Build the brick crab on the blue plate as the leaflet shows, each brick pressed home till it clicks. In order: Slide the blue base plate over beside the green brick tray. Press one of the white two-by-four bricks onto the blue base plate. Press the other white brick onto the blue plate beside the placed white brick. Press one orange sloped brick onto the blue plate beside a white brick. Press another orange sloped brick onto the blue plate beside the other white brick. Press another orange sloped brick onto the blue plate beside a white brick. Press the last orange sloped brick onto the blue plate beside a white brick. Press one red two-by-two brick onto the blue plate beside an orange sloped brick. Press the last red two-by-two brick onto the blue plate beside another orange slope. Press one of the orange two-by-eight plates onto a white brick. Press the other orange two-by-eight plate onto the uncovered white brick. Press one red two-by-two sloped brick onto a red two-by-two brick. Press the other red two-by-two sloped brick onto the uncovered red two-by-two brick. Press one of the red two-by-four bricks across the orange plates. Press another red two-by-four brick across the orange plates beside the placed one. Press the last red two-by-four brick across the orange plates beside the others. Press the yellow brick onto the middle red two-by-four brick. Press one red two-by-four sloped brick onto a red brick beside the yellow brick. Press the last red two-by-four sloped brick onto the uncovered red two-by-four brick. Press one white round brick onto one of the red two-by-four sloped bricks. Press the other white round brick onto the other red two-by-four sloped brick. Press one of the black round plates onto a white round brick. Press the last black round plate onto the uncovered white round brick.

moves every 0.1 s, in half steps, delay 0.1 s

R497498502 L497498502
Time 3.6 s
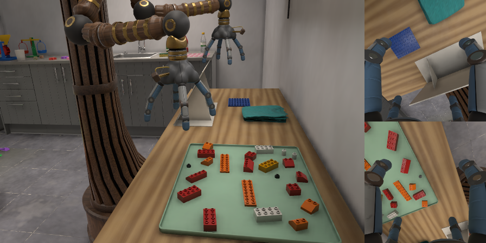C519 R497572481500600500485500599195t500390679i609500679m500609679r391500679e406503533 L557552656500600500515500401195t500610679i610500679m500390679r390500679e455487635

Ri503500499r497500499
Ri513500494r487500494
Ri523500489r477500489
Ri526500486r474500486
Ri522500486r478500486
Ri515500488r485500488
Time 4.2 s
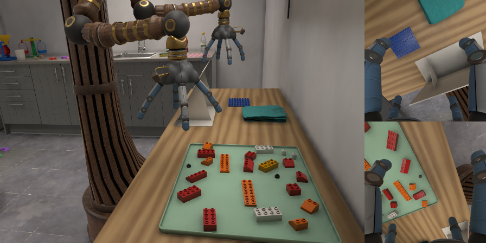C519 R497572481500600500485500599195t500390679i634500667m500609679r366500667e406503533 L557552656500600500515500401195t500610679i610500679m500390679r390500679e455487635

hold
hold
R498496501t500501500 L498496501i499500500m500501500r501500500
R504488505t500506500m500494500 L498478501t500494500i494500500m500506500r506500500
R509474508t500511500m500489500 L497458502t500488500i488500500m500512500r512500500
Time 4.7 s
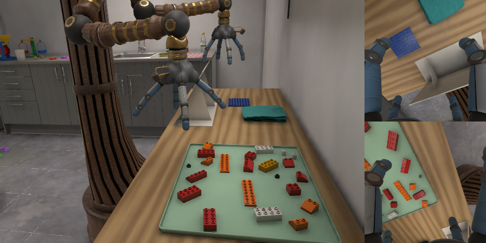C519 R497572481500600500485500599195t500391679i645500658m500609679r355500658e406503533 L557551656500600500515500401195t500610679i609500679m500391679r391500679e455487635

R519452515t500511500m500489500 L497458502t500489500i488500500m500512500r512500500
R529432521t500509500m500489500 L501468504500496500500t500491500i489500500m500511500r511500500
R540416525t500506500m500489500e520474457 L507482512500486500500t500494500i489500500m500511500r511500500
R545406529t500505500m500489500e515446428 L514492522500478500500t500495500i489500500m500511500r511500500
R545402529t500505500m500489500e515430415 L524498532500468500500t500494500i489500500m500511500r511500500
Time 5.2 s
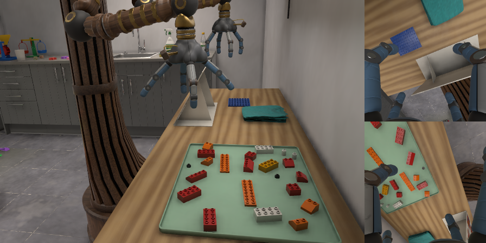C519 R506555486500600500485500599165t500406679i646500657m500591679r354500657e409499527 L558543658500600500522500402164t500594679i591500679m500409679r409500679e457484633

R544404527t500507500m500489500e521426416 L530498535500460500500t500493500i489500500m500511500r511500500
R540412525t500508500m500489500e529442437 L529498538500460500500t500492500i489500500m500511500r511500500
R534424521t500508500m500489500 L524500534499466498500t500492500i489500500m500511500r512500500
R523446517t500508500m500489500 L517498525499476498500t500491500i488500500m500512500r512500500
R511466511t500508500m500489500 L508498517502484499500t500491500i488500500m500512500r512500500
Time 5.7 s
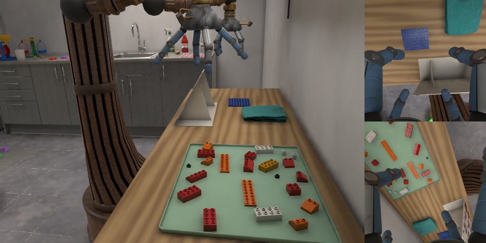C519 R518531492499600500485500599135t500418679i646500657m500573679r354500657e417483508 L567543667500600500555500416134t500581679i572500679m500428679r428500679e469478634

R502484506t500508500m500488500 Lt500491500i488500500m500512500r512500500
R498494501t500508500m500488500 Lt500491500i488500500m500512500r512500500
Rt500508500m500488500 Lt500490500i488500500m500512500r512500500
Rt500510500m500487500 L498498501t500488500i488500500m500512500r512500500
Rt500511500m500487500 Lt500488500i487500500m500513500r513500500
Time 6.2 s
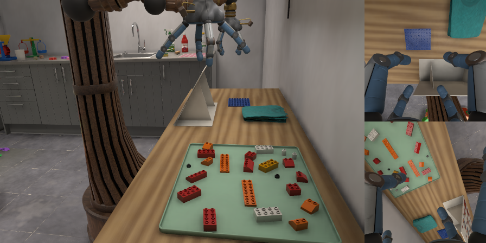C519 R518529493500600500485500599104t500432679i646500657m500555679r354500657e418482507 L567543668500600501557500418100t500565679i554500679m500446679r446500679e469478634

Rt500512500m500487500 Lt500488500i487500500m500513500r513500500
R495498504t500512500m500487500 L495498504t500487500i487500500m500513500r513500500
R494496505t500513500m500488500 L495496504t500487500i488500500m500512500r512500500
Rt500513499m500494499 Lt500487500i494500500m500506500r506500500
Rt500513499m500496499 L497498502t500487500i495500500m500505500r505500500
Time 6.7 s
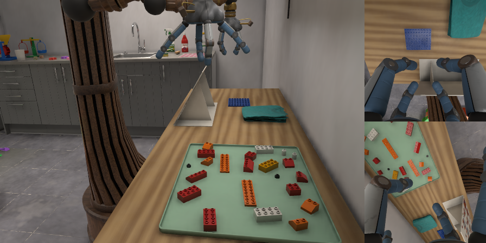C519 R518528493500600500485500599067t500451679i646500657m500538679r354500657e417482507 L567543668500600501557500418062t500545679i537500679m500463679r463500679e469478634

Rt500513500 Lt500497499i495500498m500505498r505500498
Rt500504498i499500502m500491497r501500502 Lt500491496i484500494m500516494r516500494
Rt500501500i501500500m500499500r499500500 Lt500495500i499500500m500501500r501500500
Rt500501500 Lt500493499i494500498m500506498r506500498
Rt500509498i497500503m500492497r503500503 L498498504t500503502i507500503m500493503r492500503
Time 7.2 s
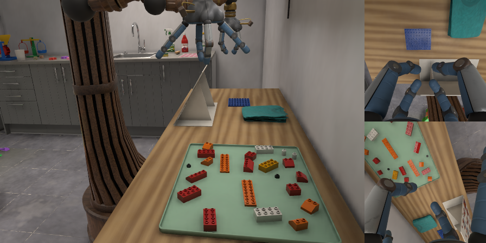C519 R518528493500600500485500599053t500461678i647500657m500533678r353500657e417482507 L567543668500600501557500418043t500534678i528500677m500472677r472500677e469478634

Rt500500501i499500500m500502501r501500500 Lt500501500i503500501m500497501r496500501 B500499500
Rt500499500m500499500 L498498507t500501501i506500502m500494502r494500502 B499498500
Rt500498501i503500497m500506502r497500497 L498498507 B499497500
Ri503500497r497500497 L498498507 B499497500
Rt500501501i503500497r497500497 L497498510 B499497499
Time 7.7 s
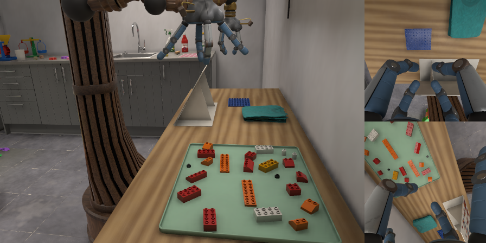C519 R518528492500600500485500599051t500464678i642500661m500535678r358500661e417482506 L567543668500600500557500418049t500535679i534500679m500466679r466500679e469478633

Ri503500497r497500497 L499500511 B499496499
Ri503500497r497500497 L498500514 B498495499
Ri503500497r497500497 L499498516 B498495500
L498498514 B498494500
Ri506500494r497500497 L499498516 B498494499
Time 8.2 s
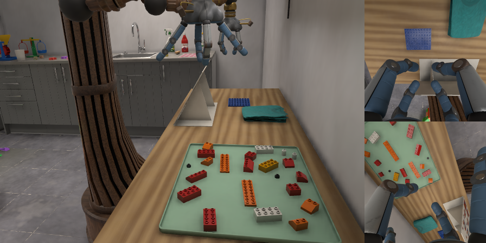C519 R517528489500600500485500599052t500464679i639500664m500536679r361500664e416482503 L567543668500600500557500418049t500535679i534500679m500466679r466500679e470478631

Rr497500497 L501498517 B498493499
L500498520 B498493499
L499498521500498500500 B497492499
Rr494500495 L499498521 B497492499
L500498523 B497491499
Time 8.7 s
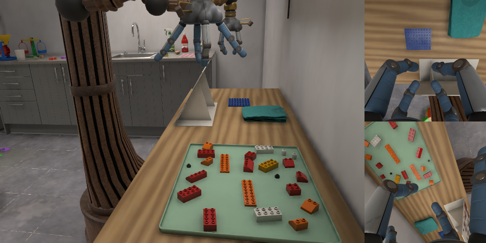C519 R516528485500600500485500599052t500464679i640500663m500536679r363500665e415482500 L567543668500600500557500418049t500535679i534500679m500466679r466500679e471479629

L501500524 B497490499
Rr495500496 L501500524 B497490499
Rr495500496 L500498523 B497490499
Rr495500496 L501498524 B496489499
Rr496500496 L502498529 B496488499
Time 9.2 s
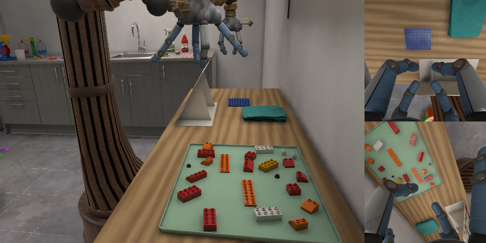C519 R514528478500600500486500599052t500464679i640500663m500536679r356500660e413482493 L567543668500600501557501418049t500535679i534500679m500466679r466500679e473479625

L500498528 B496488499
Rr497500497 L500498528 B496488499
L501500530499498498500 B496488498
L502500532e519494508 B496487498
L502498532 B495487499
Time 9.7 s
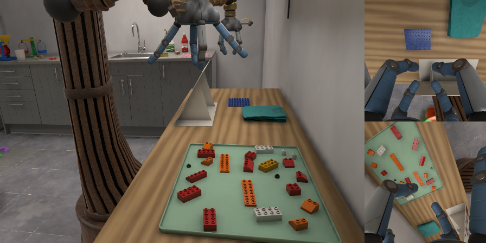C519 R512528471500600500486500599052t500464679i640500663m500536679r357500660e412482488 L567543668500600500557500418049t500535679i534500679m500466679r466500679e474480622

L502498532 B495487499
L502498534 B496486498
L502498534 B496485498
L504498533 B495485499
L502500534500498500500 B495486499
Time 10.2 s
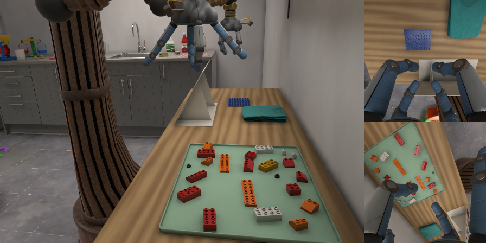C519 R509528461500600500487500599052t500464679i640500663m500536679r356500660e409482478 L567543668500600500557500418049t500535679i534500679m500466679r466500679e478480616

L500498536 B495485498
L500498538 B495485498
L502498537 B495485498
L502500537 B495485498
L502500537 B494484498
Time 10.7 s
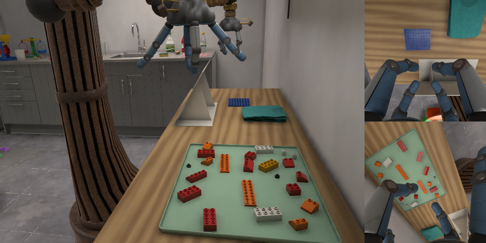C519 R507528453500600500488500599052t500464679i640500663m500536679r356500660e407482471 L567543668500600500557500418049t500535679i534500679m500466679r466500679e480480612

L503498539 B494484499
L503498539500498500500 B495484499
L503498539 B495484498
L503498539 B495483498
L502498540 B495483498
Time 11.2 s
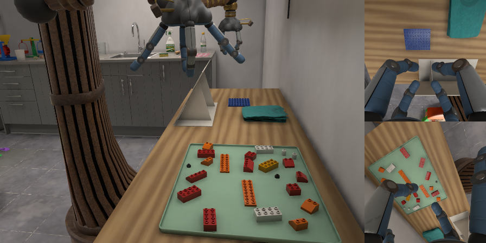C519 R504528442500600500488500599052t500464679i640500663m500536679r356500660e403482460 L567543668500600500557500418049t500535679i534500679m500466679r466500679e484480607

L501500538 B494484498
L502500537 B494484498
L502498540e518492516 B495484499
L502498540 B495483498
L504498539500498500500 B494483498
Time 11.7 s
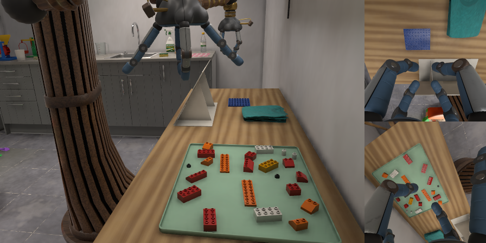C519 R500528432500600500489500599052t500464679i640500663m500536679r356500660e400482450 L567543668500600500557500418049t500535679i534500679m500466679r466500679e487480602

L503498537 B494484498
L503498537 B495484499
L502498540 B495484498
L502498540 B495484498
L503500537 B495485498
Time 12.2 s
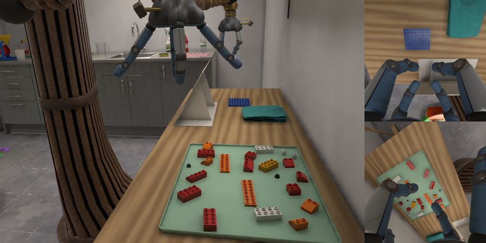C519 R497528422500600500490500599052t500464679i640500663m500536679r356500660e397482441 L567543667500600500557500418049t500535679i534500679m500466679r466500679e489479599

L503500537502498499500 B495484499
L502498536 B495484498
L502498536 B495485498
L503498534 B495486498
L503500537 B495485499
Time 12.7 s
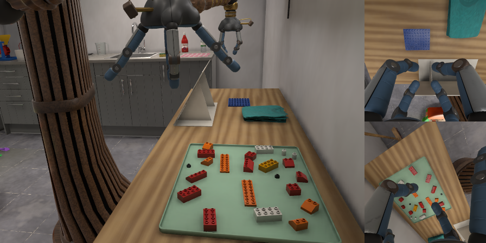C519 R495529413500600500490500600052t500464679i640500663m500536679r356500660e395482434 L567543667500600500557500418049t500535679i534500679m500466679r466500679e491479596

L502500536 B495485499
L500498534 B495486499
L501498531499498498500 B495487498
L502500533 B495487498
L502500533 B496487498
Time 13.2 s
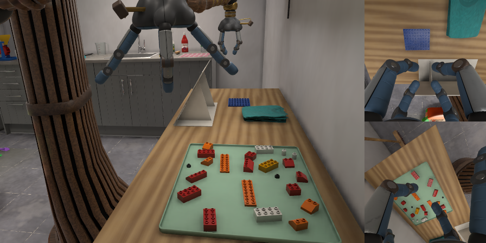C519 R492529405500600500491500600052t500464679i640500663m500536679r356500660e392482426 L567543667500600500557500418049t500535679i534500679m500466679r466500679e493478594

L501498531 B496487499
L501498528 B496487499
L501498528e515490517 B496488499
L501498528 B496488499
L501498528 B496489499
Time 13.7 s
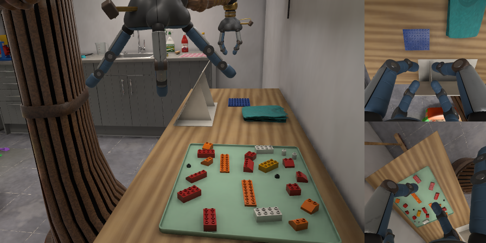C519 R489529397500600500491500600052t500464679i640500663m500536679r356500660e390482418 L567543667500600500557500418049t500535679i534500679m500466679r466500679e495477592

L501500526 B496489499
L501498526 B497490498
L500498524500498500500 B497490499
L500500521 B497491499
L500500521 B497491499
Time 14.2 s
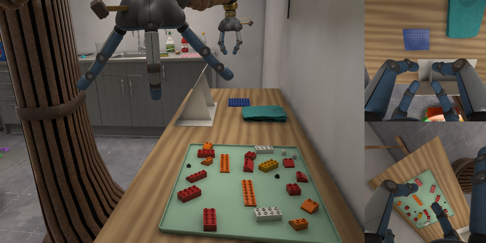C519 R487528391500600500492500600052t500464679i640500663m500536679r356500660e388482412 L567543666500600500557500418049t500535679i534500679m500466679r466500679e496475591

L502498520 B497492499
L499498520 B497492499
L499500520 B498493499
L499500517 B498493499
L501500516 B498494499
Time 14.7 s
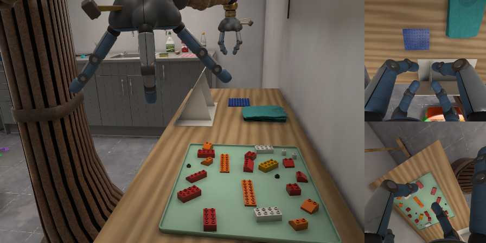C519 R485528385500600500492500600052t500464679i640500663m500536679r356500660e386482407 L567543666500600500557500418049t500535679i534500679m500466679r466500679e497474590

L499498514 B498495500
L498498513 B498495500
L498500513 B498495500
L498498510 B499496499
L500498508 B499497499
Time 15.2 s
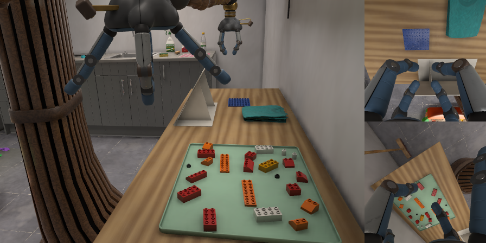C519 R484528383500600500492500600052t500464679i640500663m500536679r356500660e385482405 L567543666500600500557500418049t500535679i534500679m500466679r466500679e497474590

L500500508 B499497500
L498500507
L497498506 B500499500
L498498504
hold
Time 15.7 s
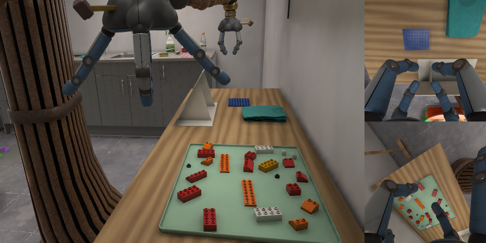C519 R484528381500600500492500600052t500464679i640500663m500536679r356500660e385482403 L567543666500600500557500418049t500535679i534500679m500466679r466500679e497474589

hold
hold
R497504503 L497504503
R497514503e506516497 L497514503e501514501
R497524503e506528497 L497526503e501528501
R499534501e506536497 L499536501e501536501
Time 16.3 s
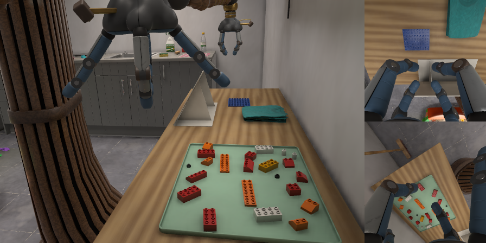C519 R484531382500600500492500600052t500464679i640500663m500536679r356500660e384486403 L567545666500600500557500418049t500535679i534500679m500466679r466500679e497477590

R499542501e504540499 L499544501e500538503
R497548503e504542502 L496550501e500544503
R497542503e504540499 L497544503e500542503
R497536503e506540497 L497538503e501538501
R499534501e506540497 L497536503e501538501
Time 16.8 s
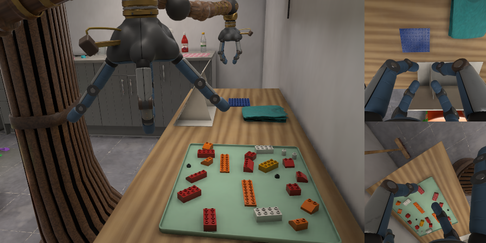C519 R484543382500600500492500600052t500464679i640500663m500536679r356500660e384497404 L567558666500600500557500418049t500535679i534500679m500466679r466500679e497488590

R499538501e506540497 L499538501e501540501
R499540501e506540497 L499540501e501540501
R497540503e504540499 L499542501e501540501
R497536503e504540499 L499538501e501538501
R497536503e506540497 L497538503e501538501
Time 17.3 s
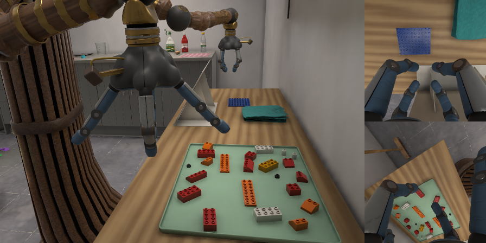C519 R484555382500600500492500600052t500464679i640500663m500536679r356500660e384509404 L567569666500600500557500418049t500535679i534500679m500466679r466500679e497500590

R499536501e506540497 L497538503e501540501
R499538501e506540497 L496540501e501540501
R497540503e504540499 L497540500e501540501
R497538503e504540499 L499538501e501540501
R499538501e506540497 L497540503e501540501
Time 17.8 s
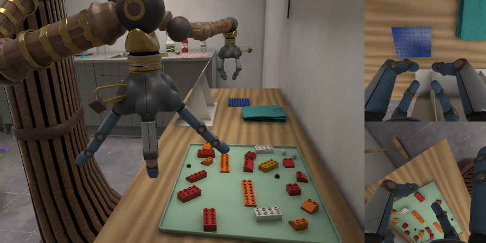C519 R484566382500600500492500600052t500464679i640500663m500536679r356500660e384520404 L567580666500600500557500418049t500535679i534500679m500466679r466500679e497511590

R499538501e506540497 L497540503e501540501
R497538503e504540499 L499540501e501540501
R497532503e504538496 L499534501e501538501
R499524501e506536495 L499526501e503534500
R499514501e506522495 L499514501e503520500
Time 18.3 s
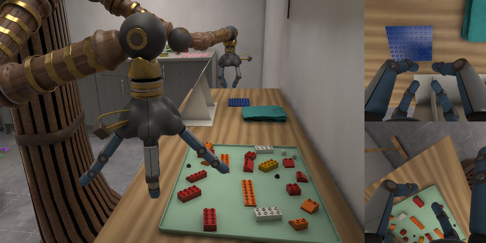C519 R484577382500600500492500600052t500464679i640500663m500536679r356500660e385531403 L567591666500600500557500418049t500535679i534500679m500466679r466500679e497522589

hold
hold
hold
hold
hold
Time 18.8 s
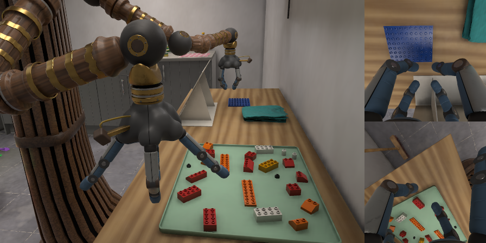C519 R484578382500600500492500600052t500464679i640500663m500536679r356500660e385532403 L567592666500600500557500418049t500535679i534500679m500466679r466500679e497523589

hold
L497500503e512478492
Le522458486
Le523452484
Le523452487
Le522452488
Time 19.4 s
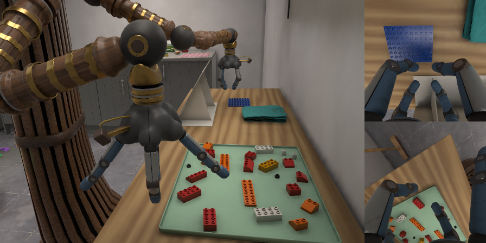C519 R484578382500600500492500600052t500464679i640500663m500536679r356500660e385532403 L567592667500600499557499418049t500535679i534500679m500466679r466500679e502513586

Le522450491
Le520452495
Le519450497
Le518448500
Le514458501
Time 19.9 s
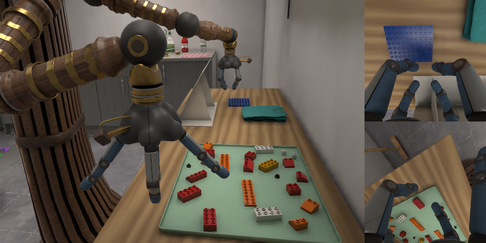C519 R484578382500600500492500600052t500464679i640500663m500536679r356500660e385532403 L567592667500600500557499418049t500535679i534500679m500466679r466500679e507502584

hold
hold
hold
L507510502
L518522502
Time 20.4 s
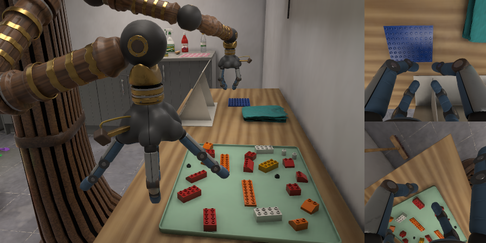C519 R484578382500600500492500600052t500464679i640500663m500536679r356500660e385532403 L567592666500600500557500418049t500535679i534500679m500466679r466500679e509497584

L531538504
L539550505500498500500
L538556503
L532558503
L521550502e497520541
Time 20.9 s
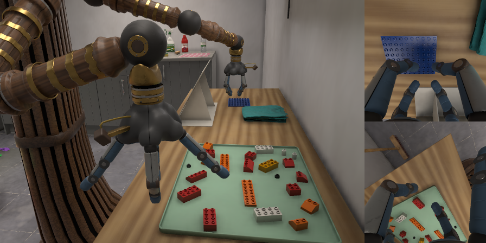C519 R484578382500600500492500600052t500464679i640500663m500536679r356500660e385532403 L576603667499600500557501418049t500535679i534500679m500466679r466500679e508502595

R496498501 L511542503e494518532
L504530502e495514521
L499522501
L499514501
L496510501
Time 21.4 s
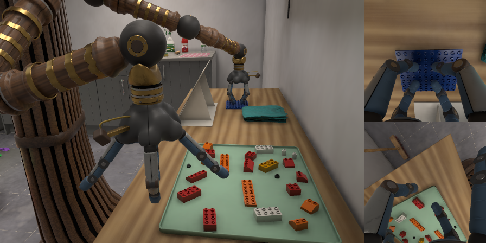C519 R484578382500600500492500600052t500464679i640500663m500536679r356500660e384532403 L580614667499600500557500418049t500534679i534500678m500466679r466500679e507507603

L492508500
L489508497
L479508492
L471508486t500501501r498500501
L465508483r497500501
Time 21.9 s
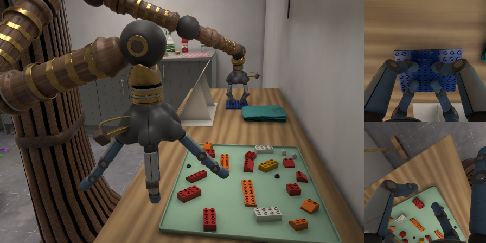C519 R484578382500600500492500600052t500464679i640500663m500536679r356500660e385532403 L578615666500600500557500418048t500533678i534500679m501466679r468500678e507507600

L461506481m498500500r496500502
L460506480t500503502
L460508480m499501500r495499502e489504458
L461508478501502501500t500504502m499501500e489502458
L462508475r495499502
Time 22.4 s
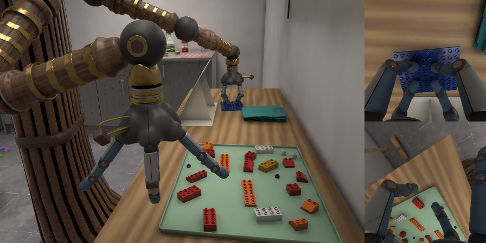C519 R484578382500600500492500600052t500464679i640500663m500536679r356500660e385532403 L569614661501600500557499418047t500532678i534500679m500465679r468501678e505508588

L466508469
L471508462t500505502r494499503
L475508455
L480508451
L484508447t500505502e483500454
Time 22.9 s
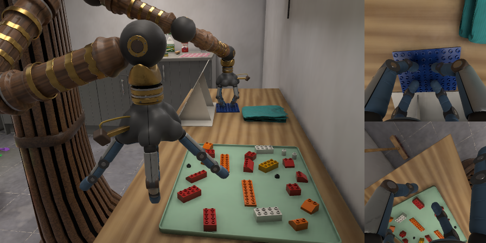C519 R484578382500600500492500600052t500464679i640500663m500536679r356500660e385532403 L562614651501600500557499418048t500533679i534500679m501465679r467500678e500508573

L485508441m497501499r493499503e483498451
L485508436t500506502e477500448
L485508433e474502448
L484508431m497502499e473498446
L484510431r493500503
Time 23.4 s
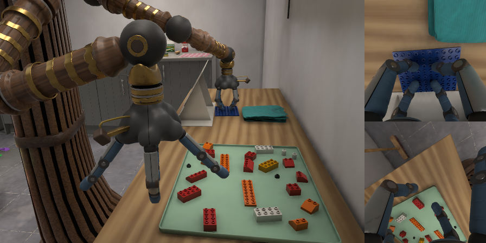C519 R484578382500600500492500600052t500464679i640500663m500536679r356500660e385532403 L559614634500600500557500418050t500534679i534500679m500465679r467500679e495507559

L484510431
L482510430m501500501
L482510430r494501502
L482510430i498500500m502499501
L484510431m502499500r494502501e470494457
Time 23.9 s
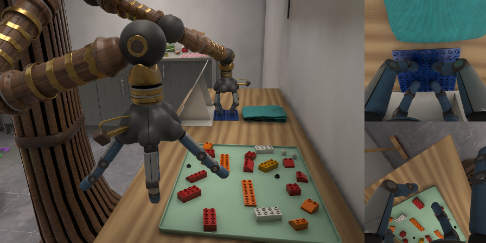C519 R484578382500600500492500600052t500464679i640500663m500536679r356500660e385532403 L555614616501600500557500418049t500535679i536500679m498467679r466499679e486506545

L484510431i497500499e471492459
L484510428m502499500e469496460
L482510430r495502502e469496463
L482510430
L482510430t500503502i496500499r496502502
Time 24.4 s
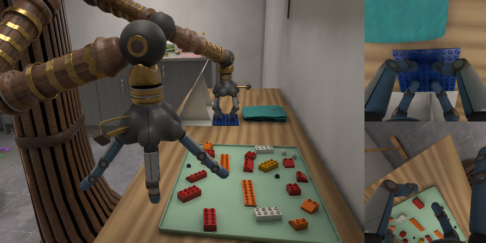C519 R484578382500600500492500600052t500464679i640500663m500536679r356500660e385532403 L552614597501600500557500418049t500535679i536500679m500466678r465499679e478503534

L482510430
L484510431m500499501
L484510431i496501499m500499501
L482510430e469494472
L482510430t500504501i495502498r497502501e469492472
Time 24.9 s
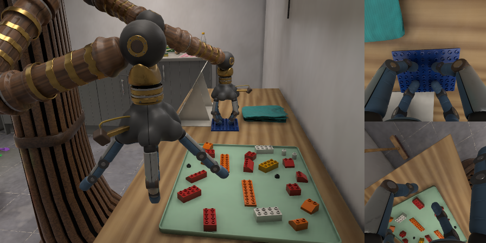C519 R484578382500600500492500600052t500464679i640500663m500536679r356500660e385532403 L549614579501600500557500418048t500534679i535499679m500466679r465500679e469501525

L482510430e469496474
L482510430
L482510430
L482510430m500498501
L482510430i495502498r498501501
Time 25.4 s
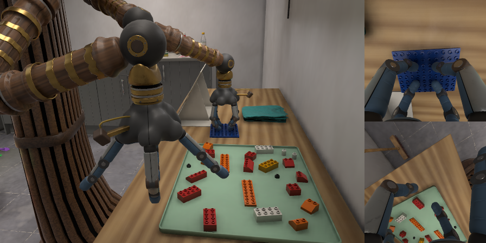C519 R484578382500600500492500600052t500464679i640500663m500536679r356500660e385532403 L545614561501600500557500418048t500535679i535499679m500466679r465501679e460499517

L482510433e474496483
L482510433e475494485
L484510434i502500501m500498501r498500501
L485510441i503499502
L487510453m499498501
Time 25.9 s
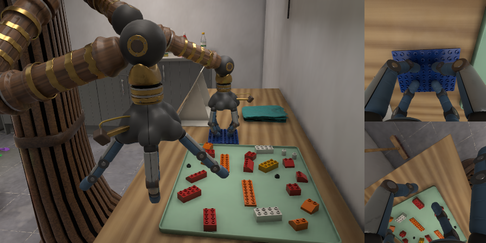C519 R484578382500600500492500600052t500464679i640500663m500536679r356500660e385532403 L542614544500600500557500418048t500534679i531501677m501466679r465501679e454497514

L489510461t500504502r498500501
L491508473i502499500
L492508483t500501501
Lt500502501i502501500
L493506493m499500500r495502502
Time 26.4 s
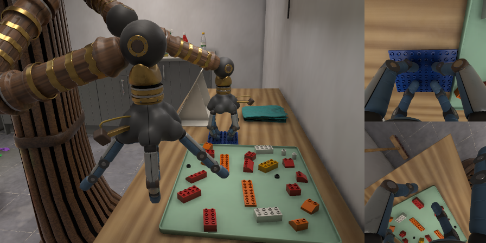C519 R484578382500600500492500600052t500464679i640500663m500536679r356500660e385532403 L541614536500600501557500418049t500534679i534499678m500465679r467498678e450497512

L495506494i501502501r495503502
hold
Lm500501500r494503503
L496508501
L498508507r494503503
L502508517
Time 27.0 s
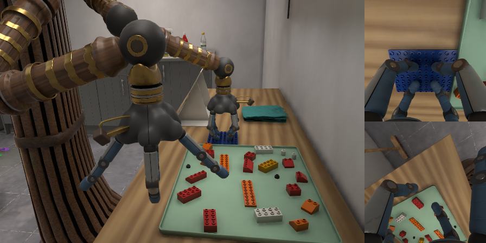C519 R484578382500600500492500600052t500464679i640500663m500536679r356500660e385532403 L540614536500600500557500418049t500535679i534500678m499465679r467500678e451497512

L503508527i501501502
L505508536t500499499e515504508
L507510537t500498499i501500501
L504510531r500497501
L500510524t500497499i503499501r501496501
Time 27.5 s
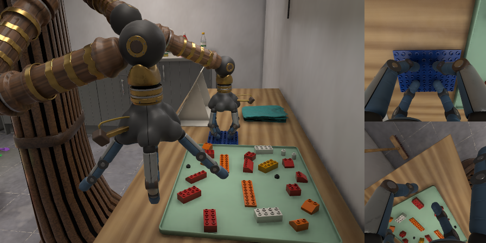C519 R484578381500600500493500600052t500464679i640500663m500536679r356500660e385532403 L542614541499600499557500418050t500536679i533502679m499466679r462504680e454497513

L499506517t500499500i504497501m503497501r502496500
L498506513r502495499
L498500510i504496501m503497501r503495499
L498490507m503497501r503495499
L497470503t500501500r503496499
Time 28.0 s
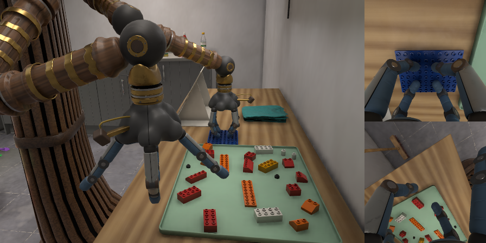C519 R484578382500600500492500600052t500464679i640500663m500536679r356500660e385532403 L542614544500600500557500418047t500533679i534501679m500466678r463501680e455497514

L499456501i501500500m500499500r502500499
L497470500i499501499m499501500r501502499
hold
Lm499501500
hold
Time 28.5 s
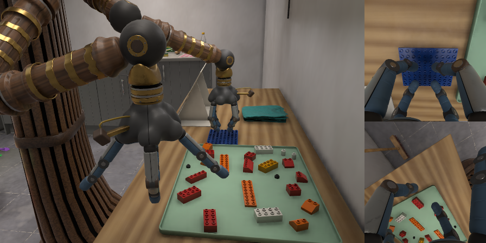C519 R484578382500600500492500600052t500464679i640500663m500536679r356500660e385532403 L542608544500600500557500418049t500534679i535500679m501465679r466499679e453494512

L500500503
L501512501500502500500
L506526500
L504528502e514514512
L500524503
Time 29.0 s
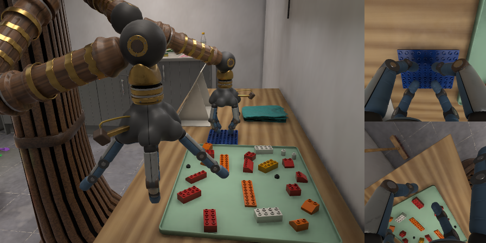C519 R484578382500600500492500600052t500464679i640500663m500536679r356500660e385532403 L543612544500600500556500417049t500534679i535500679m500466679r466500679e455497514

L499514501
L499508501
L501502504
L505500509
L509498510
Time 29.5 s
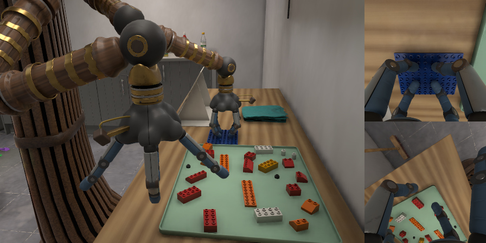C519 R484578382500600500492500600052t500464679i640500663m500536679r356500660e385532403 L544615545500600500556500417049t500534679i534500678m500466679r466500679e456498515

L511498512
L509498510
L504498507
L501494504
L497486503
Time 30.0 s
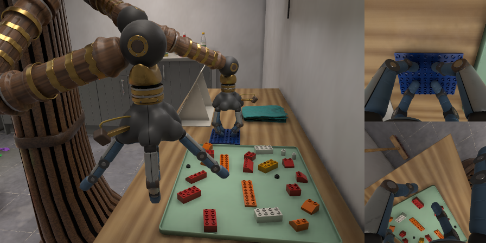C519 R484578382500600500492500600052t500464679i640500663m500536679r356500660e385532403 L547615547500600500556500417049t500534679i534500678m500466679r466500679e458498516

L497474503
L499468501
L499478501
hold
hold
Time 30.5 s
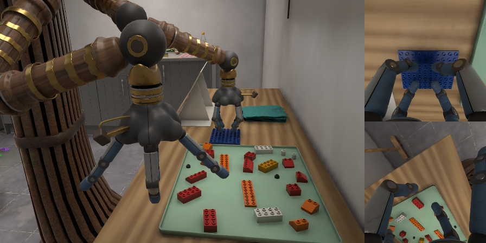C519 R484578382500600500492500600052t500464679i640500663m500536679r356500660e385532403 L547610547500600500556500417049t500534679i534500678m500466679r466500679e458496515

L499488501
L497472503
L494448503e498468489
L491428505e492454483
L488410508e491446481
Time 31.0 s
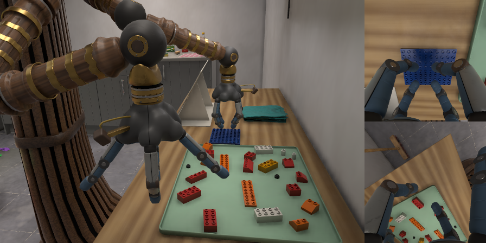C519 R484578382500600500492500600052t500464679i640500663m500536679r356500660e385532403 L546601547500600500556500417049t500534679i534500678m500466679r466500679e456489512

L485400511e484444479
L481396515e483444481
L476398519e485440484
L473400524
L473400530
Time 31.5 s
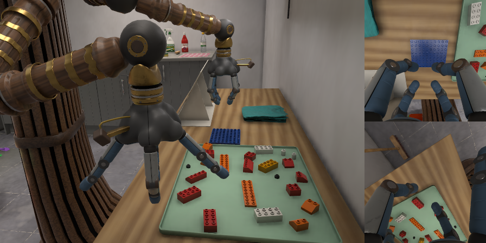C519 R484578382500600500492500600052t500464679i640500663m500536679r356500660e385532403 L541574551501600500556499417049t500534679i534500678m500466679r466500679e451472507

L470404538
L467408544e490448492
L465414553e496446498
L464420562e503452503
L465430572e508460506
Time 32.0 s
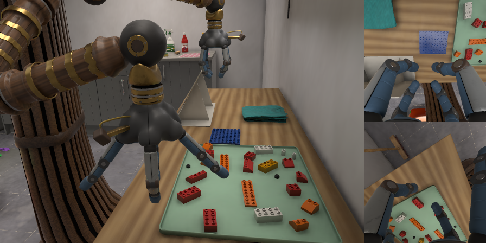C519 R484578382500600500492500600052t500464679i640500663m500536679r356500660e385531403 L534551561501600500556499417049t500534679i534500678m500466679r466500679e448460505

L469436582
L471448591
L472458598e543480523
L476470602e550478528
L481478604e559488536
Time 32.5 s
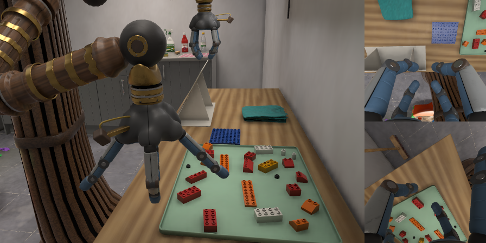C519 R484578382500600500492500600052t500464679i640500663m500536679r356500660e385532403 L525534586500600500556499417049t500534679i534500678m500466679r466500679e458450511

L483486607e566492543
L486490607
L489496607
L493500606e572502559
L493504606e570500563
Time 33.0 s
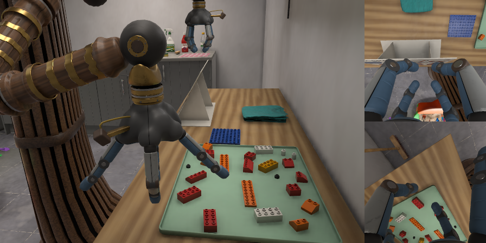C519 R484578382500600500492500600052t500464679i640500663m500536679r356500660e385532403 L522532615500600500556500417049t500534679i534500678m500466679r466500679e478448526

L495506607e569506567
L496506606e567510574
L498506605e563512575
L499508606e560510581
L499510606e555508585
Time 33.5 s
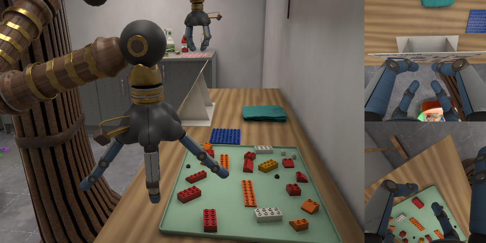C519 R484578382500600500492500600052t500464679i640500663m500536679r356500660e385532403 L521533641500600500556500417049t500534679i534500678m500466679r466500679e494449543

L499510606
L500508605
L499508595e537510583
L500506581
L500502557
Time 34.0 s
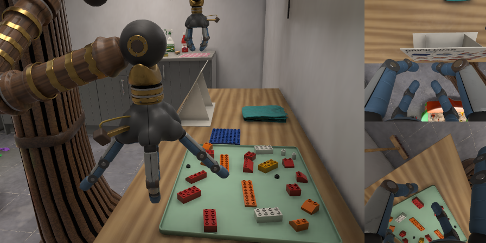C519 R484578382500600500492500600052t500464679i640500663m500536679r356500660e385532403 L522536672499600500556500417049t500534679i534500678m500466679r466500679e510452573

L498500534
L498500515
L498500504
hold
hold
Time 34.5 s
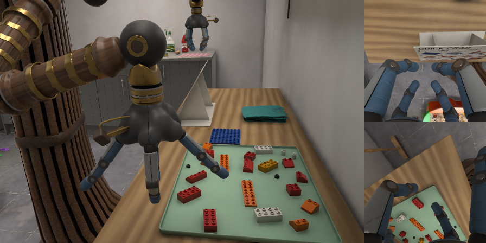C519 R484578382500600500492500600052t500464679i640500663m500536679r356500660e385532403 L522537678500600500556500417049t500534679i534500678m500466679r466500679e511453576

hold
R498498504
R500500508501500499500
R501504513504498499500
R500508518504498499500
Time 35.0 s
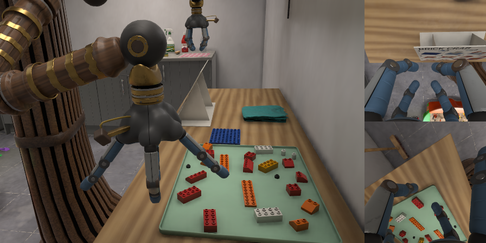C519 R484578383500600501492499600052t500464679i640500663m500536679r356500660e385532404 L522537678500600500556500417049t500534679i534500678m500466679r466500679e511453576

R503512527506498497500e501506504
R505514533510498496500e501506504
R505514538512496495500e502510509
R508518547513496496500e501512510
R509520554514496495500e502514511
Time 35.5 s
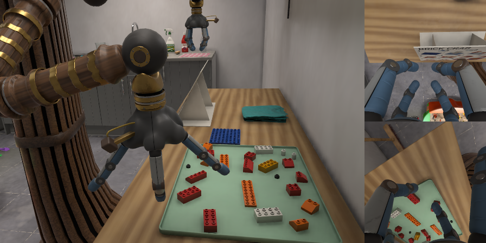C519 R486583391503600510489491599052t500464679i640500663m500536679r356500660e384535406 L522537678500600500556500417049t500534679i534500678m500466679r466500679e511453576

R511520560516496494500e502516514
R511520566519494494500e501518516
R512518576523494493500e502520517
R513518583525496491500e499520520
R513516588525496491500e500522521
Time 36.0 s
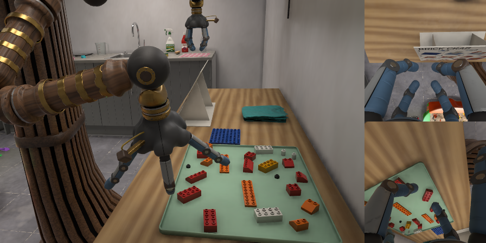C519 R490589410507596527484474595052t500464679i640500663m500536679r356500660e383540411 L522537678500600500556500417049t500534679i534500678m500466679r466500679e511453576

R514512596527494491500e503524524
R515508603529496490500e503526527
R514506608532496490500e501528531
R513502613534496490500e501530534
R508500614533496492500e499530538
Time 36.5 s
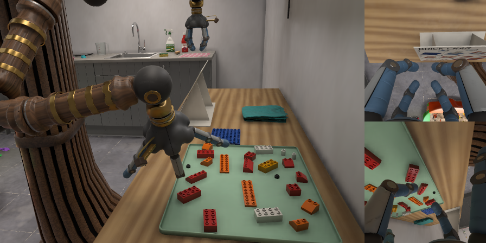C519 R495592439513584552476451584052t500464679i640500663m500536679r356500660e383547419 L522537678500600500556500417049t500534679i534500678m500466679r466500679e511453576

R503500611532498493500e499532541
R503496608533498495500e501534545
R504490609533498495500e503534548
R506482611533498495500e503532551
R507474612534498493500e504534553
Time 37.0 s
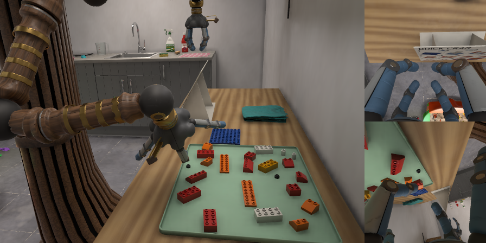C519 R496590468517566573472432567052t500464679i640500663m500536679r356500660e382554429 L522537678500600500556500417049t500534679i534500678m500466679r466500679e511453576

R511466614536498492500e509534554
R513460610534500493500e511534557
R511466593529500496500e511530557
R505486568520502501500e510526553
R500504548508502506500e507522550
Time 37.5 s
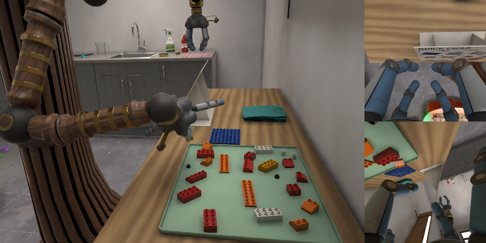C519 R500581498519539590467416543052t500464679i640500663m500536679r356500660e383563445 L522537678500600500556500417049t500534679i534500678m500466679r466500679e511453576

R500514535502502509500e509520549
R501518531500504508500e510518547
R503518530498504510500e512518546
R504514531498504510500e516518545
R508512530498504510500e519516545
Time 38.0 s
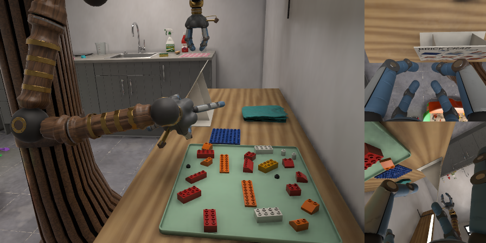C519 R501584508520537591475412541052t500464679i640500663m500536679r356500660e384568458 L522537678500600500556500417049t500534679i534500678m500466679r466500679e511453576

R513510529497504508500e523516546
R514508528497504508500e526516547
R517506528497504508500e529514544
R521502524494504508500e532514541
R524500521494504508500e535512539
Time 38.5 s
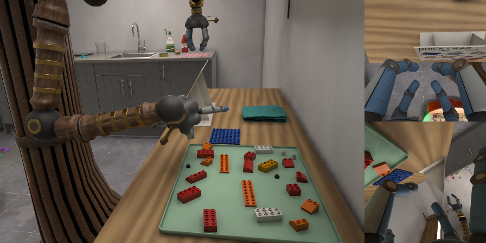C519 R506588517520541589486411544052t500464679i640500663m500536679r356500660e390573472 L522537678500600500556500417049t500534679i534500678m500466679r466500679e511453576

R527498518494504505500e536512537
R529498517493506507500e538510536
R532496512493506507500e541508533
R534492507491506505500e544508531
R537492505491508505500e545506526
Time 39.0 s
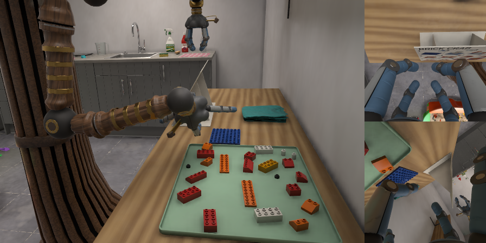C519 R515587521521547585494413550052t500464679i640500663m500536679r356500660e400575481 L522537679500600500556500417049t500534679i534500678m500466679r466500679e511453576

R540490499491508505500e546506521
R540488494490508507500e549504518
R539486489488508505500e550502514
R542486484487510504500e549500510
R542486478486512505500e551500505
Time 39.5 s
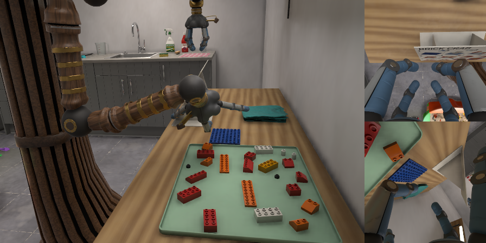C519 R525585520524556579502418557052t500464679i640500663m500536679r356500660e410576485 L522537679500600500556500417049t500534679i534500678m500466679r466500679e511453576

R541484474486512505500e552500501
R541482468486512505500e551498497
R540482461486514505500
R539482457484514506500
R538482452483514505500e549494483
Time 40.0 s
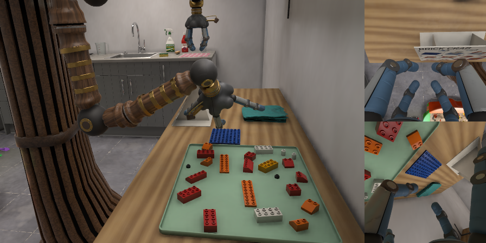C519 R537582511530567568513427567052t500464679i640500663m500536679r356500660e423576485 L522537679500600500556500417049t500534679i534500678m500466679r466500679e511453576

R535480447481516503500e545492478
R537478431478520506500e548490470
R532478431478518506500e547488468
R528482432480518505500e540490469
R525480429480520505500e537490466
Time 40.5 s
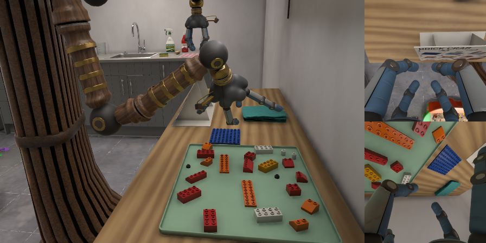C519 R549577493535580548529442576052t500464679i640500663m500536679r356500660e437573478 L522537678500600500556500417049t500534679i534500678m500466679r466500679e511453576

R518478424481520506500e535488461
R514478420478522506500e532486458
R511478417478522506500e528484456
R507478421480520505500e525484456
R506474438480514502500e519486456
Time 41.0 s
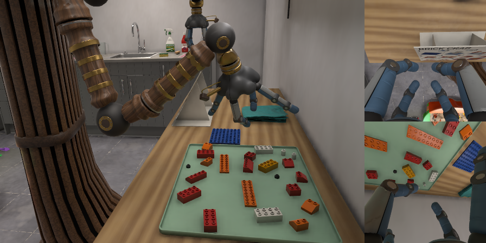C519 R553572472538589527546457577052t500464679i640500663m500536679r356500660e443570469 L522537678500600500556500417049t500534679i534500678m500466679r466500679e511453576

R506470473483500496500e515486457
R504470507486484494500e509486459
R500474524488476492500e505488463
R497478530488476492500e502488463
R493484528489476494500e499488463
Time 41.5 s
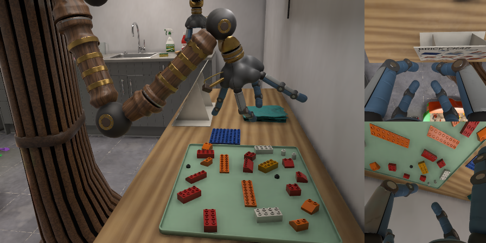C519 R555565466540590515539469586052t500464679i640500663m500536679r356500660e445566456 L522537678500600500556500417049t500534679i534500678m500466679r466500679e511453576

R489490526490476495500e496488463
R486494526490476498500e496488463
R480500526490476498500e493488463
R477504526492478500500e491490463
R473508524493478501500e489488464
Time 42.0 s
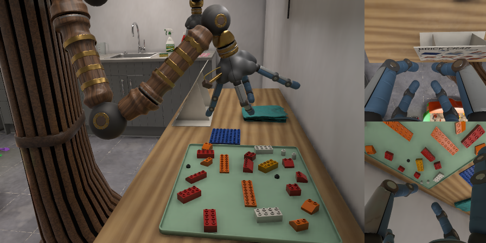C519 R552564473540591514518478596052t500464679i640500663m500536679r356500660e443564447 L522537678500600500556500417049t500534679i534500678m500466679r466500679e511453576

R472512523493478501500e488486463
R472508523493480501500e492482456
R476502521494484503500e503474449
R481498517496488504500e511466447
R484496515497490506500e514464447
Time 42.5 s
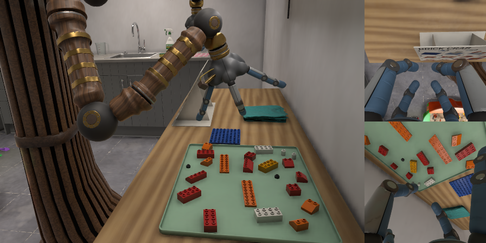C519 R546566479537592514501484599052t500464679i640500663m500536679r356500660e440560437 L522537678500600500556500417049t500534679i534500678m500466679r466500679e511453576

R481496512497492506500e515464448
R480500510497494506500e512466451
R478502509497494506500e511466455
R476504506497494508500e511464458
R473506503497494508500e509464459
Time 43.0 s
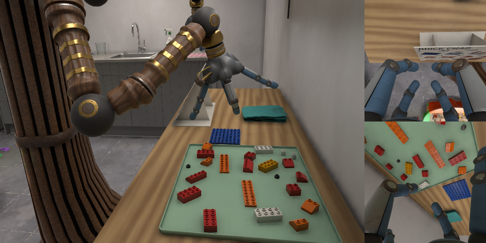C519 R540567482531594513495489599052t500464679i640500663m500536679r356500660e442549421 L522537678500600500556500417049t500534679i534500678m500466679r466500679e511453576

R473508503497494508500e508466461
R472510501497496508500e508466464
R470510500497496508500e506466465
R469510498497496508500e506468468
R469510496497498508500e506468471
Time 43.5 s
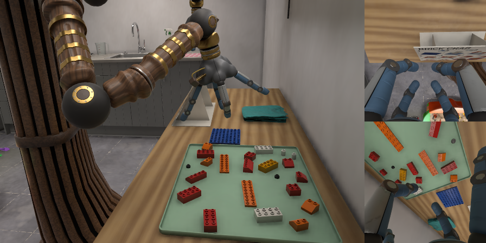C519 R533570482524597510491491599052t500464679i640500663m500536679r356500660e443542413 L522537678500600500556500417049t500534679i534500678m500466679r466500679e511453576

R469512493495498510500e506468473
R469512493495500510500e505470476
R469510493497500508500e505470476
R471510494497498508500e504472478
R472510493497498508500e504472480
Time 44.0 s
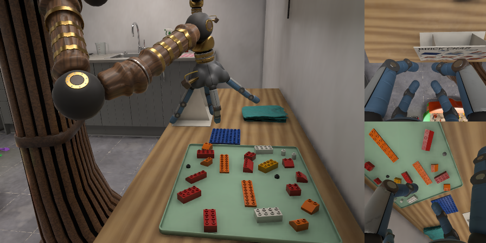C519 R524574479515599506491495599052t500464679i640500663m500536679r356500660e442532404 L522537678500600500556500417049t500534679i534500678m500466679r466500679e511453576

R472508490497500508500e505474482
R472508490497500508500e504476483
R474508492497500508500e504478486
R475508493497502508500e505480488
R476506492498502507500e503482489
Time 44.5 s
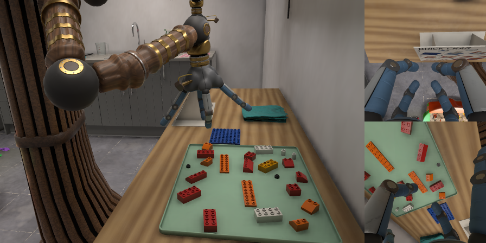C519 R517577477507600503491497600052t500464679i640500663m500536679r356500660e442526399 L522537678500600500556500417049t500534679i534500678m500466679r466500679e511453576

R479504492497500506500e503482489
R481504493497500506500e505484490
R482504495498500504500e503486492
R485504495498500504500e505488493
R486502496498500504500e504490496
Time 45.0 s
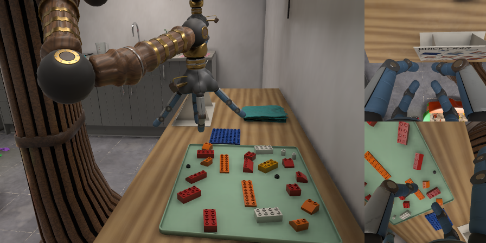C519 R511579474503600501492499600052t500464679i640500663m500536679r356500660e441521396 L522537678500600500556500417049t500534679i534500678m500466679r466500679e511453576

R489502497e503492497
R492500497499502501500e504492496
R493500498
R493500501499500501500
hold
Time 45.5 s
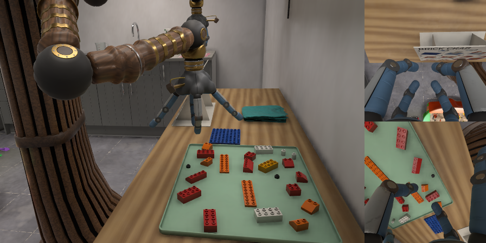C519 R509579473501600500493500600052t500464679i640500663m500536679r356500660e441520395 L522537678500600500556500417049t500534679i534500678m500466679r466500679e511453576

hold
R500498503
R507498505500506500500t500494500m500506501e517494501
R518498511500516500500t500488499m500512500e531486502
R539498519500530500500t500486500m500515500e550488511
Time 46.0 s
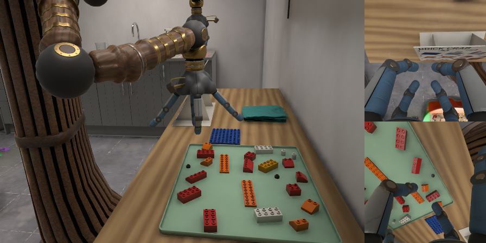C519 R511579474500600500498500600063t500458679i640500663m500541679r356500660e444518395 L522537678500600500556500417049t500534679i534500678m500466679r466500679e511453576

R558498526500544500500t500490500e560506527
R572498532500554500500e566520540
R579498537500560500500e579500537
R582498540500562497500e582494540
R583496538500564497500e571512552
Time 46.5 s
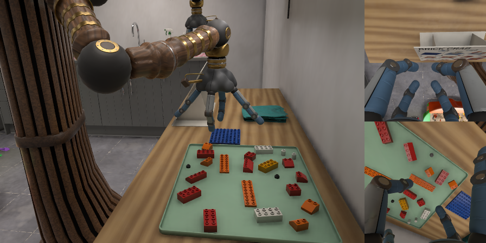C519 R532579482499600500549500587083t500448679i640500663m500551679r356500660e464519404 L523537678500600500556500417049t500534679i534500678m500466679r466500679e511453576

R582498537500564497500e565522560
R582498537500562497500e563518561
R583498538500562497500e562514563
R583500538500564497500e560510567
R582506537500564497500e556510568
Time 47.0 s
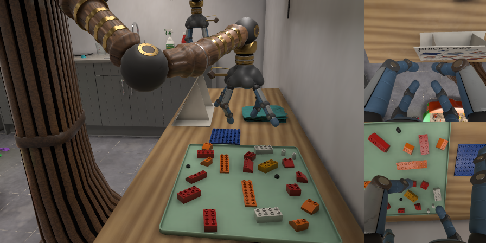C519 R555580492499600500591501543084t500448679i640500663m500552679r356500660e481523421 L522537678500600500556500417049t500534679i534500678m500466679r466500679e511453576

R579518537500560497500e553510568
R568536530500552497500e542512562
R554552524499540496500
R533562516499526496500
R515568508500514497500
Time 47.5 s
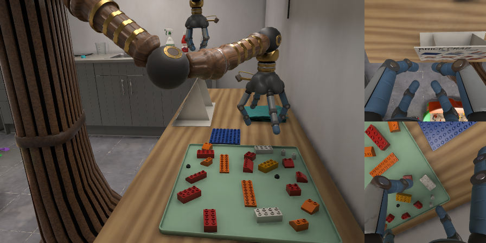C519 R572591500498600500600502499084t500448679i640500663m500552679r356500660e490527437 L523537678500600500556500417049t500534679i534500678m500466679r466500679e511453576

R504564502
R497558500e492516512
R497542500e497508508
R497524500
R497510500
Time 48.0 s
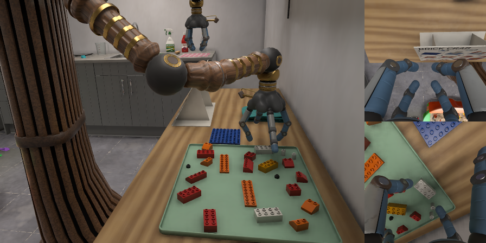C519 R573605500499600501600501497084t500448679i640500663m500552679r356500660e488531439 L522537678500600500556500417049t500534679i534500678m500466679r466500679e511453576

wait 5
R497498500
hold
R497498500
hold
hold
R499514501t500505500m500495500r498500498
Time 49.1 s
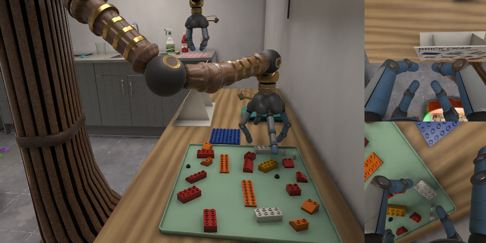C519 R573605500500600501600500497084t500448679i640500663m500552679r356500660e488532439 L522537678500600500556500417049t500534679i534500678m500466679r466500679e511453576

R497530503
R497532503t500505500m500495500
R499526501499500499500t500505500m500495500r497500497
R497518503t500505500m500495500
R496510501t500505500m500495500
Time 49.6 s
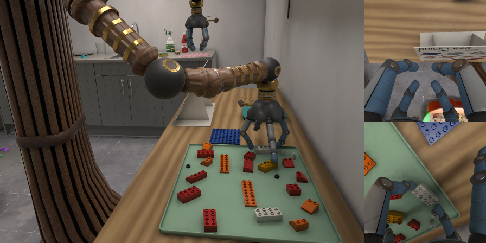C519 R573613500500600500600500497070t500456679i640500663m500545679r358500661e487534441 L522537678500600500556500417049t500534679i534500678m500466679r466500679e511453576

Rt500505500m500495500
Rt500505500m500495500
Rt500505500m500495500
R499496501t500503498i505500495m500495498
R499482501t500508496i502500498m500487495r500500499
R497470503500498500500t500514494i498500501m500480491r504500503
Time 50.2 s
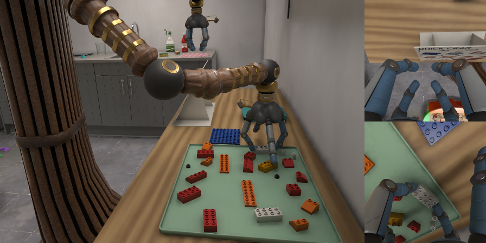C519 R573613500500600500600500497060t500461679i640500663m500540679r358500661e487534441 L522537678500600500556500417049t500534679i534500678m500466679r466500679e511453576

R489470512500490500500t500514494i495500504m500480491r507500505e512486495
R480478526500478500500t500515494i495500504m500480491r506500504
R467486544500462500500t500514494i497500502m500480492r503500502
R456494559500450500500i497500502r501500500
R448498568500442500500e514492512
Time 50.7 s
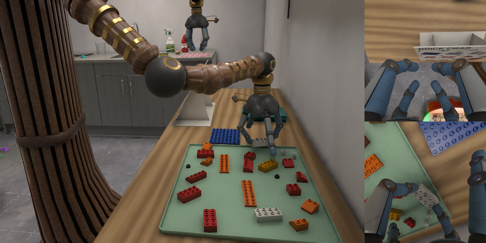C519 R568608508500600500598500520058t500462678i631500669m500539678r373500672e488533440 L522537678500600500556500417049t500534679i534500678m500466679r466500679e511453576

R445498574500436500500i497500502e518488514
R442498576500434500500e522488518
R442498576501434501500
R445498577501434501500
R445498577500436500500
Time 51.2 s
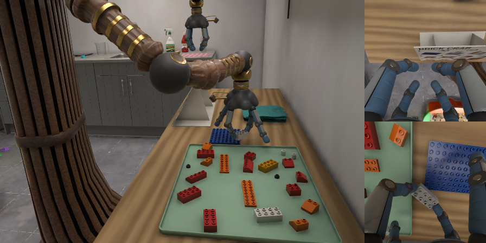C519 R553608528500600500568500574058t500462678i628500671m500539678r377500675e492530444 L522537678500600500556500417049t500534679i534500678m500466679r466500679e511453576

R445498571500440500500
R452498563501446501500e528482531
R464502549501458501500
R474504534500470500500
R485512516500484500500
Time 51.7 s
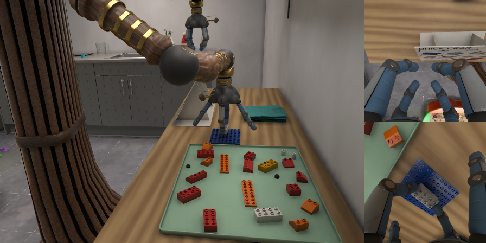C519 R541608544500600500526500597058t500462678i628500671m500539678r377500675e497527450 L522537679500600500556500417049t500534679i534500678m500466679r466500679e511453576

R494514505
hold
R499502499
hold
hold
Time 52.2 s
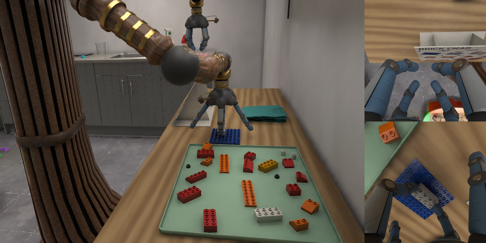C519 R540611546500600500519500598058t500462678i628500671m500539678r377500675e498528451 L522537678500600500556500417049t500534679i534500678m500466679r466500679e511453576

R497504500t500517493m500476490
R499510499499500501500t500523489m500468484
R499510499t500524489m500467484r494500496
R499506501i499500501m500467483
R499506501m500466483
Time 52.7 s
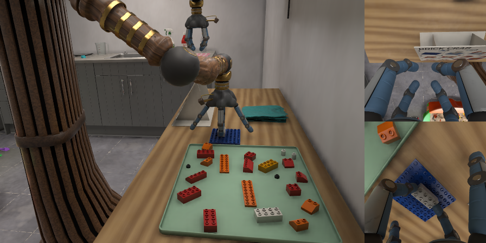C519 R540613546499600500519501598057t500463678i628500671m500539678r376500674e497528452 L522537679500600500556500417049t500534679i534500678m500466679r466500679e511453576

R499506499i500500499
R499512499
R499522499
R497530497
R497536497
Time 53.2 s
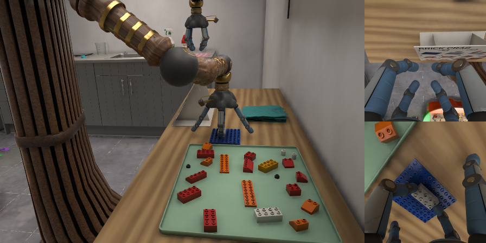C519 R540614546500600500519500598056t500463678i623500675m500539677r376500674e497529453 L522537679500600500556500417049t500534679i534500678m500466679r466500679e511453576

R497536497
hold
hold
R497512500t500520492m500470488
R497498500t500518493m500473490
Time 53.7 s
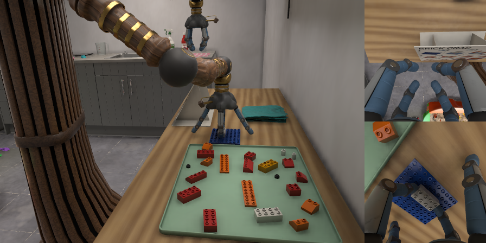C519 R540615546500600499519501598056t500463677i622500675m500539677r376500674e497529453 L522537679500600500556500417049t500534679i534500678m500466679r466500679e511453576

R497494500t500517493m500475490
R497494500t500517493m500477491
Rt500516493
Rm499478491
R497496500t500515494
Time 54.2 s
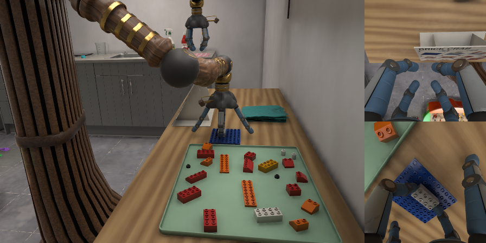C519 R540614546499600500519501598057t500462678i622500675m501539678r376500674e497529453 L523537679500600500556500417049t500534679i534500678m500466679r466500679e511453576

Rm499479491
hold
R497490500t500514494m501479492
R496484501e508490500
R486488502
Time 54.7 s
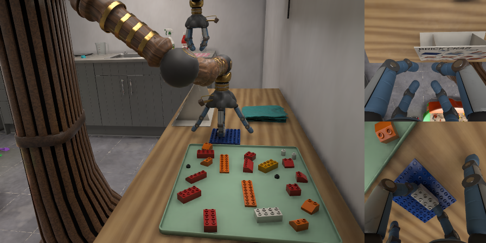C519 R540612547500600500519500598058t500462678i622500675m500539678r376500674e498528452 L522537679500600500556500417049t500534679i534500678m500466679r466500679e511453576

R474496504
R451500509
R431500511
R430498512
R441500510e489512497
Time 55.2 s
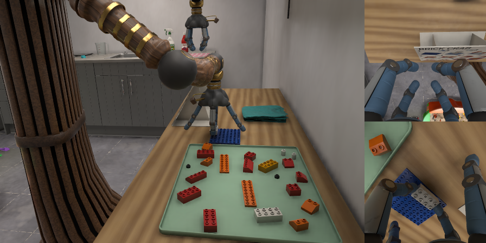C519 R528611549500600500519500598058t500462678i622500675m501539678r376500674e494532450 L522537679500600500556500417049t500534679i534500678m500466679r466500679e511453576

R463504507500500500500e496506498
R483508502
R493516501
R497522500
R499518501
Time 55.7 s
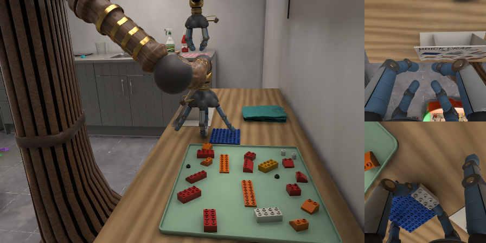C519 R521614550500600500519500598058t500462678i622500675m501539678r376500674e492534450 L522537679500600500556500417049t500534679i534500678m500466679r466500679e511453576

R499512501
hold
hold
Rm499479491
hold
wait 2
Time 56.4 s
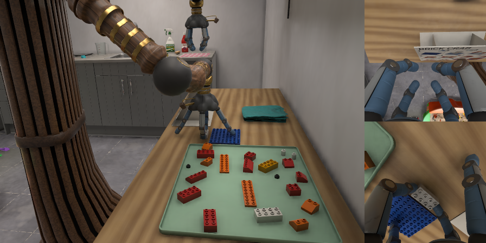C519 R521617550500600500519500598058t500462678i622500675m500539678r376500674e492534451 L522537679500600500556500417049t500534679i534500678m500466679r466500679e511453576

R499500499
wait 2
Rt500510496i505500497m499484494r496500498
Rt500504499i502500499m500494498r499500499
Rt500499500i501500500m500501500r501500500
R499496499t500499500r501500501
R499488499t500498500i499500500m500502500r504500502
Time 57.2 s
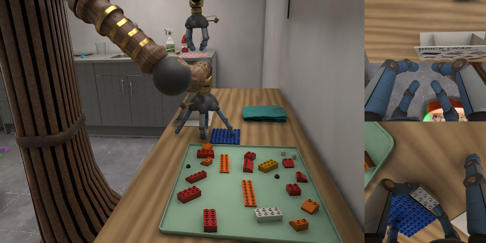C519 R521617550500600500519500598061t500460679i623500675m500541678r376500674e492534450 L522537679500600500556500417049t500534679i534500678m500466679r466500679e511453576

R497476500t500498500i499500501m500502500
R497466500t500494500i507500496m500506500r493500496
R499462501t500492500i516500490m500507500r484500490
R499470501i516500489
R499482499i509500493r493500495
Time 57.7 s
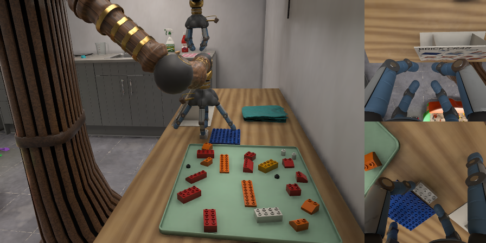C519 R521610550500600500519500598072t500454679i629500671m500546678r370500670e493533450 L522537679500600500556500417049t500534679i534500678m500466679r466500679e511453576

R499492499i506500495m500502501r490500492
Ri508500493r491500492
Rr492500493
hold
R497500500t500503500i503500498m500496500r495500495
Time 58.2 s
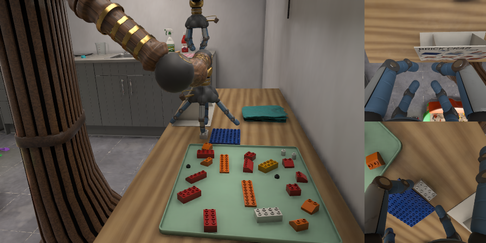C519 R521608550500600500519500598079t500451679i644500659m500550679r359500662e494532449 L522537679500600500556500417049t500534679i534500678m500466679r466500679e511453576

R497514500t500503499i501500499m500495498r496500496
R496526498t500507498i496500503m500489497r499500499
R496530498t500501500i499500500m500497500r496500496
R497526500t500504499i501500499m500494499r497500497e497504503
R497516500t500498501i509500492m500504501r495500496e501500501
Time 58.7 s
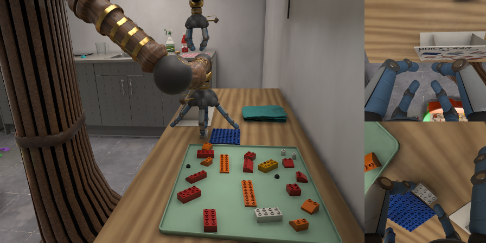C519 R521613549500600500519500598066t500456678i639500663m500542677r360500663e492534450 L522537679500600500556500417049t500534679i534500678m500466679r466500679e511453576

R499508499m500504501
Ri505500496
Ri502500498r495500496
hold
Rr498500498
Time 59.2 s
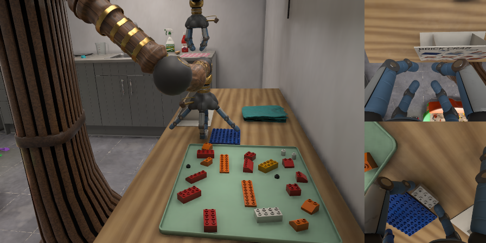C519 R521615549500600500519500598072t500454679i646500658m500546679r355500659e492534450 L522537679500600500556500417049t500534679i534500678m500466679r466500679e511453576

Rt500502500m500497500
Rt500504500m500495500
R499500501
Rt500504500m500495500
Rt500504500m500495500
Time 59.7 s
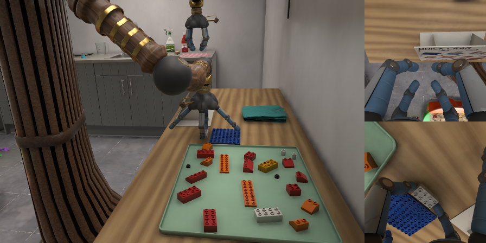C519 R521615549500600500519500598064t500458678i646500657m500541679r354500657e492534450 L522537679500600500556500417049t500534679i534500678m500466679r466500679e511453576

Rt500504500m500495500
Rt500502499i499500501m500495498r501500501
Rt500507497i494500505m500488495r505500504
Rt500513494i493500506m500481491r507500506
Rt500514494i492500506m500481491r508500506
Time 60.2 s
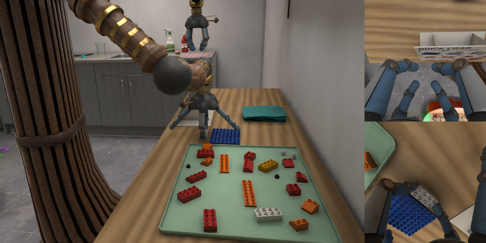C519 R521615549500600500519500598058t500460678i642500661m500538678r358500661e492534450 L522537679500600500556500417049t500534679i534500678m500466679r466500679e511453576

R497496500t500514494i492500506m500480492r508500506
R499484499i492500506m500481492r508500506
R501474499i492500505r508500505
R511476498i492500505r508500505
R526484496i492500505r508500505
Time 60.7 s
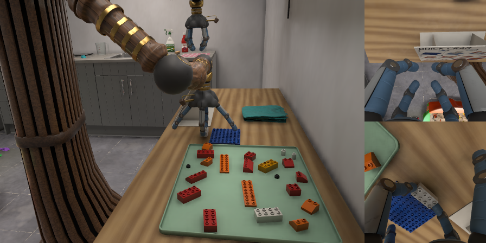C519 R522611549500600500519500598058t500460678i630500669m500538678r370500669e493532450 L522537679500600500556500417049t500534679i534500678m500466679r466500679e511453576

R544492492i492500505r508500505
R556498490i491500505r509500505
R559498490i492500504r508500504
R553498490501500499500
R539498492i495500502r505500502e512486505
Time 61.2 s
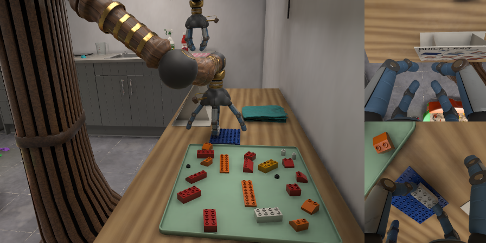C519 R537611547500600500519500598058t500460678i618500676m500538678r382500676e497529451 L523537679500600500556500417049t500534679i534500678m500466679r466500679e511453576

R520498495
R509498498
hold
hold
hold
R499506501497502500500t500520491i501500500m500472487r499500500
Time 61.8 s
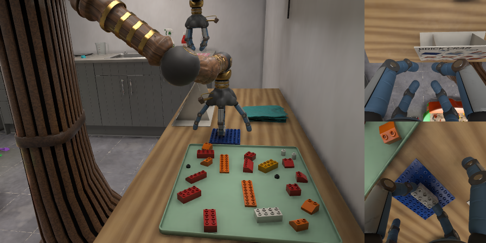C519 R540611546500600500519500598058t500460678i615500677m500538678r385500677e498528451 L522537679500600500556500417049t500534679i534500678m500466679r466500679e511453576

R498510504t500523489m500468484
R498510504t500524489
R499506499i499500500m500467484r501500500
R499506499
R497508500
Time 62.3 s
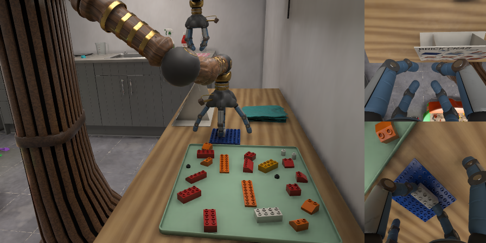C519 R540613546500600499520501598057t500461678i616500677m500538678r384500677e498529453 L522537679500600500556500417049t500534679i534500678m500466679r466500679e511453576

R497512500
R497520500499500501500
R497528500
R497532500
R497530500
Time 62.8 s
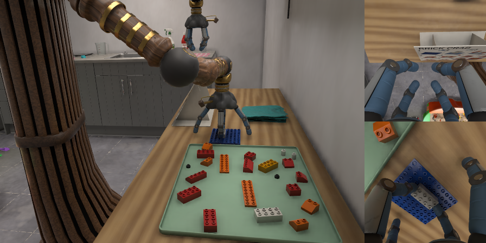C519 R540615546500600499520501598056t500461677i615500677m500537677r385500677e497529454 L522537679500600500556500417049t500534679i534500678m500466679r466500679e511453576

hold
R496530498
hold
hold
R497514500t500517493m500475490
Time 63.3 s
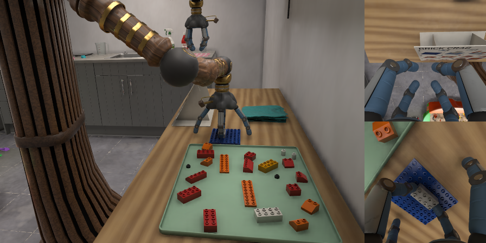C519 R540615547500600498520502598056t500461677i615500677m501537676r385500677e498529454 L522537679500600500556500417049t500534679i534500678m500466679r466500679e511454576

R497502500t500506498m500491497
R497500500t500500499m500500501
R497500500t500499500m500501500
R496486498t500499500m500502500
R497470497t500499500m500502500e510484496
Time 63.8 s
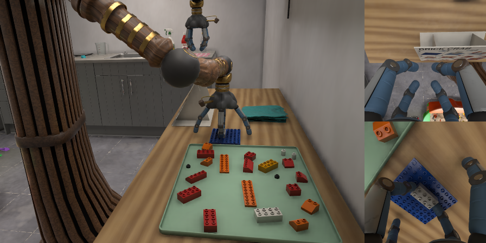C519 R540614547499600498520502598062t500458678i615500677m501539677r385500677e498529454 L523537679500600500556500417049t500534679i534500678m500466679r466500679e511453576

R499458487500504500500t500495500i506500497m500507500r494500497e509478486
R500456473500508500500t500491501i518500491m500511501r482500491
R503470449500514500500i520500489r480500489
R504488427500518500500i519500488r481500488
R505498410500524500500i513500490r487500490
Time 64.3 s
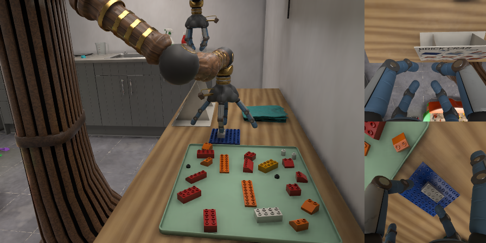C519 R541605536500600499530501595081t500449679i635500666m501550678r365500666e495526443 L522537679500600500556500417049t500534679i534500678m500466679r466500679e511453576

R505500398500528500500i510500492m499502500r490500492e458502433
R507500394500528500500
R507500394499528499500i504500497r496500497
R507500394497528500500
R505500395499528501500e453496448
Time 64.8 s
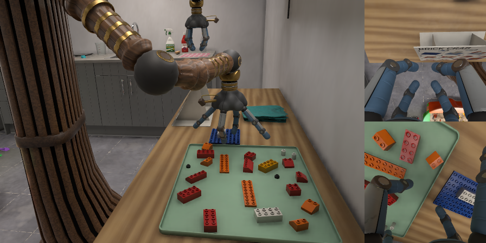C519 R543606507500600499554501584083t500449679i646500658m500551678r354500658e480528424 L522537678500600500556500417049t500534679i534500678m500466679r466500679e511453576

R505498395500528500500e452494449
R505498395500528500500t500499500r499500499e453496454
R505500395500528500500e455496460
R508498396499528499500i502500498
R508498396499528499500
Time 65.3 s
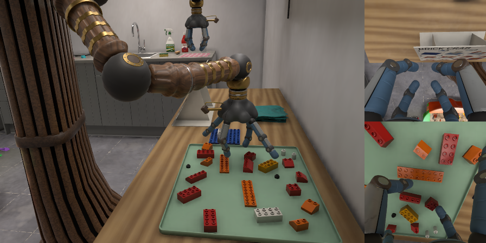C519 R545606480500600500573500568084t500448679i645500659m500552678r355500659e468527413 L522537678500600500556500417049t500534679i534500678m500466679r466500679e511453576

R505498395499528501500r498500498
R507498397499528501500e466492474
R507498397499528499500e470490476
R507498397499528499500e470492479
R505498395500528500500e474492483
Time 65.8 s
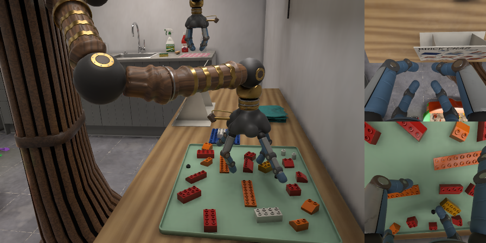C519 R548606447500600500590500543084t500448679i644500659m500552678r356500659e453525403 L522537678500600500556500417049t500534679i534500678m500466679r466500679e511453576

R504498397500528500500e479492486
R505498398499528499500e484492488
R507498397499528499500e489492488
R505498398500526500500e495490491
R505496407499524499500e499490493
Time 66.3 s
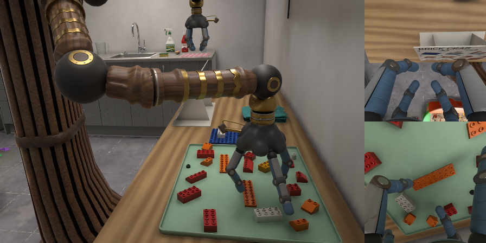C519 R550606418500600501598500517084t500448679i644500659m500552678r356500659e447523399 L522537678500600500556500417049t500534679i534500678m500466679r466500679e511453576

R504496421499522499500
R503498446497516500500
R500498470497508500500
R498498489
hold
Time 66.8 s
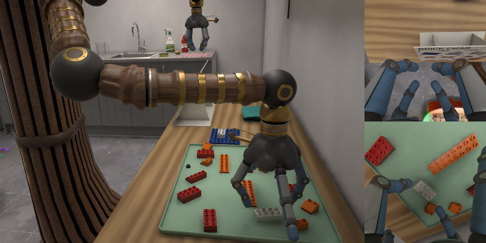C519 R551606404500600500600500505084t500448679i644500659m500552678r356500659e447521398 L522537678500600500556500417049t500534679i534500678m500466679r466500679e511453576

hold
hold
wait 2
R500496503
R498494504
R498496504
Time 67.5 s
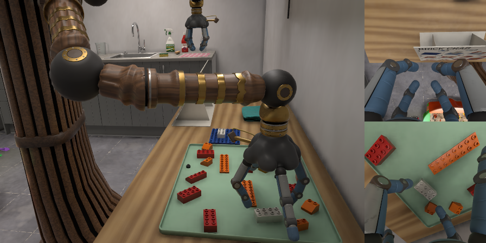C519 R551606405500600500600500505084t500448679i644500659m500552678r356500659e447521398 L522537678500600500556500417049t500534679i534500678m500466679r466500679e511453576

hold
hold
hold
R497512503t500505500i502500498m500496500r498500498
R497528503
R497532503
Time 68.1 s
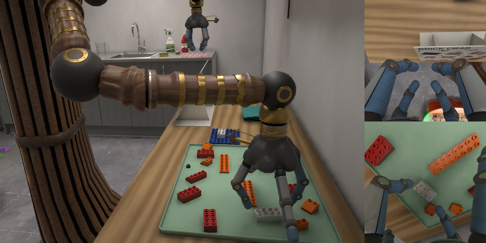C519 R551609405500600500600500505078t500452679i644500660m500549678r356500660e447523399 L522537678500600500556500417049t500534679i534500678m500466679r466500679e511453576

R497526500t500505500m500496500
R497516503
R497506503t500504500m500496500
R499500501t500504500m500496500
Rt500504500
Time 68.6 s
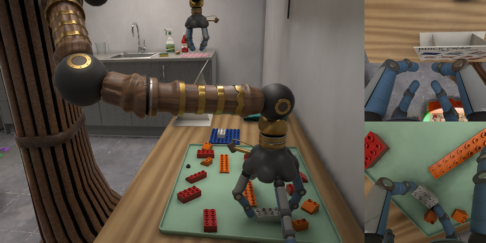C519 R551614405500600500600500505066t500458679i643500660m500544678r357500660e447525400 L522537678500600500556500417049t500534679i534500678m500466679r466500679e511453576

R499498501t500504500m500497500
Rt500504500m500496500
Rt500499500
R499494501t500502499
R499482501t500508497i499500500m500490496r501500500e506488495
R498468504t500514494i496500504m500483493r504500504e505484490
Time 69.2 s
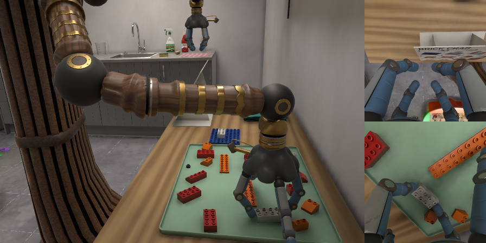C519 R551613405500600500600500505061t500460679i643500660m500541679r357500660e447524400 L522537678500600500556500417049t500534679i534500678m500466679r466500679e511453576

R496456514500498500500t500514494i493500506m500481492r507500506e505484490
R499454528500492500500t500514494i493500505m500481492r507500505
R500470551500486500500i493500505r507500505
R499490574501480501500i493500505r507500505
R501498591500476500500i493500505r507500505e526506514
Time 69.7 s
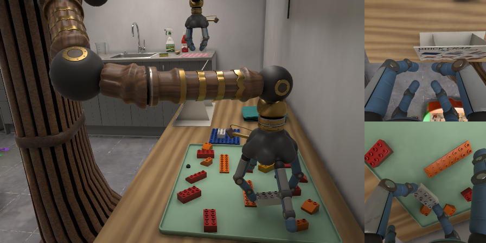C519 R551604411500600500599500511058t500463678i633500668m500540678r367500668e447521398 L522537678500600500556500417049t500534679i534500678m500466679r466500679e511453576

R502498601500472500500e530504516
R502498603500472500500t500513495i498500501r502500501e535504517
R502498606500472500500e539506522
R502496603500472500500e541506525
R500498605503472500500i498500501r502500501e544506528
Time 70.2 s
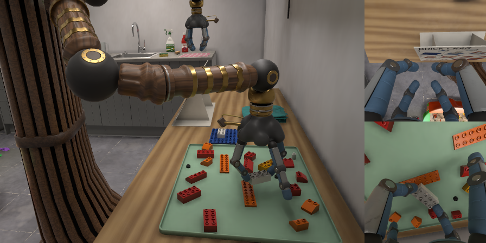C519 R552604441500600499592500539058t500463678i627500672m500540678r373500672e456523403 L522537678500600500556500417049t500534679i534500678m500466679r466500679e511453576

R500498605503472500500i496500502r504500502e547504528
R503498605500472500500e551502532
R503498605500472500500i496500502r504500502e553502535
R500498605501472501500i496500502r504500502e553502538
R502498603501472499500e554502542
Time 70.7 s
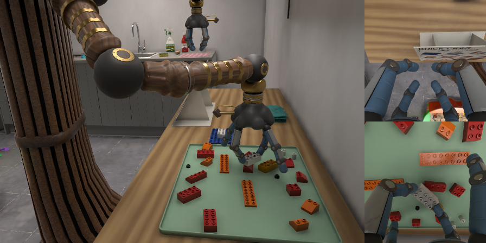C519 R553604467500600500580500560058t500463678i623500674m500540678r377500674e466524410 L522537678500600500556500417049t500534679i534500678m500466679r466500679e511453576

R502496603501472499500i497500501r503500501e554500545
R500496605500472500500i497500501r503500501e558500550
R500498605500472500500e558500555
R503498605501472499500i496500501r504500501e557498557
R502498603501470499500e555496561
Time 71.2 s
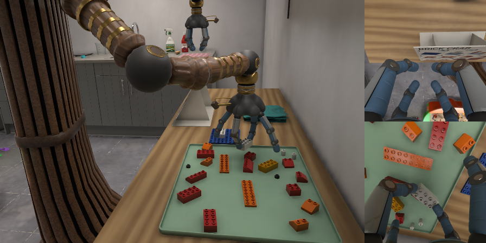C519 R554604496500600500561501579058t500463678i618500676m500540678r382500676e481524422 L522537678500600500556500417049t500534679i534500678m500466679r466500679e511453576

R502498603501472499500e555496566
R500496605501472499500e555494569
R500498605500472500500e553494573
R502498601501472499500e550494576
R501498591501476499500e540494571
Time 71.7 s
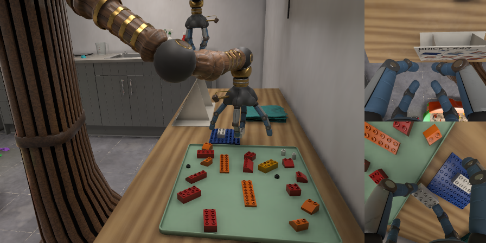C519 R555604525500600500536500593058t500463678i615500677m500540678r385500677e496522440 L522537678500600500556500417049t500534679i534500678m500466679r466500679e511453576

R499502576501480499500e532494563
R499514552501486499500
R500524530501492499500
R498524513501496499500
R499520501
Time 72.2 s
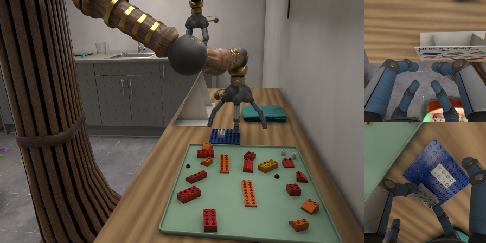C519 R556608543500600500520500598058t500463678i615500677m500540678r385500677e503522455 L522537679500600500556500417049t500534679i534500678m500466679r466500679e511453576

R497510500
hold
R499498499
hold
hold
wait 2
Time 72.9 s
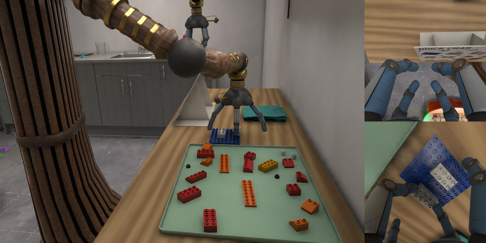C519 R556610543500600500520500598058t500463678i615500677m500540678r385500677e502523455 L522537679500600500556500417049t500534679i534500678m500466679r466500679e511453576

R497498497
hold
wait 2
R497504500t500520492i502500500m501471487r498500500
R496510498500498500500t500522490i501500500m501468484r499500500
R496510498t500523489m501467483
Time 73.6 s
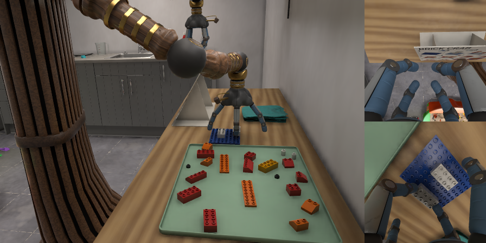C519 R555611543500600500519500598057t500463678i616500677m500540678r384500677e502524454 L522537679500600500556500417049t500534679i534500678m500466679r466500679e511453576

R499506499m500466483
R500506500
R499508501
R497512500
R497520500
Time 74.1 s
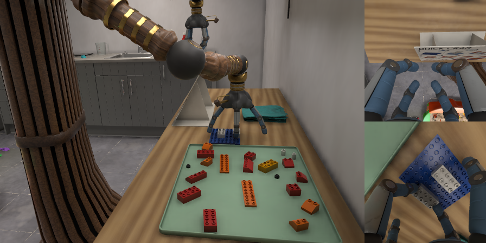C519 R555613543500600500519500598057t500463678i616500677m500540678r384500677e502524455 L522537678500600500556500417049t500534679i534500678m500466679r466500679e511453576

R497528500
R496534501
R497530500m500468485
hold
hold
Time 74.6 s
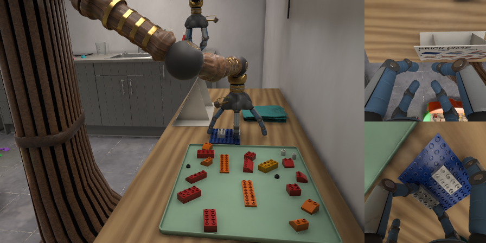C519 R555615543501600500519500598056t500463677i616500677m500539676r384500677e501525456 L522537679500600500556500417049t500534679i534500678m500466679r466500679e511453576

R497514500t500512496m500483495
R497500500500500500500t500499500m500499500
R497500500m500501500
R497498500t500499499m500501500
R494484500t500499500m500501500e506488497
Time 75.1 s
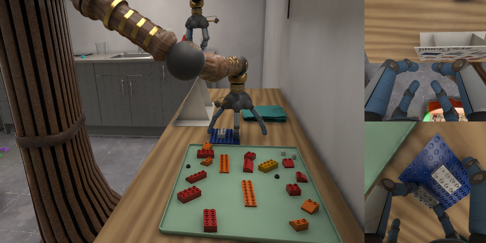C519 R556615543500600500519500598061t500461678i616500677m501541677r384500677e501525455 L523537679500600500556500417049t500534679i534500678m500466679r466500679e511453576

R494468500t500498500m500501500
R492456494500494500500m500501500
R484456485500484500500t500497500i507500497m500502500r493500497
R470472473500472500500t500496501i518500490m499502501r482500490
R457490464500460500500t500496501i520500488m499503501r480500488
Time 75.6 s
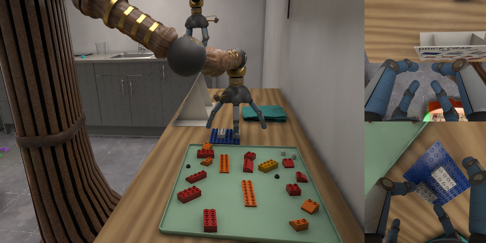C519 R553606541501600500511500599066t500458678i619500675m501543677r381500675e501521449 L522537679500600500556500417049t500534679i534500678m500466679r466500679e511453576

R446498455500450500500t500497501i518500488r482500488e484484447
R440500449499446501500i513500490m500502501r487500490e483478443
R439500447499444501500t500499500i510500493r490500493e482476444
R439498447500442503500t500499500i506500495r494500495
R437500449500442503500
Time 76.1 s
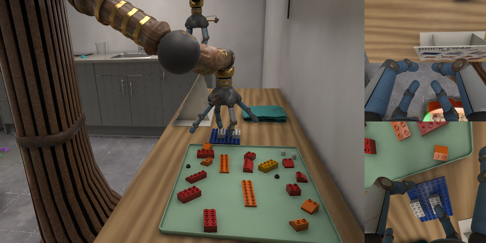C519 R539605529502600500466500594072t500454679i642500660m500546678r358500660e497516435 L522537678500600500556500417049t500534679i534500678m500466679r466500679e511453576

R439500450499444501500
R444498453499450501500i501500499r499500499
R454498461500458503500
R467500473500470503500
R478500485499482501500
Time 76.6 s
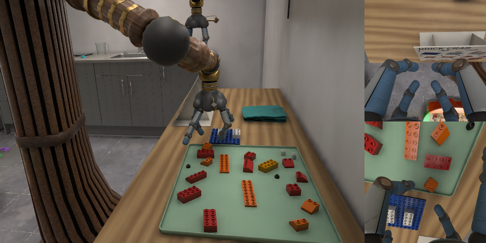C519 R524605515501600501425500566073t500454679i646500658m500546679r354500658e490508420 L522537678500600500556500417049t500534679i534500678m500466679r466500679e511453576

R489498494499492501500
hold
hold
hold
hold
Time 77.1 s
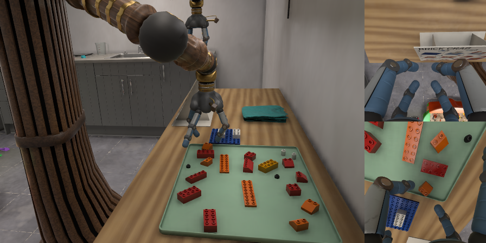C519 R521605513500600500419500559073t500454679i646500657m500546679r354500657e489507418 L522537678500600500556500417049t500534679i534500678m500466679r466500679e511453576

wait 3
R499502501t500505500m500495500
Rt500511500m500489500
R500502500t500511500m500489500
R500504500t500511500m500488500
R500504500t500503499i499500501m500495498r501500501
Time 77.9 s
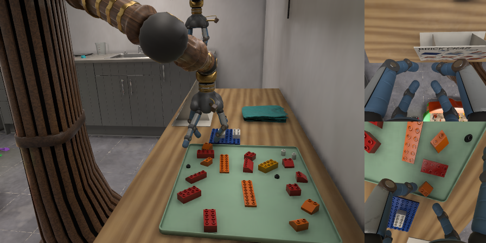C519 R522606513500600500419500559053t500464679i646500657m500537679r354500657e489507418 L522537678500600500556500417049t500534679i534500678m500466679r466500679e511453576

R500504500t500510496i495500504m500485494r505500504
R499510501t500502500i501500500m500498500r499500500
R499518501t500506498i498500502m500492497r502500502
R499524501t500496502i503500498m500505503r497500498
R499526501t500501500i501500500m500498500r499500500
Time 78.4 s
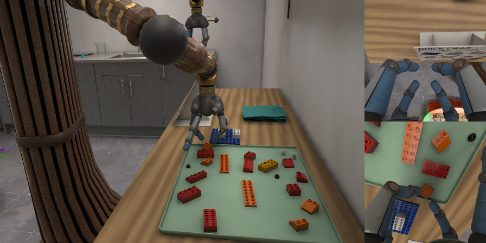C519 R522609513500600500419500559036t500472677i645500658m500527677r355500658e489508419 L522537678500600500556500417049t500534679i534500678m500466679r466500679e511453576

R499520501t500506497i495500504m500491496r505500504
R499510501t500499500i499500500m500501500r501500500
R497502500t500503499i499500501m500495498r501500501
Rt500495502i506500494m500506503r494500494
Rt500500501i504500496m500500501r496500496
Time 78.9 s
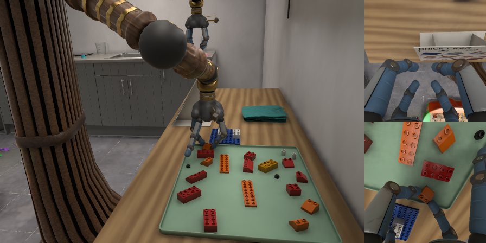C519 R522614513500600500419500559030t500473676i640500663m500524675r360500663e489511420 L522537678500600500556500417049t500534679i534500678m500466679r466500679e511453576

Rt500502499i498500502m500497499r502500502
Rt500499501i505500495m500502502r495500495
Rt500501502m500500503r493500494
hold
Rt500503501m500497501
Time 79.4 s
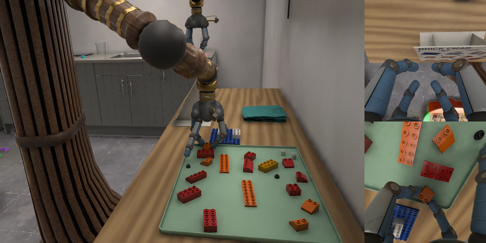C519 R522614513500600500419500559034t500472678i644500659m500526679r355500659e488511420 L522537678500600500556500417049t500534679i534500678m500466679r466500679e511453576

Rt500505500m500494500
Rt500505500m500494500
R499500501t500503498m500495497
Rt500510494i497500503m500484490r503500503
Rt500517489i494500505m500474483r507500506
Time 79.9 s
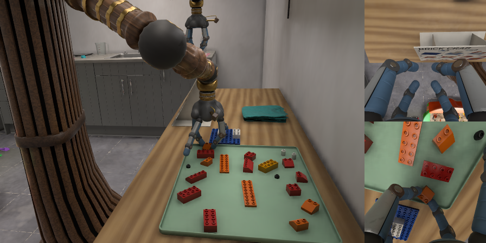C519 R522614513500600500419500559028t500475679i646500657m500523680r354500657e489511420 L522537678500600500556500417049t500534679i534500678m500466679r466500679e511453576

Rt500520488i492500506m500472482r509500508
R499496501t500519489i492500506m500473483r508500507
R499482501i492500506r508500506
R500468503500498500500i492500505r508500506
R505470512500492500500i492500505r506500504
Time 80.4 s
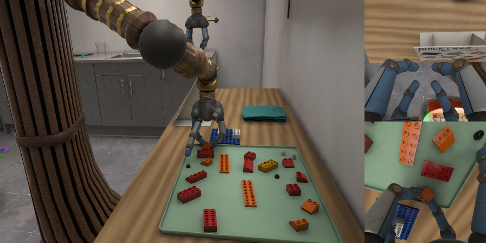C519 R522611513500600500419500559025t500477678i635500666m500521678r366500667e489509419 L522537678500600500556500417049t500534679i534500678m500466679r466500679e511453576

R514478525500486500500i492500505r505500504
R528488540499474499500i493500504r503500502e546480542
R538494552500464500500i493500504r502500501
R544498557500462500500i493500504r501500500
R541500557500464500500
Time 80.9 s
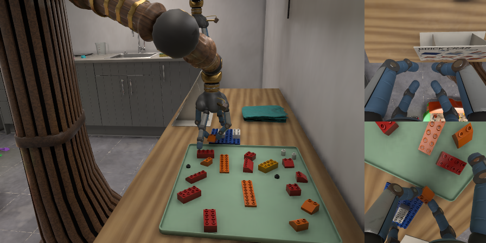C519 R528608521500600500409500542025t500477678i625500672m500521678r373500672e498505427 L522537678500600500556500417049t500534679i534500678m500466679r466500679e511453576

R533500546501470499500i495500503r496500497
R521504529501480499500i495500503r494500496
R509510513500490497500
R501514504
R497510500500500500500
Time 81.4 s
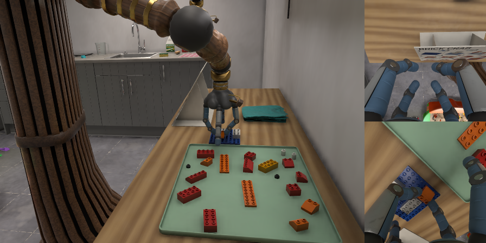C519 R537610532500600500402500519025t500477678i616500677m500521678r377500674e505504439 L522537678500600500556500417049t500534679i534500678m500466679r466500679e511453576

hold
hold
R497504500501498499500
R497510500501496499500
R497510500
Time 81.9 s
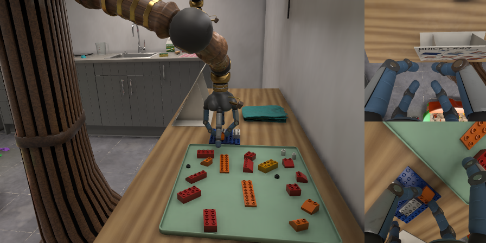C519 R536612531500600500402500518025t500477678i616500677m500521678r376500674e505505439 L522537678500600500556500417049t500534679i534500678m500466679r466500679e511453576

R499506501
R499506501
R499508501
R497510500
R499512499
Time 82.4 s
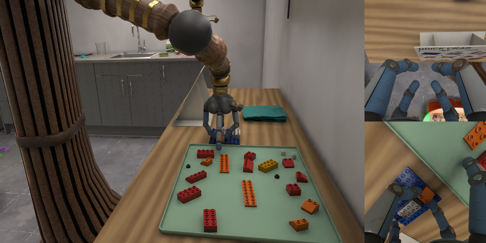C519 R537614532500600501402500517025t500477678i616500677m500521678r376500674e505506439 L522537678500600500556500417049t500534679i534500678m500466679r466500679e511453576

R499518499
R497520500
R497518500
hold
hold
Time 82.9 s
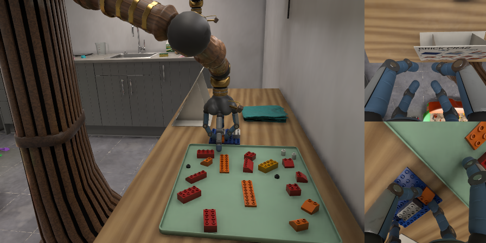C519 R537615532501600501402501518025t500478677i616500677m500522677r376500674e504507439 L522537678500600500556500417049t500534679i534500678m500466679r466500679e511453576

R497508500t500509496m500485493r497500498
R496500501500500500500t500499500m500499500r499500500
R497500503m500501500
R499498501t500499500m500501500
R497484500t500499499m500501499
R496468498t500497500i502500499m500503500e507478496
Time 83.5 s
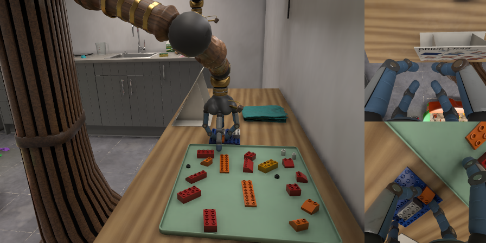C519 R537614532500600501402500518030t500475678i616500677m500524678r376500674e505506439 L523537678500600500556500417049t500534679i534500678m500466679r466500679e511453576

R495458494500508500500t500497500i506500497m500504500r497500498
R494458487500518500500i513500493r490500494
R490474474500532500500t500498501i519500489m500503501r487500491
R484490461500546500500i519500488r485500489
R480498454500556500500i515500489m500502501r489500491
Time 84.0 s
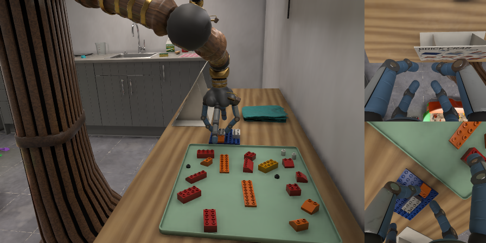C519 R536605528501600500405501531037t500472678i628500671m500528678r368500669e503503434 L522537679500600500556500417049t500534679i534500678m500466679r466500679e511453576

R480500445500562500500t500499500i510500492r492500493
R479500444501566501500t500499500i507500494r495500495
R477500445500566503500
R477500445499564501500r498500498e451522461
R477498445499564501500
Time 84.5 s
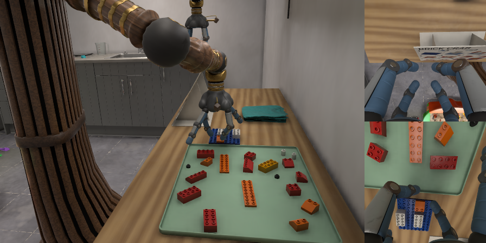C519 R530605514501600501440499580040t500470678i645500658m500530679r356500659e489511420 L522537678500600500556500417049t500534679i534500678m500466679r466500679e511453576

R479498447499566501500
R479500447499566501500
R479500444500566500500
R479500444500564500500
R477500445499564501500
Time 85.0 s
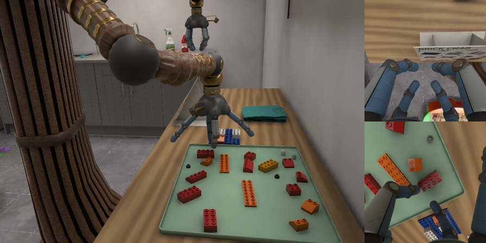C519 R525605498501600501500499600040t500470678i645500658m500530679r355500658e471518409 L522537678500600500556500417049t500534679i534500678m500466679r466500679e511453576

R479498447499564501500
R480498454499558501500
R482500459499550501500e458518489
R487500471499534501500
R494498484499520501500
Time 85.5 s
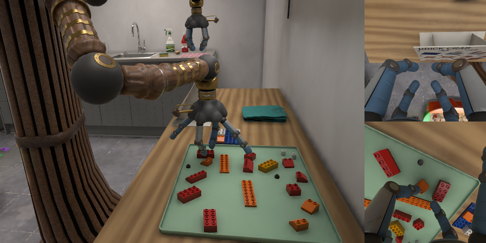C519 R519605484500600501555499584040t500470678i645500658m500530679r355500658e453526403 L522537678500600500556500417049t500534679i534500678m500466679r466500679e511453576

R496498496
R497498500499502499500
hold
hold
R499514501
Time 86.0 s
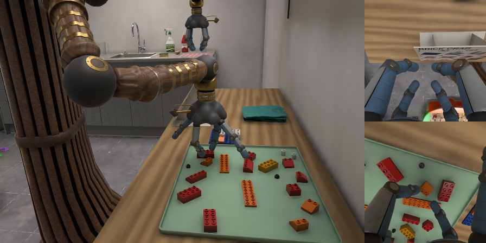C519 R519605481500600500563500578040t500470678i645500658m500530679r355500658e450526403 L522537678500600500556500417049t500534679i534500678m500466679r466500679e511453576

R499530501
R497534503
R499528501
R497518500
R499508501
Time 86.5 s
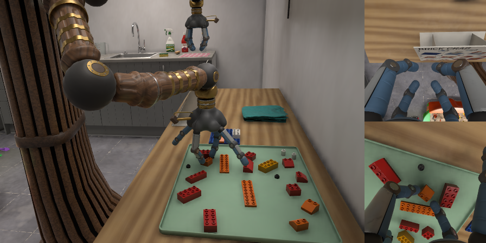C519 R519613481500600500562500578040t500470678i645500658m500530679r355500658e449529404 L522537678500600500556500417049t500534679i534500678m500466679r466500679e511453576

R499502501500500500500
hold
hold
Rt500502501m500497500
Rt500504501m500495500
Rt500505500m500495500
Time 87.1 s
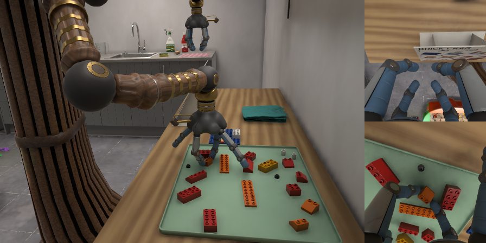C519 R519614481500600500562500578036t500472679i645500658m500528679r355500658e449529404 L522537678500600500556500417049t500534679i534500678m500466679r466500679e511453576

Rt500506500m500494500
Rt500506500m500494500
Rt500503500m500494500
Rt500507496i498500502m500489494r502500502
Rt500514491i493500506m500479487r505500504
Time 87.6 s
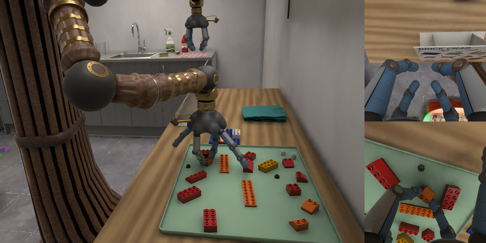C519 R519614481500600500562500578028t500476680i645500658m500524681r355500658e449529404 L522537678500600500556500417049t500534679i534500678m500466679r466500679e511453576

R499498501t500520487m500471480r508500506
R499484501i492500506m499472482r508500506
R498466504t500520489i492500506r508500506
R504456513500504500500i492500506r508500505
R509456527500510500500i492500505m500472483r508500505
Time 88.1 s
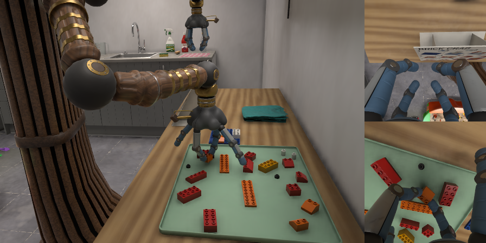C519 R519609482500600500563500578025t500477678i635500666m500522678r365500666e450528404 L522537678500600500556500417049t500534679i534500678m500466679r466500679e511453576

R522472551500520500500i492500505r508500505
R535490571500528500500i492500505r507500504
R542498586500534500500i492500505r507500504
R546500596499538499500i492500504r506500504
R547500600499538499500e568532590
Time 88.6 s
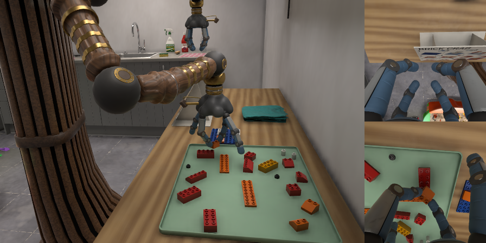C519 R528604499500600500580500560025t500477678i623500674m500522678r376500672e461535415 L523537678500600500556500417049t500534679i534500678m500466679r466500679e511453576

R547498600499540499500r506500503e566524591
R547498600500540497500i496500501r507500503e562520592
R547498600500540497500e559516592
R549498599500540497500e558508594
R550498600502538496500e555500593
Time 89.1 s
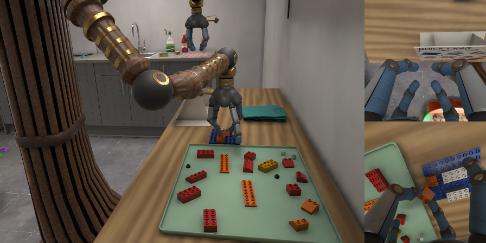C519 R543604529499600499598501521025t500477678i615500677m500522678r384500677e482542446 L522537678500600500556500417049t500534679i534500678m500466679r466500679e511453576

R552498599502538496500e553494595
R549498596500538497500e550488595
R544498587502536496500e544486584
R536500573502530496500
R526512549502520496500
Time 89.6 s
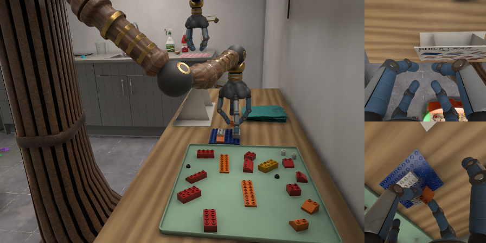C519 R555605552499600499599501489025t500477678i615500677m500522678r385500677e493539466 L522537679500600500556500417049t500534679i534500678m500466679r466500679e511453576

R517524528503510497500
R507526510503504497500
R501518501
R499508499
hold
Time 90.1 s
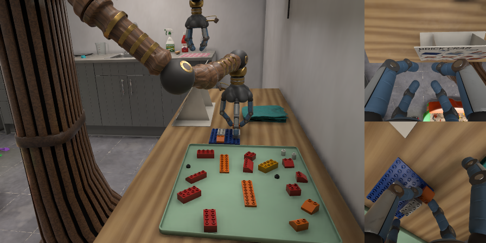C519 R558611558500600500598500482025t500477678i615500677m500522678r385500677e495540475 L522537679500600500556500417049t500534679i534500678m500466679r466500679e511453576

hold
R499498499
hold
R500498497
R499498496
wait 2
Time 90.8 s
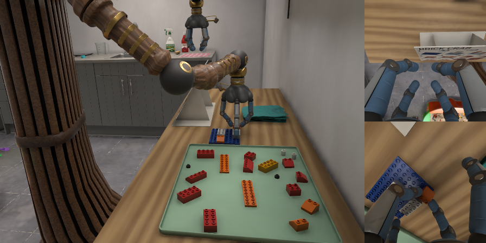C519 R558610558500600500598500482025t500477678i615500677m500522678r385500677e494540474 L522537679500600500556500417049t500534679i534500678m500466679r466500679e511453576

hold
R497504500
R499510501499500501500
R499510501
R499506499
R499506499
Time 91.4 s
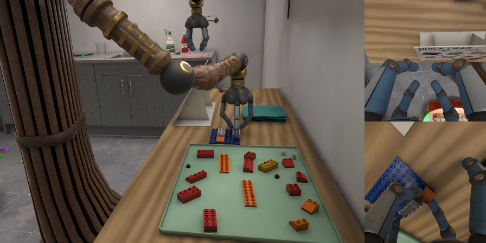C519 R558613558499600500598501482025t500477678i615500677m500522678r385500677e494540475 L522537679500600500556500417049t500534679i534500678m500466679r466500679e511453576

R497506500
R497508500
R497514500
R497518500
R497520500
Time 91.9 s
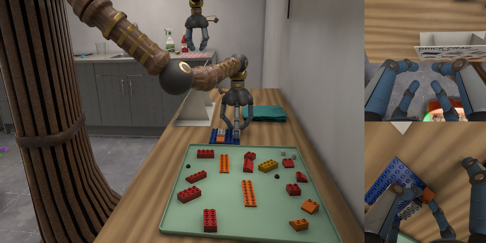C519 R558614558500600500598500482025t500477678i615500677m500522678r385500677e494541476 L522537679500600500556500417049t500534679i534500678m500466679r466500679e511453576

hold
R496518498
hold
hold
hold
R497508500t500510495m500485493e504496502
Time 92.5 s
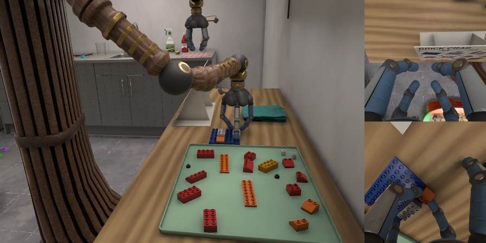C519 R558614558500600500598500482025t500477678i615500677m500522678r385500677e494541476 L522537679500600500556500417049t500534679i534500678m500466679r466500679e511453576

R499500499t500501500m500499500e506492500
R499500499t500499500m500501500
R497498497t500499500m500501500
R496484498t500499499m500502499
R497468497t500498499i502500499m500503499r498500499
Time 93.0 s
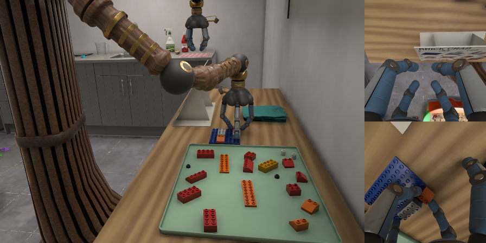C519 R558613558499600500598501482030t500475679i615500677m500524679r385500677e495540475 L523537679500600500556500417049t500534679i534500678m500466679r466500679e511453576

R499458487t500491499i513500493m500510499r487500493
R499460472500498500500t500490500i517500491m500511500r483500491
R500474449500496500500i522500487m500509501r479500487
R502490428500494500500t500497501i514500491m500504501e488500448
R503498408500492500500i511500492r489500492e482500438
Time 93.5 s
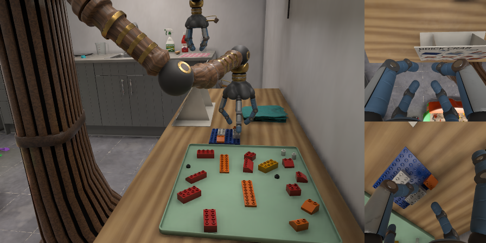C519 R559605547500600500599500485051t500465678i637500664m500535678r364500665e493539466 L522537679500600500556500417049t500534679i534500678m500466679r466500679e511453576

R504500397500492500500i508500494r493500495e476502435
R502500395500492503500i506500495r495500496e473502438
R504498397499492501500i503500497r496500497e475500442
R504498397499494501500i501500499e475496442
R504500397499494501500r498500498e473494443
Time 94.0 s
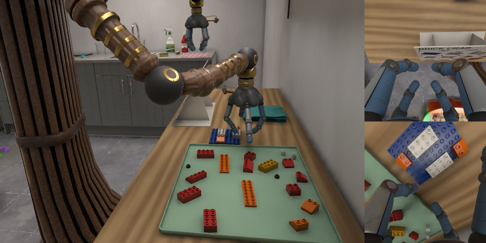C519 R560605518500600500600500492051t500464679i645500658m500535679r355500658e484541447 L522537678500600500556500417049t500534679i534500678m500466679r466500679e511453576

R504500397500492500500e474492445
R505498398500492500500e474490448
R504498397499492501500e476488452
R502498398499492501500e478486455
R502498398499492501500e477484456
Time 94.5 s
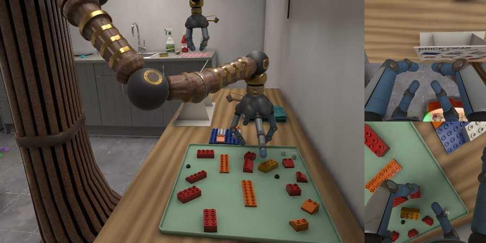C519 R562605492500600501600500500051t500464679i646500658m500535679r354500657e476539434 L522537678500600500556500417049t500534679i534500678m500466679r466500679e511453576

R505498398499494499500e478484458
R505498398499494499500e479482459
R502498398499492501500e482482462
R504498397499492501500e485480465
R505498398500492500500e485480468
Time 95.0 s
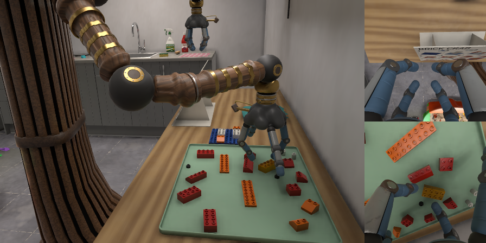C519 R563606463500600500600500507051t500464679i646500658m500535679r354500657e468535421 L522537678500600500556500417049t500534679i534500678m500466679r466500679e511453576

R504496400500492500500e486478470
R502496398499492499500e490476471
R504498400499494499500e493476474
R502498398499494499500
R504496400499492499500
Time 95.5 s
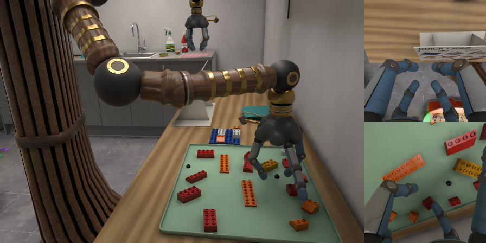C519 R565606434500600501599500515051t500464679i646500658m500535679r354500657e463529412 L522537678500600500556500417049t500534679i534500678m500466679r466500679e511453576

R504496400499492501500
R505496398499492501500e509470483
R504498400499492499500e509470483
R502496409499494499500e511474488
R501496424499496499500e513478494
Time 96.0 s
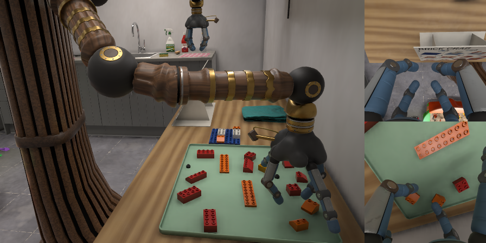C519 R567606403500600501597500523051t500464679i646500658m500535679r354500657e463521405 L522537678500600500556500417049t500534679i534500678m500466679r466500679e511453576

R500496446499496499500
R500496470
R499498490
hold
hold
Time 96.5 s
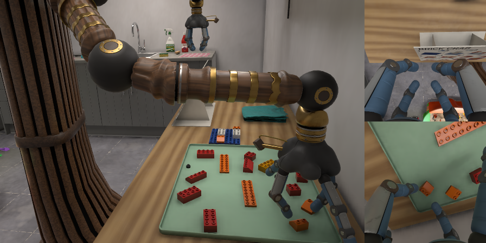C519 R567606395500600501597500525051t500464679i646500658m500535679r354500657e464519404 L522537678500600500556500417049t500534679i534500678m500466679r466500679e511453576

hold
hold
R497496503
R497496506
hold
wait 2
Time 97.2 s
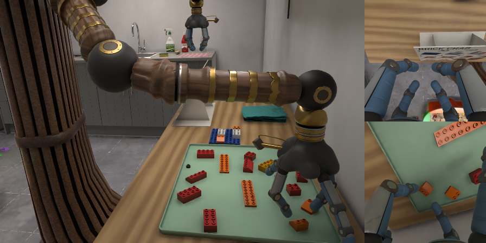C519 R567605395500600500597500525051t500464679i646500658m500535679r354500657e463519404 L522537678500600500556500417049t500534679i534500678m500466679r466500679e511453576

R497514500t500505500m500496500
R497528500
R497532503t500505500m500496500
R498526504t500505500m500496500
R497516503t500505500m500496500
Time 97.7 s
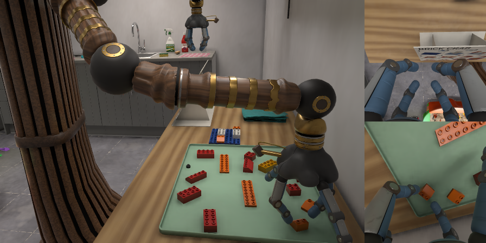C519 R567612395500600501597500525042t500470679i646500658m500531679r354500657e465522407 L522537678500600500556500417049t500534679i534500678m500466679r466500679e511453576

R497506500t500505500m500495500
Rt500505500m500495500
R497498503t500505500m500495500
Rt500505500m500495500
Rt500501499m500498499
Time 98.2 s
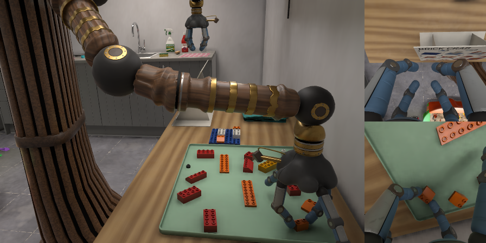C519 R567614395500600500597500525029t500477679i646500658m500526679r354500657e464522407 L522537678500600500556500417049t500534679i534500678m500466679r466500679e511453576

Rt500508496i497500503m500488494r502500502
R499496501t500515491i492500506m500478487r504500504
R499482501t500520488m500472483r507500506
R497466506i492500506r508500506
R495460515500492500500i492500506r508500506
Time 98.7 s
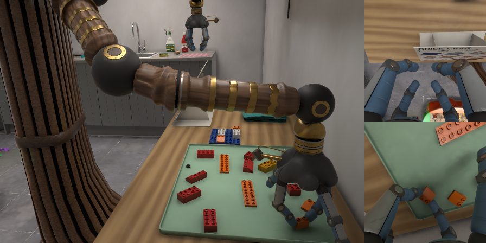C519 R567610395500600500597500525025t500479678i637500664m500524678r361500663e464521406 L523537678500600500556500417049t500534679i534500678m500466679r466500679e511453576

R496462531500482500500i492500505r508500506e500486492
R493476555500468500500i492500505r508500505e500492494
R489492577500456500500i492500505r508500505e499502501
R487500596500448500500i492500505r508500505e503508506
R488498603500442500500i491500505r508500505e507506507
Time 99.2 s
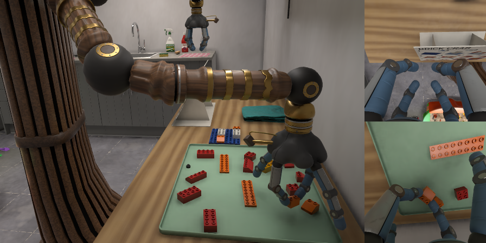C519 R565606409500600500586500551025t500479678i627500671m500524678r371500670e461521404 L522537678500600500556500417049t500534679i534500678m500466679r466500679e511453576

R488496606500438500500i492500504r509500505e514504509
R486496607501438501500i494500503r509500504e518500511
R486498607501440501500e522498512
R488498606501440501500e526498514
R488498606501440501500e530496516
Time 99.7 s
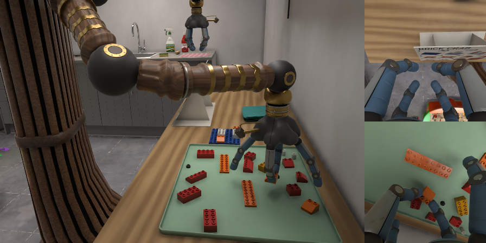C519 R562606441500600500537500593025t500479678i617500677m500524678r383500676e464521406 L522537678500600500556500417049t500534679i534500678m500466679r466500679e511453576

R486498607500440500500e534494520
R486496607500440500500e537494523
R486496607501440501500e541492525
R488498606501440501500e547490528
R488498606501440499500e548490532
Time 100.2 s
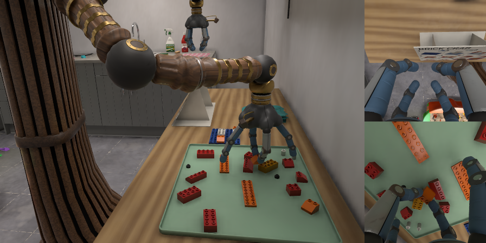C519 R559606468500600499485501599025t500479678i617500677m500524678r383500676e471520410 L522537678500600500556500417049t500534679i534500678m500466679r466500679e511453576

R486498607501440499500e549490536
R485498605500440500500
R486496604500440500500
R488498606501440501500
R486498607501440501500
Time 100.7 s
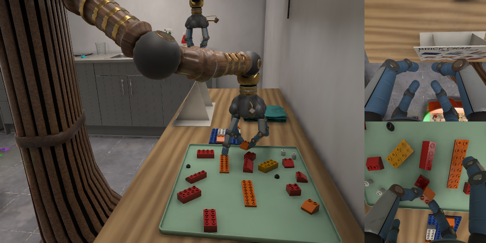C519 R556605497500600499432501573025t500479678i617500677m500524678r383500676e485516420 L522537678500600500556500417049t500534679i534500678m500466679r466500679e511453576

R485498605501440499500
R487498598501442499500e554484559
R488498589500448500500
R491500570500462500500
R492504548501474499500
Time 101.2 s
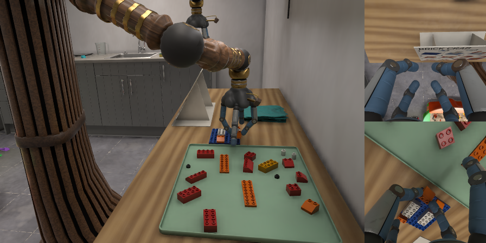C519 R553606524500600499404500527025t500479678i617500677m500524678r383500676e499513436 L522537678500600500556500417049t500534679i534500678m500466679r466500679e511453576

R495510524503486500500
R498514507
R499508501
R497502500
hold
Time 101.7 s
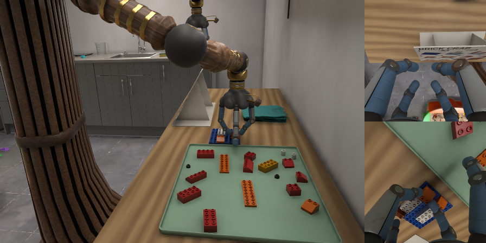C519 R552608529500600500402500519025t500479678i617500677m500524678r383500676e502514440 L522537678500600500556500417049t500534679i534500678m500466679r466500679e511453576

hold
Rt500518490i504500497m500472483r493500496
Ri505500497r491500495
Ri507500496r490500495
Ri508500495r491500494
Ri507500495r492500495
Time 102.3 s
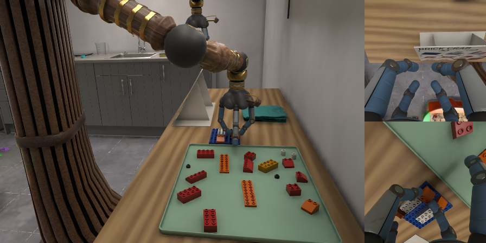C519 R552609529500600500402500519025t500479678i622500673m500524678r374500671e501514440 L522537678500600500556500417049t500534679i534500678m500466679r466500679e511453576

Ri507500495r493500495
Ri508500495r492500494
Ri509500494r493500495
hold
hold
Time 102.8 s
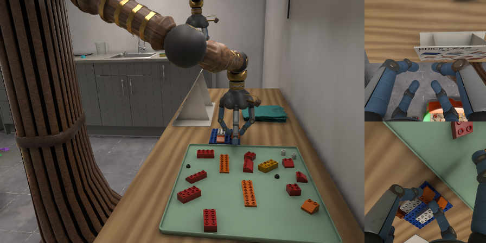C519 R552609529500600500402500519025t500479678i633500666m500524678r364500664e501514440 L522537678500600500556500417049t500534679i534500678m500466679r466500679e511453576

hold
hold
R499498499
hold
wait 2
R500504500
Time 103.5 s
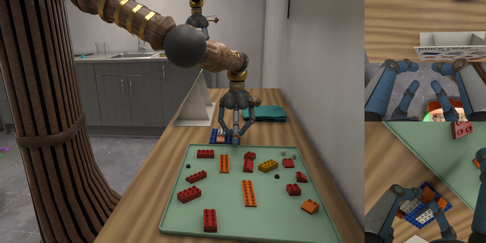C519 R552609528500600500402500519025t500479678i636500664m500524678r362500663e501514440 L522537678500600500556500417049t500534679i534500678m500466679r466500679e511453576

R503512500
R501516501
R499514501
R497510500
R497506500
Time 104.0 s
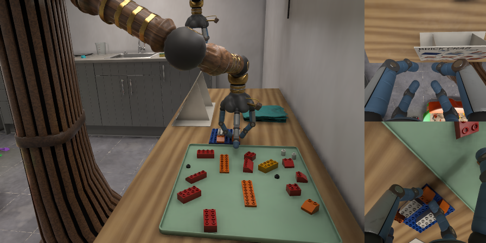C519 R553612528499600500402499519025t500479678i636500664m500524678r362500663e501515441 L522537678500600500556500417049t500534679i534500678m500466679r466500679e511453576

R499506499
R500506500
R499512501
R499516501
R499522499
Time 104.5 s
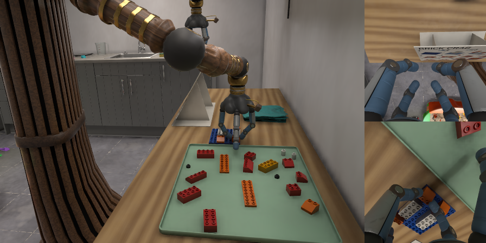C519 R553613528500600500402500519025t500480678i636500664m500524678r362500663e501516442 L522537678500600500556500417049t500534679i534500678m500466679r466500679e511453576

R499526499
R497526500t500514493i504500497r498500498
hold
hold
hold
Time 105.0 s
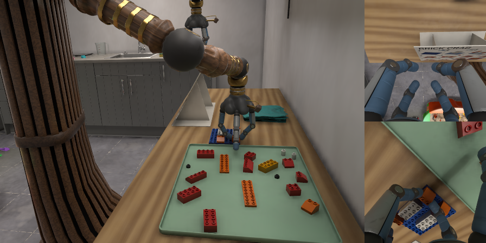C519 R553614529500600500402500519025t500480678i640500661m501524676r360500661e501516442 L522537679500600500556500417049t500534679i534500678m500466679r466500679e511453576

R497510500m500480490
R497498500t500513493
R497494500
R497494500
R496494501
hold
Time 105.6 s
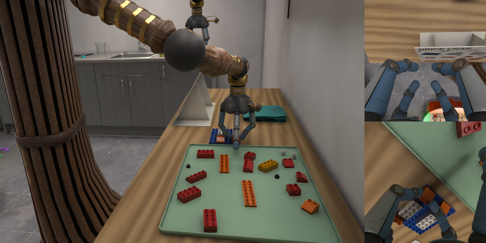C519 R553613529500600500402500519026t500479678i640500661m501524677r360500661e501516441 L523537678500600500556500417049t500534679i534500678m500466679r466500679e511453576

hold
hold
R501498499500502500500
R501498499503502500500
R500500500
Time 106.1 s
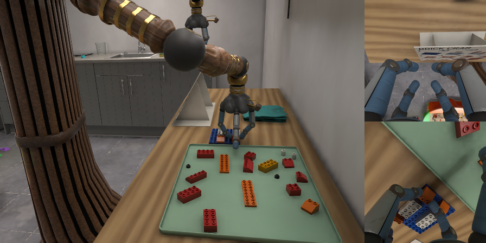C519 R553613528500600500402500519026t500479678i640500661m501524677r360500661e501516441 L522537678500600500556500417049t500534679i534500678m500466679r466500679e511453576

R497502500
R497506500
R499508501
R499510501e505500509
R497514500
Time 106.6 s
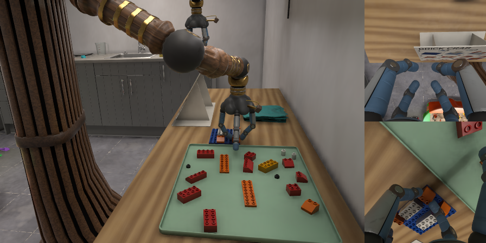C519 R553614528500600502402499520025t500479678i640500661m501524677r360500661e500517441 L522537678500600500556500417049t500534679i534500678m500466679r466500679e511453576

R497518500
R497520500
hold
R497518500
hold
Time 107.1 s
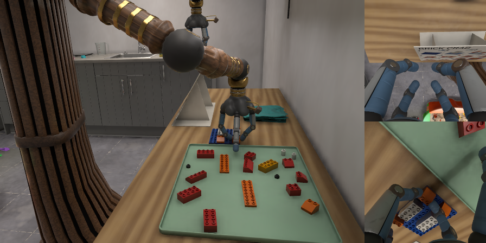C519 R553615528500600502402500520025t500479678i640500661m501524676r360500661e500517442 L522537678500600500556500417049t500534679i534500678m500466679r466500679e511453576

hold
R497508500t500507497m500489496
R497500500t500499500m500499500
R497500500t500499500m500501500
R497498500t500499499
R497486500
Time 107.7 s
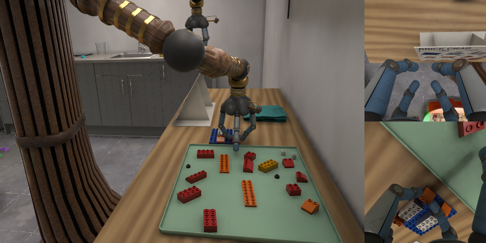C519 R553615528500600502402499520028t500478678i640500661m501526677r360500661e500517441 L523537678500600500556500417049t500534679i534500678m500466679r466500679e511453576

R497466500
R497440494m500499499
R498426486500502500500
R500440465499508501500t500496501i503500499m500501501r497500499
R502464442497512506500i502500499m499501502r496500498e492476467
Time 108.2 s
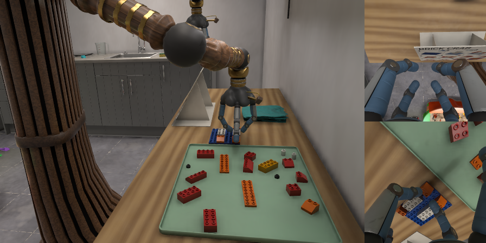C519 R553603527500600502402500520029t500477677i640500661m501525676r360500661e501512437 L522537679500600500556500417049t500534679i534500678m500466679r466500679e511453576

R503484417495514507500t500496501i502500499m499502502r496500498e484480458
R502494401495516507500t500498501i503500498e473488452
R503498393495520507500m500501501r498500499e470492452
R503500390493520507500
R503500393493518507500
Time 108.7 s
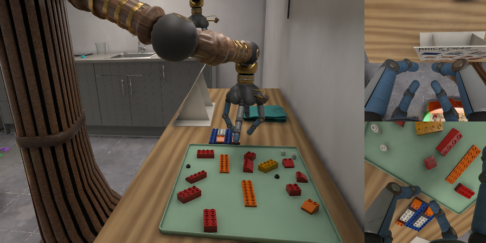C519 R554598500494600498407495537036t500472679i646500658m500528679r354500657e492507421 L522537678500600500556500417049t500534679i534500678m500466679r466500679e511453576

R503498393493518507500
R503498393493520507500e475486466
R501498394491520505500e479484471
R503498393491520505500e479486473
R504498394491518505500e481486476
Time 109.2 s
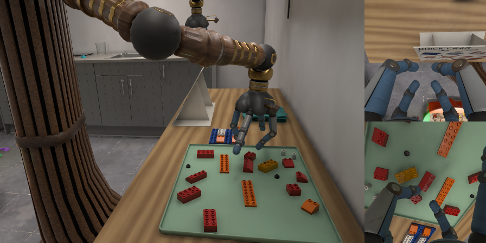C519 R555599469488599493416493554036t500472679i646500658m500528679r354500657e483503410 L522537678500600500556500417049t500534679i534500678m500466679r466500679e511453576

R504498394491518505500
R503498393491518505500
R503498393491520505500
R503498393490520504500e492486488
R502498395490518504500e498484491
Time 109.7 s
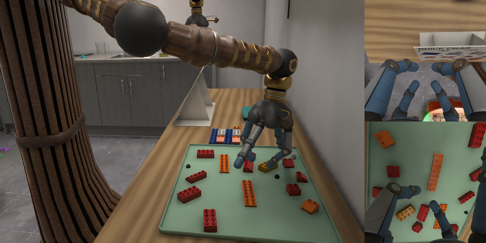C519 R556599439481598489428493569036t500472679i646500658m500528679r354500657e478500404 L522537678500600500556500417049t500534679i534500678m500466679r466500679e511453576

R502498395490518504500e502488496
R503496393490518504500e503492500
R502496395489518502500e507492502
R502498407489516502500e511494506
R501498421491512502500e515500511
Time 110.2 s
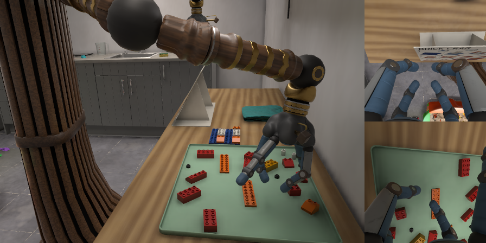C519 R557599411475596485440497580036t500472679i646500658m500528679r354500657e477497402 L522537678500600500556500417049t500534679i534500678m500466679r466500679e511453576

R501496445493508501500e512498511
R499498469494506500500e511500509
R498498489
hold
R499496501
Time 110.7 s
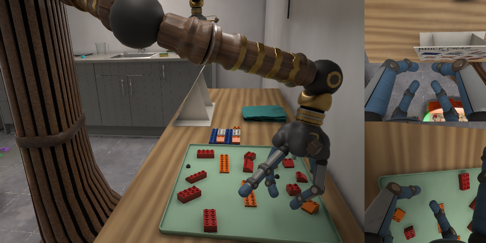C519 R558599397473595483447500585036t500472679i646500658m500528679r354500657e478497402 L522537678500600500556500417049t500534679i534500678m500466679r466500679e511453576

hold
R497500503t500498500m500502500
R497512503
R497522503
R497526503
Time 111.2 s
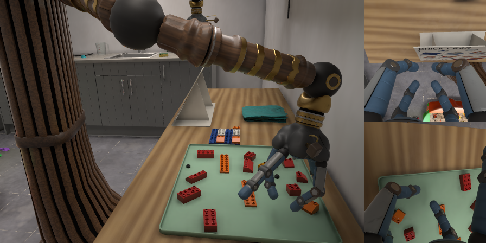C519 R558602397473595483447500585040t500470679i646500658m500530679r354500657e478498403 L522537678500600500556500417049t500534679i534500678m500466679r466500679e511453576

R499526501
R499516501
R496506501
R489500497
R479498492
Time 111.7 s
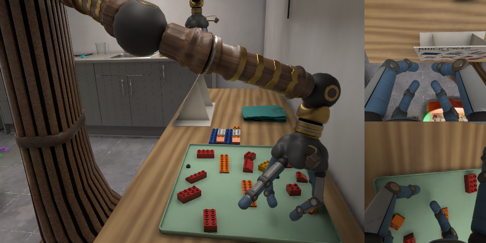C519 R557606397473595483446500584040t500470679i646500658m500530679r354500657e479501405 L523537678500600500556500417049t500534679i534500678m500466679r466500679e511453576

R472498487
R471498486
R474506486e490500492
R475512487
R474508486
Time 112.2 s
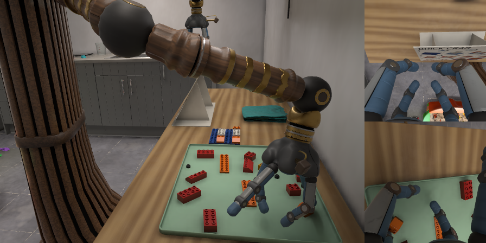C519 R550608393473595483446500584040t500470679i646500658m500530679r354500657e472501400 L522537678500600500556500417049t500534679i534500678m500466679r466500679e511453576

R472500484
R475496487
R483496493
R494494500
R503490506
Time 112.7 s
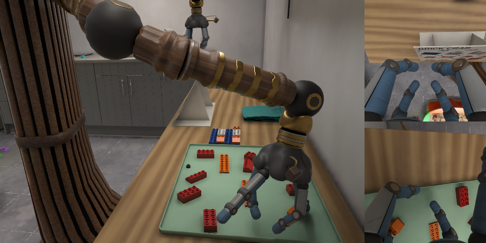C519 R545608389473595483447500585040t500470679i646500658m500530679r354500657e468501397 L522537678500600500556500417049t500534679i534500678m500466679r466500679e511453576

R507484507
R508482509503500497500
R520488517506500492500
R537494526508500485500
R556496538511500479500
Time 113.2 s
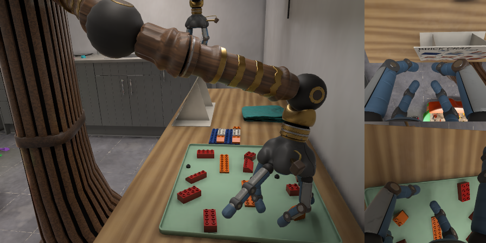C519 R551605393479597486446500584040t500470679i646500658m500530679r354500657e468501397 L522537678500600500556500417049t500534679i534500678m500466679r466500679e511453576

R568496546515500475500e519510515
R568498546515500475500
R560496540514500477500
R540498529509500483500
R522496518506500489500
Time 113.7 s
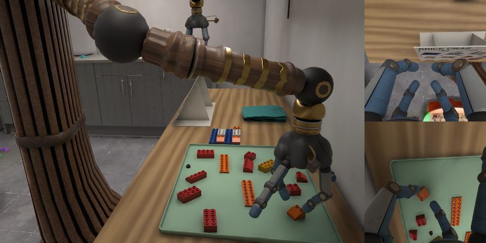C519 R569605404497600499446500584040t500470679i646500658m500530679r354500657e470504400 L522537678500600500556500417049t500534679i534500678m500466679r466500679e511453576

R509496510
hold
R499498501
hold
R499498501500502500500t500498500m500502500
R497498503500508500500t500494500m500506500
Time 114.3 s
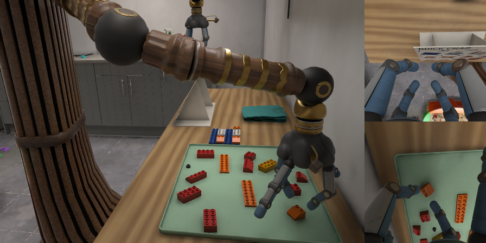C519 R571606405500600500446500584040t500470679i646500658m500530679r354500657e470505400 L522537678500600500556500417049t500534679i534500678m500466679r466500679e511453576

R494498503500514500500
R494496503500524500500
R496496504499530499500
R496496504499526499500
R496496504500516500500
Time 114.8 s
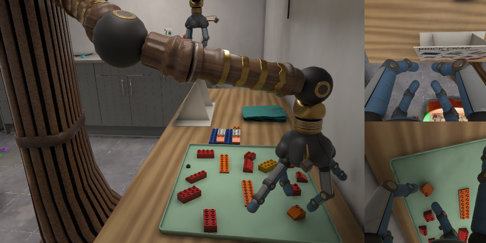C519 R570606406500600500464500593052t500464679i646500658m500536679r354500657e469506400 L522537678500600500556500417049t500534679i534500678m500466679r466500679e511453576

hold
R498498504500502500500
hold
R499498501
R499500501t500503500m500497500
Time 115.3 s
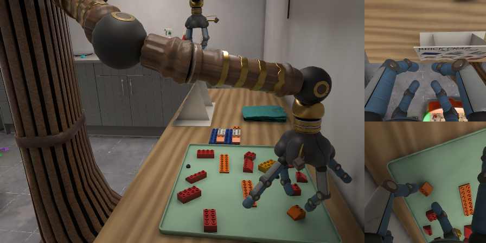C519 R570605406500600500469500595052t500464679i646500658m500536679r354500657e469506400 L522537678500600500556500417049t500534679i534500678m500466679r466500679e511453576

R497512503t500506500m500494500e514502509
R497526503
R499530501t500506500m500494500
R499528501t500505500m500494500
R499516501t500505500m500494500
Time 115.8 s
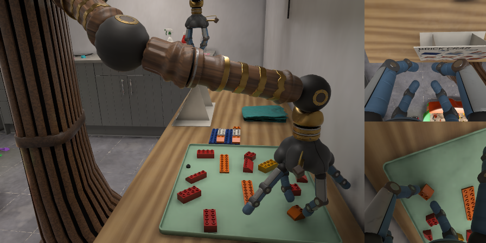C519 R570612406500600500469500595038t500472679i646500658m500529679r354500657e470509403 L522537678500600500556500417049t500534679i534500678m500466679r466500679e511453576

R496506501t500506500m500494500
R496500501t500506500m500494500
Rt500501499m500498499
Rt500507495i497500502m500488493r502500502
R497496503t500515491i493500506m500477486r506500505
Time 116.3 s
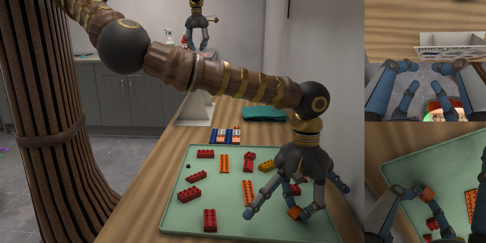C519 R570613406500600500469500595028t500476680i646500658m500524680r354500657e470509403 L522537678500600500556500417049t500534679i534500678m500466679r466500679e511453576

R499482501t500520488i492500506m500471482r509500508
R498468504i492500506r508500507
R495460515500506500500t500519489i492500506r508500506
R493462531500512500500i492500505r508500506
R489476553500520500500i492500505r506500504e501496499
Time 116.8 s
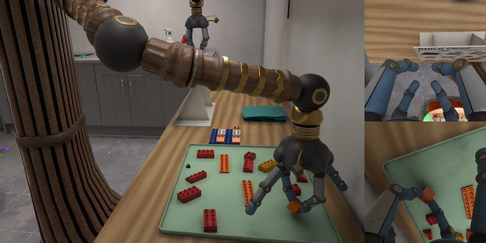C519 R570607408500600500472500596025t500478678i634500667m500522678r366500668e468507401 L522537678500600500556500417049t500534679i534500678m500466679r466500679e511453576

R485492576500528500500i492500505r502500501e504506504
R481498593500534500500i492500505e505518512
R479498602501538501500i491500505e508524517
R479498605501540501500i491500504e512526522
R479498605500540500500i493500503r496500497e511528525
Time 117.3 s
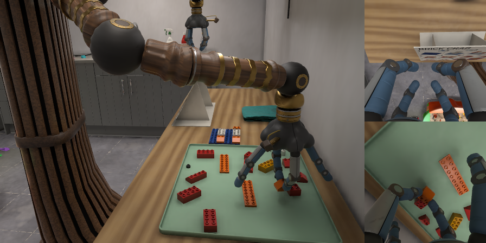C519 R566606431500600500503500600025t500478678i622500674m500522678r375500674e468511402 L522537678500600500556500417049t500534679i534500678m500466679r466500679e511453576

R481498604500540500500e514528528
R479498605501540501500e518532532
R480498607503538500500e520532534
R481498604500538500500
R481498604500540500500
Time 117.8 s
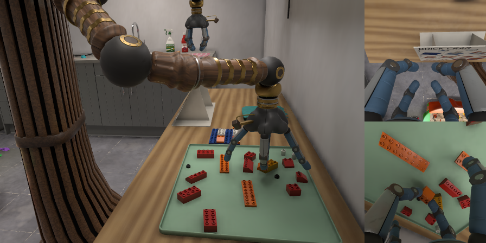C519 R560605460501600500540500591025t500478678i616500676m500522678r377500675e471520410 L522537678500600500556500417049t500534679i534500678m500466679r466500679e511453576

R479500605501540501500
R479498605501538501500e524534548
R479498605500538500500e526530549
R479498605500540500500e526532555
R479498602500540500500e524534559
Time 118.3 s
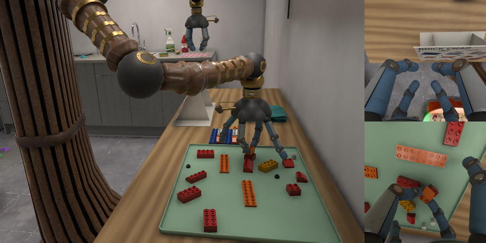C519 R555606489500600500572500570025t500478678i616500676m500522678r377500675e476530423 L522537678500600500556500417049t500534679i534500678m500466679r466500679e511453576

R481498604501538499500e524534562
R479500605501538499500e525532566
R478498604500540500500e523530571
R479498605500540500500e523528573
R481500604500540500500e523526576
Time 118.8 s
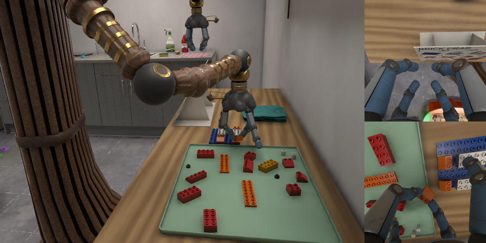C519 R550605515500600500591500541025t500478678i616500676m500522678r377500675e481537437 L522537678500600500556500417049t500534679i534500678m500466679r466500679e511453576

R479500602501540499500e522524578
R479498602501538499500e519520577
R479498602501538499500e519516580
R480498597501536499500e517512579
R483500588501534499500e516508572
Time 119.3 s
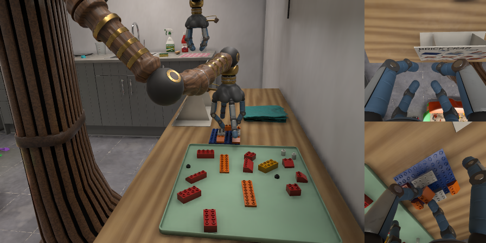C519 R545605544500600500600500503025t500478678i616500676m500522678r377500675e486543458 L522537679500600500556500417049t500534679i534500678m500466679r466500679e511453576

R485502567501526499500
R489506545501516499500
R493510522501508499500
R497514506
hold
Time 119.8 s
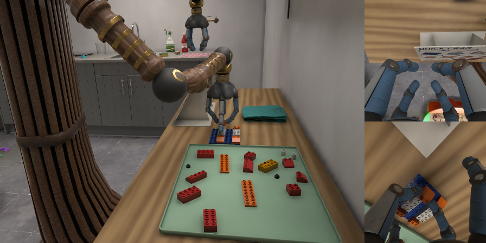C519 R542607561500600500598500482025t500478678i616500676m500522678r377500675e488545472 L522537679500600500556500417049t500534679i534500678m500466679r466500679e511453576

hold
hold
hold
Ri507500496r495500497
Ri509500495
Ri509500495
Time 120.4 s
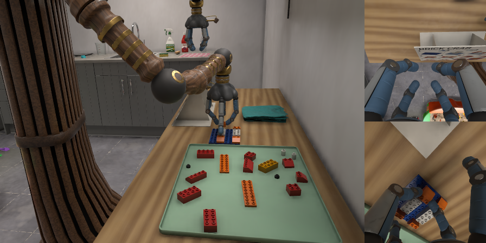C519 R542608561500600500598500482025t500478678i619500675m500522678r377500675e488546471 L522537679500600500556500417049t500534679i534500678m500466679r466500679e511453576

Ri508500495r495500497
Ri508500495
Ri507500495r496500497
Ri507500495r496500497
Ri507500495r496500497
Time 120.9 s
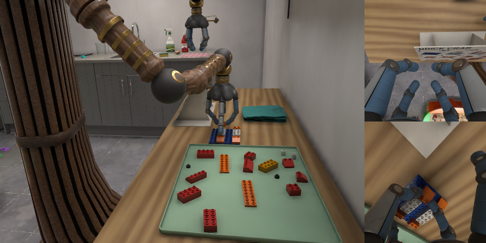C519 R542608560500600500598500482025t500478678i631500667m500522678r373500672e488546471 L522537679500600500556500417049t500534679i534500678m500466679r466500679e511453576

hold
hold
R499506499497502500500
R499512499
R500514500
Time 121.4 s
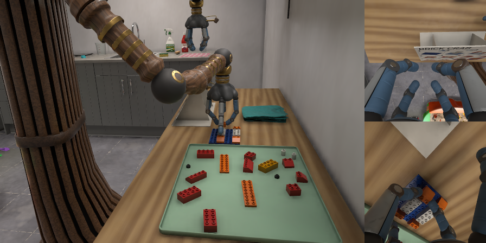C519 R542609560500600499598500481025t500478678i637500663m500522678r373500672e488546472 L522537679500600500556500417049t500534679i534500678m500466679r466500679e511453576

R499516499
R499512499
R497506500
R497506500
R497508500
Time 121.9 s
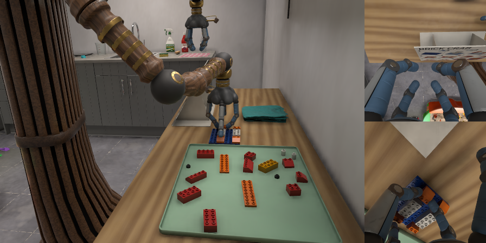C519 R543613560500600499598500481025t500478678i637500663m500522678r373500672e487547473 L522537679500600500556500417049t500534679i534500678m500466679r466500679e511453576

R499510499
R499514499
R499518499
R499522499i503500497r495500497
R499520499
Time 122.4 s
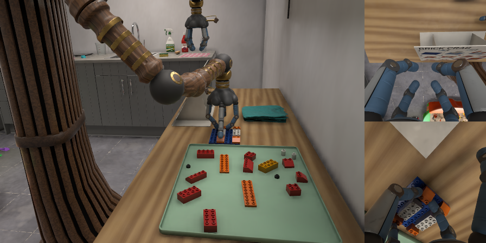C519 R543614560500600499598500481025t500478678i637500663m500522678r371500671e487547473 L522537679500600500556500417049t500534679i534500678m500466679r466500679e511453576

Rt500515492r496500497
Rm500477487r496500497
Rr496500497
Rm500478488r496500497
hold
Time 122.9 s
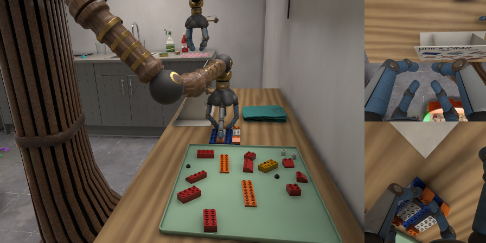C519 R543615560500600499598500481025t500477678i640500661m500521677r364500666e486547473 L522537679500600500556500417049t500534679i534500678m500466679r466500679e511453576

Rt500512494m500483491r497500498
R497508500t500504498m500494497r501500500
R499500499t500499500m500500501r502500502e507494499
R499500499m500501500
R497498500
R496484498m500499499
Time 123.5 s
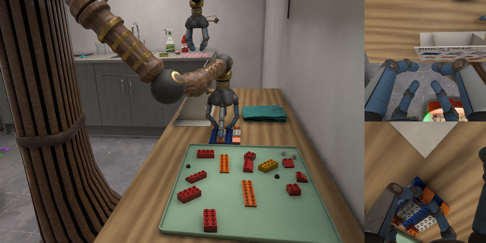C519 R543614560500600499598500481029t500475678i640500661m500523678r365500667e487547473 L523537679500600500556500417049t500534679i534500678m500466679r466500679e511453576

R497468497
R501458486500502500500
R504458472500506500500m500497499
R510472448500510500500
R512490424500514500500e484502455
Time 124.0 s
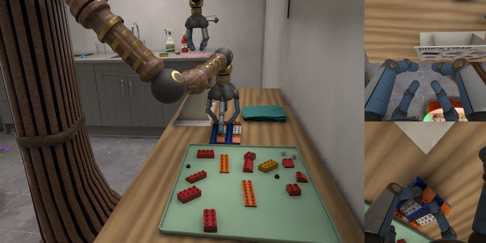C519 R544606556500600499598500478029t500475678i640500661m500524678r365500667e486546468 L522537679500600500556500417049t500534679i534500678m500466679r466500679e511453576

R518498406500518500500t500502499e476504444
R521500395500520500500m500497499e472506445
R521500392500520500500t500501500i502500499m500501500r497500498e469508447
R520500391499520501500t500498501i504500498m500503501r493500495e470504452
R520498393499520501500m500504501r493500494e473502455
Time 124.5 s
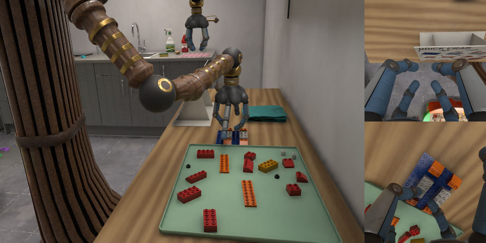C519 R549605529500600500592500461026t500476678i641500660m500522677r363500665e477549452 L522537678500600500556500417049t500534679i534500678m500466679r466500679e511453576

R520498393500520500500t500498501i503500499m500504501r494500494e474500456
R520500393500520500500i501500500r495500495e474498459
R519498396497520500500i501500499r496500497e478496463
R518498406497518500500t500499500m500501501e486494470
R514498420500516500500i501500499e490492474
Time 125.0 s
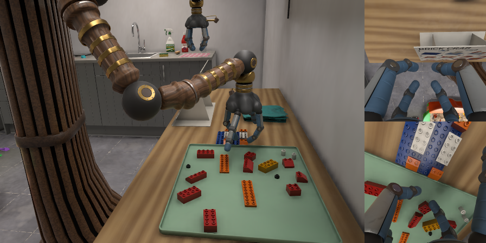C519 R555605502500600500584500446033t500474679i645500658m500526678r355500658e470549442 L522537678500600500556500417049t500534679i534500678m500466679r466500679e511453576

R510498442500510500500
R505498466497506500500
R502498487
R499498499
R497498503500500500500
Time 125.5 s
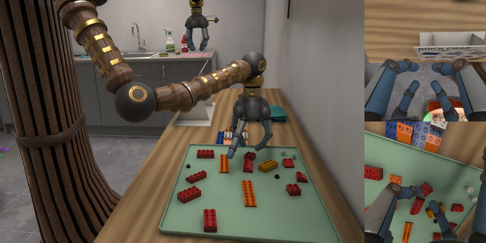C519 R558605488500600500579500438034t500473679i646500657m500527679r354500658e467548437 L522537678500600500556500417049t500534679i534500678m500466679r466500679e511453576

hold
R499502501t500497500m500503500
R499514501
R499528501t500497500
R497532503
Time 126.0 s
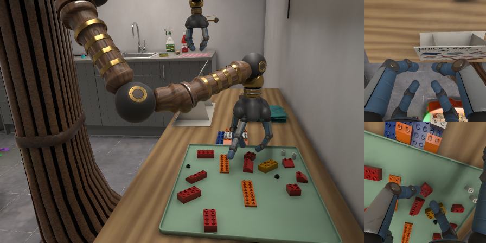C519 R558608488500600500579500438039t500471679i646500657m500529679r354500658e466549438 L522537678500600500556500417049t500534679i534500678m500466679r466500679e511453576

R499528501
R497518500
R497508500
hold
hold
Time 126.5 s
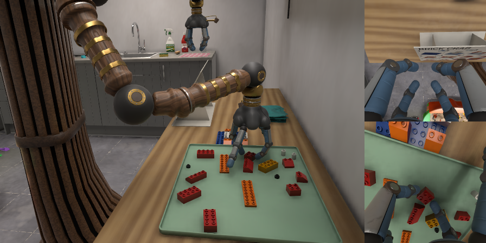C519 R558614488500600500579500438041t500470679i646500657m500530679r354500658e465550439 L522537678500600500556500417049t500534679i534500678m500466679r466500679e511453576

R499498501t500502500m500497500
Rt500505500m500494500
hold
Rt500505500m500494499
Rt500505500m500494499
Rt500502500m500497500
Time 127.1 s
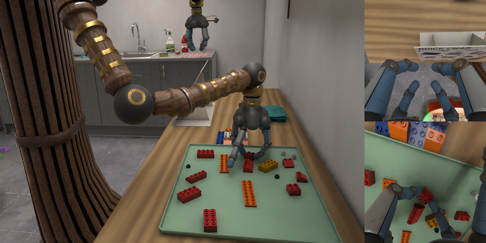C519 R558614488500600500579500438030t500475679i646500657m500525679r354500658e465550439 L522537678500600500556500417049t500534679i534500678m500466679r466500679e511453576

Rt500506496i497500503m500489494r501500501
R499500501t500513492i494500505m500479487r505500504
R499498501t500519488i492500506m500471481r508500507
R497482500i492500506m500474484r508500506
R497466503i492500506r508500506e512488492
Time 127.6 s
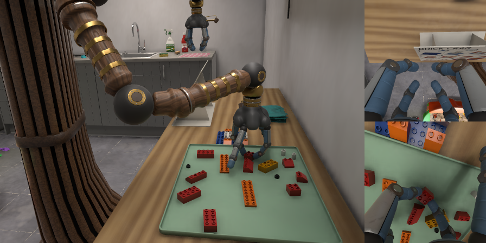C519 R558613488500600500579500438025t500477678i639500663m500521678r360500663e465550439 L522537678500600500556500417049t500534679i534500678m500466679r466500679e511453576

R494462511500492500500i492500505r508500506e516484491
R490464522500482500500t500518490i492500505r508500505e519486494
R485478540500468500500i492500505r508500505e520488501
R480492558500454500500i493500504r508500505e522488504
R474498569500446500500i493500504r508500505e526486508
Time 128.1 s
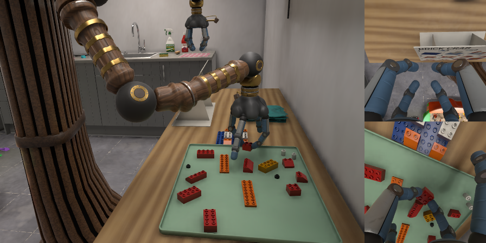C519 R555606495500600500589500454025t500477678i628500670m500522678r372500671e469547438 L522537678500600500556500417049t500534679i534500678m500466679r466500679e511453576

R472498576500440500500i493500504r507500504e531484510
R472498579500438500500e536482513
R472498579500438500500i494500503
R471498578501438501500i495500503r502500500
R472498576501438501500
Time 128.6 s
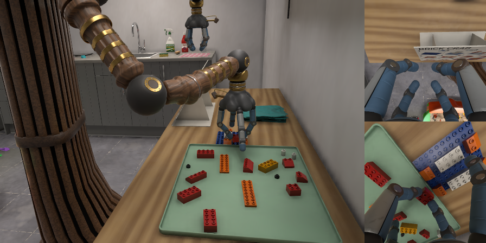C519 R548606516500600500599500511025t500477678i619500675m500522678r380500676e477543441 L522537678500600500556500417049t500534679i534500678m500466679r466500679e511453576

R473498578500438500500r502500501e544476525
R471500578500438500500r503500501e545474526
R471498578501438501500e544476531
R472498576501438501500e543476536
R473498578501438499500e542476540
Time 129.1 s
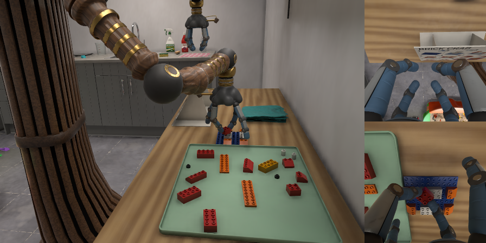C519 R542606535500600499579500562025t500477678i616500677m500522678r384500677e487538447 L522537678500600500556500417049t500534679i534500678m500466679r466500679e511453576

R472498576501438499500e542476543
R472498574501442501500e539478546
R475498565501448501500e536478546
R480502550500460500500
R487506533501472499500
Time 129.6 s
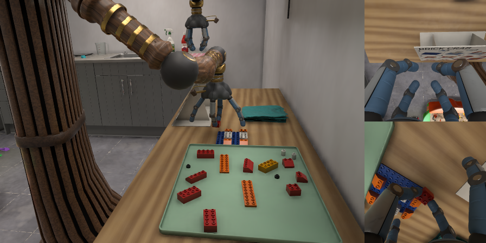C519 R534606557500600499529501596025t500477678i616500677m500522678r385500677e499530461 L522537679500600500556500417049t500534679i534500678m500466679r466500679e511453576

R492510518503486500500
R497514506
R497510500
hold
hold
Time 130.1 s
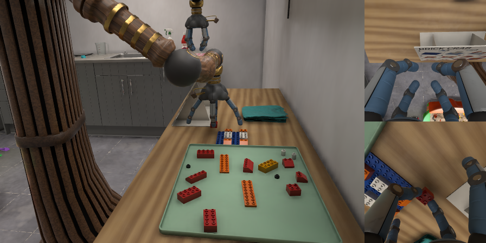C519 R533609561500600500520500598025t500477678i616500677m500522678r385500677e499531462 L522537679500600500556500417049t500534679i534500678m500466679r466500679e511453576

hold
Rt500519489i504500497r493500496
Ri506500496r491500495
Ri506500496r491500495
Ri508500495r491500495
Ri509500495r492500495
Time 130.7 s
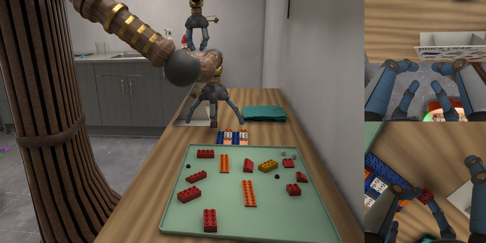C519 R533609561500600500520500598025t500477678i621500674m500522678r377500673e499531462 L522537679500600500556500417049t500534679i534500678m500466679r466500679e511453576

Ri509500494r493500495
Ri508500494r494500495
Ri507500495r493500495
hold
hold
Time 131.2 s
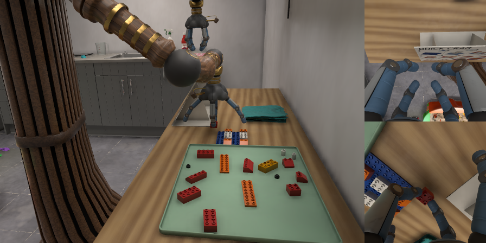C519 R533609561500600500520500598025t500477678i633500666m500522678r366500665e499531462 L522537679500600500556500417049t500534679i534500678m500466679r466500679e511453576

R502498493
R508498485
R516498470499498499500
R522498459497496500500
R520498463
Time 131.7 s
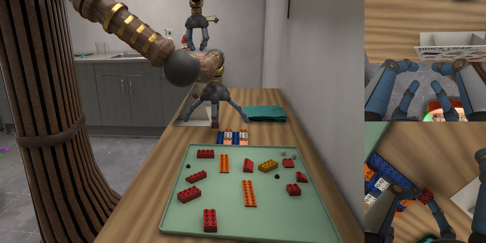C519 R536609556500600499519500598025t500477678i635500665m500522678r363500664e499530458 L522537679500600500556500417049t500534679i534500678m500466679r466500679e511453576

R513498475
R505498488
hold
hold
R500506500
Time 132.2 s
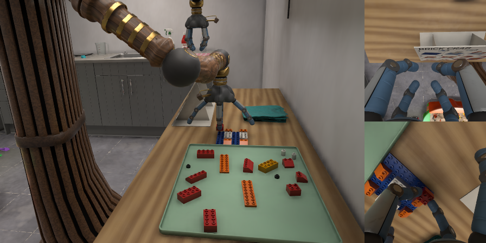C519 R539609551500600499518501598025t500477678i635500665m500522678r363500664e498529456 L522537679500600500556500417049t500534679i534500678m500466679r466500679e511453576

R502512496
R502514496
R502514496
R502508496500498500500
R502502496
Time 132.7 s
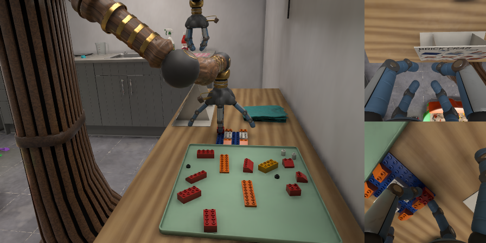C519 R539612550500600499518501598025t500477678i635500665m500522678r363500664e497530456 L522537679500600500556500417049t500534679i534500678m500466679r466500679e511453576

R500502497e506494503
R499504499
R497506500
R497508500
R497510500
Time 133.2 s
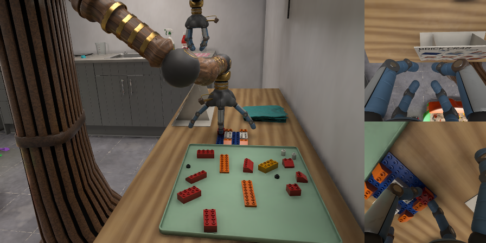C519 R540613550500600499517501598025t500477678i635500665m500522678r363500664e498530456 L522537679500600500556500417049t500534679i534500678m500466679r466500679e511453576

R497514500
R497518500
R497520500
R497520500
R497518500
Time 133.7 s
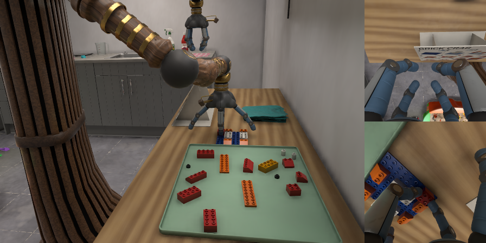C519 R540615550500600499517501598025t500477677i635500665m500522677r363500664e497531456 L522537679500600500556500417049t500534679i534500678m500466679r466500679e511453576

Ri505500496r497500497
hold
hold
R497508500t500514493i501500499m500480490
R497500500t500505498i499500501m500493497r501500501
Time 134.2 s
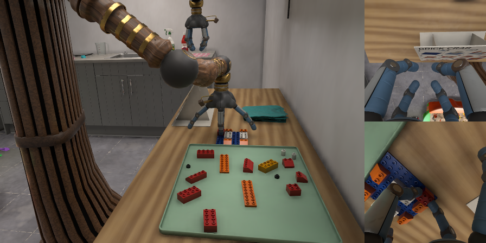C519 R540614550500600499517501598025t500477677i639500661m500522677r361500661e497531457 L522537679500600500556500417049t500534679i534500678m500466679r466500679e511453576

Rt500499500i498500502m500500499
R497500500m500501500
R497486500t500499500m500501500
R499470499t500498499m500502500
R502458487500504500500t500494500i501500499m500506500r499500500
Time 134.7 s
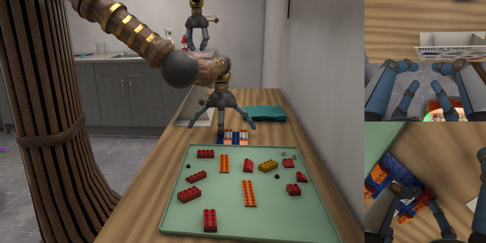C519 R540612550500600499517501598030t500475678i638500663m500524678r362500662e498530456 L522537679500600500556500417049t500534679i534500678m500466679r466500679e511453576

R506456473500510500500t500490500i505500497m500511500r496500498
R515472448500518500500t500492501i506500496m500510501r495500497e493488463
R521490427500524500500i506500496r495500497e483494451
R527498408500530500500i503500498r498500499e470502443
R529500398500534500500t500499501i502500499r498500499e465506443
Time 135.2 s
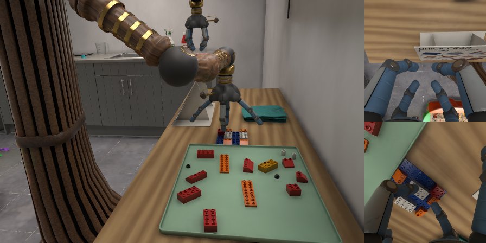C519 R543605539500600499530501595050t500465678i643500659m500534678r356500659e496528447 L522537679500600500556500417049t500534679i534500678m500466679r466500679e511453576

R531500394500534500500e463504444
R529498395500534500500e464502449
R529498395499536499500e465500456
R531500397499536499500e468500462
R532498395500536500500e471498465
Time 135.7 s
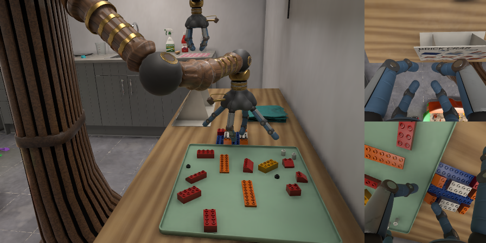C519 R553605507500600500563500578051t500464679i646500658m500535678r354500658e482529428 L522537678500600500556500417049t500534679i534500678m500466679r466500679e511453576

R532498395500534500500i500500499e475496469
R531498397499534499500e477496472
R531498397499536499500i501500499e481496476
R529498395499536499500e486494478
R529498395499534499500
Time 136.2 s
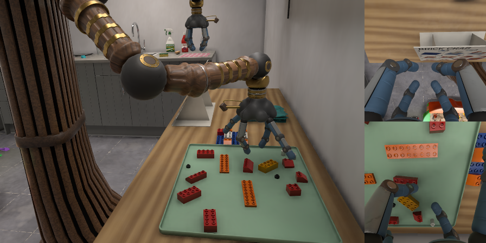C519 R562605481500600500583500555051t500464679i645500657m500535678r354500658e475529421 L522537678500600500556500417049t500534679i534500678m500466679r466500679e511453576

R531496397500534500500
R531496397500536500500
R531498397497536500500e505484490
R529498398497534500500e509480492
R526496409499530499500e510484496
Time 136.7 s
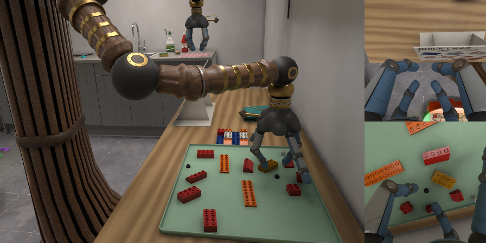C519 R571605448499600500598501520051t500464679i646500657m500535678r354500658e472525415 L522537678500600500556500417049t500534679i534500678m500466679r466500679e511453576

R522498423499526499500e511486498
R515496448499518499500
R509496471499510499500
R502496487499506499500
hold
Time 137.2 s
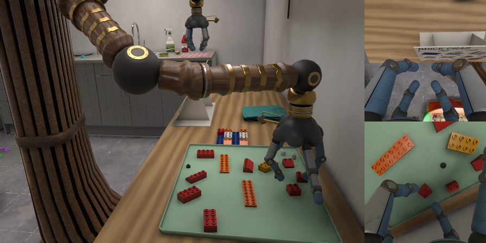C519 R576605432500600501600500502051t500464679i646500657m500535678r354500658e474523414 L522537678500600500556500417049t500534679i534500678m500466679r466500679e511453576

R497498503
hold
hold
hold
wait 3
R498512504t500505500m500496501
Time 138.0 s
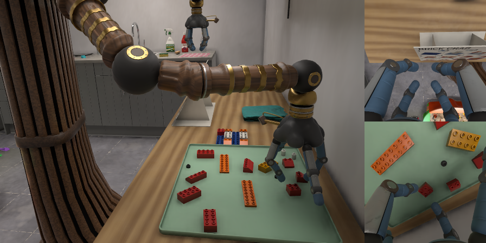C519 R576605432500600500600500501051t500464679i646500657m500535678r354500658e473523414 L522537678500600500556500417049t500534679i534500678m500466679r466500679e511453576

R498528504
R498532504t500505500m500496500
R499526501t500505500m500494500
R499516501t500505500m500494500
R497508503t500505500
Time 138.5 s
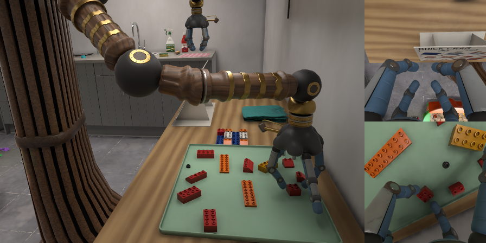C519 R577612432500600500600500501041t500470679i646500657m500531679r354500658e474526417 L523537678500600500556500417049t500534679i534500678m500466679r466500679e511453576

Rt500505500m500494500
Rt500505500m500494500
Rt500505500m500494500
R497498500t500504497i499500501m500493496
Rt500512493i494500505m500482490r503500503
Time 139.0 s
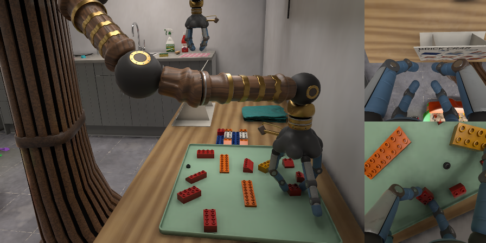C519 R577613432500600500600500501028t500477680i646500657m500524680r354500658e474526417 L522537678500600500556500417049t500534679i534500678m500466679r466500679e511453576

R499496501t500518488i493500506m500473482r507500506
R499482501t500520488i492500506m500472482r509500507
R496466504499498499500t500520489i492500506m500472483r508500506
R491460514499494499500i492500506r508500506e502486490
R484464530500488500500i492500505r508500505e503486492
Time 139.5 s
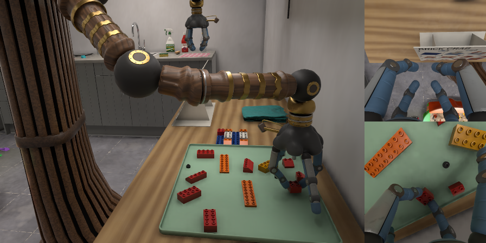C519 R577610432500600500600500502025t500478678i637500664m500523678r363500665e473526416 L523537678500600500556500417049t500534679i534500678m500466679r466500679e511453576

R475476553501478501500i492500505r508500505
R465492575501470501500i492500505r508500505
R459498589500464500500i492500505r508500505
R454498598500460500500i491500505r509500505e497510506
R451498601500458500500i492500504e504506507
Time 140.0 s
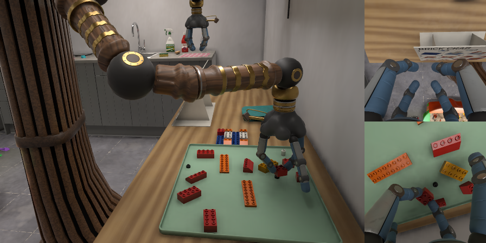C519 R569605448501600500597499525025t500478678i625500672m500523678r374500672e470527414 L522537678500600500556500417049t500534679i534500678m500466679r466500679e511453576

R452498600499458501500e508506512
R454498601501458501500i496500502r504500501e512508516
R452498602501458501500e516506518
R451498601501458501500e522504521
R452498600501458501500e526502523
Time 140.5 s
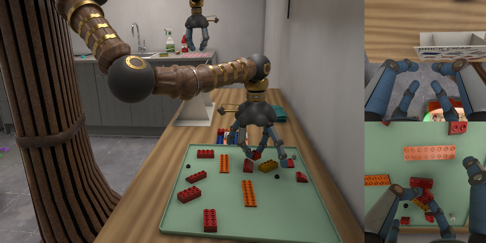C519 R555605479501600499576500565025t500478678i616500677m500523678r384500676e471529417 L522537678500600500556500417049t500534679i534500678m500466679r466500679e511453576

R454498601501458501500e530502527
R454498601501458501500e532502533
R451500601500458500500e535500536
R452498600500460500500e538500539
R456498594501462501500e539500540
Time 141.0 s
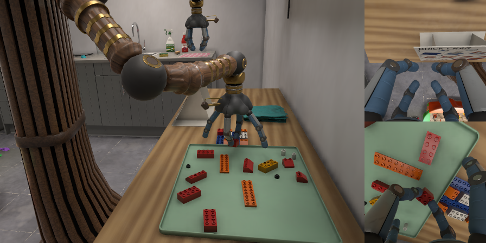C519 R542606507501600499544500590025t500478678i616500677m500523678r384500676e479529425 L522537678500600500556500417049t500534679i534500678m500466679r466500679e511453576

R459498586501464501500
R468502566500472500500
R478506544500482500500
R488512522501490501500
R494514508
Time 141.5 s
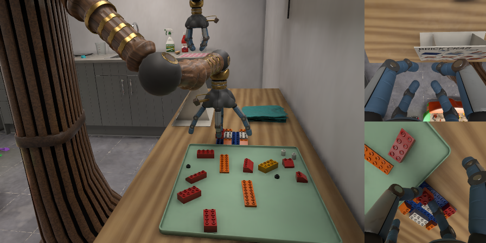C519 R534607525500600499519501598025t500478678i616500677m500523678r384500676e485530433 L522537679500600500556500417049t500534679i534500678m500466679r466500679e511453576

R499508501
R500502500501500499500
hold
R497498500
hold
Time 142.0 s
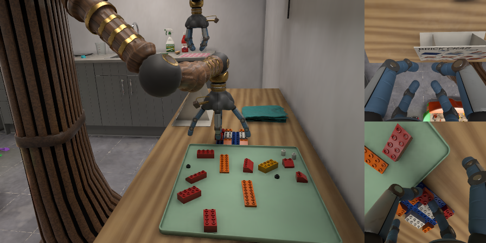C519 R534609525500600500518500598025t500478678i616500677m500523678r384500676e485530433 L522537678500600500556500417049t500534679i534500678m500466679r466500679e511453576

hold
hold
R496500498
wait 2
R499498501
hold
Ri504500497r492500496
Ri506500496r491500495
Ri507500496r491500495
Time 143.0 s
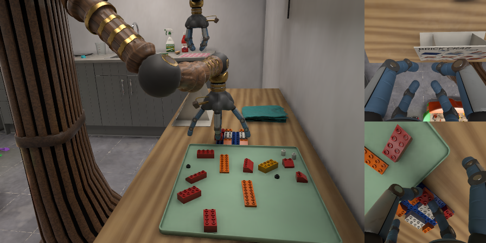C519 R534609525500600500518500598025t500478678i617500676m500523678r380500675e485530433 L522537678500600500556500417049t500534679i534500678m500466679r466500679e511453576

Ri509500495r492500495
Ri508500495r492500495
Ri507500495r493500495
Ri507500495r493500495
Ri508500494r494500495
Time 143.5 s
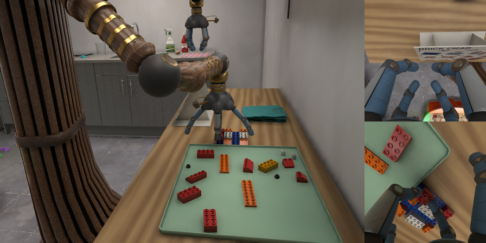C519 R534609525500600500518500598025t500478678i629500669m500523678r368500667e485530433 L522537678500600500556500417049t500534679i534500678m500466679r466500679e511453576

hold
hold
R500504503
R501510504
R503514503500498500500
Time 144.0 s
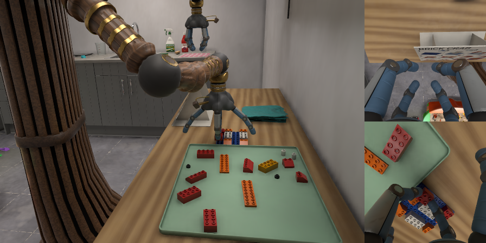C519 R534609525500600500518500598025t500478678i636500664m500523678r363500663e485531433 L522537678500600500556500417049t500534679i534500678m500466679r466500679e511453576

R503514503
R501510504
R501502504
R500500503
R499504501
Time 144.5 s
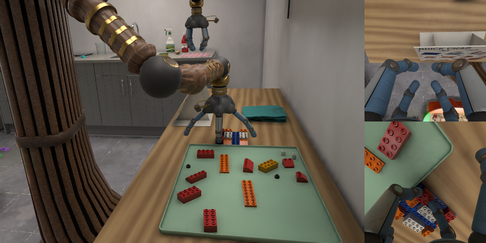C519 R535612526500600500517500598025t500478678i636500664m500523678r363500663e485531435 L522537678500600500556500417049t500534679i534500678m500466679r466500679e511453576

hold
hold
hold
R499500501t500510495i502500498m500485493r498500499
R499502501t500499500i501500500m500499500r500501500
R497500500i500500501m500501500r501500500
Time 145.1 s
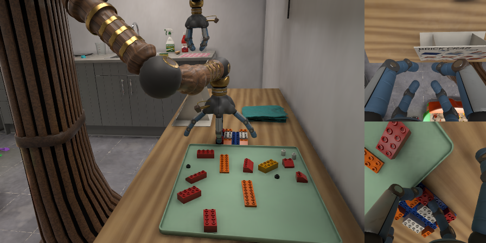C519 R535613526500600500517500598025t500478678i636500663m499523679r363500663e485532435 L522537678500600500556500417049t500534679i534500678m500466679r466500679e511453576

R497498500t500499500i499500501m500501500r501500501
R497490500t500499499m500502499
R499480501t500497499m500502499r499500500
R500472500m500503499
R499470501t500498500i504500498r497500498
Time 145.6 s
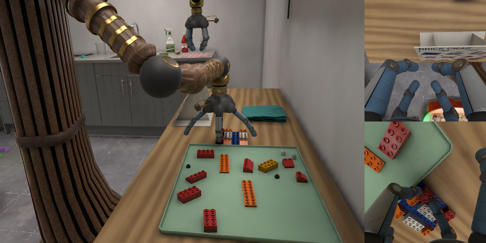C519 R535610526500600500517500598032t500474678i636500664m499526678r363500663e485531434 L522537678500600500556500417049t500534679i534500678m500466679r466500679e511453576

R500480500t500499501r494500497
Rt500499501i504500498m501501501r494500496
Ri504500497
Ri504500497r498500498
R497498500i504500497
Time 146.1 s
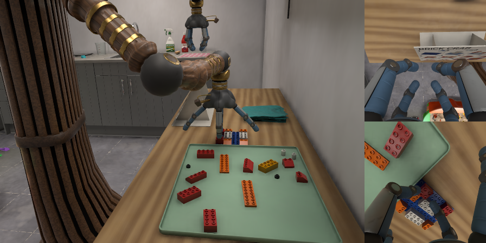C519 R535607526500600500517500598037t500472679i642500661m500529679r356500659e486530434 L522537678500600500556500417049t500534679i534500678m500466679r466500679e511453576

Ri503500498
Rt500503500m500497500r499500499
Rt500508500i501500499m500491500
R497500500t500512500m500487500
Rt500507500m500493499
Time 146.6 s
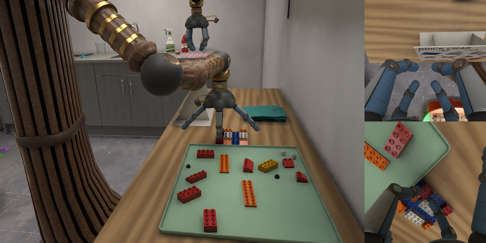C519 R535607526500600500517500598023t500479679i646500658m500522680r354500657e486530434 L522537678500600500556500417049t500534679i534500678m500466679r466500679e511453576

R499498501t500506497i498500502m500490495r502500502
R499500501t500502500i501500500m500497499r499500500
R499506501t500504499i499500501m500495498r500500501
R497516500t500509495i495500505m500487493r506500505
R497522500t500517490i492500507m500476485r507500506e503502506
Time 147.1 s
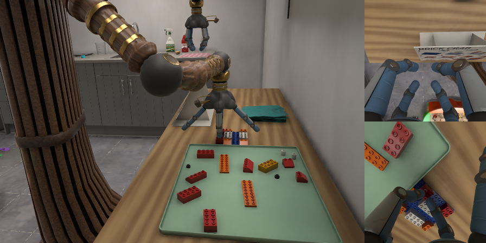C519 R535608526500600500517500598008t500486678i644500659m500514677r354500657e486530434 L522537678500600500556500417049t500534679i534500678m500466679r466500679e511453576

R497520500t500497502i503500497m500504503r498500498
R499516501t500496503i503500498m500507504r495500496
R497520503t500498501i501500499m500504502r496500497
R497522503t500495503i504500496m500507504r495500495
R497522503t500500501i500500499m500500501r498500498
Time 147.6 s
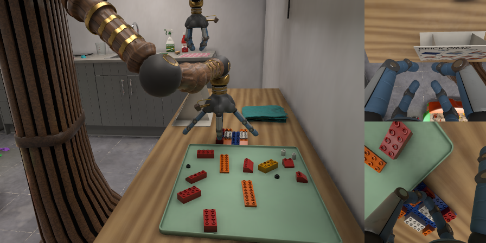C519 R535612526500600500518500598000t500491674i642500661m500507673r358500661e485531435 L522537678500600500556500417049t500534679i534500678m500466679r466500679e511453576

R497520503t500505498i495500504m500493496r502500502
R497512503t500509495i492500506m500486492r508500506
R498500504i492500506m500487492
R497488506t500507496i492500506r508500506
R497478503t500507496i492500505m500489493r508500505
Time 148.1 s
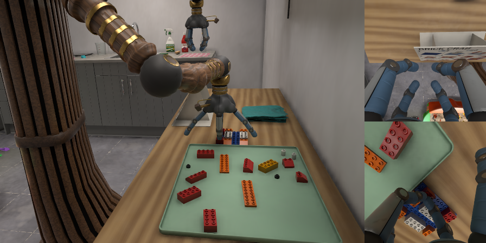C519 R535611526500600500517500598000t500491675i634500666m500506673r364500666e486531435 L523537678500600500556500417049t500534679i534500678m500466679r466500679e511453576

R496474501t500506496i492500505m500491494r508500505
R497482500t500505497i492500505m500492495r508500505
R497492500i492500505m500493496r508500505
Ri491500505r509500505
Rt500504498i492500504m500493496r508500504
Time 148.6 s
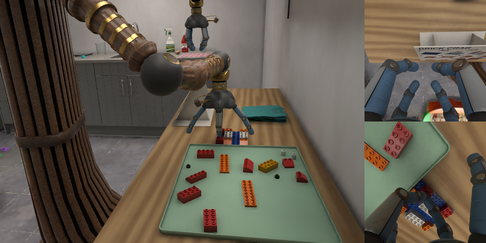C519 R535608526500600500517500598000t500491675i622500674m500506674r377500674e486530434 L522537678500600500556500417049t500534679i534500678m500466679r466500679e511453576

Rt500502499i493500504m500497498r508500504
R497490500t500498500i501500500m500502500r501500500
R499478496t500487502i515500492m500515503r486500492
R501480480t500478504i517500490m500525505r479500487
R505490461t500478503i523500484m500526505r479500486
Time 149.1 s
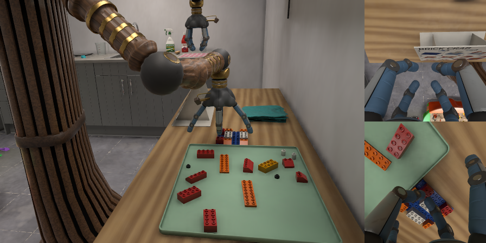C519 R535604524500600500517500599019t500479677i629500671m500518676r371500670e486529432 L522537679500600500556500417049t500534679i534500678m500466679r466500679e511453576

R509498435i517500487m500517503r483500488
R514498414500498500500r491500493
R516498399r495500496e466476442
R515498392500498500500e465472440
R515500392
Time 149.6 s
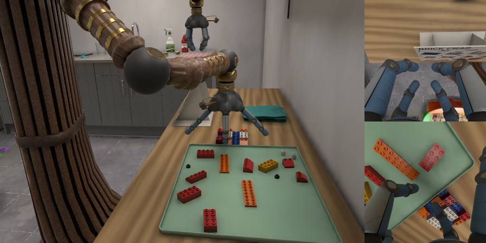C519 R539604500500600501516499599050t500465679i646500658m500535679r355500658e476524417 L522537678500600500556500417049t500534679i534500678m500466679r466500679e511453576

R518498392499498501500
R518498392
R518498392499498499500
R517498393e468474462
R517498393e475472466
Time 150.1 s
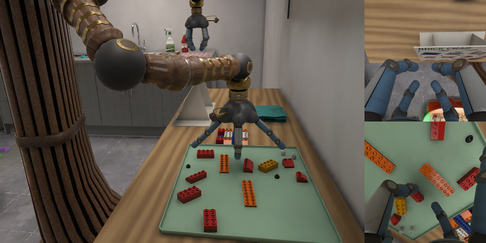C519 R545604469500600501514499599050t500465679i646500658m500535679r355500658e464517404 L522537678500600500556500417049t500534679i534500678m500466679r466500679e511453576

R518498392499498501500
R517498393
R515496397
R515496403499498499500
R512500421e492484488
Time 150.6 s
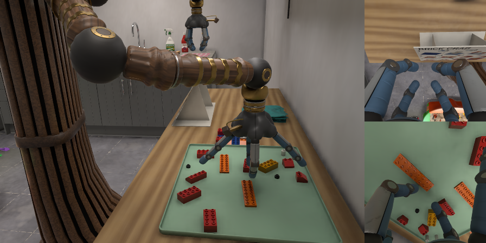C519 R550604440500600500512500599050t500465679i646500658m500535679r355500658e457512397 L522537678500600500556500417049t500534679i534500678m500466679r466500679e511453576

R508504447e500488494
R504508472
R499514490
R497510500
R497502503
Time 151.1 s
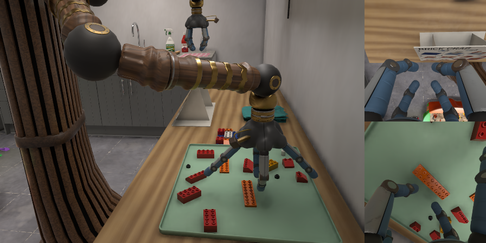C519 R551607432500600500512500599050t500465679i646500658m500535679r355500658e456511396 L522537678500600500556500417049t500534679i534500678m500466679r466500679e511453576

hold
hold
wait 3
R498498504
hold
hold
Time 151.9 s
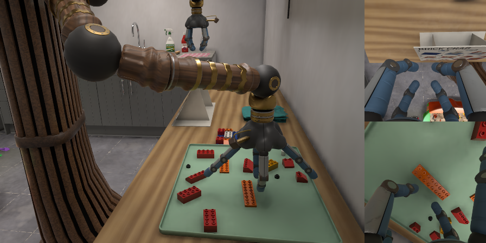C519 R551607432500600500512500599050t500465679i646500658m500535679r355500658e456511396 L522537678500600500556500417049t500534679i534500678m500466679r466500679e511453576

R499510501
R497522500
R499528501
R499524501
R497516503
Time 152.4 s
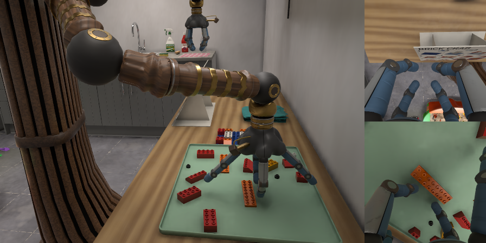C519 R551613432500600500512500599050t500465679i646500658m500535679r355500658e457514398 L522537678500600500556500417049t500534679i534500678m500466679r466500679e511453576

R496508501
R490502504500496500500
R483498505500490500500
R481496506500484500500
R483496505500480500500
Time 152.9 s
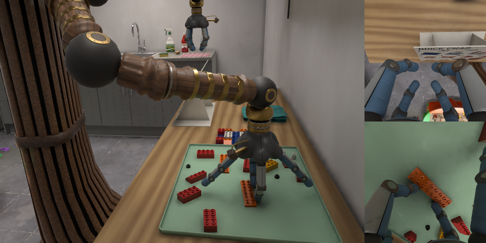C519 R549615432500600500507500600050t500465679i646500658m500535679r355500658e455515397 L522537678500600500556500417049t500534679i534500678m500466679r466500679e511453576

R493494504
R501490501500496500500
R503478503
R501468501
R499464501e507480493
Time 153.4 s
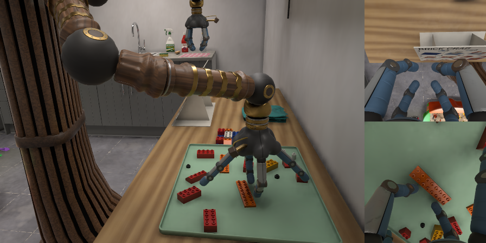C519 R549612433500600500499500600050t500465679i646500658m500535679r355500658e455513396 L523537678500600500556500417049t500534679i534500678m500466679r466500679e511453576

R496466501
R497478503
hold
hold
hold
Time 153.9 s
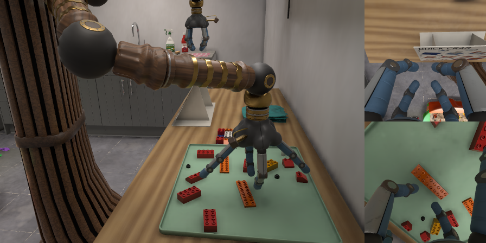C519 R548606433500600500499500600050t500465679i646500658m500535679r355500658e455509394 L522537678500600500556500417049t500534679i534500678m500466679r466500679e511453576

R497498511
R493496525500502500500
R489496545500504500500
R487498563500506500500
R485500579500508500500
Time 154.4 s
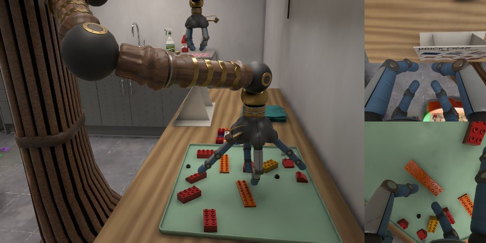C519 R547606442500600500502500600050t500465679i646500658m500535679r355500658e456512396 L522537678500600500556500417049t500534679i534500678m500466679r466500679e511453576

R484498587500508500500e526516523
R483498591500508500500e530516524
R481498593500508500500
R481498590500508500500
R484496584500506500500
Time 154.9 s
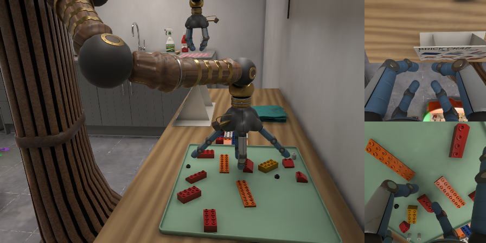C519 R543606464500600500509500600050t500465679i646500658m500535679r355500658e461516401 L522537678500600500556500417049t500534679i534500678m500466679r466500679e511453576

R486498572500506500500
R489500553
R493502531501502499500
R495506515
hold
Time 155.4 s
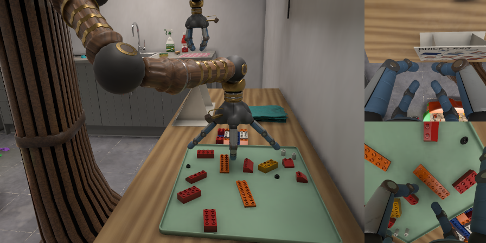C519 R540607479500600500513500599050t500465679i646500658m500535679r355500658e465521407 L522537678500600500556500417049t500534679i534500678m500466679r466500679e511453576

hold
hold
hold
R499512501
R497524500
R497528500
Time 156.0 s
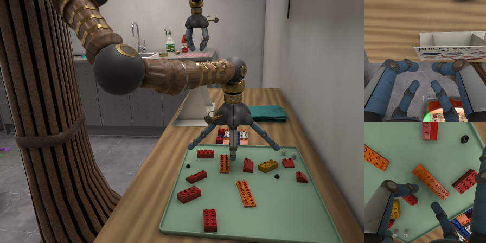C519 R540609479500600500513500599050t500465679i646500658m500535679r355500658e465523408 L522537678500600500556500417049t500534679i534500678m500466679r466500679e511453576

R497526500e508504509
R497518503e510502508
R497508503500500500500e505504506
R494502503
R489498502
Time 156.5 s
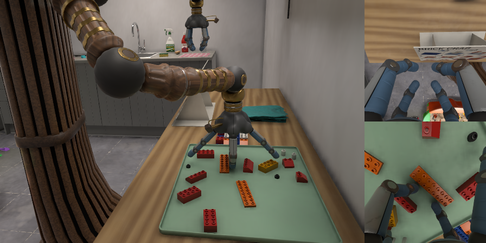C519 R540615479500600500513500599050t500465679i646500658m500535679r355500658e465524409 L522537678500600500556500417049t500534679i534500678m500466679r466500679e511453576

R481498503
R477498505
R480498505
R486498502
R496494501
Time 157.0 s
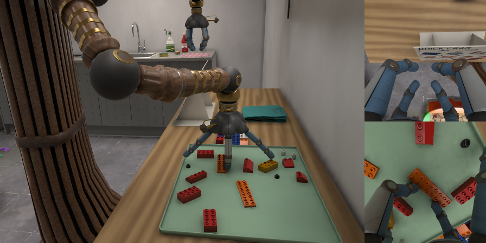C519 R536615479500600500513500599050t500465679i646500658m500535679r355500658e462524407 L522537678500600500556500417049t500534679i534500678m500466679r466500679e511453576

R504488502
R504478502
R500470500
R499464501
R497466503
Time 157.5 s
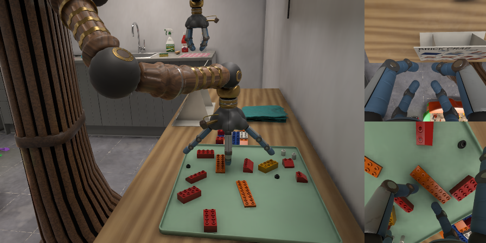C519 R536611479500600500513500599050t500465679i646500658m500535679r355500658e463523406 L523537678500600500556500417049t500534679i534500678m500466679r466500679e511453576

R497478503
hold
hold
hold
hold
Rt500489504m500511503
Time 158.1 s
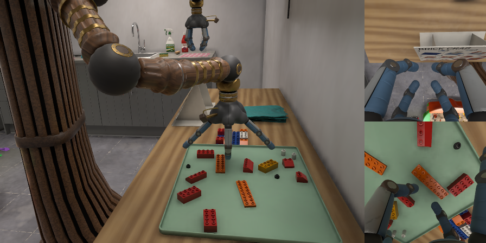C519 R536606479500600500513500599050t500465679i646500658m500535679r355500658e463521406 L522537678500600500556500417049t500534679i534500678m500466679r466500679e511453576

Rt500469507m500535507
Rt500445505m500559504
Rt500442498m500562497
Rt500457493m500543493
Rm500522494
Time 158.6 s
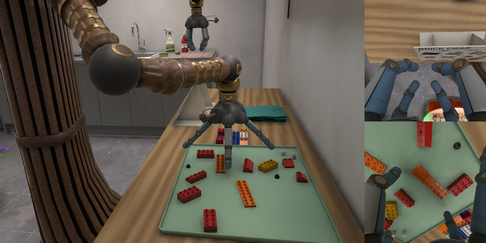C519 R536606479500600500513500599183t500399682i646500658m500602682r355500658e463521406 L522537678500600500556500417049t500534679i534500678m500466679r466500679e511453576

Rt500491497
hold
hold
hold
R499500501500504500500t500507500m500497500
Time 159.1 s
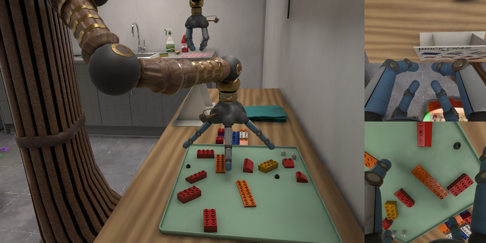C519 R536606479500600500513500599195t500390679i646500658m500610679r355500658e463521406 L522537678500600500556500417049t500534679i534500678m500466679r466500679e511453576

R497500500500510500500t500513500m500491500
R494498500500516500500m500489500
R494496500500524500500t500509499m500490499
R494496500500530500500t500506499m500490499
R492498500500534500500t500505500m500490500
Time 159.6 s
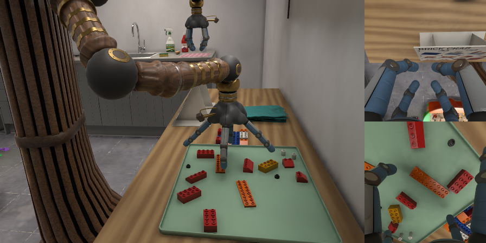C519 R536606479500600500529500596172t500405679i646500658m500597679r355500658e461524406 L522537678500600500556500417049t500534679i534500678m500466679r466500679e511453576

R492498500499536499500t500505500m500489500
R493498498499536499500t500506500m500488500
R492498500500536500500t500507500m500489500
R493498498499536501500t500508500m500488500e492516510
R494498500500534500500t500508500m500488500
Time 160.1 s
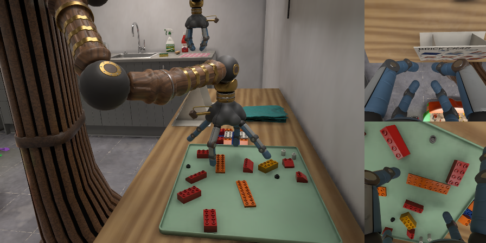C519 R534606478500600500563500578143t500415679i646500658m500578679r355500658e456531409 L522537678500600500556500417049t500534679i534500678m500466679r466500679e511453576

R493498498500534500500t500508500m500488500
R492498500500536500500t500508500m500488500
R492498500500536500500t500508500m500488500
R492500500500536500500t500508500m500488500
R493498498500536500500t500510500m500488500
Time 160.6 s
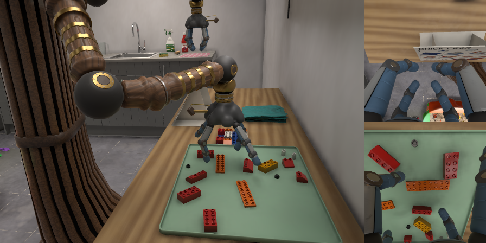C519 R532606477500600501586499551112t500428679i646500658m500560679r355500658e450537412 L522537678500600500556500417049t500534679i534500678m500466679r466500679e511453576

R493498498499534501500t500512500m500488500
R493498498497534500500t500512500m500487498
R492498500499536499500t500512500m500487493
R492498500500536500500t500512500m500488489e489518515
R492498500500534500500t500512500m500489486
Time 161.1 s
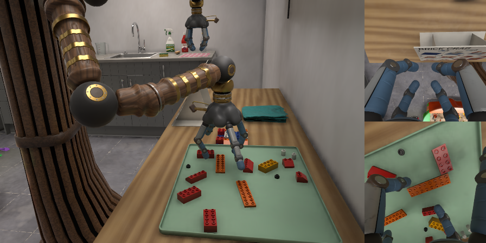C519 R531606477500600500598500519074t500447679i646500658m500540673r355500658e446544416 L522537678500600500556500417049t500534679i534500678m500466679r466500679e511453576

R493498498500534500500t500512495m500490491
R493500501500532500500t500512490m500496495
R494500500499530501500t500511487m500496498
R494504500500522500500t500511489
R496512498499514499500t500506498m500496498
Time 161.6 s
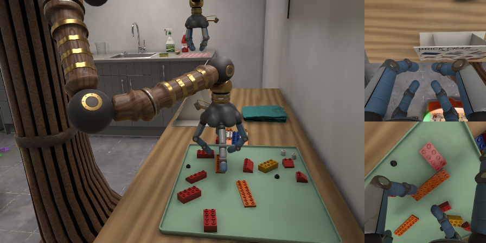C519 R530607476500600501599500490046t500466666i646500658m500531663r355500658e442549421 L522537678500600500556500417049t500534679i534500678m500466679r466500679e511453576

R496516501t500502502i497500502m500490495r505500504
R497516503t500496502i500500499m500500501r499500499
R499510501t500500496i501500499m500503502
R499502501500500500500t500502496
Rt500502497i500500501m500498498r500499500
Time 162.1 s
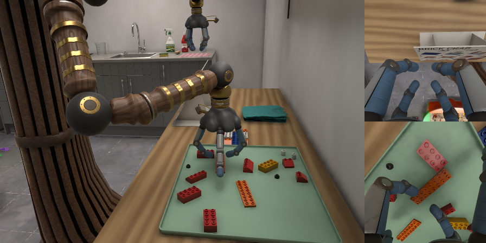C519 R530610476500600500599500487042t500468664i646500657m500529663r354500658e441550422 L522537678500600500556500417049t500534679i534500678m500466679r466500679e511453576

Rt500505497i493500506m500490494r506500505
R499500501t500501499i499500500m499500500r499500500
R499516501t500501500i503500497m500504502
R497530503i508500493
R497534503i508500493r499500499e501504504
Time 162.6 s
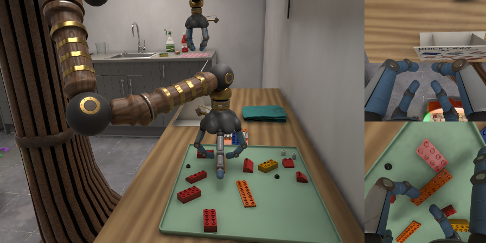C519 R529614476500600500599500487039t500470662i642500661m500529662r354500658e440551423 L522537678500600500556500417049t500534679i534500678m500466679r466500679e511453576

R499530501i504500496
R499520501i501500499
R497510503
hold
hold
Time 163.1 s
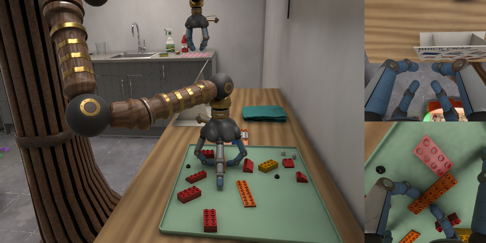C519 R529619476500600500599500487040t500470662i646500657m500530662r354500658e439552423 L522537678500600500556500417049t500534679i534500678m500466679r466500679e511453576

hold
Rt500505500m500496500
hold
Rm500496500
Rt500504500m500496500
R499498501t500504500m500496500
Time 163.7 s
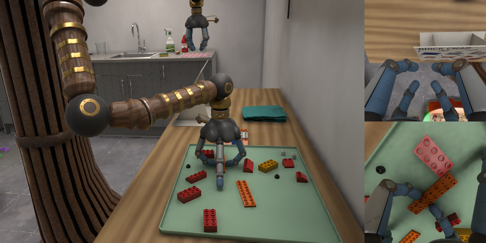C519 R529619476500600500599500487030t500475662i646500657m500526662r354500658e439552423 L522537678500600500556500417049t500534679i534500678m500466679r466500679e511453576

Rt500504500m500496500
Rt500504500m500495500
Rt500500499m500499500
Rt500502498i497500503m500496497r503500503
Ri493500506m500495496r507500506
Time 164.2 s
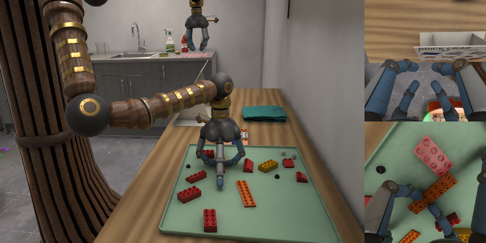C519 R530619476500600500599500487025t500478663i646500657m500523663r354500658e439552423 L522537678500600500556500417049t500534679i534500678m500466679r466500679e511453576

R499496501t500504498i493500506r508500506
R499490501i492500506m500494497r508500506
R497480500i492500506r508500506
R497470500i492500506r508500505
R500460508i492500505m500494496r508500505
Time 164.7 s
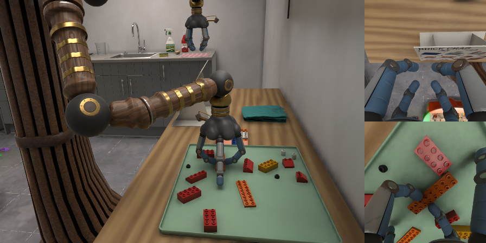C519 R530615476500600500599500487025t500478663i634500667m500523663r367500667e440551423 L522537678500600500556500417049t500534679i534500678m500466679r466500679e511453576

R502452517i492500505r508500505
R507458534i492500505r508500505
R513478556500502500500i492500505r508500505e546500524
R519494577i493500504r509500504e555504537
R522498590500502500500e560508548
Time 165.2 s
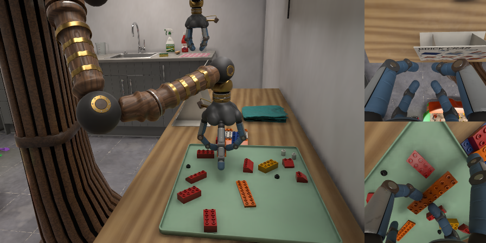C519 R532607485500600500599500486025t500478663i623500674m500523663r378500674e446551425 L522537678500600500556500417049t500534679i534500678m500466679r466500679e511453576

R522498596r505500502e562508554
R523498597499502499500e562504557
R523498597500504497500i498500501e561500558
R521498597e561498558
R522498593501502499500e558496558
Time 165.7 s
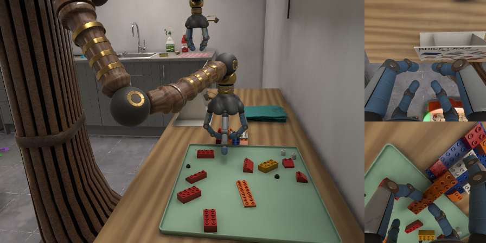C519 R539607512500600500599500483025t500478663i620500676m500523663r384500677e463552440 L522537678500600500556500417049t500534679i534500678m500466679r466500679e511453576

R522498588e555492558
R518500573e544490549
R511504554500502497500e531492534
R507508532
R502512511
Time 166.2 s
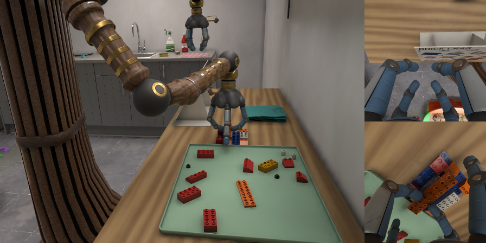C519 R544609533500600499598500482025t500478663i619500676m500523663r384500677e477550455 L522537679500600500556500417049t500534679i534500678m500466679r466500679e511453576

R500512500
R499506499
hold
hold
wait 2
L497498500
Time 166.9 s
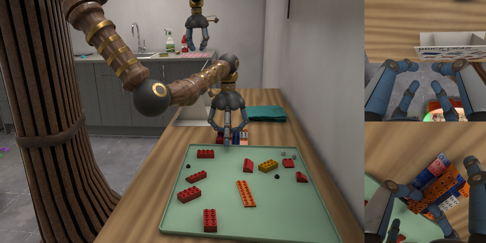C519 R545611533500600500598500482025t500478663i619500676m500523663r384500677e476551455 L522537679500600500556500417049t500534679i534500678m500466679r466500679e511453576

R497498497
hold
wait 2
R500502503
R501506504501502499500
R501508504
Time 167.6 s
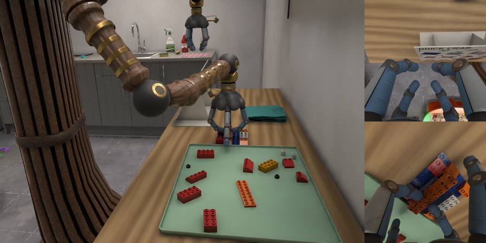C519 R545611533500600500598500482025t500478663i619500676m500523663r384500677e476551455 L522537678500600500556500417049t500534679i534500678m500466679r466500679e511453576

R497506503
R497506503
R499504501
R497502500
R497502500
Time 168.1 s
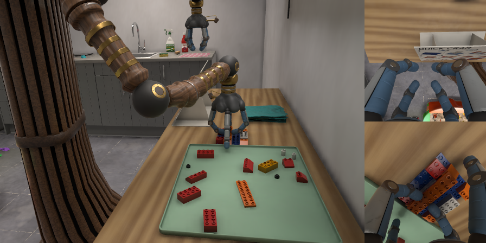C519 R545613533501600500598499481025t500478663i619500676m500523663r384500677e475551455 L522537679500600500556500417049t500534679i534500678m500466679r466500679e511453576

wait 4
R499498499t500502499m500497499
Rt500501500m500499500
Rt500499500m500501500
Rt500498500m500502500
R497494500t500497500m500503500
R497488500i511500494m500502500r488500494
R498484507i516500490r483500491
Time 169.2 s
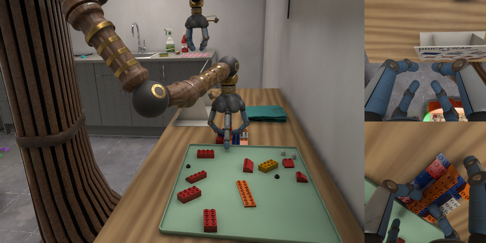C519 R545613533501600500598499481028t500476663i619500676m500524663r384500677e475551455 L522537679500600500556500417049t500534679i534500678m500466679r466500679e511453576

R501482516i520500487r483500490
R502488520i516500488r484500489
R502496517i511500491r487500490
R501498510i507500494r490500492
R499498501500500500500r494500495
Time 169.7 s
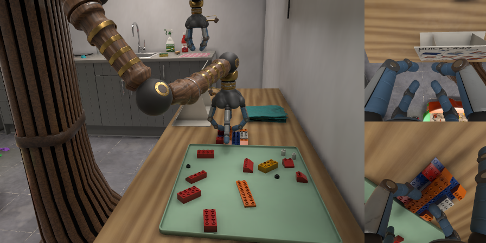C519 R545610537500600500598500481030t500475663i641500661m500525663r361500663e478550458 L522537679500600500556500417049t500534679i534500678m500466679r466500679e511453576

R499498499r496500497
hold
Rt500503500m500497500
R503498497t500505500m500495500
R507498496t500505500
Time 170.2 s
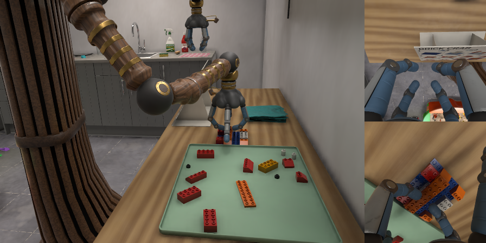C519 R546610537500600500598500481026t500478663i646500658m500523663r354500657e478550458 L522537679500600500556500417049t500534679i534500678m500466679r466500679e511453576

Rt500505500m500495500
Rt500505500m500495500
R497502500t500505500m500495500
R499508499t500505500m500495500
R499518499t500504500m500495500e504496502
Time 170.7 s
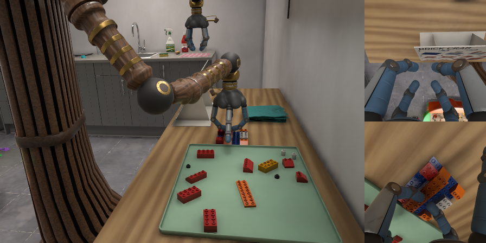C519 R547611537500600500598500481011t500486663i646500658m500516663r354500657e478550458 L522537679500600500556500417049t500534679i534500678m500466679r466500679e511453576

R497526500t500502498i499500501m500497498r501500501
R500530500500500500500t500503499i494500505m500494496r507500506
R499536499t500501501i493500506m500494496
R497540500i492500506r508500506
R494538500i492500506r508500506
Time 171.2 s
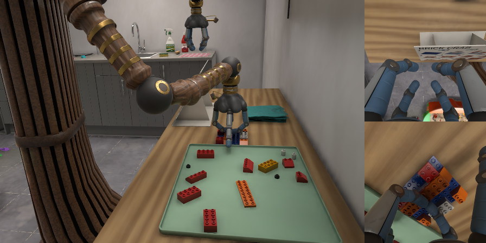C519 R548615537500600500598500481000t500495654i639500663m500512659r361500663e478550459 L522537679500600500556500417049t500534679i534500678m500466679r466500679e511453576

R493538501i492500506r508500506
R493534501t500496507i492500505r508500505
R493522501i492500505r508500505
R493508501i492500505r508500505
R492492500i492500505m500497501r508500505
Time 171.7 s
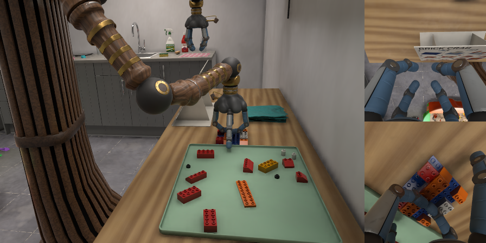C519 R548615537500600500598500481000t500494655i627500671m500511659r373500671e478550459 L523537679500600500556500417049t500534679i534500678m500466679r466500679e511453576

R492478500i491500505r509500505
R493474501i494500503e512490495
R496476501t500500501m500497499
R499486499i497500501m500498499r503500501
Rt500497503i521500487m500503503r479500487
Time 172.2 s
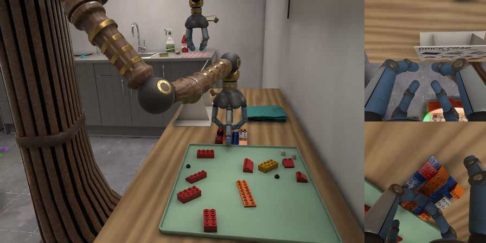C519 R547610537500600500598500481000t500491660i619500676m500509660r381500676e479549457 L522537678500600500556500417049t500534679i534500678m500466679r466500679e511453576

Ri521500487m500503503r479500487
Rt500498502i518500488r482500488
R493500501i512500490r488500490 L497498500
R481504503
R474510504i506500495r494500495
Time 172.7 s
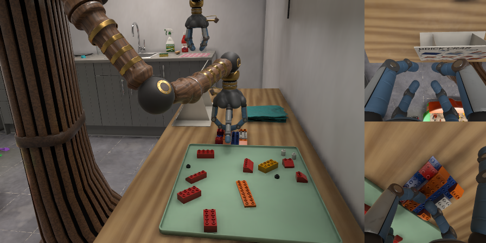C519 R545610537500600500598500481003t500488663i643500660m500511663r357500660e478550457 L522537679500600500556500417049t500534679i534500678m500466679r466500679e511453576

R483522502
R494530500
R500532500
R497540500t500497503
R496546501t500496505
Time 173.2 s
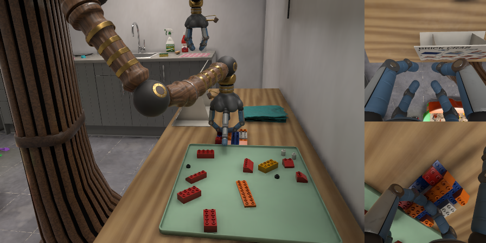C519 R544614537501600500598499481000t500492658i646500657m500508658r354500657e476552458 L522536679500600500556500417049t500534679i534500678m500466679r466500679e511453576

R497550500m500505508
R497548500m500506510
R497540500t500495510m500507512e500504503
R497526500t500494512m500508513
R497508500t500493513m499509514
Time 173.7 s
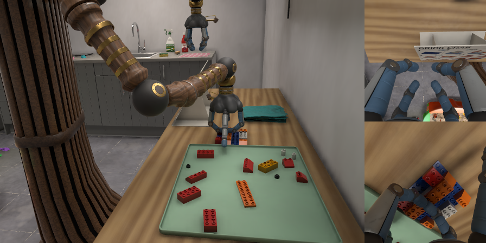C519 R544615537501600500598499481000t500492655i646500657m500507655r354500657e476552458 L522537679500600500556500417049t500534679i534500678m500466679r466500679e511454576

R497492500t500492514m499511514
R497482500t500491511
R494482500t500495505m500506504
R494486500t500497501
R496490501t500502496m501499497
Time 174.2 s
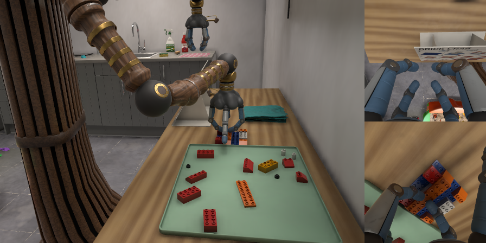C519 R544610537500600500598500481010t500485667i646500657m500515667r354500657e477551457 L522537679500600500556500417049t500534679i534500678m500466679r466500679e511453576

Rt500503496m500497497
R499498501
Rm500498498
R499500496t500497500m500503499
R498500486t500491499m500509499
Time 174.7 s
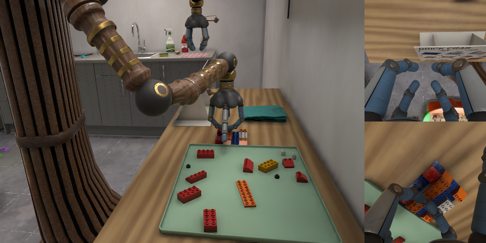C519 R543610537500600500598500481005t500487663i646500657m500512663r354500657e477551457 L522537679500600500556500417049t500534679i534500678m500466679r466500679e511453576

R497498470500498500500t500486500m500514500e495496480
R496498445500496500500t500485500m500515500e483496464
R498498421500496500500e473500452
R498500405500496500500e466500444
R497500395500496500500e463496442
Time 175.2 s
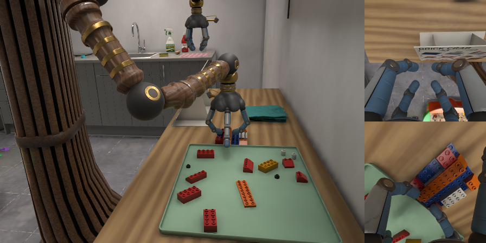C519 R543610520501600500599499484040t500470663i646500657m500529663r354500657e469552446 L522537678500600500556500417049t500534679i534500678m500466679r466500679e511453576

R497498392499494501500e462492443
R497498392499494501500e465490446
R498500394499494501500e466488447
R497500392499494501500e467484449
R497498392499496501500e469482450
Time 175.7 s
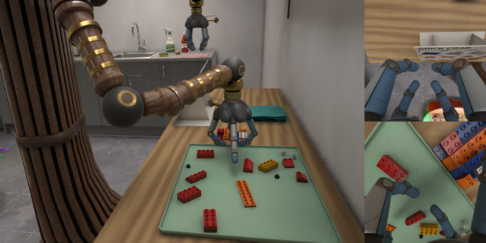C519 R543610490500600501600500490041t500469663i646500657m500530663r354500657e457549430 L522536678500600500556500417049t500534679i534500678m500466679r466500679e511453576

R498498394499496501500e470480452
R498498394500494500500e471480453
R495498394499494501500e471478456
R495498394499494501500e475476461
R498498397500494500500e476476462
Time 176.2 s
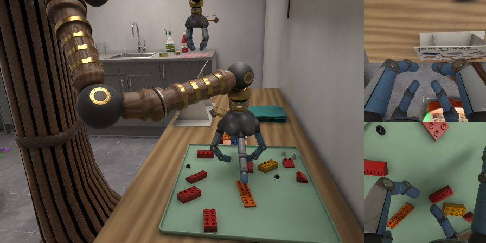C519 R542610459500600501600500496041t500469663i646500657m500530663r354500657e447544417 L522536678500600500556500417049t500534679i534500678m500466679r466500679e511453576

R498498397499496499500e478476463
R498498402497496500500
R496498418499496501500
R496498439500496500500
R498500464
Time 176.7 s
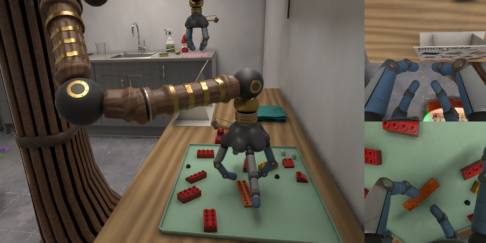C519 R542610435500600501600500501041t500469663i646500657m500530663r354500657e441538409 L522536678500600500556500417049t500534679i534500678m500466679r466500679e511453576

R499500484
R499500496
hold
hold
hold
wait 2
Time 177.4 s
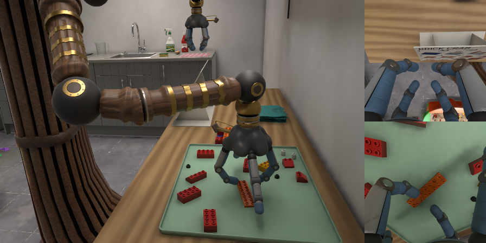C519 R542611433500600500600500501041t500469663i646500657m500530663r354500657e440538408 L522536678500600500556500417049t500534679i534500678m500466679r466500679e511453576

R497498503
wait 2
R497514503
R498530504
R498534504e507506507
R499528501
R497518500
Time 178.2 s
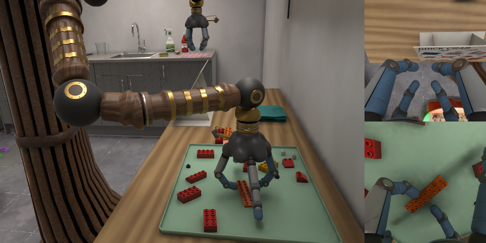C519 R542616433500600501600500501041t500469663i646500657m500530663r354500657e440540410 L522536678500600500556500417049t500534679i534500678m500466679r466500679e511453576

R499508501499500499500
hold
hold
R497498503
hold
Rt500503500m500497500
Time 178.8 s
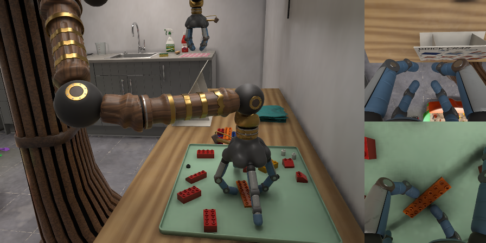C519 R542619433500600500600500501041t500469663i646500657m500530663r354500657e440540410 L522536678500600500556500417049t500534679i534500678m500466679r466500679e511453576

Rt500506500m500495500
Rm500495500
Rt500505500m500495500
Rt500505500m500495500
Rt500505500m500495500
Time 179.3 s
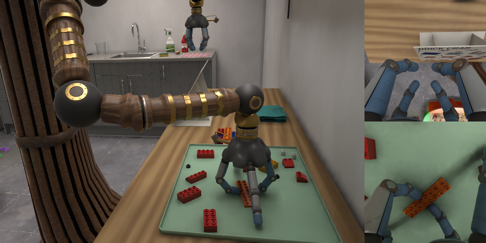C519 R542619433500600500600500501027t500477663i646500657m500524663r354500657e440541410 L522536678500600500556500417049t500534679i534500678m500466679r466500679e511453576

Rt500505500m500495500
Rt500502498i499500501m500497498r501500501
Rt500503496i493500506m500494495r507500506
hold
Rt500505497i492500506m500493496r508500506
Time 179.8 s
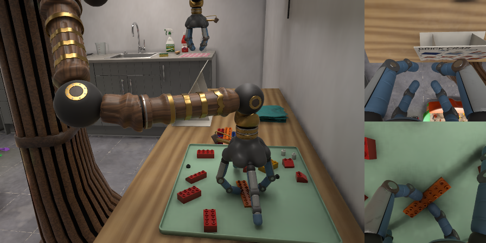C519 R542619433500600500600500501025t500478663i641500662m500522663r359500662e440541410 L522536678500600500556500417049t500534679i534500678m500466679r466500679e511453576

R499492501i492500506m500492496r508500506
R497484500i492500506r508500506
R497474500i492500505r508500505
R498464504i492500505r508500505
R501454513i492500505r508500505
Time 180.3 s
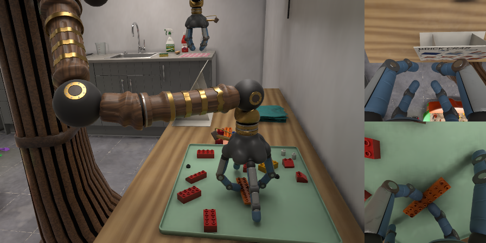C519 R542614433500600500600500501025t500478663i629500670m500522664r371500670e440539409 L522536678500600500556500417049t500534679i534500678m500466679r466500679e511453576

R503452527500502500500i492500505r508500505
R507468553i491500505r509500505e531496507
R512486576500504500500e540504520
R516496596500506500500e546512534
R519498607500506500500i497500501r504500501e553516541
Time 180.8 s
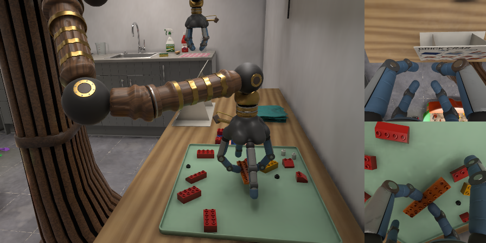C519 R545607449500600500600500497025t500478663i619500676m500522664r381500676e447540413 L522536678500600500556500417049t500534679i534500678m500466679r466500679e511453576

R517498611500506500500e554516545
R517500611500506500500i497500501r502500501e556516550
R518498610500506500500e557512551
R517498611501506499500e558510553
R517498611501506499500e558508555
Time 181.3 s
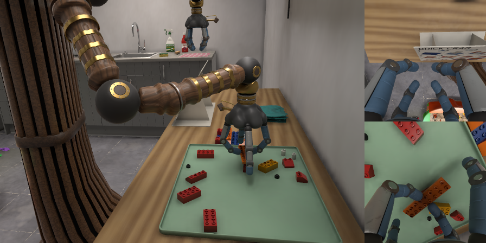C519 R550607477500600500600500492025t500478663i616500677m500522664r384500677e459543423 L522536678500600500556500417049t500534679i534500678m500466679r466500679e511453576

R519498610500506500500e558504558
R519498610499506499500e559500562
R517498611500506497500e556500565
R517498611501504499500e555498566
R517498608501504499500e556492568
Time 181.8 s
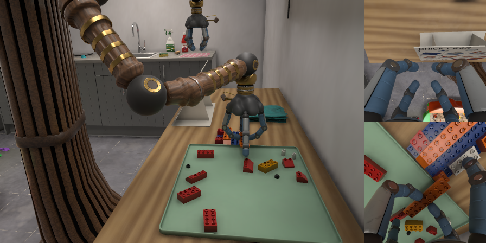C519 R556608508499600499599501486025t500478663i616500677m500522664r384500677e474544440 L522537678500600500556500417049t500534679i534500678m500466679r466500679e511453576

R516498604501506499500e552490566
R515498594501506499500e545490565
R512500573e533490551
R508504547500502497500e521494535
R502512523e509500519
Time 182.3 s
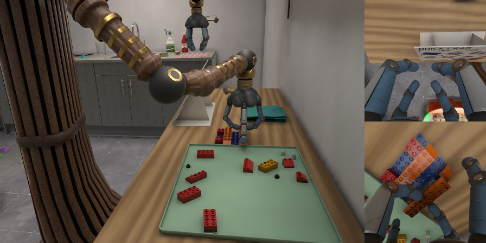C519 R560608533499600499598500481025t500478663i616500677m500522664r384500677e488542459 L522537679500600500556500417049t500534679i534500678m500466679r466500679e511453576

R500514506e501502507
R499508501
R499502499501500499500
hold
hold
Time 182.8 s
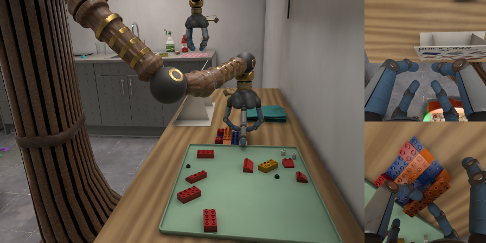C519 R561611534500600500598500481025t500478663i616500677m500522664r384500677e488542459 L522537678500600500556500417049t500534679i534500678m500466679r466500679e511453576

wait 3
R499498499
hold
hold
R497498500
hold
R497502500
R499508501
R499510501
R497508500
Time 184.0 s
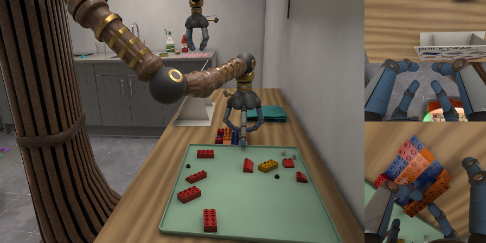C519 R561612534500600500598500481025t500478663i616500677m500522664r384500677e487543459 L522537678500600500556500417049t500534679i534500678m500466679r466500679e511453576

R497504500
R499502499
hold
hold
Rt500504498m500494496
R499496499t500501500m500498499
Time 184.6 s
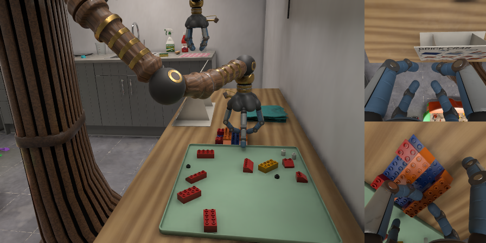C519 R561613534500600500598500481025t500478663i616500677m500522664r384500677e487543460 L522537679500600500556500417049t500534679i534500678m500466679r466500679e511453576

Rt500499500m500501500
R499498501t500498500m500502500
R499494501t500497500m500503500
R497488500t500498500i513500494m500502500r488500493
R497484500t500499499i520500489r481500489
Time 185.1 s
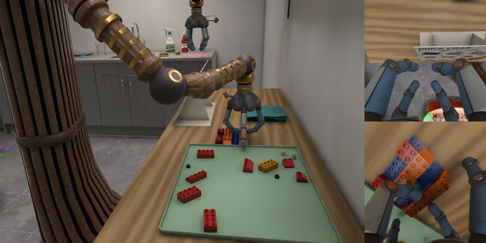C519 R561612534500600500598500481029t500476664i616500677m500524663r384500677e487543459 L522537678500600500556500417049t500534679i534500678m500466679r466500679e511453576

R497484500i519500488r477500485
R499488499i514500490r482500488
Ri512500491r489500492
Ri509500493r493500495
Ri506500495
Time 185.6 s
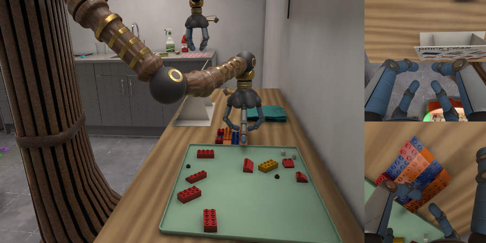C519 R561610534500600500598500481030t500475663i640500662m500525663r358500661e488543459 L522537678500600500556500417049t500534679i534500678m500466679r466500679e511453576

Rm500499499r498500498
Ri503500497
Rt500503500i502500498m500497500r499500499
R497500500t500505500m500495500
Rt500505500m500495500
Rt500505500i503500497m500495500
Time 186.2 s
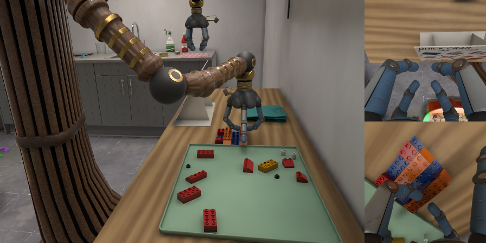C519 R561610534500600500598500481021t500480663i643500661m500520663r354500657e488543459 L522537678500600500556500417049t500534679i534500678m500466679r466500679e511453576

Rt500505500m500495500
R497500500t500505500m500495500
R497506500t500505500m500494500
R499518499t500501499m500498498r501500501
R500526500t500503498i501500499m500495496r505500504
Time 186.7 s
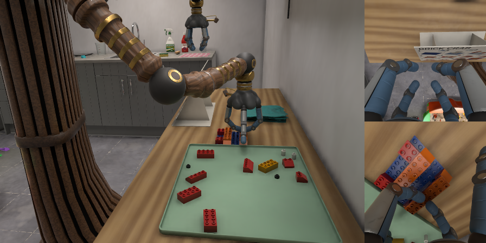C519 R561611534500600500598500481008t500487663i642500661m500514663r354500657e487543459 L522537678500600500556500417049t500534679i534500678m500466679r466500679e511453576

R497530500t500500501i504500497m500499500r501500500
R497536500t500501502i502500498m500498501r502500502e501502507
R497542500t500500503i498500502m500498502r507500505
R497544500i492500506
Rr508500506
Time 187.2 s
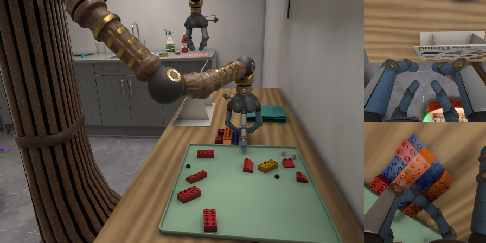C519 R561614534501600500598499481000t500491655i640500662m500507656r362500664e487543460 L522536679500600500556500417049t500534679i534500678m500466679r466500679e511453576

Ri492500506r508500505
R496526498i492500505r508500505
R496512498i492500505r508500505
R497496500i492500505r508500505
R497482500i492500505r508500504
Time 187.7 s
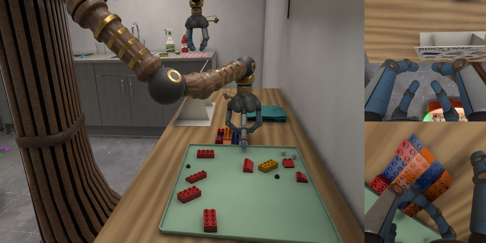C519 R561614534500600500598500481000t500491659i628500671m500507658r373500671e487543460 L523537679500600500556500417049t500534679i534500678m500466679r466500679e511454576

R494476500i491500505r508500504
R494476500t500498502i520500485m500504503r478500485
R497486500t500498502r476500484
hold
hold
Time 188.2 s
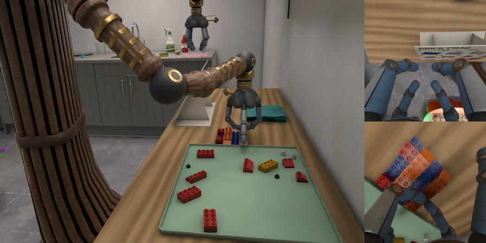C519 R561610534500600500598500481003t500488662i643500659m500511662r356500659e488543459 L522536678500600500556500417049t500534679i534500678m500466679r466500679e511453576

hold
R497490497t500496500m500504500 L497498500
R498480491500496500500t500490500m500510500
R501484472500490500500t500485500m500515500
R503496449500482500500t500483500m500518500
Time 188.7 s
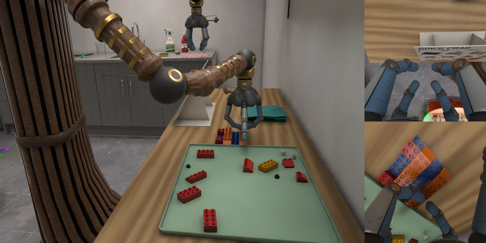C519 R561607532500600500599500483016t500482662i645500658m500517662r354500657e488542458 L522536679500600500556500417049t500534679i534500678m500466679r466500679e511453576

R504500424500474500500t500485505m500519507
R506500405500466500500t500486510m500516511e486484440
R508498396500464500500t500492509m500511510e488478433
R508498393500462500500t500494506e485476436
R508498393499462501500t500497503e483476440
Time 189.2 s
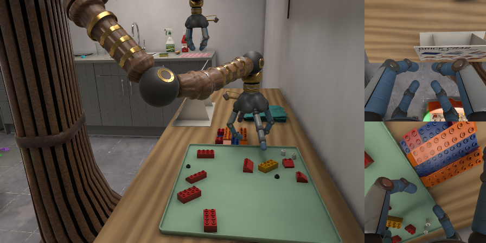C519 R564607505501600500599499517062t500460673i645500658m500542673r354500657e481539439 L522536678500600500556500417049t500534679i534500678m500466679r466500679e511453576

R507498391499462501500t500498501e484474444
R510498391500462500500t500499501e483472445
R510498394500462500500t500501499e486470448
R508498404499466501500t500500499
R504498418499472501500
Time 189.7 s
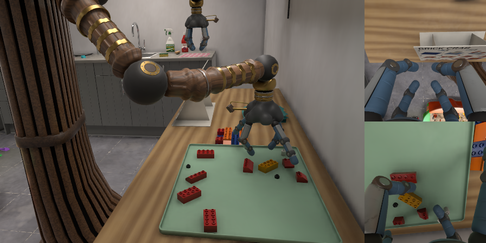C519 R566607478501600500588499548064t500458674i645500658m500542673r354500657e476533426 L522536678500600500556500417049t500534679i534500678m500466679r466500679e511453576

R501498445500480500500
R502498466500488500500
hold
R499496499
hold
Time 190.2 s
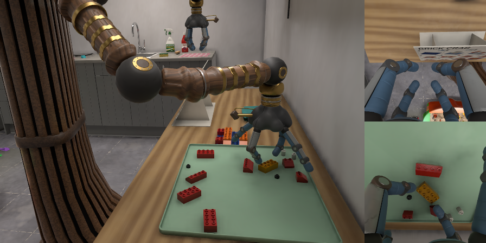C519 R567607467500600501580500560064t500458673i645500658m500542673r354500657e473530420 L522536678500600500556500417049t500534679i534500678m500466679r466500679e511453576

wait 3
R497498503
R498498504
R498498504
hold
hold
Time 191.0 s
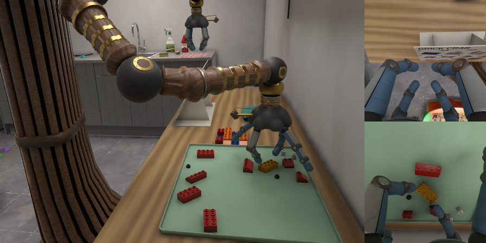C519 R567607467500600501580500559064t500458673i645500658m500542673r354500657e474530420 L522536678500600500556500417049t500534679i534500678m500466679r466500679e511453576

R500498503499502499500t500498503m500502503
R503498506499504499500t500494506m500506506
R504498510500504500500m500505505
R504496507500504500500
R501496504
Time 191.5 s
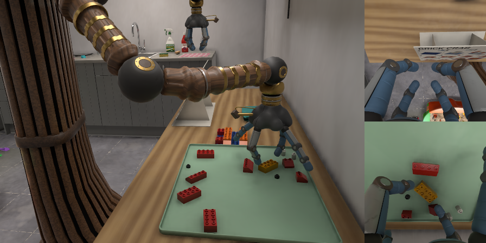C519 R568607469500600500582500557076t500452679i645500658m500548679r354500657e475530421 L522536678500600500556500417049t500534679i534500678m500466679r466500679e511453576

R500498503
hold
hold
R497510503
R497524503
R497530500e507504510
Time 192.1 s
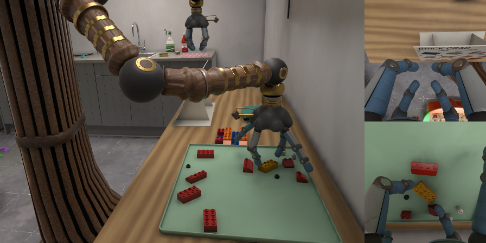C519 R568610469500600500582500557076t500452679i645500658m500548679r354500657e475531422 L522536678500600500556500417049t500534679i534500678m500466679r466500679e511453576

R499526499
R499516501
R496508501
R493500498
R488498495
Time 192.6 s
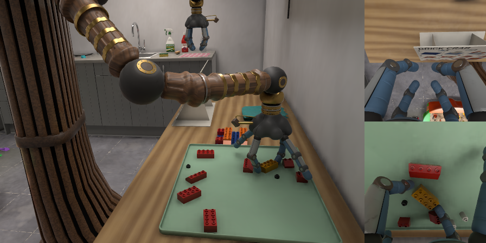C519 R568615468500600500582500557076t500452679i645500658m500548679r354500657e474532423 L522536678500600500556500417049t500534679i534500678m500466679r466500679e511453576

R481498491
R475498487
R478496488
R485496492
R494494500
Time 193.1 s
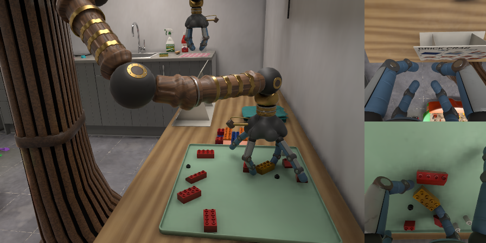C519 R564615465501600500582499557076t500452679i645500658m500548679r354500657e469533420 L522536678500600500556500417049t500534679i534500678m500466679r466500679e511453576

R501490504
R504478504
R503468503499502501500
R511464506500512500500
R526468511500522500500e533486516
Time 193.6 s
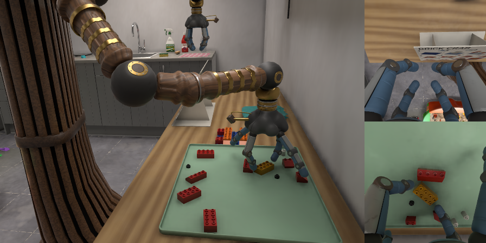C519 R565610466500600500583500555076t500452679i645500658m500548679r354500657e470532420 L522536678500600500556500417049t500534679i534500678m500466679r466500679e511453576

R550482520500538500500e552486534
R568494528500554500500e564490553
R572498529500558500500
R567496526499552499500
R549496518497538497500
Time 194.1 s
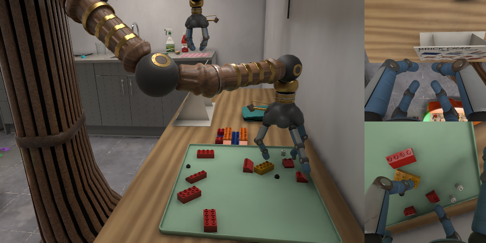C519 R581607471499600500599501515076t500452679i645500657m500548679r354500657e483529429 L523536678500600500556500417049t500534679i534500678m500466679r466500679e511453576

R528498513500524497500
R511498506500512497500
hold
hold
hold
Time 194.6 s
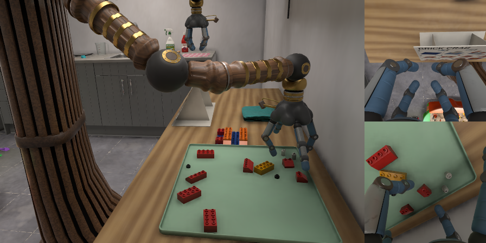C519 R587607474500600500600500498076t500452679i645500657m500548679r354500657e489528436 L522536678500600500556500417049t500534679i534500678m500466679r466500679e511453576

R499500501t500506494m500494494
R499502501t500511489m500488487
R496502501t500511487m500488486
R496502501t500512490m500489490
R497504500t500505498i499500501m500499500r501500501
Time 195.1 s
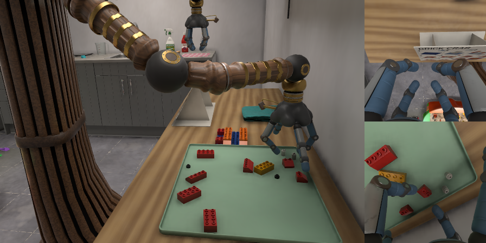C519 R587608474500600500600500499049t500465666i645500657m500534665r354500657e489528436 L522536678500600500556500417049t500534679i534500678m500466679r466500679e511453576

R499504501t500497503i501500500m500500498r499500500
R499510501t500498499m500498498
R499518501t500500496m500497497
R499526501t500503496m500497499
R497528500t500503499
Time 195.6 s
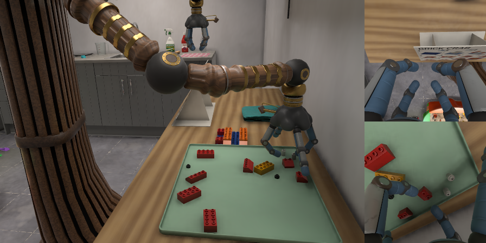C519 R587611474500600500600500499046t500466664i647500657m500532663r353500657e489529437 L522536678500600500556500417049t500534679i534500678m500466679r466500679e511453576

R496518501t500503500e508498509
R497508503t500500501i499500501m500497498r502500502
R499502501t500499499m501500500r501500500
Rt500500499m500499500
Rt500502499m500501501
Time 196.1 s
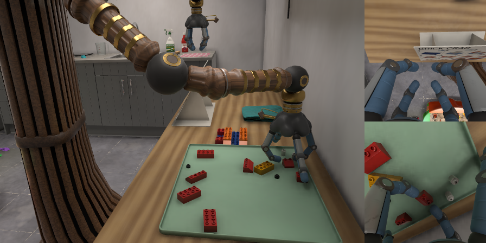C519 R587616473500600500600500499042t500468663i646500658m500529662r355500659e489530438 L522536678500600500556500417049t500534679i534500678m500466679r466500679e511453576

Rr495500496
Rt500503500i500500499m500498500r495500496
Rt500505500m500495500
Ri501500499
Rt500504500m500495500
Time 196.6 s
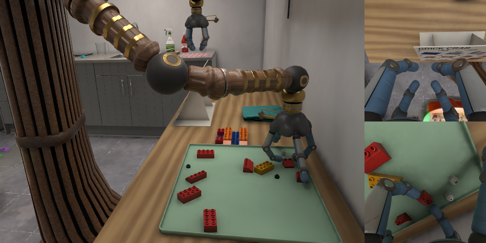C519 R587616473500600500600500499034t500473663i645500658m500527663r355500658e489530438 L522536678500600500556500417049t500534679i534500678m500466679r466500679e511453576

Rt500504500m500495500
Rt500504500m500495500
Rt500504500m500495500
Rt500502500m500498500
Rt500501499i499500501m500497498r501500501
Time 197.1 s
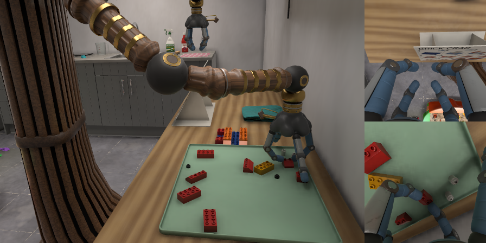C519 R587616474500600500600500499025t500478663i646500657m500522664r354500658e489530438 L522536678500600500556500417049t500534679i534500678m500466679r466500679e511453576

Rt500503497i494500505m500494495r504500503
R497498500t500505496i493500506m500492494r508500507
R497492500i492500506r508500506
R499484501i492500506m500491495r508500506
R499474501t500506496i492500506r508500506
R497464503i492500505r508500505
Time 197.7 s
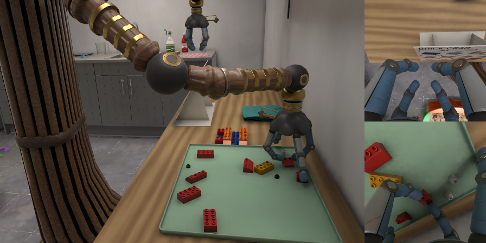C519 R587614474500600500600500499025t500477663i636500665m500522663r364500666e489529437 L522536678500600500556500417049t500534679i534500678m500466679r466500679e511453576

R491454511i492500505r508500505
R485454522500502500500i492500505r508500505
R474470543i492500505r508500505
R463488560500504500500i491500505r509500505e498512510
R454498574499506501500e495516515
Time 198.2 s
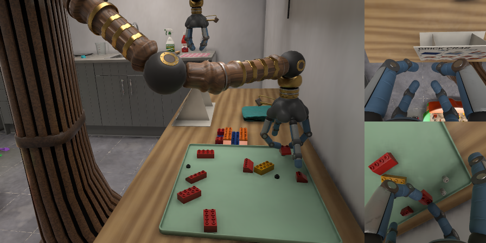C519 R583604480501600500600499498025t500477663i624500673m500522663r376500674e487531436 L522536678500600500556500417049t500534679i534500678m500466679r466500679e511453576

R448500582501506501500e493522522
R445500588501506501500i496500502r503500501e493526528
R445498585e497524530
R446500586500504500500e498524531
R448500585500506500500i498500500r502500501e500522535
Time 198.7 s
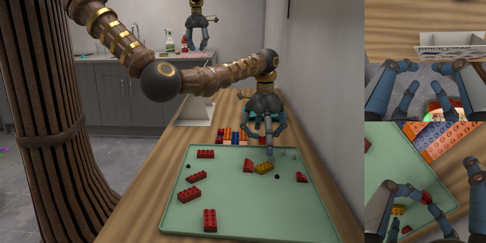C519 R569604503501600500600499492025t500477663i617500677m500522663r383500677e484538442 L522536678500600500556500417049t500534679i534500678m500466679r466500679e511453576

R446500586501506501500e501522537
R446498584501506501500e502520538
R445498585500506500500e502518541
R445498585500506500500e505516544
R446500586500504500500
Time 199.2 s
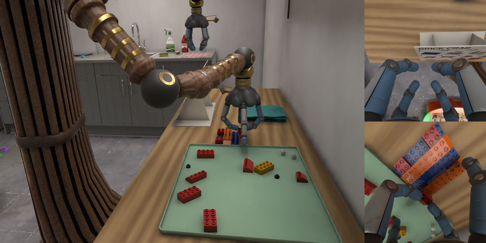C519 R554604527501600500599499486025t500477663i615500677m500522663r385500677e483544452 L522536678500600500556500417049t500534679i534500678m500466679r466500679e511453576

R448500585501504501500
R451500580501504501500
R454498571500504500500e508508541
R463502555500504500500e507504532
R476506536
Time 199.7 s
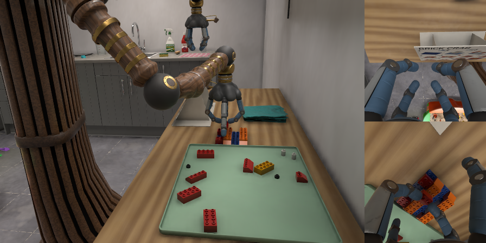C519 R542605547500600500598500482025t500477663i615500677m500522663r385500677e483547462 L522536679500600500556500417049t500534679i534500678m500466679r466500679e511453576

R486512518
R494514505
R497508500
hold
hold
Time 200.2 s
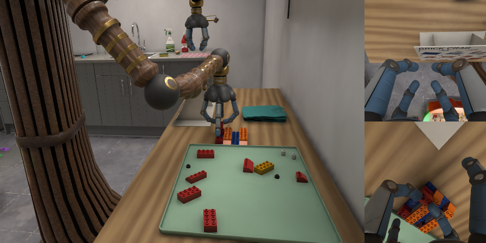C519 R539608552500600500598500481025t500477663i615500677m500522663r385500677e483549465 L522536678500600500556500417049t500534679i534500678m500466679r466500679e511453576

hold
hold
R499500499
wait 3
Ri504500498m500491494r498500499
Ri505500497
Ri506500497
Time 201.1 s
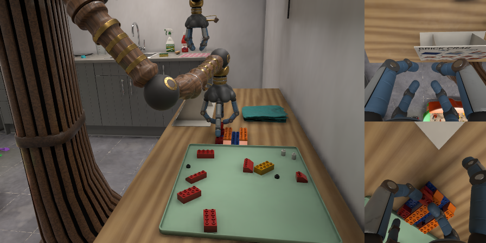C519 R539608552500600500598500481025t500477663i618500675m500522663r384500677e483549465 L522536679500600500556500417049t500534679i534500678m500466679r466500679e511453576

Ri506500497r498500499
Ri506500497r498500499
hold
Ri504500498r498500499
Ri503500498r498500499
hold
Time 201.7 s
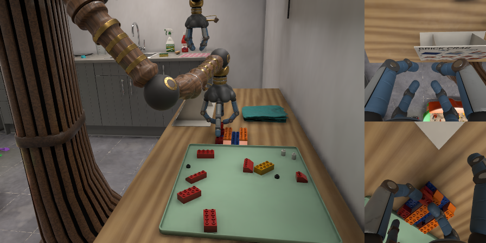C519 R539608552500600500598500481025t500477663i626500671m500522663r381500676e483549465 L522536679500600500556500417049t500534679i534500678m500466679r466500679e511453576

hold
R501500499
R506502497503502500500
R504506499
R501510499500500500500
R500508497
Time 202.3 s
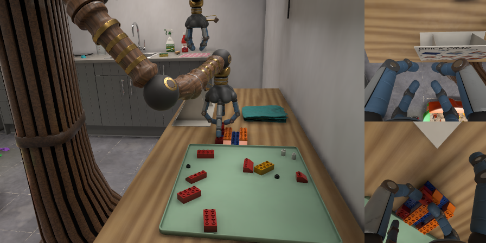C519 R540609552500600501598500480025t500477663i627500670m500522663r380500675e482549465 L522536679500600500556500417049t500534679i534500678m500466679r466500679e511453576

R500502497
R500502500
R500506500
R499510499
R499514499i504500498r498500499
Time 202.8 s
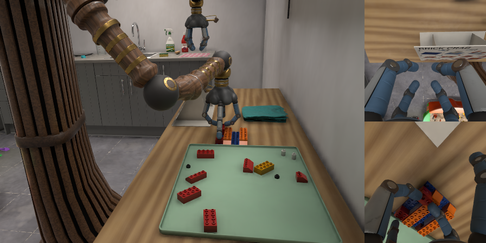C519 R540610552500600501598500481025t500477663i627500670m500522663r380500675e482549465 L522536679500600500556500417049t500534679i534500678m500466679r466500679e511453576

R499518499m500493496
R499520499i503500498
R499520499i502500498r498500498
hold
Rt500504499i502500498 L500500500
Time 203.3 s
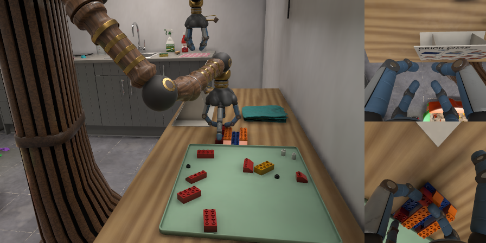C519 R540612551500600501598500481026t500477661i631500668m500522661r378500674e482550465 L522536678500600500556500417049t500534679i534500678m500466679r466500679e511453576

hold
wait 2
R497508500t500502500i502500499m500496499r498500499
R497500500t500501500i499500500m500499500r501500500
Rt500499500i499500500m500501500r501500500
R497498500t500498500m500502500r501500500
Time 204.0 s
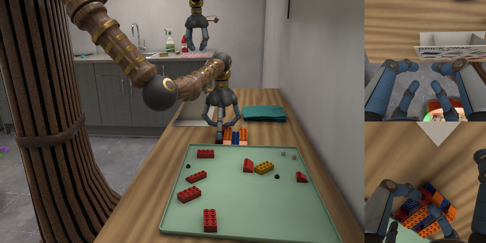C519 R540612551500600501598500481026t500476661i633500666m500522661r377500673e482550465 L522537679500600500556500417049t500534679i534500678m500466679r466500679e511453576

R497484500t500497500m500503500e510490496
R499468499t500496500i502500499m500505500r496500499
R500448492500502500500t500497501i508500496m500505501r487500493
R501440480499506501500t500497501i506500497m500505501
R506456459500512503500i509500495m500503501r484500489
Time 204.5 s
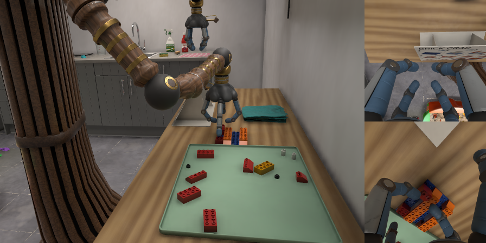C519 R540605551500600501598500480034t500472661i635500665m500526661r373500671e483548464 L522536679500600500556500417049t500534679i534500678m500466679r466500679e511453576

R509480438500518506500t500499501i507500495m500502501r487500491e497492467
R513492419497524508500r490500493e509472444
R515496403495528510500e515456427
R516500399495528510500i504500496r499500499e512452424
R516500399495528510500i505500496e503460432
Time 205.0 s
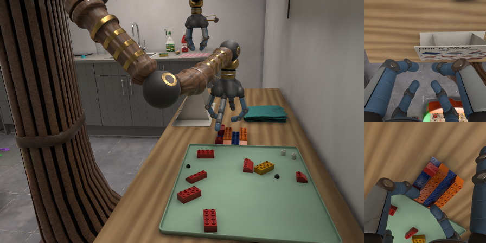C519 R544599530494600499591505459039t500471663i642500661m500529662r355500659e484540447 L522536678500600500556500417049t500534679i534500678m500466679r466500679e511453576

R516498399494530508500r498500498e502462439
R515498400494530508500e500462443
R515498400494528508500i501500499e497468452
R515498400494528508500e500460452
R516498402493528507500e501462456
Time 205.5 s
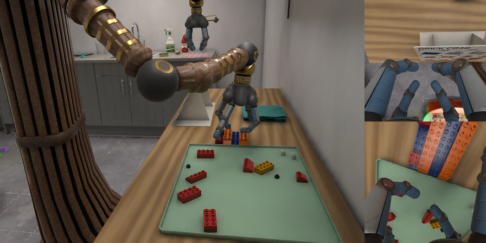C519 R548599504487599497577509437039t500471663i646500657m500529663r356500659e482533433 L522536678500600500556500417049t500534679i534500678m500466679r466500679e511453576

R515498400491528508500e496476469
R513498402491528508500e493486477
R516496402490528507500e495480477
R515498403490528507500e506460471
R516498402490528507500e510458472
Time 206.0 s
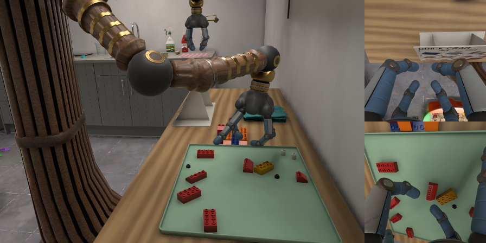C519 R552599476478597495556508418039t500471663i646500657m500529663r356500659e480526423 L522536678500600500556500417049t500534679i534500678m500466679r466500679e511453576

R518498400490528507500e507468481
R515498406488526505500e506478489
R511496414490524504500
R511496426491522502500
R507498448493514504500
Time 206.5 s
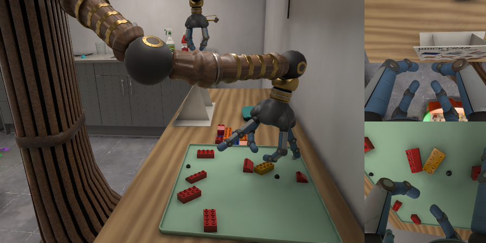C519 R557599447470595493531503405039t500471663i646500657m500529663r356500659e480518416 L522536678500600500556500417049t500534679i534500678m500466679r466500679e511453576

R503498470494508503500
R501498489
hold
hold
hold
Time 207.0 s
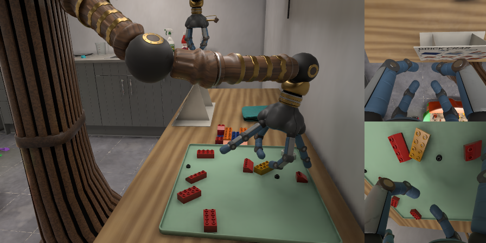C519 R558599440468595492525500403039t500471663i646500657m500529663r356500659e481517416 L522536678500600500556500417049t500534679i534500678m500466679r466500679e511453576

hold
hold
R498496504
hold
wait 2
R497512503
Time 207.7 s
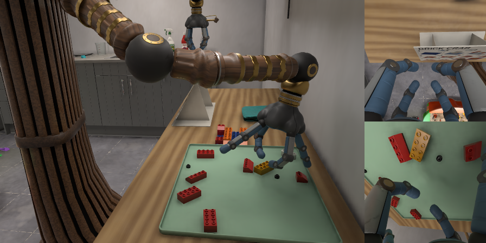C519 R558599441469595492525500403039t500471663i646500657m500529663r356500659e481517416 L522536678500600500556500417049t500534679i534500678m500466679r466500679e511453576

R497526503
R499530501e506506513
R499526501e509502510
R499516501
R497506503
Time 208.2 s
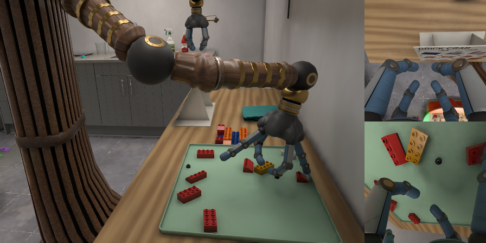C519 R558606441468594492525500403039t500471663i646500657m500529663r356500659e482519418 L522536678500600500556500417049t500534679i534500678m500466679r466500679e511453576

R494502500
R492502500
R489500499
R489500499
R489500499
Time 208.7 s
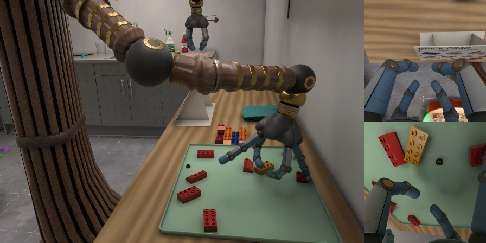C519 R557607440469595492525500403039t500471663i648500656m500529663r356500659e480520417 L522536678500600500556500417049t500534679i534500678m500466679r466500679e511453576

R487500498i498500502
R485502498
R483502499
R476502497i498500502
R471500494i497500502
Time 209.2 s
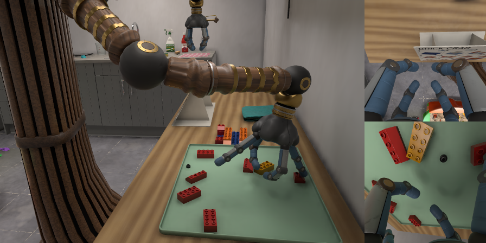C519 R554607440470595492525500403039t500471663i650500654m500529663r356500659e476522415 L522536678500600500556500417049t500534679i534500678m500466679r466500679e511453576

R468500494i497500503
R469500493i496500503
R469500493i497500503
R468500494i497500502e488500492
R468500494i496500503e488498492
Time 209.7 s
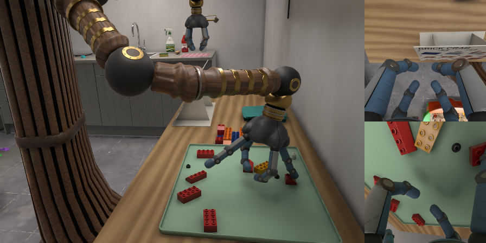C519 R546607438470595492525500403039t500471663i647500656m500529663r356500659e468524410 L522536678500600500556500417049t500534679i534500678m500466679r466500679e511453576

R471500494i497500502e490500495
R485498498i498500502
R499494501i498500501
R507494505499504501500i499500500
R517496507497508497500i500500498
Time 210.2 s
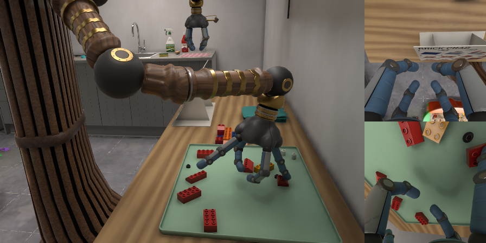C519 R543607437470595492525500403039t500471663i643500660m500529663r356500659e465524409 L522536678500600500556500417049t500534679i534500678m500466679r466500679e511453576

R535498512498516489500i504500495
R554498518498526483500i508500493
R570496523498534474500i509500492e523508522
R579496525500538470500i505500496e522508521
R577496522501538472500i502500498e520510522
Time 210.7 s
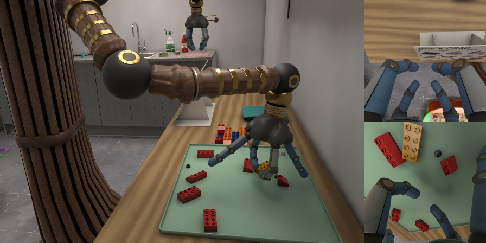C519 R555607440481598496505497400039t500471663i644500659m500529663r356500659e469525412 L522536678500600500556500417049t500534679i534500678m500466679r466500679e511453576

R567496520503532476500
R546496515502522482500
R526496511502514487500
R512496505
hold
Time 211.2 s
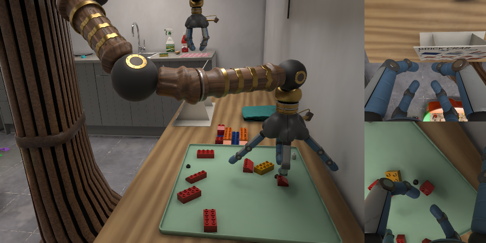C519 R572607445499600500478500402039t500471663i646500658m500529663r356500659e472528417 L522536678500600500556500417049t500534679i534500678m500466679r466500679e511453576

hold
R497498503499500499500
hold
hold
R496514501500498500500
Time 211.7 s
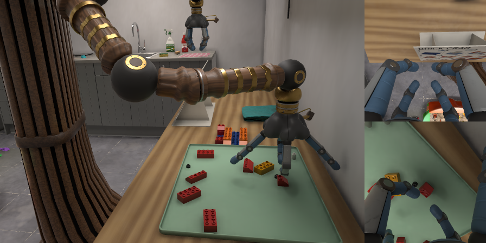C519 R572607445500600500478500402039t500471663i646500658m500529663r356500659e471528417 L522536678500600500556500417049t500534679i534500678m500466679r466500679e511453576

R496532501
R497536503
R499530501
R497518500e507500505
R497508500
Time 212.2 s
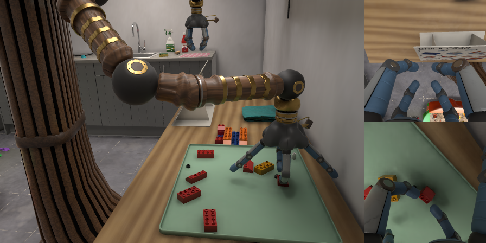C519 R572615445500600500479500402039t500471663i646500658m500529663r356500659e471531419 L522536678500600500556500417049t500534679i534500678m500466679r466500679e511453576

R499500501
hold
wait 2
Rt500505500m500495500r498500498
hold
Rt500505500
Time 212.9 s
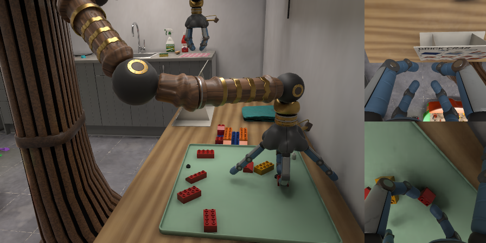C519 R572616445500600500479500402035t500473663i646500658m500527663r356500660e471531419 L522536678500600500556500417049t500534679i534500678m500466679r466500679e511453576

Rt500505500m500495500
Rt500505500m500495500
Rt500505500m500495500
Rt500501499m500499499
Rt500502498i498500502m500496497r498500498
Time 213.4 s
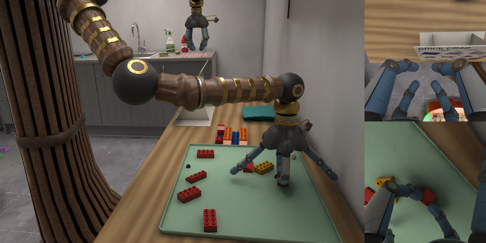C519 R572615445500600500479500402024t500479664i646500658m500523664r357500660e471531419 L522536678500600500556500417049t500534679i534500678m500466679r466500679e511453576

Rt500504496i493500506m500493495r502500502
Rt500505496m500491494r506500505
R499494501i492500506r509500507
R499488501t500506496i492500506r509500506
R496480501i492500506r506500504
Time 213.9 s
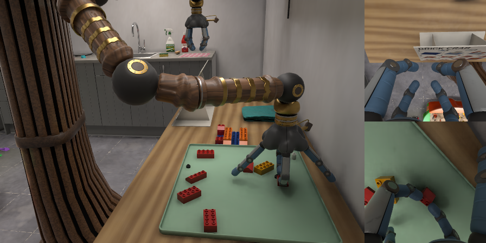C519 R572615445500600500479500402025t500479663i639500663m500523663r363500666e471531419 L522536678500600500556500417049t500534679i534500678m500466679r466500679e511453576

R496470501i492500505r502500501
R497458506500496500500i492500505
R492448515500492500500i492500505r497500498
R484456533500482500500i492500505e503486492
R473476554500472500500i492500504e503492497
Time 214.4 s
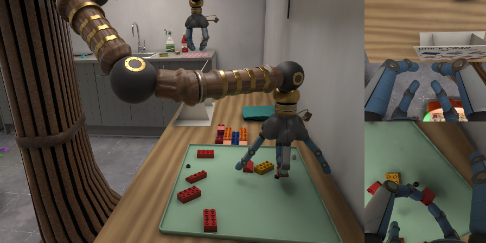C519 R571605447500600500483500401025t500479663i626500672m500523663r375500674e470528416 L522536678500600500556500417049t500534679i534500678m500466679r466500679e511453576

R465492569500462500500e503500503
R459498583500454500500e505504506
R456498591500450500500i496500501e508504509
R454498593501448501500e512502511
R454498593501450501500e518498514
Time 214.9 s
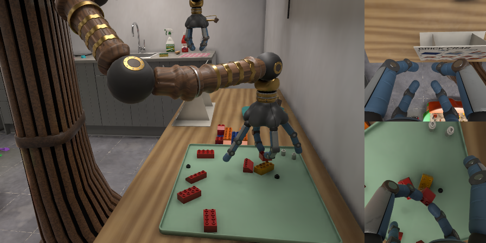C519 R562604466501600500520499402025t500479663i618500676m500523663r374500673e469529416 L522536678500600500556500417049t500534679i534500678m500466679r466500679e511453576

R456498591500450503500e522498515
R456498591500450503500e525498518
R454498593501448501500e527496521
R456498591500450500500e529494523
R454498593500450500500e535494527
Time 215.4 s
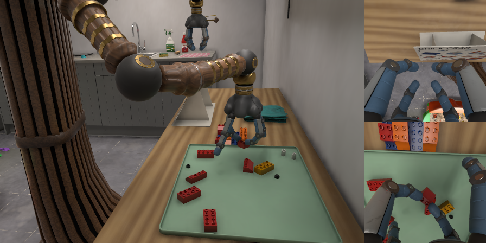C519 R550603491500600500565500424025t500479663i615500677m500523663r374500673e474528419 L522536678500600500556500417049t500534679i534500678m500466679r466500679e511453576

R454498593501450501500e538494530
R456498591501450501500e539494535
R459498586500452500500e539494537
R462498577500458500500e536494537
R470498559501468501500e528496531
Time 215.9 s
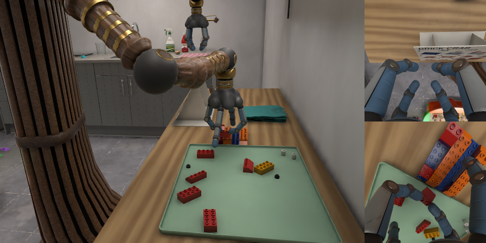C519 R538603516501600499593499463025t500479663i615500677m500523663r374500673e484526427 L522536678500600500556500417049t500534679i534500678m500466679r466500679e511453576

R481498539501478501500e519498521
R489498521503488500500e511498512
R494498508e504500504
R496498501500500500500
hold
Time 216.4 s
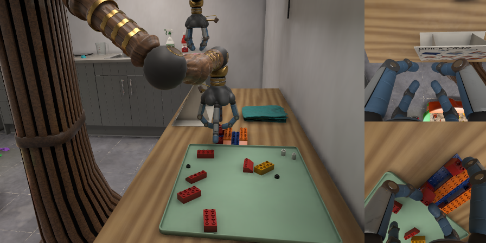C519 R533603526500600500598500481025t500479663i615500677m500523663r374500673e488526432 L522536678500600500556500417049t500534679i534500678m500466679r466500679e511453576

hold
Ri504500498r498500499
Ri506500497
hold
Ri505500497r498500499
Ri505500497r498500499
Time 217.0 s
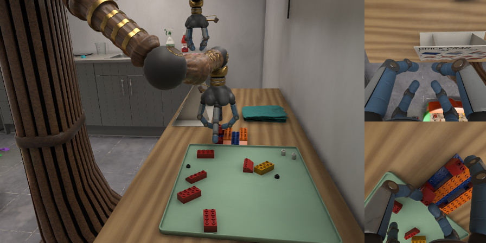C519 R533603526500600500598500480025t500479663i621500674m500523663r373500672e488526432 L522536678500600500556500417049t500534679i534500678m500466679r466500679e511453576

Ri505500497r498500499
Ri505500497r498500499
Ri505500497r498500499
hold
hold
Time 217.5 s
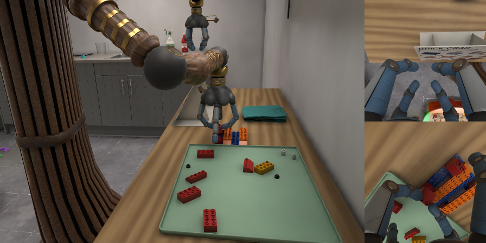C519 R533603526500600500598500480025t500479663i628500670m500523663r370500670e488526432 L522536678500600500556500417049t500534679i534500678m500466679r466500679e511453576

R500510500
R500520500
R500520500
R500514500
R500506500
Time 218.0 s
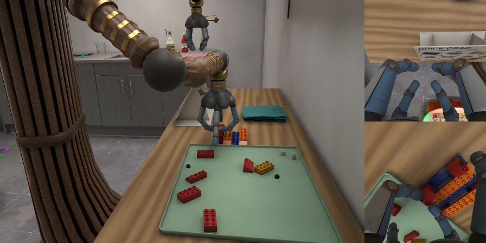C519 R534607526500600500598500480025t500479663i629500669m500523663r371500671e488527433 L522536678500600500556500417049t500534679i534500678m500466679r466500679e511453576

hold
hold
R500504500
R500510500
R501508501499500501500
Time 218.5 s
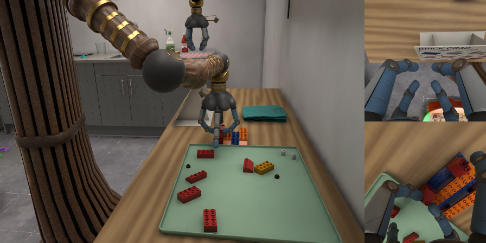C519 R534609526500600500598500480025t500479663i629500669m500523663r371500671e487528433 L522536678500600500556500417049t500534679i534500678m500466679r466500679e511453576

R503502500
R500502500
R499506499
R497510500
R497514500
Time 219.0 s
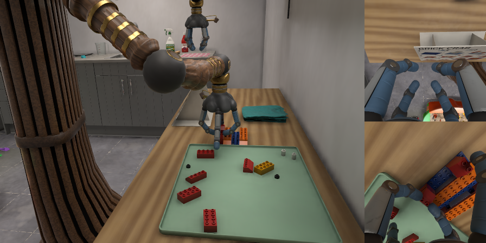C519 R535610525500600499598500480025t500479663i629500669m500523663r371500671e487528434 L522536678500600500556500417049t500534679i534500678m500466679r466500679e511453576

R499518501i504500497
R499520501
Ri504500497
Ri504500497
Rt500504499i504500497m500494498
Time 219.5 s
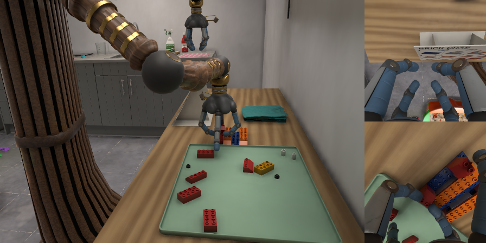C519 R535612526500600499598500480025t500478661i633500666m500524661r371500671e487529434 L522536678500600500556500417049t500534679i534500678m500466679r466500679e511453576

Ri504500497
hold
hold
R497508500t500502500i501500499m500497500r499500499
R497500500t500500501i499500501m500499500r499500500
R499500501t500499500m500501500
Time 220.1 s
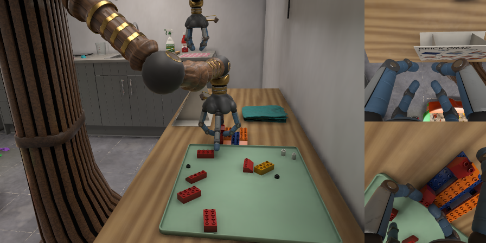C519 R535612526500600499598500480026t500478661i637500663m500523661r372500672e487529434 L522537678500600500556500417049t500534679i534500678m500466679r466500679e511453576

R499498501t500498500m500502500r499500499
R496484501t500497500m500503500e507488499
R496470498t500496500m500504500
R492464491t500492501i505500497m500507501r491500494
R487468482t500492501i507500496m500507501r487500490
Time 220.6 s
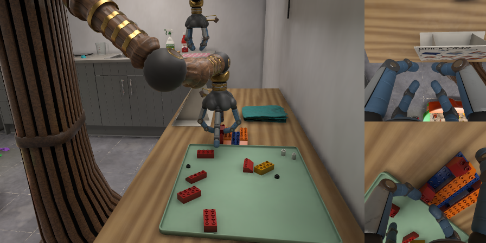C519 R534607525500600499598500480033t500474661i636500664m500527661r371500671e488527433 L522536678500600500556500417049t500534679i534500678m500466679r466500679e511453576

R483480472501500499500i507500496m500505501
R478494463i505500497
R480500469r494500495
R487500482i501500499r495500496
R493500493
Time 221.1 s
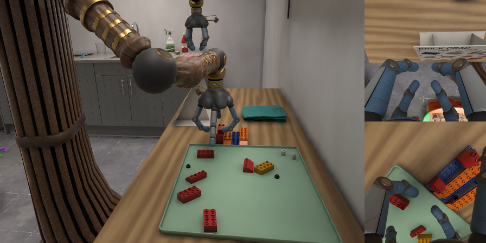C519 R530604517500600500598500480046t500467662i646500658m500533662r362500664e482526425 L522536678500600500556500417049t500534679i534500678m500466679r466500679e511453576

Rr495500496
Ri503500497r495500496
Rr495500496
Rt500499501m500501501r496500496
Rt500490508m500510508
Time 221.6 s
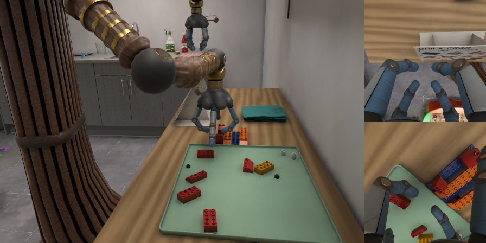C519 R530604517500600500598500480046t500467662i643500660m500533662r357500660e482526425 L522536678500600500556500417049t500534679i534500678m500466679r466500679e511453576

Rt500473515m500533517
Rt500448517m500559517
Rt500438509m500560509r499500499
Rt500453501
Rt500475497m500524497
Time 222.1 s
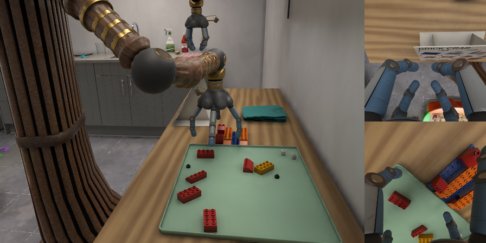C519 R530604517500600500598500480168t500406682i643500660m500594682r355500658e482526425 L522536678500600500556500417049t500534679i534500678m500466679r466500679e511453576

Rt500491498
Rt500497499
hold
hold
R496498498t500507500i503500498m500497500
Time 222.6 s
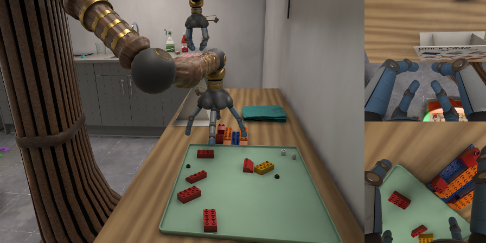C519 R530604517500600500598500480195t500390679i643500660m500610679r354500658e482526425 L522536678500600500556500417049t500534679i534500678m500466679r466500679e511453576

R495498494t500513500m500491500
R492498488500498500500t500512500m500489500e499492490
R488498484t500508499m500490499
R485498481500498500500t500505500m500490499
R486500478500496500500t500504500m500490499
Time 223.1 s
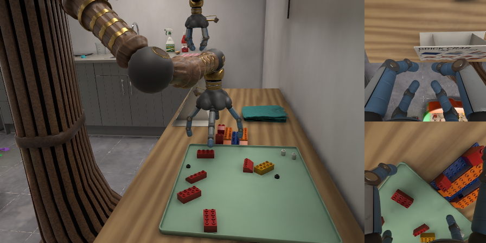C519 R528604514500600500598500481172t500405679i646500658m500597679r354500658e480525422 L522536678500600500556500417049t500534679i534500678m500466679r466500679e511453576

R484498477500496500500t500505500m500489500
R486498478500496500500t500506500m500488500
R486500478t500507500m500488500
R483500478500498500500t500507500m500488500
R484498477500496500500t500508500m500488500
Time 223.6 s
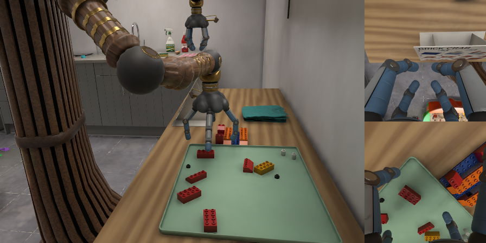C519 R524604507500600500599500485146t500414679i646500657m500579679r354500658e475524416 L522536678500600500556500417049t500534679i534500678m500466679r466500679e511453576

R484498477499496501500t500508500m500488500
R484498477499496501500t500508500m500488500
R484498477t500508500m500488500e490488482
R486498478500498500500t500508500m500488500
R485498481500496500500t500509500m500488500
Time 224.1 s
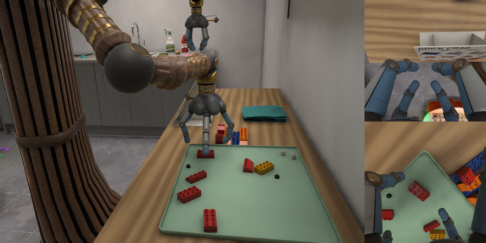C519 R520604500500600500599500488113t500428679i646500657m500560679r354500658e469521409 L522536678500600500556500417049t500534679i534500678m500466679r466500679e511453576

R488498484t500512500m500495500
R491500487t500512500m500495500
R495504491t500512500
R497506497t500501500m500496500
Rt500503499i497500503m500492498r503500503
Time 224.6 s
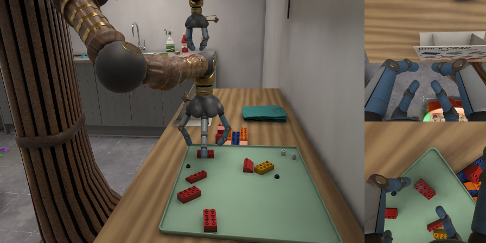C519 R518605497500600500599500490089t500444679i646500657m500552679r354500658e467520407 L522536678500600500556500417049t500534679i534500678m500466679r466500679e511453576

Rt500505500i500501500m501500500r499500500
R499500501t500505499i499500501m500498499r500500501
Rt500501500i501500499m500504501r499500499
Rt500501500
Ri501500499
R496506501t500504500m500496500
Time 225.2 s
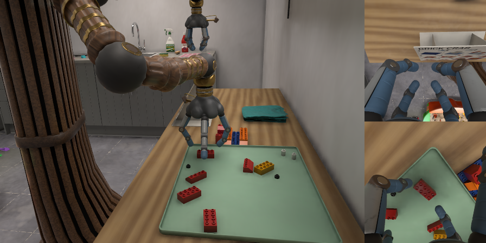C519 R518605497500600500599500490084t500447678i645500658m500551679r355500658e467521407 L522536678500600500556500417049t500534679i534500678m500466679r466500679e511453576

R496522501500498500500t500504500
R499532501t500504500m500495500
R500530503t500504500m500495500
R499522501t500504500m500496500
R496512501t500504500m500495500
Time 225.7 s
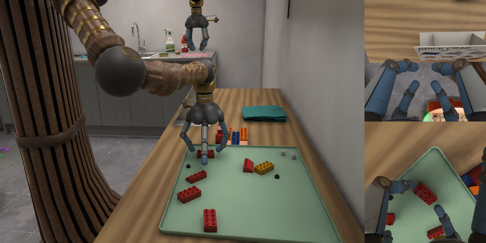C519 R518612497500600500600500490072t500453678i646500658m500545679r354500658e465524409 L522536678500600500556500417049t500534679i534500678m500466679r466500679e511453576

R499504501t500504500m500495500
R499500501t500504500m500495500
Rt500504500m500495500
Rt500504500m500495500
Rt500501500m500497499
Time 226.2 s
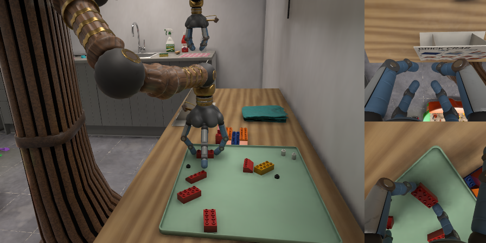C519 R518614497500600500600500490061t500459679i646500658m500539679r354500658e465524409 L522536678500600500556500417049t500534679i534500678m500466679r466500679e511453576

Rt500506497i496500504m500489495r505500504
R499490501t500512495i492500506m500482492r507500506
R499476501t500514494m500480491r508500506e511486498
R501458504i492500506m500481492r508500506
R507442510i492500506r508500506
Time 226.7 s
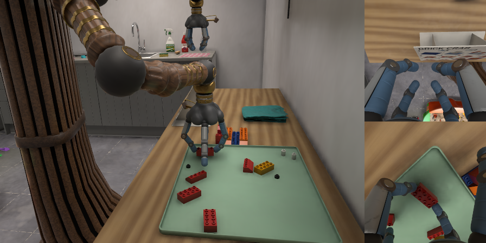C519 R519609497500600500600500490058t500460678i637500664m500537678r363500664e467521408 L522536678500600500556500417049t500534679i534500678m500466679r466500679e511453576

R519448521500502500500i492500505r508500505
R535470536500504500500i492500505r508500505
R551488551500504500500i492500505r508500505
R562496563499506501500i492500505r508500505e569506564
R566498567499506499500i491500505r509500505e571502570
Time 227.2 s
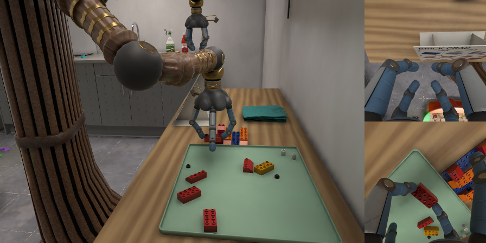C519 R528601506499600500599501487058t500460678i627500671m500537678r373500671e475521414 L522536678500600500556500417049t500534679i534500678m500466679r466500679e511453576

R567498569500506497500i491500504r509500504e566502573
R566498567500506497500e560500572
R563498561500506497500i496500502r504500502e555498569
R554500551e542498559
R539502537501502499500e529500544
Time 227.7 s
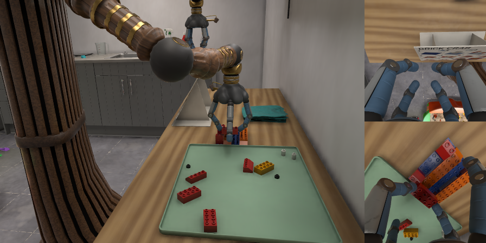C519 R548601525499600499598501482058t500460678i616500677m500537678r384500677e495521436 L522536678500600500556500417049t500534679i534500678m500466679r466500679e511453576

R523506522501502499500e516502529
R508514509e505506514
R500512500
hold
R497500500
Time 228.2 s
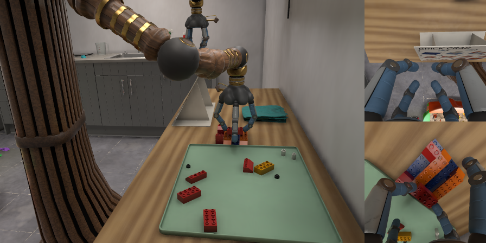C519 R551604528499600500598501481058t500460678i616500677m500537678r384500677e497522440 L522536678500600500556500417049t500534679i534500678m500466679r466500679e511453576

hold
hold
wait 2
R499498499
hold
hold
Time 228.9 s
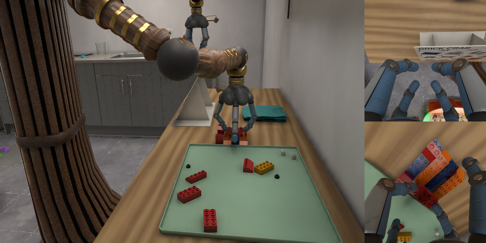C519 R551604527500600500598500481058t500460678i616500677m500537678r384500677e496522439 L522536678500600500556500417049t500534679i534500678m500466679r466500679e511453576

hold
R500504500t500520491i501500500m500472487r499500500
R503508500501500501500t500523489m500468484
R501508501i499500500r501500500
R499506501i499500500
R497506500
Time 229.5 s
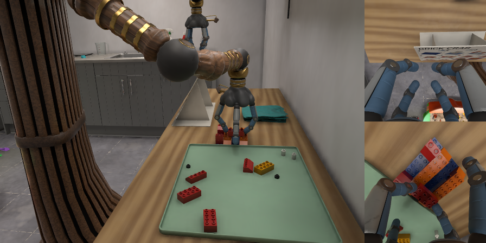C519 R552606527499600501598501481057t500461677i615500677m500537678r385500677e496523440 L522536678500600500556500417049t500534679i534500678m500466679r466500679e511453576

R497506500
R499508501
R499514501
R499518499
R499520499
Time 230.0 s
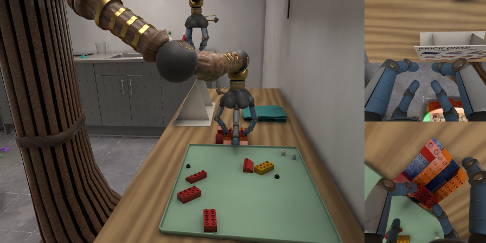C519 R552608528499600501598501481057t500461677i616500677m500537677r385500677e496523441 L522536678500600500556500417049t500534679i534500678m500466679r466500679e511453576

R497518500
R497518500
hold
hold
R497508500t500511496m500483494
R497500500t500501500m500499500
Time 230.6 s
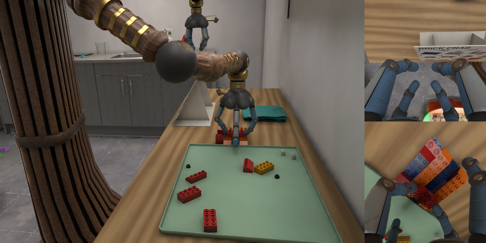C519 R552608528499600501598501481057t500460677i616500677m500537677r385500677e496524441 L522537678500600500556500417049t500534679i534500678m500466679r466500679e511453576

R497500500t500499500m500501500
R497498500t500499500m500501500
R497486500t500499500m500501500e507488499
R496472496t500498500m500502500
R489470485500496500500t500490500i513500494m500511500r487500494
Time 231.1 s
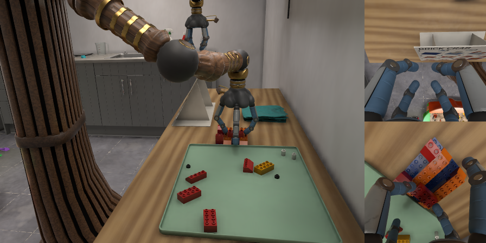C519 R552605527499600501598501481062t500458678i616500677m500539678r385500677e496522439 L522536678500600500556500417049t500534679i534500678m500466679r466500679e511453576

R480480469500492500500t500491501i520500489m500511501r483500491
R472490448500488500500t500494501i523500486m500509501r483500490
R463496429500484500500r484500489e462490437
R455498417500482500500i511500491m500502500r486500490e454486428
R451498413500480500500r489500492e447484427
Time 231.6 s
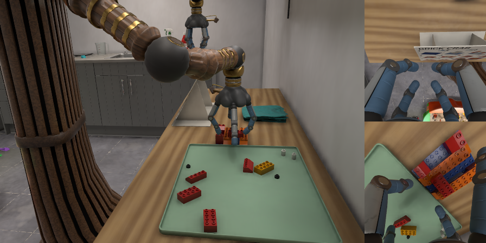C519 R544602511500600501600500494082t500449679i641500662m500550679r360500663e487519424 L522536678500600500556500417049t500534679i534500678m500466679r466500679e511453576

R449500411500480500500i505500496r494500495e444482429
R452498411499480501500
R452498411499480501500r499500499
R451498410499480501500r497500497
R449500411499480501500r497500497e438468440
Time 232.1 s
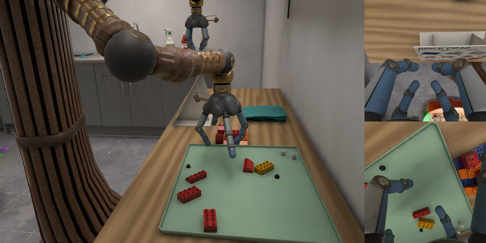C519 R532602488500600501599499512083t500449679i646500658m500551678r356500660e472515407 L522536678500600500556500417049t500534679i534500678m500466679r466500679e511453576

R451500413499480501500e439462445
R451498413499480501500r497500497e435462449
R452498411499480501500e432462451
R452498411499480501500e433460456
R451498413499480501500e431458460
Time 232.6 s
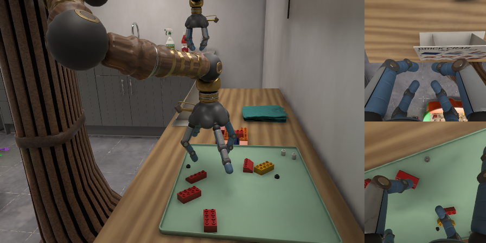C519 R517602461500600500594499533083t500449679i646500658m500551678r357500660e447502388 L522536678500600500556500417049t500534679i534500678m500466679r466500679e511453576

R451498413500480500500e431456465
R451498413500480500500
R453498416499482501500
R459498424499484501500
R467502443500488500500
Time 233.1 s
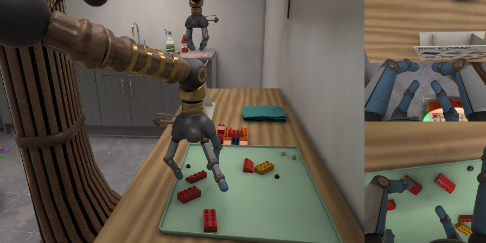C519 R505602439500600500587500549083t500449679i646500658m500551678r357500660e430492381 L522536678500600500556500417049t500534679i534500678m500466679r466500679e511453576

R476506462500492500500
R488510481499496501500
R495514494
hold
hold
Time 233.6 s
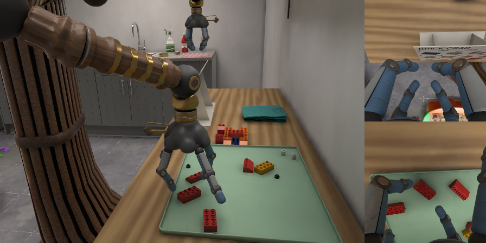C519 R501605431500600500584500554083t500449679i646500658m500551678r357500660e423489379 L522536678500600500556500417049t500534679i534500678m500466679r466500679e511453576

R499498501
hold
R499500501t500502500m500498500r497500498
R499514501500496500500t500505500m500496500
R497528500500492500500
R497532500t500504500m500496500
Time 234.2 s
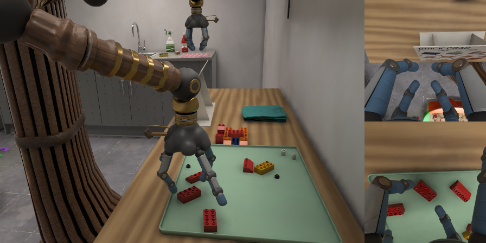C519 R501609431500600500583500556075t500453679i646500658m500548678r355500658e424491380 L522536678500600500556500417049t500534679i534500678m500466679r466500679e511453576

R499526501t500504500m500496500e510514505
R499518501t500504500m500496500e508510503
R497508503t500504500m500496500e507506502
R497502503t500504500m500496500
Rt500504500m500496500
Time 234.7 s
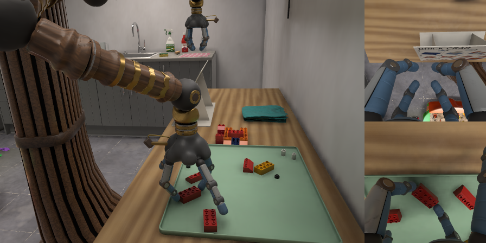C519 R501614431500600500582500557063t500460679i646500658m500542678r354500657e425494380 L522536678500600500556500417049t500534679i534500678m500466679r466500679e511453576

Rt500504500m500496500
Rt500499500m501500500
Rt500505498i498500502m500493498r502500502
R499496501t500510495i494500505m500485494r507500506
R499482501t500514494i493500506m500480492r508500506
R499464501i492500506r508500506
R501442507t500513495i492500506m500481492r508500506
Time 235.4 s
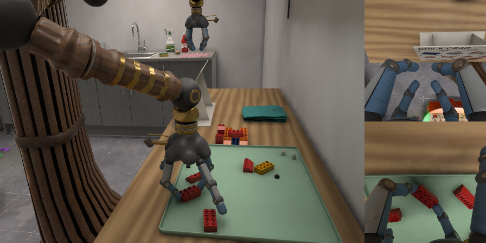C519 R501611431500600500582500557058t500462678i640500662m500540678r361500663e424491380 L522536678500600500556500417049t500534679i534500678m500466679r466500679e511453576

R503430516500502500500i492500506r508500505
R512442535500508500500i492500505r508500505
R525466558500512500500i492500505r508500505
R537486577500516500500i492500505r508500505
R545496591500520500500i492500505r508500505e584542527
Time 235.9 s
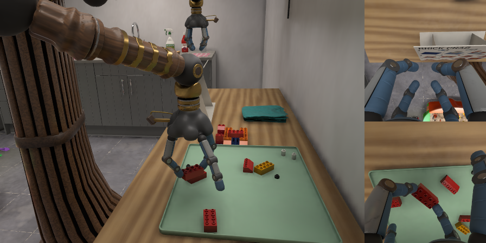C519 R505598438500600500585500552058t500462678i629500670m500540678r371500670e428488379 L522536678500600500556500417049t500534679i534500678m500466679r466500679e511453576

R546498599500520500500i492500504r509500504e590546534
R544498600500520500500r508500504e590546540
R544498600500520500500e588550547
R546498599500520497500i496500502e587544551
R547498600500522497500
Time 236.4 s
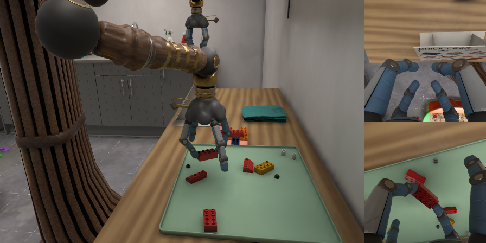C519 R519598467500600500595501532058t500462678i619500676m500540678r383500676e456503392 L522536678500600500556500417049t500534679i534500678m500466679r466500679e511453576

R546498599501522499500
R546500599500520500500
R546498599500520500500e581532572
R545498600500520497500e577528576
R546498599500520497500e571526579
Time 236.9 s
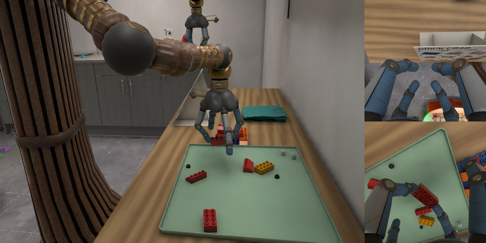C519 R532598492499600500599501514058t500462678i616500677m500540678r384500677e474511407 L522536678500600500556500417049t500534679i534500678m500466679r466500679e511453576

R546498599501520499500e568524581
R545496597501520499500e564520585
R546498599500522497500e561518588
R545498597500520497500e558512591
R538500587500518497500e548508583
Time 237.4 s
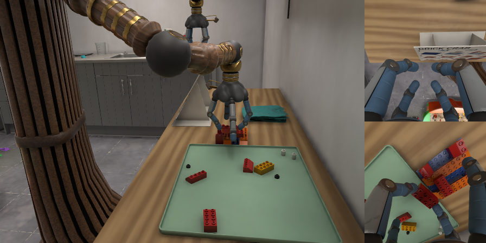C519 R545598519499600500600501493058t500462678i616500677m500540678r384500677e493517430 L522536678500600500556500417049t500534679i534500678m500466679r466500679e511453576

R533502572500516497500
R523512549503510497500
R514524528503504497500
R504526510500502497500
R500520500
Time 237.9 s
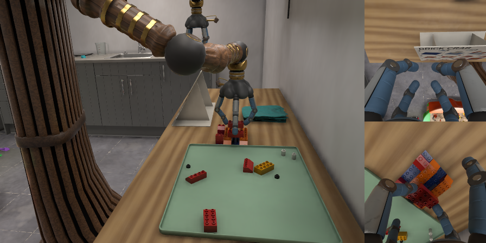C519 R553602537499600500598501481058t500462678i616500677m500540678r384500677e501521448 L522536679500600500556500417049t500534679i534500678m500466679r466500679e511453576

R499510499501500499500
hold
hold
hold
R497504494t500519492i501500499m500471487r499500500
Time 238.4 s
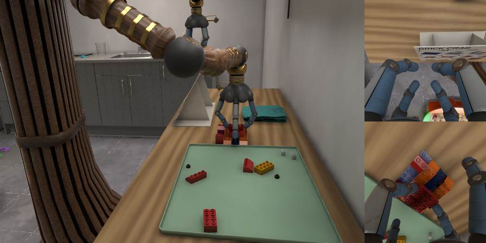C519 R553604537500600500598500480058t500462678i616500677m500540678r384500677e500521447 L522536678500600500556500417049t500534679i534500678m500466679r466500679e511453576

R495508491t500522490m500468484
R496506493i500500499m500467483r501500500
R497502497
R499502499i499500500
R497504500
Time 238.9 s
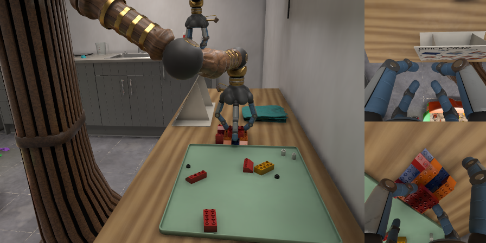C519 R553606535500600500598500480057t500463678i616500676m500539678r385500677e499522446 L522536678500600500556500417049t500534679i534500678m500466679r466500679e511453576

R497506500
R497506500
R499510499
R499514499e503500506
R497518500
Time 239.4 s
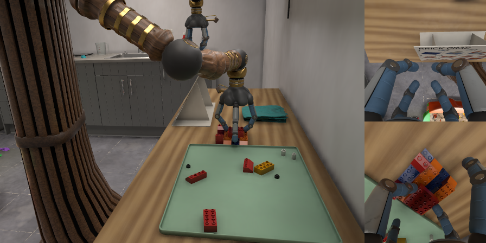C519 R553608535500600500598500480057t500462678i615500676m500539677r385500677e499523447 L522536678500600500556500417049t500534679i534500678m500466679r466500679e511453576

R499518501
R499518499
R499518499
hold
hold
R497508500t500512495m500483494
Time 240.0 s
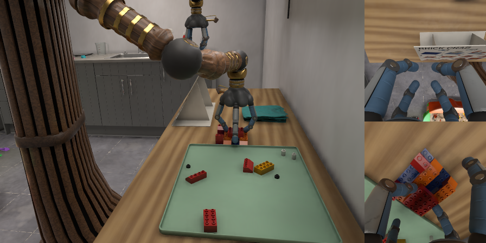C519 R553608535500600500598500481056t500462677i615500676m499538676r385500677e499523447 L522536678500600500556500417049t500534679i534500678m500466679r466500679e511453576

R497500500t500501500m500500501
R499500499t500499500m500501500
R499498499t500499500
R497484500t500499499m500501499
R496470498t500497500i502500499m500502500r498500499
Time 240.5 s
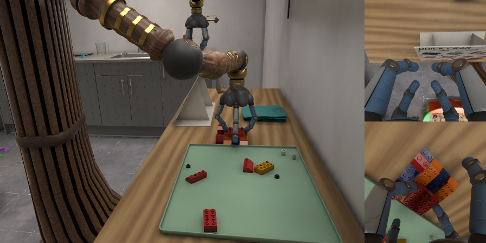C519 R553607535500600500598500480062t500460678i615500676m500541677r385500677e499522446 L522536678500600500556500417049t500534679i534500678m500466679r466500679e511453576

R492468483500506500500t500497500i504500498m500502500r496500498
R488476465500510500500t500496501i516500492m500503501r486500493e490492471
R482488441500518500500i520500489m500503502r483500491e476498452
R474496421500524500500t500498501r479500487e458508438
R469498406500528500500i515500489m500502501r483500488e443514431
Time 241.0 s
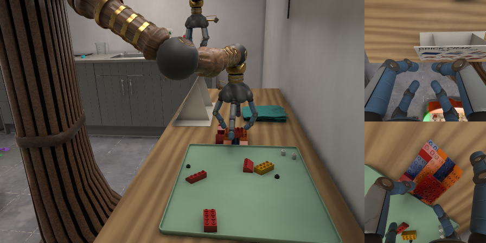C519 R550602523501600500595500468070t500455678i634500667m500545679r367500668e493522434 L522537678500600500556500417049t500534679i534500678m500466679r466500679e511453576

R467498398500532500500t500499500i511500492r488500491e437512430
R467500395500532503500t500499500r493500495e434510433
R468500396500532503500i504500497r497500497e431510438
R470498398499532501500e429508443
R467500398499532501500r498500498e428504447
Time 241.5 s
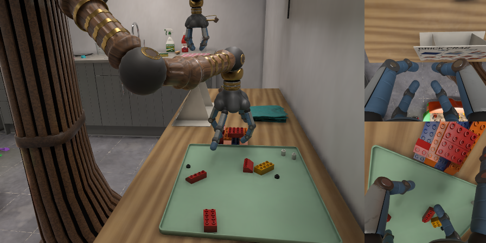C519 R542602497501600501582500443072t500454679i646500658m500545679r356500660e476525418 L522536678500600500556500417049t500534679i534500678m500466679r466500679e511453576

R467500398499532501500e428502450
R467498398499530501500e427502455
R467498398499530501500e426500459
R467498398499532501500e427498464
R467498398499532501500e428498468
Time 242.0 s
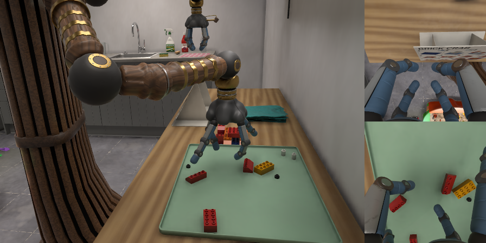C519 R532602464500600501558500419072t500454679i646500658m500545679r356500659e449525401 L522536678500600500556500417049t500534679i534500678m500466679r466500679e511453576

R468498399499532501500e429496472
R468498399499532501500e432494475
R467498398499532501500e433494480
R467498398499532501500e437496484
R468498396497532500500e440494487
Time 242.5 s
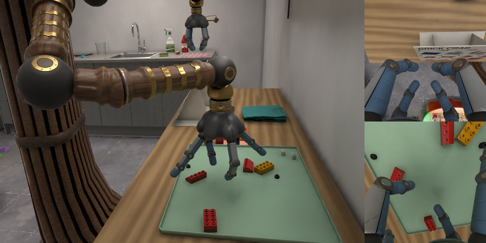C519 R524602436500600501530501405072t500454679i646500658m500545679r356500659e427524394 L522536678500600500556500417049t500534679i534500678m500466679r466500679e511453576

R468498396497532500500e444494489
R468498399500530500500e449494492
R469498406500528500500e456494494
R472498412499528501500e465494497
R478502434499522501500e477498499
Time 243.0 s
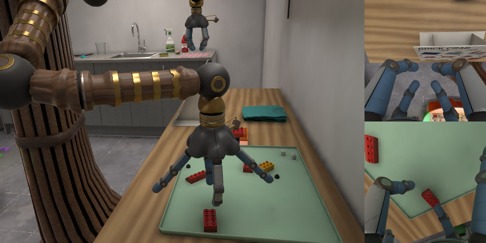C519 R515602408500600501502501400072t500454679i646500658m500545679r356500659e412523392 L522536678500600500556500417049t500534679i534500678m500466679r466500679e511453576

R485506457497514500500e487500501
R493510480
R495512494500502500500
R497510500
R499502501
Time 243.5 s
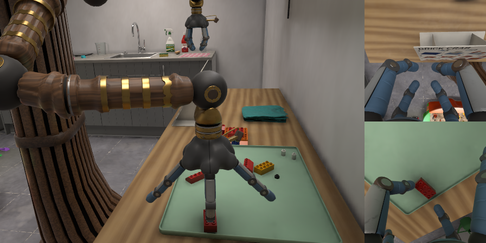C519 R514605401500600501495501400072t500454679i646500658m500545679r356500659e410524393 L522536678500600500556500417049t500534679i534500678m500466679r466500679e511453576

hold
hold
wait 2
R497510503
R498524504
R500528503
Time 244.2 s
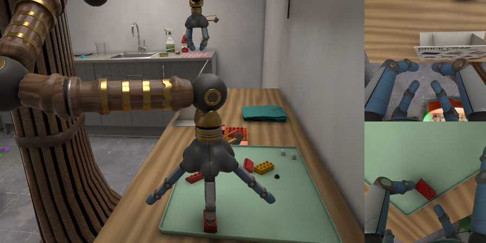C519 R513608402500600501495501400072t500454679i646500658m500545679r356500659e410525394 L522536678500600500556500417049t500534679i534500678m500466679r466500679e511453576

R500526503
R499518501
R497508503
R497500506
R499498511
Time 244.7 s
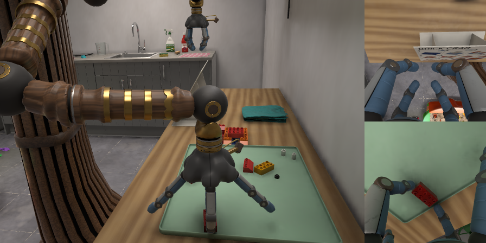C519 R514612402500600501495501400072t500454679i646500658m500545679r356500659e410527395 L522536678500600500556500417049t500534679i534500678m500466679r466500679e511453576

R499498520e509500498
R499500528
R499506528
R500514527m501501500
R499510520
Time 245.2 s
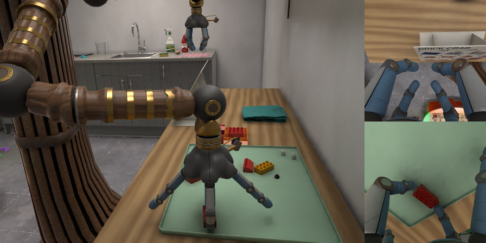C519 R514614408500600500495500400072t500454679i646500658m500546679r356500659e411529396 L522536678500600500556500417049t500534679i534500678m500466679r466500679e511453576

R498502513
R498494504
R497488497
R499476496
R499466499
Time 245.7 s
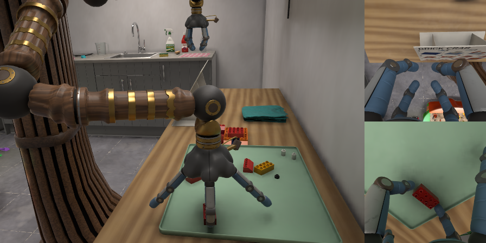C519 R514612409500600500495500400073t500454679i646500658m500547679r356500659e411529396 L522536678500600500556500417049t500534679i534500678m500466679r466500679e511453576

R499460499e505482488
R497462497e505480488
R497476497
hold
hold
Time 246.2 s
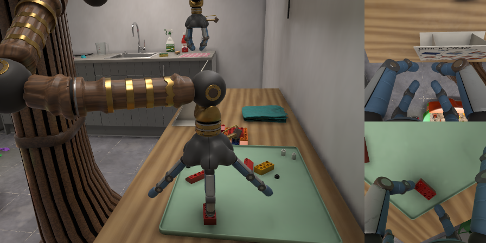C519 R514605408500600500495500400073t500454679i646500658m500547679r356500659e411525394 L522536678500600500556500417049t500534679i534500678m500466679r466500679e511453576

R499514501499498499500
R497528503
R497532503500498500500
R499528501
R500518503
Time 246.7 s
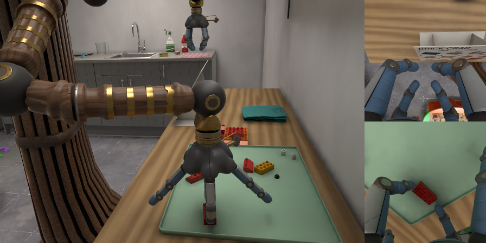C519 R514612408500600500496500400073t500454679i646500658m500547679r356500659e411528396 L522536678500600500556500417049t500534679i534500678m500466679r466500679e511453576

R497508503
hold
hold
hold
R499498501t500502500m500497500r498500498
Rt500505500m500495500
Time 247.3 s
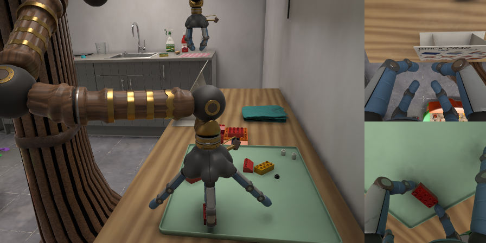C519 R514614408500600500496500400072t500454679i646500658m500546679r356500659e411529396 L522536678500600500556500417049t500534679i534500678m500466679r466500679e511453576

Rm500495500
R499498501t500505500m500495500r498500498
Rt500505500m500495500
Rt500505500m500495500
Rt500502499m500496498
Rt500507497i497500502m500488495r500500499
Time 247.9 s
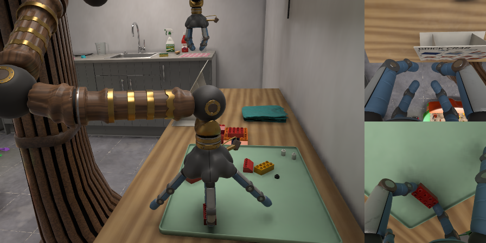C519 R514614408500600500496500400060t500461679i646500658m500541680r357500660e411529396 L522536678500600500556500417049t500534679i534500678m500466679r466500679e511453576

Rt500512494i493500506m500480491r504500503
Rt500514494i492500506m500479492r507500506
R497496503t500514494i492500506r506500505
R497482503i492500506r505500503
R499464501i492500505r504500503e506484489
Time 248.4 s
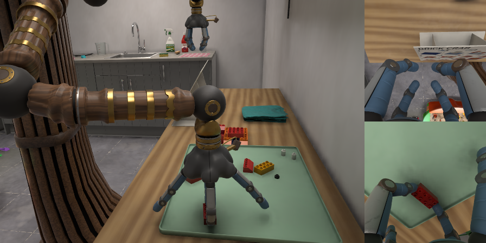C519 R514613409500600500496500400058t500462678i636500665m500539678r366500668e411528396 L522536678500600500556500417049t500534679i534500678m500466679r466500679e511453576

R500442506500498500500i492500505r503500502e509474483
R502428517500496500500i492500505e514474482
R509442537500490500500i492500505e525482489
R517464560500482500500i491500505e538492495
R524484583500476500500i492500504r501500501e552500501
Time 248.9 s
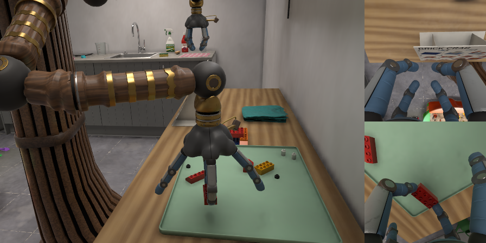C519 R516599414501600500502500400058t500462678i624500673m500539679r371500671e414523392 L522536678500600500556500417049t500534679i534500678m500466679r466500679e511453576

R528496599500472500500e563506507
R529498603500470500500i495500502r501500500e570506512
R530498605500468500500e574506514
R529498606500468500500e578506518
R529498606500470500500e581506521
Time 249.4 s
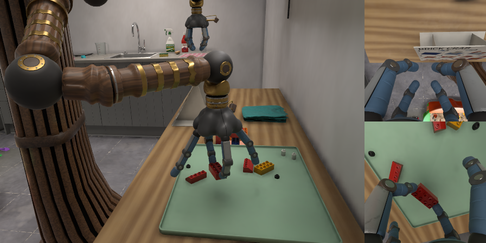C519 R524598441500600500530499405058t500462678i616500677m500539679r376500674e433524395 L522536678500600500556500417049t500534679i534500678m500466679r466500679e511453576

R529498606501470499500e582506525
R530498605501468499500e585506531
R530496605500468500500e587504537
R529498606500470500500e587502543
R529498606501470499500e585502547
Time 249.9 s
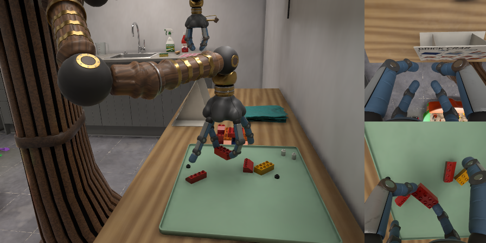C519 R533598471500600499557499418058t500462678i616500677m500539679r378500675e456525404 L522536678500600500556500417049t500534679i534500678m500466679r466500679e511453576

R529498603501470499500e584500551
R529498603501470499500e584498557
R529498606501468499500e582496561
R529498606501468499500e582494566
R530496605501470499500e579492569
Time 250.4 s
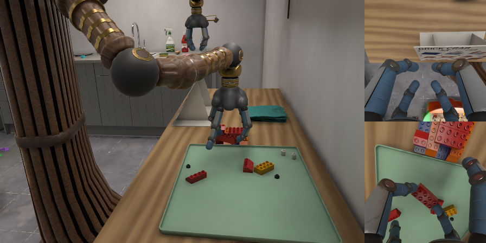C519 R541598497500600500577500436058t500462678i616500677m500539679r378500675e475525416 L522536678500600500556500417049t500534679i534500678m500466679r466500679e511453576

R529496603501470499500e576490575
R529498603501468499500e571488579
R527498605501468499500e568486584
R529498603501470499500e562486587
R526498592501474499500e551486580
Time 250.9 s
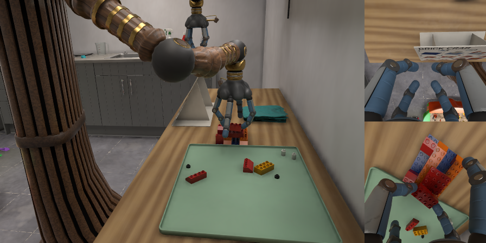C519 R550598529499600500594501465058t500462678i616500677m500539679r378500675e499520442 L522536678500600500556500417049t500534679i534500678m500466679r466500679e511453576

R520502576500478497500e539488570
R514514552500484497500e523498549
R507524529501492499500e510506532
R502526511501496499500
R499520501
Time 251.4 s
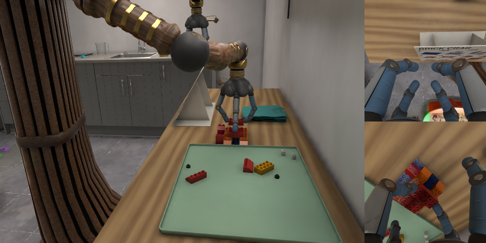C519 R555601544499600499598500480058t500462678i616500677m500539679r378500675e505519454 L522537679500600500556500417049t500534679i534500678m500466679r466500679e511453576

R496510498501500499500
hold
hold
R499504496t500516493i501500500m499476489r493500495
R498510491t500522490m499468484
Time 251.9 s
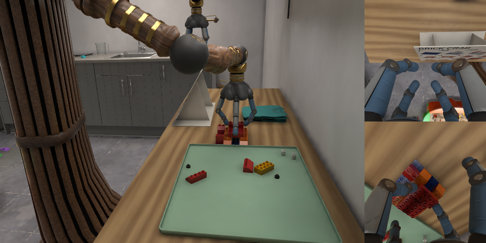C519 R555604544500600500598500481058t500462678i616500677m500539679r378500675e504520454 L522536678500600500556500417049t500534679i534500678m500466679r466500679e511453576

R498506491t500523489m499466483
R497502494i499500500m500466483
R497502497t500523489
R497504500
R497506500
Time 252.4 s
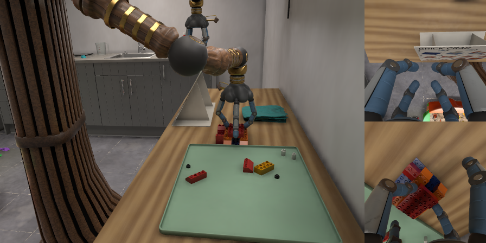C519 R555606543500600500598500481057t500462678i616500677m500538678r377500675e503522453 L522536678500600500556500417049t500534679i534500678m500466679r466500679e511453576

R497506500
R499508499
R499514499
R499518499
R499520499
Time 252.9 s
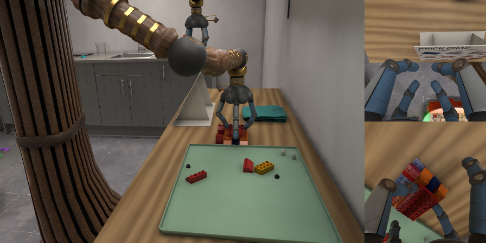C519 R555608543500600500598500481057t500462678i616500677m500538678r377500675e503522454 L522536678500600500556500417049t500534679i534500678m500466679r466500679e511453576

R499520499
R499518499
hold
hold
R499518499500500500500
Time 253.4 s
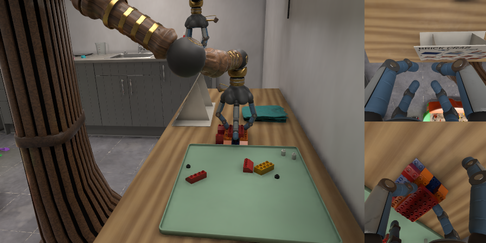C519 R555608543500600500598500481056t500462678i616500677m500538678r377500675e502523454 L522536678500600500556500417049t500534679i534500678m500466679r466500679e511453576

hold
R497516500t500518493m500474489r495500497
R497508500t500506498m500491497r498500499
R499500499t500499500m500500501r500500501
R500500500t500499500m500501500
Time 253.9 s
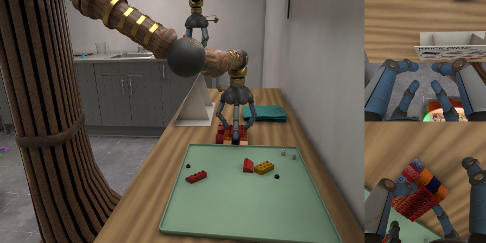C519 R555608543500600500598500481057t500462678i616500677m500539678r376500674e502523454 L522537678500600500556500417049t500534679i534500678m500466679r466500679e511453576

R499498501t500499500m500501500
R497484500t500499500m500502500e507488502
R497468497t500494500i510500495m500507500r492500495e510480496
R499460487500496500500t500488500i517500491m500511500r489500492
R500462473500492500500t500491500i517500490r484500488
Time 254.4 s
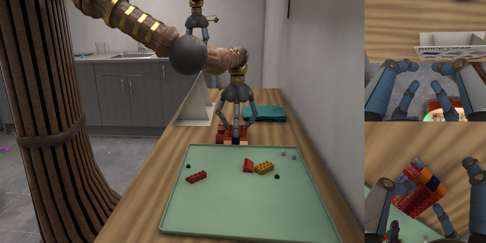C519 R555605543500600500598500481065t500457678i617500676m500542678r376500674e503520453 L522536678500600500556500417049t500534679i534500678m500466679r466500679e511453576

R505476449500486500500i516500489r490500493
R508492431500480500500t500499501i513500491r490500493
R511500414500474500500r487500489e484482444
R509500406500472500500i507500495r491500492e480478440
R511498401500472500500i504500497r492500493e476480441
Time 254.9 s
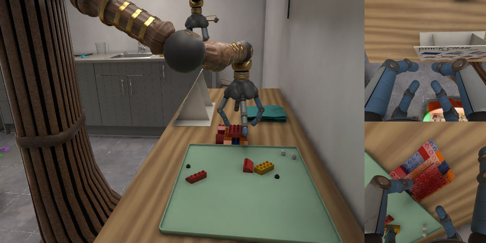C519 R558600525500600500600500500084t500448679i643500660m500552678r360500663e499515436 L522536678500600500556500417049t500534679i534500678m500466679r466500679e511453576

R511498401499472501500r495500496e476478444
R511498401499472501500r495500496e477478448
R511498404500470500500e474478451
R511498404500470500500i501500499e475478455
R511498404497472500500e475478458
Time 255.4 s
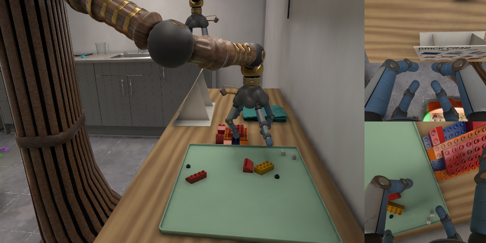C519 R561599497500600501596500528084t500448679i645500659m500552678r355500659e490509420 L522536678500600500556500417049t500534679i534500678m500466679r466500679e511453576

R511498404497472500500r498500498e476480462
R512498406500472500500e476480465
R510500416500476500500e480484472
R506502430500480500500i502500498e485490481
R502514452499486499500e492498491
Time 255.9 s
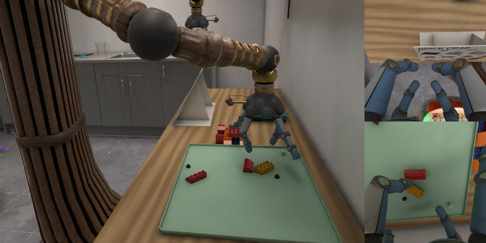C519 R564600472500600501586500552084t500448679i645500659m500552678r356500659e483504409 L522536678500600500556500417049t500534679i534500678m500466679r466500679e511453576

R501524475499492499500
R501524489
R499518499
R497510503
hold
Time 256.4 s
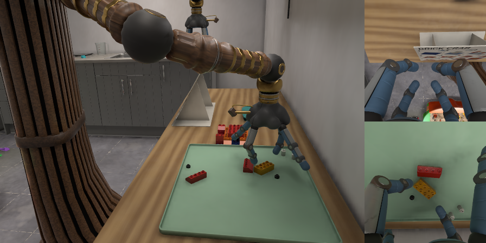C519 R565606466500600501582500557084t500448679i644500659m500552678r356500659e481506409 L522536678500600500556500417049t500534679i534500678m500466679r466500679e511453576

hold
hold
hold
R497514500499498501500t500504500i502500498m500498501r498500498
R494528500t500506500m500496501
R494532500m500496500
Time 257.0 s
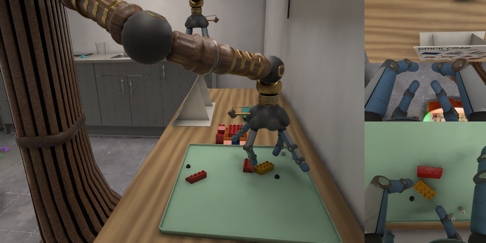C519 R565607466500600500582500557083t500449679i644500659m500552679r356500659e482506410 L522536678500600500556500417049t500534679i534500678m500466679r466500679e511453576

R496526501t500506500m500494500
R497518503t500506500m500494500
R500508503t500506500m500495500
Rt500506500m500494500
Rt500506500m500494500
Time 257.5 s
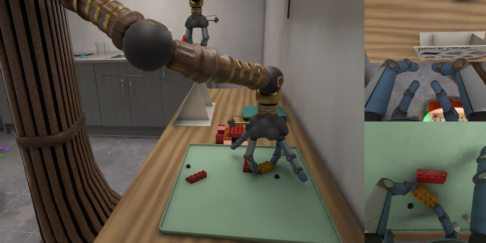C519 R565614466500600500582500557064t500460679i643500660m500543679r357500660e481510412 L522536678500600500556500417049t500534679i534500678m500466679r466500679e511453576

Rt500506500m500494500
Rt500504498i502500498m500495498r498500498
Rt500509495i499500501m500487494r501500501
R497496503t500514493i495500504m500479491r505500504
R497482503t500514494i492500506m500478491r508500506
R497466503t500514494i491500507r509500507e506482495
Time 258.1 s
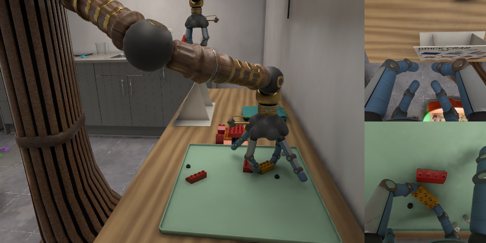C519 R564614466500600500582500557058t500463678i640500663m500540679r360500663e481510411 L522536678500600500556500417049t500534679i534500678m500466679r466500679e511453576

R497444508500502500500i492500506r508500506e508470490
R495432518500506500500i492500505r508500505e510472493
R491448541500512500500i496500503r504500503e514486506
R488474565500520500500i497500502r503500502e523502522
R486490588500528500500i496500502r504500502
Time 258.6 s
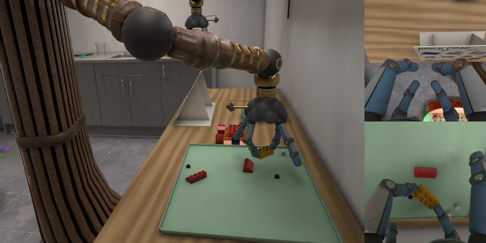C519 R563600472500600500586500551058t500463678i629500671m500540679r370500671e484504411 L522536678500600500556500417049t500534679i534500678m500466679r466500679e511453576

R482496602500534500500i499500501r501500501
R479498608500536500500i499500501r502500501e535528554
R479498608500534500500i497500501r503500501e537526559
R482498608500534500500i500500499r502500501e537528561
R480500609501536501500i502500498r503500501e535528565
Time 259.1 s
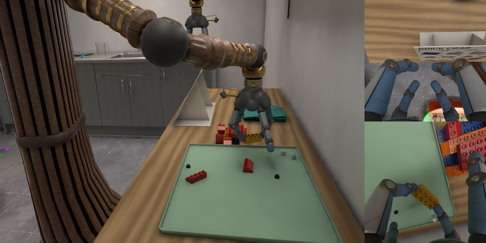C519 R560600497500600500597500524058t500463678i627500672m500540679r375500673e490510421 L522536678500600500556500417049t500534679i534500678m500466679r466500679e511453576

R480500609501536499500r504500502e533528570
R482498605501534499500e532526571
R481498595500530500500r504500502
R485498581500526500500
R487500557501518499500
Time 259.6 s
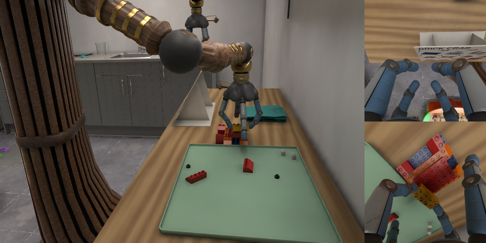C519 R554600528500600499599500488058t500463678i622500675m500540679r380500676e500519442 L522536678500600500556500417049t500534679i534500678m500466679r466500679e511453576

R493498534501512499500r503500501
R495498515
hold
hold
hold
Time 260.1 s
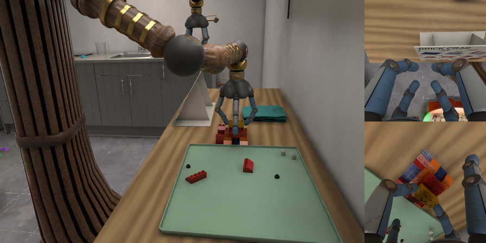C519 R553600535500600500598500481058t500463678i622500675m500540679r384500677e500520445 L522536678500600500556500417049t500534679i534500678m500466679r466500679e511453576

R499504499t500520491m500470486
R499510499500502500500t500523489m500466483
R499508499t500524489m500465482
R497506500e504496504
R497506500r501500500
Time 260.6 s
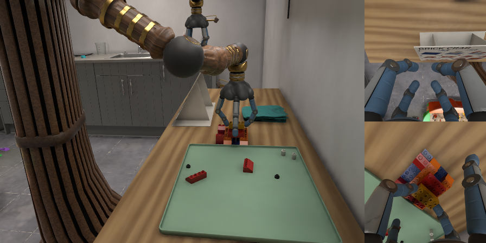C519 R553602535500600500598500480057t500464678i622500675m500540678r384500677e500521446 L522536678500600500556500417049t500534679i534500678m500466679r466500679e511453576

R497508500
R497514500
R497522500
R497530500
R497538500
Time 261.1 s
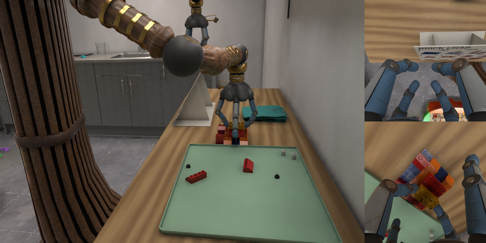C519 R553603535500600500598500480056t500464678i622500675m500540678r385500677e500521446 L522536678500600500556500417049t500534679i534500678m500466679r466500679e511453576

R497536500
R497530500t500524489m500467485
hold
hold
R497510500t500522490m500471488
R499498499t500520492m500473490
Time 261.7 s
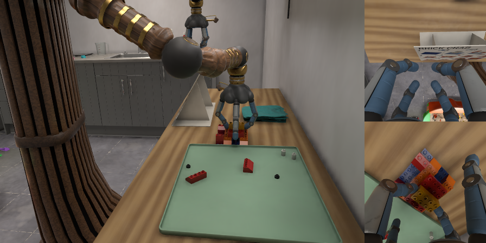C519 R554605535500600500598500480056t500463678i622500675m500539676r385500677e500522446 L522536678500600500556500417049t500534679i534500678m500466679r466500679e511453576

R500496500t500518492m500475491
R497494500t500518492m500477491
Rt500517493m500477491
Rm500477491
Rt500516493m500478491
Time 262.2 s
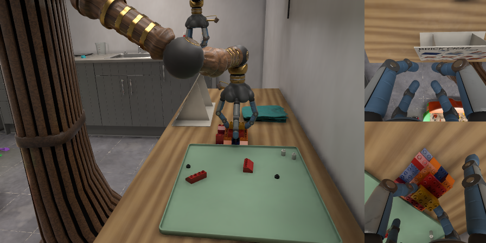C519 R554604535500600500598500480057t500463679i622500675m500540678r385500677e500522446 L522536678500600500556500417049t500534679i534500678m500466679r466500679e511453576

R499498501
Rt500518492m500474489r499500500
R497498500500500497500t500523489m500467484
R494496500499500493500t500524488m500466483
R496500501m500466483
R497504500
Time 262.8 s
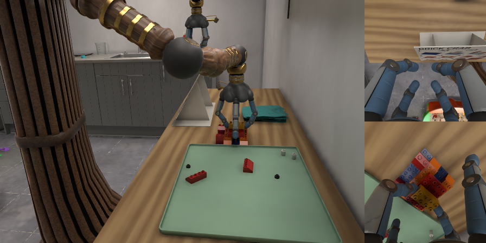C519 R553603535502600500598498480057t500463678i622500675m500540678r384500677e499522445 L522536678500600500556500417049t500534679i534500678m500466679r466500679e511453576

R499506501r501500500e505496506
R499508501
R497512500
R497520500
R499528499
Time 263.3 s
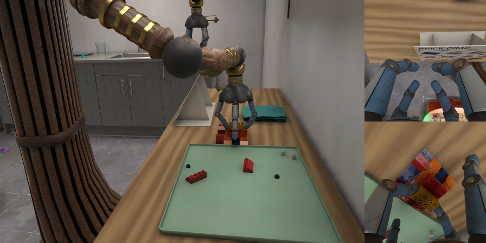C519 R553605535503600500598497480057t500463678i622500675m500540677r385500677e499522446 L522536678500600500556500417049t500534679i534500678m500466679r466500679e511453576

R499536499
hold
R497528500
hold
hold
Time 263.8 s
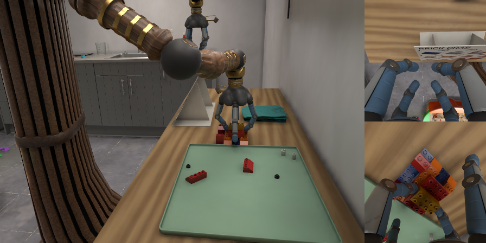C519 R553607535503600500598497480056t500463677i622500675m500539677r385500677e499523446 L522536678500600500556500417049t500534679i534500678m500466679r466500679e511453576

hold
R497508500t500512496i503500498m500482494
R500500500t500499500i501500500m500499500
R500500500m500501500
R497500500t500499500
R497488500t500499500m500502500
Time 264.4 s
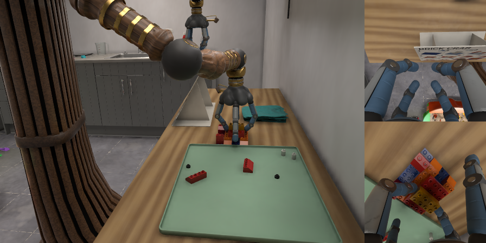C519 R554607535503600500598497480060t500461678i622500675m500540677r385500677e499523446 L522537678500600500556500417049t500534679i534500678m500466679r466500679e511453576

R497476494500496500500t500497500i501500499m500502500r498500499
R498478480500486500500t500489500i512500492m500510500r485500492e504480483
R496486463500476500500t500489500i513500491m500509501r479500489e500476470
R496494439499460501500t500492501i513500491r482500490e491474454
R497498419499446501500i512500491r485500489e486470443
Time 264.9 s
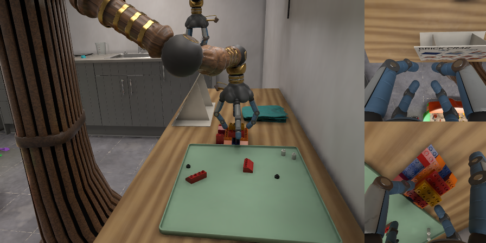C519 R553603531503600500599497490078t500451678i631500669m500549678r372500671e499519441 L522536679500600500556500417049t500534679i534500678m500466679r466500679e511453576

R498498408499440501500i511500491r490500491e481466437
R496498404499436501500r491500493e478462437
R496498404499434501500e478460439
R496498404499436501500i503500497e476462444
R496498404498436504500e476460446
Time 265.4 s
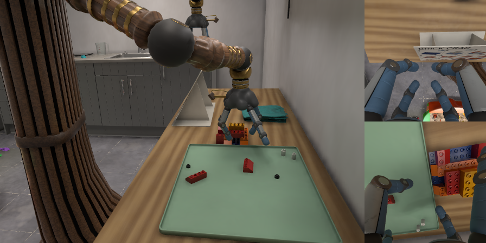C519 R553603503502600500585498553083t500448679i643500660m500551678r354500658e490507419 L522536678500600500556500417049t500534679i534500678m500466679r466500679e511453576

R496498404498436504500e476460452
R496498406499436501500i504500496e474462456
R496498412499440501500e475464461
R497498428499450501500e482472471
R498498448500464500500e488480481
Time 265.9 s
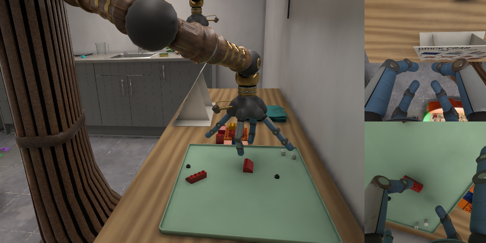C519 R552603477500600500541500591083t500448679i643500660m500551678r354500658e482496406 L522536678500600500556500417049t500534679i534500678m500466679r466500679e511453576

R499502472500480500500e496490493
R498506489499490501500e503502503
R499510499
R499512501499500499500
R497508503
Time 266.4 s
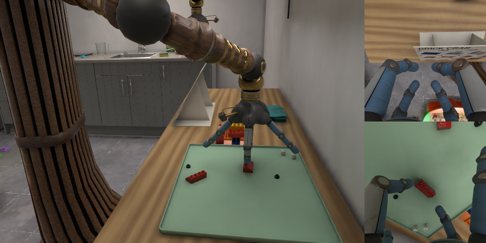C519 R552605471500600500527500596083t500448679i643500660m500551678r354500658e481496405 L522536678500600500556500417049t500534679i534500678m500466679r466500679e511453576

hold
hold
R499498501
R499502501t500503500i503500497m500498500
R499514501t500505500m500496500
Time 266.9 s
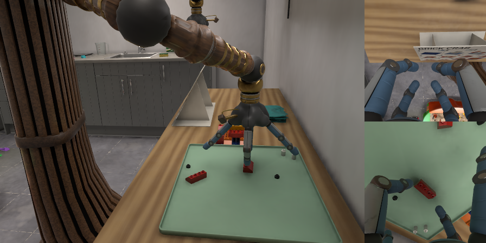C519 R552606471500600500527500596082t500449679i643500660m500551678r354500658e481497405 L522536678500600500556500417049t500534679i534500678m500466679r466500679e511453576

R499528501t500505500
R499532501t500505500m500496500
R497528503t500505500m500496500
R497518503t500505500m500496500
R499508501t500505500m500496500
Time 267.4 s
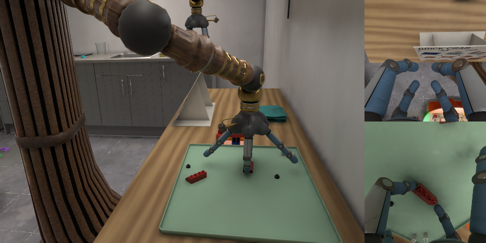C519 R552614471500600500527500596068t500457679i642500661m500545678r354500658e481501407 L522536678500600500556500417049t500534679i534500678m500466679r466500679e511453576

Rt500505500m500496500
Rt500505500m500496500
Rt500505500m500496501
R499494501t500503499i503500497m500496499
R499482501t500508496i500500499m500488495r503500503
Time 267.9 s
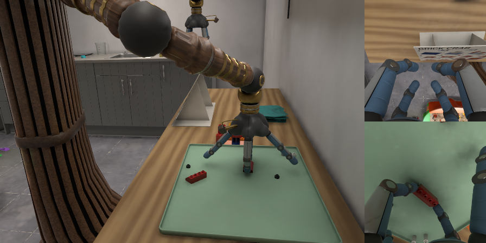C519 R552614471500600500527500596060t500462680i642500661m500542680r354500658e481502407 L522536678500600500556500417049t500534679i534500678m500466679r466500679e511453576

R497466503t500513494i496500503m500480491r507500506e506480497
R497442506500502500500t500514493i494500505m500480491r508500506e507468493
R497426511500508500500t500515494i494500504m500479492r508500506e509462492
R497436527500520500500t500514494i496500503m500480492r508500506
R499456547501534501500i497500502r508500505
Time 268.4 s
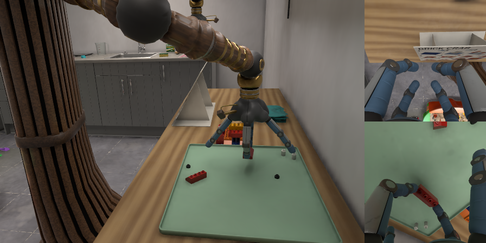C519 R552599474501600500534500594058t500463678i632500669m500540678r365500666e482494404 L522536678500600500556500417049t500534679i534500678m500466679r466500679e511453576

R498478564500548503500i495500503r508500505
R497494578499558501500i497500502r508500505
R499500585500562500500i497500502r508500505e534534547
R497498586500564500500i496500502r509500505
R496498585500564500500i498500501
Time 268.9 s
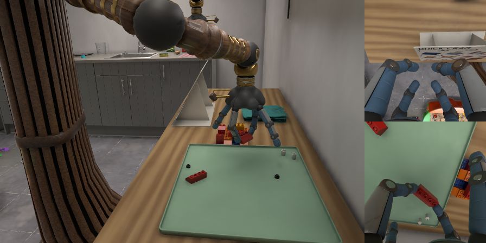C519 R552597492500600500574500567058t500463678i628500672m500540678r376500673e488499412 L522536678500600500556500417049t500534679i534500678m500466679r466500679e511453576

R496500585501564499500i498500501r505500502
R499498585500564497500i497500502r504500502e530538560
R496498585500564500500e531534564
R497498581500562500500e527534562
R496500573501556499500i500500499r502500500e523532558
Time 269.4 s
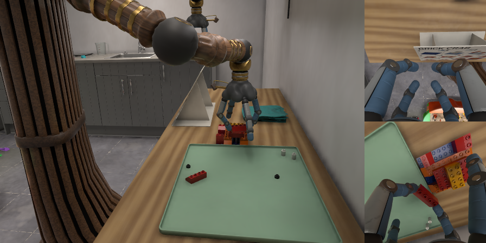C519 R552597518500600500600500505058t500463678i623500675m500540678r383500677e497511430 L522536678500600500556500417049t500534679i534500678m500466679r466500679e511453576

R497502556501542499500
R498504537501528499500i500500499
R496510520500514500500i495500502
R498514507i493500503m500479492
R499510501500500497500
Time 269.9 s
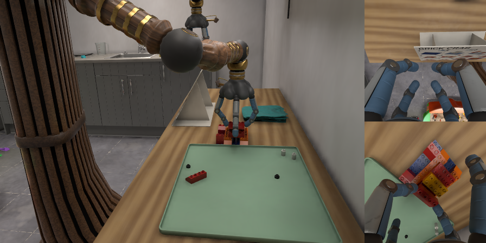C519 R552599527500600500598500481058t500463678i620500675m500540678r385500677e499516437 L522536678500600500556500417049t500534679i534500678m500466679r466500679e511453576

hold
R497498500500500500500
hold
Rt500516493m500475489r499500500
R499504501501500499500t500522490m500467484
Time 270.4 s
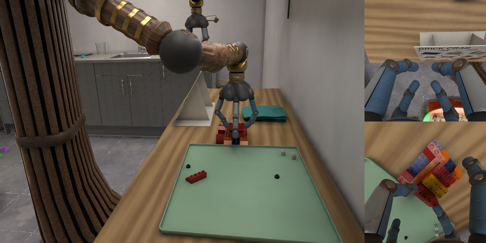C519 R552600527500600500598500481058t500463678i616500677m500540678r385500677e498517438 L522536678500600500556500417049t500534679i534500678m500466679r466500679e511453576

R498510504t500523489m500466483
R498508504
R500502506t500523489
R498502504
R499504501
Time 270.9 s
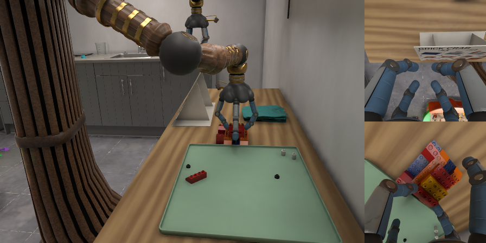C519 R552602528501600501598500480057t500464678i616500677m500540678r384500677e498518438 L522536678500600500556500417049t500534679i534500678m500466679r466500679e511453576

R497504500
R497506500
R497514500500502500500
R497522500
R497530500500500500500
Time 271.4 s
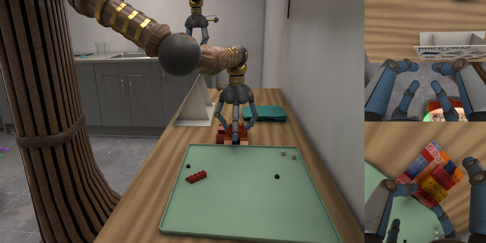C519 R552603528501600501598499480057t500464678i616500677m500540677r384500677e498519439 L522536678500600500556500417049t500534679i534500678m500466679r466500679e511453576

R497534500e501508510
R499532499
hold
R497528500
Rt500524489m500468486r501500500
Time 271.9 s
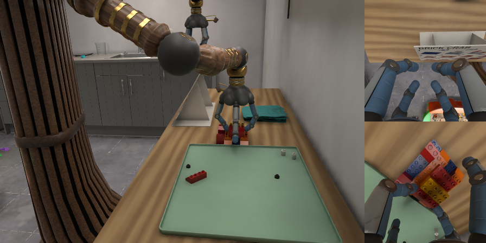C519 R552604528501600501598499480056t500463678i616500677m500539676r384500677e498519439 L522536678500600500556500417049t500534679i534500678m500466679r466500679e511453576

hold
hold
R497514500t500512495m500483494
R500500500t500499500m500499500r499500500
R499500501m500501500
R497498500t500500499
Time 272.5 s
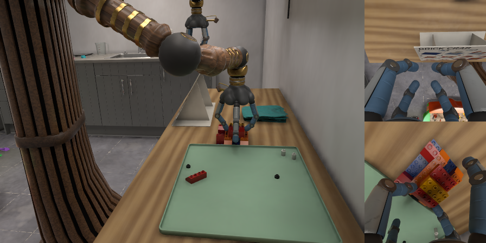C519 R553604528500600501598500480059t500460678i616500677m500539676r384500677e498519439 L523537678500600500556500417049t500534679i534500678m500466679r466500679e511454576

R494484500t500500499m500502500
R494470497t500498500m500502500
R488470487500496500500t500489501i512500494m500510501r488500494
R479476471500490500500i520500489m500510502r483500491
R467488449500482500500i520500488m500507502r483500490e477484451
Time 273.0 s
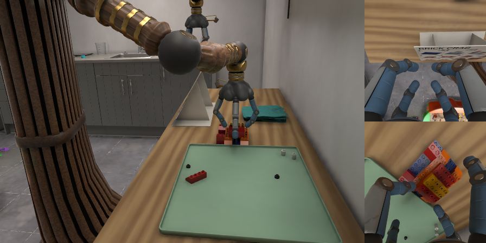C519 R551599526501600501598499482073t500454678i622500674m500546677r378500674e498517437 L522536678500600500556500417049t500534679i534500678m500466679r466500679e511453576

R455496430500476500500t500497500i517500488r484500489e465484437
R447498418500472500500i512500491m500501501r486500490e453484427
R442498412499472501500r490500492e447480424
R441500411499470501500i504500497r494500495e444476426
R441500411499470501500i501500499e440472428
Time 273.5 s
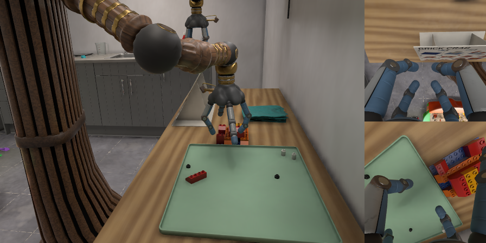C519 R536598502502600501599498510083t500449679i645500658m500552679r356500659e482511413 L522536678500600500556500417049t500534679i534500678m500466679r466500679e511453576

R441500411499470501500e438468432
R442500409497470503500i501500499
R442500412500470503500i502500498
R442498412500470503500
R441498411499472501500e433450447
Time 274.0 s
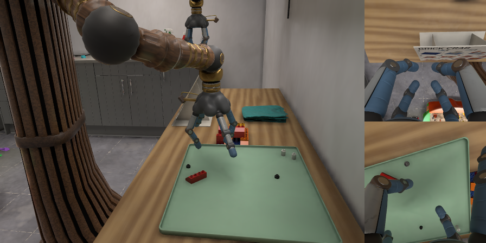C519 R520598477501600501592499539083t500449679i644500660m500552679r354500658e461501394 L522536678500600500556500417049t500534679i534500678m500466679r466500679e511453576

R443498414499472501500i503500497e432450451
R451502425499474501500e441462464
R459508440499480501500e456468475
R472520460499488501500e474488489
R484532479499494501500
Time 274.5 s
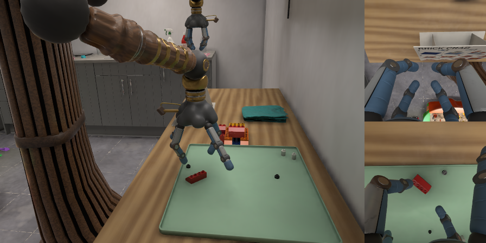C519 R508601458500600500582499558083t500449679i643500660m500552679r354500658e445491384 L522536678500600500556500417049t500534679i534500678m500466679r466500679e511453576

R495530494
R499522499
hold
hold
R497498503
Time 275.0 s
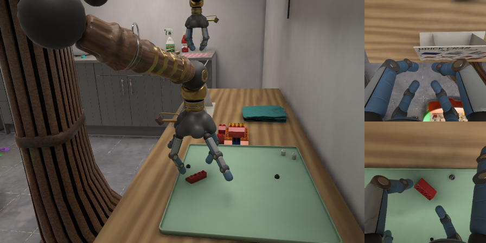C519 R508606456500600500581500559083t500449679i643500660m500552679r354500658e444494384 L522536678500600500556500417049t500534679i534500678m500466679r466500679e511453576

hold
hold
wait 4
R498514504t500504500i503500498m500495500
R498530504
R499532501t500504500m500495500
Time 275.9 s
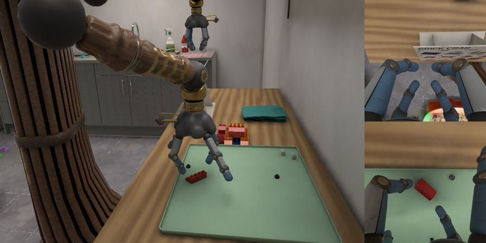C519 R508607457500600500581500558082t500449679i644500660m500551679r354500658e445495385 L522536678500600500556500417049t500534679i534500678m500466679r466500679e511453576

R500526500t500504500m500495500
R499518501t500504500m500495500
R497510503t500504500m500495500
Rt500504500m500495500
R499498501t500504500m500495500
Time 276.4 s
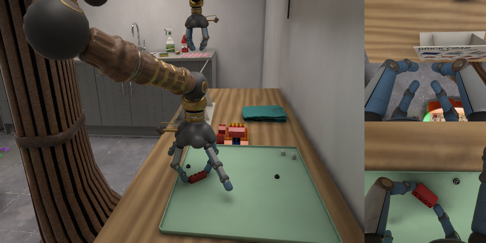C519 R508614457500600500581500558066t500457678i646500657m500542679r354500658e445499386 L522536678500600500556500417049t500534679i534500678m500466679r466500679e511453576

Rt500504500m500495500
Rt500499500m500499499
Rt500504498i498500502m500492496r502500502
R497496500t500510496i493500506m500484493r506500505
R497482500t500515494i492500506m500480492r507500506
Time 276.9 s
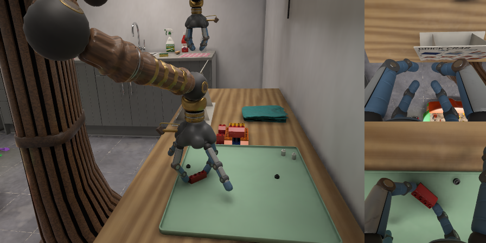C519 R508614457500600500581500558060t500459678i645500658m500538678r355500658e445499386 L522536678500600500556500417049t500534679i534500678m500466679r466500679e511453576

R497464503i492500506r508500506
R500440506i492500506r508500506
R504422510i492500505r508500506e515458492
R511426525500506500500i492500505r508500505e528464499
R522440545500512500500i492500505r508500505e542488511
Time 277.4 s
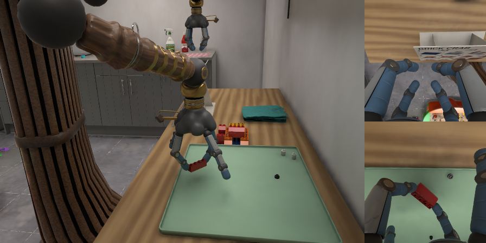C519 R509600458500600500582500558058t500460678i632500668m500538678r367500668e446491384 L522536678500600500556500417049t500534679i534500678m500466679r466500679e511453576

R533464567500518500500i492500505r508500505e562516527
R543486583500522500500i492500505r508500505
R546498590500524500500i491500504r508500504
R549500593500524500500i492500504
R548498594500524500500
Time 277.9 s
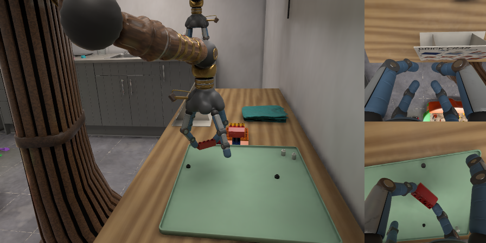C519 R520594478500600500591500541058t500460678i619500675m500538678r379500675e466500396 L522536678500600500556501417049t500534679i534500678m500466679r466500679e511453576

R548498594500526500500r504500502e581536569
R548498594500526497500e578528572
R548498594500524497500
R548498594501524499500
R548498592501524499500
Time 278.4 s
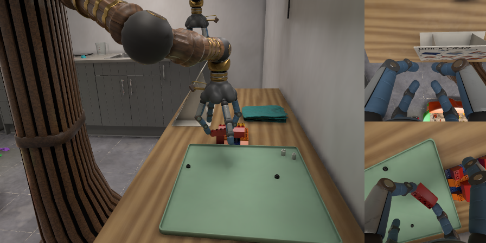C519 R533594502500600500598500520058t500460678i616500677m500537678r384500677e483507412 L522536678500600500556500417049t500534679i534500678m500466679r466500679e511453576

R548498592500524497500e561520585
R548498592500524497500e561512588
R548498594500524497500e555512591
R548498592500524497500e548512592
R544498582500522497500e540508583
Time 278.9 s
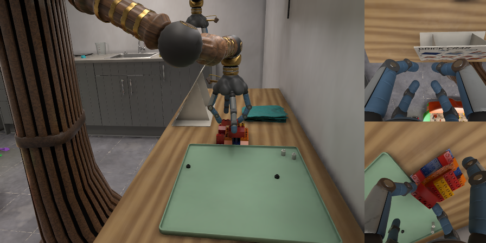C519 R546594528499600500600501495058t500460678i616500677m500537678r384500677e500512435 L522536678500600500556500417049t500534679i534500678m500466679r466500679e511453576

R535502568501518499500e530504570
R523514546501512499500
R514524525502508496500
R505524509
R500518500
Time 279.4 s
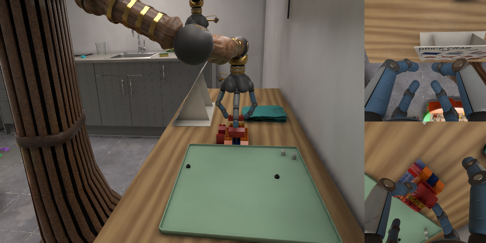C519 R556598544500600500598500479058t500460678i616500677m500537678r384500677e506515453 L522537679500600500556500417049t500534679i534500678m500466679r466500679e511453576

R497510500
hold
hold
hold
hold
hold
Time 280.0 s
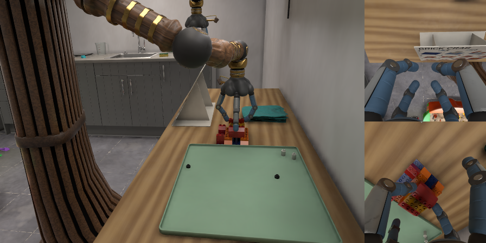C519 R556600544500600500598500480058t500460678i616500677m500537678r384500677e506516453 L522536678500600500556500417049t500534679i534500678m500466679r466500679e511453576

R497498497m500482493
hold
hold
hold
R500502497500500503500t500520491i501500500m501473488r499500499
R502504496498500504500t500523489m501469485
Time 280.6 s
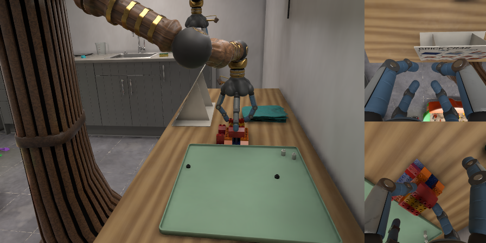C519 R556600544500600500598500480058t500460678i616500677m500538678r384500677e506516453 L522536678500600500556500417049t500534679i534500678m500466679r466500679e511453576

R502506496t500523489i499500500r500500499
R500506497500500503500m500468484
R497504497r501500500
R497500497
R497500497
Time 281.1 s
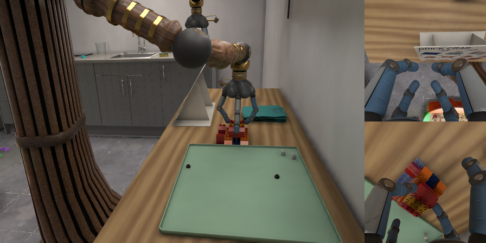C519 R556602543497600500598502480057t500461677i615500677m500538678r385500676e506517453 L522536678500600500556500417049t500534679i534500678m500466679r466500679e511453576

R499504499
R497506500
R497506500
R497512500
R497520500
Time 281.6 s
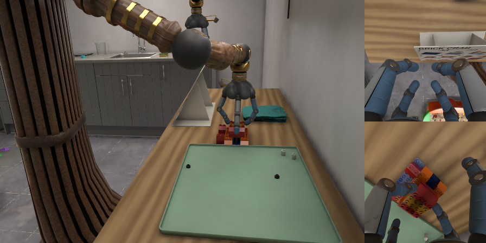C519 R556603543498600500598502480057t500461677i615500677m500537677r385500676e506517454 L522536678500600500556500417049t500534679i534500678m500466679r466500679e511453576

R497528500
R497532500e498508510
R497530500500500500500
hold
R496528498
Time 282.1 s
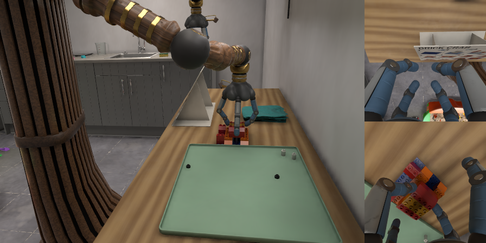C519 R556604543498600500598502480056t500460677i615500677m499536676r385500676e506517454 L522536678500600500556500417049t500534679i534500678m500466679r466500679e511453576

hold
hold
R497512500t500517494m500476491
R497500500t500506498m500491498
R497500500t500500499m500499500
R497500500t500499499m500501499
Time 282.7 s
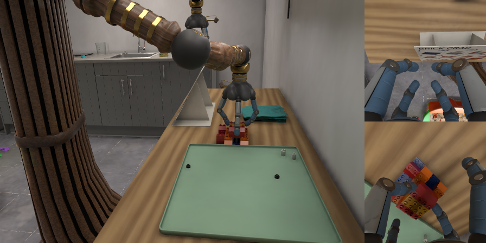C519 R557604543498600500598502480058t500459678i615500677m499536676r385500676e506517454 L522537679500600500556500417049t500534679i534500678m500466679r466500679e511453576

R497486500t500500499m500502499
R496468498t500499500m500502500
R498452491t500494500i509500496m500508501r491500496e509478489
R501450483t500491501i519500490m500513502r481500490e508474482
R506466465501500499500t500492501i520500489r482500490e497484473
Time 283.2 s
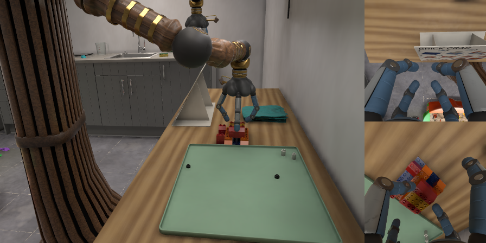C519 R556598542498600500598502480065t500456677i617500676m499540676r383500676e506515452 L522536679500600500556500417049t500534679i534500678m500466679r466500679e511453576

R508486447i518500488m501508502r484500490e488492465
R509498438499500499500t500498501i513500490r487500491e484496461
R509500438i509500492r489500492e482496459
R507502448i506500495m500501500
R505506463500500500500m500501500r497500497
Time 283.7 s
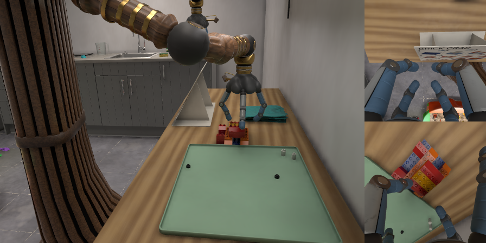C519 R559594526500600500598500480085t500447679i643500660m500552679r356500659e502512439 L522536678500600500556500417049t500534679i534500678m500466679r466500679e511453576

R501512483
R499514496499500499500
R499510501r496500497
hold
Rr497500498
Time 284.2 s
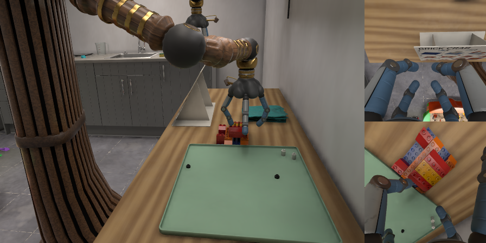C519 R560597523500600500598500480086t500447679i646500658m500553679r356500660e500513438 L522536678500600500556500417049t500534679i534500678m500466679r466500679e511453576

hold
R497498500t500499500m500501500
Rt500492503m500509503
Rt500475505m500527505
Rt500458503m500544502
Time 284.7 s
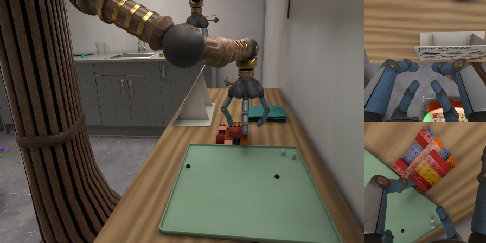C519 R560597523500600500598500480090t500445679i646500658m500555679r355500658e500513438 L522536678500600500556500417049t500534679i534500678m500466679r466500679e511453576

Rt500455497m500546497
Rt500471496m500532495
Rt500484496
Rt500492498
hold
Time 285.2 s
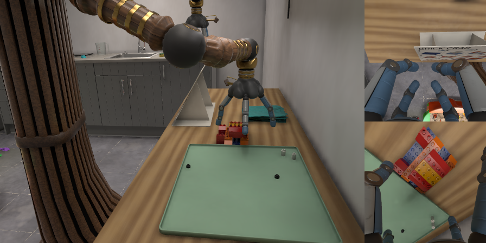C519 R560597523500600500598500480195t500392679i646500658m500608679r355500659e500513438 L522536678500600500556500417049t500534679i534500678m500466679r466500679e511453576

hold
R500498497500498500500t500508500m500497500
R505498493500494500500t500515500m500492500
R511498488500490500500t500513500m500488500
R514498482500486500500t500509500m500489500
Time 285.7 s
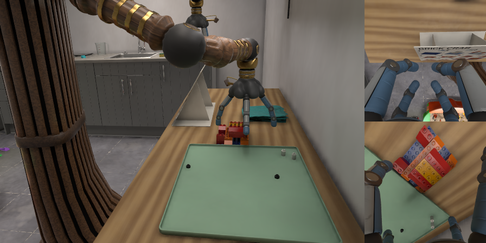C519 R561597522500600500599500483184t500400679i646500658m500603679r355500659e501513437 L522536678500600500556500417049t500534679i534500678m500466679r466500679e511453576

R518498478500482500500t500506500m500489499
R521498476500480500500t500505500m500489500
R524498476500480500500t500505500m500489500e507484499
R525498474500480500500t500506500m500488500e510480499
R523496474500478500500t500507500m500488500
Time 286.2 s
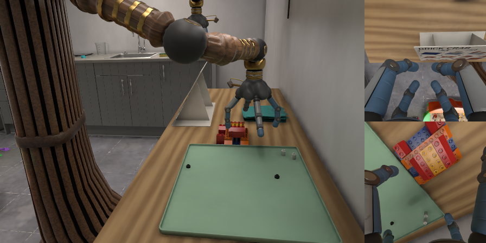C519 R567597515500600500600500501156t500410679i646500658m500586679r355500659e502509436 L522536678500600500556500417049t500534679i534500678m500466679r466500679e511453576

R523498474499478499500t500508500m500488500
R523498474500480497500t500508500m500488500
R521498476500480500500t500508500m500488500
R521498476500480500500t500508500m500488500
R522498477500478500500t500508500m500488500
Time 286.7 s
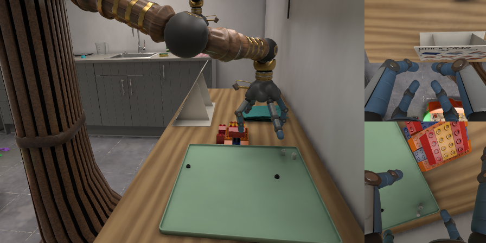C519 R574597508500600500598500522126t500422679i646500658m500567679r355500659e502506434 L522536678500600500556500417049t500534679i534500678m500466679r466500679e511453576

R523498474500478500500t500508500m500488500
R523498474499480499500t500510500m500488500
R523496474499480499500t500512500m500488500e508486506
R524496476500480500500t500512500m500488496e510486508
R522498477501480499500t500512500m500488491e507494507
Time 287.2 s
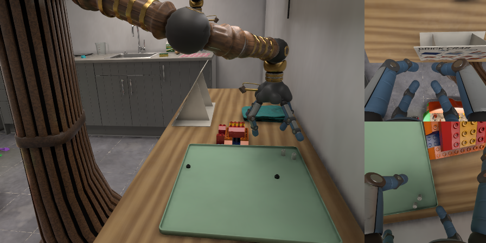C519 R580597501500600500592500540096t500435679i646500658m500551679r355500659e503503434 L522536678500600500556500417049t500534679i534500678m500466679r466500679e511453576

R522500477501478499500t500512500m500489489e508494509
R523498474499480499500t500512499m500488488
R520500477499482499500t500512493m500488492
R515510484500484500500t500512489m500495496
R511524488500488500500t500511487m500498498
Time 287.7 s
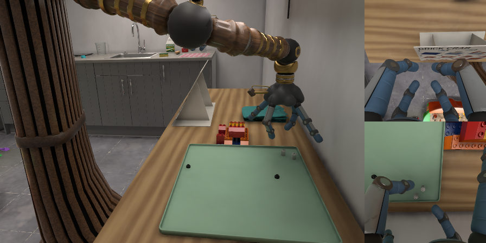C519 R588597494500600500581500559054t500457675i646500658m500531664r355500659e505501435 L522536678500600500556500417049t500534679i534500678m500466679r466500679e511453576

R506538495499494499500t500512490m500498499
R503546497499496499500t500508497m500496498r499500499
R499538499t500502502i496500504m500489494r502500501
R497522500t500495503i500500499m500499500r499500499
R496508501t500499498i501500499
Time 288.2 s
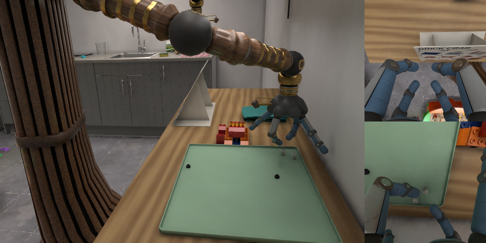C519 R589608492500600500578500563035t500469666i644500659m500524660r358500661e504507439 L522536678500600500556500417049t500534679i534500678m500466679r466500679e511453576

Rt500502496
Rt500504497
Rt500504498m500498499
Rt500508496i494500505m500491495r501500500
R499498501t500501500i499500501m500499500r498500498
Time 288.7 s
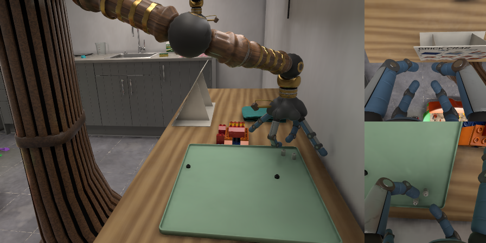C519 R589609492500600500578500563037t500471663i646500657m500527662r356500660e504507439 L522536678500600500556500417049t500534679i534500678m500466679r466500679e511453576

R499508501t500500501i501500499m500501502r497500497
R497524503t500502502m500499503e507508520
R497532503
R499532501t500505500m500496500
R497526500t500505500m500495500
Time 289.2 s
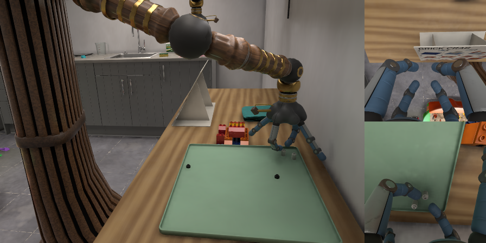C519 R589614493500600500578500563026t500476663i646500657m500522663r358500662e505509442 L522536678500600500556500417049t500534679i534500678m500466679r466500679e511453576

R497514500t500505500m500495500
R497504500t500505500m500495500
Rt500505500m500495500
Rt500505500i498500502m500495500
Rt500500499m500499500
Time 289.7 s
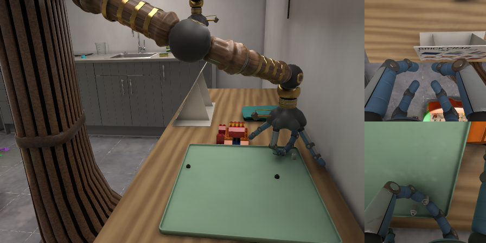C519 R589617492499600501578500563013t500484663i648500656m500516663r358500662e504511442 L522536678500600500556500417049t500534679i534500678m500466679r466500679e511453576

Rt500501498i496500504m500496496r497500497
Rt500503497i493500506m500493494r501500500
R499498501t500505497m500492494r505500504
R499492501i492500507r506500505
R497482500r505500504
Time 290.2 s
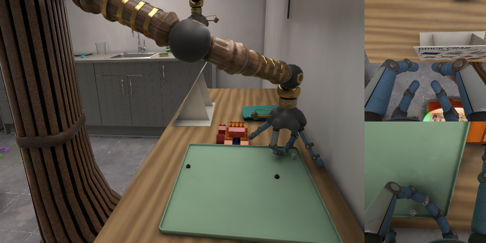C519 R589617493499600501578500563011t500484662i646500657m500515662r365500667e504510442 L522536678500600500556500417049t500534679i534500678m500466679r466500679e511453576

R497470500i492500506r504500503
R499450501i492500506
R496426504i492500506r503500502e508464485
R488420514500502500500i492500505e511458485
R474430528i492500505
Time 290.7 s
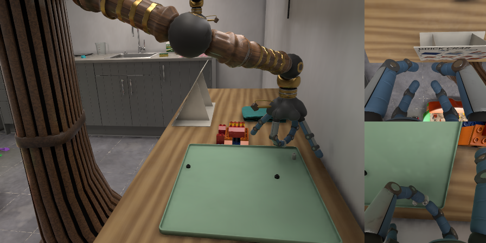C519 R589606493500600500578500563011t500484662i635500666m500515662r370500670e504505438 L522536678500600500556500417049t500534679i534500678m500466679r466500679e511453576

R461452546500502500500i492500505
R452476563500502500500i492500505r501500500
R442492574500504503500i491500505
R438498578500504503500r502500501e509508522
R437498579500504500500i495500502r506500503
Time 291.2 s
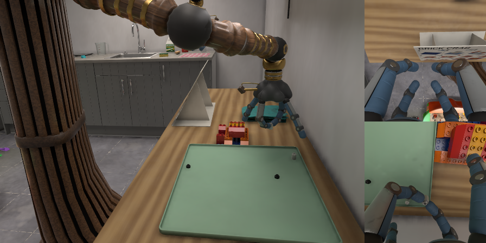C519 R576596508500600500580500560011t500484662i621500675m500515662r372500671e505502436 L522536678500600500556500417049t500534679i534500678m500466679r466500679e511453576

R437498579500504500500i496500502
R435500577501504501500
R435500577i498500501r505500502e511514533
R437500576501502501500r505500502e514510536
R443498571500504500500r505500502e512512537
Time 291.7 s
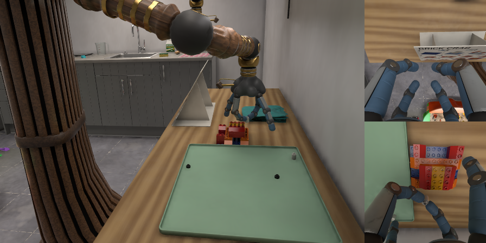C519 R559596530500600500582500557011t500484662i616500677m500515662r380500675e507506442 L522536678500600500556500417049t500534679i534500678m500466679r466500679e511453576

R452500560500504500500e510514534
R464504543
R477508526
R490514509501500501500
R496512501
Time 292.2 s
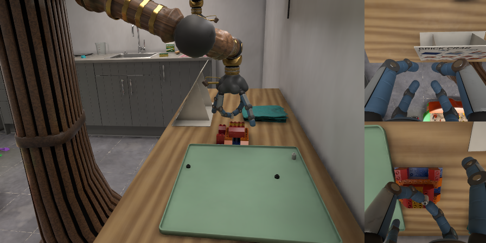C519 R549597542500600500583500555011t500484662i616500677m500515662r383500676e508509448 L522536679500600500556500417049t500534679i534500678m500466679r466500679e511453576

hold
R499500499
hold
hold
R499504501497500506500
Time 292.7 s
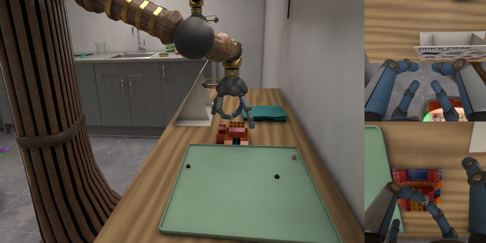C519 R549599542500600500583500555011t500484662i616500677m500515662r383500676e507510448 L522536678500600500556500417049t500534679i534500678m500466679r466500679e511453576

R500510500495500510500
R501508501495500507500
R500504500
R500502500
R499504499
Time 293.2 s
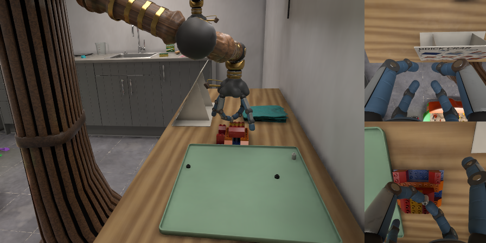C519 R550601542495600497583506555011t500484662i616500677m500515662r383500676e509510452 L522537679500600500556500417049t500534679i534500678m500466679r466500679e511453576

R497506500
R497508500
hold
R499504501
hold
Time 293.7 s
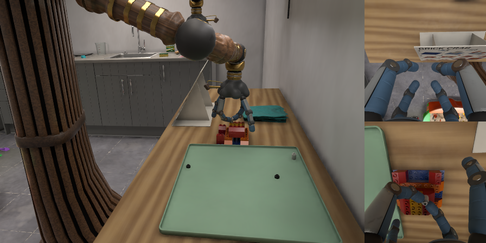C519 R550602542495600497583506555011t500484662i616500677m500515662r383500676e508511452 L522536678500600500556500417049t500534679i534500678m500466679r466500679e511453576

R497502500m500494497r502500501
Rt500503498m500496498r501500501
R499500501t500501499m500498499r501500500
R499498501t500499500m500501500r499500499
Rt500499500
R497498500t500498500m500502500
R499488499t500498500m500503500
R503480494500502500500t500496500m500504500
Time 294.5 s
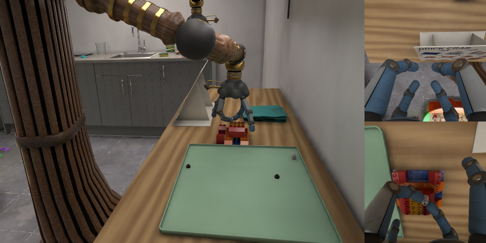C519 R550602542495600497583506555015t500482662i616500677m500516662r383500676e509511452 L522536678500600500556500417049t500534679i534500678m500466679r466500679e511453576

R514482479500504500500t500498500i506500497m500504500r495500498e503486492
R526492463500508500500t500498500i517500491r486500493e499488484
R544496444500512497500t500499501i520500488m500502501r483500490e494490476
R555498429500516497500i519500487m500502501r484500490
R561498421500518497500i514500490r486500490
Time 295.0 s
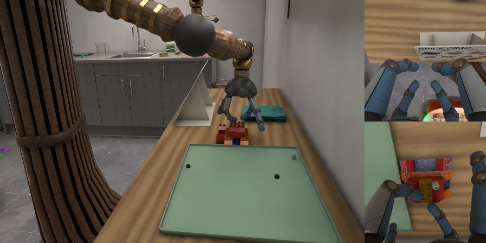C519 R558599532496600498587505549023t500479662i632500668m500521662r369500669e508508447 L522536678500600500556500417049t500534679i534500678m500466679r466500679e511453576

R562500417500518497500i510500492r490500492
R564498415500516497500i506500495r492500493e493492477
R564498418500518497500r495500496e495490483
R564498418500518497500r497500498e498490489
R564498418500518494500i501500499r498500499e498494491
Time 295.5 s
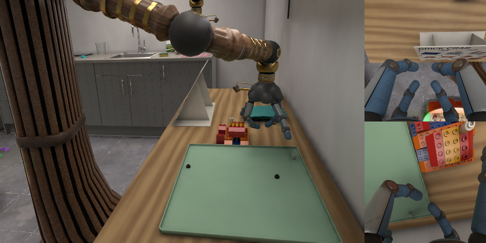C519 R578599507497600499595503532024t500478663i645500658m500522663r355500658e505505438 L522536678500600500556500417049t500534679i534500678m500466679r466500679e511453576

R564496418500518494500e503492497
R561498421500516497500
R553502430500514497500
R541510447499512496500
R524522467499508496500
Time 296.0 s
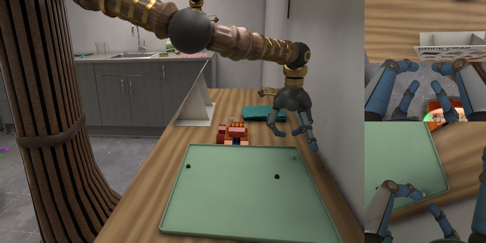C519 R593600488499600501598501518024t500478663i646500658m500522663r354500657e505504437 L522536678500600500556500417049t500534679i534500678m500466679r466500679e511453576

R511534485499504499500
R502532496
R499522501
hold
R497500503
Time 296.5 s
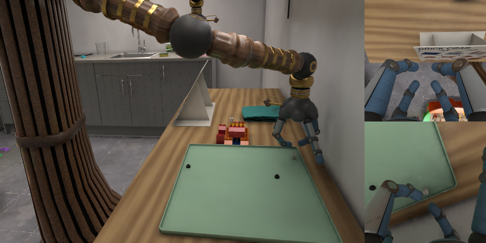C519 R596608484499600500599501516024t500478663i646500658m500522663r354500657e505508441 L522536678500600500556500417049t500534679i534500678m500466679r466500679e511453576

hold
hold
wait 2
R497496503
hold
hold
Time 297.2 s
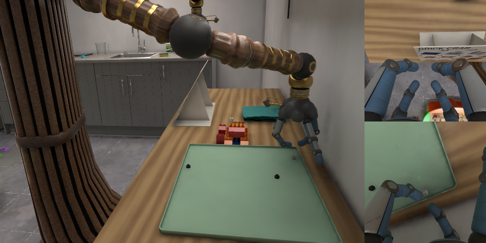C519 R596607485500600500599500516024t500478663i646500658m500522663r354500657e505508441 L522536678500600500556500417049t500534679i534500678m500466679r466500679e511453576

hold
R499516501e506504519
R499532501e507510526
R497534503e503518527
R497530503e504514526
R497520503
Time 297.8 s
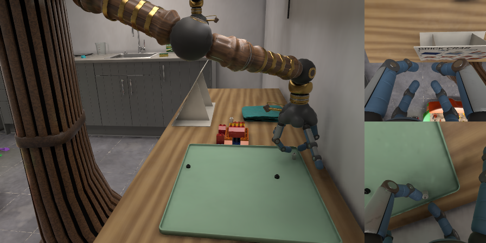C519 R596613485500600500599500516024t500478663i646500658m500522663r354500657e505510443 L522536678500600500556500417049t500534679i534500678m500466679r466500679e511453576

R497508500
R497502500
hold
hold
Rt500505500m500495500
hold
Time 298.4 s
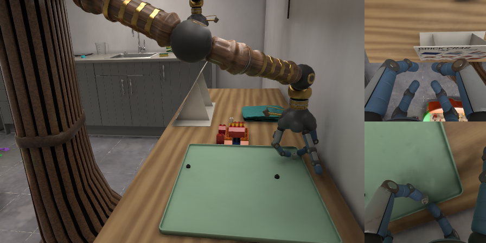C519 R596617485500600500599500516024t500478663i646500658m500522663r354500657e505511445 L522536678500600500556500417049t500534679i534500678m500466679r466500679e511453576

Rt500505500m500495500
Rt500505500m500495500
Rt500505500m500495500
Rt500500499m500498500
Rt500501498i499500501m500497497r501500501
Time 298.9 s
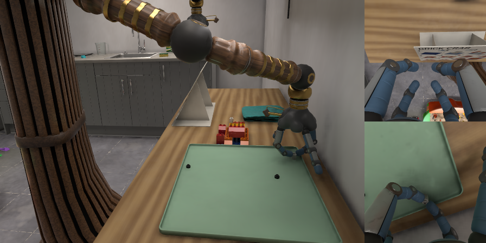C519 R596617485500600500599500516011t500485663i646500658m500516664r354500657e505511445 L522536678500600500556500417049t500534679i534500678m500466679r466500679e511453576

Rt500503497i494500505m500494495r504500503
Rt500505496i492500506m500493494r508500507
Rt500504498i492500506m500495497r508500506
R496496501t500503498i492500506m500497498r508500506
R496494501i493500505r506500505
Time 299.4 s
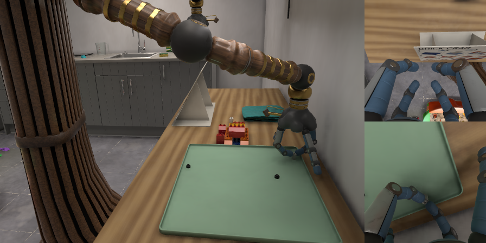C519 R596616485500600500599500516009t500486662i638500664m500515662r362500664e505511445 L522536678500600500556500417049t500534679i534500678m500466679r466500679e511453576

R489494502t500503498i493500505m500495497r508500505
R474494504t500504498i492500505m499494496r508500505
R463494507t500504497i492500505m500493495r506500504
R459494508t500505497i492500505r508500505
R461498508i491500505r508500504
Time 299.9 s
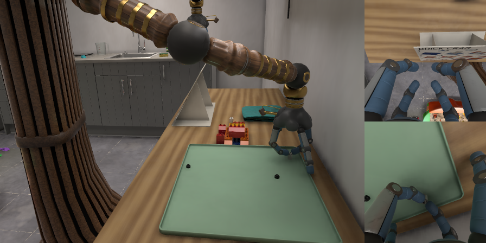C519 R590615486500600500599500516009t500486662i626500671m500515662r372500671e501512438 L522536678500600500556500417049t500534679i534500678m500466679r466500679e511453576

R470500506i491500504r505500503
R478502506r504500502
R488504505i496500502r504500502
R494504503
hold
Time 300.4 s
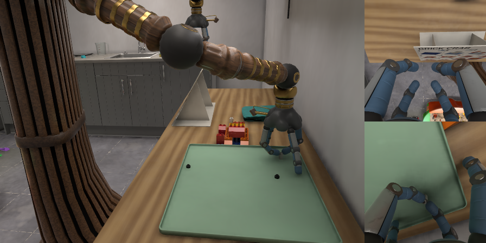C519 R585616487500600500599500516009t500486662i617500676m500515662r380500675e499514435 L522536678500600500556500417049t500534679i534500678m500466679r466500679e511453576

Rm500493496r502500501
hold
hold
Rt500502499m500496498
Rt500499500m500499500r499500500
Rm500501500
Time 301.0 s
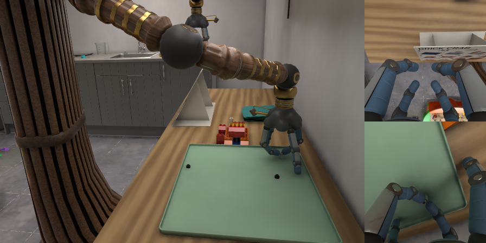C519 R585616487500600500599500516009t500486662i616500677m500515662r383500677e499514435 L522536678500600500556500417049t500534679i534500678m500466679r466500679e511453576

R496502501t500498500m500502500
R496506498t500497500m500503500
R496508498t500497500m500504500
Rt500494500i513500494m500507500r490500494
Ri519500489m500505500r479499487
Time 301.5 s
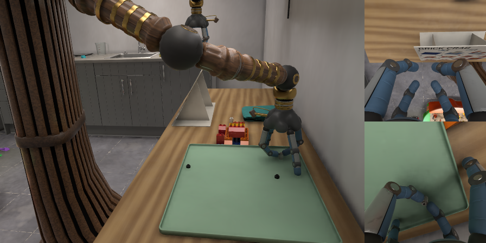C519 R584617487500600499599500516016t500483662i616500677m500518662r381501676e499514436 L522536678500600500556500417049t500534679i534500678m500466679r466500679e511453576

Ri519500489m500503501r478499485
R500498500i514500490r484500488
Rt500502501i514500489m500498501r490500491
R500496500t500504500m500495500r491500492
Rt500505500
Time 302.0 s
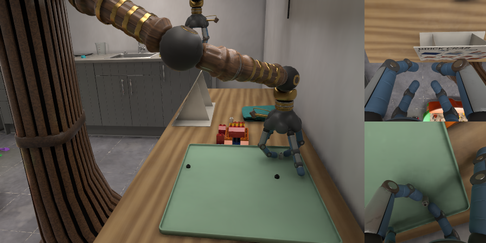C519 R585618486500600500599500515022t500480663i640500663m500522663r360500663e499514436 L522536678500600500556500417049t500534679i534500678m500466679r466500679e511453576

R500498500t500505500m500495500r495500496
Rt500505500m500495500
Rt500505500m500495500
Rt500501499m500498498
Rt500502497i498500502m500495496r502500502
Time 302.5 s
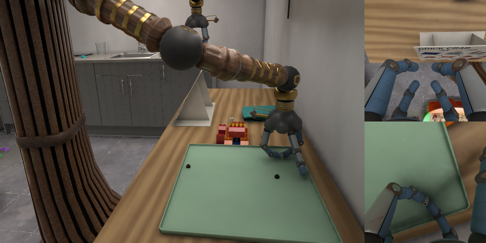C519 R585618486500600500599500516012t500485664i646500658m500517664r354500658e499514436 L522536678500600500556500417049t500534679i534500678m500466679r466500679e511453576

Rt500504495i493500506m500492493r507500506
Ri490500508r508500506
R499496501t500505497i491500507r508500507
R497490503i492500506m500493496r508500506e507492505
R497484503i492500506r508500506e508488503
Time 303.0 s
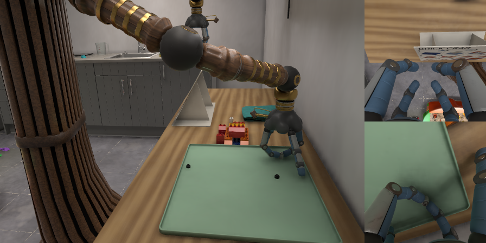C519 R585617486500600500599500516011t500485662i635500666m500516662r364500666e499514436 L522536678500600500556500417049t500534679i534500678m500466679r466500679e511453576

R497474500i492500505r508500505
R497462500i493500504r508500505
R497440503
R494420505i494500503r507500504
R485416516i494500503e507464483
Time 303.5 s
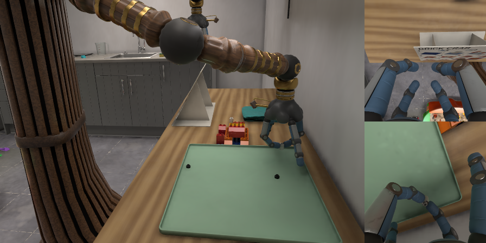C519 R585604486500600500599500516011t500486662i625500673m500516662r375500673e499508431 L522536678500600500556500417049t500534679i534500678m500466679r466500679e511453576

R473424533500498500500i494500503e508466488
R456450550500494500500i495500503r503500501e506480495
R444476564501492501500i495500502r503500501
R437492573500492503500
R435498577500492503500r504500501
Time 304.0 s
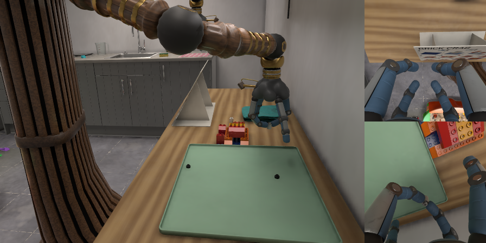C519 R574592498501600500598499520011t500486662i617500677m500516662r381500676e499503427 L522536678500600500556500417049t500534679i534500678m500466679r466500679e511453576

R434500579500492500500e509512522
R434498576500492500500e510510523
R434498576501492501500e511512527
R435500575501492501500e514512530
R441500566500492500500
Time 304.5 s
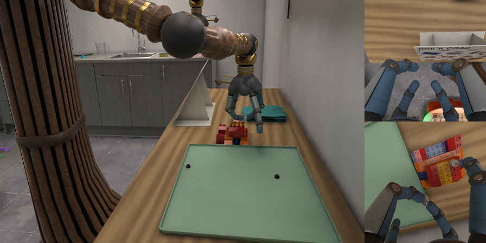C519 R555593522501600500596499528011t500486662i616500677m500516662r384500677e501507433 L522536678500600500556500417049t500534679i534500678m500466679r466500679e511453576

R452498554500494500500
R467498538501496501500
R482502522
R491514508
R496526501
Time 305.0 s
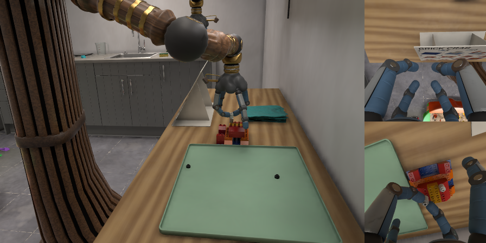C519 R547593531500600500595500531011t500486662i616500677m500516662r384500677e502509437 L522536678500600500556500417049t500534679i534500678m500466679r466500679e511453576

R499526501
R499520501
R497510500
hold
hold
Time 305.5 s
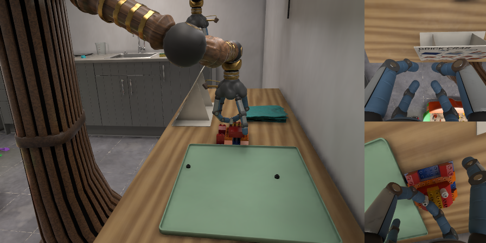C519 R547599531500600500595500531011t500486662i616500677m500516662r384500676e501513438 L522536678500600500556500417049t500534679i534500678m500466679r466500679e511453576

R496504501
R496510501
R499508501
R500504500e505496506
R500502500
R500502500
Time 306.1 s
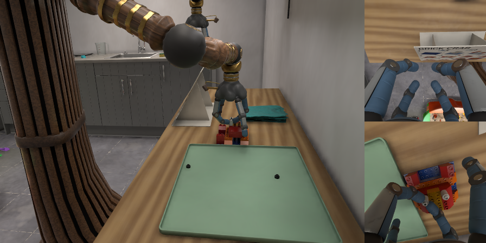C519 R547601531500600500595500531011t500486662i616500677m500516662r384500676e501513438 L522536678500600500556500417049t500534679i534500678m500466679r466500679e511453576

R497506500
R497508500
R497508500
hold
hold
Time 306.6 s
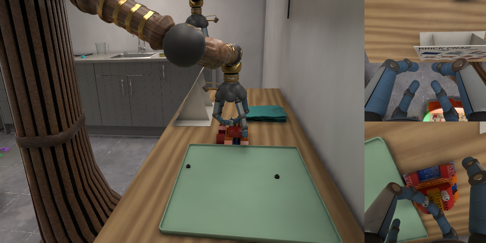C519 R547602531500600500595500531010t500486661i616500677m501516662r384500676e501513439 L522536678500600500556500417049t500534679i534500678m500466679r466500679e511453576

R497500500
R499494501
hold
hold
R497500500
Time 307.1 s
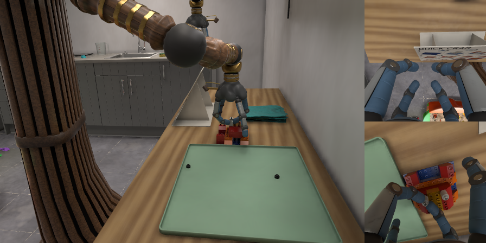C519 R547601531500600500595500531011t500486662i616500677m500516662r384500676e501513439 L522537678500600500556500417049t500534679i534500678m500466679r466500679e511453576

R499502499
R499504499
R497506500
R497510500
R497514500
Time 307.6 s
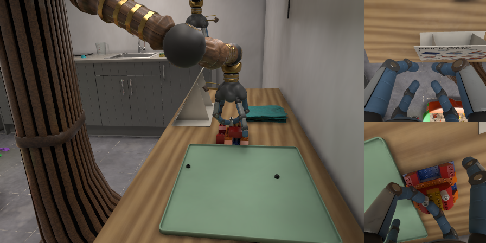C519 R547602531500600500595500531010t500486661i616500677m501516662r384500676e501513439 L522536678500600500556500417049t500534679i534500678m500466679r466500679e511453576

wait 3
R499510499
R497508500
R499506499
R499504499
hold
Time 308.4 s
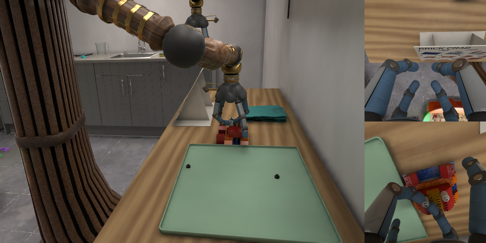C519 R547602531500600500595500531010t500486661i616500677m501516661r384500676e501514439 L522536678500600500556500417049t500534679i534500678m500466679r466500679e511453576

R496502498
R494500497
R494500500
R497500503m498492495r500500501
R500498506
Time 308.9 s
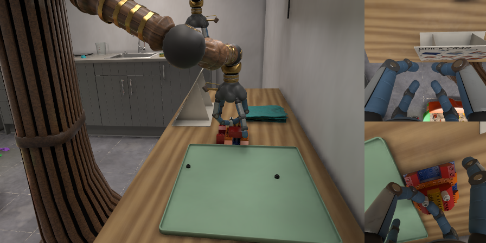C519 R547602531500600500595500531011t500486662i616500677m500516662r384500676e501514439 L522536678500600500556500417049t500534679i534500678m500466679r466500679e511453576

R498500504
R497504503
R497504500
R497504500m501493496
R499504501
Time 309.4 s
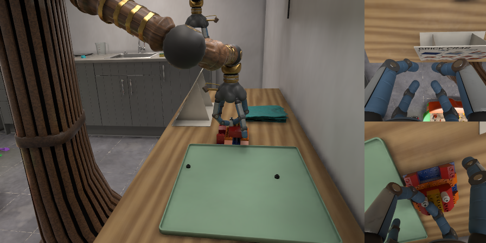C519 R547602531500600500595500531010t500486662i616500677m499516661r384500677e501514439 L522536678500600500556500417049t500534679i534500678m500466679r466500679e511453576

hold
R499504501
hold
R497504500
R497506500500500497500
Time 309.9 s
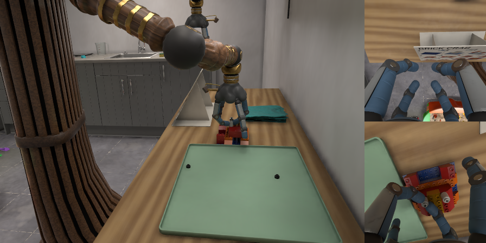C519 R547603532500600500595500531010t500486662i616500677m499516661r384500677e501514439 L522536678500600500556500417049t500534679i534500678m500466679r466500679e511453576

R497508500
hold
R499508501
R499510501m502493497
R497510500501500499500
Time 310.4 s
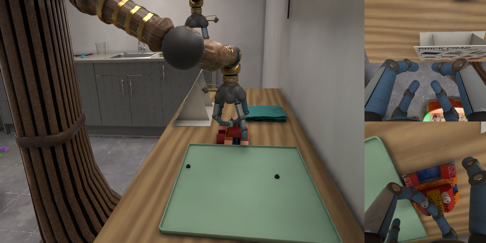C519 R547603531501600501595499531010t500486661i616500677m499515661r384500677e500515439 L522536678500600500556500417049t500534679i534500678m500466679r466500679e511453576

hold
hold
R497508500
R499498501
hold
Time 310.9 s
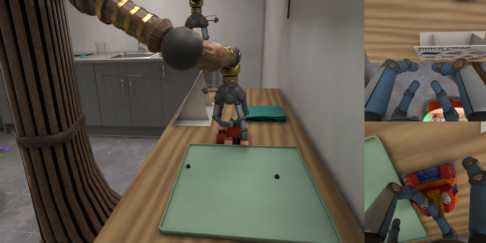C519 R547603531502600501595498531010t500486661i616500677m499515661r384500677e500515438 L522536678500600500556500417049t500534679i534500678m500466679r466500679e511453576

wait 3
R497502500m502495497
R497504500t500502499m501497499
R497502500t500499500m500499500
R497498500m500501500
R497486500t500498500m500502500
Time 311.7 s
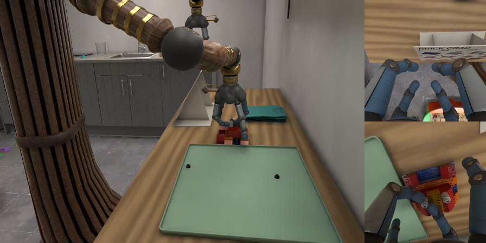C519 R547603531502600501595498531012t500485662i616500677m499516662r384500677e500515438 L522536678500600500556500417049t500534679i534500678m500466679r466500679e511453576

R496472498t500498500m500502500
R489470488t500496499m500504499
R479476476t500495500i514500492m500504500r485500492
R462486458i517500491r483500491e477494456
R451494442t500498501i517500490r483500490e463496444
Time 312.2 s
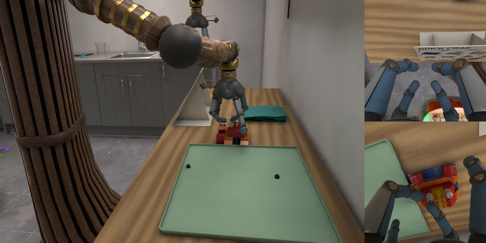C519 R543597526502600501595497531022t500479662i626500671m499521662r373500672e497513431 L522536678500600500556500417049t500534679i534500678m500466679r466500679e511453576

R442500433i514500490r486500490e452498435
R438500429i513500490m501501501r489500492e447498432
R437500427499496501500r490500491e445494434
R437498427499490501500r493500494e444486435
R437500427499476501500i503500497e447472438
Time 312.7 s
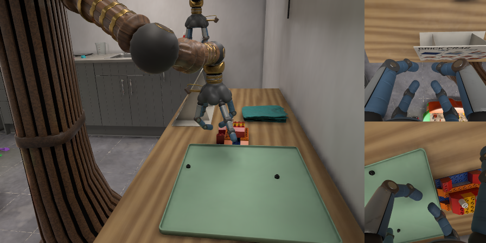C519 R528597508503600502594497533024t500478663i643500660m500522663r358500661e484512416 L522536678500600500556500417049t500534679i534500678m500466679r466500679e511453576

R437500427499460501500i502500498
R437500427497446503500i502500499
R438500429497436503500
R441500432497432503500
R444504435497436503500e474428459
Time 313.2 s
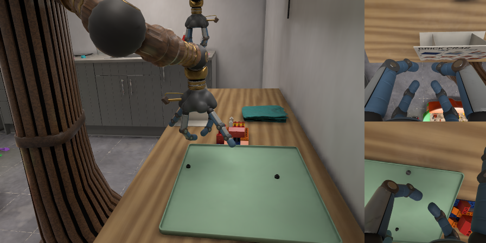C519 R509598486501600501563498577024t500478663i647500657m500522663r354500658e467496395 L522536678500600500556500417049t500534679i534500678m500466679r466500679e511453576

R453516448499448501500
R466530463499462501500
R480544481499480501500
R490550492499492501500
R496540498
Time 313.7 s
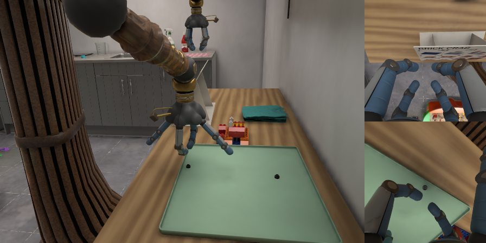C519 R501607477500600500536499593024t500478663i646500658m500522663r354500658e462492391 L522536678500600500556500417049t500534679i534500678m500466679r466500679e511453576

R499524501
R497510503
hold
hold
hold
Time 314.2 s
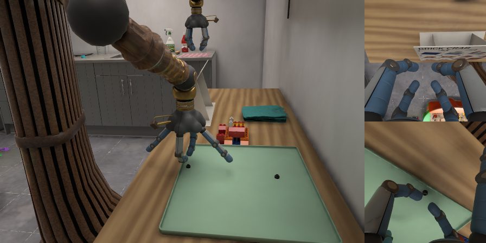C519 R501611477500600500536500593024t500478663i646500658m500522663r354500658e462494392 L522536678500600500556500417049t500534679i534500678m500466679r466500679e511453576

R501516501
R501532501
R500534500
R497528500
R496518501
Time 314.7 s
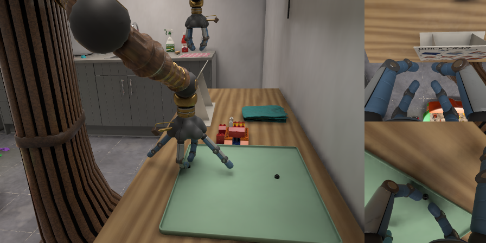C519 R502618476500600500536500593024t500478663i646500658m500522663r354500658e462498393 L522536678500600500556500417049t500534679i534500678m500466679r466500679e511453576

R497508503
R500502503
hold
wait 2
Rt500505500m500495500
hold
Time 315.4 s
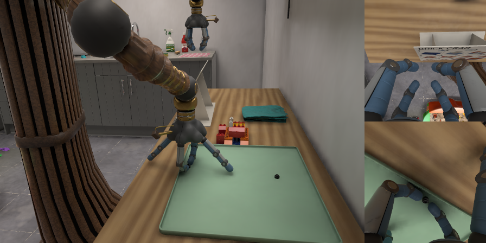C519 R502620477500600500536500593024t500478663i646500658m500522663r354500658e462500394 L522536678500600500556500417049t500534679i534500678m500466679r466500679e511453576

Rt500505500m500495500
Rt500505500m500495500
Rt500505500m500495500
Rt500505500m500495500
Rt500501499m500498498
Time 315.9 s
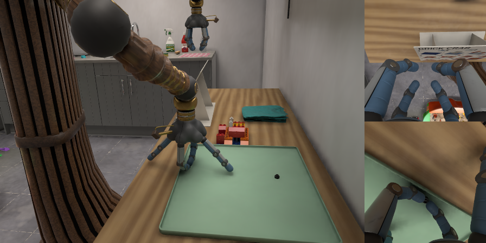C519 R502619477500600500536500593010t500486664i646500658m500515664r354500658e462499394 L522536678500600500556500417049t500534679i534500678m500466679r466500679e511453576

Rt500502497i496500503m500495495r505500504
R499498501i492500506r507500506
R499492501t500504498i492500507m500494497r508500506
R497480503t500504498i492500506r508500506
R497470503i492500506r508500506
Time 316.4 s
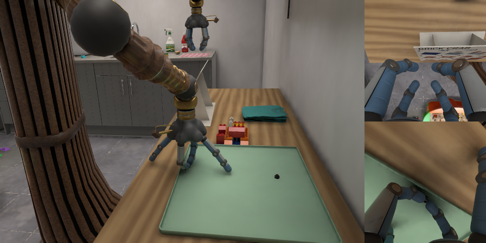C519 R502618477500600500536500593009t500486663i639500663m500514663r362500664e462499393 L522536678500600500556500417049t500534679i534500678m500466679r466500679e511453576

R499452501i494500504r508500505
R499430501499500501500r508500505
R507418510499502501500i504500497r508500505
R517420525500504500500r508500504e529460506
R530440543500508500500e549478521
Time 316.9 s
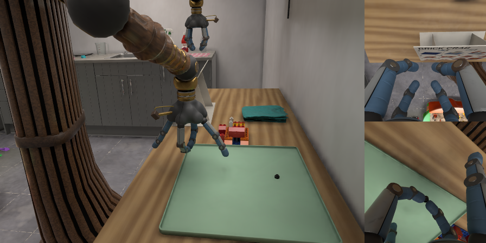C519 R504599479500600500538500593009t500486663i627500672m500514663r375500672e465488391 L522536678500600500556500417049t500534679i534500678m500466679r466500679e511453576

R545466559499510501500r504500502
R556486571500512500500
R561496577500514500500
R561498577500514500500
R561498577500514500500
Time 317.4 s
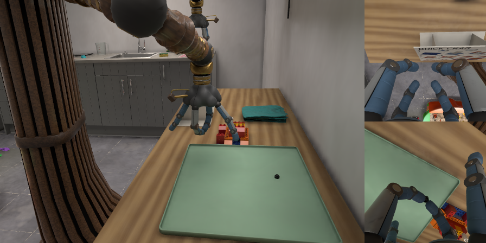C519 R519595498499600499549501587009t500486663i627500672m500514663r378500674e483493406 L522536678500600500556500417049t500534679i534500678m500466679r466500679e511453576

R561500577501514499500
R558500577500514497500e560520572
R560498575500514497500e559512574
R561498577500514497500
R557498572501514499500
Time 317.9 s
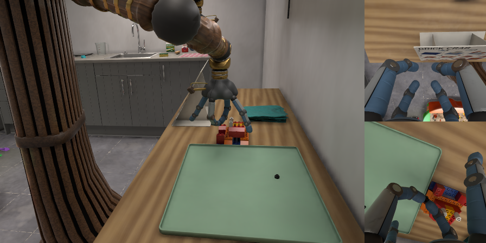C519 R535595516499600499559501581009t500486663i627500672m500514663r379500674e497497421 L522536678500600500556500417049t500534679i534500678m500466679r466500679e511453576

R552498564501512499500
R539498549500508497500
R524498532500506497500
R512498516
hold
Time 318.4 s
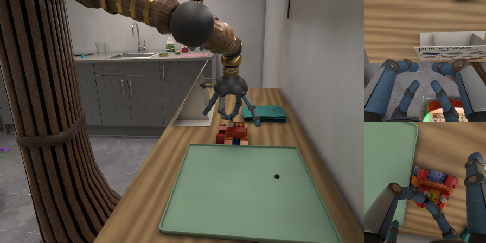C519 R547595530499600499566501575009t500486663i627500672m500514663r379500674e506501437 L522536678500600500556500417049t500534679i534500678m500466679r466500679e511453576

hold
hold
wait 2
R499500501
hold
hold
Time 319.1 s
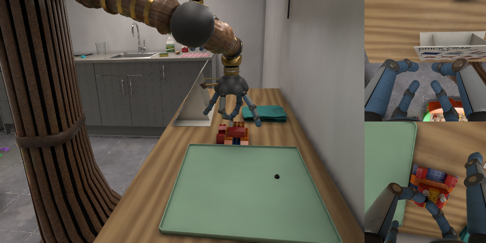C519 R547595530500600500566500575009t500486663i627500672m500514663r379500674e506501437 L522536678500600500556500417049t500534679i534500678m500466679r466500679e511453576

hold
R497504500503500503500
R497508500507500505500e497506500
R499508501
R500504500
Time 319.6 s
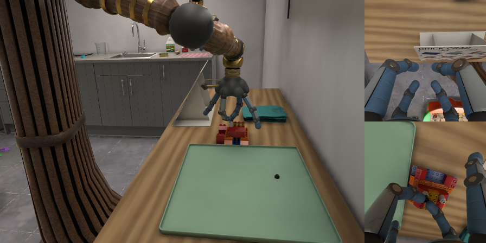C519 R547596531498600503566500575009t500486663i627500672m500514663r379500674e505502437 L522536678500600500556500417049t500534679i534500678m500466679r466500679e511453576

R500502500
R500502500
R499506501
hold
R497502500
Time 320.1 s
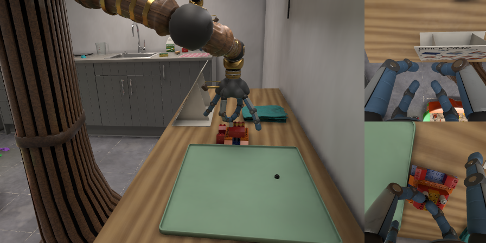C519 R547598531498600503566499575009t500486663i627500672m500514663r379500674e505502437 L522536678500600500556500417049t500534679i534500678m500466679r466500679e511453576

hold
hold
R497502500
R499504501
hold
R497502500
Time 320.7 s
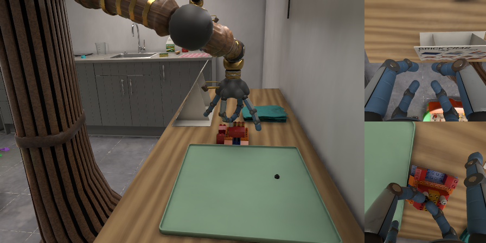C519 R547598531498600503566499575009t500486663i627500672m500514663r379500674e505503437 L522536678500600500556500417049t500534679i534500678m500466679r466500679e511453576

R497504500
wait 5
R497506500t500502499i503500498m500497499
Rt500501500i501500500m500499500
Rt500499500m500501500
R497502500t500498500m500502500
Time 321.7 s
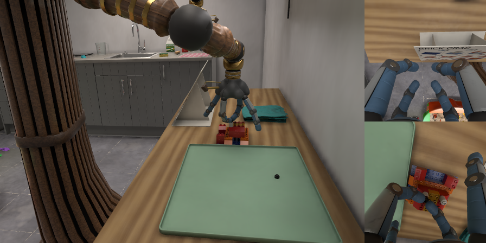C519 R547598531498600503566499575009t500486663i627500672m500515663r379500674e505503437 L522536678500600500556500417049t500534679i534500678m500466679r466500679e511453576

R499492499t500497500i499500500m500503500
R499482493t500496500i501500499m500504500r498500499
R505482476t500494500i509500494m500507500r489500494
R512492457500498500500i514500490m500505500r483500489
R518498433i514500490r482500488e483488464
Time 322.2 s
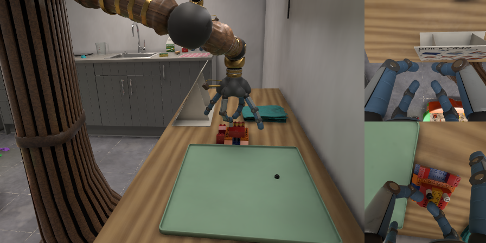C519 R549596525498600503566499575022t500479663i634500667m500521663r369500669e503501433 L522536678500600500556500417049t500534679i534500678m500466679r466500679e511453576

R524498413499496499500i510500492r487500490
R529498404i507500494r492500493
R529498401499498499500r495500496e473486455
R529498398497496500500i502500498e474482459
R529498401e475486463
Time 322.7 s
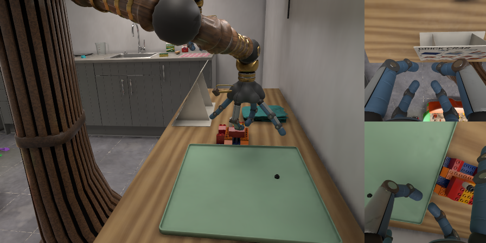C519 R556596502499600502564499577024t500478663i644500660m500522663r355500658e497498421 L522536678500600500556500417049t500534679i534500678m500466679r466500679e511453576

R529498401499498499500i503500497e475488466
R529498401499496499500e475490469
R531498400e480490475
R530498402499498499500i504500496e484490479
R529500407497496497500
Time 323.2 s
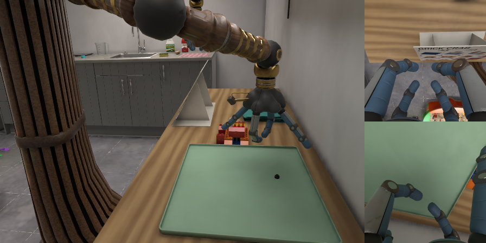C519 R565596473499600502561500579024t500478663i643500660m500522663r354500658e489494411 L522536678500600500556500417049t500534679i534500678m500466679r466500679e511453576

R526506412
R519524432497498500500
R512540454
R505550479e506524516
R500552494e509524519
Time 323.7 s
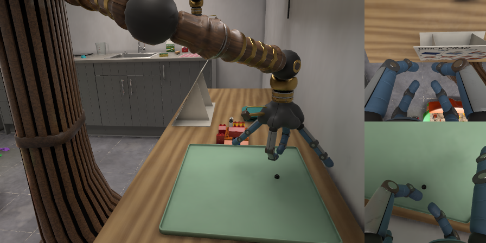C519 R571605454499600501559500581024t500478663i643500660m500522663r354500658e485497408 L522536678500600500556500417049t500534679i534500678m500466679r466500679e511453576

R499540501
R496524501
R496508501
R499500501
hold
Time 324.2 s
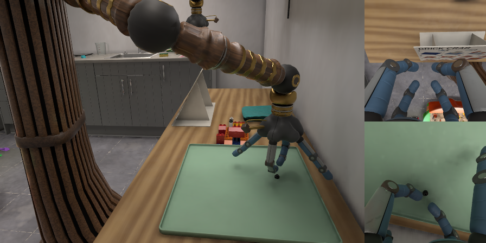C519 R571611453499600500559500581024t500478663i643500660m500522663r354500658e485500410 L522536678500600500556500417049t500534679i534500678m500466679r466500679e511453576

hold
hold
hold
R497496503
R497494503
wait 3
R499516501
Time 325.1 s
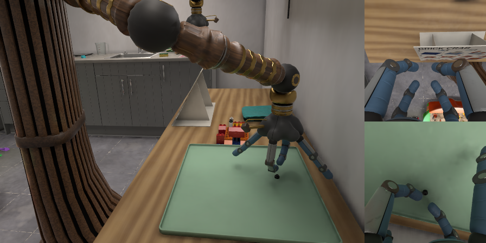C519 R571611454499600500559500581024t500478663i643500660m500522663r354500658e485500410 L522536678500600500556500417049t500534679i534500678m500466679r466500679e511453576

R499532501500500497500
R499534501i503500497
R499528501
R499518501i504500496
R497508503
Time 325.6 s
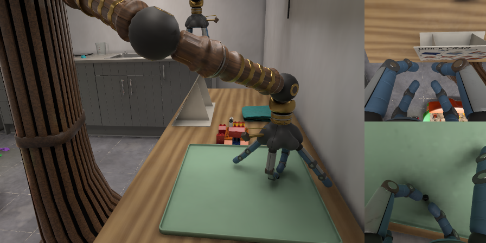C519 R572619454500600500559500581024t500478663i643500661m500522663r354500658e485505412 L522536678500600500556500417049t500534679i534500678m500466679r466500679e511453576

Ri503500497
hold
hold
R499498501t500505500i504500496m500495500
hold
Rt500505500m500495500
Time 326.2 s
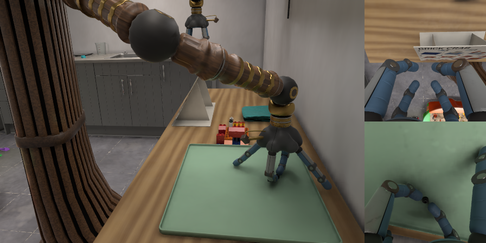C519 R572619454500600500559500581022t500479663i642500662m500521663r354500658e485505412 L522536678500600500556500417049t500534679i534500678m500466679r466500679e511453576

Rt500505500m500495500
Rt500505500m500495500
Rt500505500m500495500
Rt500501499i504500496m500498498
Rt500502497i501500499m500495495r504500504
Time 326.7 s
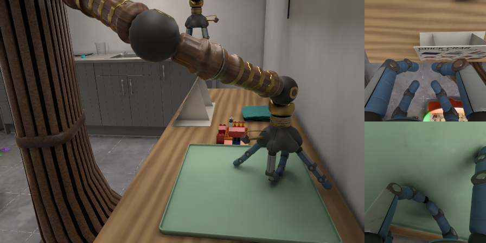C519 R572619454501600500559500581010t500486664i641500662m500515664r354500658e485505412 L522536678500600500556500417049t500534679i534500678m500466679r466500679e511453576

R499498501i497500502r507500506
R499490501t500504498i495500504m500494497r508500506
R497480503t500504498i496500503r508500506
R497468503i498500501r508500506e509480498
R497450503r508500505
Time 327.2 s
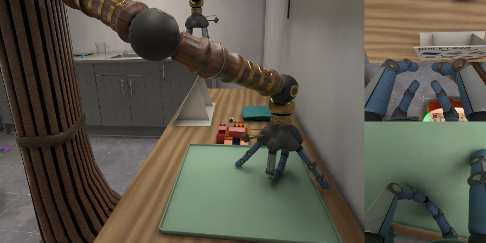C519 R572618454500600500559500581009t500486663i633500668m500515663r363500665e485504412 L522536678500600500556500417049t500534679i534500678m500466679r466500679e511453576

R499426501i501500499m500494496r508500505
R494414511r507500504
R492412526r508500504e510454491
R486428553
R481450577500502503500
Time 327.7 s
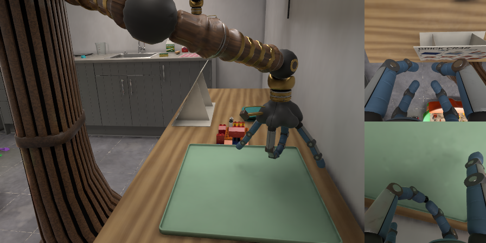C519 R571599456501600500559499581009t500486663i628500672m500515663r374500672e484493407 L522536678500600500556500417049t500534679i534500678m500466679r466500679e511453576

R475474595500504503500
R474490602500504500500e534506534
R472498606e540504542
R470498608500502500500
R470498608500504500500
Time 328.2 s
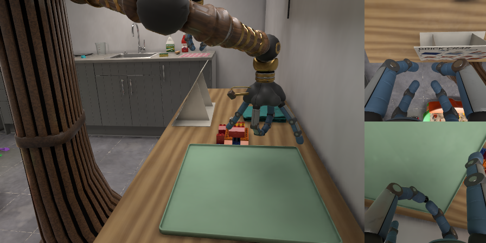C519 R565592481501600500561500579009t500486663i628500672m500515663r378500674e491491413 L522536678500600500556500417049t500534679i534500678m500466679r466500679e511453576

R470498608501504501500e540520556
R473498608e541512557
R473498608500502500500e541514563
R472500606500504500500e538518566
R470500608e538516568
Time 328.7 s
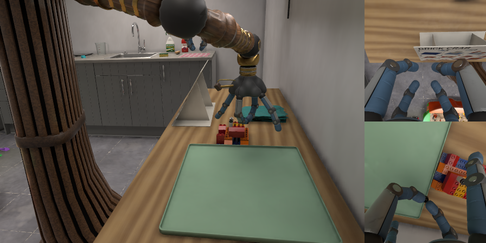C519 R557592511500600499564500577009t500486663i628500672m500515663r378500674e502495427 L522536678500600500556500417049t500534679i534500678m500466679r466500679e511453576

R472498603501502499500e535514568
R474498596501502499500e530516570
R478500580501502501500e524516562
R483504559501502501500e517514549
R490508536
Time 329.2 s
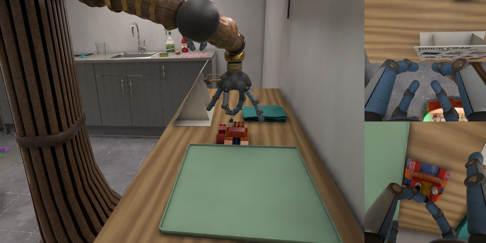C519 R551592538500600499566501575009t500486663i628500672m500515663r378500674e510499445 L522536678500600500556500417049t500534679i534500678m500466679r466500679e511453576

R495512515
R497512503
hold
hold
hold
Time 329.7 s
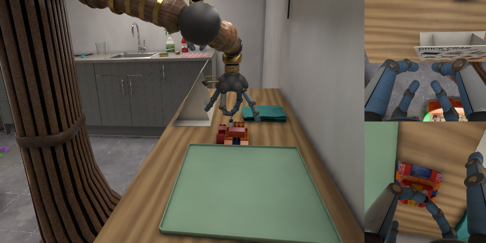C519 R549595543500600500566500575009t500486663i628500672m500515663r378500674e511501449 L522536678500600500556500417049t500534679i534500678m500466679r466500679e511453576

hold
hold
R499500499
R497500497
hold
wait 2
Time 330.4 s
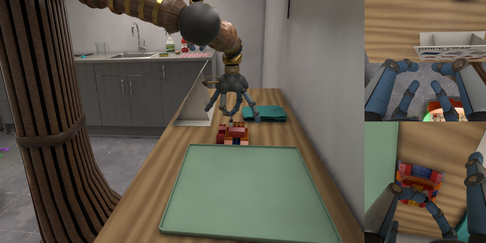C519 R549595542500600500566500575009t500486663i628500672m500515663r378500674e511501448 L522536678500600500556500417049t500534679i534500678m500466679r466500679e511453576

R497504500501500501500
R497508500504500502500
R499506499
R501504499
R501504501
hold
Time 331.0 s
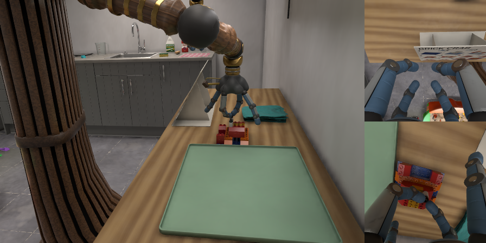C519 R550597542499600502566499575009t500486663i628500672m500514663r378500674e510503448 L522536678500600500556500417049t500534679i534500678m500466679r466500679e511453576

R499504501
R497506500
hold
hold
hold
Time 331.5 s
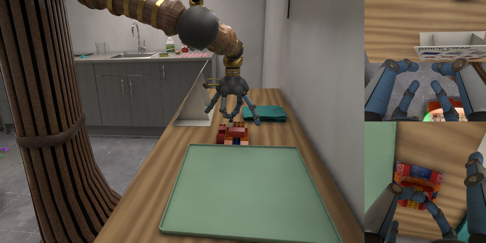C519 R550598542499600502566499575009t500486663i628500672m500514663r378500674e510503448 L522536678500600500556500417049t500534679i534500678m500466679r466500679e511453576

hold
R497502500
R497504500
hold
R497504500
hold
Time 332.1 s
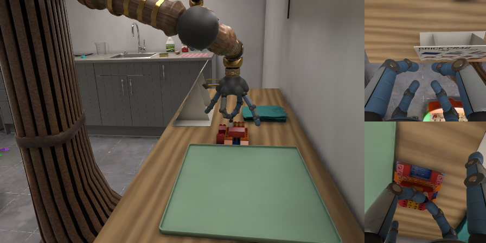C519 R550598543499600502566499575009t500486663i628500672m500515663r378500674e510503448 L522536678500600500556500417049t500534679i534500678m500466679r466500679e511453576

hold
hold
R499506499
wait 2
Rt500502499i502500499m500497498
Rt500500501i501500500m500499500
Rt500499500m500501500
R497502500t500498500m500502500
R497488500t500497500m500503500
R497468500t500496500i502500499m500504500r498500499
R500440500t500491500i509500494m500508500r489500494
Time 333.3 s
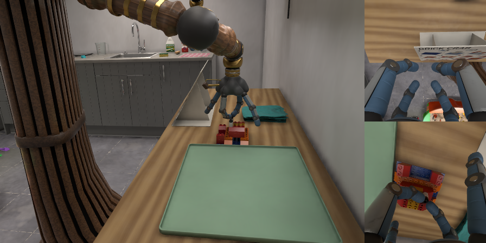C519 R549598543499600502566499575012t500484663i627500672m500516662r378500674e510503448 L522537678500600500556500417049t500534679i534500678m500466679r466500679e511453576

R497420500t500487500i508500495m500513500r483500490e512460495
R487412498t500485502i508500494m500517503r482500488e512452489
R478412493t500486508i507500494m500518511r487500490
R463426485499500501500t500484515m500514513r492500494
R450442480497500500500t500483513i506500495m500515511r495500496
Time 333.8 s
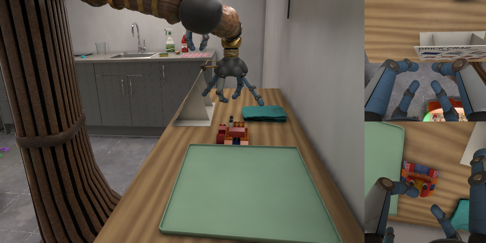C519 R547575541500600502566499575053t500464668i635500667m500537669r358500661e511491441 L522536678500600500556500417049t500534679i534500678m500466679r466500679e511453576

R445466477t500483507m500519507
R447488480t500484503i506500495m500517504e489494475
R461500487499500501500t500491500
R476500492t500495500i505500496
R486500496
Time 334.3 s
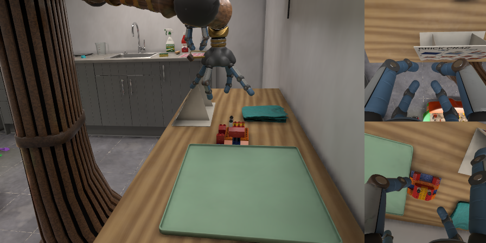C519 R535569536500600501566499575097t500442679i636500666m501558679r354500658e509489436 L522536678500600500556500417049t500534679i534500678m500466679r466500679e511453576

Ri505500496
Rt500499500i505500496
Ri505500496
Ri505500496
Ri504500496
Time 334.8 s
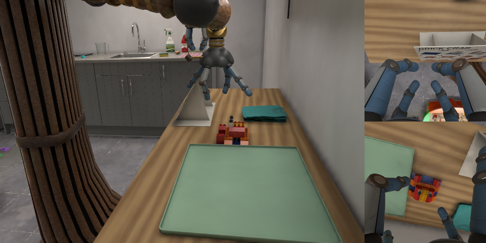C519 R533569536500600500566500575100t500440679i642500661m501560679r354500658e509489435 L522536678500600500556500417049t500534679i534500678m500466679r466500679e511453576

hold
hold
hold
hold
hold
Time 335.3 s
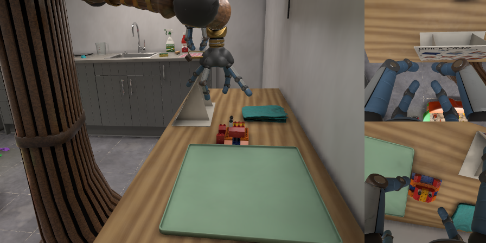C519 R533569536500600500566500575100t500440679i646500658m501560679r354500658e509489435 L522536678500600500556500417049t500534679i534500678m500466679r466500679e511453576

hold
hold
hold
hold
hold
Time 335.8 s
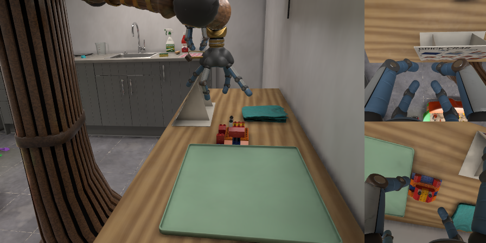C519 R533569536500600500566500575100t500440679i646500658m501560679r354500658e509489435 L522536678500600500556500417049t500534679i534500678m500466679r466500679e511453576

done
